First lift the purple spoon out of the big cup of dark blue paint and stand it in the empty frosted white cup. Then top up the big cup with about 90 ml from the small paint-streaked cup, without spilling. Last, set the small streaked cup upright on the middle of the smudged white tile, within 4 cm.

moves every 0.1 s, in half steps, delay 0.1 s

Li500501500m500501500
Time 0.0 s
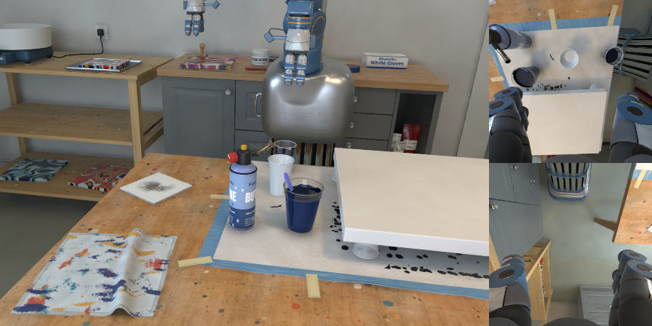C523 R453539680500600500486500401115t500428616i515570617m485570617e514460720 L535553536500600500514500599115t500572616i515429617m485429617e547452597

L503504497497498499500t500495500i500506500m500506500
L504512489495496498500t500488500i500512500m500512500
L506526480491492495500t500488500i500512500m500512500
L511542466484488494500t500489499i500511499m500511499
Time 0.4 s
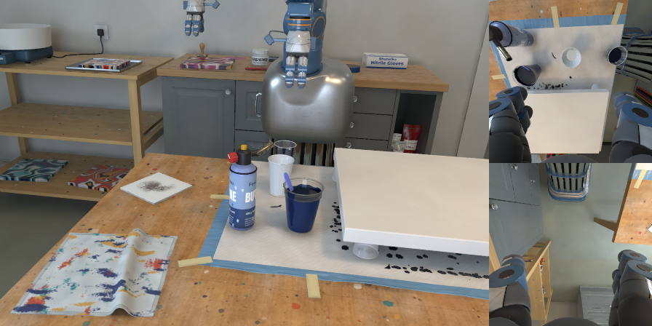C523 R453539680500600500486500401115t500428616i515570617m485570617e514460720 L536556534502600496511504599101t500563617i515439618m485439618e546453595

L515554456477484493500t500490499i500511499m500511499
L518562448472482491500t500489500i500511500m500511500
L517564446468484493500t500488500i500512500m500512500
L515562447467486495500t500488500i500512500m500512500
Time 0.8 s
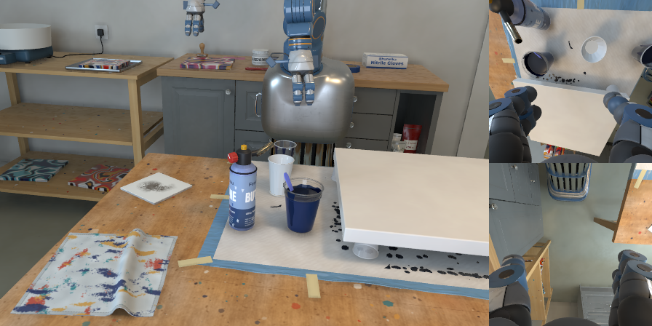C523 R453539680500600500486500401115t500428616i515570617m485570617e514460720 L540569523509597477499523597077t500551616i515451617m485451617e538458587

L514558449466488498500t500488500i500512500m500512500
L511554451462490500500t500488500i500512500m500512500
L506548455462494504500t500488500i500512500m500512500
L499544463462498508500t500488500i500512500m500512500
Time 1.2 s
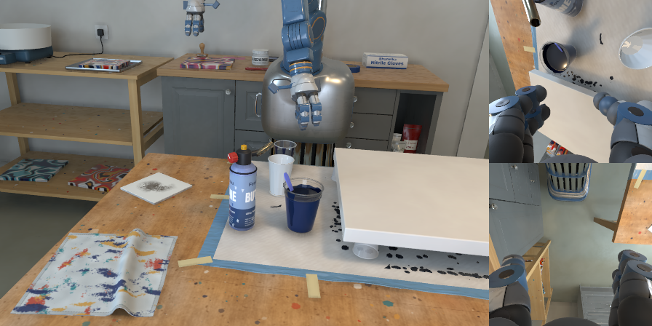C523 R453539680500600500486500401115t500428616i515570617m485570617e514460720 L542581512512588453492548588051t500538616i515464618m485464618e527468578

L492538468464500512500t500487500i500512500m500512500
L487534475465504516500t500496499i500503499m500503499
L480528485470510520500t500489496i500509497m500509497
L472524495473514523500t500496500i500504500m500504500
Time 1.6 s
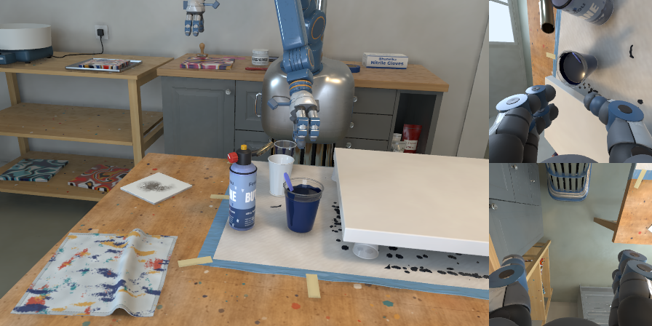C523 R453539680500600500486500401115t500428616i515570617m485570617e514460720 L539589507500574432488567573033t500528615i515473617m485473617e523478571

L468518502480514524500t500493498i500505499m500505499
L470514507486514522500t500489494i500510496m500510496
L477508508490512518500t500499500i500501500m500501500
L484504507494508511500t500496499i500504499m500504499
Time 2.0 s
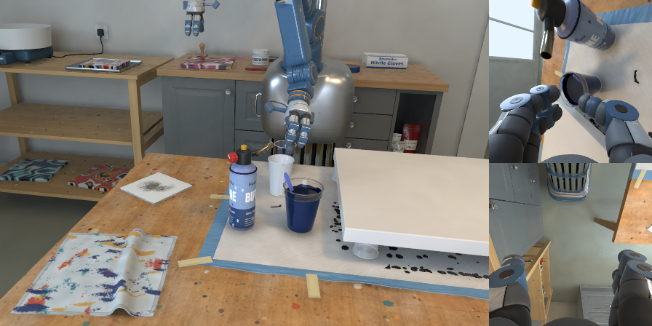C523 R453539680500600500486500401115t500428616i515570617m485570617e514460720 L533592508482564425483573566016t500519612i515480615m485480615e525484565

L491502504498504505500t500507504i500495503m500495503
L496502502499502503500t500505503i500497502m500497502
L500500500
hold
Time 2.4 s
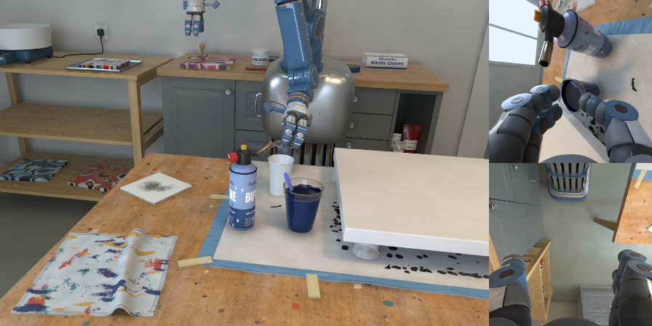C523 R453539680500600500486500401115t500428616i515570617m485570617e514460720 L531593509479562425483573566025t500524616i515477617m485477617e525485565

hold
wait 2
L498508492500502500500
L498518481500504500500
L497536464501508502500
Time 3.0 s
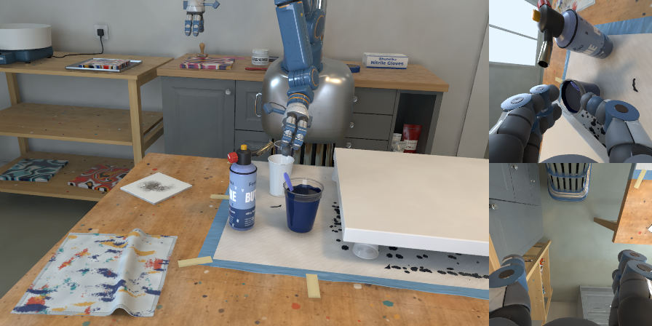C523 R453539680500600500486500401115t500428616i515570617m485570617e514460720 L531594507478562425484574566025t500525616i515477617m485477617e525487563

L495550452501510502500
L492550449500508500500
L488542455500506500500
L491528467
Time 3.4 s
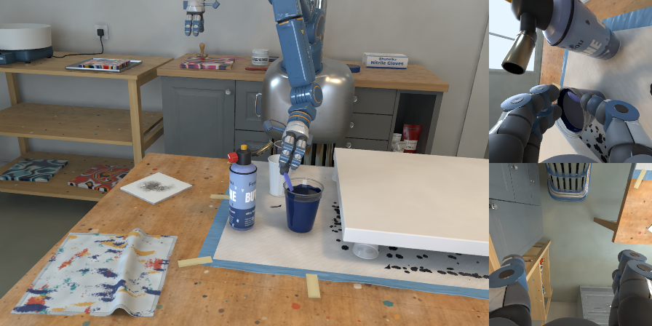C523 R453539679500600500486500401115t500428616i515570617m485570617e514460720 L529605496473562427487573567025t500525616i515477617m485477617e525499557

L494518481
L495508489
L498504495
hold
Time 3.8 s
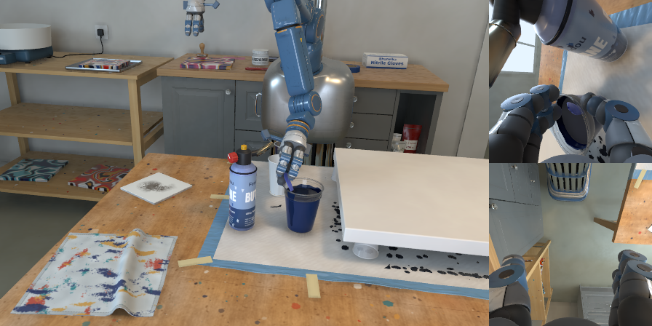C523 R453539680500600500486500401115t500428616i515570617m485570617e514460720 L528608493473562427487573567025t500525616i515477617m485477617e525502556

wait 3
Lt500497500i500503500m500503500
Lt500495500i500505500m500505500
Lt500495500
Lt500495500i500505500m500505500
Lt500495500i500505500m500505500
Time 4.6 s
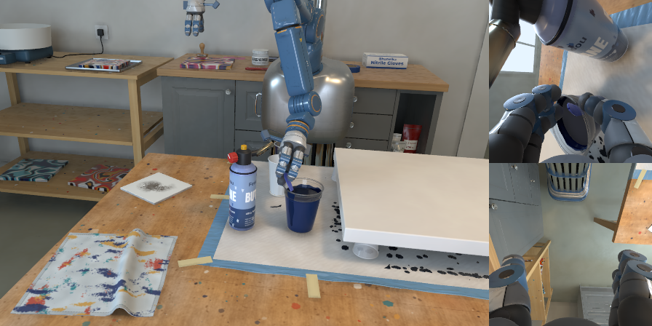C523 R453539680500600500486500401115t500428616i515570617m485570617e514460720 L528608493473562427487573567017t500521616i515480617m485480617e525502556

Lt500495500i500505500m500505500
Lt500495500i500506501m500506501
Lt500494500i500507503m500507503
Lt500494500i500507502m500507502
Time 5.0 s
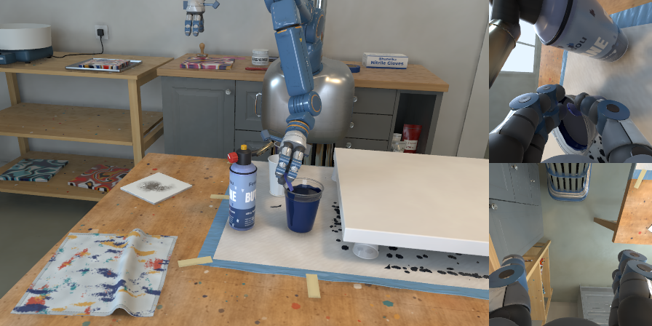C523 R453539680500600500486500401115t500428616i515570617m485570617e514460720 L528608493473562427487573567008t500515616i515485619m485485619e525502556

Lt500494500i500508499m500508499
L502498499t500498499i500505498m500505498
L505490498496500502500t500497498i500505498m500505498
L513478494495500502500t500497498i500503499m500503499
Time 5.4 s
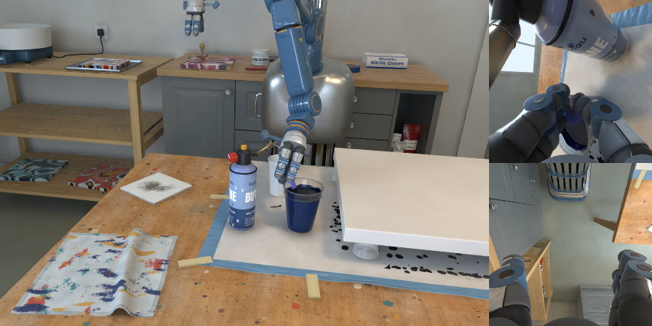C523 R453539680500600500486500401115t500428616i515570617m485570617e514460720 L528607493472562427487573567000t500510616i515492620m485492620e525502556

L518466492494500505500i500503499m500503499e508484503
L521456488493502508500
L522446486498500510500
L526436484505498511500
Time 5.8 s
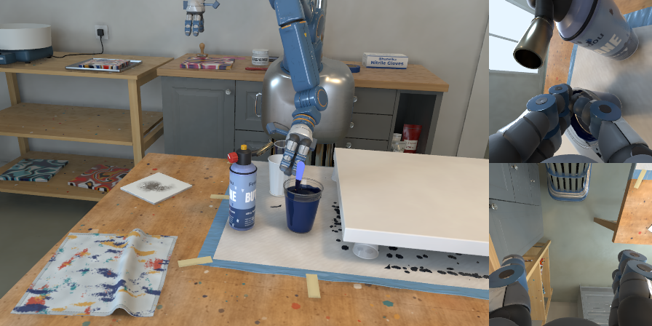C523 R453539680500600500486500401115t500428616i515570617m485570617e514460720 L533597490469557424483575563000t500508615i515494619m485494619e529497557

L524428485508496512500
L522424486506496513500
L517422490505496511500
L512420492505494506500
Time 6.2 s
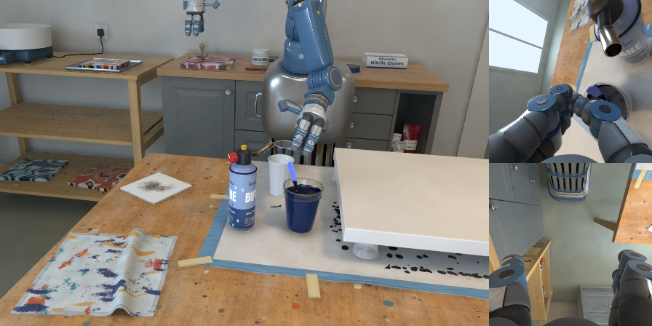C523 R453539680500600500486500401115t500428616i515570617m485570617e514460720 L538581487466558426475571566000t500508615i515494619m485494619e536483562

L508420494504494505500
L508426494502496505500
L506446495502496504500
L505466496
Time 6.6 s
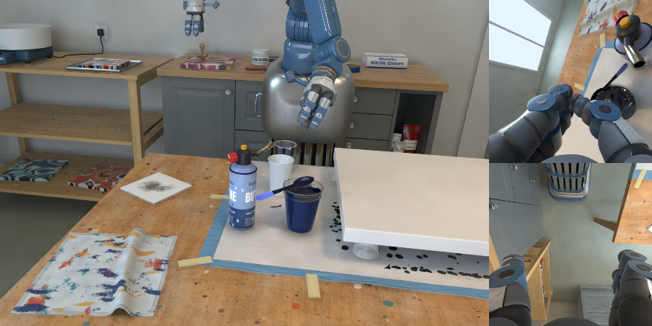C523 R453539680500600500486500401115t500428616i515570617m485570617e514460720 L539566486467558426470568567000t500508615i515494619m485494619e540472570

L502484499
hold
hold
hold
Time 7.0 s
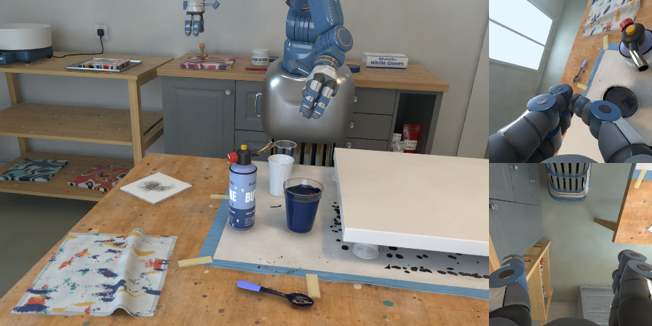C523 R453539680500600500486500401115t500428616i515570617m485570617e514460720 L540564486468559426470568567000t500508615i515494619m485494619e540471571

hold
hold
hold
hold
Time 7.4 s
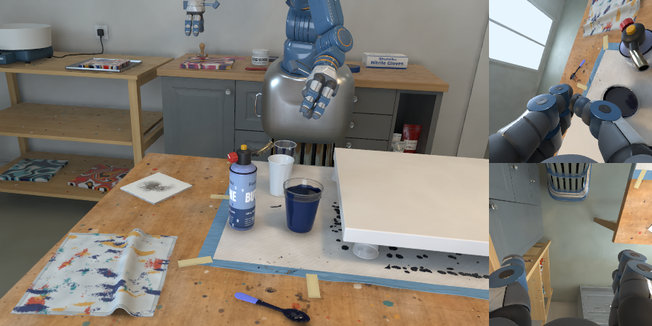C523 R453539680500600500486500401115t500428616i515570617m485570617e514460720 L540564486467559426470568567000t500508615i515494619m485494619e540471571

hold
hold
L498496510504500498500
L497492521506502495500t500503500i500498501m500498501
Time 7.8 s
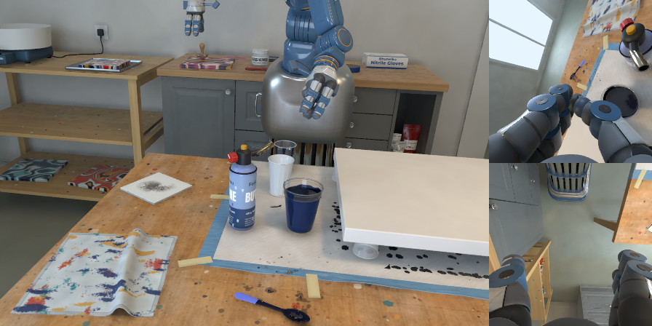C523 R453539679500600500486500401115t500428616i515570617m485570617e514460720 L539563487468560426470567568000t500508615i515494619m485494619e540470572

L495484542509504491500t500510501i500491501m500491501
L492480561516506486500t500514502i500488499m500488499
L489474577520510482500t500515501i500484498m500484499
L487470587524510480500i500487500m500485500
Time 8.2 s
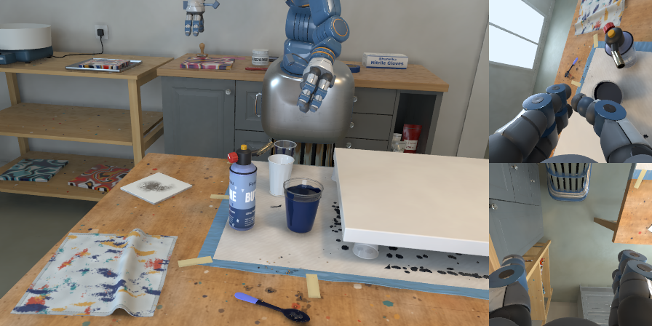C523 R453539680500600500486500401115t500428616i515570617m485570617e514460720 L538559499471570435480562576010t500519616i515487618m485487618e543461582

L490474579520508482500t500506500i500489500m500489500
L491480563517508484500i500494500m500494499
L493482556516506486500
L491482552515506489500
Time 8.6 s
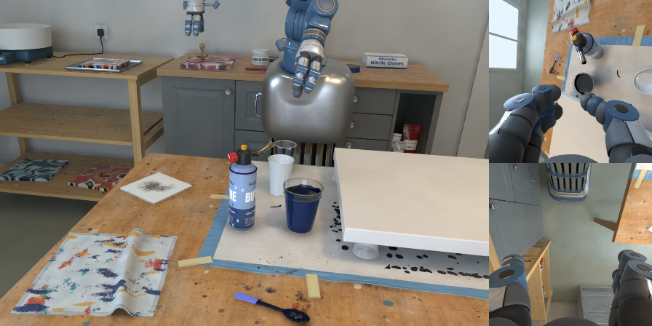C523 R453539680500600500486500401115t500428616i515570617m485570617e514460720 L535554514477581447492553584025t500525616i515477618m485477617e547452595

L493484552515506489500
L494484549512506488500
L496484548512504488500e494486540
L492480561518506485500e478484552
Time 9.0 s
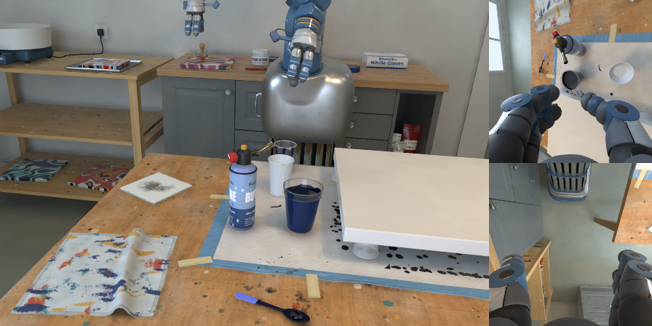C523 R453539680500600500486500401115t500428616i515570617m485570617e514460720 L534550524481587454499546589026t500525616i515477618m485476617e549449605

L491474581522508481500e463484568
L490472584521510479500e447488572
L490476575520508482500e443494563
L492484554517506488500e455500547
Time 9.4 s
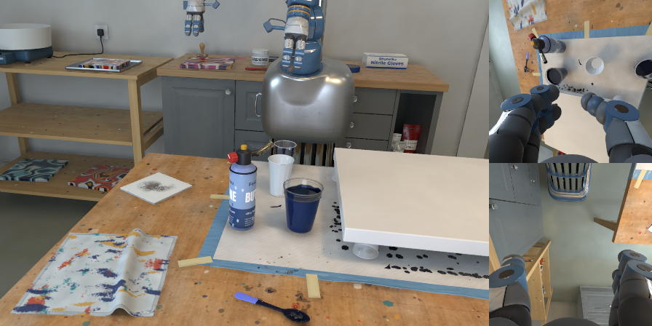C523 R453539680500600500486500401115t500428616i515570617m485570617e514460720 L532544542493595470511531595026t500525616i515477618m485476617e539446620

L493490534512504492500e471502529
L498494519
hold
hold
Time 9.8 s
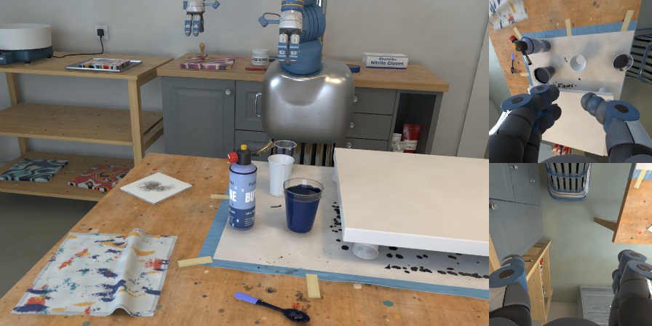C523 R453539680500600500486500401115t500428616i515570617m485570617e514460720 L531543547496597475513525596026t500525616i515477618m485476617e535446624

hold
hold
R502502499 L500504500
R502510499e500510500 L500510500e499512498
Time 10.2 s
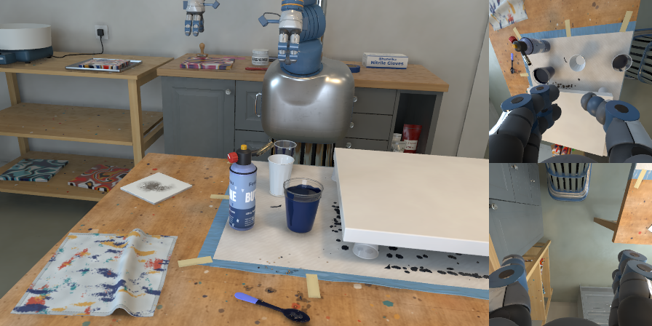C523 R453539680500600500486500401115t500428616i515570617m485570617e514460720 L531543547496597475513525596026t500525616i515477618m485476617e535446624

R500520500e500522500 L502520499e498522501
R500528500e500532500 L500528500e498532501
R500536500e500536500 L500536500e500538500
R501546502e500542500 L500544500e500540496
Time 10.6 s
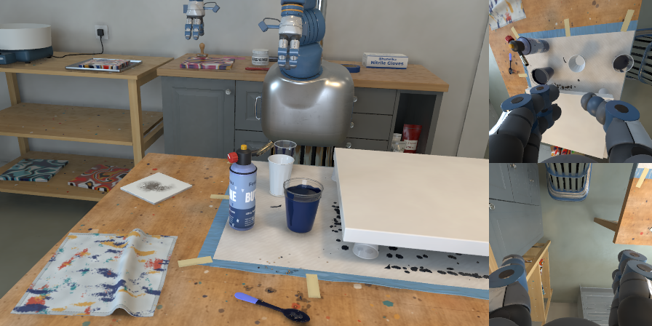C523 R453544679500600500486500401115t500428616i515570617m485570617e514467720 L531549547496597475513525596026t500525616i515477618m485476617e535452624

R500550500e497542499 L500550500e501542493
R500546500e497542499 L500548500e502540495
R502540499e500540500 L502542499e501540497
R503538501e501540502 L502538499e500540500
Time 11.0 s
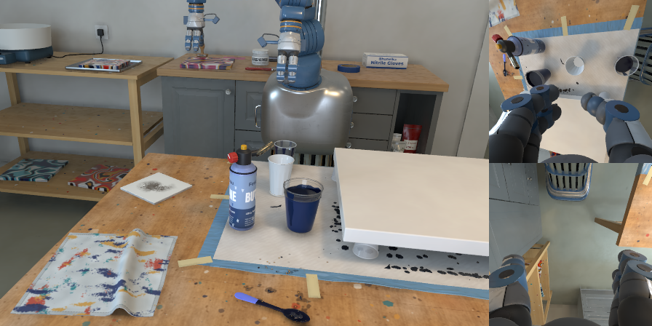C523 R453555679500600500486500401115t500428616i515570617m485570617e514476720 L531559547496597475513525596026t500525616i515477618m485476617e535461623

R501540502e500540500 L500538500e500540500
R500538500e500540500 L500538500e499540503
R500540500e500540500 L500540500e500540500
R500538500e500540500 L501538502e500540500
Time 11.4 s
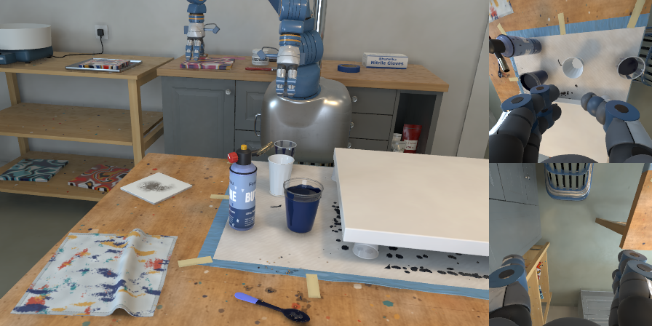C523 R453565680500600500486500401115t500428616i515570617m485570617e514485720 L531569547496597475513525596026t500525616i515477618m485476617e535470623

R502536499e500538500 L503536501e499540503
R502538499e500540500 L502538499e500540500
R500538500e500540500 L500538500e500540500
R500540500e500540500 L500540500e499540498
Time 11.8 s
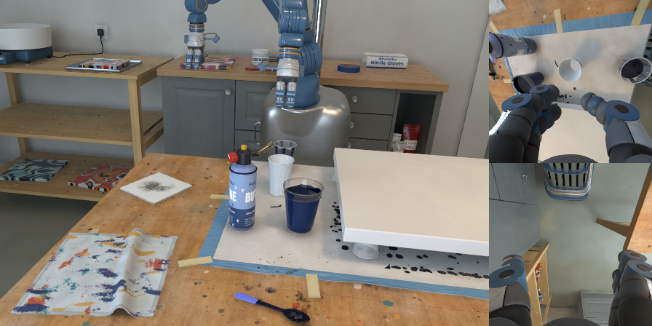C523 R453573679500600500486500401115t500428616i515570617m485570617e514494720 L531577547496597475513525596026t500525616i515477618m485476617e535479623

R500538500e500540500 L500538500e500540500
R500538500e500540500 L500538500e500540500
R500538500e500540500 L500538500e500540500
R501538502e502540499 L500538500e500540500
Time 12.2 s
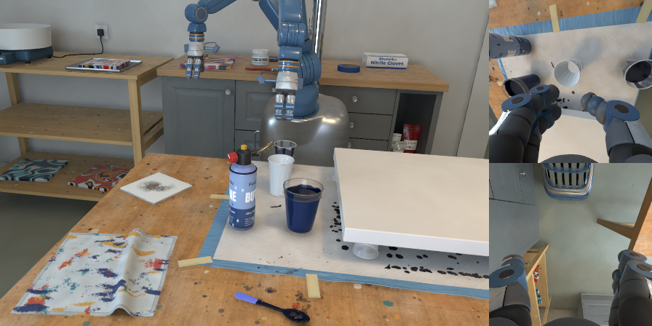C523 R453582679500600500486500401115t500428616i515570617m485570617e514503720 L531587547496597475513525596026t500525616i515477618m485476617e535488623

R500540500e502540499 L500540500e500540500
R502540499e500540500 L502540499e500540500
R502540499e500540500 L502540499e500540500
R500538500e500540500 L500538500e500540500
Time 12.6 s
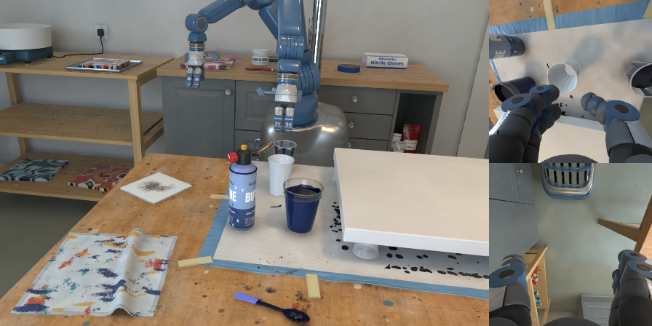C523 R453590679500600500486500401115t500428616i515570617m485570617e514511720 L531595547496597475513525596026t500525616i515477618m485476617e535497623

R500538500e500540500 L500536500e500540500
R500532500e503538501 L500532500e498540505
R500522500e504534500 L500524500e497536508
R500512500e503520501 L501514502e500522504
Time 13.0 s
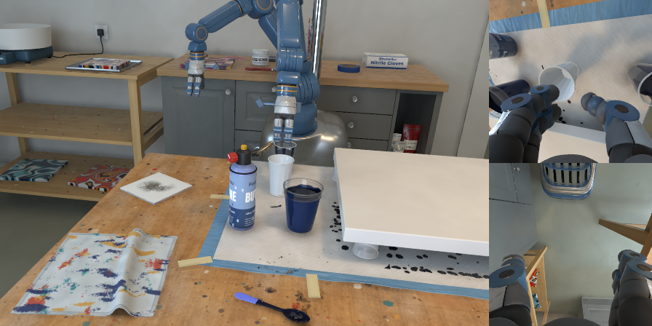C523 R453598680500600500486500401115t500428616i515570617m485570617e514520720 L531602547496597475513525596026t500525616i515477618m485476617e535506624

hold
hold
hold
hold
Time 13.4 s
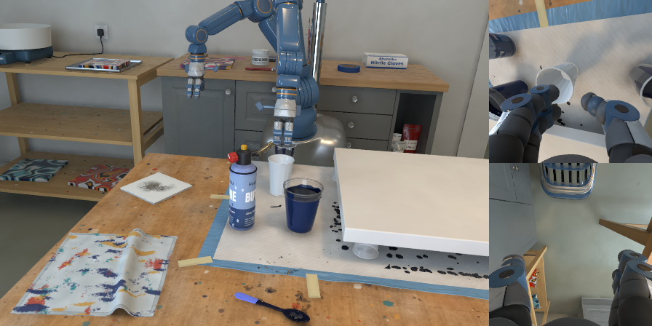C523 R453599679500600500486500401115t500428616i515570617m485570617e514520720 L531603547496597475513525596026t500525616i515477618m485476617e535506624

hold
L501512497502500499500
L500524496
L500538491502500499500e495506465
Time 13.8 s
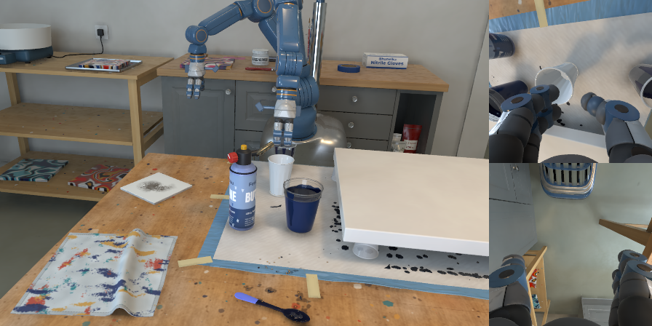C523 R453599680500600500486500401115t500428616i515570617m485570617e514521720 L531605547496597476513525596026t500525616i515477618m485476617e535506621

L499546489
L500540491502500499500
L500526496
L501512497
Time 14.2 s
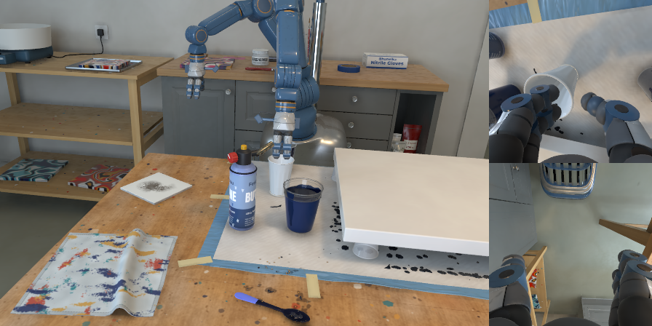C523 R453599679500600500486500401115t500428616i515570617m485570617e514521720 L531614545497597477514523596026t500525616i515477618m485476617e536508613

L499506498
hold
hold
hold
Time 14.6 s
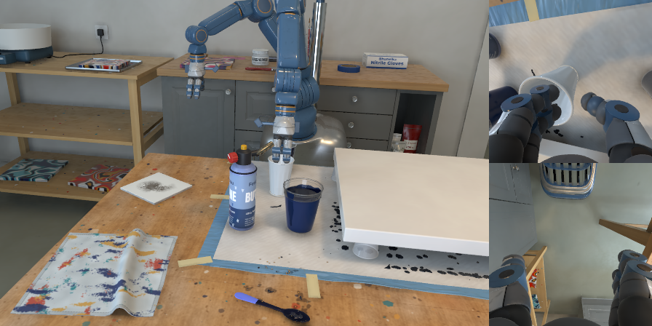C523 R453599679500600500486500401115t500428616i515570617m485570617e514521720 L531615545497597477514523596026t500525616i515477618m485476617e536508612

L500502500t500494500i500505500m500504501
L500504500
Li500505500m500505500
Lt500494500i500506500m500506500
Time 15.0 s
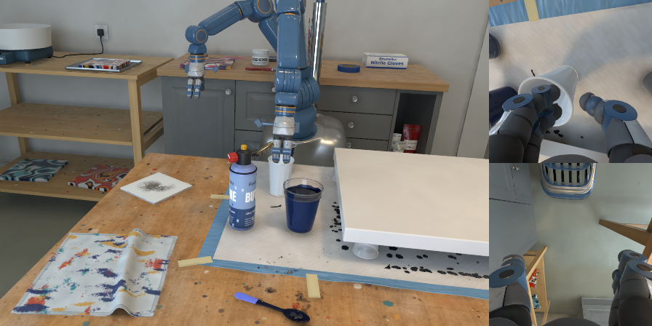C523 R453599679500600500486500401115t500428616i515570617m485570617e514521720 L531616545497597477514523596019t500521616i515480618m485479618e536508612

Lt500494500i500506500m500506500
Lt500494500i500506500m500506500
Lt500494499i500507502m500507501
Lt500494500i500508502m500508502
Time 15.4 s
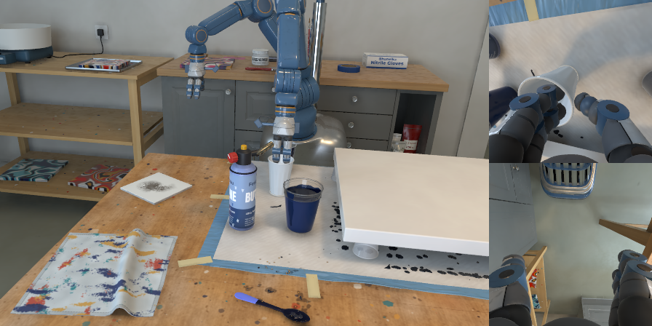C523 R453599680500600500486500401115t500428616i515570617m485570617e514521720 L531616545497597477514523596007t500515616i515485619m485485619e536508612

Lt500499499
L502498499t500497498i501505496m499504496
L502490499t500495496i501506494m499506492
L500478500t500493495m499505492
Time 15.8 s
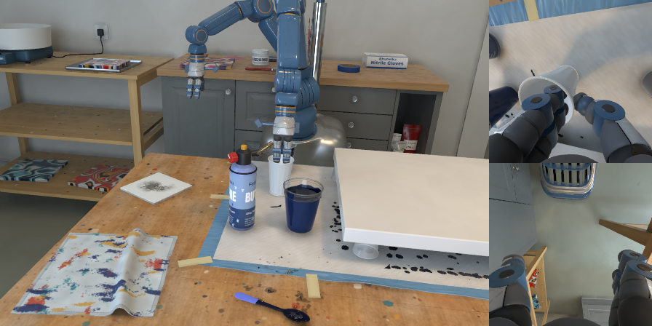C523 R453599679500600500486500401115t500428616i515570617m485570617e514521720 L531615545497597477514523596003t500514616i514489620m486488621e536508613

L500458500t500493496i502504496m498504495
L503442497498500501500t500495497
L509430485491498500500i503506497
L514424472483496501500
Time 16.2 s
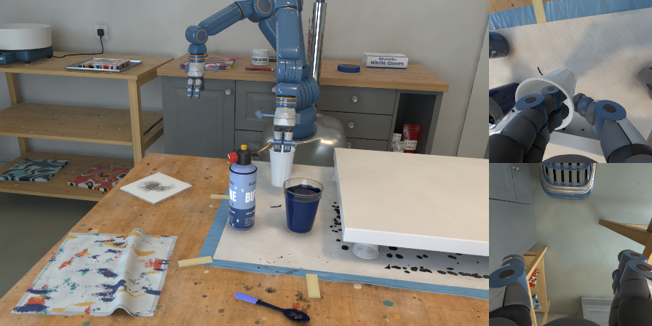C523 R453599680500600500486500401115t500428616i515570617m485570617e514521720 L531605544497597475513525596002t500512615i514488618m486487617e533507621

L518422457475494503500
L522424448469494503500
L524428441466494502500i504506497m496505498
L520434438466496502500
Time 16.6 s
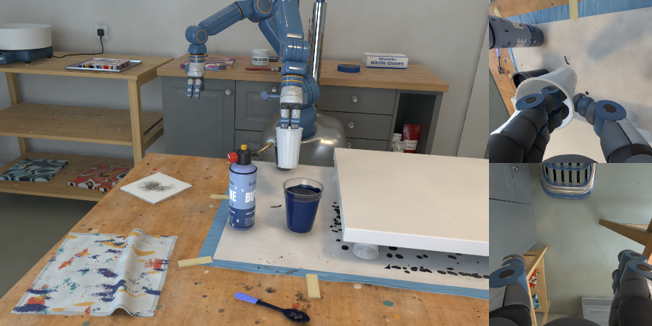C523 R453599680500600500486500401115t500428616i515570617m485570617e514521720 L536586532497588453508547588002t500512615i514488618m486487617e532507628

L518440434467498504500
L517444431465500505500
L515450427464502503500
L513456428466502502500
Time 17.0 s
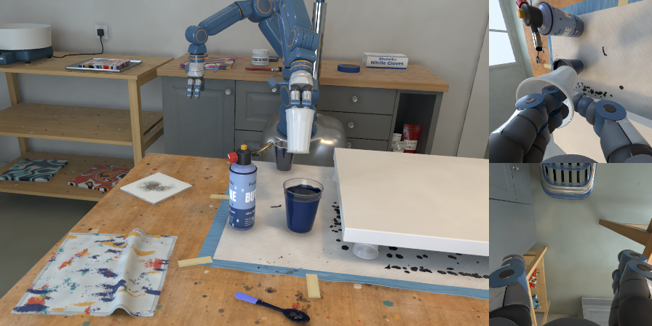C523 R453599680500600500486500401115t500428616i515570617m485570617e514521720 L539575519494575434506566575002t500513615i514488618m486487618e537506626

L512464435470502503500i505506496m496505497
L508470446477504502500
L506480464483502501500
L504488480489500501500
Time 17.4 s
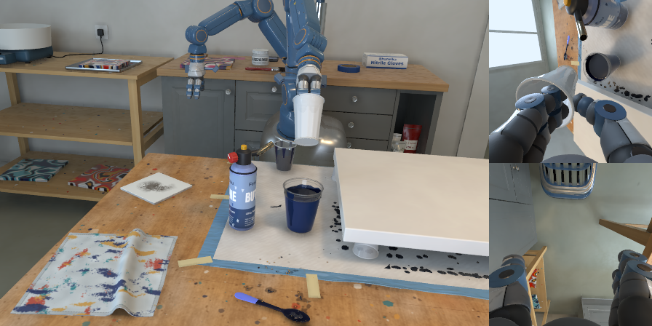C523 R453599679500600500486500401115t500428616i515570617m485570617e514521720 L541567506492561421507580560002t500513615i514488618m486487618e545505620

L500494491
L500496496
L500498500498500501500t500496498m495505497
hold
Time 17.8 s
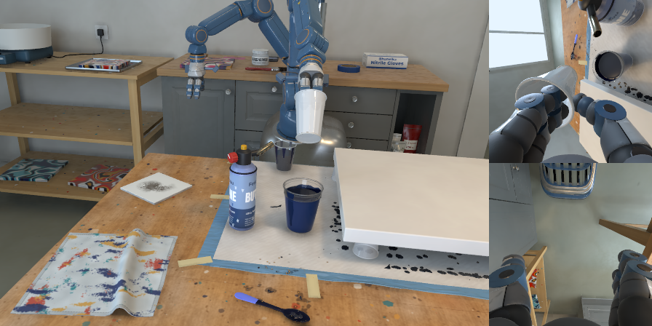C523 R453599679500600500486500401115t500428616i515570617m485570617e514521720 L542566504492558419506582557003t500513615i514488618m486487618e546505620

hold
hold
L499500487
L498500472500502500500
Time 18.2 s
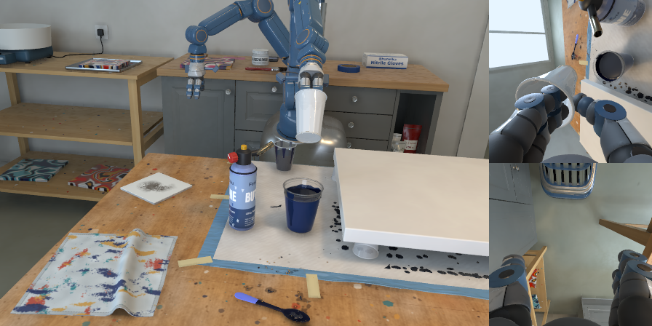C523 R453599680500600500486500401115t500428616i515570617m485570617e514521720 L542566504492557419506582557003t500513615i514488618m485487618e546505619

L496500449498502501500
R502500499 L494502428496502502500i506506497m495505497
L491508412
L489514399496502502500
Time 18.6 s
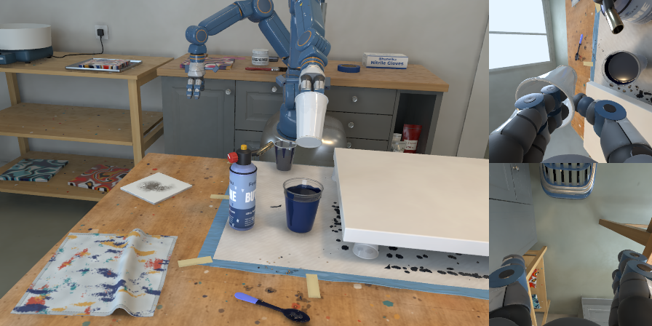C523 R453599680500600500486500401115t500428616i515570617m485570617e514521720 L541567491490556418507583556003t500513615i515488618m485487618e546509605

L489520395497502503500
L488526396496504502500
L485534399
L484542402496502502500
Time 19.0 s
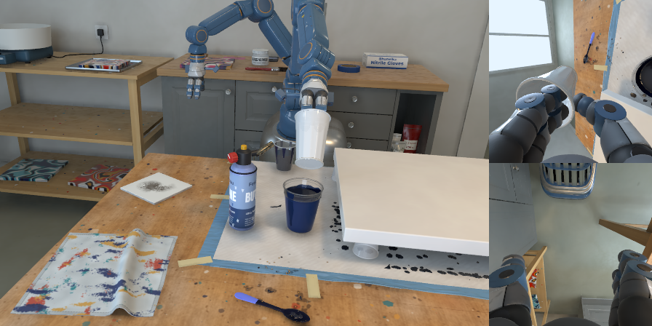C523 R453599679500600500486500401115t500428616i515570617m485570617e514520720 L538572468488555417507584554003t500513615i515488618m485487618e547519584

L482550407496502502500e481572414
L484556411496502500500e479580420
L477564416496504500500e485588423
L480572421496504500500
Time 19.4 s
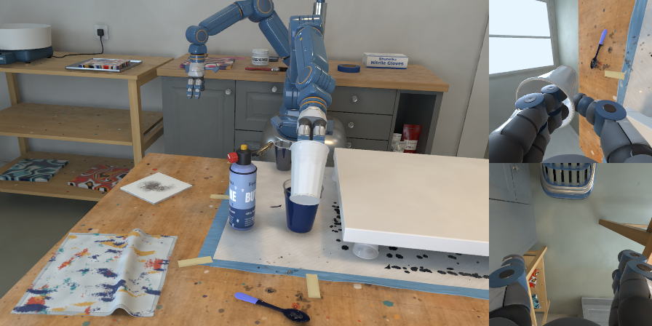C523 R453599679500600500486500401115t500428616i515570617m485570617e514521720 L534586446486553416508585553003t500513615i515488618m485487618e543537566

L479578430496504500500
L476582438496502500500
L478578451496502500500
L482570464
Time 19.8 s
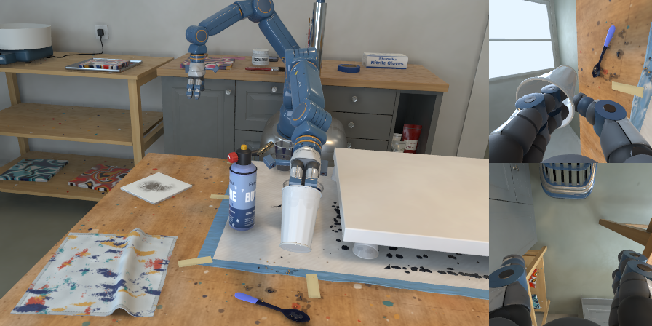C523 R453599679500600500486500401115t500428616i515570617m485570617e514521720 L529603432484551416509586550003t500513615i515488618m485487618e541559554

L487548477497502499500
L491528489
L496512495
hold
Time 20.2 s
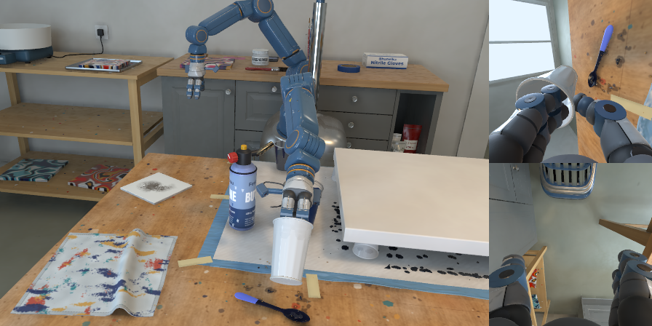C523 R453599679500600500486500401115t500428616i515570617m485570617e514521720 L527611429483550415510586549003t500513615i515488618m485487618e540569551

L499500498
hold
hold
hold
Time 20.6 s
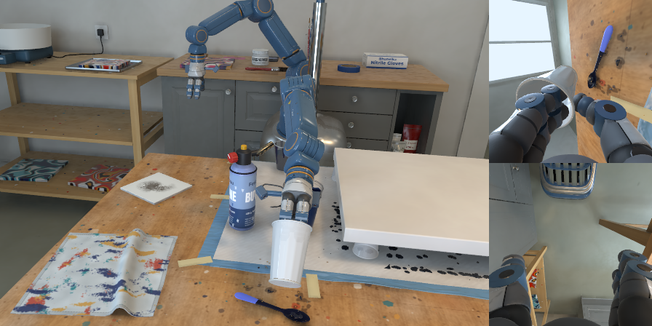C523 R453599679500600500486500401115t500428616i515570617m485570617e514521720 L527611429483550415510586549003t500513615i515488618m485487618e540570551

L497510499500502500500
L492522497500506500500
L485538496500508500500
L482548495500510500500
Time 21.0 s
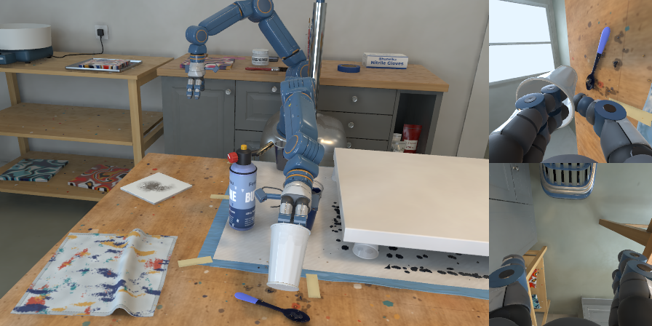C523 R453599679500600500486500401115t500428616i515570617m485570617e514521720 L526614428481550416511586549003t500513615i515488618m485487618e540575550

L485546496
L492536497502504499500
L496524500
L500518500
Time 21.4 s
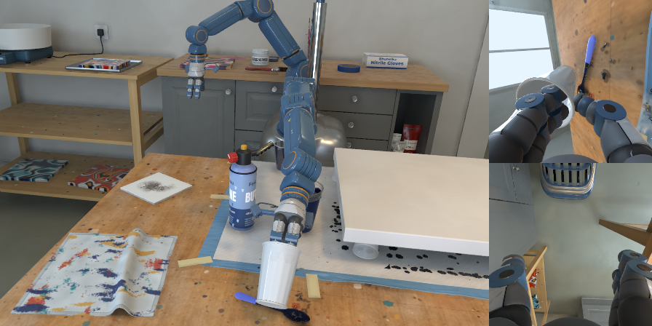C523 R453599679500600500486500401115t500428616i515570617m485570617e514521720 L523624428477551417514586549003t500513615i515488618m485487618e541584549

L500510500
hold
L500500500
hold
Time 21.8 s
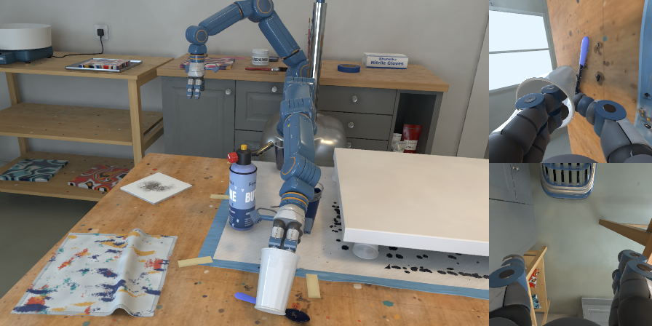C523 R453599679500600500486500401115t500428616i515570617m485570617e514521720 L523626428477551417514586549003t500513615i515488618m485487618e541585549

hold
L505498502503500501500
L510496507506498499500
L514494511510498498500
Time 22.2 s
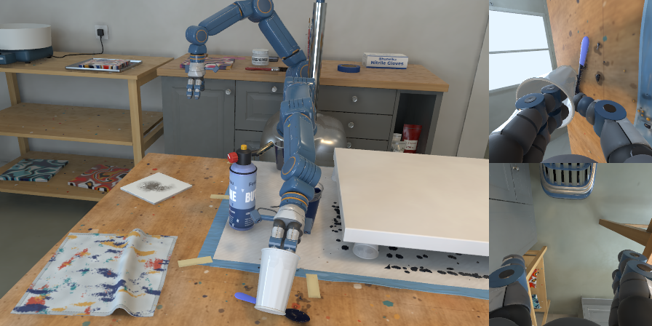C523 R453599679500600500486500401115t500428616i515570617m485570617e514521720 L524626428477553418514585551003t500513615i515488618m485487618e541584549

L515490513512498497500
L516490515514498496500
L513490518514498498500
L509492520514500498500
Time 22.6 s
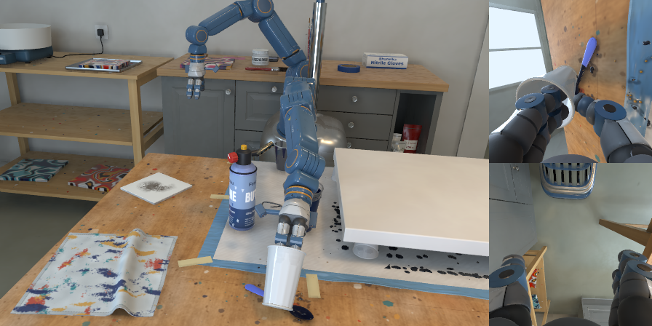C523 R453599679500600500486500401115t500428616i515570617m485570617e514521720 L527624431480560423515580559003t500513616i515488618m485487618e541578549

L506490519514502496500
L505494515512502497500
L505494511508500499500
L503496507504500498500
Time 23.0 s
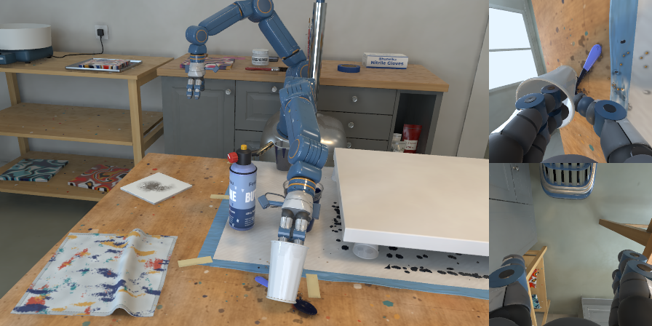C523 R453599679500600500486500401115t500428616i515570617m485570617e514521720 L528622435481568429517573566003t500513616i515488618m485487618e540575550

Li505507496m494505497
hold
hold
hold
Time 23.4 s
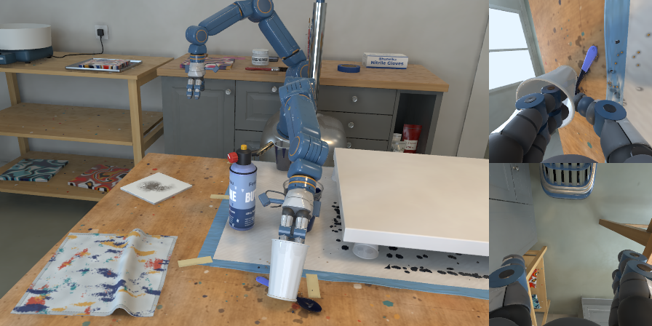C523 R453599679500600500486500401115t500428616i515570617m485570617e514521720 L528622435481569430518573566003t500513616i515488618m484487618e540574550

hold
hold
hold
hold
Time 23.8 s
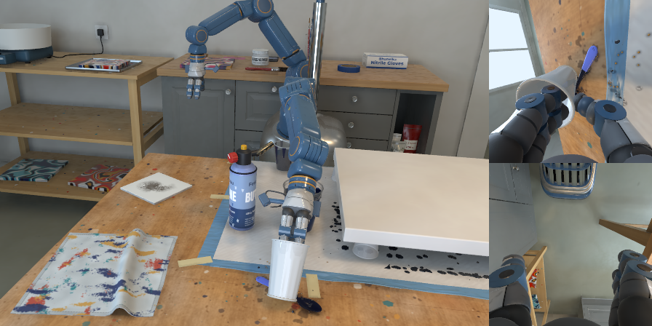C523 R453599679500600500486500401115t500428616i515570617m485570617e514521720 L528622435481569430517573566003t500513616i515488618m484487618e540574550

hold
hold
hold
L502490499
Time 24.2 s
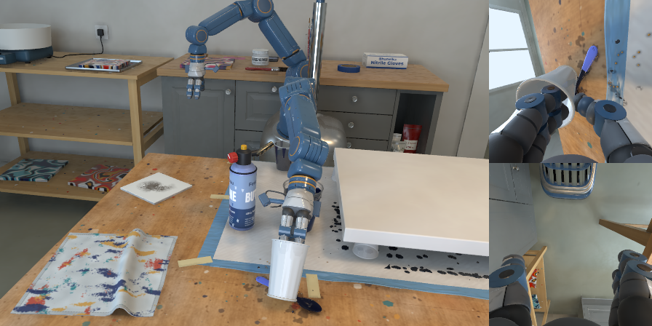C523 R453599679500600500486500401115t500428616i515570617m485570617e514521720 L528622435481569430517573566003t500513616i515488618m484487618e540574550

L502480499
L508476494497502493500
L513478490493504485500
L520490486492506477500
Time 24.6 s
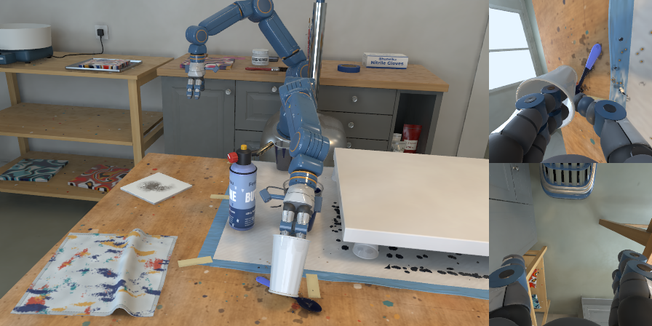C523 R453599680500600500486500401115t500428616i515570617m485570617e514521720 L529618434483568429521573565003t500513616i515488618m484487618e540574550

L526500486487508471500
L530506484486508469500
L529506482486506469500
L529508482486506469500
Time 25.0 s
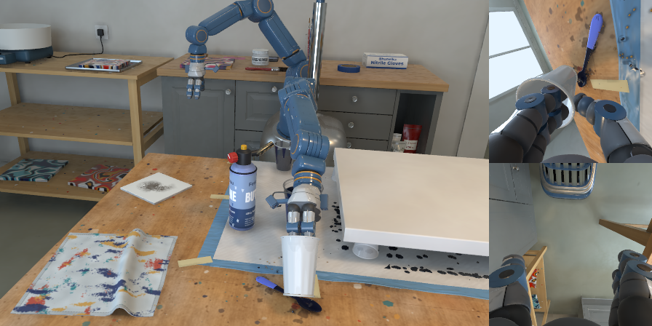C523 R453599680500600500486500401115t500428616i515570617m485570617e514521720 L535618431493564423540572557003t500513616i515488618m484487618e540577550

L527506483487508471500
L525504487488506475500m496505497
L522504490490504478500
L513504494493504485500
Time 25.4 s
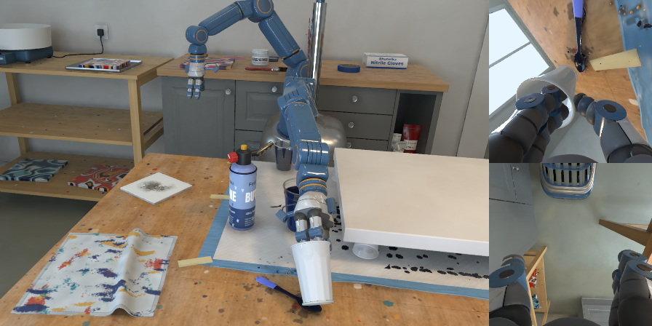C523 R453599679500600500486500401115t500428616i515570617m485570617e514521720 L541619428502557418557567547003t500513616i515488618m484487618e540580549

L509502496496502491500
hold
L501498497497500499500
hold
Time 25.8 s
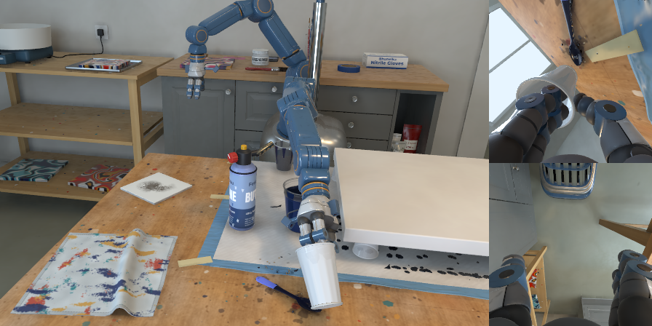C523 R453599679500600500486500401115t500428616i515570617m485570617e514521720 L543620427504554416562564545003t500513616i515488618m484487618e540580549

L500500500500500500500
hold
hold
hold
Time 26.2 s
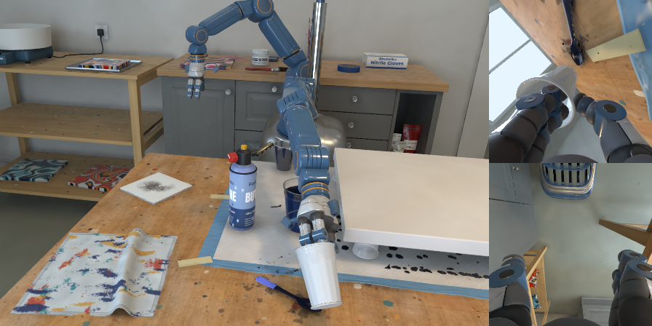C523 R453599679500600500486500401115t500428616i515570617m485570617e514521720 L543620427504554416562565545003t500513616i515488618m484487618e540581549

hold
hold
L500500500499498503500
L503502501501496506500
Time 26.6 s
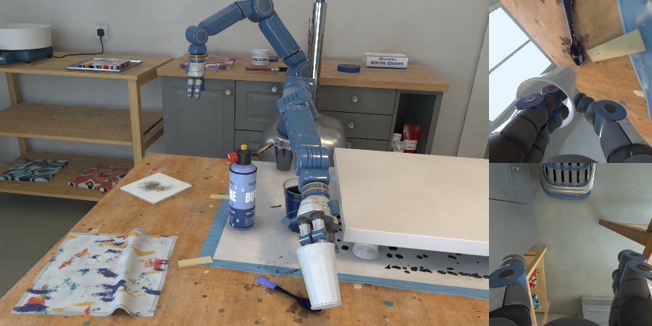C523 R453599679500600500486500401115t500428616i515570617m485570617e514521720 L543620427504554416561565545003t500513616i515488618m484487618e540581549

L503504501499492512500
L504508500499486518500
L504510498499482522500
L504512498498480525500
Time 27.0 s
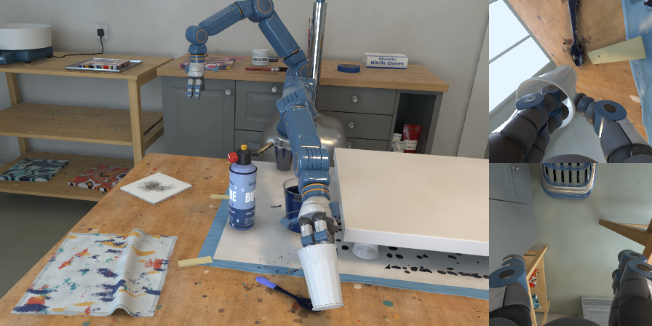C523 R453599679500600500486500401115t500428616i515570617m485570617e514521720 L543621427506554416548572550003t500513616i515488618m484487618e540582549

L504510498497482523500
L504508500498486519500
L503510503501490513500
L498508505503496507500
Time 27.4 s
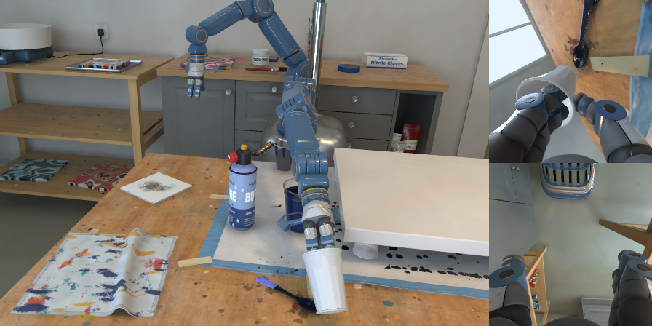C523 R453599679500600500486500401115t500428616i515570617m485570617e514521720 L544624427507554416531578554003t500513616i515488618m484487618e540585549

L495502509506504499500
L492494512509510491500
L491492515513512490500
L491492513513514490500
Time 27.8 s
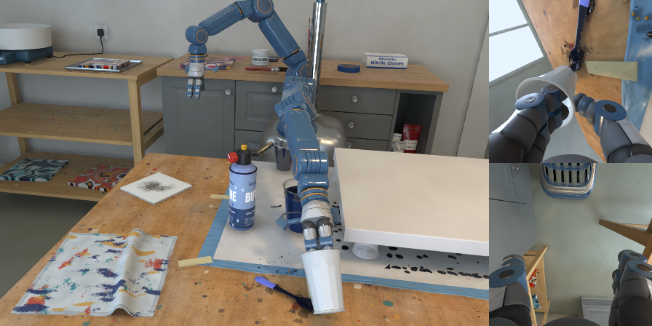C523 R453599679500600500486500401115t500428616i515570617m485570617e514521720 L543624429505559419536574556003t500513616i515488618m484487618e539581549

L491494513511514491500
L491492515510514489500
L490492516510516489500
L491492513509516491500
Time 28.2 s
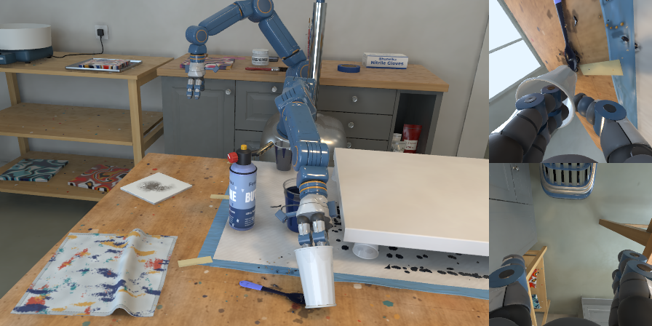C523 R453599679500600500486500401115t500428616i515570617m485570617e514521720 L540622432501566425550565558003t500513616i515488618m484487618e538576550

L492494512509516491500
L492494512509514491500
L495494509508510494500
L496496506505508496500
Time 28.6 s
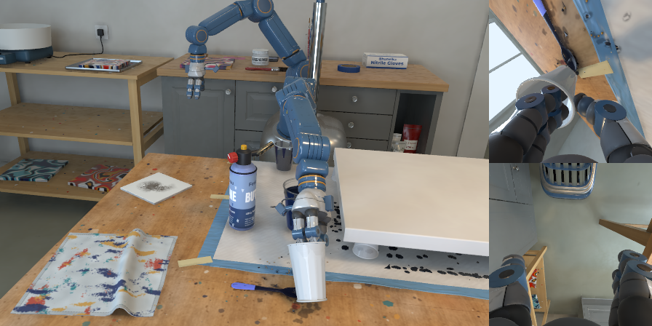C523 R453599680500600500486500401115t500428616i515570617m485570617e514521720 L539620435498571429559558556003t500513616i515488618m484487618e539575550

hold
hold
hold
hold
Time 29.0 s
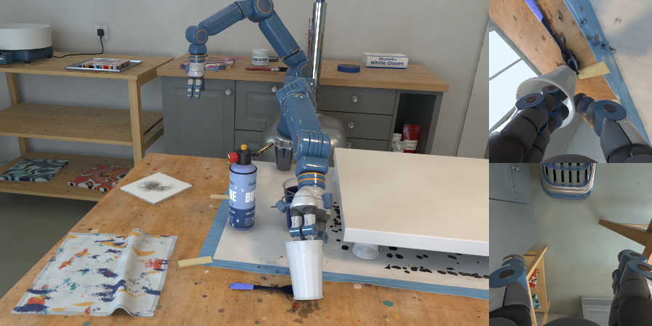C523 R453599679500600500486500401115t500428616i515570617m485570617e514521720 L538620435497571430561557555003t500513616i515488618m484487618e539574550

hold
hold
hold
hold
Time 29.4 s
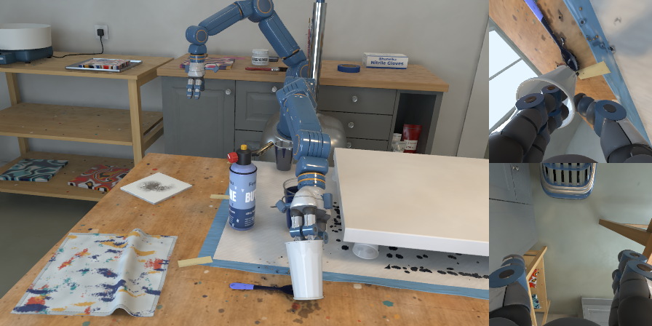C523 R453599679500600500486500401115t500428616i515570617m485570617e514521720 L538620435497571430561557555003t500513616i515488618m484487618e539574550

hold
hold
hold
hold
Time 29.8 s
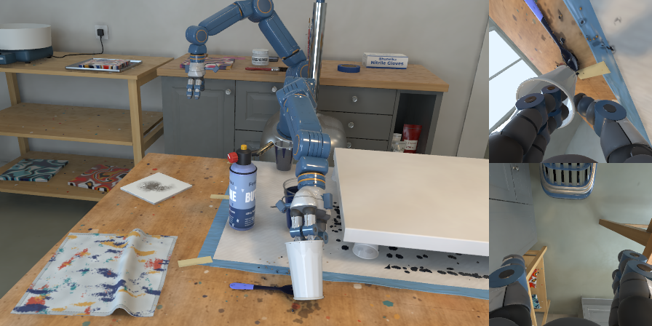C523 R453599679500600500486500401115t500428616i515570617m485570617e514521720 L538620435497571430561557555003t500513616i515488618m484487618e539574550

hold
hold
hold
hold
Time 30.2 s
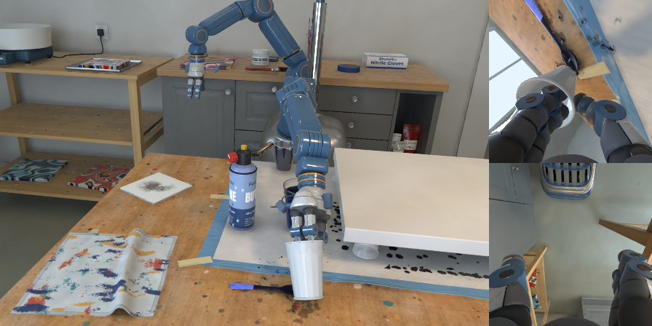C523 R453599679500600500486500401115t500428616i515570617m485570617e514521720 L538620435497571430561557555003t500513616i515488618m484487618e539574550

hold
hold
hold
hold
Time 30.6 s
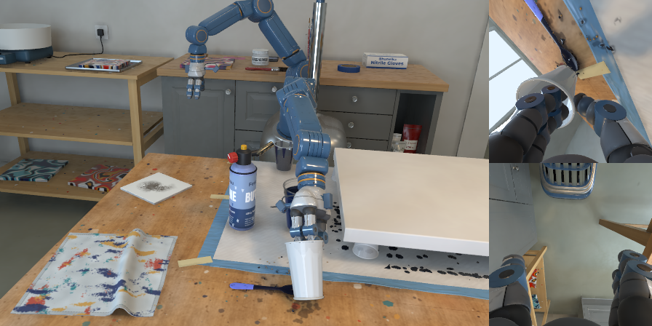C523 R453599679500600500486500401115t500428616i515570617m485570617e514521720 L538620435497571430561557555003t500513616i515488618m484487618e539574550

hold
Lt499496498i504507495m497504497
hold
hold
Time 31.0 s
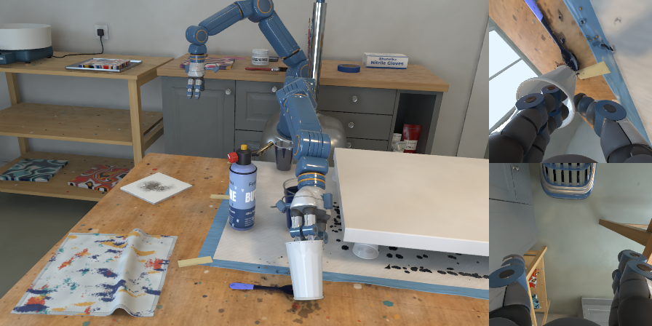C523 R453599679500600500486500401115t500428616i515570617m485570617e514521720 L538620435497571430561557555003t500513616i515489618m485486617e539574550

hold
hold
hold
hold
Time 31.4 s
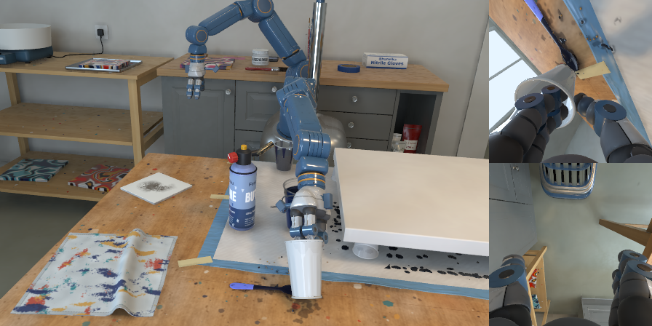C523 R453599679500600500486500401115t500428616i515570617m485570617e514521720 L538620435497571430561557555003t500513616i515489617m485486617e539574550

hold
hold
hold
hold
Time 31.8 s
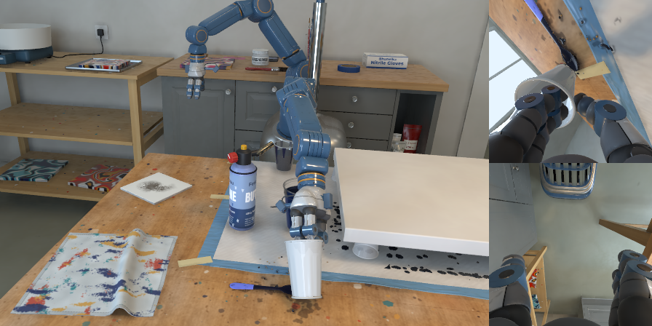C523 R453599679500600500486500401115t500428616i515570617m485570617e514521720 L538620435497571430561557555003t500513616i515489617m485486617e539574550

Lt499495498i505506497m496505498
hold
hold
hold
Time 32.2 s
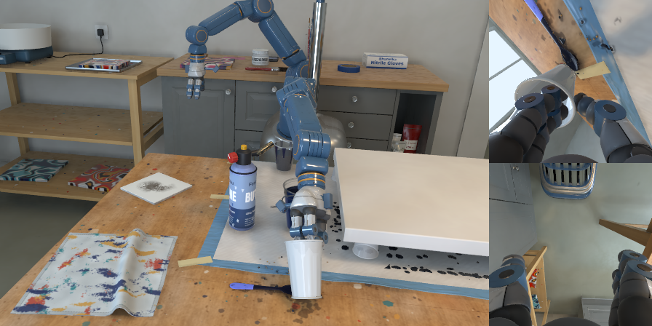C523 R453599679500600500486500401115t500428616i515570617m485570617e514521720 L538620435497571430561557555003t500513616i515489618m485486618e539574550

hold
hold
hold
hold
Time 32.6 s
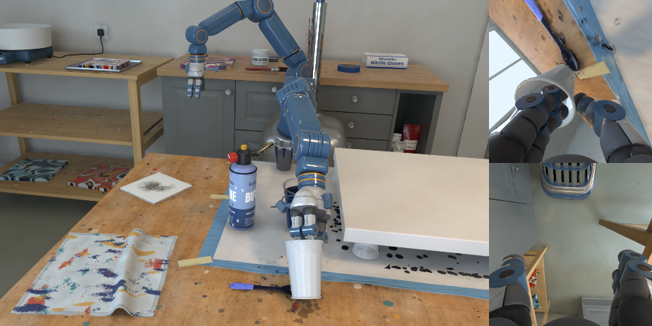C523 R453599679500600500486500401115t500428616i515570617m485570617e514521720 L538620435497571430561557555003t500513616i515489618m485486618e539574550

hold
hold
hold
hold
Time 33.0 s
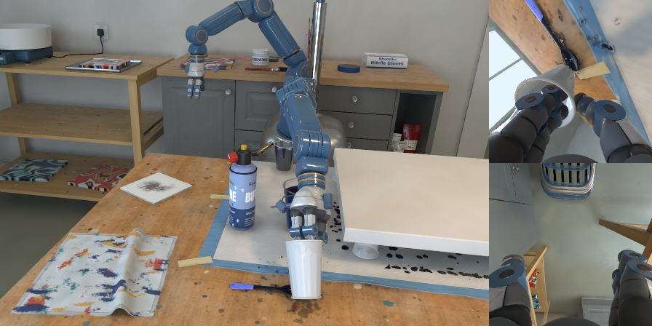C523 R453599679500600500486500401115t500428616i515570617m485570617e514521720 L538620435497571430561557555003t500513616i515489618m485486618e539574550

hold
hold
hold
hold
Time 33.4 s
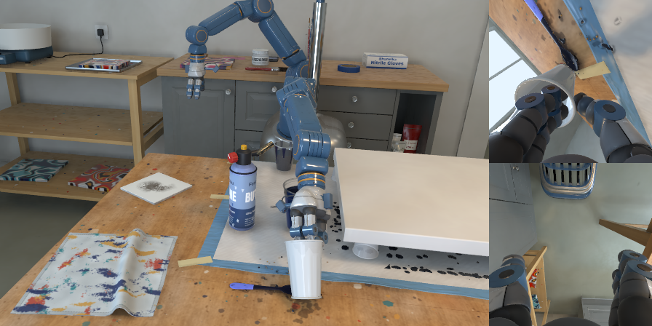C523 R453599679500600500486500401115t500428616i515570617m485570617e514521720 L538620435497571430561557555003t500513616i515489618m485486618e539574550

hold
hold
hold
hold
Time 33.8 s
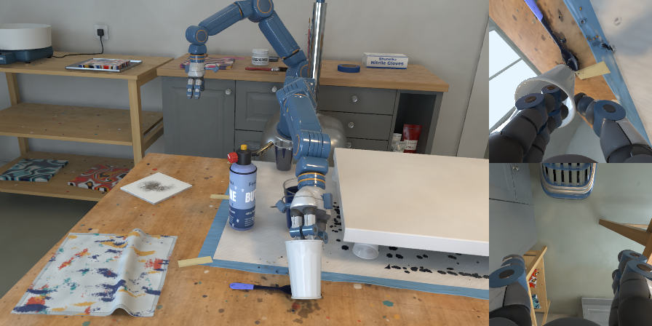C523 R453599679500600500486500401115t500428616i515570617m485570617e514521720 L538620435497571430561557555003t500513616i515489618m485486618e539574550

hold
hold
hold
hold
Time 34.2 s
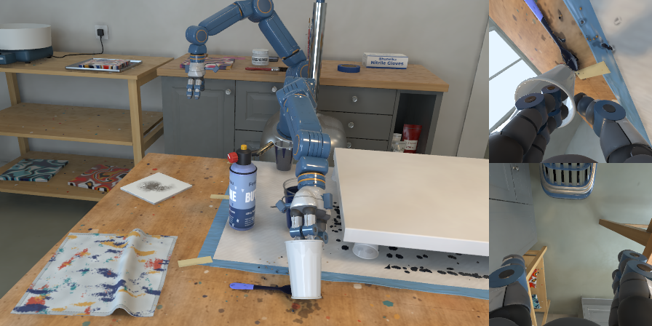C523 R453599679500600500486500401115t500428616i515570617m485570617e514521720 L538620435497571430561557555003t500513616i515489618m485486618e539574550

hold
hold
Lt499495497i505505497
hold
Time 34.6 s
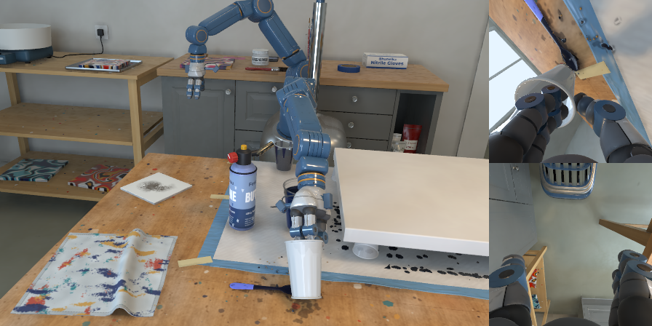C523 R453599679500600500486500401115t500428616i515570617m485570617e514521720 L538620435497571430561557555003t500513616i515489618m485486618e539574550

hold
hold
hold
hold
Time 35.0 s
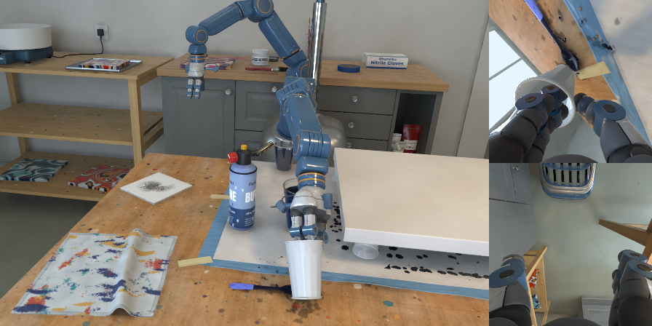C523 R453599679500600500486500401115t500428616i515570617m485570617e514521720 L538620435497571430561557555003t500513616i515489618m485486618e539574550

hold
hold
L498498505504502498500
L496496511506504499500
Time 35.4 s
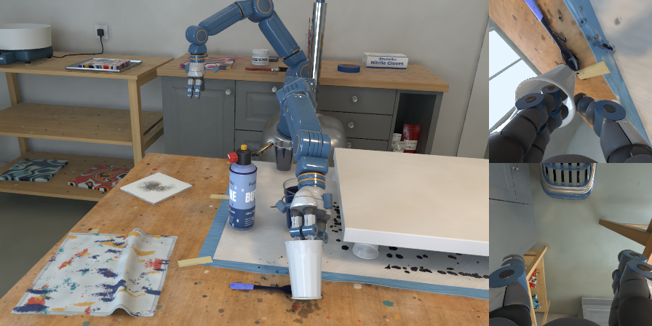C523 R453599679500600500486500401115t500428616i515570617m485570617e514521720 L538620435497572431561556556003t500513616i515489618m485486618e539574550

L493494519511506499500
L493494523513506499500
L493494519513504499500
L494496511509504500500
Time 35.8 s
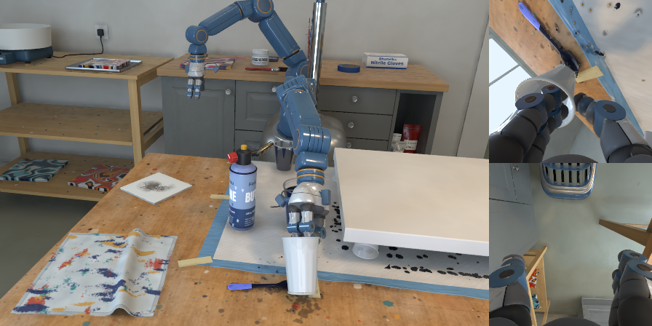C523 R453599680500600500486500401115t500428616i515570617m485570617e514521720 L537619439495578437564551558003t500513616i515489618m485486618e539571551

L496500502501500502500
L495500494495498504500
L487502486490496511500
L480504480488496517500
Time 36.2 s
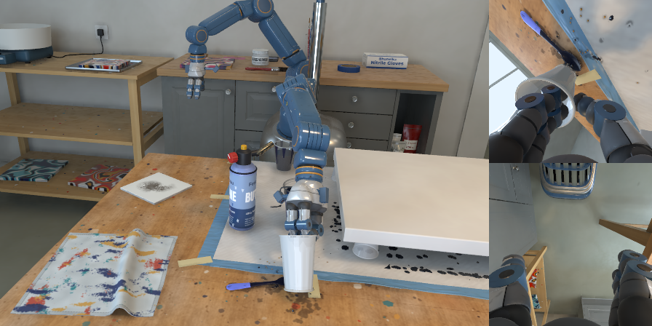C523 R453599680500600500486500401115t500428616i515570617m485570617e514521720 L535619439493576436562553557003t500513616i515489618m485486618e539571551

L467506484490500518500
L460506494494504516500
L467504500497506512500
L477502502500504509500
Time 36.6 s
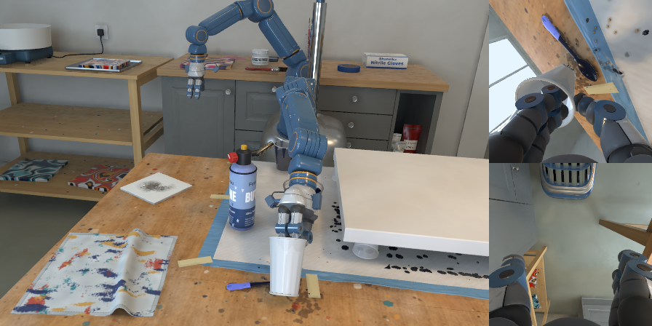C523 R453599679500600500486500401115t500428616i515570617m485570617e514521720 L528621436484571432555564553003t500513616i515489618m485486618e538573550

L487500501
L494500501501502502500
hold
hold
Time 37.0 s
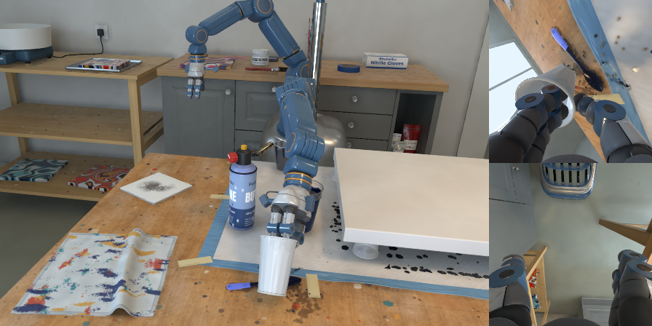C523 R453599679500600500486500401115t500428616i515570617m485570617e514521720 L526621437480571432554566552003t500513616i515489618m485486618e538574550

hold
Lt499494496
hold
hold
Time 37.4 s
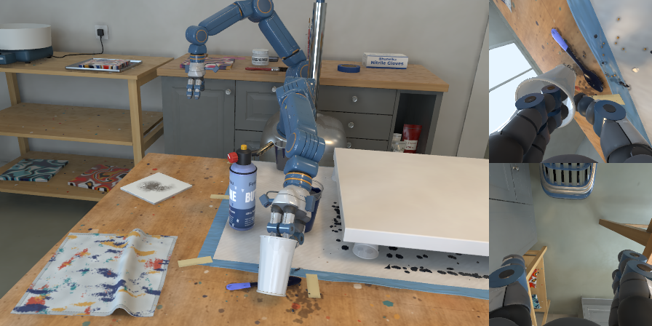C523 R453599679500600500486500401115t500428616i515570617m485570617e514521720 L526621437480571432554566552003t500513616i515489618m485486618e538574550

hold
hold
hold
hold
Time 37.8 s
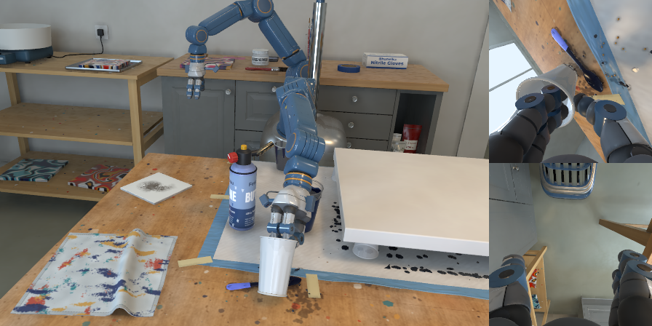C523 R453599679500600500486500401115t500428616i515570617m485570617e514521720 L526621437480571432554566552003t500513615i515489618m485486618e538574550

hold
hold
hold
Lt499495497
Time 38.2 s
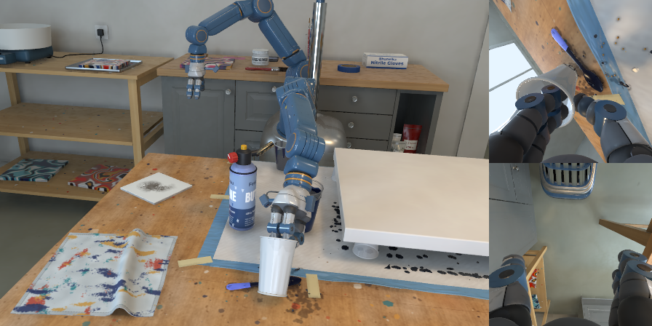C523 R453599679500600500486500401115t500428616i515570617m485570617e514521720 L526621437480571432554566552003t500513615i515489618m485486618e538574550

hold
hold
hold
hold
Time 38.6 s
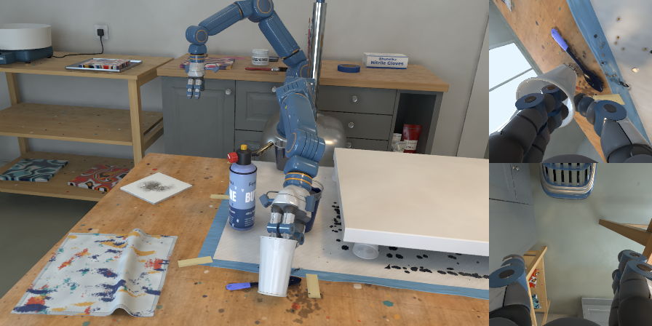C523 R453599679500600500486500401115t500428616i515570617m485570617e514521720 L526621437480571432554566552003t500513616i515489618m485486618e538574550

hold
hold
hold
hold
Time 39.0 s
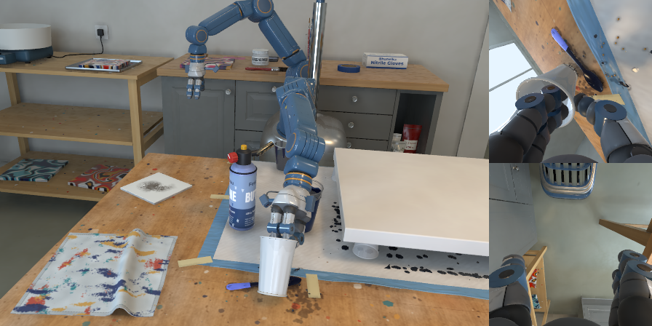C523 R453599679500600500486500401115t500428616i515570617m485570617e514521720 L526621437480571432554566552003t500513616i515489618m485486618e538574550

hold
hold
hold
hold
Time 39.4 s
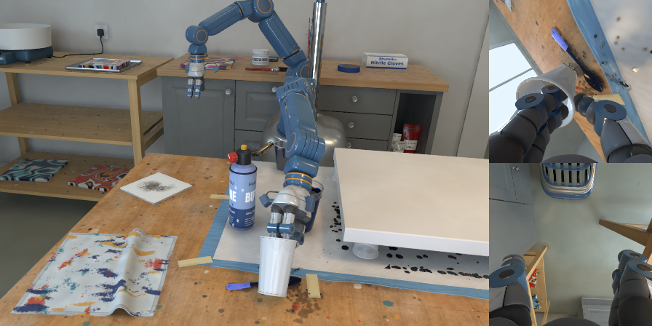C523 R453599679500600500486500401115t500428616i515570617m485570617e514521720 L526621437480571432554566552003t500513616i515489618m485486618e538574550

hold
hold
hold
hold
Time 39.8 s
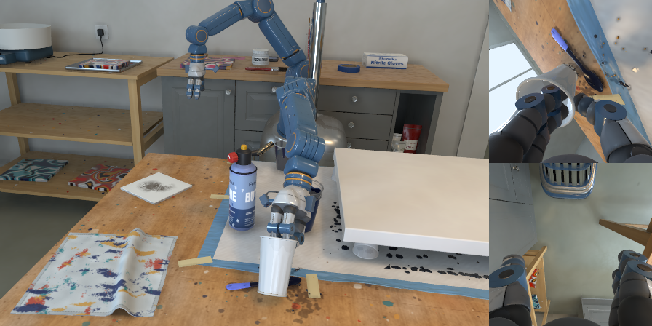C523 R453599679500600500486500401115t500428616i515570617m485570617e514521720 L526621437480571432554566552003t500513616i515489618m485486618e538574550

hold
hold
hold
hold
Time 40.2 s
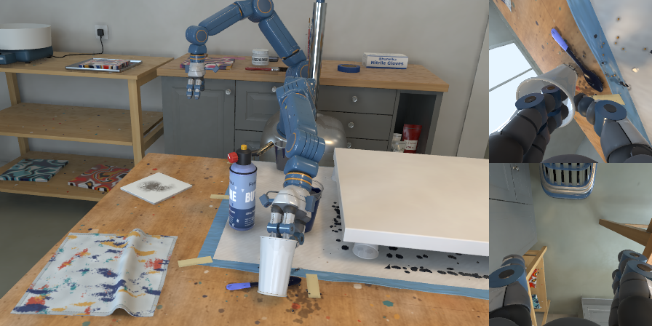C523 R453599679500600500486500401115t500428616i515570617m485570617e514521720 L526621437480571432554566552003t500513616i515489618m485486618e538574550

hold
hold
hold
L499496507504502498500
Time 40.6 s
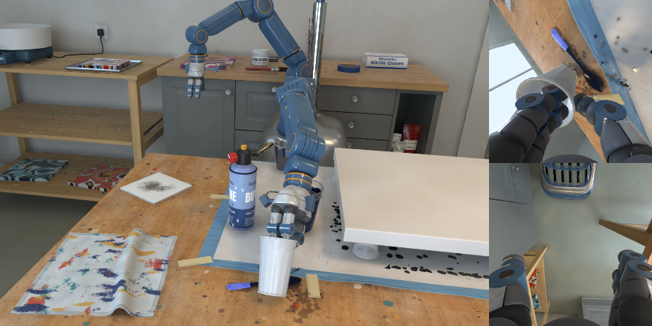C523 R453599679500600500486500401115t500428616i515570617m485570617e514521720 L526621437480571432554566552003t500513616i515489618m485486618e538574550

L496494515507504497500
L493490523512504497500
L491488528515504495500
L491488533517506494500
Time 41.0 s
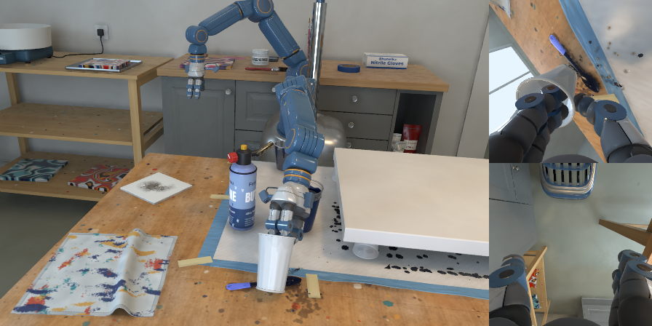C523 R453599679500600500486500401115t500428616i515570617m485570617e514521720 L524619441480577439558559556003t500513616i515489618m485487618e537570551

L493490534519506494500
L493492534519504494500
L492492530517504494500
L496492524513504494500
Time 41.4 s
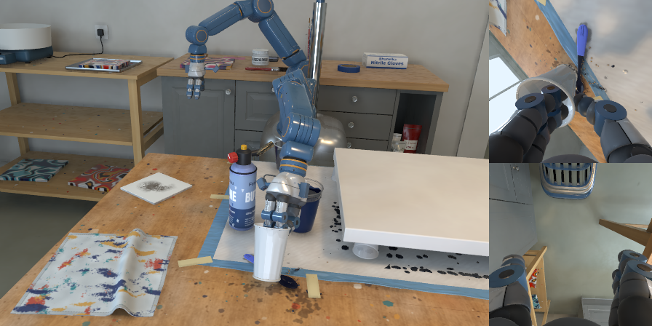C523 R453599679500600500486500401115t500428616i515570617m485570617e514521720 L522617448482585451562549561003t500513616i515489618m485487618e535567552

L499494516509504496500
L500498509
L500500504503500501500
hold
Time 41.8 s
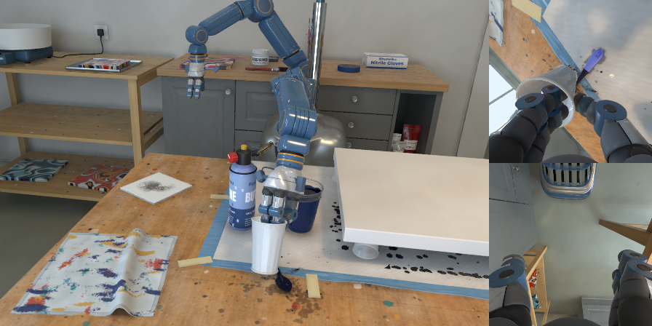C523 R453599679500600500486500401115t500428616i515570617m485570617e514521720 L522617451483587455564545562003t500513616i515489618m485487618e535566552

hold
hold
hold
hold
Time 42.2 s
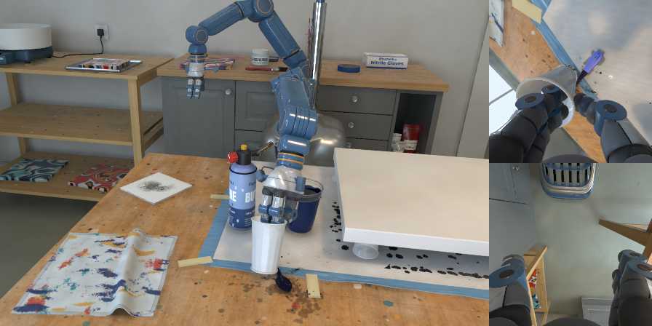C523 R453599679500600500486500401115t500428616i515570617m485570617e514521720 L522617451482588455564545562003t500513616i515489618m485487618e535567552

hold
hold
hold
hold
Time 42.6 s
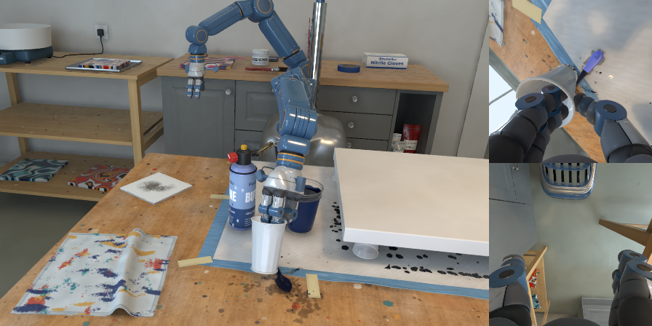C523 R453599679500600500486500401115t500428616i515570617m485570617e514521720 L522617451482588455564545562003t500513616i515489618m485487618e535567552

L500488500
L503474501
L510454507496496500500
L516436515492490501500
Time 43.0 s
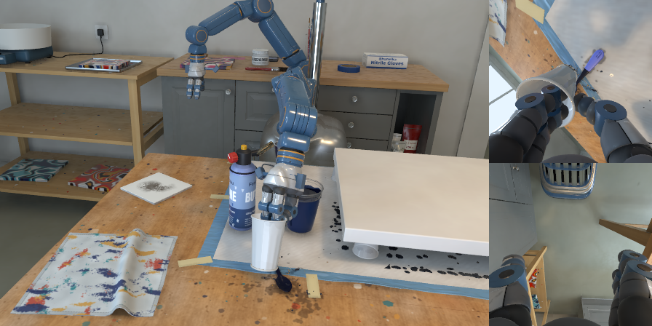C523 R453599679500600500486500401115t500428616i515570617m485570617e514521720 L523613451483587455564545562003t500513616i515489618m485487618e535562554

L521418526490486502500
L527412536490484502500
L531414548494486501500
L532420560497488499500
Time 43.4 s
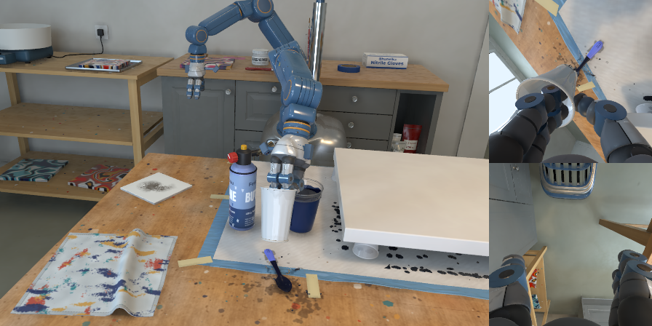C523 R453599679500600500486500401115t500428616i515570617m485570617e514521720 L528595457486583447556551565003t500513616i515489618m485487618e532541565

L531426567502488499500
L531432572505490498500t499495498i505504498m496506497e496434563
L529436577507490497500e490442566
L525444579508488499500e499448566
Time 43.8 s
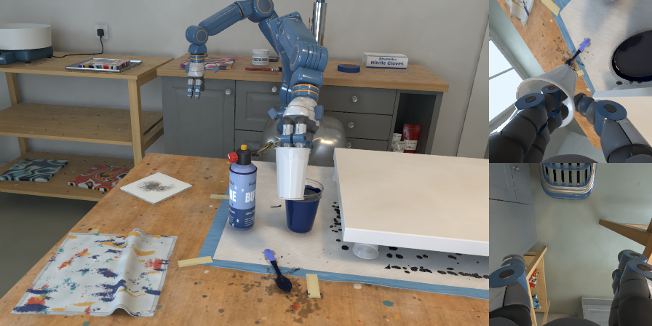C523 R453599679500600500486500401115t500428616i515570617m485570617e514520720 L535578475493585447551549571003t500514616i515488618m485487618e531525580

L519462566508490499500e507460554
L512478550508492499500e514470540
L504486542509492500500e522472534
L504488542507494501500e524474533
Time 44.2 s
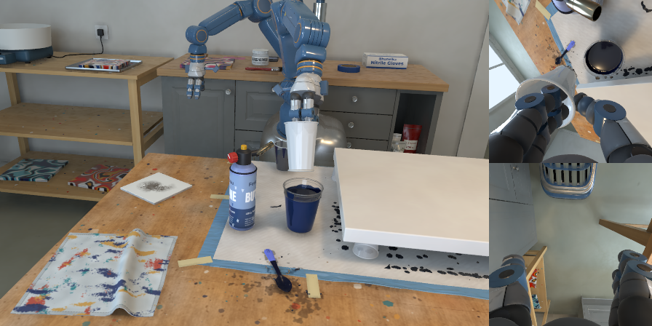C523 R453599679500600500486500401115t500428616i515570617m485570617e514520720 L538572487496587452545545577003t500514616i515488618m485487618e535517590

L505490544506494499500e513480534
L500498544507492501500e494486531
L496502544507492501500e472492530
L498500545507492501500e456498529
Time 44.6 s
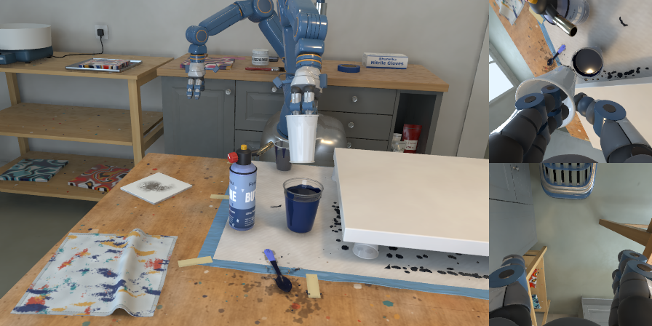C523 R453599679500600500486500401115t500428616i515570617m485570617e514521720 L538571496497589455541542581003t500514616i515488618m485487618e534513598

L501500546507492501500t499494497i505505497m496505497e449502528
L497510561512490503500e432508533
L492522583518486505500e411518541
L486530594518482505500e408526544
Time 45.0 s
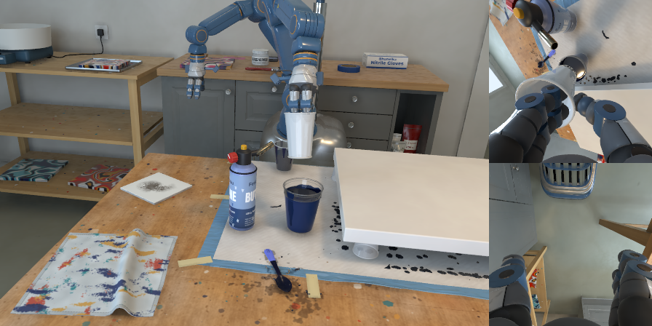C523 R453599679500600500486500401115t500428616i515570617m485570617e514520720 L538573508499593462534536587003t500513616i515488618m485487618e519515605

L484534595519482507500
L486542590519484507500
L487550583518484505500
L488560571514488502500
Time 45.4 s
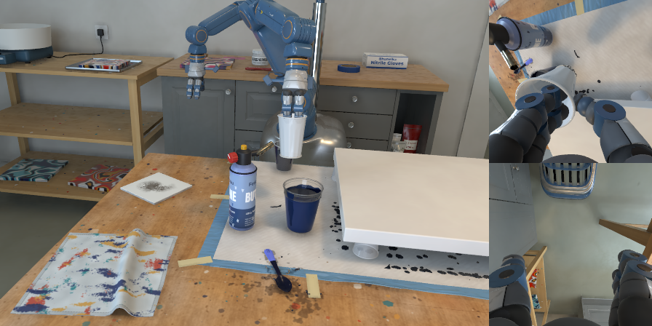C523 R453599679500600500486500401115t500428616i515570617m485570617e514521720 L534581528498597474521526594003t500513616i515488618m485487618e506520615

L489568558510492502500e482506524
L493572543508494503500e493502514
L494574531e496502502
L495576522e500502496
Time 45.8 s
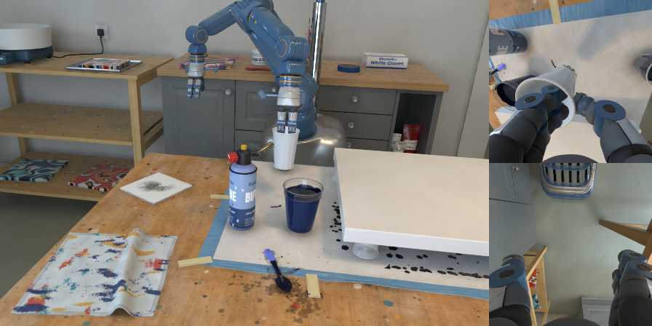C523 R453599679500600500486500401115t500428616i515570617m485570617e514521720 L532599541498598481514519597003t500513616i515488618m485487618e503521618

L495576518e504500489
L497564512e507498486
L497546508e507496486
L498530505e506498489
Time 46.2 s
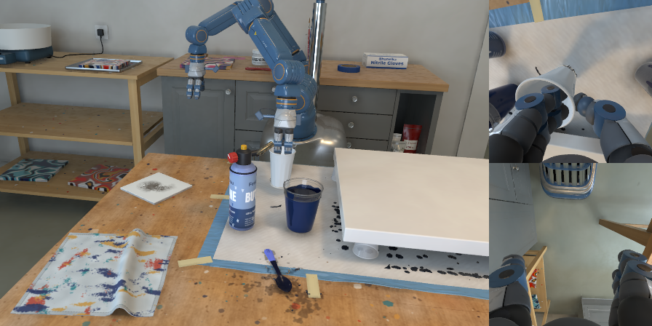C523 R453599679500600500486500401115t500428616i515570617m485570617e514521720 L531613544498598481515519597003t500513616i515488618m485487618e505520615

L501520502e505498491
L501512502e504498494
L500504500
hold
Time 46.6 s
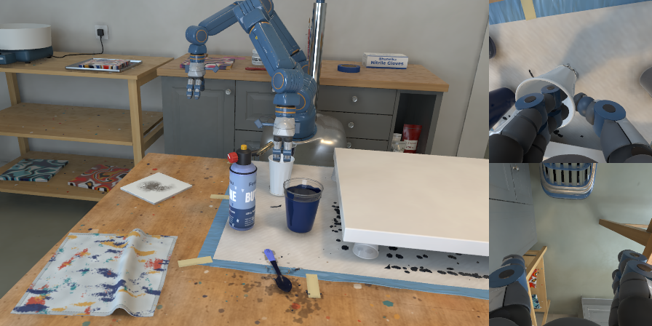C523 R453599679500600500486500401115t500428616i515570617m485570617e514520720 L531616544498598481515519597003t500513616i515488618m485487618e506520614

hold
Lt499495497i502505497m498504498
Lt500498499i502502499m499502499
Lt500501500i500499499m500499500
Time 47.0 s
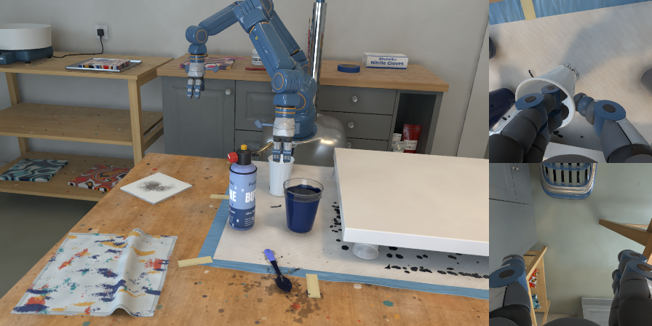C523 R453599679500600500486500401115t500428616i515570617m485570617e514521720 L531616544498598481515519597003t500513616i515488618m485487618e506520614

Li500498499
Lt500502500i500498499m499498500
Lt500502500i501497500m499498500
Lt500504500i501496500m499496500
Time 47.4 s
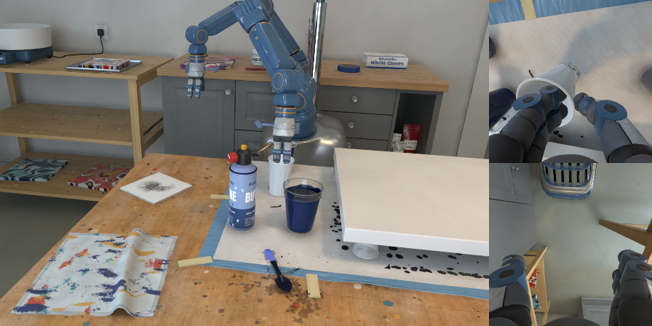C523 R453599679500600500486500401115t500428616i515570617m485570617e514521720 L531616544498598481515519597008t500515616i515486617m485485618e506520614

Lt500509499i501491500m500491499
Lm500493500
Lt500506500i500494500m500495500
Lt500503500
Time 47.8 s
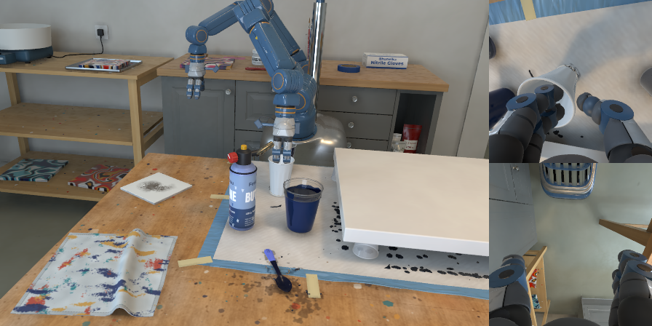C523 R453599679500600500486500401115t500428616i515570617m485570617e514521720 L531616544498598481515519597020t500522616i515480617m485479617e506520614

hold
hold
L501494502
L502482504
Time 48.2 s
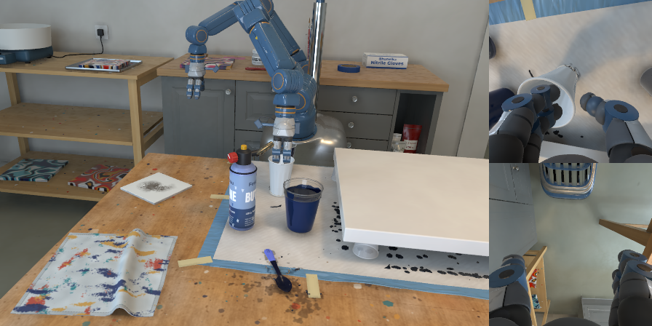C523 R453599679500600500486500401115t500428616i515570617m485570617e514521720 L531615544498598481515519597024t500524616i515478617m485478618e505520614

L502462505
L502442505498500501500
L507430490492498501500e493498534
L514424467483498501500e504494523
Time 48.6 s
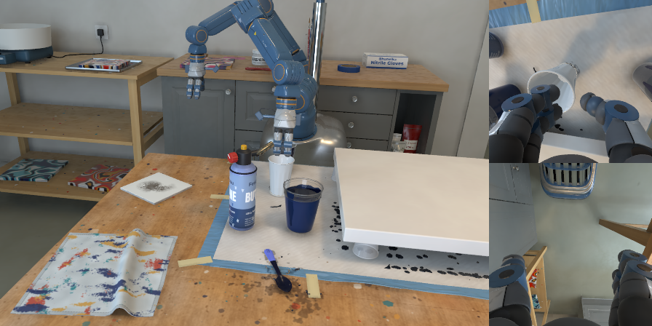C523 R453599679500600500486500401115t500428616i515570617m485570617e514521720 L531606545497598480514521597024t500524616i515478617m485478618e503520621

L521422449477498502500
L520424438473498504500
L519430432472500506500
L519434425471500504500e529484482
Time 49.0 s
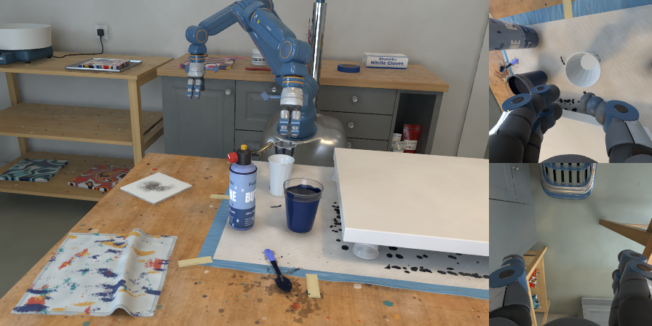C523 R453599679500600500486500401115t500428616i515570617m485570617e514521720 L535589533496592462512538592024t500524616i515478617m485478618e506519621

L518442419473498504500e532484474
L514448415473498504500e533488467
R500500500 L511456409476498504500e536490459
L511462407477498504500e541490455
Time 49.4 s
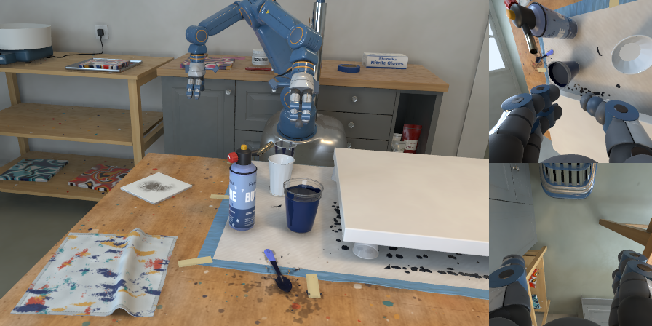C523 R453599679500600500486500401115t500428616i515570617m485570617e514521720 L539576515493583444510556582024t500524616i515477617m485478618e513516613

L509468404479500503500e546492451
L506474403479500503500e553496447
L504478403481498502500e557498446
L503480404481498502500
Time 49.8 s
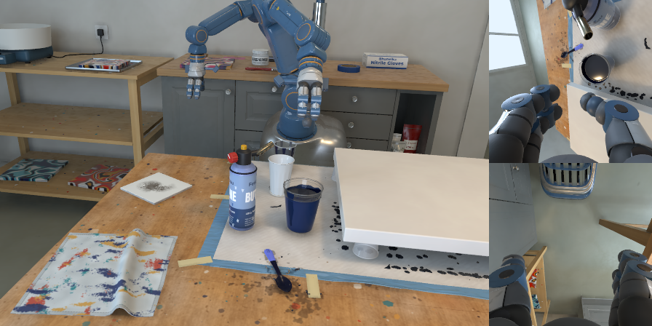C523 R453599680500600500486500401115t500428616i515570617m485570617e514521720 L541569491492572432508569572024t500524616i515477617m485478618e525515602

L503480411483500501500
L503480424486500502500
L502482433486500502500e501526453
L501486434486500502500
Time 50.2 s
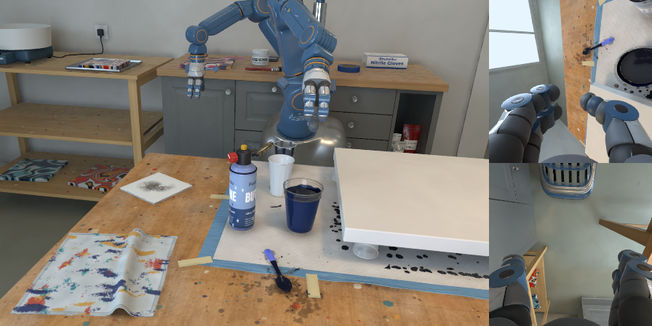C523 R453599680500600500486500401115t500428616i515570617m485570617e514521720 L542565474492564423507577563024t500524616i515477617m485478618e531518590

L500490432487500501500
L503492444489500501500
L503494463494500501500
L501496482
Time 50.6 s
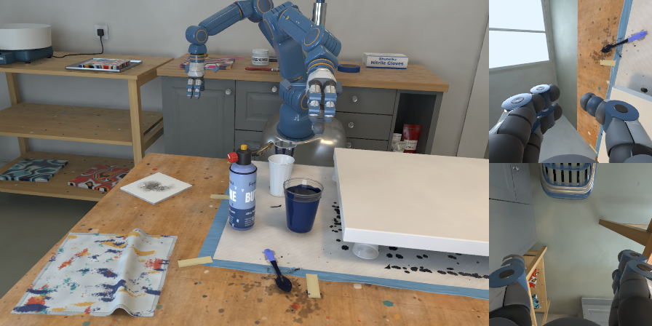C523 R453599679500600500486500401115t500428616i515570617m485570617e514521720 L542563462491558419506581558024t500524616i515477617m485478618e528526581

L499500494498500501500
hold
hold
hold
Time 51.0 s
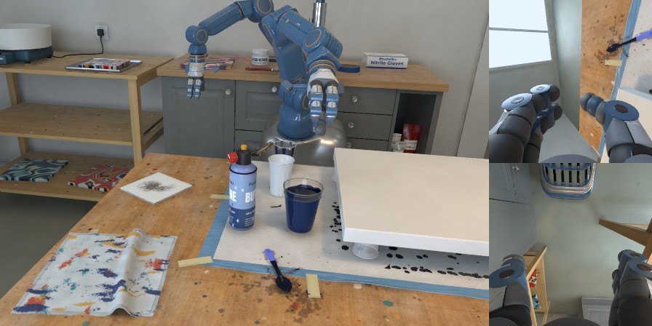C523 R453599680500600500486500401115t500428616i515570617m485570617e514521720 L542562461491557418506582557024t500524616i515477617m485478618e528526580

L497500497
L490500492496502500500
L479500483492504501500
L471500474488506503500
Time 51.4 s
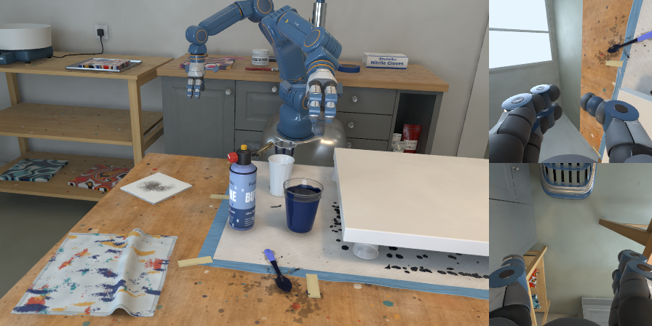C523 R453599680500600500486500401115t500428616i515570617m485570617e514521720 L540562460490555417506583555024t500524616i515477617m485478618e527527579

L461504467486506502500
L457506463482504504500
L455508459480502505500
L459512457481500506500e504524474
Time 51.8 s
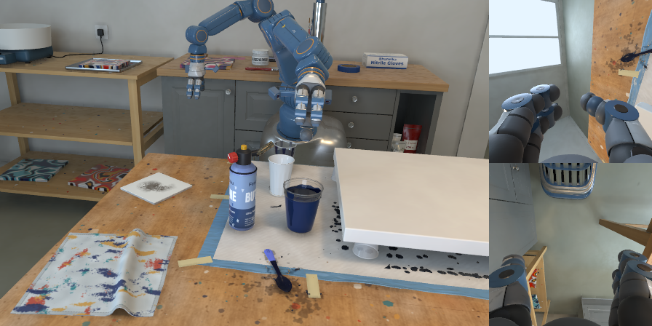C523 R453599680500600500486500401115t500428616i515570617m485570617e514521720 L530564451486543411505590543024t500524616i515477617m485478618e526532575

L462522456483496510500e507526473
L474528457485490511500e506530471
L483538462490484511500e508532470
L495550465495480513500e512536468
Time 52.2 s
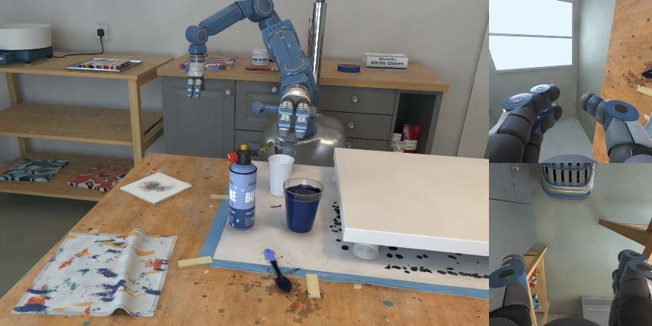C523 R453599679500600500486500401115t500428616i515570617m485570617e514521720 L524569442488533406497594534024t500524616i515477617m485478618e528538569

L506562471503478516500e516538467
L514578478511476519500e520540467
L518588487518474520500e523540470
L522598499528474522500e528538470
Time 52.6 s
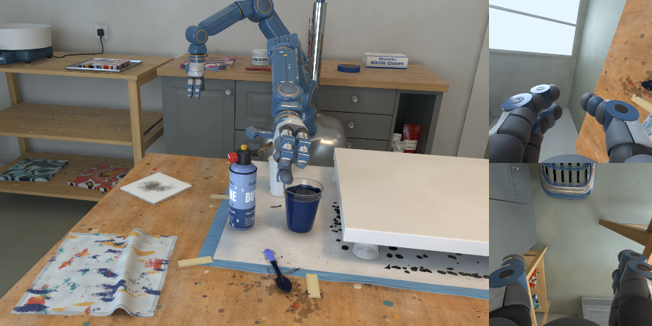C523 R453599680500600500486500401115t500428616i515570617m485570617e514521720 L526584437500536407479591535024t500524616i515477617m485478618e532547561

L518600510533478524500e531536472
L510596517536484525500e533534476
L501590526539490528500e537532479
L491576528539494533500e539530480
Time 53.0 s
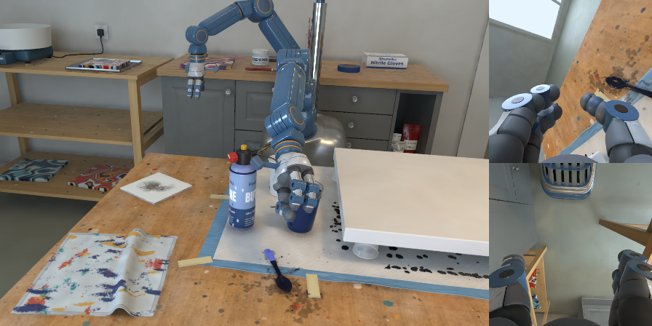C523 R453599680500600500486500401115t500428616i515570617m485570617e514521720 L529606439505560420457574552024t500524616i515477617m485478618e539554556

L483562530537500534500e537528485
L478544530533504533500e534524487
L476528529527508534500e533518491
L476516524521508532500
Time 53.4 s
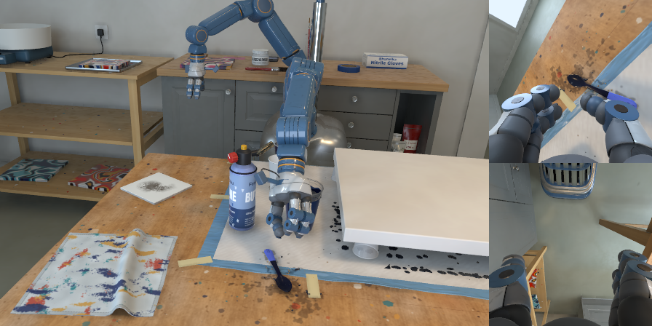C523 R453599679500600500486500401115t500428616i515570617m485570617e514521720 L524619446484579440441541570024t500524616i515477617m485478618e547560553

L478506519517508527500
L480498514511508524500
L484494509506508519500
L493496508505504511500
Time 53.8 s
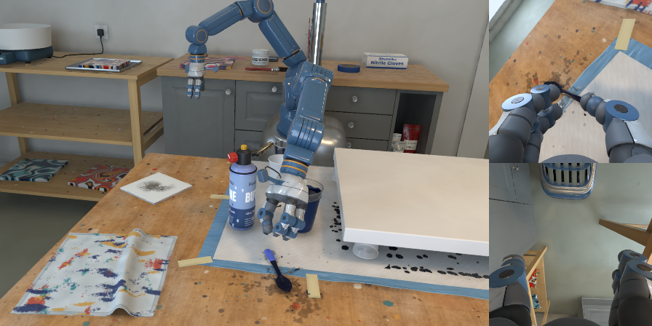C523 R453599680500600500486500401115t500428616i515570617m485570617e514521720 L520619450466579449440523576024t500524616i515477617m485478618e552562552

L497498503502502505500
hold
hold
hold
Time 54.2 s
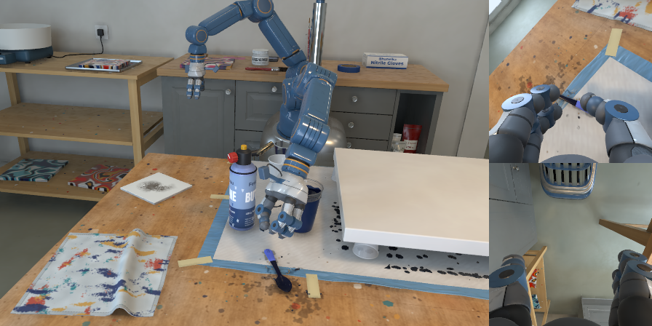C523 R453599680500600500486500401115t500428616i515570617m485570617e514521720 L519619450463579450440521577024t500524616i515477617m485478618e553563552

L499504498503498501500t500495500i500505500m500506500
L498510496503494503500
L498520495506488504500t500495500i500505500
L497526493509484505500t500495500i500505500m500506499
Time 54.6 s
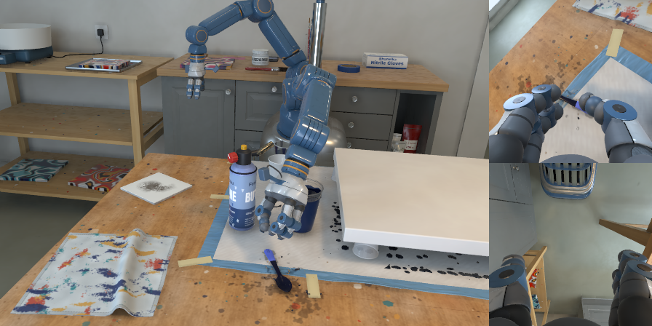C523 R453599680500600500486500401115t500428616i515570617m485570617e514521720 L519621449464579451436518575016t500520616i515481618m485482618e551565551

L494530492510484507500t500495500i500505500m500507501
L496532491507486506500t500495500i500506500m500507502
L497532493504490505500t500495500i500507503m500507502
L498528495t500495500i500507502m500508500
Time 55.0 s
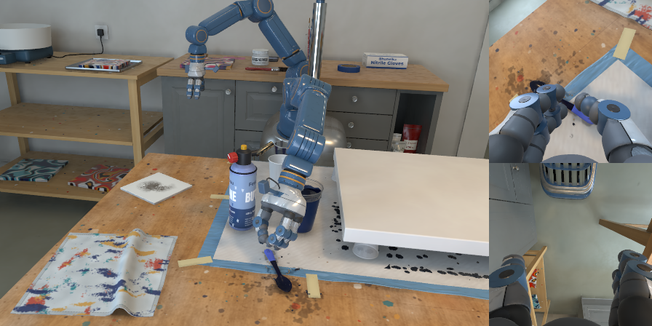C523 R453599679500600500486500401115t500428616i515570617m485570617e514521720 L518627448466581452429511569007t500516616i515485618m485486620e548573549

L497522499t500495500i500508500m500507498
L498516501500500500500t500495500i500508497
L500510500t500498499i500504499m500502500
Lt500497498i500503499m500502499
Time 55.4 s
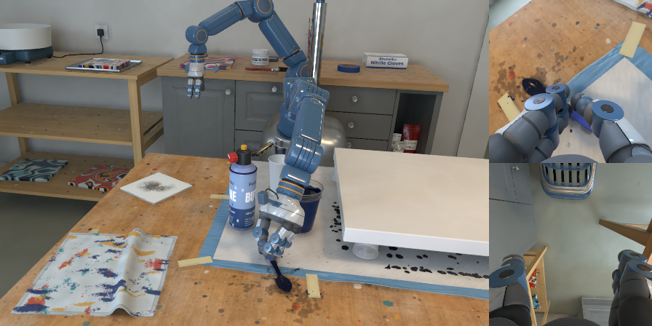C523 R453599680500600500486500401115t500428616i515570617m485570617e514521720 L518632447466581452428510568000t500510616i515492619m485493619e548576549

L500500500i500502499
Lm500502499
Li500502499
Lt500498499m500501500
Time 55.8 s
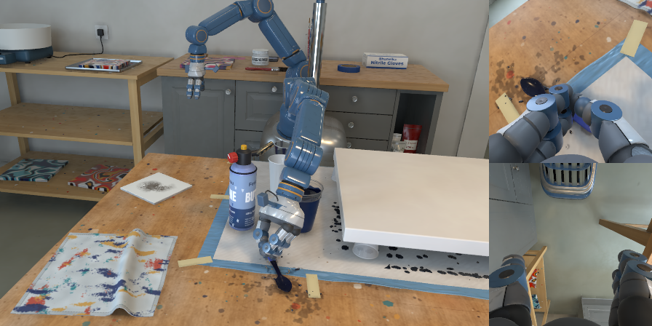C523 R453599680500600500486500401115t500428616i515570617m485570617e514521720 L518632447466581452428510568000t500509615i515494619m485495618e548576549

Lt500499500m500499500
hold
Lt500499500m501500500
Lm500501500
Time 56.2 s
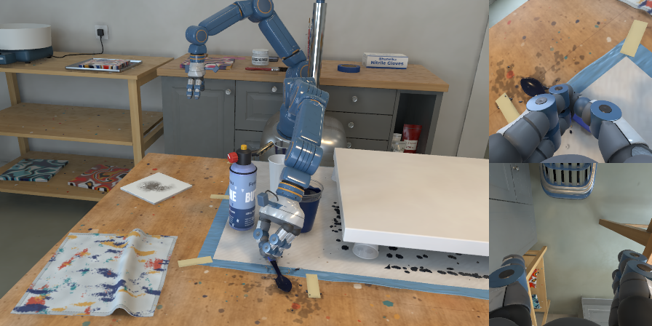C523 R453599679500600500486500401115t500428616i515570617m485570617e514521720 L518632447466581452428510568000t500508615i515494619m485494618e548576549

Lt500498499i500502499
L502504499m500502499
L504506500
L504506500t500499500
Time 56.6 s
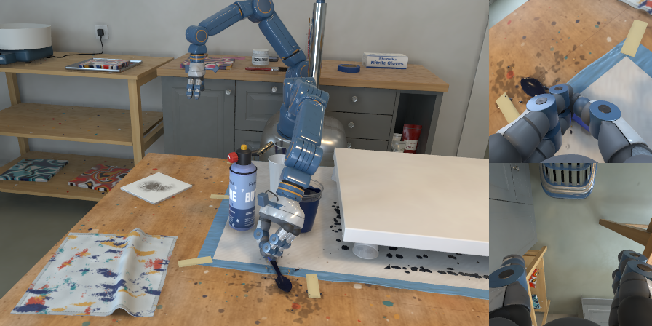C523 R453599679500600500486500401115t500428616i515570617m485570617e514521720 L518633447466581452428510568000t500508615i515494619m484495618e548577549

L502504499
hold
hold
L500502500i500501499
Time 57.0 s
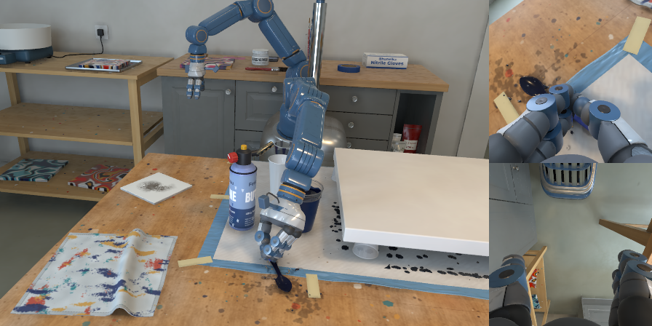C523 R453599679500600500486500401115t500428616i515570617m485570617e514521720 L518633447466581452428510568000t500508615i515494619m484496618e548577549

hold
L500502500
hold
L500504500
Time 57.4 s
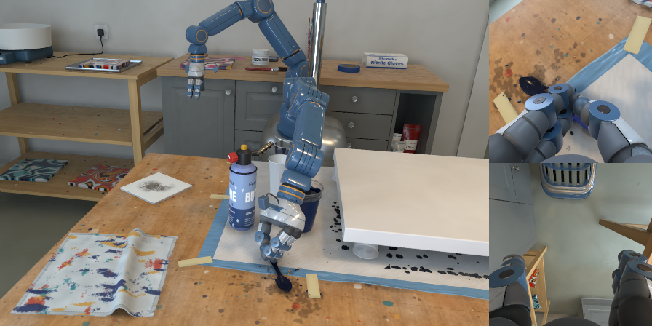C523 R453599680500600500486500401115t500428616i515570617m485570617e514521720 L518634447466581452428510568000t500508615i516494618m485496618e548577549

hold
hold
hold
hold
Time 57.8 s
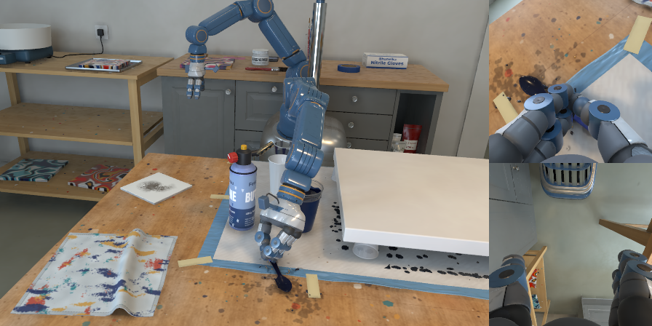C523 R453599680500600500486500401115t500428616i515570617m485570617e514521720 L518634447466581452428510568000t500508615i516494618m485496618e548577549

hold
L500502500
hold
hold
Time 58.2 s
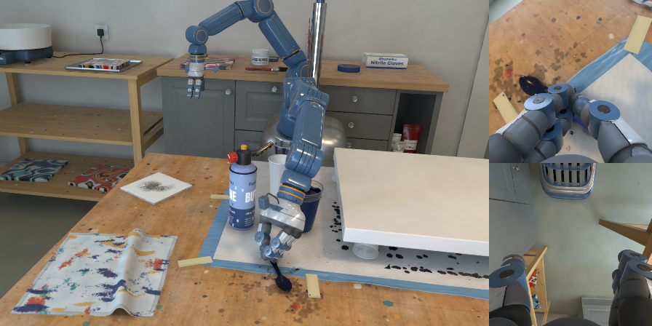C523 R453599680500600500486500401115t500428616i515570617m485570617e514521720 L518634447466581452428510568000t500508615i516494618m485496618e548577549

hold
hold
hold
hold
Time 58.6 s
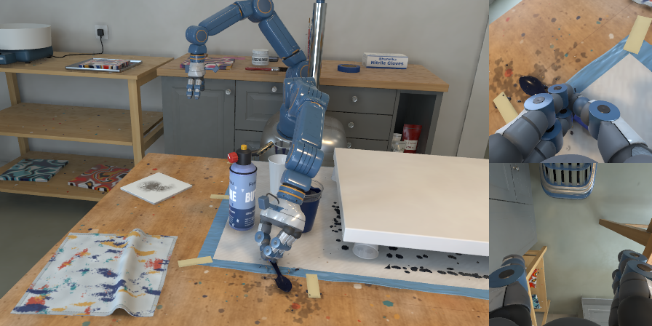C523 R453599680500600500486500401115t500428616i515570617m485570617e514521720 L518634447466581452428510568000t500508615i516494618m485496618e548577549

hold
hold
hold
hold
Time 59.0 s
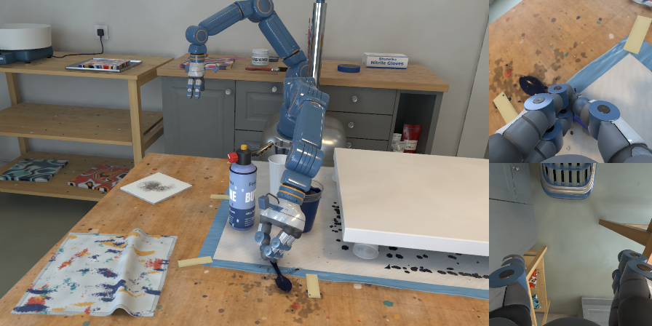C523 R453599680500600500486500401115t500428616i515570617m485570617e514521720 L518634447466581452428510568000t500508615i516494618m485496618e548577549

hold
hold
hold
hold
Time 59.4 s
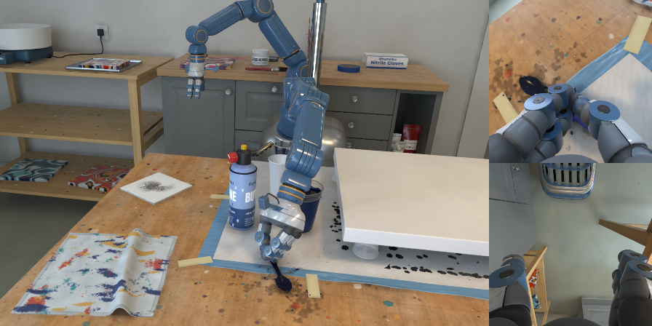C523 R453599680500600500486500401115t500428616i515570617m485570617e514521720 L518634447466581452428510568000t500508615i516494618m485496618e548577549

hold
hold
hold
hold
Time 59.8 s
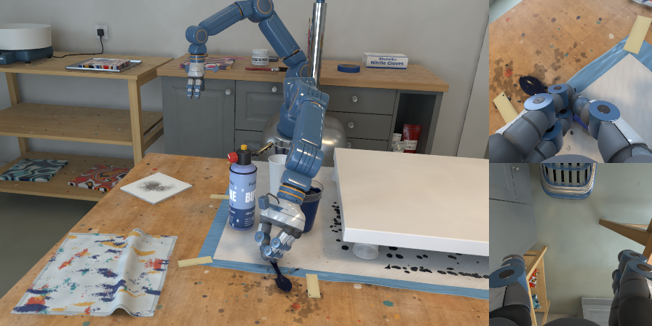C523 R453599680500600500486500401115t500428616i515570617m485570617e514521720 L518634447466581452428510568000t500508615i516494618m485496618e548577549

hold
hold
hold
hold
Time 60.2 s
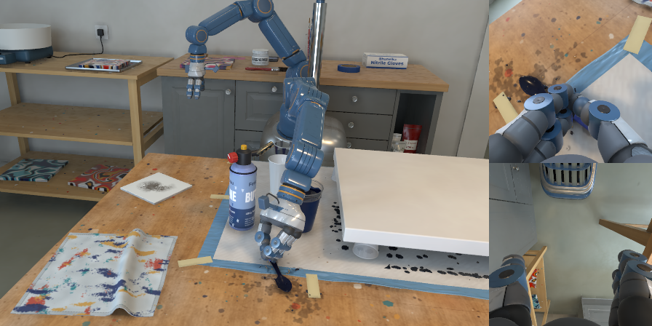C523 R453599680500600500486500401115t500428616i515570617m485570617e514521720 L518634447466581452428510568000t500508615i516494618m485496618e548577549

hold
hold
hold
hold
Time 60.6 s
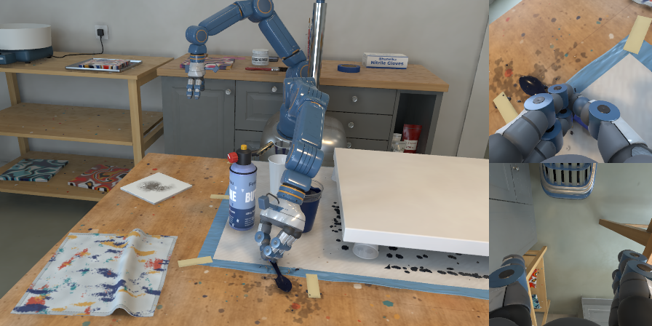C523 R453599680500600500486500401115t500428616i515570617m485570617e514521720 L518634447466581452428510568000t500508615i516494618m485496618e548577549

L496504502
L492504501501500502500
L488504503502502504500
L482502504502502505500
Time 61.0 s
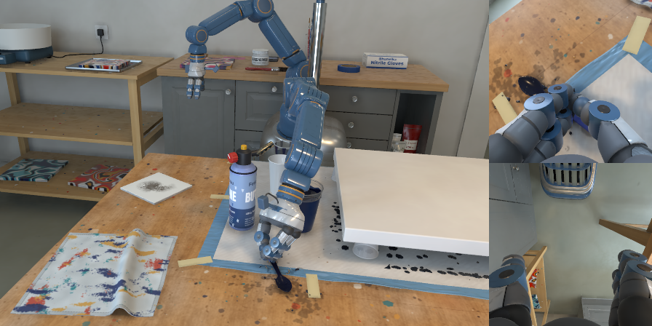C523 R453599680500600500486500401115t500428616i515570617m485570617e514521720 L517634447465581452428510568000t500508615i516494618m485496618e547577549

L478502505503502507500
L477498504501504508500
L479496503501502508500
L478498501501500508500
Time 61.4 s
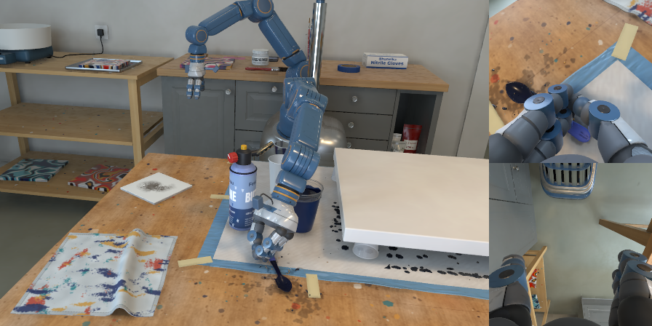C523 R453599680500600500486500401115t500428616i515570617m485570617e514521720 L513634448460580454429505570000t500508615i516494618m484496618e546579549

L478498501500500509500
L478500501500500509500
L480498500501498508500
L480500500501498508500
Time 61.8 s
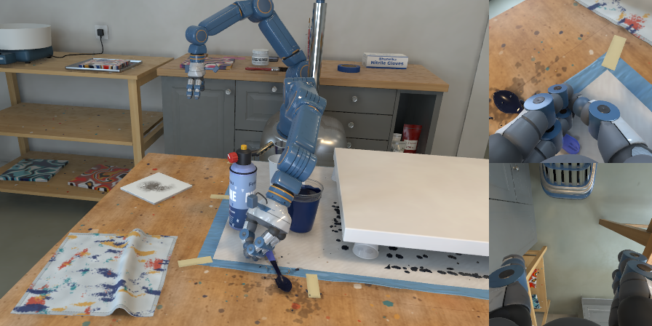C523 R453599680500600500486500401115t500428616i515570617m485570617e514521720 L507634449455577455428499570000t500508615i516494618m484496618e545581548

L479498498501498511500
L481498498500498513500
L483498497500498513500
L486498498501498511500
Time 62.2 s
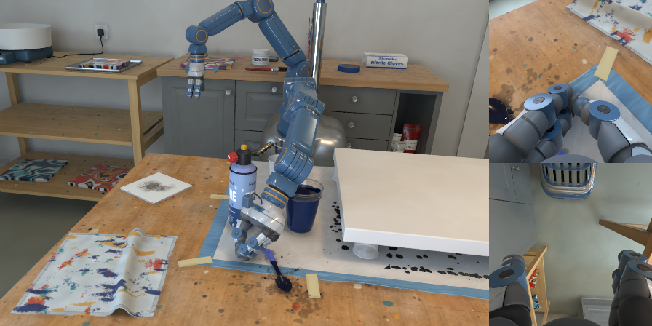C523 R453599680500600500486500401115t500428616i515570617m485570617e514521720 L503634448450573454428493569000t500508615i516494618m484496618e545583548

L488498499500498509500
L491500500499498507500
L496500500501500506500
L496498500500500504500
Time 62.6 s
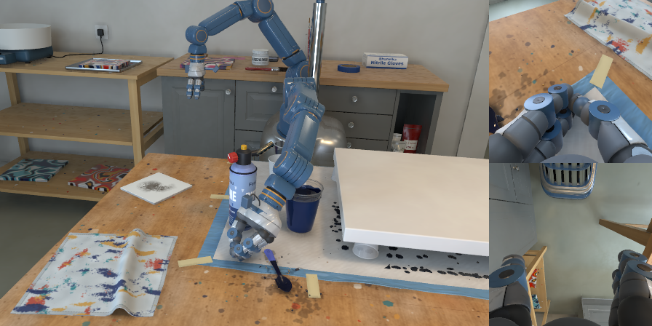C523 R453599680500600500486500401115t500428616i515570617m485570617e514521720 L501634448446570453427489568000t500508615i516494618m484496618e545584548

hold
hold
hold
hold
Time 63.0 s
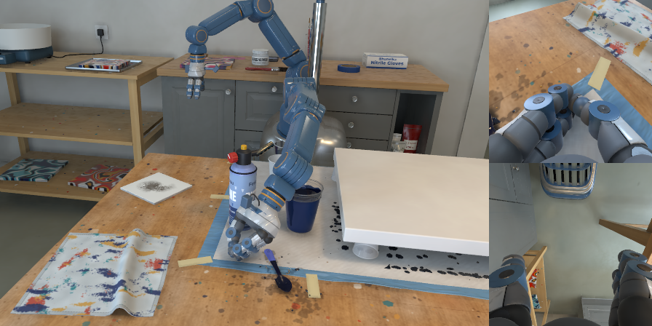C523 R453599679500600500486500401115t500428616i515570617m485570617e514521720 L501634448445569453427488568000t500508615i516494618m484496618e545584548

hold
hold
hold
hold
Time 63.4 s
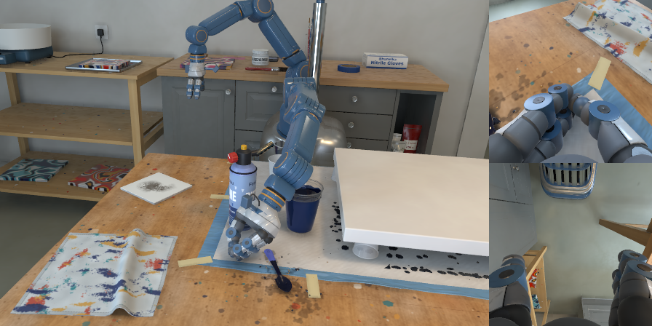C523 R453599680500600500486500401115t500428616i515570617m485570617e514521720 L501634448445569453427488568000t500508615i516494618m484496618e545584548

hold
hold
hold
hold
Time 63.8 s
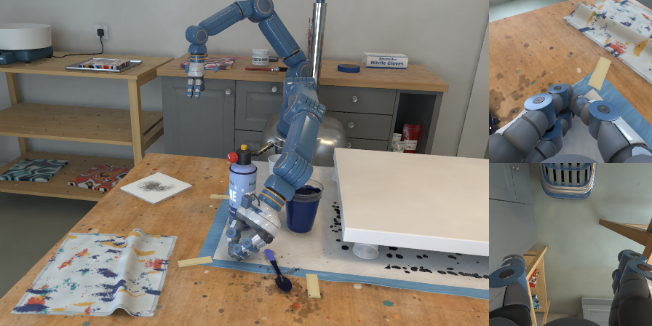C523 R453599679500600500486500401115t500428616i515570617m485570617e514521720 L501634448445569453427488568000t500508615i516494618m484496618e545584548

hold
hold
hold
hold
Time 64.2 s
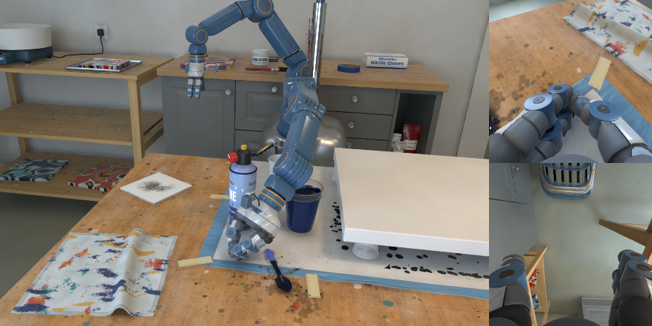C523 R453599680500600500486500401115t500428616i515570617m485570617e514521720 L501634448445569453427488568000t500508615i516494618m484496618e545584548

hold
hold
hold
hold
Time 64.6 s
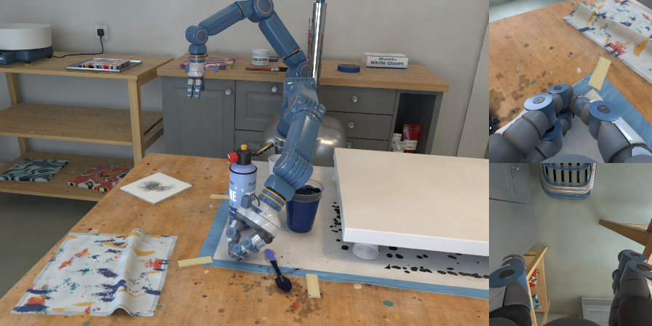C523 R453599680500600500486500401115t500428616i515570617m485570617e514521720 L501634448445569453427488568000t500508615i516494618m484496618e545584548

hold
hold
hold
hold
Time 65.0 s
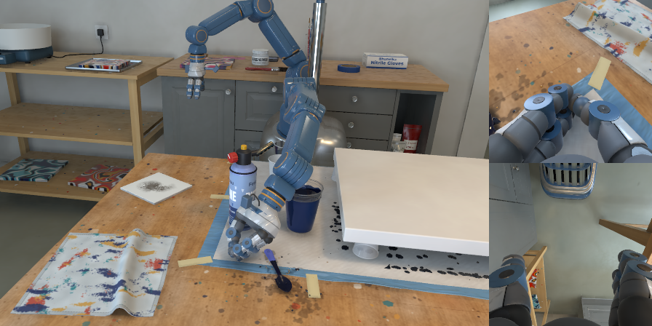C523 R453599680500600500486500401115t500428616i515570617m485570617e514521720 L501634448445569453427488568000t500508615i516494618m484496618e545584548

hold
hold
hold
hold
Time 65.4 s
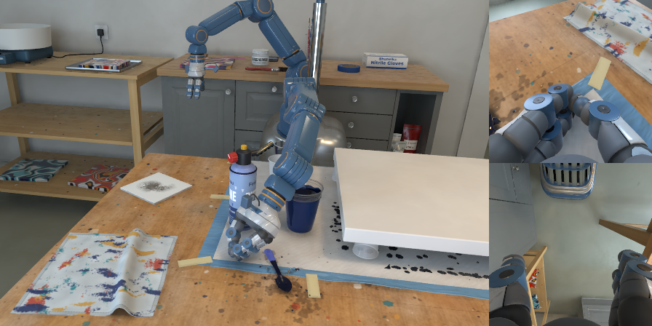C523 R453599680500600500486500401115t500428616i515570617m485570617e514521720 L501634448445569453427488568000t500508615i516494618m484496618e545584548

hold
hold
hold
hold
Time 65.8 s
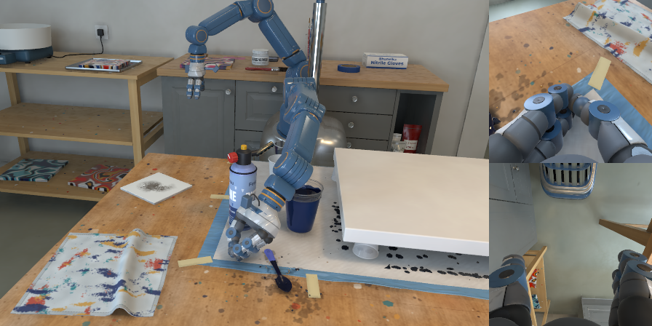C523 R453599680500600500486500401115t500428616i515570617m485570617e514521720 L501634448445569453427488568000t500508615i516494618m484496618e545584548

hold
hold
hold
hold
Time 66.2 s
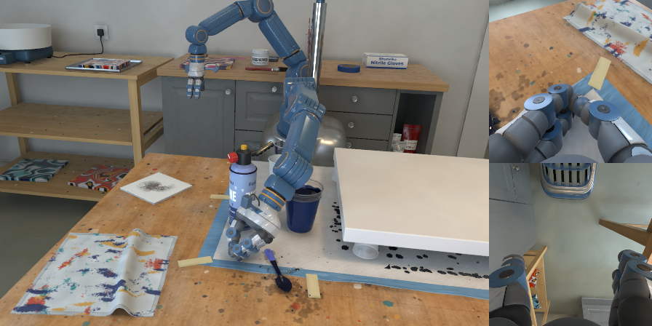C523 R453599680500600500486500401115t500428616i515570617m485570617e514521720 L501634448445569453427488568000t500508615i516494618m484496618e545584548

hold
hold
hold
hold
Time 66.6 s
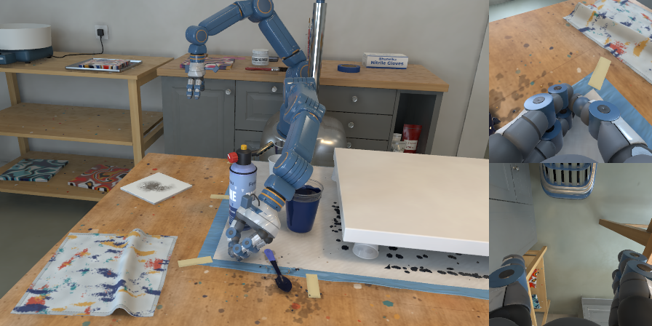C523 R453599680500600500486500401115t500428616i515570617m485570617e514521720 L501634448445569453427488568000t500508615i516494618m484496618e545584548

hold
hold
hold
hold
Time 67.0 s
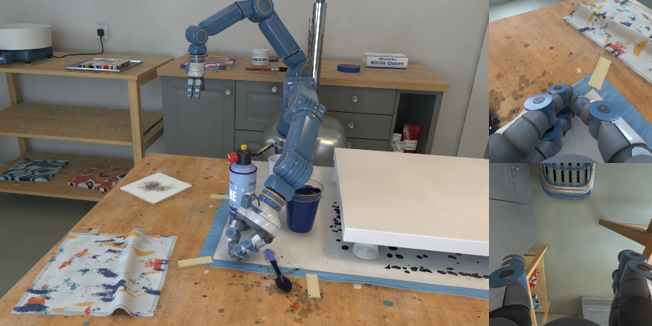C523 R453599680500600500486500401115t500428616i515570617m485570617e514521720 L501634448445569453427488568000t500508615i516494618m484496618e545584548

hold
hold
hold
hold
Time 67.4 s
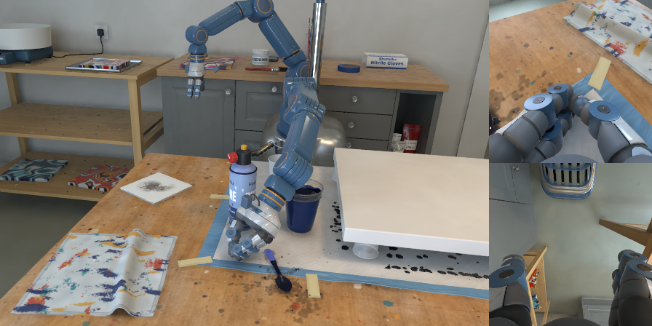C523 R453599680500600500486500401115t500428616i515570617m485570617e514521720 L501634448445569453427488568000t500508615i516494618m484496618e545584548

hold
hold
hold
hold
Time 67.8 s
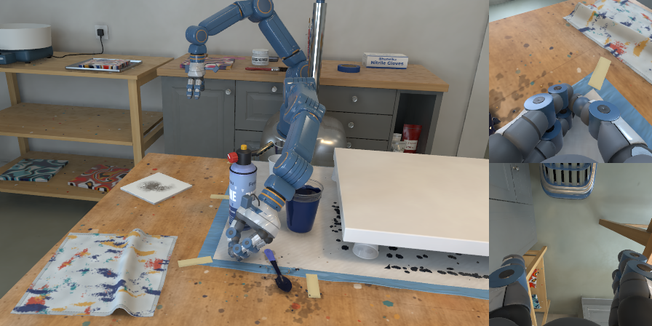C523 R453599680500600500486500401115t500428616i515570617m485570617e514521720 L501634448445569453427488568000t500508615i516494618m484496618e545584548

hold
hold
hold
hold
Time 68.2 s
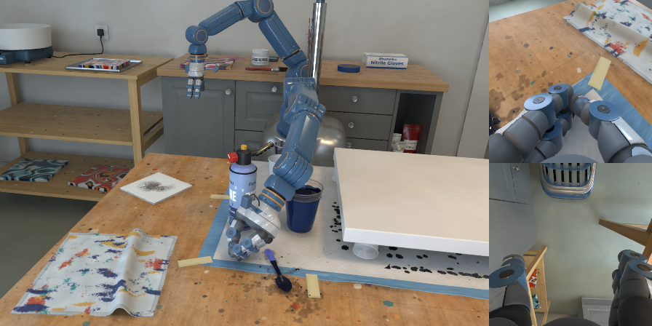C523 R453599680500600500486500401115t500428616i515570617m485570617e514521720 L501634448445569453427488568000t500508615i516494618m484496618e545584548

hold
hold
hold
hold
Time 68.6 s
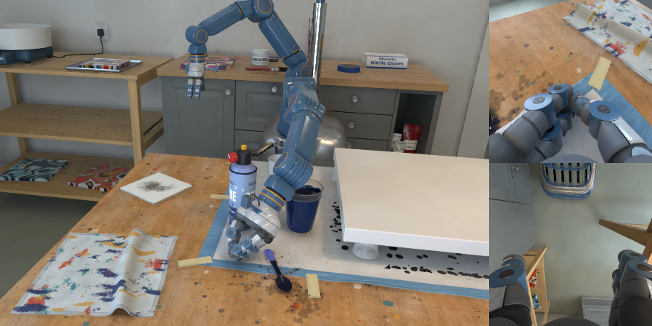C523 R453599680500600500486500401115t500428616i515570617m485570617e514521720 L501634448445569453427488568000t500508615i516494618m484496618e545584548

hold
hold
hold
hold
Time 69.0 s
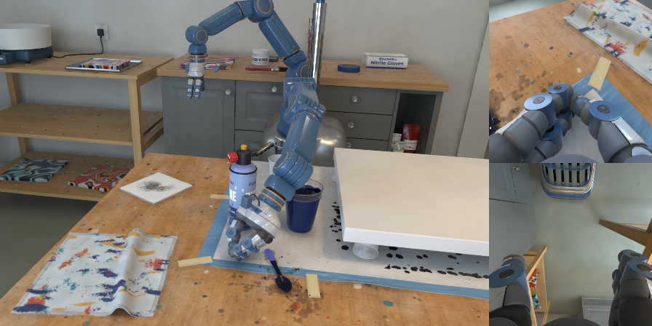C523 R453599680500600500486500401115t500428616i515570617m485570617e514521720 L501634448445569453427488568000t500508615i516494618m484496618e545584548

hold
hold
hold
hold
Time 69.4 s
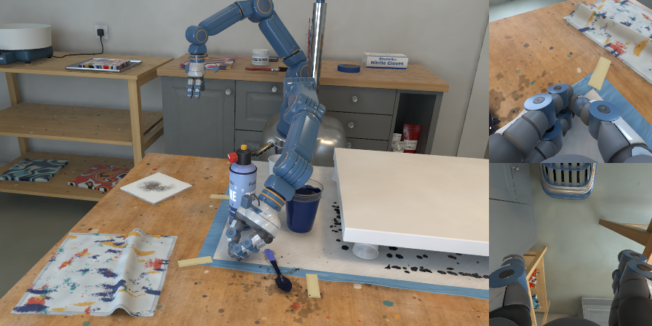C523 R453599680500600500486500401115t500428616i515570617m485570617e514521720 L501634448445569453427488568000t500508615i516494618m484496618e545584548

hold
hold
hold
hold
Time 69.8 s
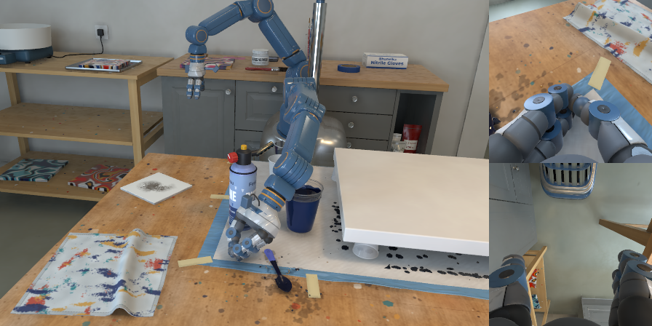C523 R453599680500600500486500401115t500428616i515570617m485570617e514521720 L501634448445569453427488568000t500508615i516494618m484496618e545584548

hold
hold
hold
hold
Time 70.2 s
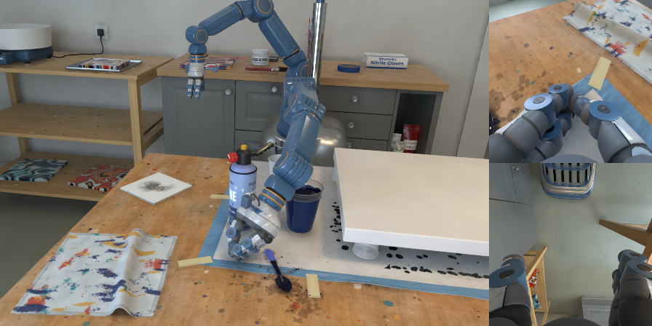C523 R453599680500600500486500401115t500428616i515570617m485570617e514521720 L501634448445569453427488568000t500508615i516494618m484496618e545584548

hold
hold
hold
hold
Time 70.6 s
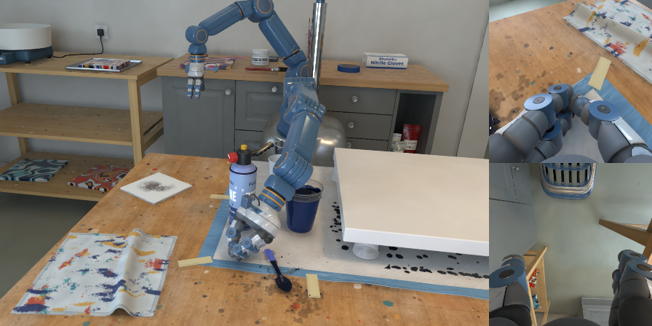C523 R453599680500600500486500401115t500428616i515570617m485570617e514521720 L501634448445569453427488568000t500508615i516494618m484496618e545584548

hold
hold
hold
hold
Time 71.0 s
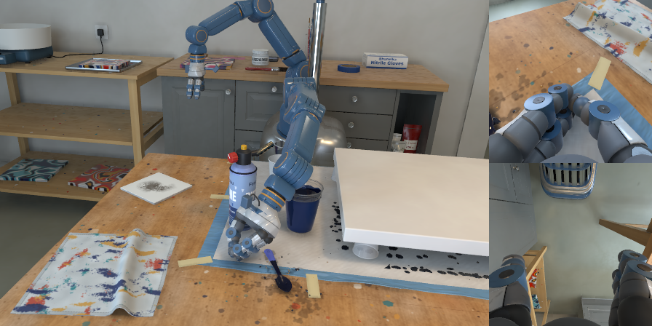C523 R453599680500600500486500401115t500428616i515570617m485570617e514521720 L501634448445569453427488568000t500508615i516494618m484496618e545584548

hold
hold
hold
hold
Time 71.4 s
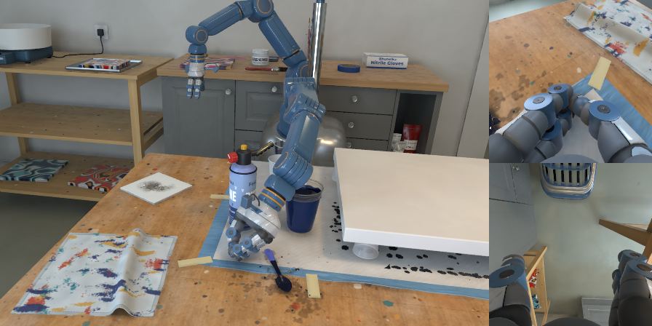C523 R453599680500600500486500401115t500428616i515570617m485570617e514521720 L501634448445569453427488568000t500508615i516494618m484496618e545584548

hold
hold
hold
hold
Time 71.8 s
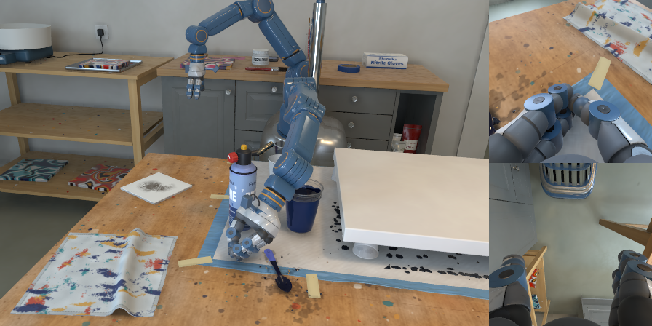C523 R453599680500600500486500401115t500428616i515570617m485570617e514521720 L501634448445569453427488568000t500508615i516494618m484496618e545584548

hold
hold
L504490498500498500500t500504501i499496502m501495502
L509478500499494498500t500523506i499477507m501476507
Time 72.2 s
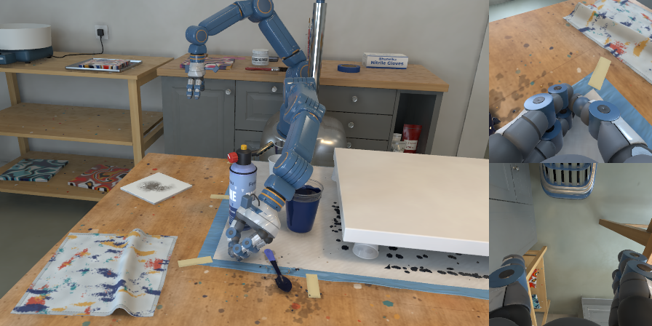C523 R453599679500600500486500401115t500428616i515570617m485570617e514521720 L501633448445569453427488567000t500508615i516494618m484495618e545583548

L517456503498490496500t500545504i500456504m501455504
L527436505498486495500t500550499i500450498m500450500
L527418512496484495500i500460494
L525406515492482497500i500476494
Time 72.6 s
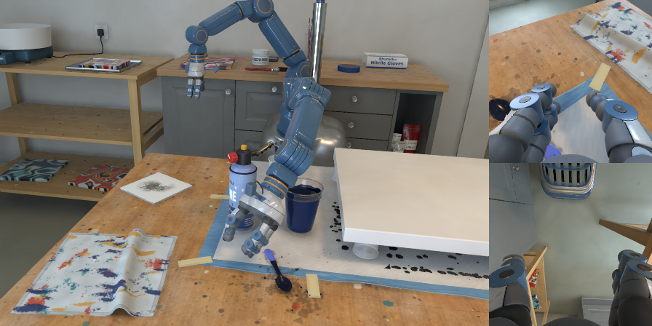C523 R453599679500600500486500401115t500428616i515570617m485570617e514521720 L505622449451570447421491561066t500548620i515458623m485461624e550564551

L517400519488484499500i500487495m500484494
L513398523487486500500
L510400526486484502500
L505402531484484503500
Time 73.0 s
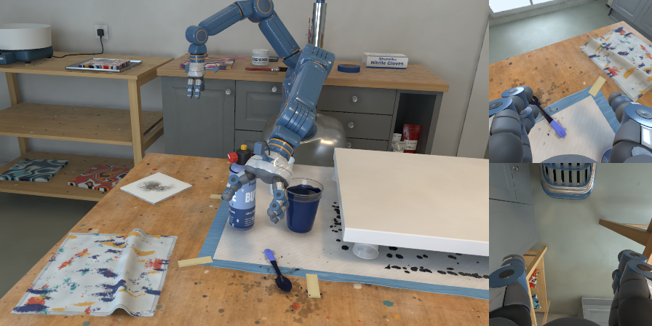C523 R453599679500600500486500401115t500428616i515570617m485570617e514521720 L509598454460563434413497550098t500562616i515441618m485441618e551542562

L499406540484484503500
L491412552482484504500m500499500
L483424563481482506500
L477438570483482506500
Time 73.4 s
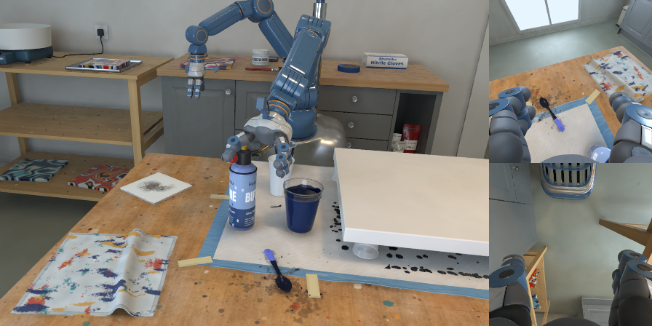C523 R453599680500600500486500401115t500428616i515570617m485570617e514521720 L507578465467552421408500538100t500562616i515440617m485439617e547524578

L478458567485484505500
L484472560486486504500
L487480554488486503500
L485488564486484504500
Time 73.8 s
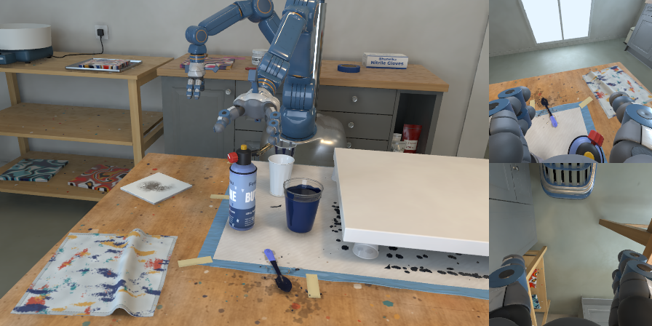C523 R453599680500600500486500401115t500428616i515570617m485570617e514521720 L503571478474542413404500529100t500562616i515440617m485439617e542515592

L481502583485482505500
L478518596484480503500
L480532595486478502500
L481548588487478501500
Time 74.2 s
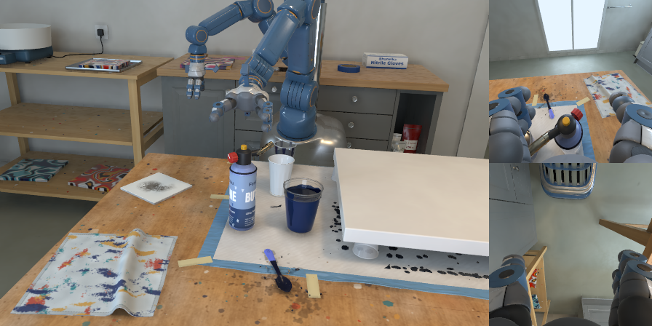C523 R453599680500600500486500401115t500428616i515570617m485570617e514521720 L499573497486531406401500515100t500562616i515440617m485439617e544512599

L484562580487478501500
L488576560487476501500
L492592536487476501500
L495602513489478501500
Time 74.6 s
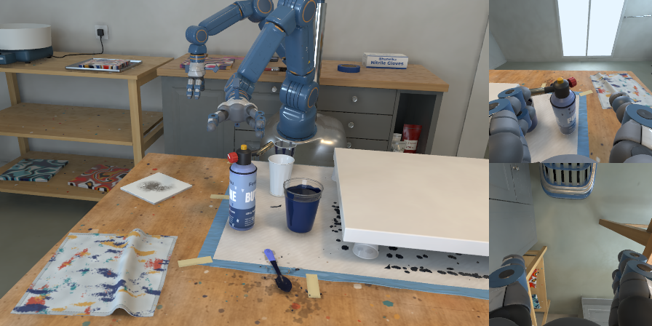C523 R453599680500600500486500401115t500428616i515570617m485570617e514521720 L496588512503522403400500497100t500562616i515440617m485439617e534518589

L500604496491480500500
L505594482493482499500e445580428
L511580475497488499500
L511558475500492500500
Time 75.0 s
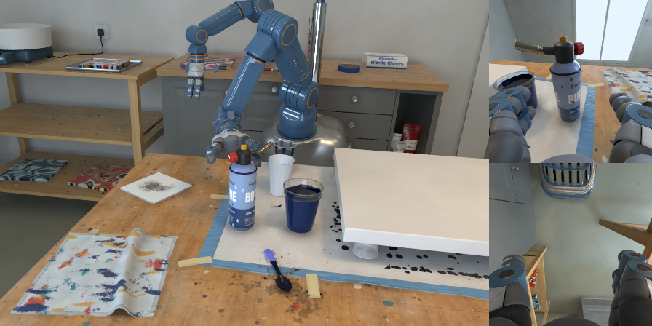C523 R453599679500600500486500401115t500428616i515570617m485570617e514521720 L497609511517516403402500482100t500562616i515440617m485439617e522534574

L508534483
L505516491500498500500
L502508495
hold
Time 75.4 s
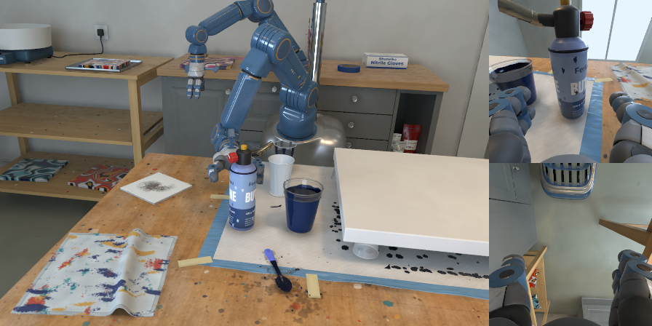C523 R453599680500600500486500401115t500428616i515570617m485570617e514521720 L498616507520516403402500479100t500562616i515440617m485439617e520539572

hold
hold
L503502492t500495500i500505500m500505500
L505506478
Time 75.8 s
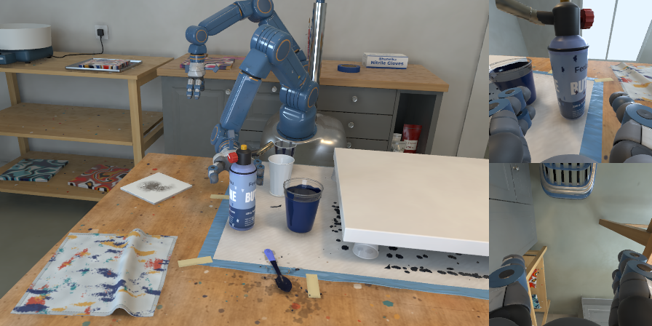C523 R453599680500600500486500401115t500428616i515570617m485570617e514521720 L498617507520516403402500480100t500562616i515440617m485439617e520539571

L510514458t500495500i500505500m500505500
L514520443498500501500t500498500i500502500m500502500
L515518441t500492501i500507501m500507501
L513514446t500498500i500502500m500502500
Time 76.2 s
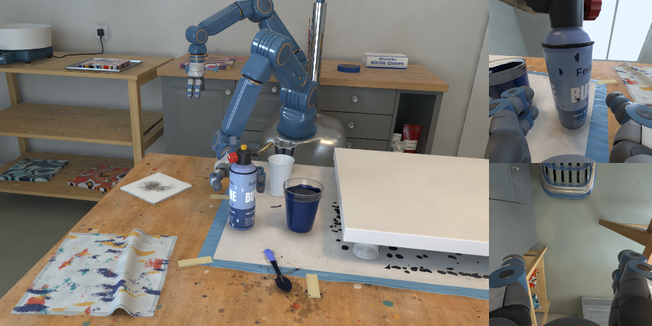C523 R453599679500600500486500401115t500428616i515570617m485570617e514521720 L500620497520515403402499479090t500557616i515444617m485444617e521544568

L509508461t500492501i500507501m500507501
L506504475t500501500i500499500m500500499
L503500488m500499500
L500500496
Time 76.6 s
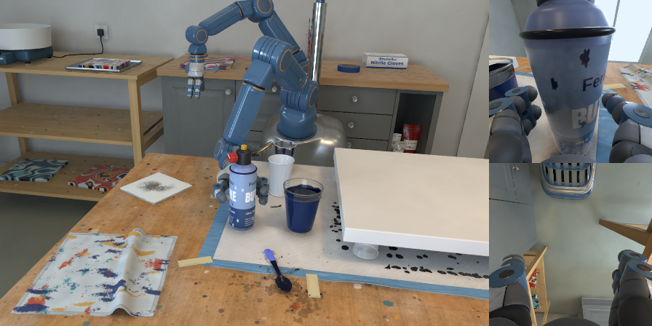C523 R453599679500600500486500401115t500428616i515570617m485570617e514521720 L502622489520515403402499479083t500553617i515448618m485448617e521546566

hold
L500500500
hold
hold
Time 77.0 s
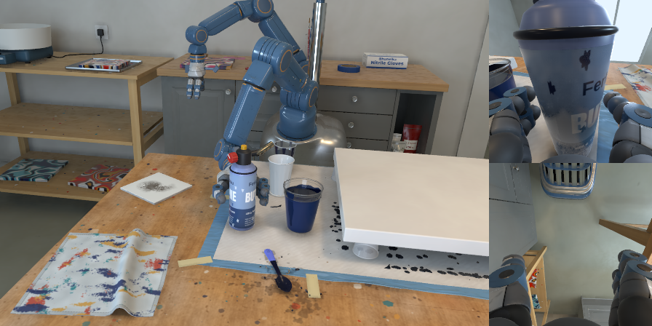C523 R453599680500600500486500401115t500428616i515570617m485570617e514521720 L502622489520515403402499479086t500555616i515447618m485447618e521546566

Lt500496500i500505500m500505500
Lt500490500i500510500m500511500
Lt500489500i500511500m500511500
Lt500489500i500511500m500511500
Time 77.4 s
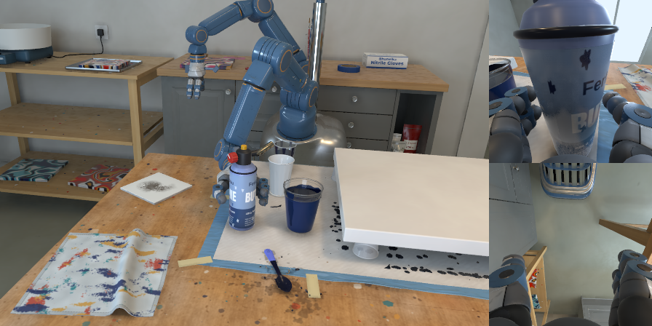C523 R453599680500600500486500401115t500428616i515570617m485570617e514521720 L502622489520515403402499479072t500548616i515453618m485454618e521546566

Lt500499500i500501500m500501500
Lt500493499i500506499m500506499
Lt500487497i500511498m500511498
Lt500481495i500515497m500515497
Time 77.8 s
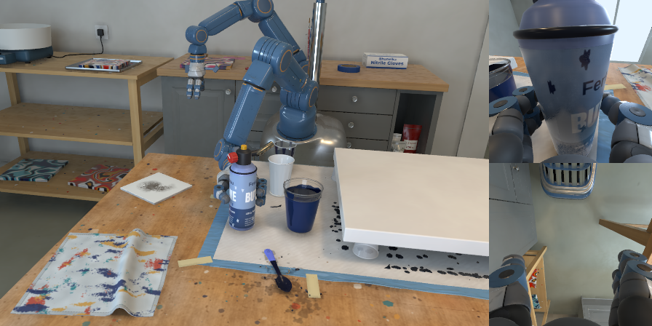C523 R453599679500600500486500401115t500428616i515570617m485570617e514521720 L502622489520515403402499479060t500542616i515459617m485459617e521546566

L502494499m500514497
L502484499t500483495i500514497m500516496
L490470502500502500500t500485496i500513497m500515497
L470460507500504500500t500486497i501512498m501514498
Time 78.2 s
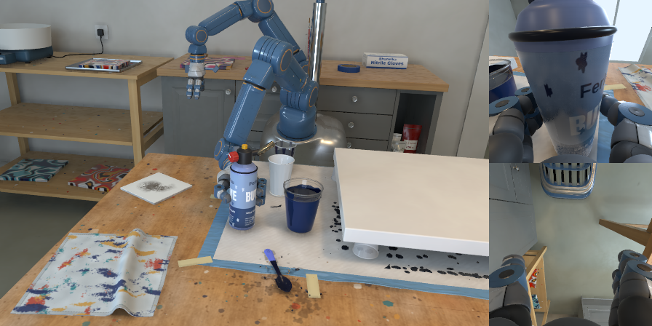C523 R453599679500600500486500401115t500428616i515570617m485570617e514521720 L501619489520516403402500480058t500541615i514460617m484460617e522544567

L449466512500506500500t500487497m502513498
L430482514500508500500i502511498
L417494516500512500500m502512498
L415498517500512500500t500488498
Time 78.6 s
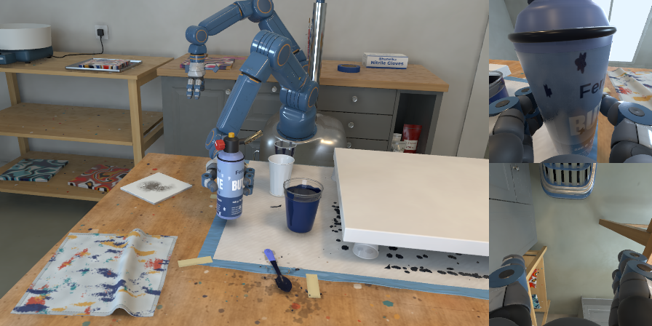C523 R453599679500600500486500401115t500428616i515570617m485570617e514521720 L489615491515516402401500485059t500541615i515460617m484459617e518543569

L418496518498510501500i501510498e474520501
L418498518498510501500e474522501
L417498516500512500500e471520504
L416496518500512500500e469520505
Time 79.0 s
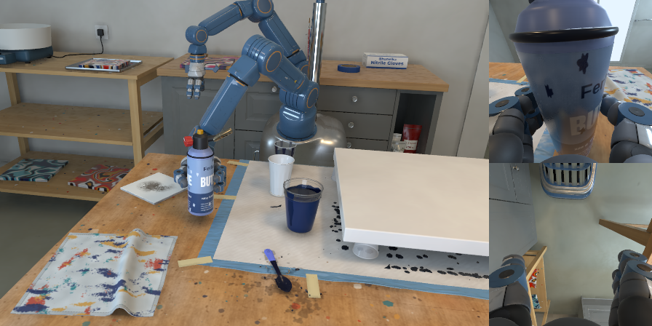C523 R453599679500600500486500401115t500428616i515570617m485570617e514521720 L468615495506516401400500494059t500541616i515460617m484460618e511548570

L426504516500510500500
L444516512500508500500
L464526508500506500500
L485528505
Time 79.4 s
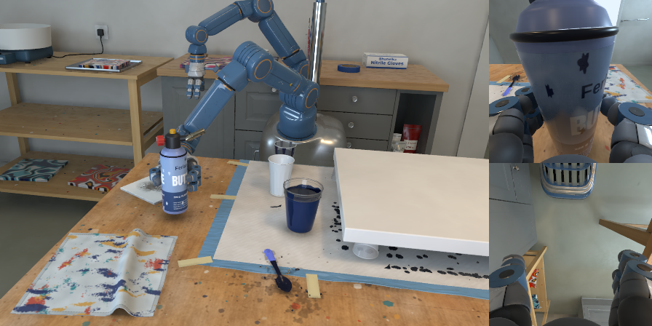C523 R453599679500600500486500401115t500428616i515570617m485570617e514520720 L456618498500516401400500500059t500541616i515460617m484460618e505554570

L498522501
L502512499
L503504501
hold
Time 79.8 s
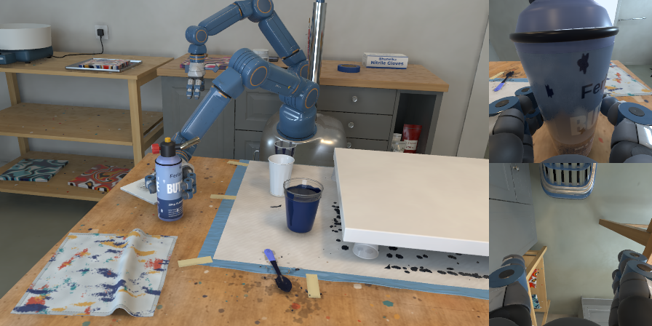C523 R453599679500600500486500401115t500428616i515570617m485570617e514520720 L455622498499515401400500501059t500541616i515460617m485460618e504557570

hold
hold
L500500500t500490499i501507500m501509499
Lt500500503i501501501m501500502
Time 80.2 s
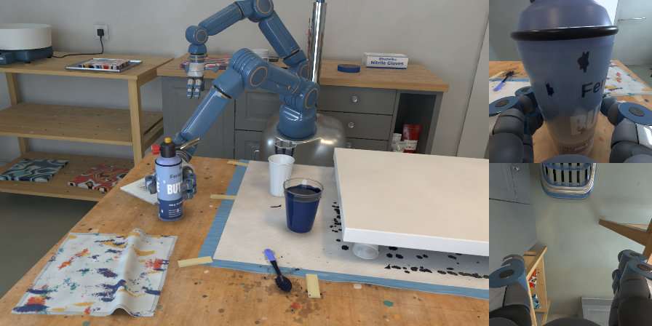C523 R453599679500600500486500401115t500428616i515570617m485570617e514520720 L455622498499516401400500501059t500542616i515460617m485460618e504557570

Lt500515504i500485503m500486503
Lt500527501i500474501m500475501
Lt500527497i500472498m500473498
Li500480497
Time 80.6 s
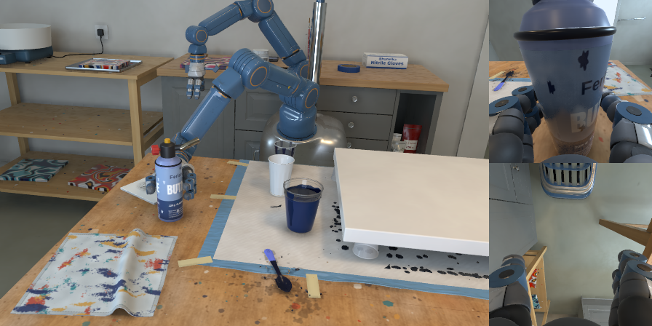C523 R453599680500600500486500401115t500428616i515570617m485570617e514520720 L455622498499515401400500501091t500558620i515445621m485444621e504557570

hold
hold
hold
L501496511t500496501i500505500m500505500
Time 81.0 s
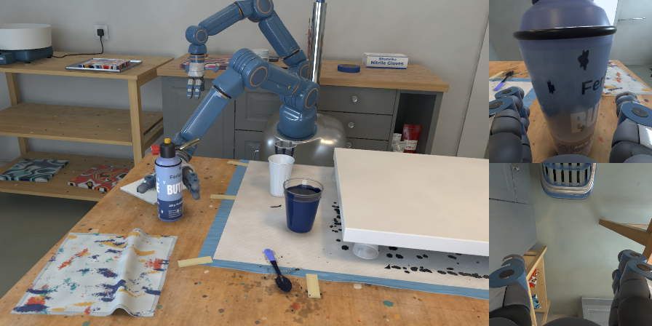C523 R453599680500600500486500401115t500428616i515570617m485570617e514520720 L455622498499516401400500501115t500571615i515430618m485430618e504557570

L501492526t500488501i500511500m500511500
L502488548t500487501i500511500m500511500
L507484567t500489499i500510499m500510499
L525480579502504499500t500491499i500510499m500510499
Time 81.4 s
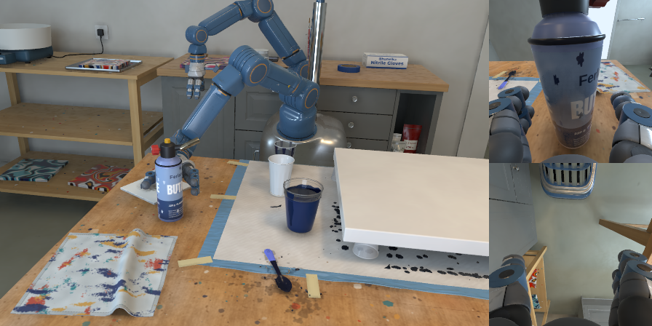C523 R453599679500600500486500401115t500428616i515570617m485570617e514520720 L455620508499516401400500501095t500559617i515442618m485442618e504552573

L547478575505512496500t500490499i500511499m500510499
L576480542508518490500t500489498i500512498m500511498
L598484508509522487500t500488496i500512496m500512496
L607484484511526486500t500488494i500513494m500513494
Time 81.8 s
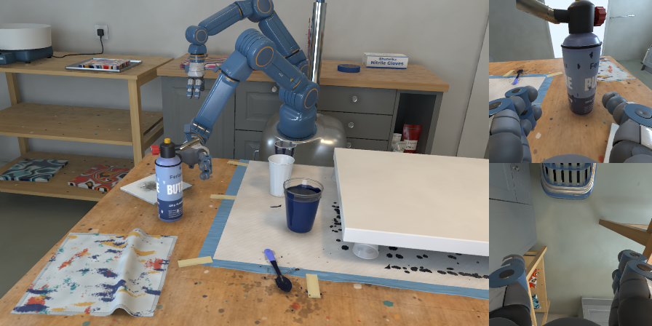C523 R453599680500600500486500401115t500428616i515570617m485570617e514520720 L468616518490520403401505512075t500549615i515453616m485452616e515537576

L607482473512528483500t500487493i500513493m500514493
L602484469511526480500t500488495i500512495m500513495
L592488465509526476500t500488497i500512497m500512497
L571494459508524474500t500498500i500501500m500501500
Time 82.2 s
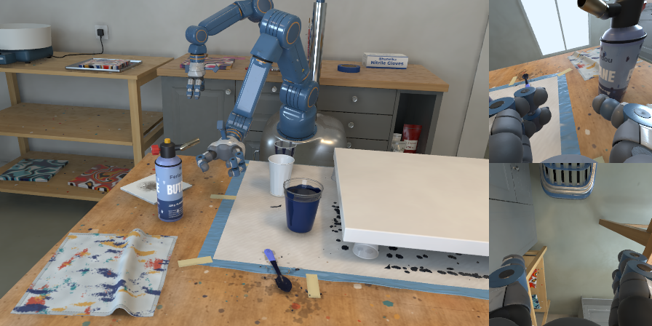C523 R453599680500600500486500401115t500428616i515570617m485570617e514520720 L490613512473530408407516532046t500535609i515467610m485467610e532525580

L549502453506520471500t500497498i500503499m500503499
L523510450503518468500t500495500i500504500m500504500
L505518447503516468500t500497499i500502499m500502499
L496520449502514466500t500497499i500502499m500502499
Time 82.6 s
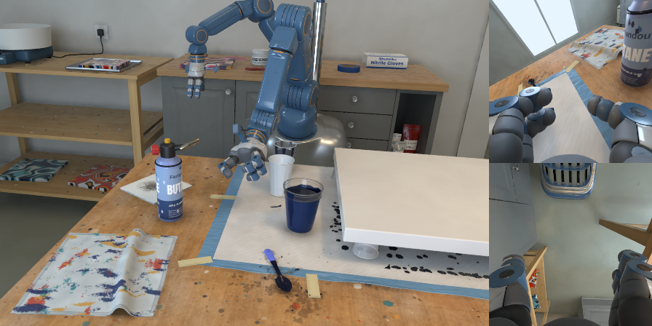C523 R453599680500600500486500401115t500428616i515570617m485570617e514520720 L499615500468542415421537548035t500529608i515471609m485472609e535524579

L495518452502514466500t500499500i500501500m500501500
L496516453502516466500t500498499i500501500m500501500
L499514454503516468500t500498500
L502514457503516468500t500499500
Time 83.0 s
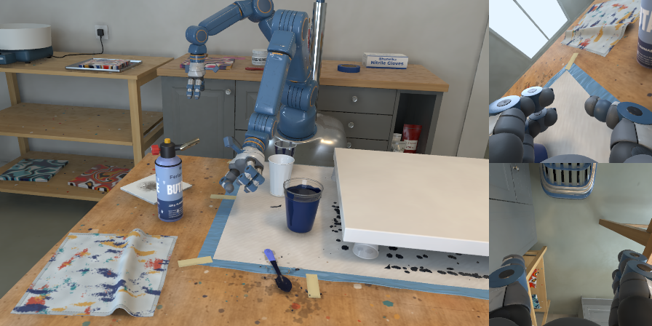C523 R453599680500600500486500401115t500428616i515570617m485570617e514520720 L498618491470550419437553556033t500528607i515472609m485472609e533528576

L503512459503518468500t500498499i500502499m500502499
L503510459503518468500t500500501i500500501m500500501
L504510461501518469500t500499500i500501500m500501500
L504508465501518469500t500498500i500501500m500502500
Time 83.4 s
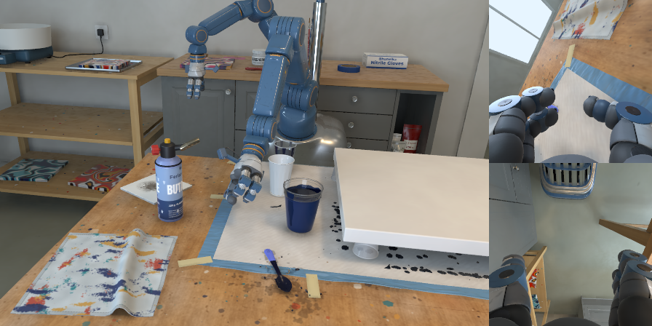C523 R453599680500600500486500401115t500428616i515570617m485570617e514520720 L499621482473559424460565565031t500527607i515473609m485473609e530533572

L505506467504520470500t500499500i500501500m500501500
L507504466504520470500t500501500i500501500m500501500
L510506469504520470500
L509504472504520470500
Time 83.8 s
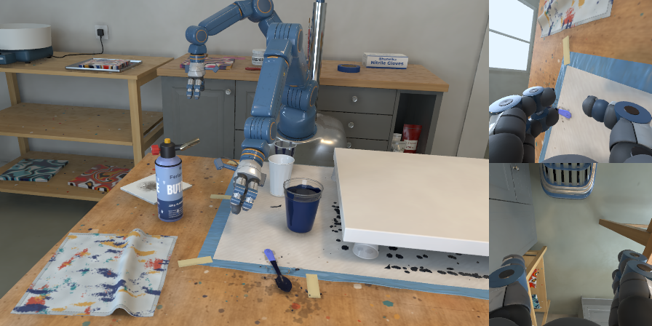C523 R453599679500600500486500401115t500428616i515570617m485570617e514520720 L500622474477567429486570570030t500526608i515474609m485474609e530537569

L510502474504522470500
L508500474505522472500
L511500475505522472500
L510498478505522472500
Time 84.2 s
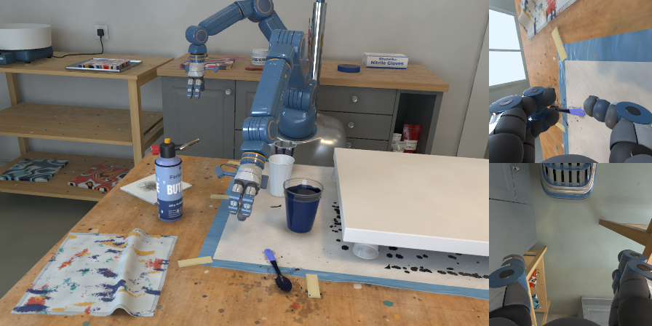C523 R453599679500600500486500401115t500428616i515570617m485570617e514520720 L502623468482574435514567573031t500527608i515474609m485474609e533541564

L511498480505522472500
L510496482505522473500
L510496484507524473500
L515498484507524473500
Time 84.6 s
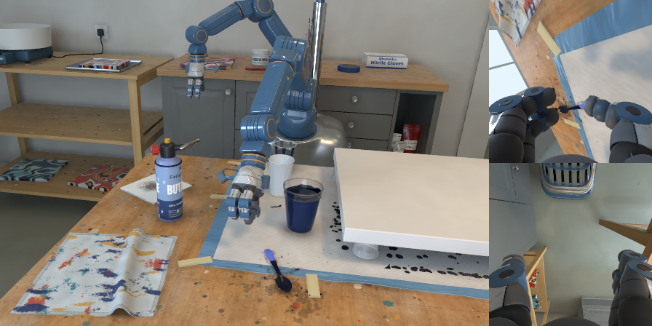C523 R453599680500600500486500401115t500428616i515570617m485570617e514520720 L505622463489581442544556570031t500527608i515474609m485474609e535546561

L519504483508522474500
L527512477510522474500
L535522471514522474500
L541530470514518478500
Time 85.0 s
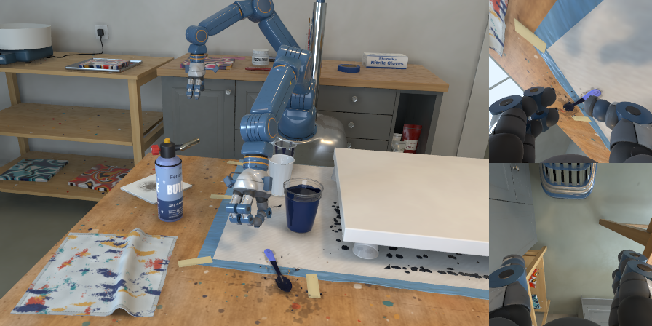C523 R453599680500600500486500401115t500428616i515570617m485570617e514520720 L509624459496586449563542565031t500527608i515474609m485474609e536557556

L540532473514516483500
L530524480510510489500
L518514487506506493500
L508504494
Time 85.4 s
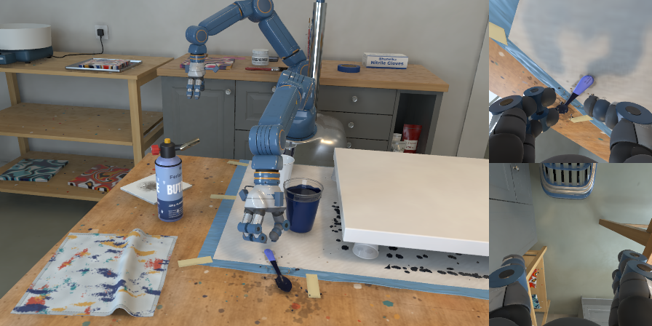C523 R453599679500600500486500401115t500428616i515570617m485570617e514520720 L517631454502591458574527561031t500527608i515474609m485474609e536572551

L502502499
hold
hold
hold
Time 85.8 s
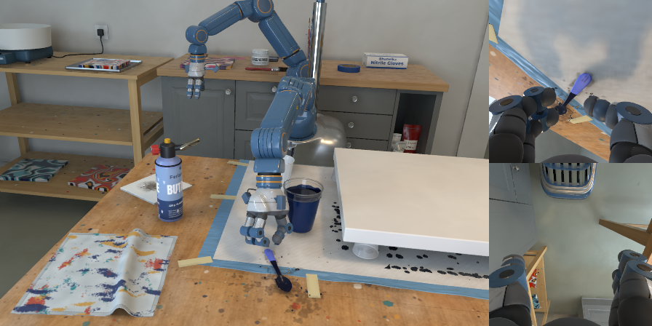C523 R453599679500600500486500401115t500428616i515570617m485570617e514520720 L518631454502591458575527561031t500527608i515474609m485474609e536572551

L505504496498502496500t500495500i500505500m500505500
L507508490499502492500
L509516487498504490500
L510518484498504490500t500499500i500501500m500501500
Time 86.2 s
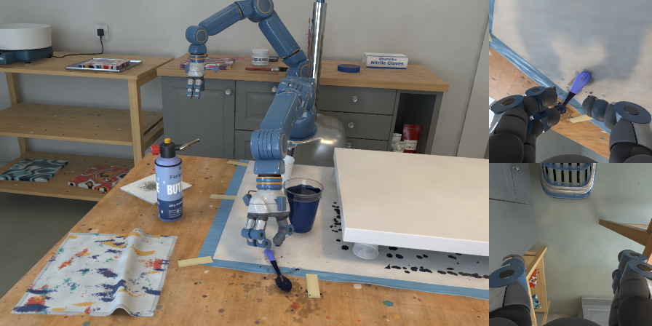C523 R453599679500600500486500401115t500428616i515570617m485570617e514520720 L519633452505590457577524559023t500524608i515478609m485478609e535578550

L510518489497502493500t500498499i500502499m500502499
L506518493498502496500t500499500i500501500m500501500e492542501
L503510497t500498499i500502499m500502499
L500510500t500498499
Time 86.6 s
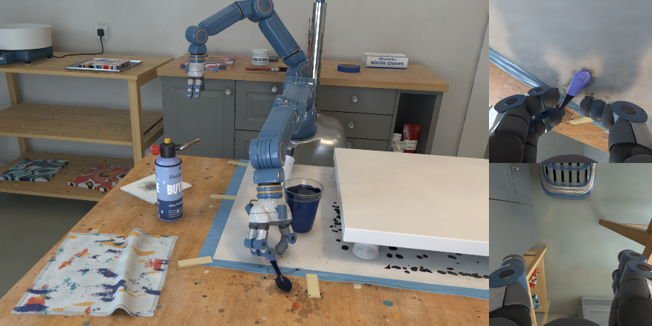C523 R453599680500600500486500401115t500428616i515570617m485570617e514521720 L520637450508589455579522558021t500522607i515479609m485479609e533588550

L500504500t500499501i500501501m500501501
Lt500499500i500501500m500501500
Lt500499500i500501500m500501500
Lt500500501i500500501m500500501
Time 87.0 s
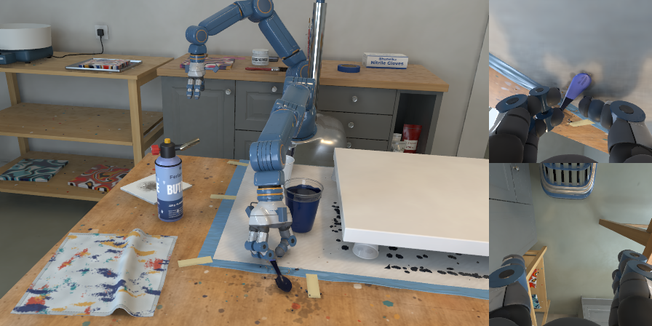C523 R453599679500600500486500401115t500428616i515570617m485570617e514521720 L520637450508589455579522558018t500521607i515480609m485480609e533588550

L500500500m500500501
hold
hold
hold
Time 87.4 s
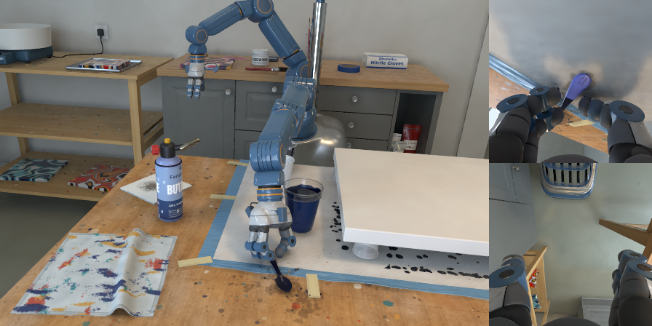C523 R453599680500600500486500401115t500428616i515570617m485570617e514521720 L520637450508589455579522558019t500521608i515480610m485480610e533588550

Li500500499m500500499
hold
Lt500501499
hold
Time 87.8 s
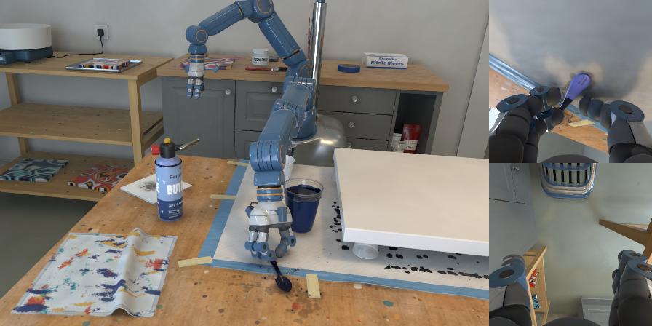C523 R453599680500600500486500401115t500428616i515570617m485570617e514521720 L520637450508589455579522558018t500521608i515480609m485480609e533588550

hold
hold
hold
hold
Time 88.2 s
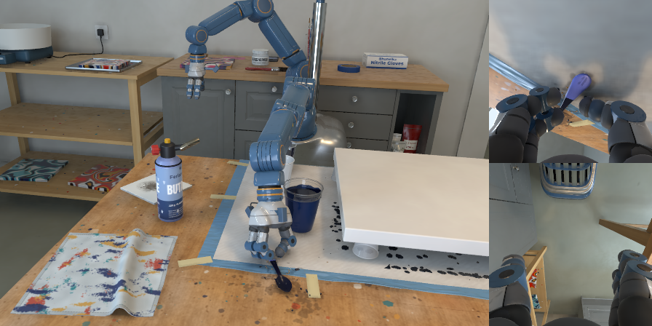C523 R453599680500600500486500401115t500428616i515570617m485570617e514521720 L520637450508589455579522558019t500522607i515480609m485480609e533588550

hold
hold
hold
hold
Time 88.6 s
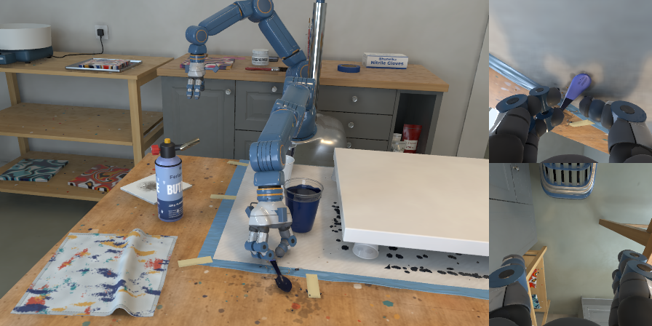C523 R453599680500600500486500401115t500428616i515570617m485570617e514521720 L520637450508589455579522558019t500522607i515480609m485480609e533588550

L500500500499500498500
L499502503e504474500
L500504504500500500500e509452500
L500504504t500500501
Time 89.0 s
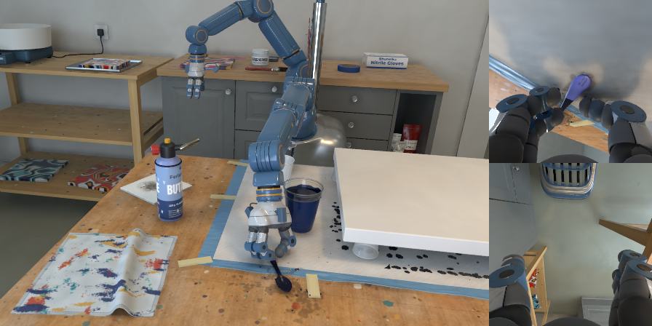C523 R453599680500600500486500401115t500428616i515570617m485570617e514521720 L520637451508589455579522557019t500521607i515480609m485480609e534583550

L501504502
Lt500500502
L498506501
Lt500501502
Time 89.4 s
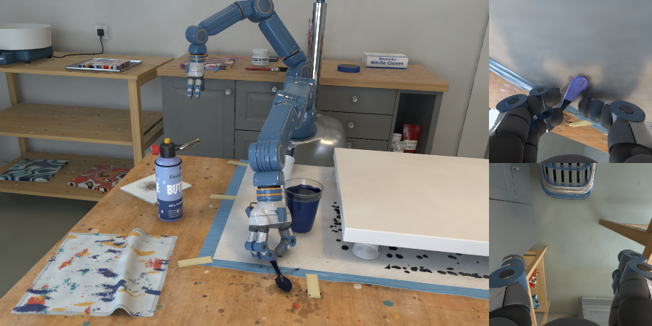C523 R453599680500600500486500401115t500428616i515570617m485570617e514521720 L520637451508589455579522558018t500521607i515480609m485480609e534582550

L500500500
Lt500502502
L499502498
hold
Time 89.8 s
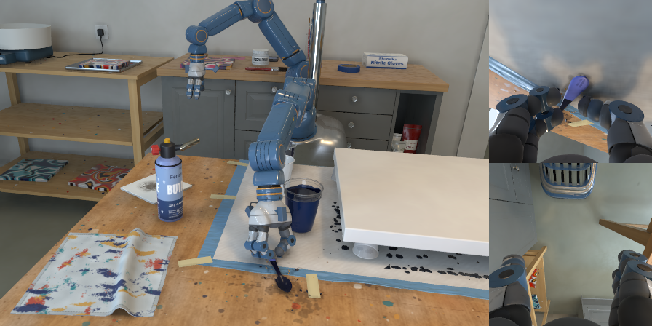C523 R453599680500600500486500401115t500428616i515570617m485570617e514521720 L520637451508589455579522558018t500521608i515480609m485480609e534582550

Lt500502501
hold
hold
Lt500503501
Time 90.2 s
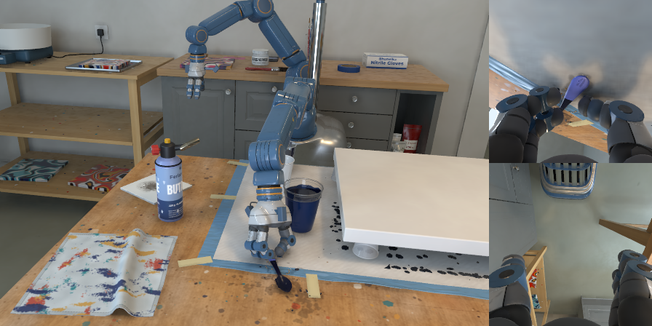C523 R453599680500600500486500401115t500428616i515570617m485570617e514521720 L520637451508589455579522558018t500521608i515480609m485480609e534582550

hold
L501502502501496502500
L501500506501486506500
L502500510502476510500
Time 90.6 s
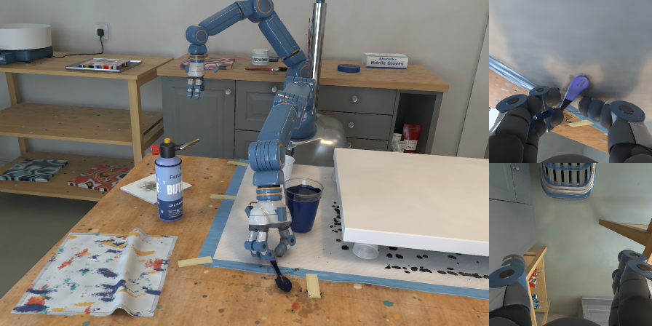C523 R453599680500600500486500401115t500428616i515570617m485570617e514521720 L520637451508589456577522560019t500521608i515480609m485480609e534580550

L504500514502470510500
L503502512502474510500
L501502506501486506500
L501504502
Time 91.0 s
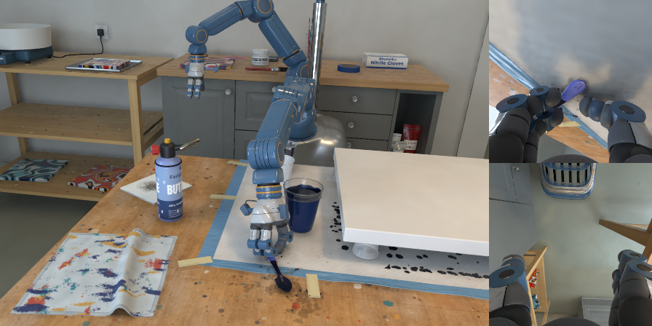C523 R453599680500600500486500401115t500428616i515570617m485570617e514521720 L521637454510591459563527573019t500522608i515480609m485480609e534578550

Lt500501501
hold
hold
Lt500497500i500504500m500503500
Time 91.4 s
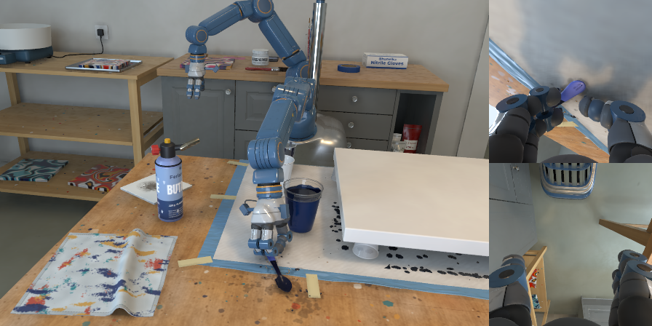C523 R453599680500600500486500401115t500428616i515570617m485570617e514521720 L521637454510590459562527574019t500521608i515480609m485480609e534577551

Lt500495500i500505500m500504500
Lm500504500
Lt500496500i500505500m500505500
Lt500496500i500505501m500505500
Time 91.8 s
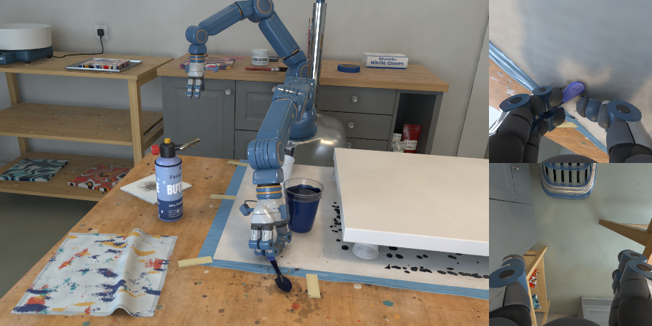C523 R453599680500600500486500401115t500428616i515570617m485570617e514521720 L521638454510591459562527574011t500517607i515484609m485483609e534578550

Lt500496501i500506503m500505502
Lt500496501i500506502m500506503
Lt500495500i500507500m500506501
Lt500495500m500506500
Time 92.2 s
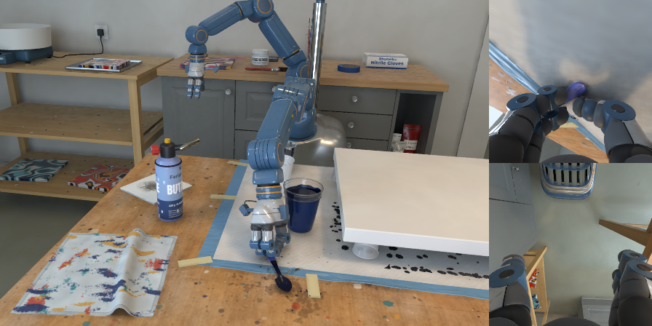C523 R453599680500600500486500401115t500428616i515570617m485570617e514521720 L520637454510590459562527574002t500513608i515489612m485488612e534577551

Lt500499499i500502500m500502499
Lt500498498i500502499m500502499
hold
Lm500502499
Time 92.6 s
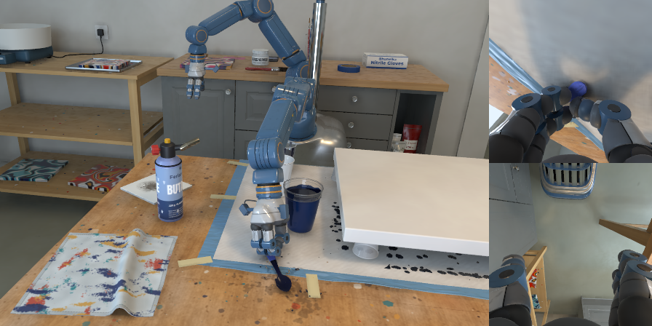C523 R453599680500600500486500401115t500428616i515570617m485570617e514521720 L520637454510590459562527574000t500511608i515492611m485492611e534577551

hold
Li500502499m500501500
hold
hold
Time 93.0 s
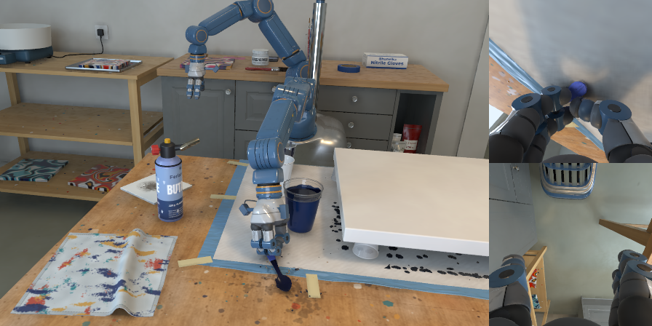C523 R453599680500600500486500401115t500428616i515570617m485570617e514521720 L520637454510590459562527574000t500511608i515492611m485493611e534577551

hold
hold
hold
hold
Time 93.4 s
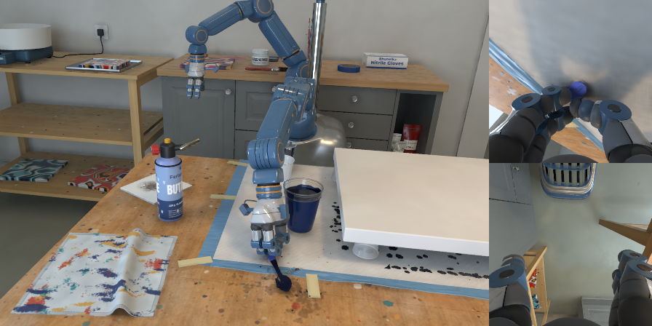C523 R453599680500600500486500401115t500428616i515570617m485570617e514521720 L520637454510590459562527574000t500511608i515492611m485493611e534577551

hold
L497500503
L493500510
L487500515t500499499
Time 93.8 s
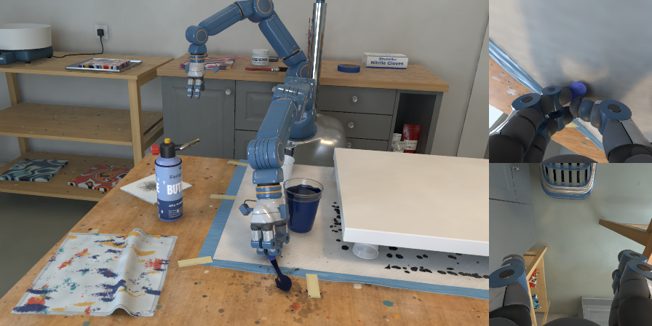C523 R453599679500600500486500401115t500428616i515570617m485570617e514521720 L520637454510591459562527574000t500511608i515492611m485493611e534575551

L482500519
L479500525
L479500531
L481500540
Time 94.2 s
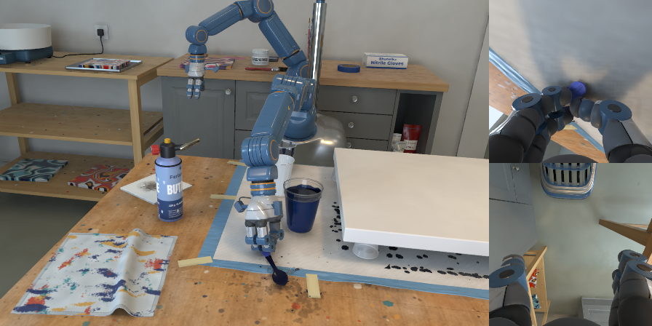C523 R453599680500600500486500401115t500428616i515570617m485570617e514521720 L515637460510590459562527574000t500511608i515492611m485493611e532566553

L482500543
L481500546
L482500548
L482500548
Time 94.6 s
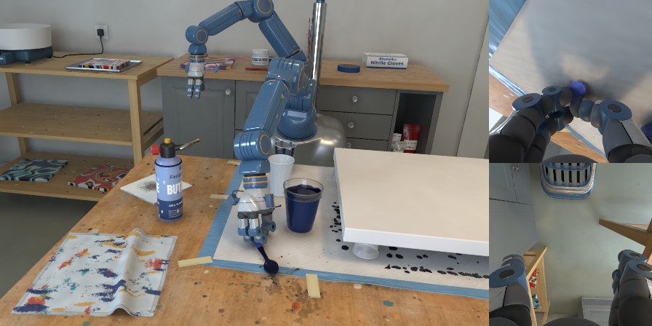C523 R453599680500600500486500401115t500428616i515570617m485570617e514521720 L512637469510590458562527574000t500511608i515492611m485493611e530554558

L483500545
L483500545
L481500546
L485500540
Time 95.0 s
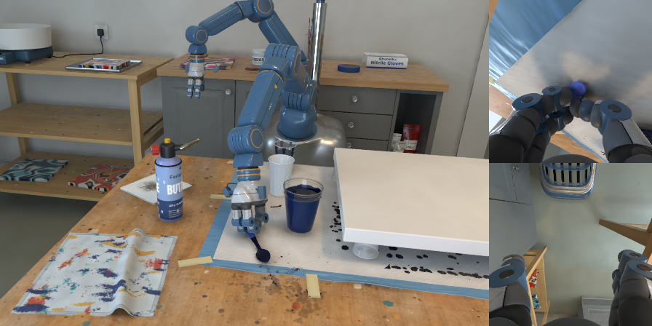C523 R453599679500600500486500401115t500428616i515570617m485570617e514521720 L508637479510590458562527574000t500511608i515492611m485493611e527547563

L486500533
L492500521
L495500513
L498500505
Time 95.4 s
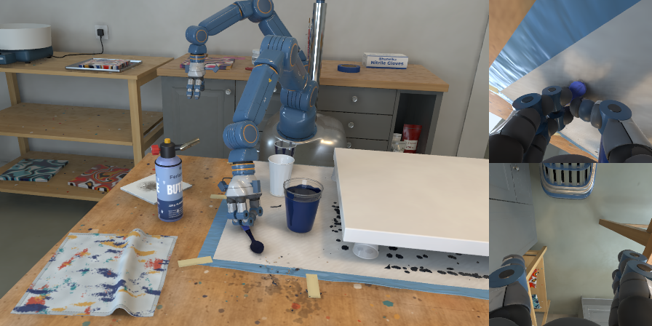C523 R453599680500600500486500401115t500428616i515570617m485570617e514521720 L505637485510590459562527574000t500511608i515493611m485493611e526543566

hold
hold
hold
L500500500
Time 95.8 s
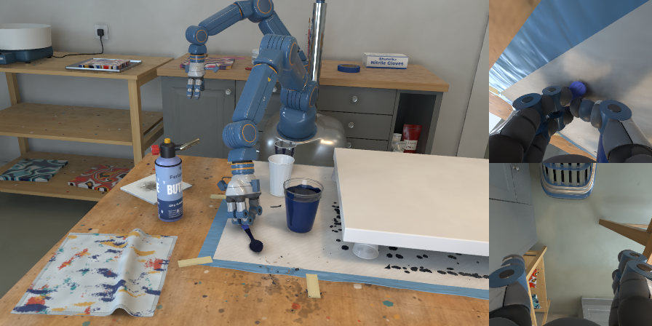C523 R453599680500600500486500401115t500428616i515570617m485570617e514521720 L505637486510591459562527574000t500511608i515493611m485493611e525543566

hold
Lt500499500i501501500
Lt500499500i500501500
Lt500501500i500499500m500499500
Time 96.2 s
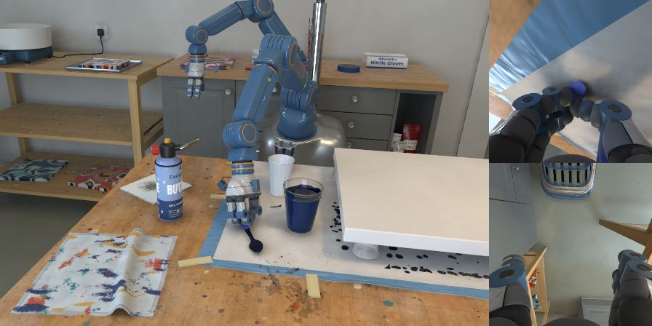C523 R453599680500600500486500401115t500428616i515570617m485570617e514521720 L505637486510591459562527574000t500511608i515493611m485493611e525543566

Lt500502500i500498500m500498501
L500500500t500503500i500496498m500497501
Lt500504500i500495499m500496499
Lt500508500i500490500m500489500
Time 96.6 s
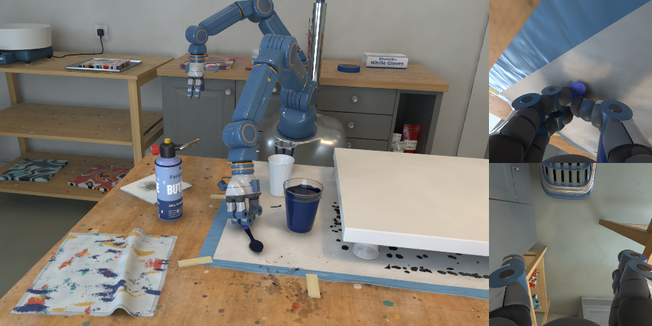C523 R453599680500600500486500401115t500428616i515570617m485570617e514521720 L505637486510591459562527574000t500513608i515491610m485492611e525543566

Lt500512500i500486501m500486500
Lt500511500i500487500m500486501
Lm500490499
Lt500505500
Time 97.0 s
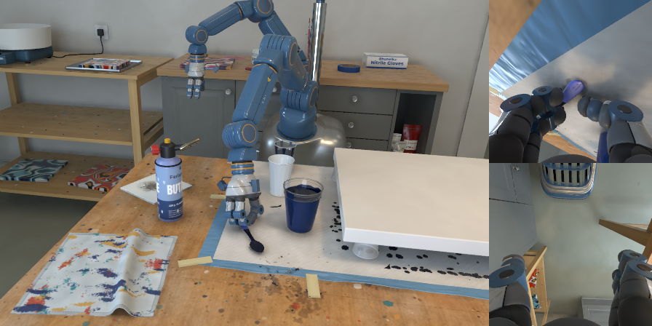C523 R453599680500600500486500401115t500428616i515570617m485570617e514521720 L505637486510591459562527574020t500523608i515479610m485480611e525543566

Lt500504501
hold
Lt500503501
Lt500503501
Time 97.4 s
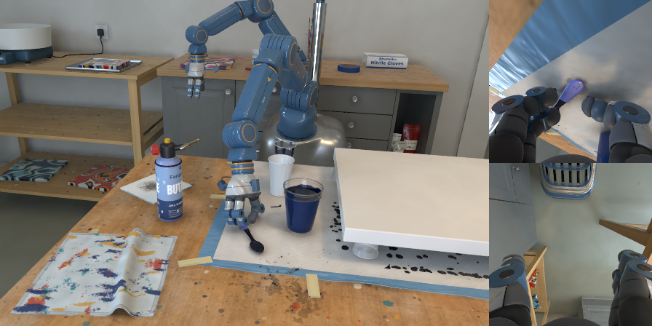C523 R453599680500600500486500401115t500428616i515570617m485570617e514521720 L505637486510591459562527574027t500525607i515476609m485476610e525543566

L500500500t500503501
hold
hold
L501498502
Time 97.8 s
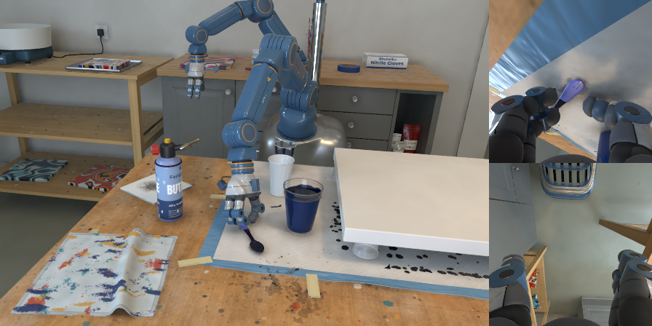C523 R453599680500600500486500401115t500428616i515570617m485570617e514521720 L505637486510591459562527574028t500526607i515476609m485475610e525543566

L503494501504504500500
L500492500508512499500
L499490498513520499500t500499500
L498492501517526499500
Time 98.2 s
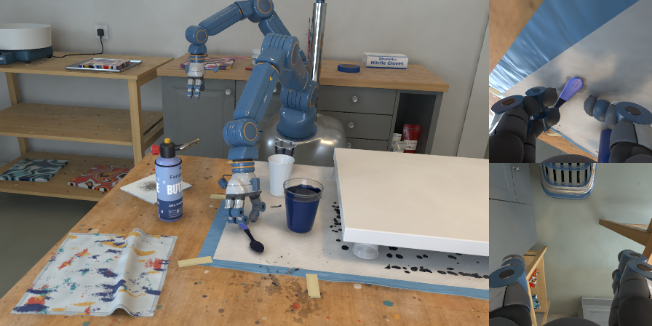C523 R453599680500600500486500401115t500428616i515570617m485570617e514521720 L505635486507593463568522570030t500528608i515476609m485475610e528543565

L496496502520530500500t500498500
L496500502522532499500
L496502502521532497500
L496504502521530497500
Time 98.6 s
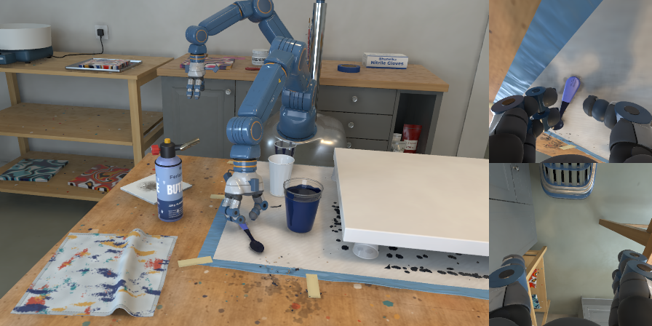C523 R453599680500600500486500401115t500428616i515570617m485570617e514521720 L504635486502597477583511554028t500526608i515476609m485475610e533547561

L495502502522530499500
L495502502522532499500
L497502503521530497500
L497502503519526498500
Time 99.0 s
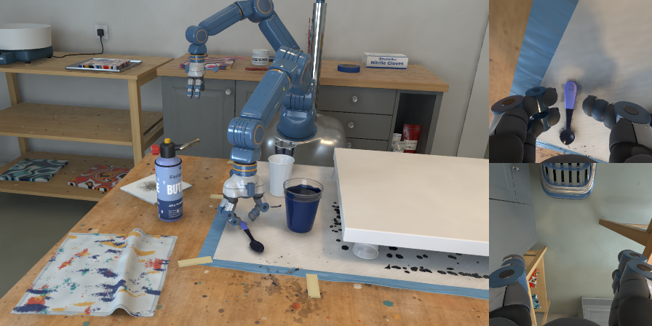C523 R453599680500600500486500401115t500428616i515570617m485570617e514521720 L503636487500600491593503537028t500526608i515476609m485475610e534556557

L498502501513518499500
L498502501506510499500
L498500501503506501500
L500500500
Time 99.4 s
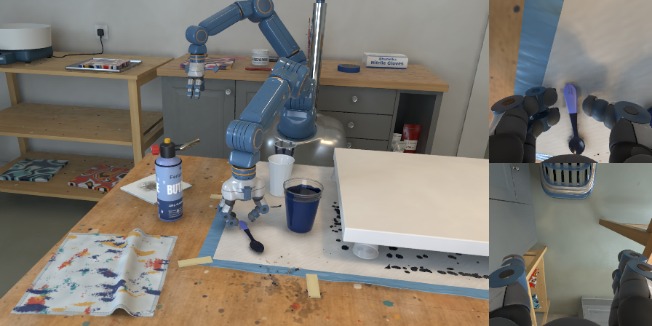C523 R453599680500600500486500401115t500428616i515570617m485570617e514521720 L502636487500600500597500525028t500526608i515476609m485475610e533560555

hold
hold
L500502500499498498500
L501508502499494498500
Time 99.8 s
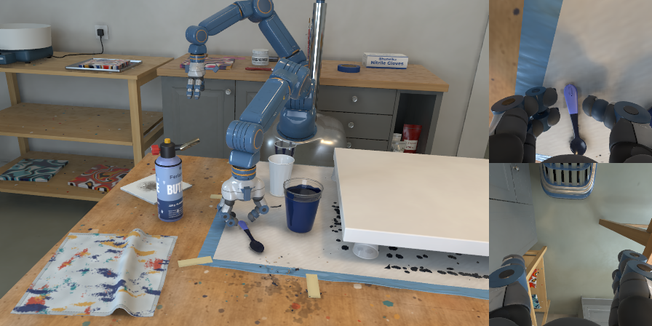C523 R453599680500600500486500401115t500428616i515570617m485570617e514521720 L502636487500600500597500525028t500526608i515476609m485475610e533560555

L499512503500492500500
L499510503500492500500
L499508503
L501506502
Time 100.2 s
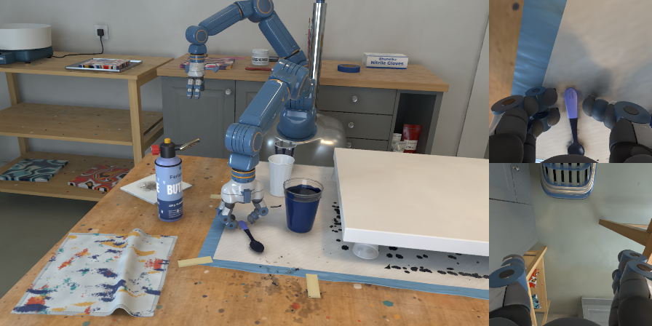C523 R453599679500600500486500401115t500428616i515570617m485570617e514521720 L502638488501600500595500530028t500526608i515476609m485475610e533561555

L501504502
L500506500
hold
hold
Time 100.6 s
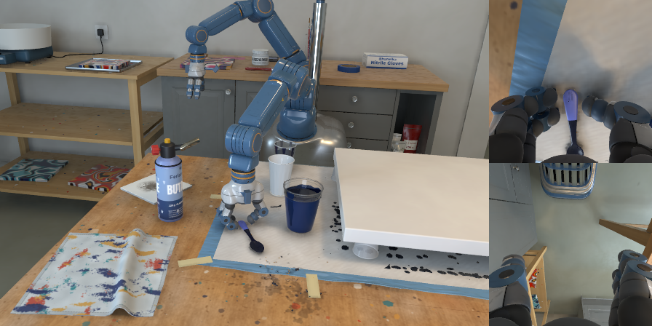C523 R453599680500600500486500401115t500428616i515570617m485570617e514521720 L502639488501600500595499530027t500525608i515476609m485475610e533561555

Lt500500501i500501500m500501500
Lt500496501i500505500m500505500
L500504500
Lt500495500i500505500m500505500
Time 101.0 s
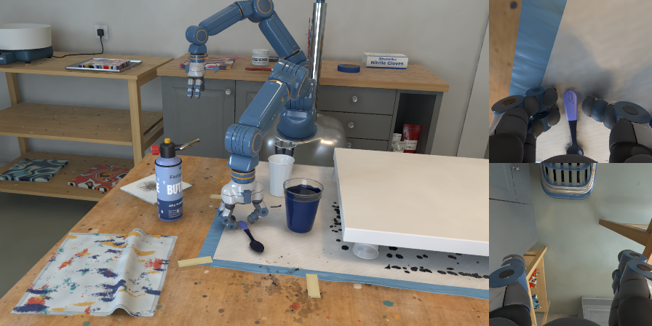C523 R453599680500600500486500401115t500428616i515570617m485570617e514521720 L503639488501600500595499530022t500523608i515478610m485478610e533561555

L498502501t500495500i500505500m500506500
Lt500495500i500505500m500506500
Lt500495500i500505499m500506499
Lt500495500i500506499m500506500
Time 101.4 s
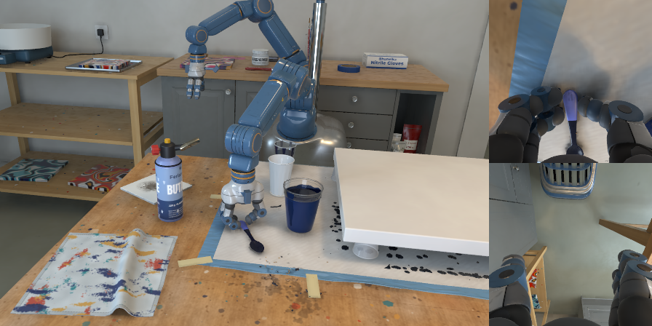C523 R453599680500600500486500401115t500428616i515570617m485570617e514521720 L502639488501600500595499530012t500518608i515483610m485484610e533561555

Lt500495500i500506501m500507502
Lt500496500i500506503m500506502
Lt500496501i500506502m500507501
Lt500495500i500506500m500500499
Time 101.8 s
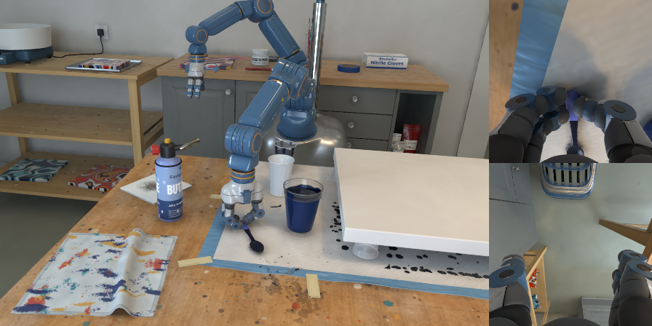C523 R453599680500600500486500401115t500428616i515570617m485570617e514521720 L502638488500600499595500530002t500514608i515488611m485489612e533561555

Lt500495500
Lt500498498i500501500m500502499
Lt500497497i500501500m500505499
L500502500
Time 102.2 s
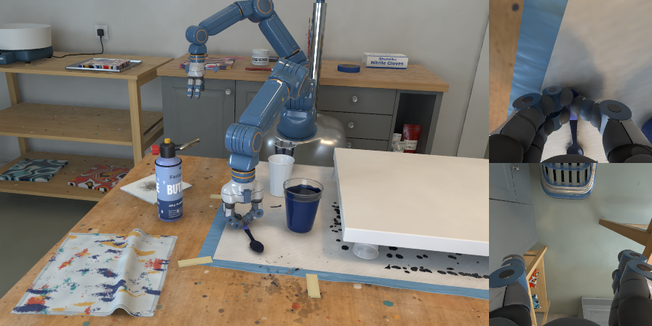C523 R453599680500600500486500401115t500428616i515570617m485570617e514521720 L502638488500600499595500530000t500512608i515493610m485490612e533560555

hold
Lm500504498
hold
L502504499
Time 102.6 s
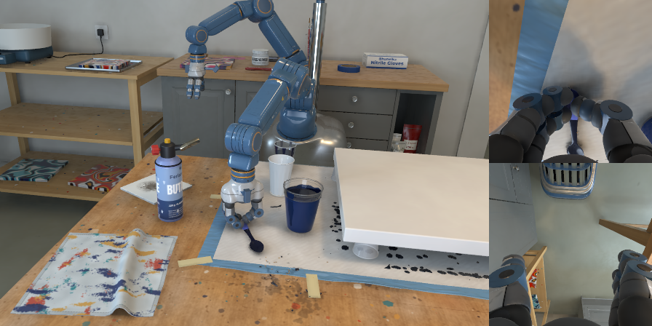C523 R453599680500600500486500401115t500428616i515570617m485570617e514521720 L502638488500600499596500530000t500512608i515493610m485491612e533560555

hold
L500500500500500500500
L500498500
L502496499502498499500
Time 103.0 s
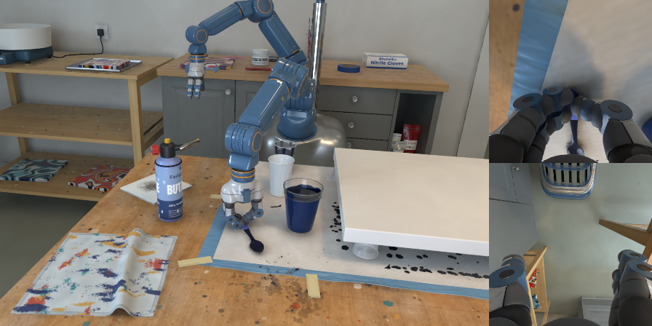C523 R453599679500600500486500401115t500428616i515570617m485570617e514521720 L502638488501600499596500529000t500512608i515493610m484491612e533560555

L502492499
L500486500
L500482500
L500480500
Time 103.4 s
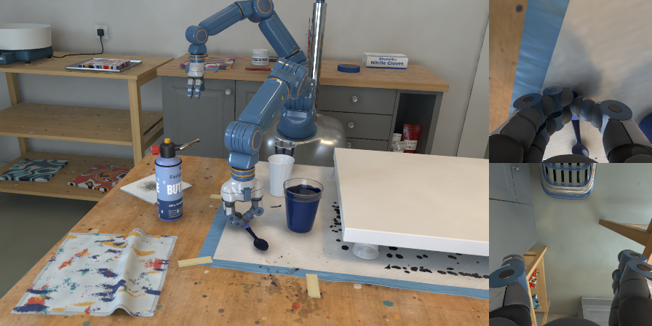C523 R453599679500600500486500401115t500428616i515570617m485570617e514521720 L502636488501600500595499530000t500511608i515494610m484491612e533560555

L500480500
L501482502
L501486502
hold
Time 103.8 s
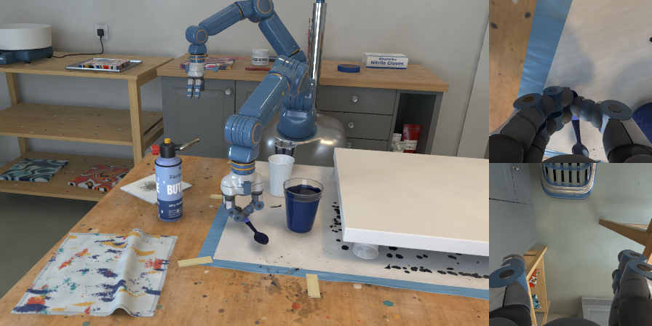C523 R453599680500600500486500401115t500428616i515570617m485570617e514521720 L502632488501600500595499530000t500511608i515494610m484491612e533558556

hold
hold
hold
hold
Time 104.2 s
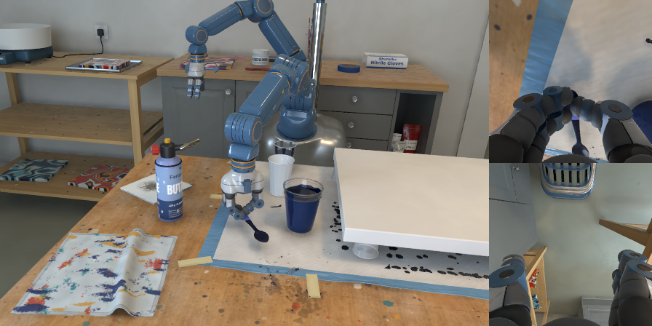C523 R453599680500600500486500401115t500428616i515570617m485570617e514521720 L502632488501600500595499530000t500511608i515494610m484491612e533558556

hold
hold
hold
R500498500 L500498500
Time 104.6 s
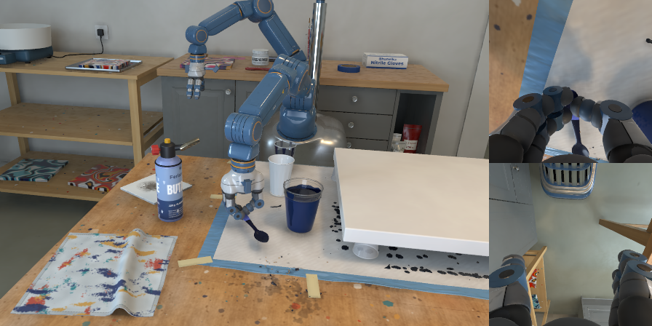C523 R453599680500600500486500401115t500428616i515570617m485570617e514521720 L502632488501600500595499530000t500511608i515494610m484491612e533558556

R500490500e500492500 L500490500e502494499
R500480500e500480500 L500480500e502482499
R502470499e500470500 L502472499e500472500
R502464499e500464500 L502464499e500466500
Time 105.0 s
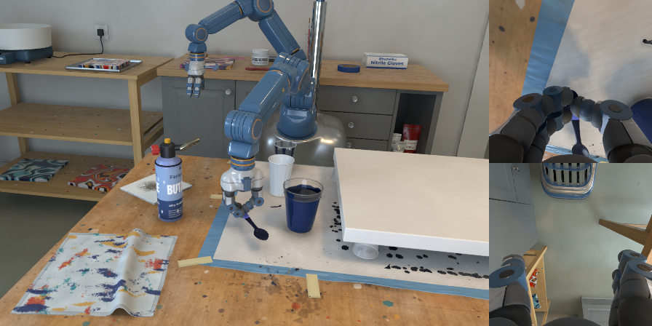C523 R453596679500600500486500401115t500428616i515570617m485570617e514517720 L502628488501600500595499530000t500511608i515494610m484491612e533554556

R500456500e500460500 L500456500e500460500
R501448502e503456501 L502448499e501456502
R501454502e503458501 L502452499e500458500
R500460500e500460500 L500460500e500460500
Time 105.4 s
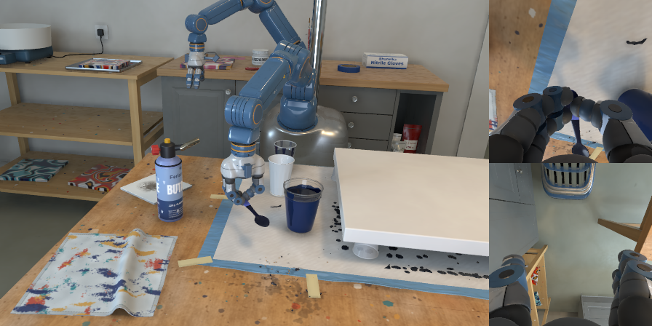C523 R453585680500600500486500401115t500428616i515570617m485570617e515508720 L502617488501600500595499530000t500511608i515494610m484491612e533545556

R500462500e498460501 L500462500e500460500
R500456500e500458500 L500456500e498458501
R502458499e500458500 L501458502e500458500
R502460499e500458500 L500460500e500458500
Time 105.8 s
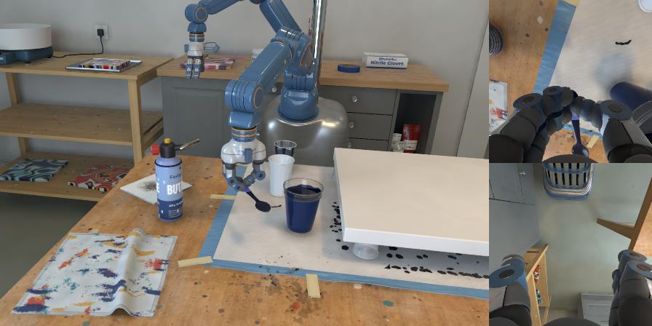C523 R453577680500600500486500401115t500428616i515570617m485570617e515499720 L502609488501600500595499530000t500511608i515494610m484491612e533535556

R500458500e500458500 L502458499e500458500
R500456500e500458500 L500456500e500458500
R500460500e500458500 L500458500e500460500
R500460500e500458500 L500460500e500460500
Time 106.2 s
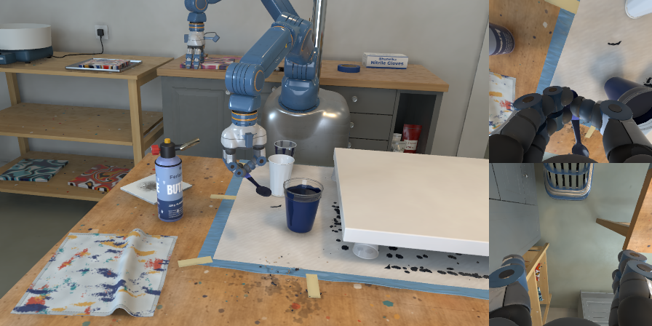C523 R453566679500600500486500401115t500428616i515570617m485570617e515489720 L502599488501600500595499530000t500511608i515494610m484491612e533526556

R500458500e500458500 L500458500e500458500
R501456502e500458500 L500458500e500458500
R501458502e500458500 L503458501e500458500
R502460499e500460500 L503460501e500460500
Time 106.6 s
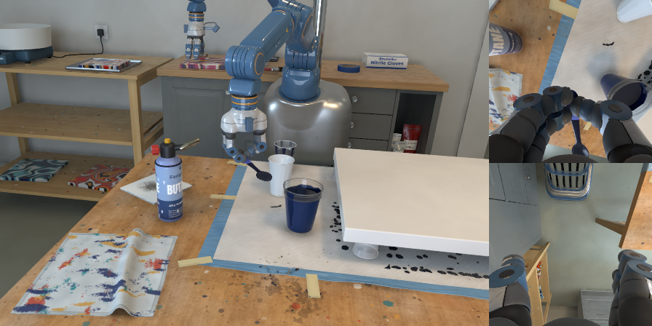C523 R453558680500600500486500401115t500428616i515570617m485570617e515480720 L502591488501600500595499530000t500511608i515494610m484491612e533517556

R502462499e500462500 L500460500e500462500
R500460500e500462500 L500460500e500462500
R500460500e500460500 L500460500e500462500
R500460500e500460500 L500460500e500460500
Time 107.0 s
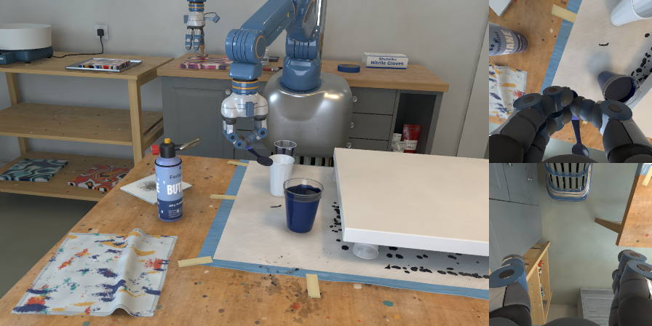C523 R453548679500600500486500401115t500428616i515570617m485570617e515471720 L502581488501600500595499530000t500511608i515494610m484491612e533508556

R500460500e500460500 L500460500e500460500
R500462500e500460500 L500464500e500462500
R500470500e497462499 L502470499e499464498
R502480499e497470499 L502480499e499474498
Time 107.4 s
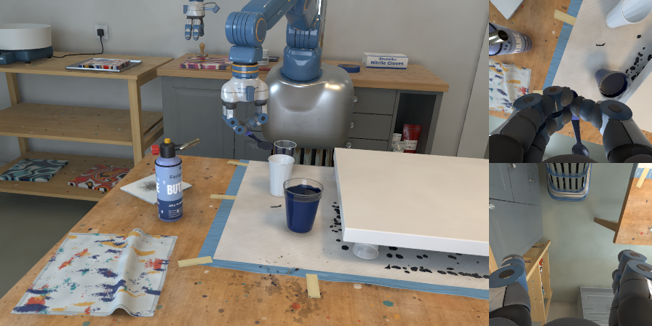C523 R453541679500600500486500401115t500428616i515570617m485570617e514463720 L502574488501600500595499530000t500511608i515494610m484491612e533500556

R501490502 L500490500e500486500
hold
R500498500
hold
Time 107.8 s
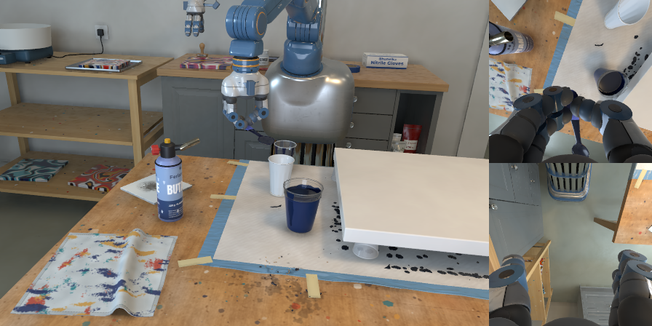C523 R453539680500600500486500401115t500428616i515570617m485570617e514461720 L502572488501600500595499530000t500511608i515494610m484491612e533498556

hold
hold
hold
L501498502501500502500
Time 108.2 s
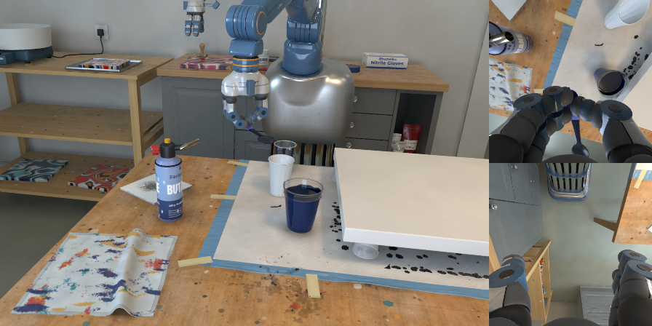C523 R453539679500600500486500401115t500428616i515570617m485570617e514461720 L502572488501600500595499530000t500511608i515494610m484491612e533498556

L502498504502498504500
L505498506502496505500
L508500512506492508500
L510500517508488514500
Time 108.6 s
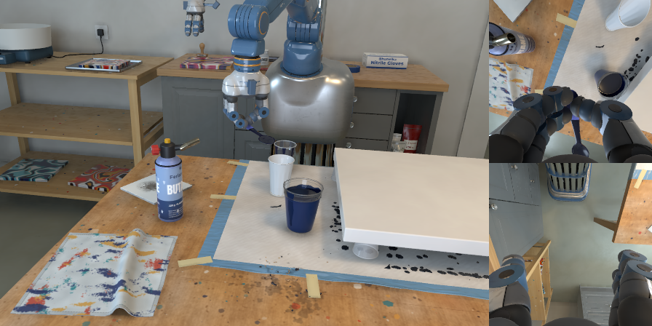C523 R453539679500600500486500401115t500428616i515570617m485570617e514461720 L503572489497600502594502533000t500511608i515494610m484491612e535496556

L513500523511486519500
L514500526513482523500
L516500530513480525500
L517498532514480526500
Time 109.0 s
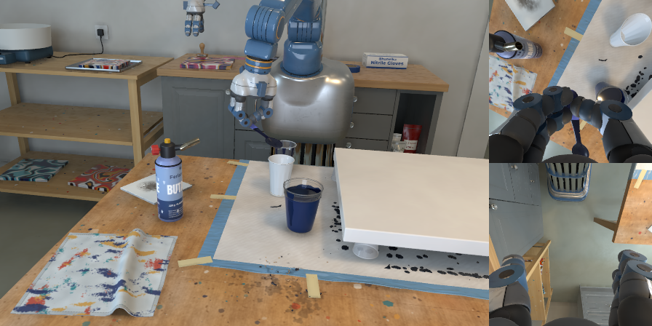C523 R453539679500600500486500401115t500428616i515570617m485570617e514461720 L506572495480597510588514546000t500511608i515494610m484491612e544491557

L517500532516480526500
L516500530516480526500
L516500530514480526500
L517500532513480525500
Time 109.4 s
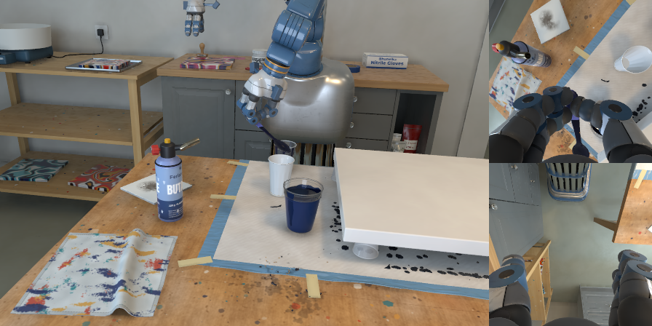C523 R453539679500600500486500401115t500428616i515570617m485570617e514461720 L510572502459590515575524561000t500511608i515494610m484491612e553488559

L517500532515480524500
L517500532516480526500
L516502530514480526500e530492508
L516502530513480525500e521490508
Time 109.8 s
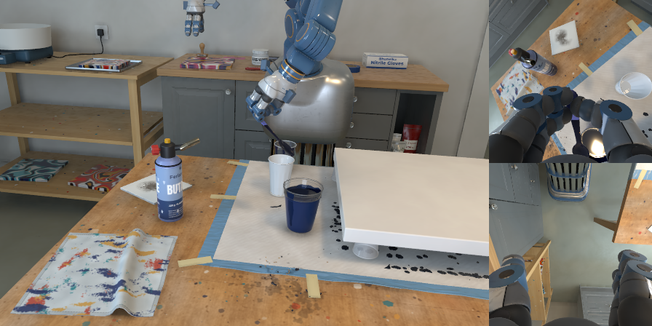C523 R453539679500600500486500401115t500428616i515570617m485570617e514461720 L513573509440578517559529575000t500511608i515494610m484491612e562485561

L517500532515480524500e521492508
L517500532516480526500e521496508
L517500532514480526500e520498506
L516502530513480525500e520500504
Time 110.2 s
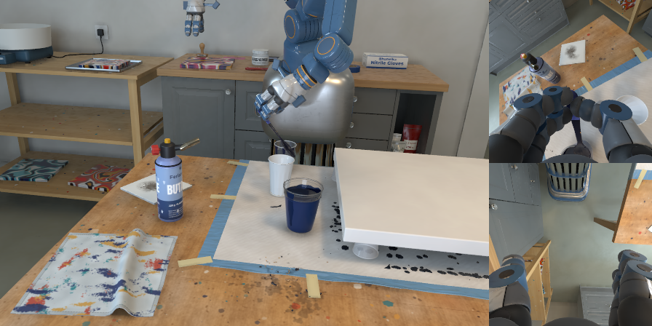C523 R453539680500600500486500401115t500428616i515570617m485570617e514461720 L516573515426565515543530585000t500511608i515494610m484491612e566484562

L514502531513480525500e519502502
L515502533516480526500e516504501
L517500532516480526500e515506500
L517500532513480525500e514510498
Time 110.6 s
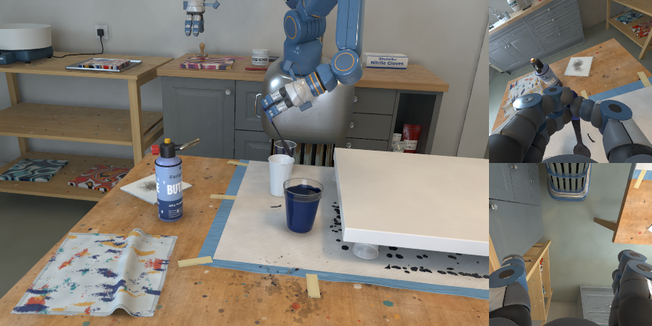C523 R453539679500600500486500401115t500428616i515570617m485570617e514461720 L520573522413549508524527593000t500511608i515494610m484491612e570484563

L517502532513480525500e512512497
L515502533514482526500e510516493
L514500531513482525500e512518492
L515500528515480524500e510516493
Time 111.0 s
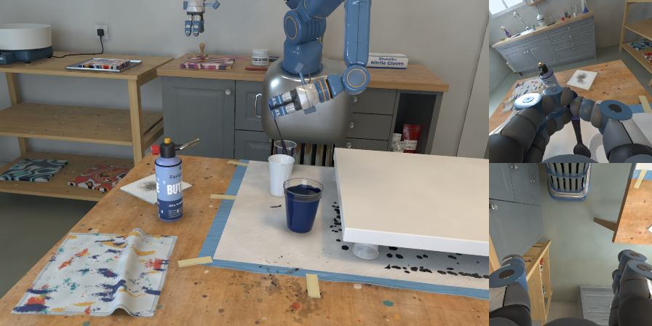C523 R453539679500600500486500401115t500428616i515570617m485570617e514461720 L523574529405530499505519598000t500511608i515494610m484491612e572487562

L513502525514484520500e505518491
L509502520509488516500e498516490
L506500513505492511500e494512492
L503500507503496507500e493508494
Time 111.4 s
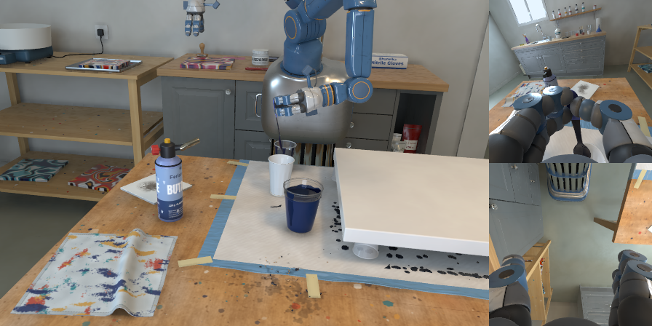C523 R453539679500600500486500401115t500428616i515570617m485570617e514461720 L526574534402517489490510599000t500511608i515494610m484491612e572490560

L502500505502498504500e494504496
Le492502497
hold
hold
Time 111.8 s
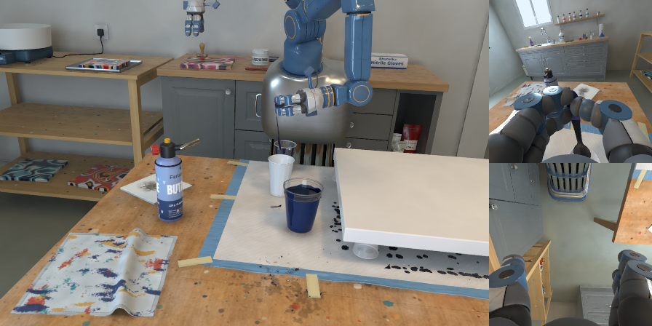C523 R453539679500600500486500401115t500428616i515570617m485570617e514461720 L526574535402515488489509599000t500511608i515494610m484491612e571491559

hold
L503508501
L504522500499500498500e491518489
L504540500498500496500e479534479
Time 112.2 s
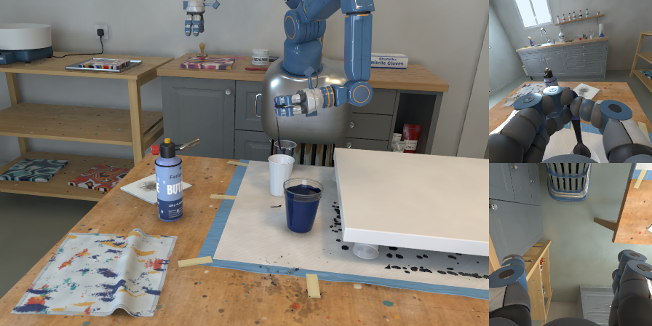C523 R453539680500600500486500401115t500428616i515570617m485570617e514461720 L527575535402515488489510599000t500511608i515494610m484491612e570493558

L503556501498502496500e477548473
L500564500498500496500e485552476
L497566499499500494500
L496562500500500491500
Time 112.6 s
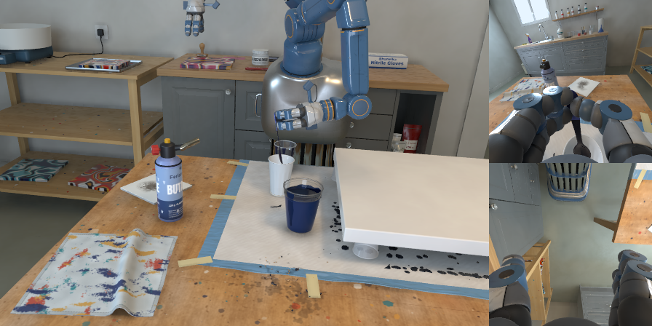C523 R453539679500600500486500401115t500428616i515570617m485570617e514461720 L527588535402518488490511599000t500511608i515494610m484491612e567504553

L496558500502500490500
L496550500503500492500
L496540500501500493500
L497532499
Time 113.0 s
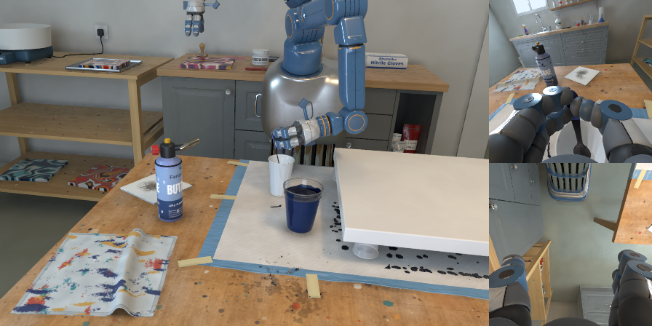C523 R453539679500600500486500401115t500428616i515570617m485570617e514461720 L526600535404524489491510599000t500511608i515494610m484491612e566512551

L498526501500500496500
L498522501
L500518500500498496500
hold
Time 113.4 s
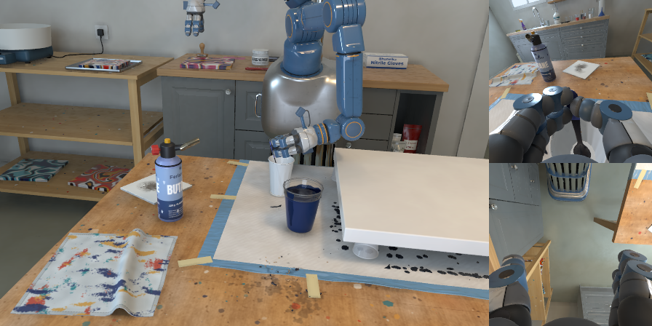C523 R453539679500600500486500401115t500428616i515570617m485570617e514461720 L525606535404527489491511599000t500511608i515494610m484491612e566515550

L500500500500500500500
hold
hold
hold
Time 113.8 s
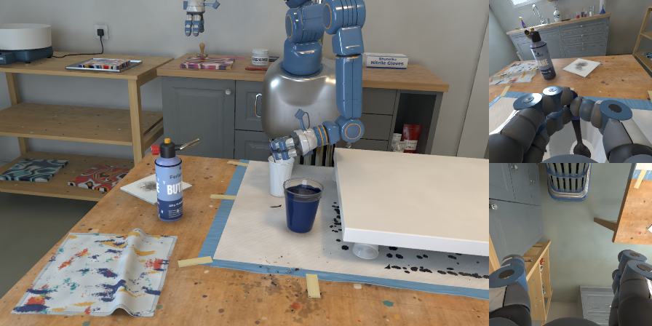C523 R453539679500600500486500401115t500428616i515570617m485570617e514461720 L525606535405528488491511599000t500511608i515494610m484491612e566516550

hold
hold
Lt500501500i501497502m501499500
Lt500516507i501480508m501483506
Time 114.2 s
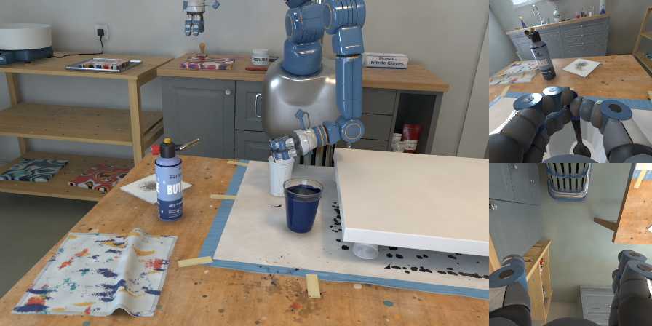C523 R453539679500600500486500401115t500428616i515570617m485570617e514461720 L525606535405528488491511599000t500511608i515494610m484491612e566515550

Lt500531509i500461508m501463506
Lt500539507i500458506m500459505
hold
Lt500520500i500480499m500480499
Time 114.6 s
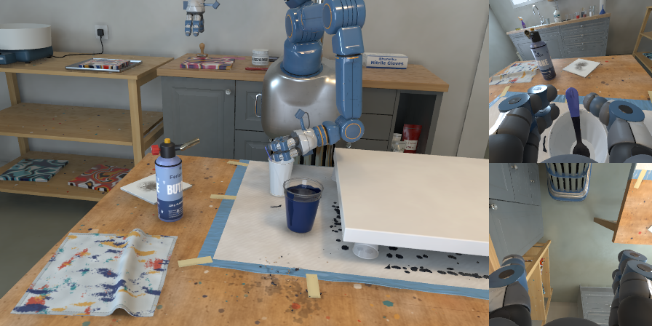C523 R453539679500600500486500401115t500428616i515570617m485570617e514461720 L525606535405528488491511599055t500540617i515462619m485462619e566515550

Lt500510499
hold
hold
hold
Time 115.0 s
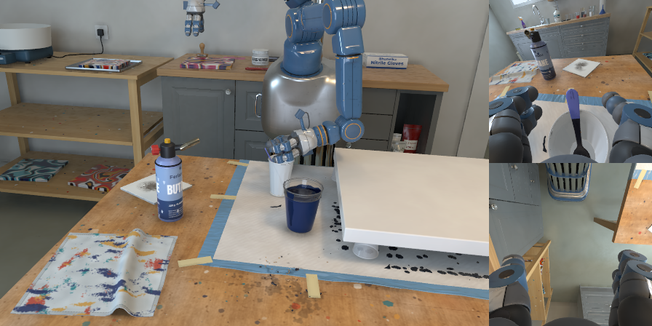C523 R453539679500600500486500401115t500428616i515570617m485570617e514461720 L525606535405528488491511599083t500553616i515448618m485448618e566515550

hold
hold
hold
hold
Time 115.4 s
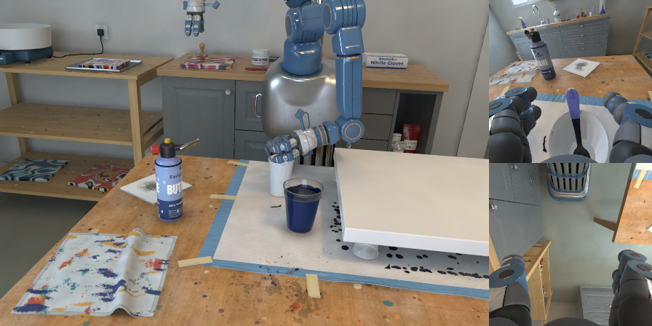C523 R453539679500600500486500401115t500428616i515570617m485570617e514461720 L525606535405528488491511599084t500554616i515448617m485448618e566515550

hold
hold
L504496500
L512490501
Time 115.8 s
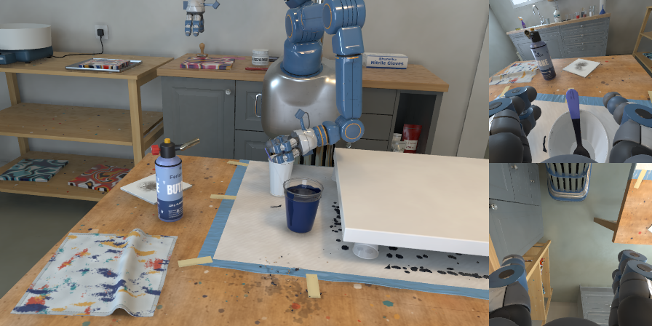C523 R453539679500600500486500401115t500428616i515570617m485570617e514461720 L525606535405528488491511599084t500554616i515448617m485448618e566515550

L524478504
L537464505
L549464520501502497500
L554478546504502494500e508472507
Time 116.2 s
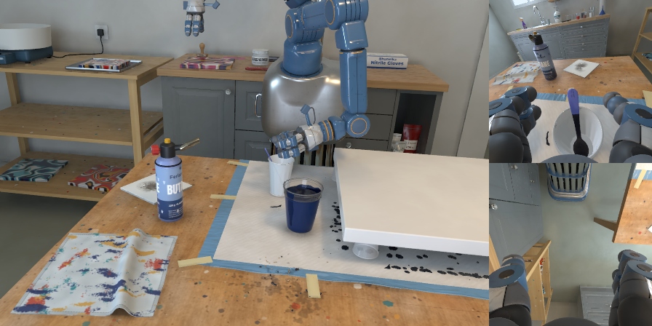C523 R453539679500600500486500401115t500428616i515570617m485570617e514461720 L532601536405528489491511599084t500554616i515448617m485448618e569509552

L551496569506504489500e497484503
L542514582505504487500e501494502
L537526586507504486500
L537528586507506486500
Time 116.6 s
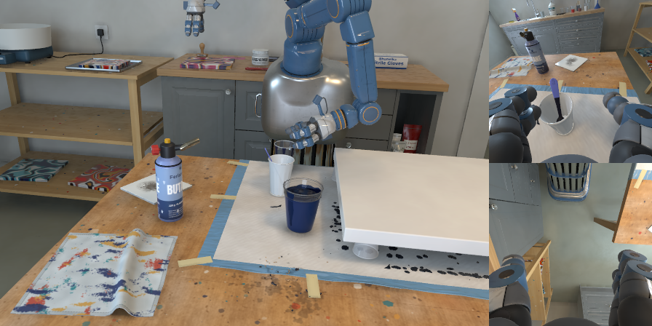C523 R453539680500600500486500401115t500428616i515570617m485570617e514461720 L543602554408538492494507600084t500554616i515448617m485447618e570508553

L535526587507506486500
L534528588508506483500e495524494
L533526582506504484500e494528492
L527522569506504489500e504522494
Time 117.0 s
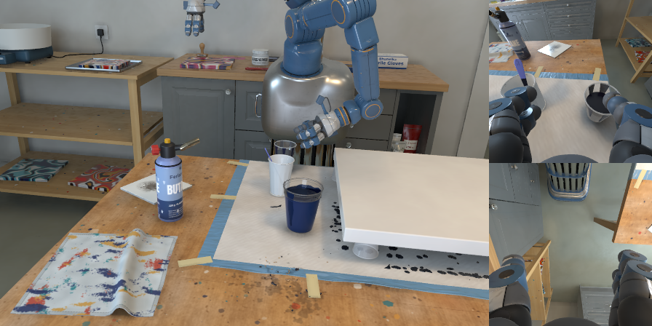C523 R453539679500600500486500401115t500428616i515570617m485570617e514461720 L551608573413549497498503600084t500554616i515448617m485447618e571512552

L521516550505504491500
L512510532502502495500
L507504516
L503502507501502497500
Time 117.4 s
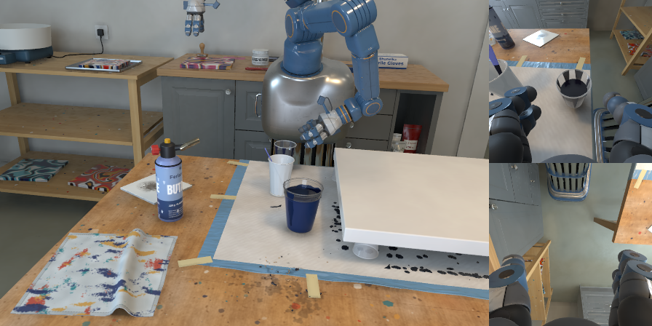C523 R453539680500600500486500401115t500428616i515570617m485570617e514461720 L554610581415552500500501600084t500554616i515448617m485447618e573515552

hold
hold
hold
L500500500t500503501i500497501m500497501
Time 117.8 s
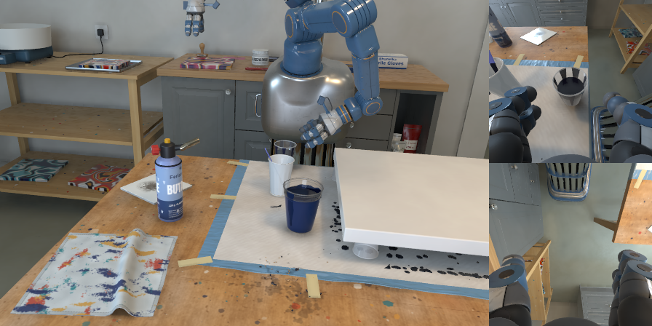C523 R453539679500600500486500401115t500428616i515570617m485570617e514461720 L554610581415553500501500600084t500554616i515448617m485447618e573515552

Lt500509502i500491501m500491501
Lt500513501i500487501m500487501
Lt500514499i500488500m500488500
Lt500509499m500492500
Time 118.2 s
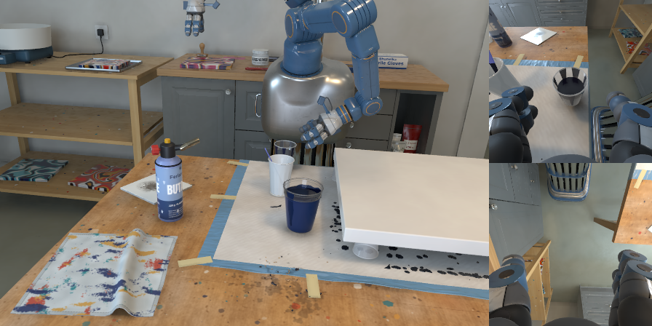C523 R453539679500600500486500401115t500428616i515570617m485570617e514461720 L554610581415553501501500600103t500563618i515438619m485438619e573515552

Lt500506499i500493499m500494499
Lt500503499m500496499
hold
L498500501t500499500i500503500m500502500
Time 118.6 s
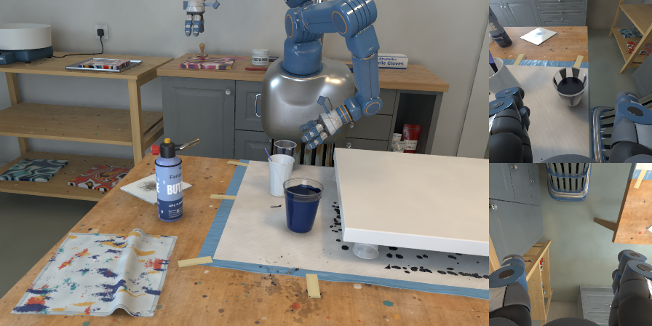C523 R453539679500600500486500401115t500428616i515570617m485570617e514461720 L554610581415553500501500600115t500571616i515429618m485430618e573515552

L494510501t500492500i500509500m500508500
L486522502t500488500i500512500m500511500
L473540504500498500500t500489499i500510499m500510499
L460554505t500490499i500510499m500509499
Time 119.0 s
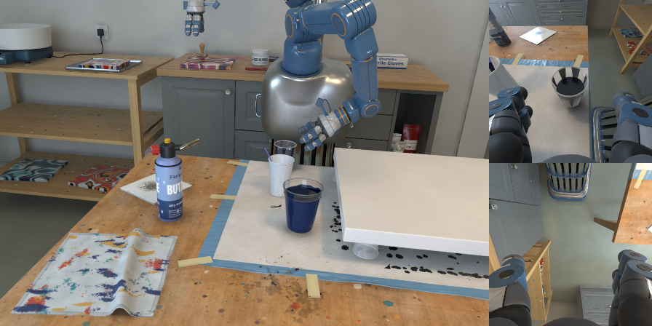C523 R453539680500600500486500401115t500428616i515570617m485570617e514461720 L550615582415553500500500600099t500561616i515440618m485440618e572520551

L453554504t500500499i500499500m500499500
L452546502t500496500i500503500m500502500
L463532501500500500500t500496500i500503500m500504500
L478518501i500504499m500503499
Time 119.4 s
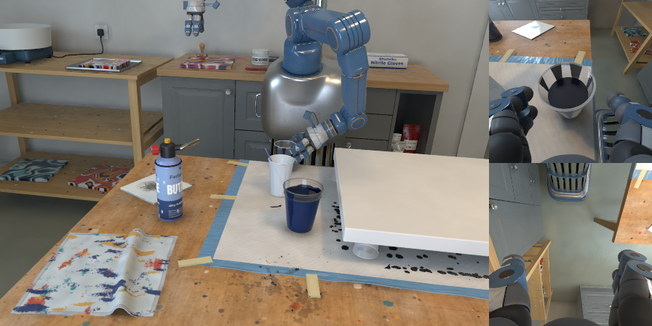C523 R453539679500600500486500401115t500428616i515570617m485570617e514461720 L542625582415553500500500600092t500558616i515443618m485442618e569529550

L489508501i500503500m500504500
L496504500t500498500i500501500m500501500
Lt500495500i500503500m500503500
Lt500500501i500501500m500501500
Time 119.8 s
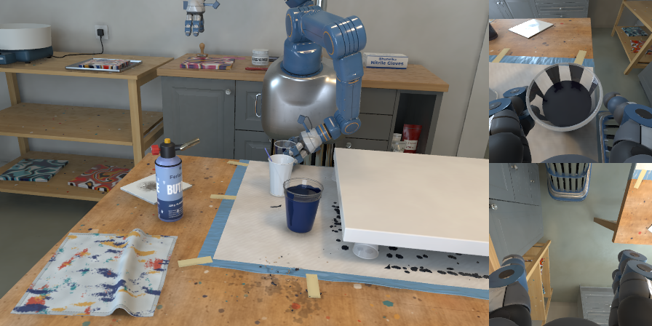C523 R453539679500600500486500401115t500428616i515570617m485570617e514461720 L539627582415553500500500600085t500554616i515447617m485446618e568530550

Lt500501500m500501500
hold
Lt500498500i500503500m500502500
L498498495t500491500i500508500m500508500
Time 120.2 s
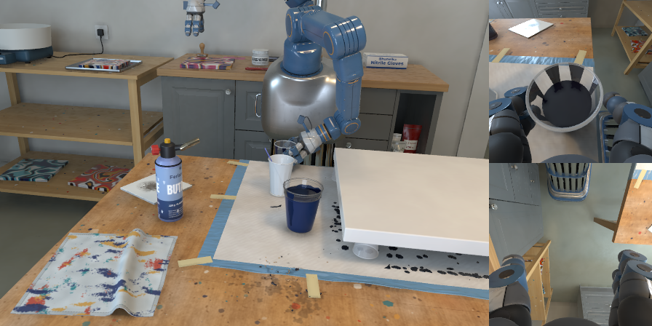C523 R453539679500600500486500401115t500428616i515570617m485570617e514461720 L539627582415553500500500600084t500554616i515448617m485447618e568530550

L494498492t500488500i500512500m500512500
L496500495t500489500i500512500m500512500
Lt500490500i500511500m500512500
Lt500498500i500502500m500501500
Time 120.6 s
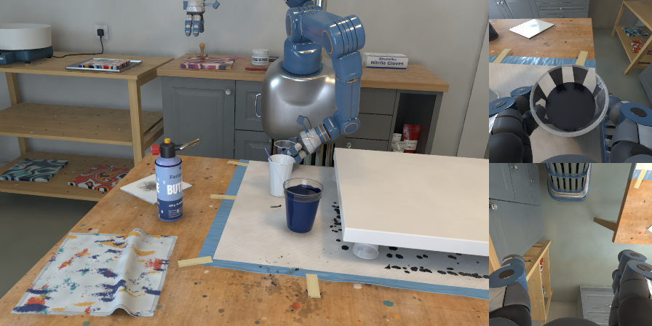C523 R453539679500600500486500401115t500428616i515570617m485570617e514461720 L538627581415553500500500600063t500543616i515458618m485457618e567530550

Lt500497499i500502499m500501499
Lt500495498i500504499m500501499
Lt500495499
Lt500493499i500508499m500505500
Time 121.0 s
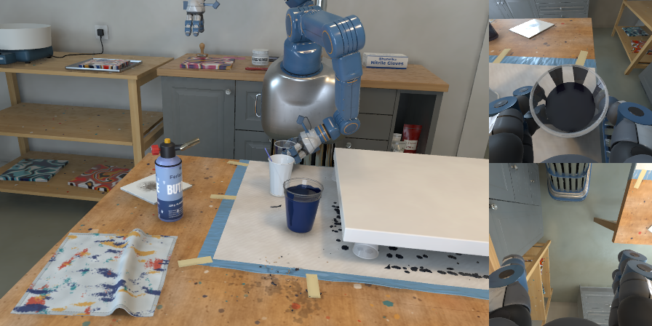C523 R453539679500600500486500401115t500428616i515570617m485570617e514461720 L538627581415553500500500600059t500541616i515458617m485460617e567530550

hold
hold
L500498500
L500488500
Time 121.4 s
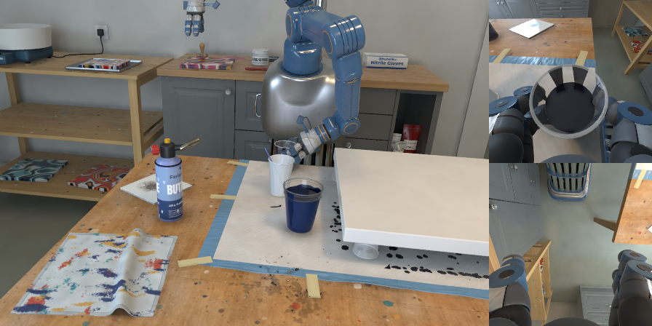C523 R453539679500600500486500401115t500428616i515570617m485570617e514461720 L538627581415553500500500600057t500540616i515459617m485461617e567530550

L502476499
L501454497
L505434491500498500500
L516430468502492499500
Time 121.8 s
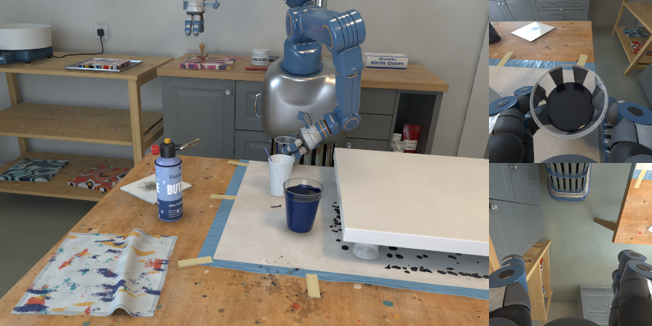C523 R453539679500600500486500401115t500428616i515570617m485570617e514461720 L539619581415553500500500600057t500540616i515459617m485461617e566520550

L531436442502484499500
L540448424502480499500
L543460417500478500500
L543468412499476498500
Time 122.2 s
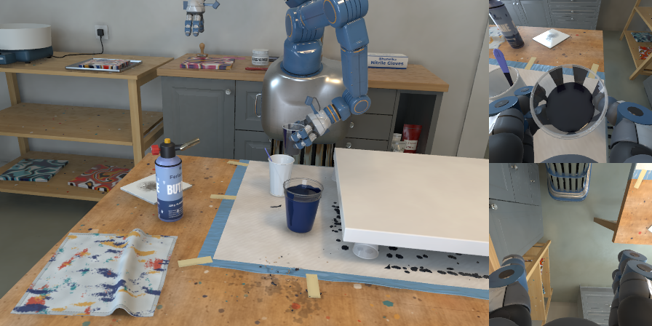C523 R453539679500600500486500401115t500428616i515570617m485570617e514461720 L547606565417554488485499599057t500540616i515459617m485461617e567506553

L542470408501476497500
L539472407501476497500
L534474405499476498500
L529476403499476498500
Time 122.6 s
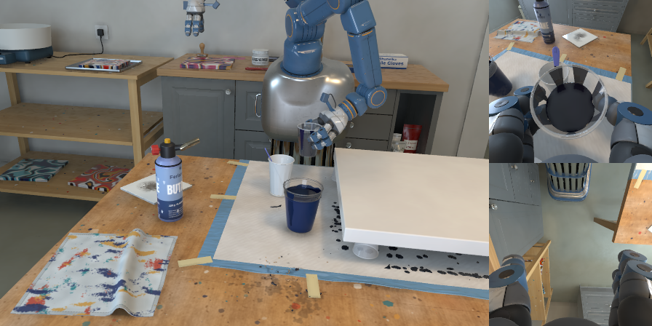C523 R453539679500600500486500401115t500428616i515570617m485570617e514461720 L554600547421556475470499595057t500540616i515459617m485461617e567499555

L524476403501476497500
L517480402501474497500
L513482399499474498500
L512484400501476497500
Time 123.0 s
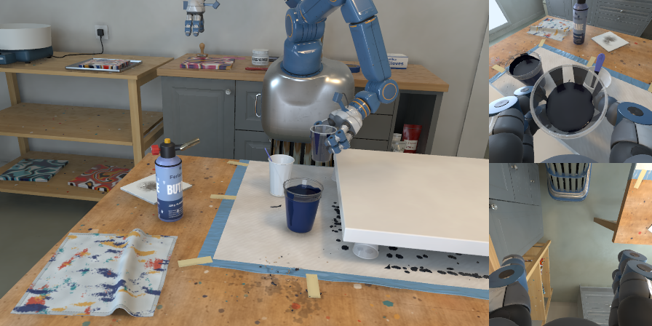C523 R453539679500600500486500401115t500428616i515570617m485570617e514461720 L560595522429557460450499587057t500540616i515459617m485461617e565495556

L509488404504478494500
L499496415509482485500
L490502430513486476500
L481508449518490472500
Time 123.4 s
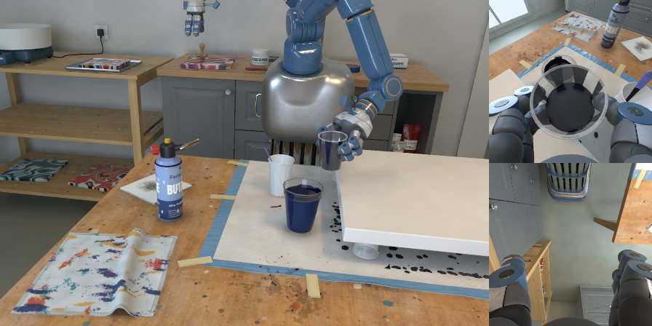C523 R453539679500600500486500401115t500428616i515570617m485570617e514461720 L560594503441567455439499579057t500540616i515459617m485461617e559494556

L481512467522496470500
L478512477522498472500
L478512481522498472500
L480512485519500474500
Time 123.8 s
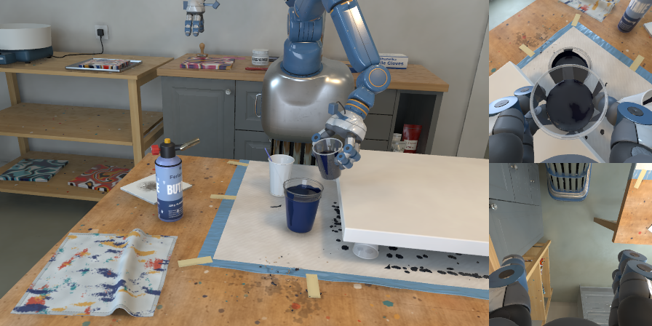C523 R453539679500600500486500401115t500428616i515570617m485570617e514461720 L555597498456582465437499577057t500540616i515459617m485461618e549492556

L483510488515500480500
L490508492511500486500
L495502494507500490500
hold
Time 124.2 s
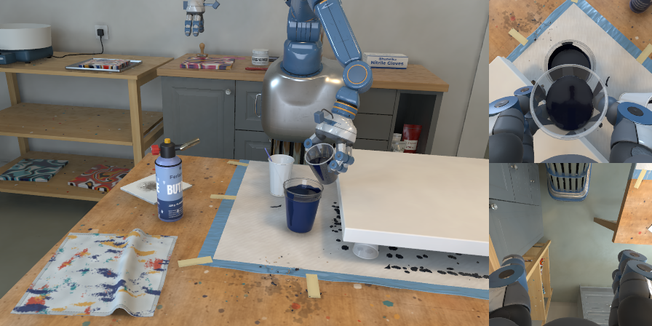C523 R453539679500600500486500401115t500428616i515570617m485570617e514461720 L552599495468591474437500577057t500540616i515459617m485461618e542494556

L501500502501500497500
L501500502
hold
hold
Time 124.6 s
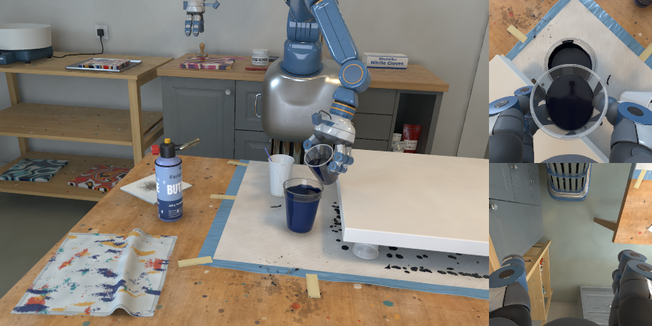C523 R453539679500600500486500401115t500428616i515570617m485570617e514461720 L552599495469592474437500577057t500540616i515459617m485461618e542494556

hold
hold
hold
hold
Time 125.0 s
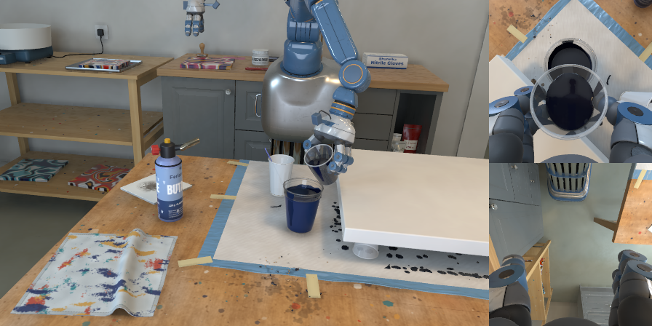C523 R453539679500600500486500401115t500428616i515570617m485570617e514461720 L552599495469592474437500577057t500540616i515459617m485461618e542494556

hold
L500498500504500498500
L500500500506500495500
L498502501508500490500
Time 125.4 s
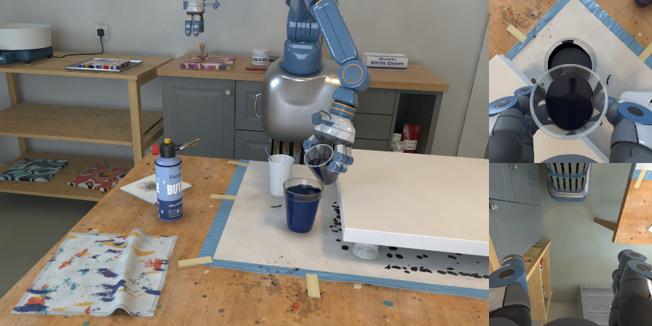C523 R453539679500600500486500401115t500428616i515570617m485570617e514461720 L552599495471593477437500577057t500540616i515459617m485461618e541494556

L499502503511500486500
L499502503513500485500
L498502501513500485500
L498502501511500486500
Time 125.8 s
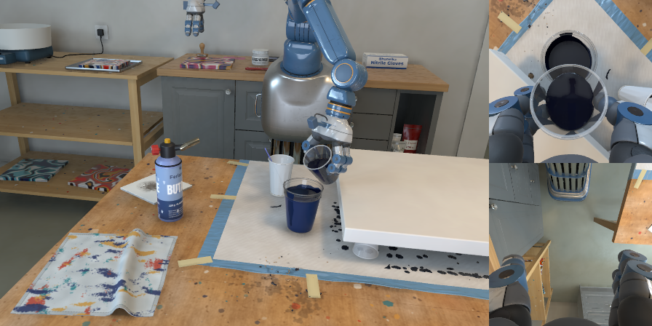C523 R453539679500600500486500401115t500428616i515570617m485570617e514461720 L552600495480597484437499577057t500540616i515459617m485461618e535497556

L498500501510500489500
L499498498508500490500
L500500500508500490500
L500500500508500490500
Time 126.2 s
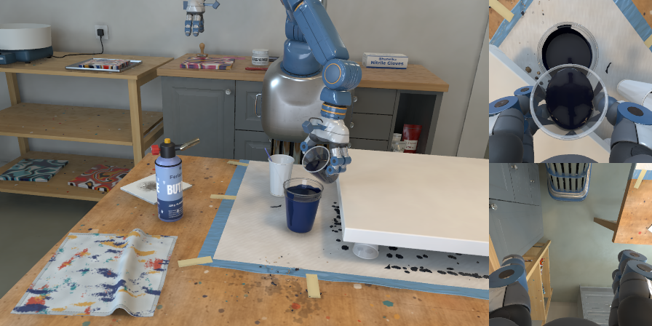C523 R453539679500600500486500401115t500428616i515570617m485570617e514461720 L551600495489599493437499577057t500540616i515459617m485461618e531500556

L499498498508500490500
L497498499507500490500
L499498498507500490500
L500500500508500490500
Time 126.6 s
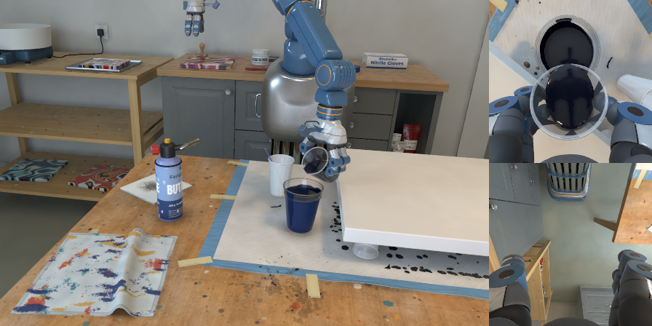C523 R453539679500600500486500401115t500428616i515570617m485570617e514461720 L551600495496600497436499577057t500540616i515459617m485461618e528503555

L498500501508500490500
L497498499507500490500
L499498498507500490500
L499498498507500492500
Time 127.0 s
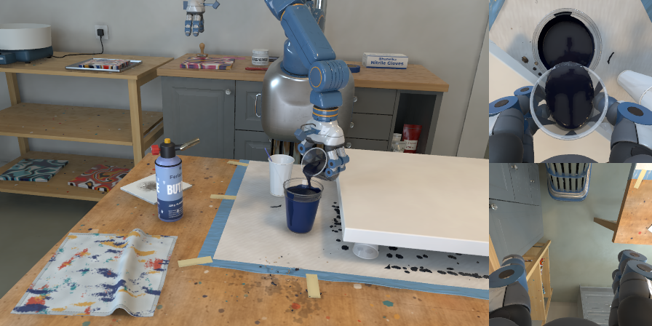C523 R453539679500600500486500401115t500428616i515570617m485570617e514461720 L550600494504600504436500577057t500540616i515459617m485461618e525507555

L499498498509500491500
L497498499508500490500
L497498499507500490500
L499498498507500490500
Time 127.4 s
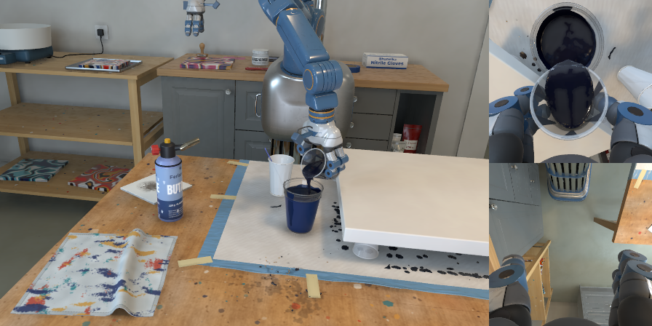C523 R453539679500600500486500401115t500428616i515570617m485570617e514461720 L550600494511599510436499577057t500540616i515459617m485461618e524511555

L499498498508500490500
L497500499508500490500
L497500499507500490500
L497498499507500492500
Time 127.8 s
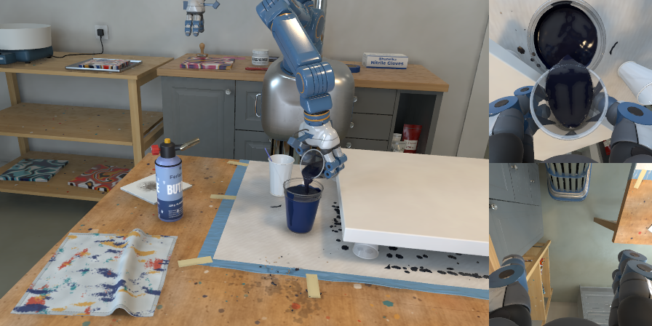C523 R453539679500600500486500401115t500428616i515570617m485570617e514461720 L549600494518597515436500577057t500540616i516459617m485461618e523516554

L499498498507500492500
L499500498507500492500
L499500498506500493500
hold
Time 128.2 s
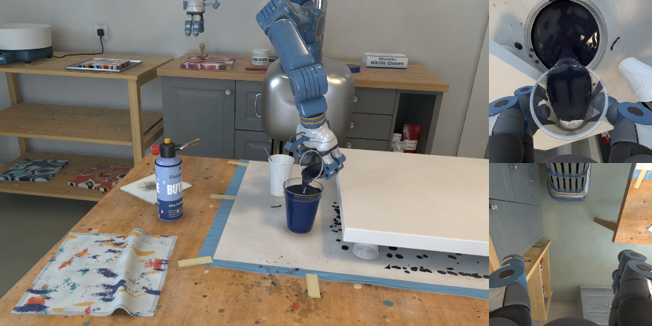C523 R453539679500600500486500401115t500428616i515570617m485570617e514461720 L549600493524595521436500577057t500540616i516459617m485461618e523520553

L500498500
hold
hold
hold
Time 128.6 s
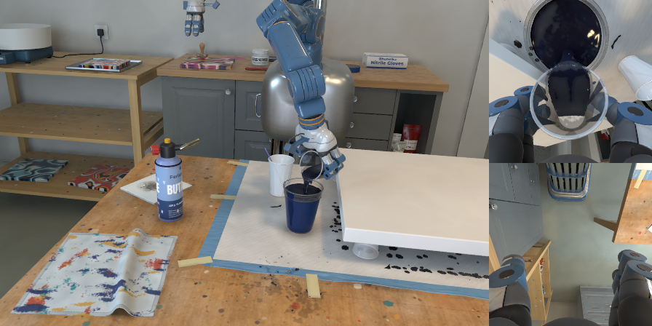C523 R453539679500600500486500401115t500428616i515570617m485570617e514461720 L549600493525595521436500577057t500540616i516459617m485461618e524521553

hold
hold
hold
hold
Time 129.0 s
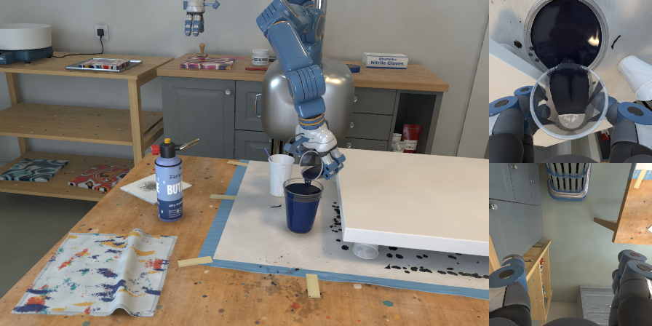C523 R453539679500600500486500401115t500428616i515570617m485570617e514461720 L549600493525595521436500577057t500540616i516459617m485461618e524521553

hold
hold
hold
hold
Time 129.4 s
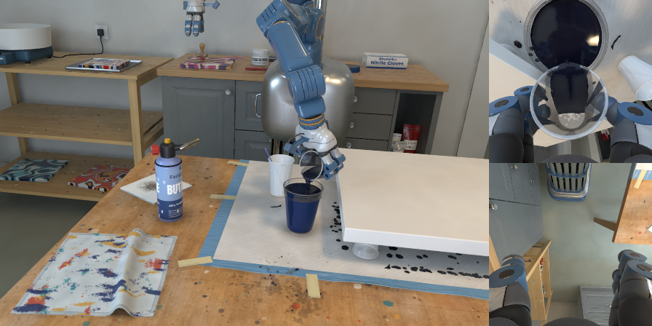C523 R453539679500600500486500401115t500428616i515570617m485570617e514461720 L549600493525595521436500577057t500540616i516459617m485461618e524521553

hold
L501498502497500503500
L503498501494500507500
L503500503490500511500
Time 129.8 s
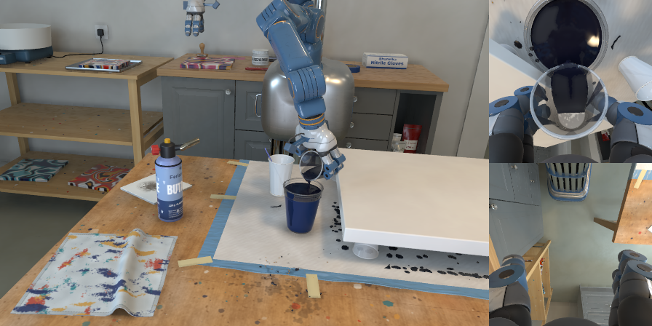C523 R453539679500600500486500401115t500428616i515570617m485570617e514461720 L549600493522596519436500577057t500540616i516459617m485461618e523518553

L506500504486500517500
L506500504482500524500
L507500506478500528500
L507500506476500529500
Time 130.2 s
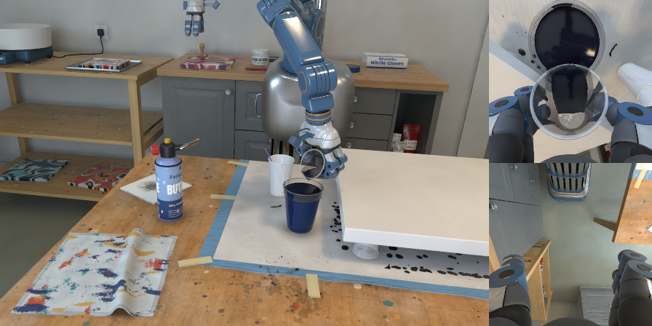C523 R453539679500600500486500401115t500428616i515570617m485570617e514461720 L550600494506600506436499577057t500540616i516459617m485461618e525508555

L506498504478500528500
L503498503478500530500
L503496503478500528500
L503492503480500524500
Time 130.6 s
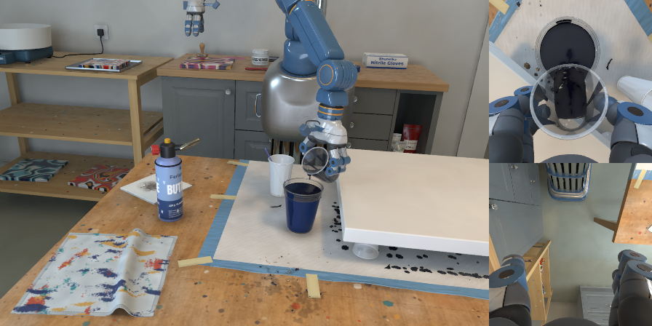C523 R453539679500600500486500401115t500428616i515570617m485570617e514461720 L551600495484598488436499577057t500540616i516459617m485461618e534498556

L501490502483500521500
L500492500489500514500
L500494500493500510500
L500498500
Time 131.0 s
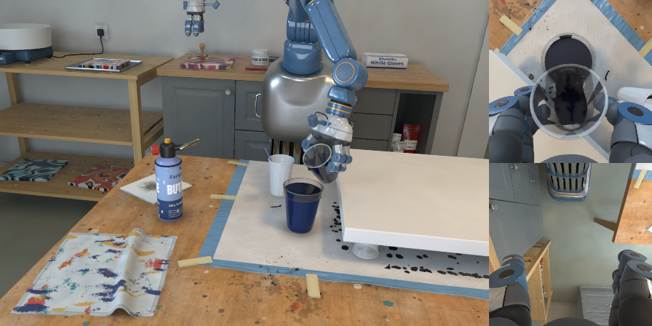C523 R453539679500600500486500401115t500428616i515570617m485570617e514461720 L551598495473594479437499577057t500540616i516459617m485461618e540494556

hold
hold
hold
hold
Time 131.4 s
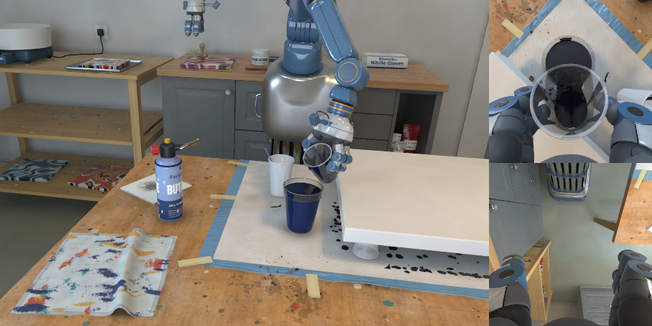C523 R453539679500600500486500401115t500428616i515570617m485570617e514461720 L551598495473594479437499577057t500540616i516459617m485461618e541494556

hold
hold
hold
hold
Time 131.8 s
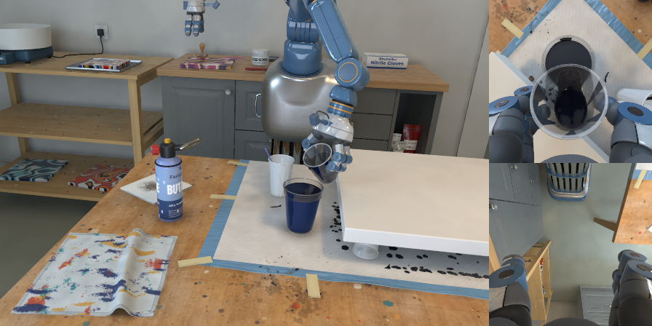C523 R453539679500600500486500401115t500428616i515570617m485570617e514461720 L551598495473594479437499577057t500540616i516459617m485461618e541494556

hold
hold
hold
hold
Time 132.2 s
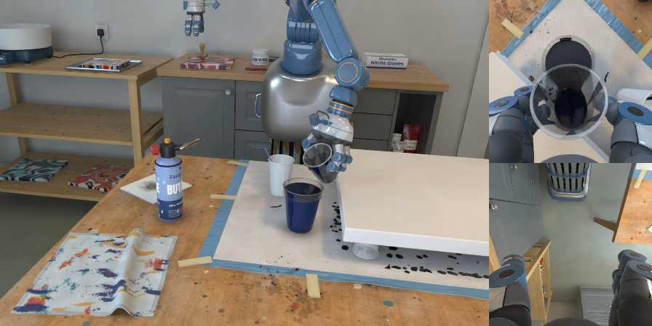C523 R453539679500600500486500401115t500428616i515570617m485570617e514461720 L551598495473594479437499577057t500540616i516459617m485461618e541494556

hold
hold
L503498503497500503500
L507496506494500507500
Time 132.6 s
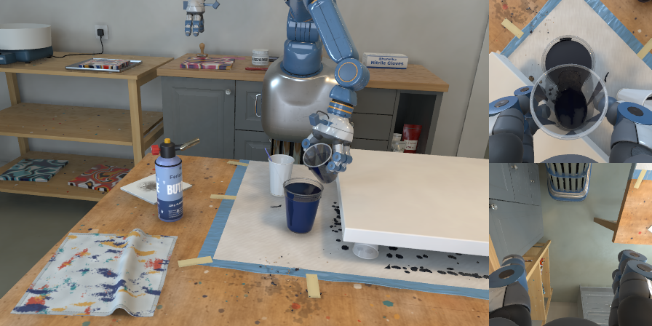C523 R453539679500600500486500401115t500428616i515570617m485570617e514461720 L551598495472594479437499577057t500540616i516459617m485461618e541493556

L513492509491500513500
L519488513486500517500
L524486518482500524500
L524484520478500528500
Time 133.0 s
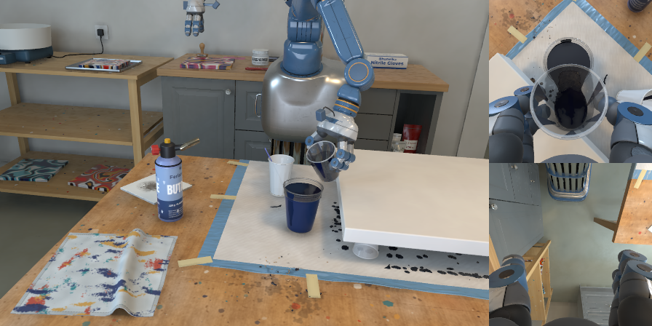C523 R453539679500600500486500401115t500428616i515570617m485570617e514461720 L555596498460586469437498577057t500540616i516459617m485461618e549490557

L521482521476502529500
L511480524478502528500
L483480530480504524500
L452482535483508521500
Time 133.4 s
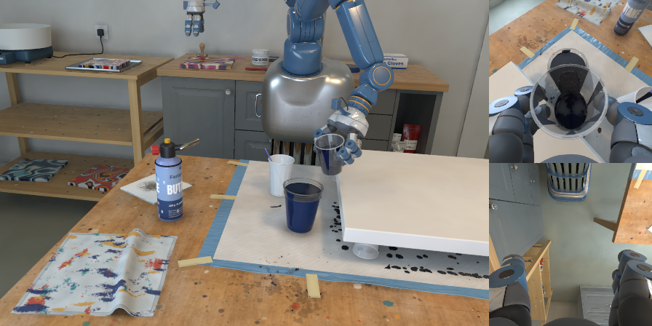C523 R453539679500600500486500401115t500428616i515570617m485570617e514461720 L556592504443570457438499579057t500540616i516459617m485461618e558489558

L424486535491512513500
L407490532496514506500
L399492529499514503500
L400492530501514502500
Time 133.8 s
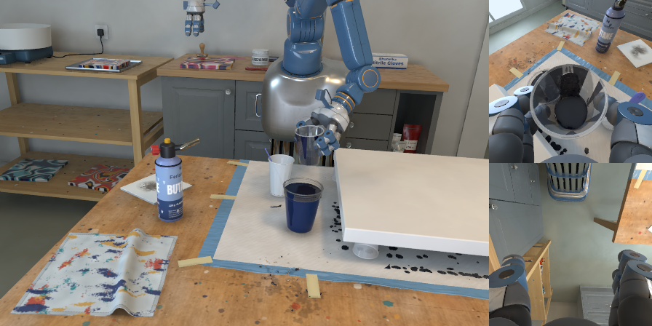C523 R453539679500600500486500401115t500428616i515570617m485570617e514461720 L540590510435564458445499584057t500540616i515459617m485461618e553485560

L401492530501514502500
L401494530499514503500
L400498530499514503500
L401502530501512502500
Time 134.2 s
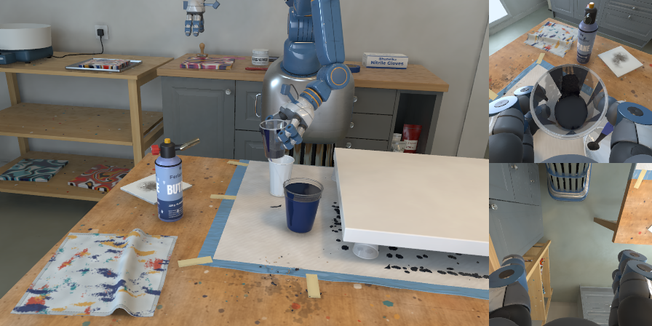C523 R453539679500600500486500401115t500428616i515570617m485570617e514461720 L518589517430563465454499589057t500540616i515459617m485461618e545482562

L401504528501512502500
L401508530498514501500
L401514530498514501500
L403518529501512502500
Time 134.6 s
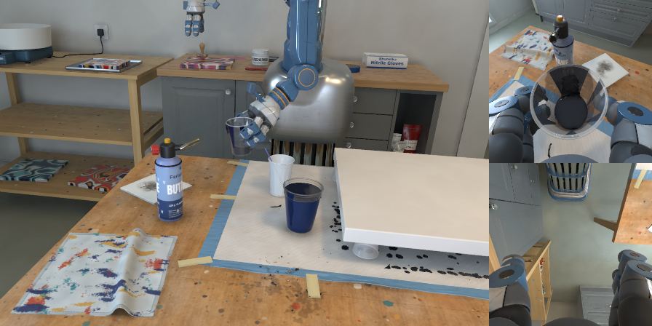C523 R453539679500600500486500401115t500428616i515570617m485570617e514461720 L496591523427562472463499593057t500540616i516459617m485461618e536484562

L403520529501512502500
L403522529498514501500e464528494
L404528531498514501500
L408530529499512503500
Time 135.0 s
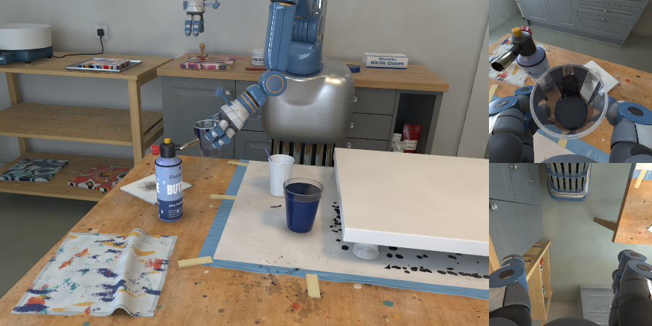C523 R453539680500600500486500401115t500428616i515570617m485570617e514461720 L471597530423561481474499597057t500540616i515459617m485461618e527490561

L407530527499512503500
L405530528499512503500
L409532528500512500500
L417536525500510500500
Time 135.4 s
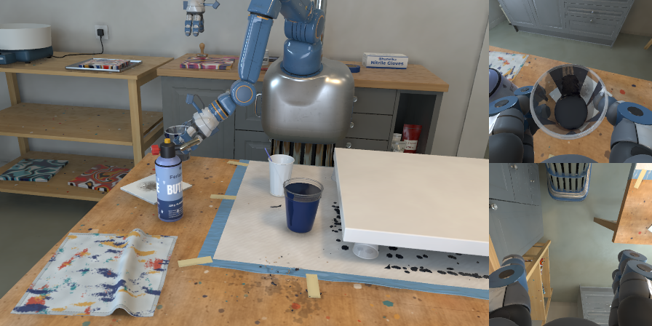C523 R453539679500600500486500401115t500428616i515570617m485570617e514461720 L450604536421560488484499599057t500540616i515459617m485461618e516500561

L437548520499508503500e466558498
L456560514499506503500e475566494
L478564505e483566492
L495562502
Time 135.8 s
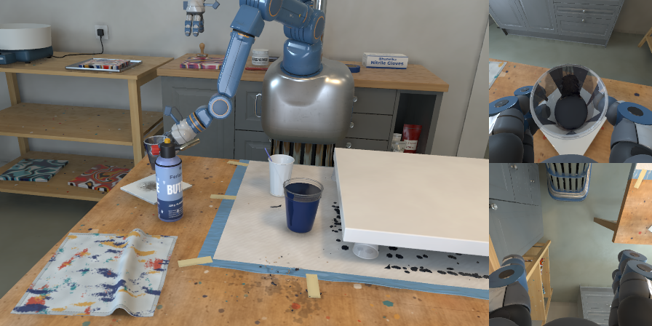C523 R453539679500600500486500401115t500428616i515570617m485570617e514461720 L439615540420559491488499599057t500540616i516459617m485461618e510514560

L503548501
L503530501
L504520498
L502514499
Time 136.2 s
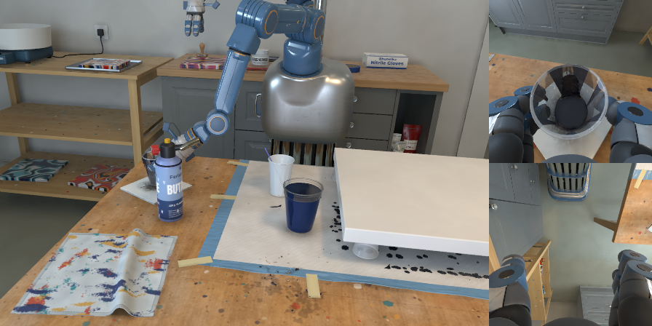C523 R453539679500600500486500401115t500428616i515570617m485570617e514461720 L439624540420559491488499599057t500540616i515459617m485461618e509521560

hold
hold
hold
Lt500495499i499505499
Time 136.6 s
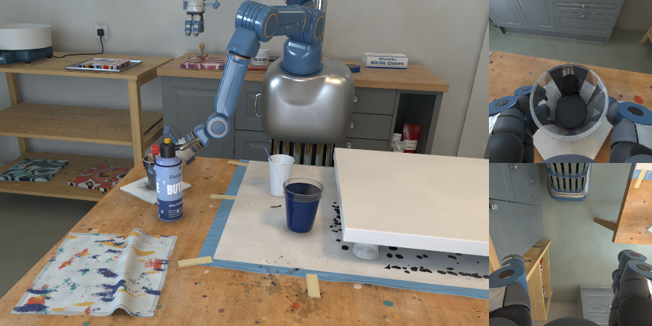C523 R453539680500600500486500401115t500428616i515570617m485570617e514461720 L439625540420559491488499599057t500540616i516460617m485461618e509522560

Lt500498500i500502500m500501500
L502500499t500501500i500499500m500499500
Lt500502500i500499500m500498500
Lt500502500i500498500m500498500
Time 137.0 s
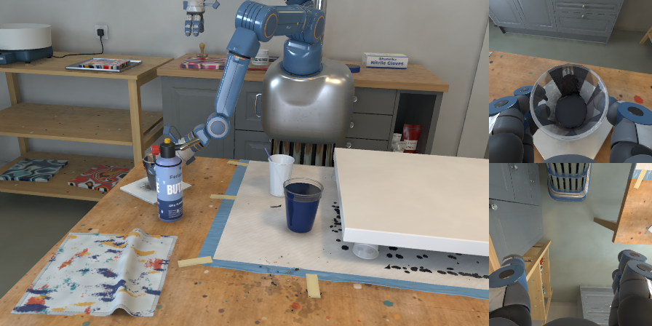C523 R453539680500600500486500401115t500428616i515570617m485570617e514461720 L440625540420559491488499599059t500541616i516459617m485461618e509522560

Lt500502500i500497500m500497500
Lt500506500i500494500m500494500
Lt500512500i500489500m500489500
Lt500516500i500485500m500484500
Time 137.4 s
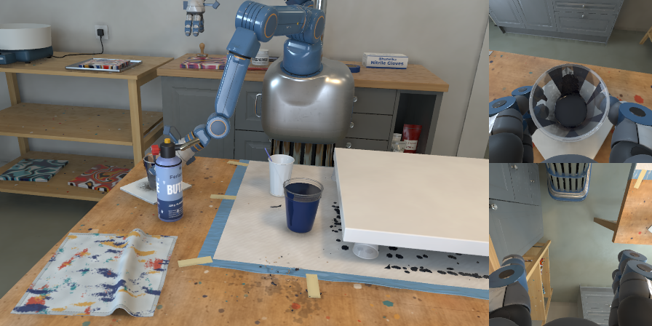C523 R453539679500600500486500401115t500428616i515570617m485570617e514461720 L440626540420559491488499599070t500547616i516454617m485455618e509522560

Lm500486500
hold
Lt500504500
hold
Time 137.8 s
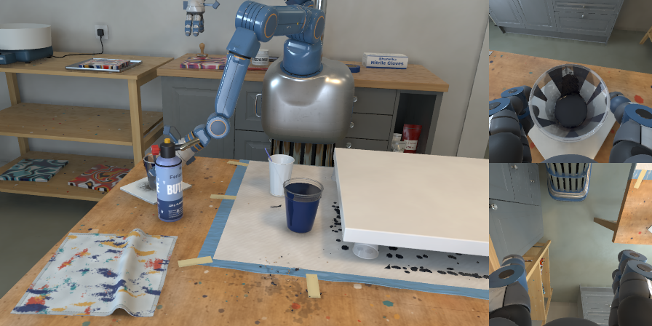C523 R453539679500600500486500401115t500428616i515570617m485570617e514461720 L440625540420559491488499599094t500559616i516442617m485442618e509522560

hold
L503498501
L507492501
L516484501
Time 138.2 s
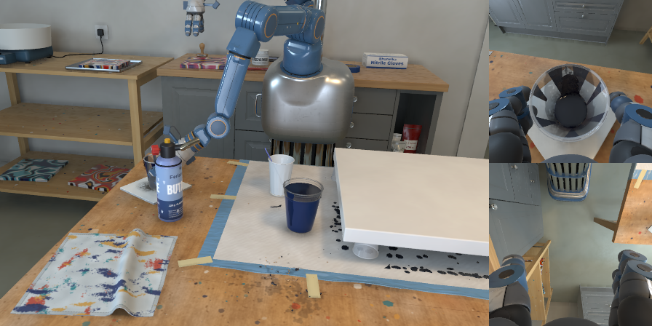C523 R453539679500600500486500401115t500428616i515570617m485570617e514461720 L440625540420559491488499599096t500560616i516442617m485442618e509521560

L532472503
L546458505501500497500
L555440506502498490500
L558428507502496481500
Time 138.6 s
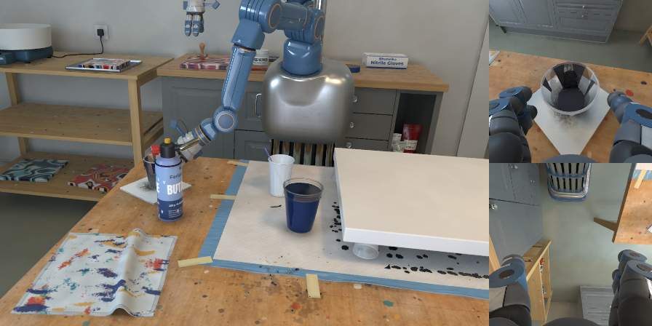C523 R453539679500600500486500401115t500428616i515570617m485570617e514461720 L448618541421561491488499599096t500560616i516442617m485442618e513509560

L549430506503494472500
L537438505504492470500
L528448505505492472500e521426528
L521458503504494476500
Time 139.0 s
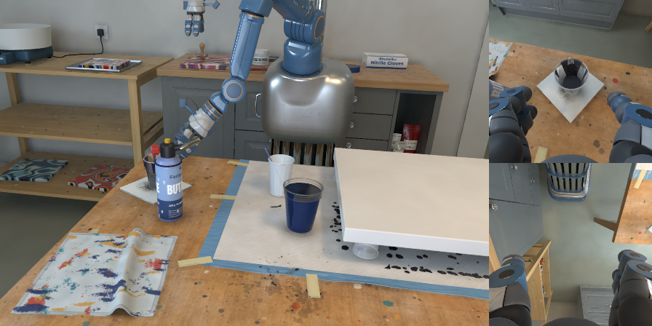C523 R453539680500600500486500401115t500428616i515570617m485570617e514461720 L458603542435575488482499598096t500560616i516442617m485442618e517489566

L516470501501496484500
L509482500499498489500
L503492501
L500496500501500497500
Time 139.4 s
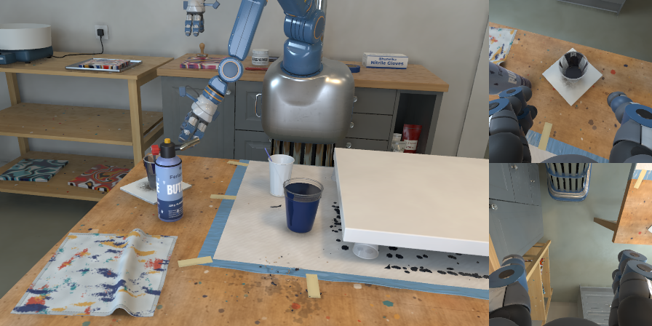C523 R453539680500600500486500401115t500428616i515570617m485570617e514461720 L461597542444582488479501598096t500560616i516442617m485442618e519484568

hold
hold
hold
hold
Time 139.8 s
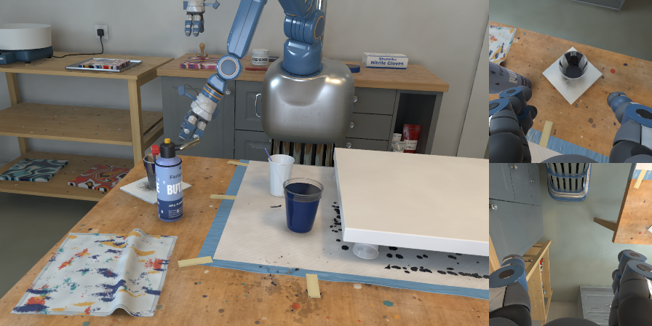C523 R453539680500600500486500401115t500428616i515570617m485570617e514461720 L461597542445582488479500598096t500560616i516442617m485442618e520483568

L503502501502500499500
L506506504503498497500
L510512507506496493500
L516518510508492490500e496506500
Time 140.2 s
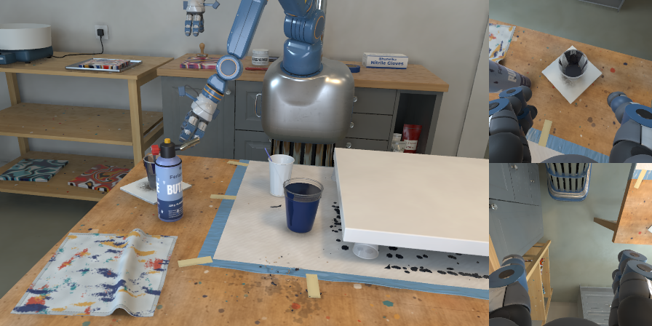C523 R453539679500600500486500401115t500428616i515570617m485570617e514461720 L462599543447584489478499597096t500560616i516442617m485442618e520484568

L522524510509490485500e490506502
L526528513510488482500e489508501
L531532510508484479500e490510498
L536534508507480477500e488510499
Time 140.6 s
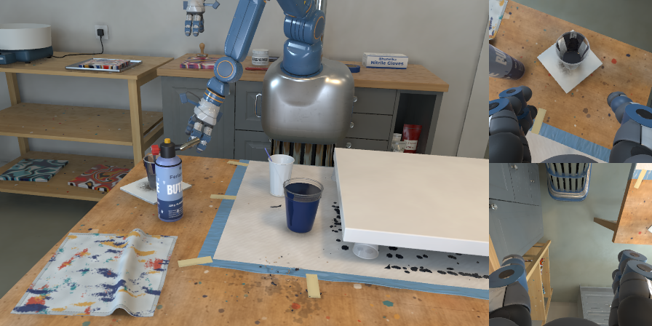C523 R453539680500600500486500401115t500428616i515570617m485570617e514461720 L466604545458590491470495595096t500560616i516442617m485442618e518486568

L540532501504476476500e487512501
L542530496497474475500e487512500
L542528490494472477500e487514500
L537522481488470479500e484518499
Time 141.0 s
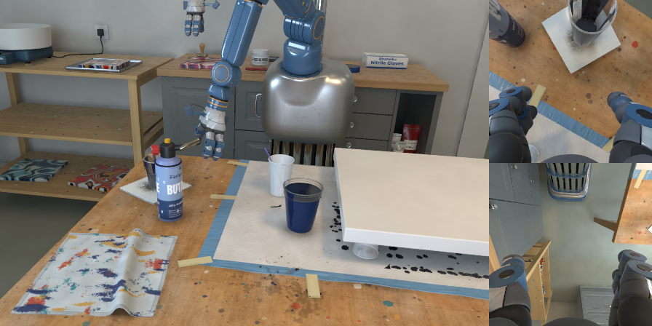C523 R453539680500600500486500401115t500428616i515570617m485570617e514461720 L476612544479596484450504586096t500560616i516442617m485442618e515489567

L534518473483468481500
L526512466477468488500
L518506463472468495500e483516501
L506498460469468503500e480514505
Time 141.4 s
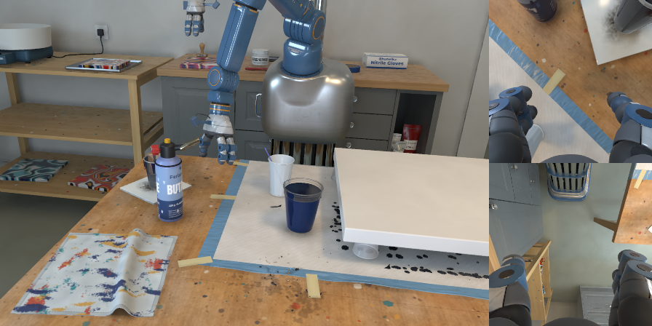C523 R453539679500600500486500401115t500428616i515570617m485570617e514461720 L482615537494593465432522570096t500560616i516442617m485442618e512492567

L495490460467472510500e482514504
L488486459465474516500e482514504
L479484463466478522500e484514503
L471482469470482527500e486514502
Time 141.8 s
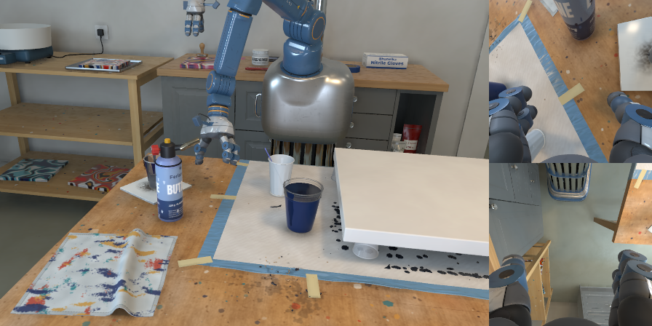C523 R453539679500600500486500401115t500428616i515570617m485570617e514461720 L480612529494582444419529550096t500560616i516442617m485442618e508495568

L467478476475486531500e487514501
L464476479477488532500e488510503
L465478485481492531500e490512502
L467480491485496529500e490512502
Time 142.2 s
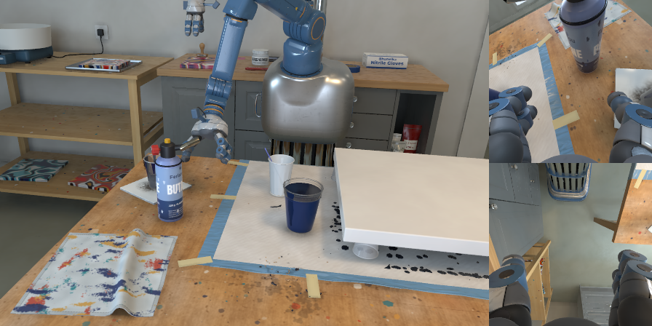C523 R453539680500600500486500401115t500428616i515570617m485570617e514461720 L472607524482566427408515537096t500560616i516442617m485442618e505498569

L472482495488498527500e492508501
L477486497490498522500e494508501
L484490499494498516500e496506500
L488494499496500511500e496504502
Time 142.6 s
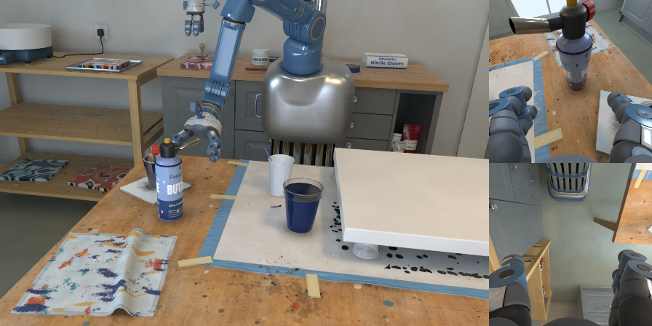C523 R453539680500600500486500401115t500428616i515570617m485570617e514461720 L466604523473558423406503535096t500560616i516442617m485442618e504499569

hold
hold
hold
hold
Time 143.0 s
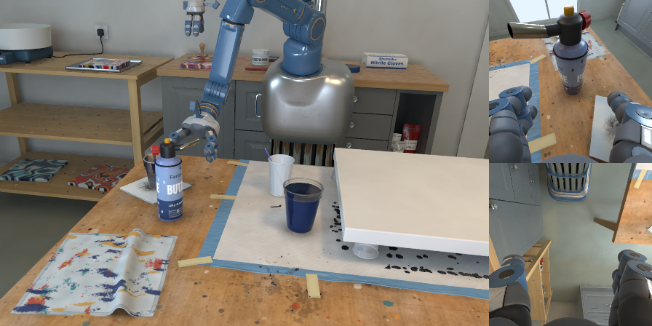C523 R453539679500600500486500401115t500428616i515570617m485570617e514461720 L465604523471556422406500535096t500560616i516442617m485442618e504500569

L501502497496500502500t500497500i499504500m500503500
L499508494493500503500t500498500i499502500m500501500
L497518488485498505500t500492501i500507501m500506501
L494526483477498508500t500498500i500502500m500503500
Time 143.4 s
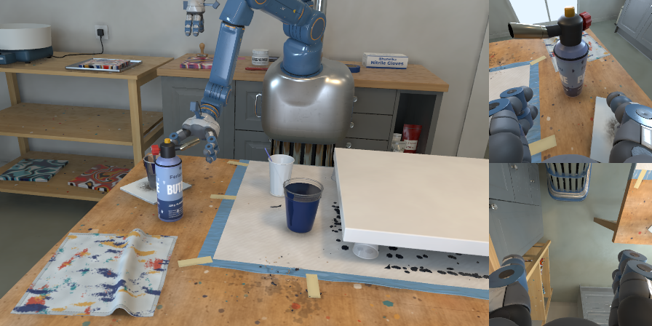C523 R453539680500600500486500401115t500428616i515570617m485570617e514461720 L465606521471550419406500534091t500557616i515444617m485443618e502504568

L493532479472498511500t500494500i500506500m500504500
L492536473468498512500t500501499i500499500m500499499
L490540467466498511500i500499500m500500499
L484540461467500510500
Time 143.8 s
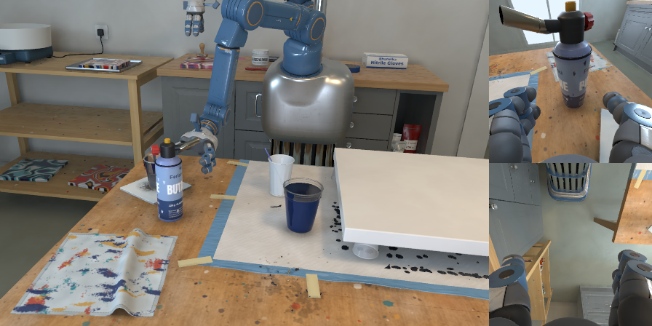C523 R453539680500600500486500401115t500428616i515570617m485570617e514461720 L463613516469531410406500533085t500554616i515447618m485446618e497524568

L478536453477500508500
L475528445489500505500
L475520445
L478514453
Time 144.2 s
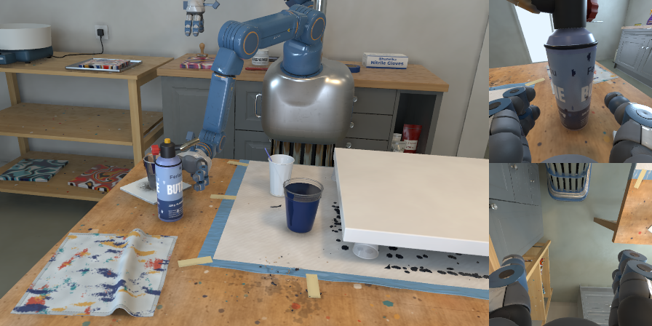C523 R453539679500600500486500401115t500428616i515570617m485570617e514461720 L458621504468516407405500533087t500556616i515446618m485446617e497539569

L486508465
L491504476
L496502486500500500500
L499502494
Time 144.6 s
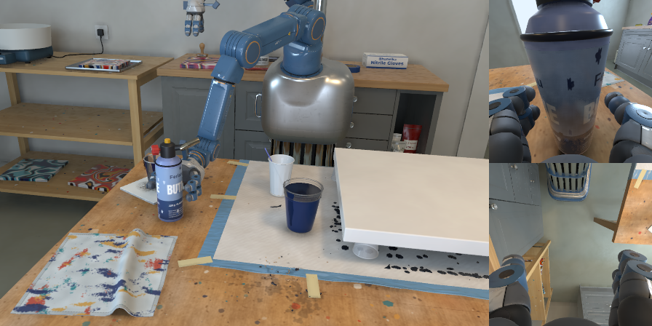C523 R453539679500600500486500401115t500428616i515570617m485570617e514461720 L455622498468516407405500533087t500556616i515446618m485446617e498543569

hold
hold
hold
Lt500494500i500505500m500506500
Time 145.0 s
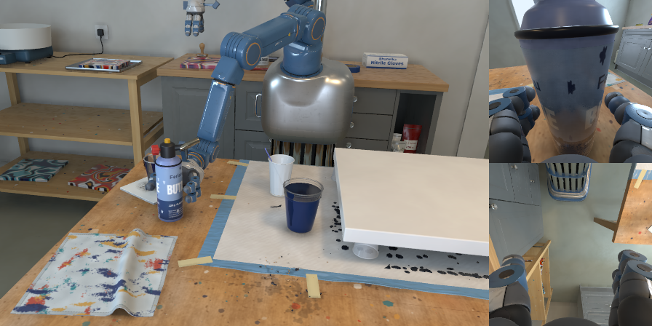C523 R453539679500600500486500401115t500428616i515570617m485570617e514461720 L455622498468516407405500533087t500556616i515446618m485446617e498543569

Lt500488500i500511500m500512500
Lt500487500i500512500m500513500
Lt500488500i500512500m500512500
Lt500498500i500501500m500502500
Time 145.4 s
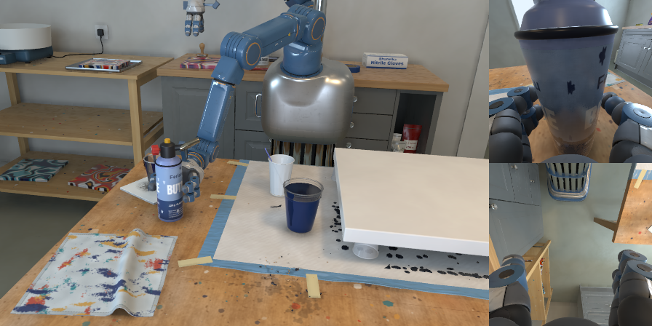C523 R453539679500600500486500401115t500428616i515570617m485570617e514461720 L455622498468516407405500533068t500546616i515455618m485456617e498543569

Lt500493499i500505499m500505499
Lt500487497i500509498m500510498
Lt500483496i500513498m500514498
L500494500
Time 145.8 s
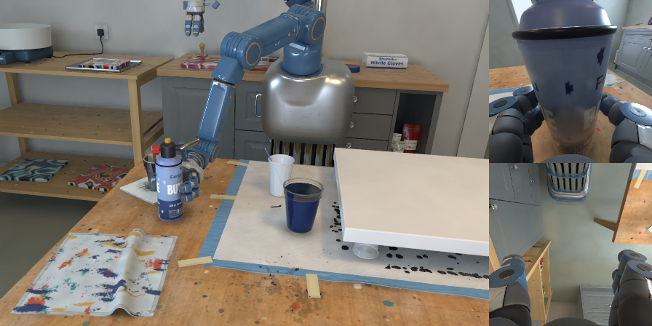C523 R453539679500600500486500401115t500428616i515570617m485570617e514461720 L455622498468516407405500533060t500541615i515459617m485459617e498543569

L501482502t500483496i500514498m500516497
L510470498500498500500i500513497
L528460494500492500500t500484496m501515497
L552464489498486501500t500485497i501512498m501514497
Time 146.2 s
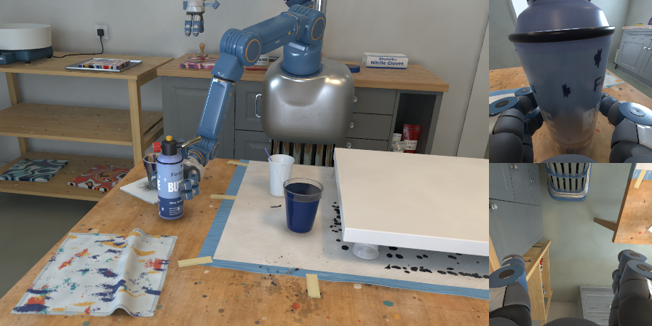C523 R453539679500600500486500401115t500428616i515570617m485570617e514461720 L457618498469516406405500531059t500541615i514460617m484459617e499537567

L570480486498482501500
L582494482500480500500t500486497i502511498
L585496483500478500500m502513498
L583494484500478500500
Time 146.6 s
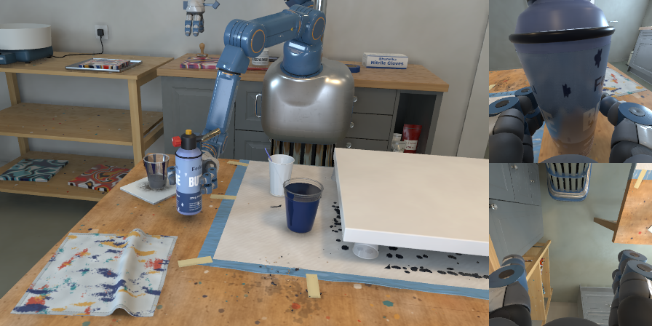C523 R453539679500600500486500401115t500428616i515570617m485570617e514461720 L475615494484516403401500516059t500541615i514460617m484459617e503533564

L583496484500478500500i501510498
L583496484498478501500t500487497
L585498483500478500500
L577504485500480500500
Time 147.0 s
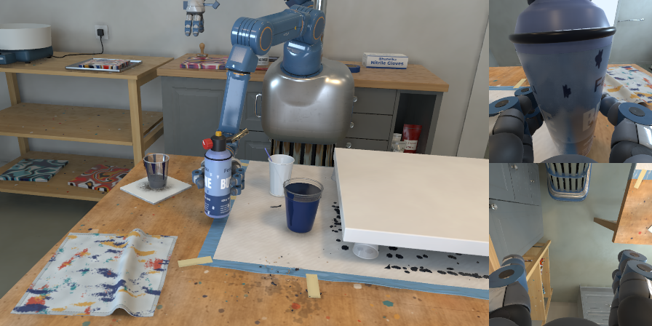C523 R453539679500600500486500401115t500428616i515570617m485570617e514461720 L493615490501516401400500499059t500541615i515460617m484459617e508532560

L559514491500484500500
L540524495500490500500
L516528497
L504524500
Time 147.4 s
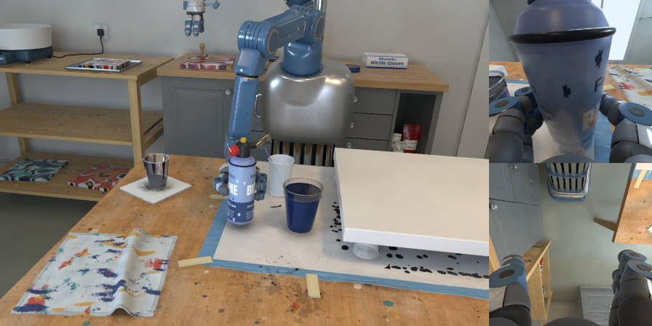C523 R453539679500600500486500401115t500428616i515570617m485570617e514461720 L502620489509516402400500491059t500541615i515460617m484459617e511537559

L498512501
hold
L501500502
L501500502
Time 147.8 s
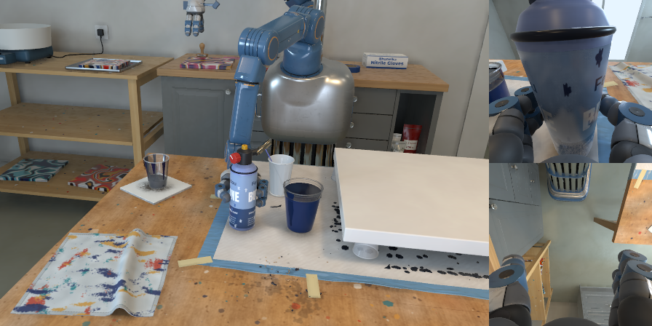C523 R453539679500600500486500401115t500428616i515570617m485570617e514461720 L502622489509516402400500491059t500541615i515460617m485459617e511539559

hold
hold
Lt500493499i500505499m500507499
Lt500501500i500501500m500501500
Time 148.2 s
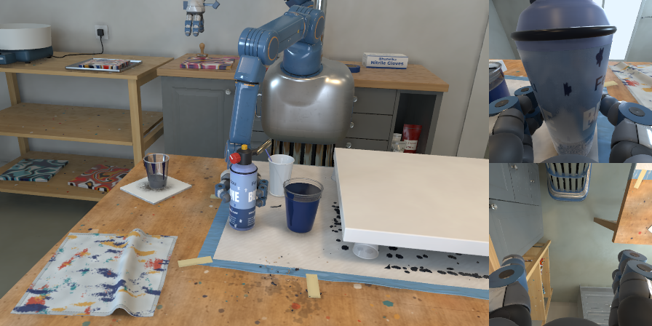C523 R453539679500600500486500401115t500428616i515570617m485570617e514461720 L502622489509516402400500491059t500541615i515460617m485459617e511539559

Li500499500m500499500
Lt500501500i500498500m500498500
Lt500501500i500497500m500498500
Lt500502500i500497500m500497500
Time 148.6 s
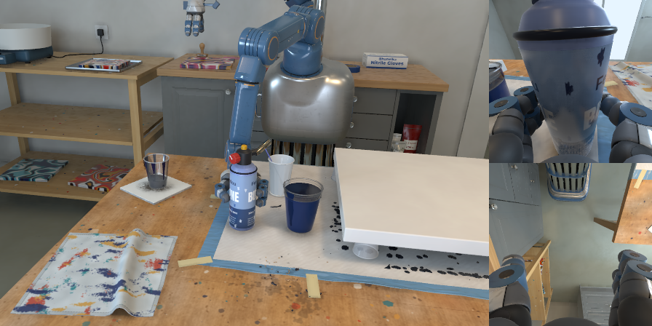C523 R453539679500600500486500401115t500428616i515570617m485570617e514461720 L502622489509516402400500491063t500544616i515458617m485457617e511539559

Lt500509500i500492500m500492500
Lt500515500i500487500m500487500
Lt500515500i500486500m500486500
Lt500510500
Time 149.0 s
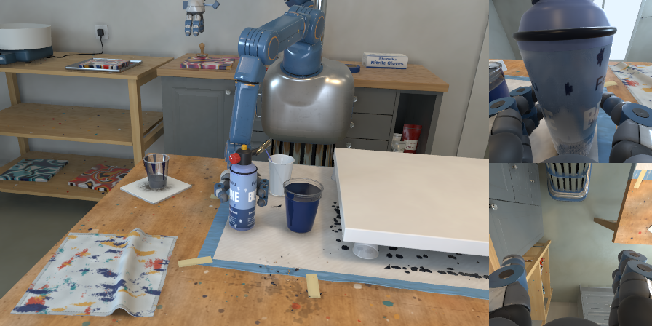C523 R453539679500600500486500401115t500428616i515570617m485570617e514461720 L502622489509516402400500491081t500553616i515450618m485449618e511539559

hold
hold
hold
hold
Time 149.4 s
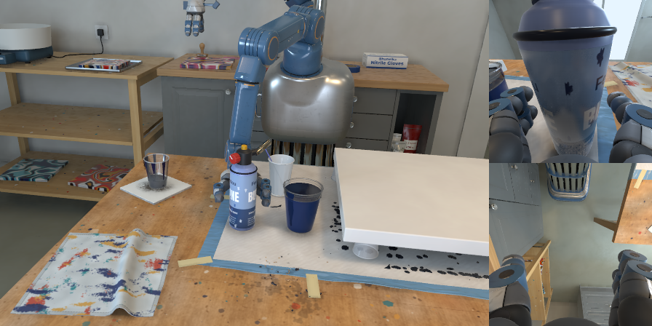C523 R453539679500600500486500401115t500428616i515570617m485570617e514461720 L502622489509516402400500491095t500560616i515442618m485442618e511539559

Li500499500
L501500502
L499498507
L497494517
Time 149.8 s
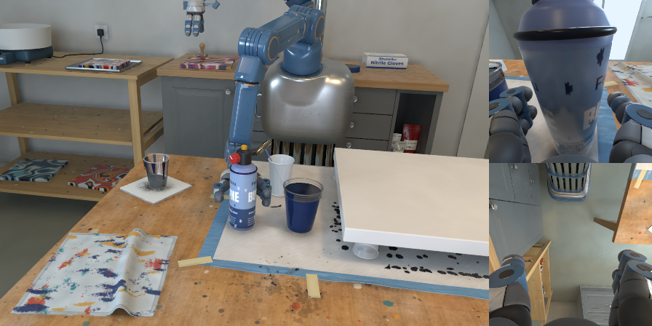C523 R453539679500600500486500401115t500428616i515570617m485570617e514461720 L502622490509516402400500491096t500560616i515442618m485442618e511538559

L494488536
L493484558
L487470574500502500500
L479450580502504499500
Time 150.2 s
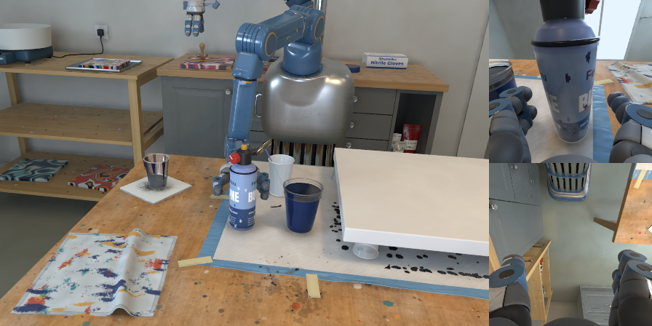C523 R453539679500600500486500401115t500428616i515570617m485570617e514461720 L501619499508516402400500492096t500560616i515442618m485442618e507532561

L470432573506508499500
L463418559507512501500
L461410549507512501500
L460410547509514500500
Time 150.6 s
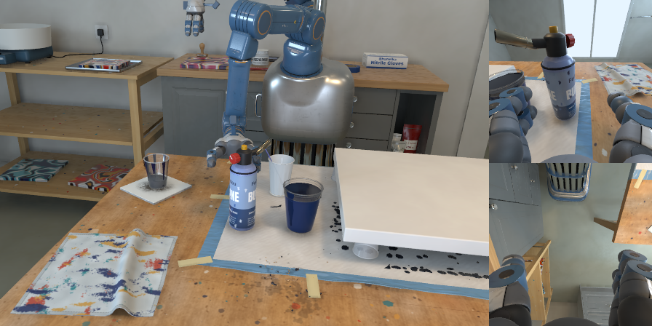C523 R453539680500600500486500401115t500428616i515570617m485570617e514461720 L494603514501520402400500499096t500560616i515442618m485442618e504513564

L463416543508514499500
L467424539506512499500
L474442529506508499500
L484464518504506500500
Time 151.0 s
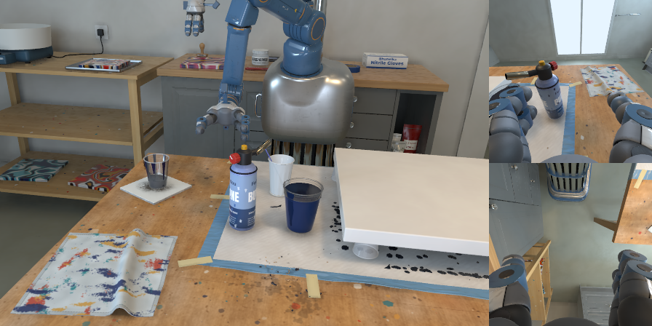C523 R453539680500600500486500401115t500428616i515570617m485570617e514461720 L485584524491527404400500509096t500560616i515442618m485442618e506494570

L491482509
L497492503
L499496503
L500498500
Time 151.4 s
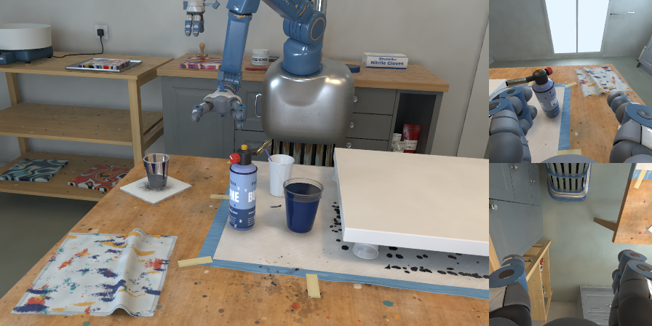C523 R453539679500600500486500401115t500428616i515570617m485570617e514461720 L484582525490528404401500511096t500560616i515442618m485442618e507491571

hold
hold
hold
hold
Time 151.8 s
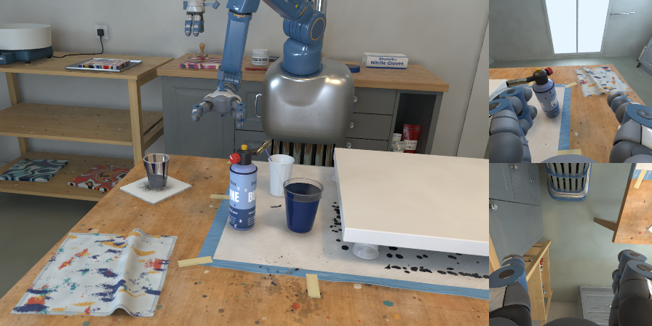C523 R453539679500600500486500401115t500428616i515570617m485570617e514461720 L484582525490528404401500511096t500560616i515442618m485442618e507492571

hold
hold
hold
hold
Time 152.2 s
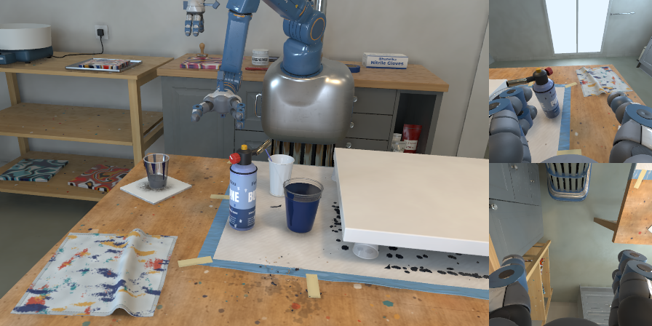C523 R453539679500600500486500401115t500428616i515570617m485570617e514461720 L484582525490528404401500511096t500560616i515442618m485442618e507492571

hold
hold
hold
hold
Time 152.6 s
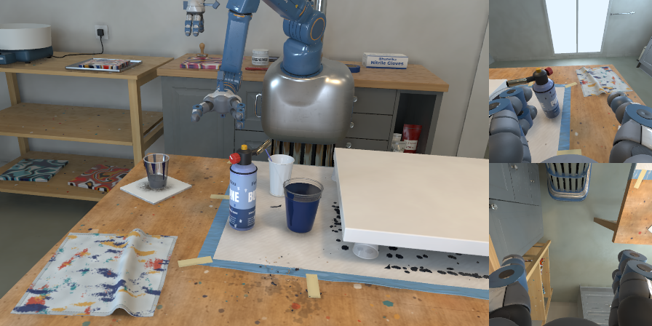C523 R453539679500600500486500401115t500428616i515570617m485570617e514461720 L484582525490528404401500511096t500560616i515442618m485442618e507492571

hold
hold
hold
hold
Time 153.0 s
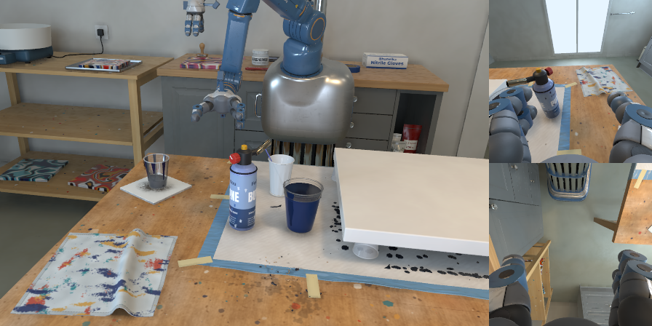C523 R453539679500600500486500401115t500428616i515570617m485570617e514461720 L484582525490528404401500511096t500560616i515442618m485442618e507492571

done
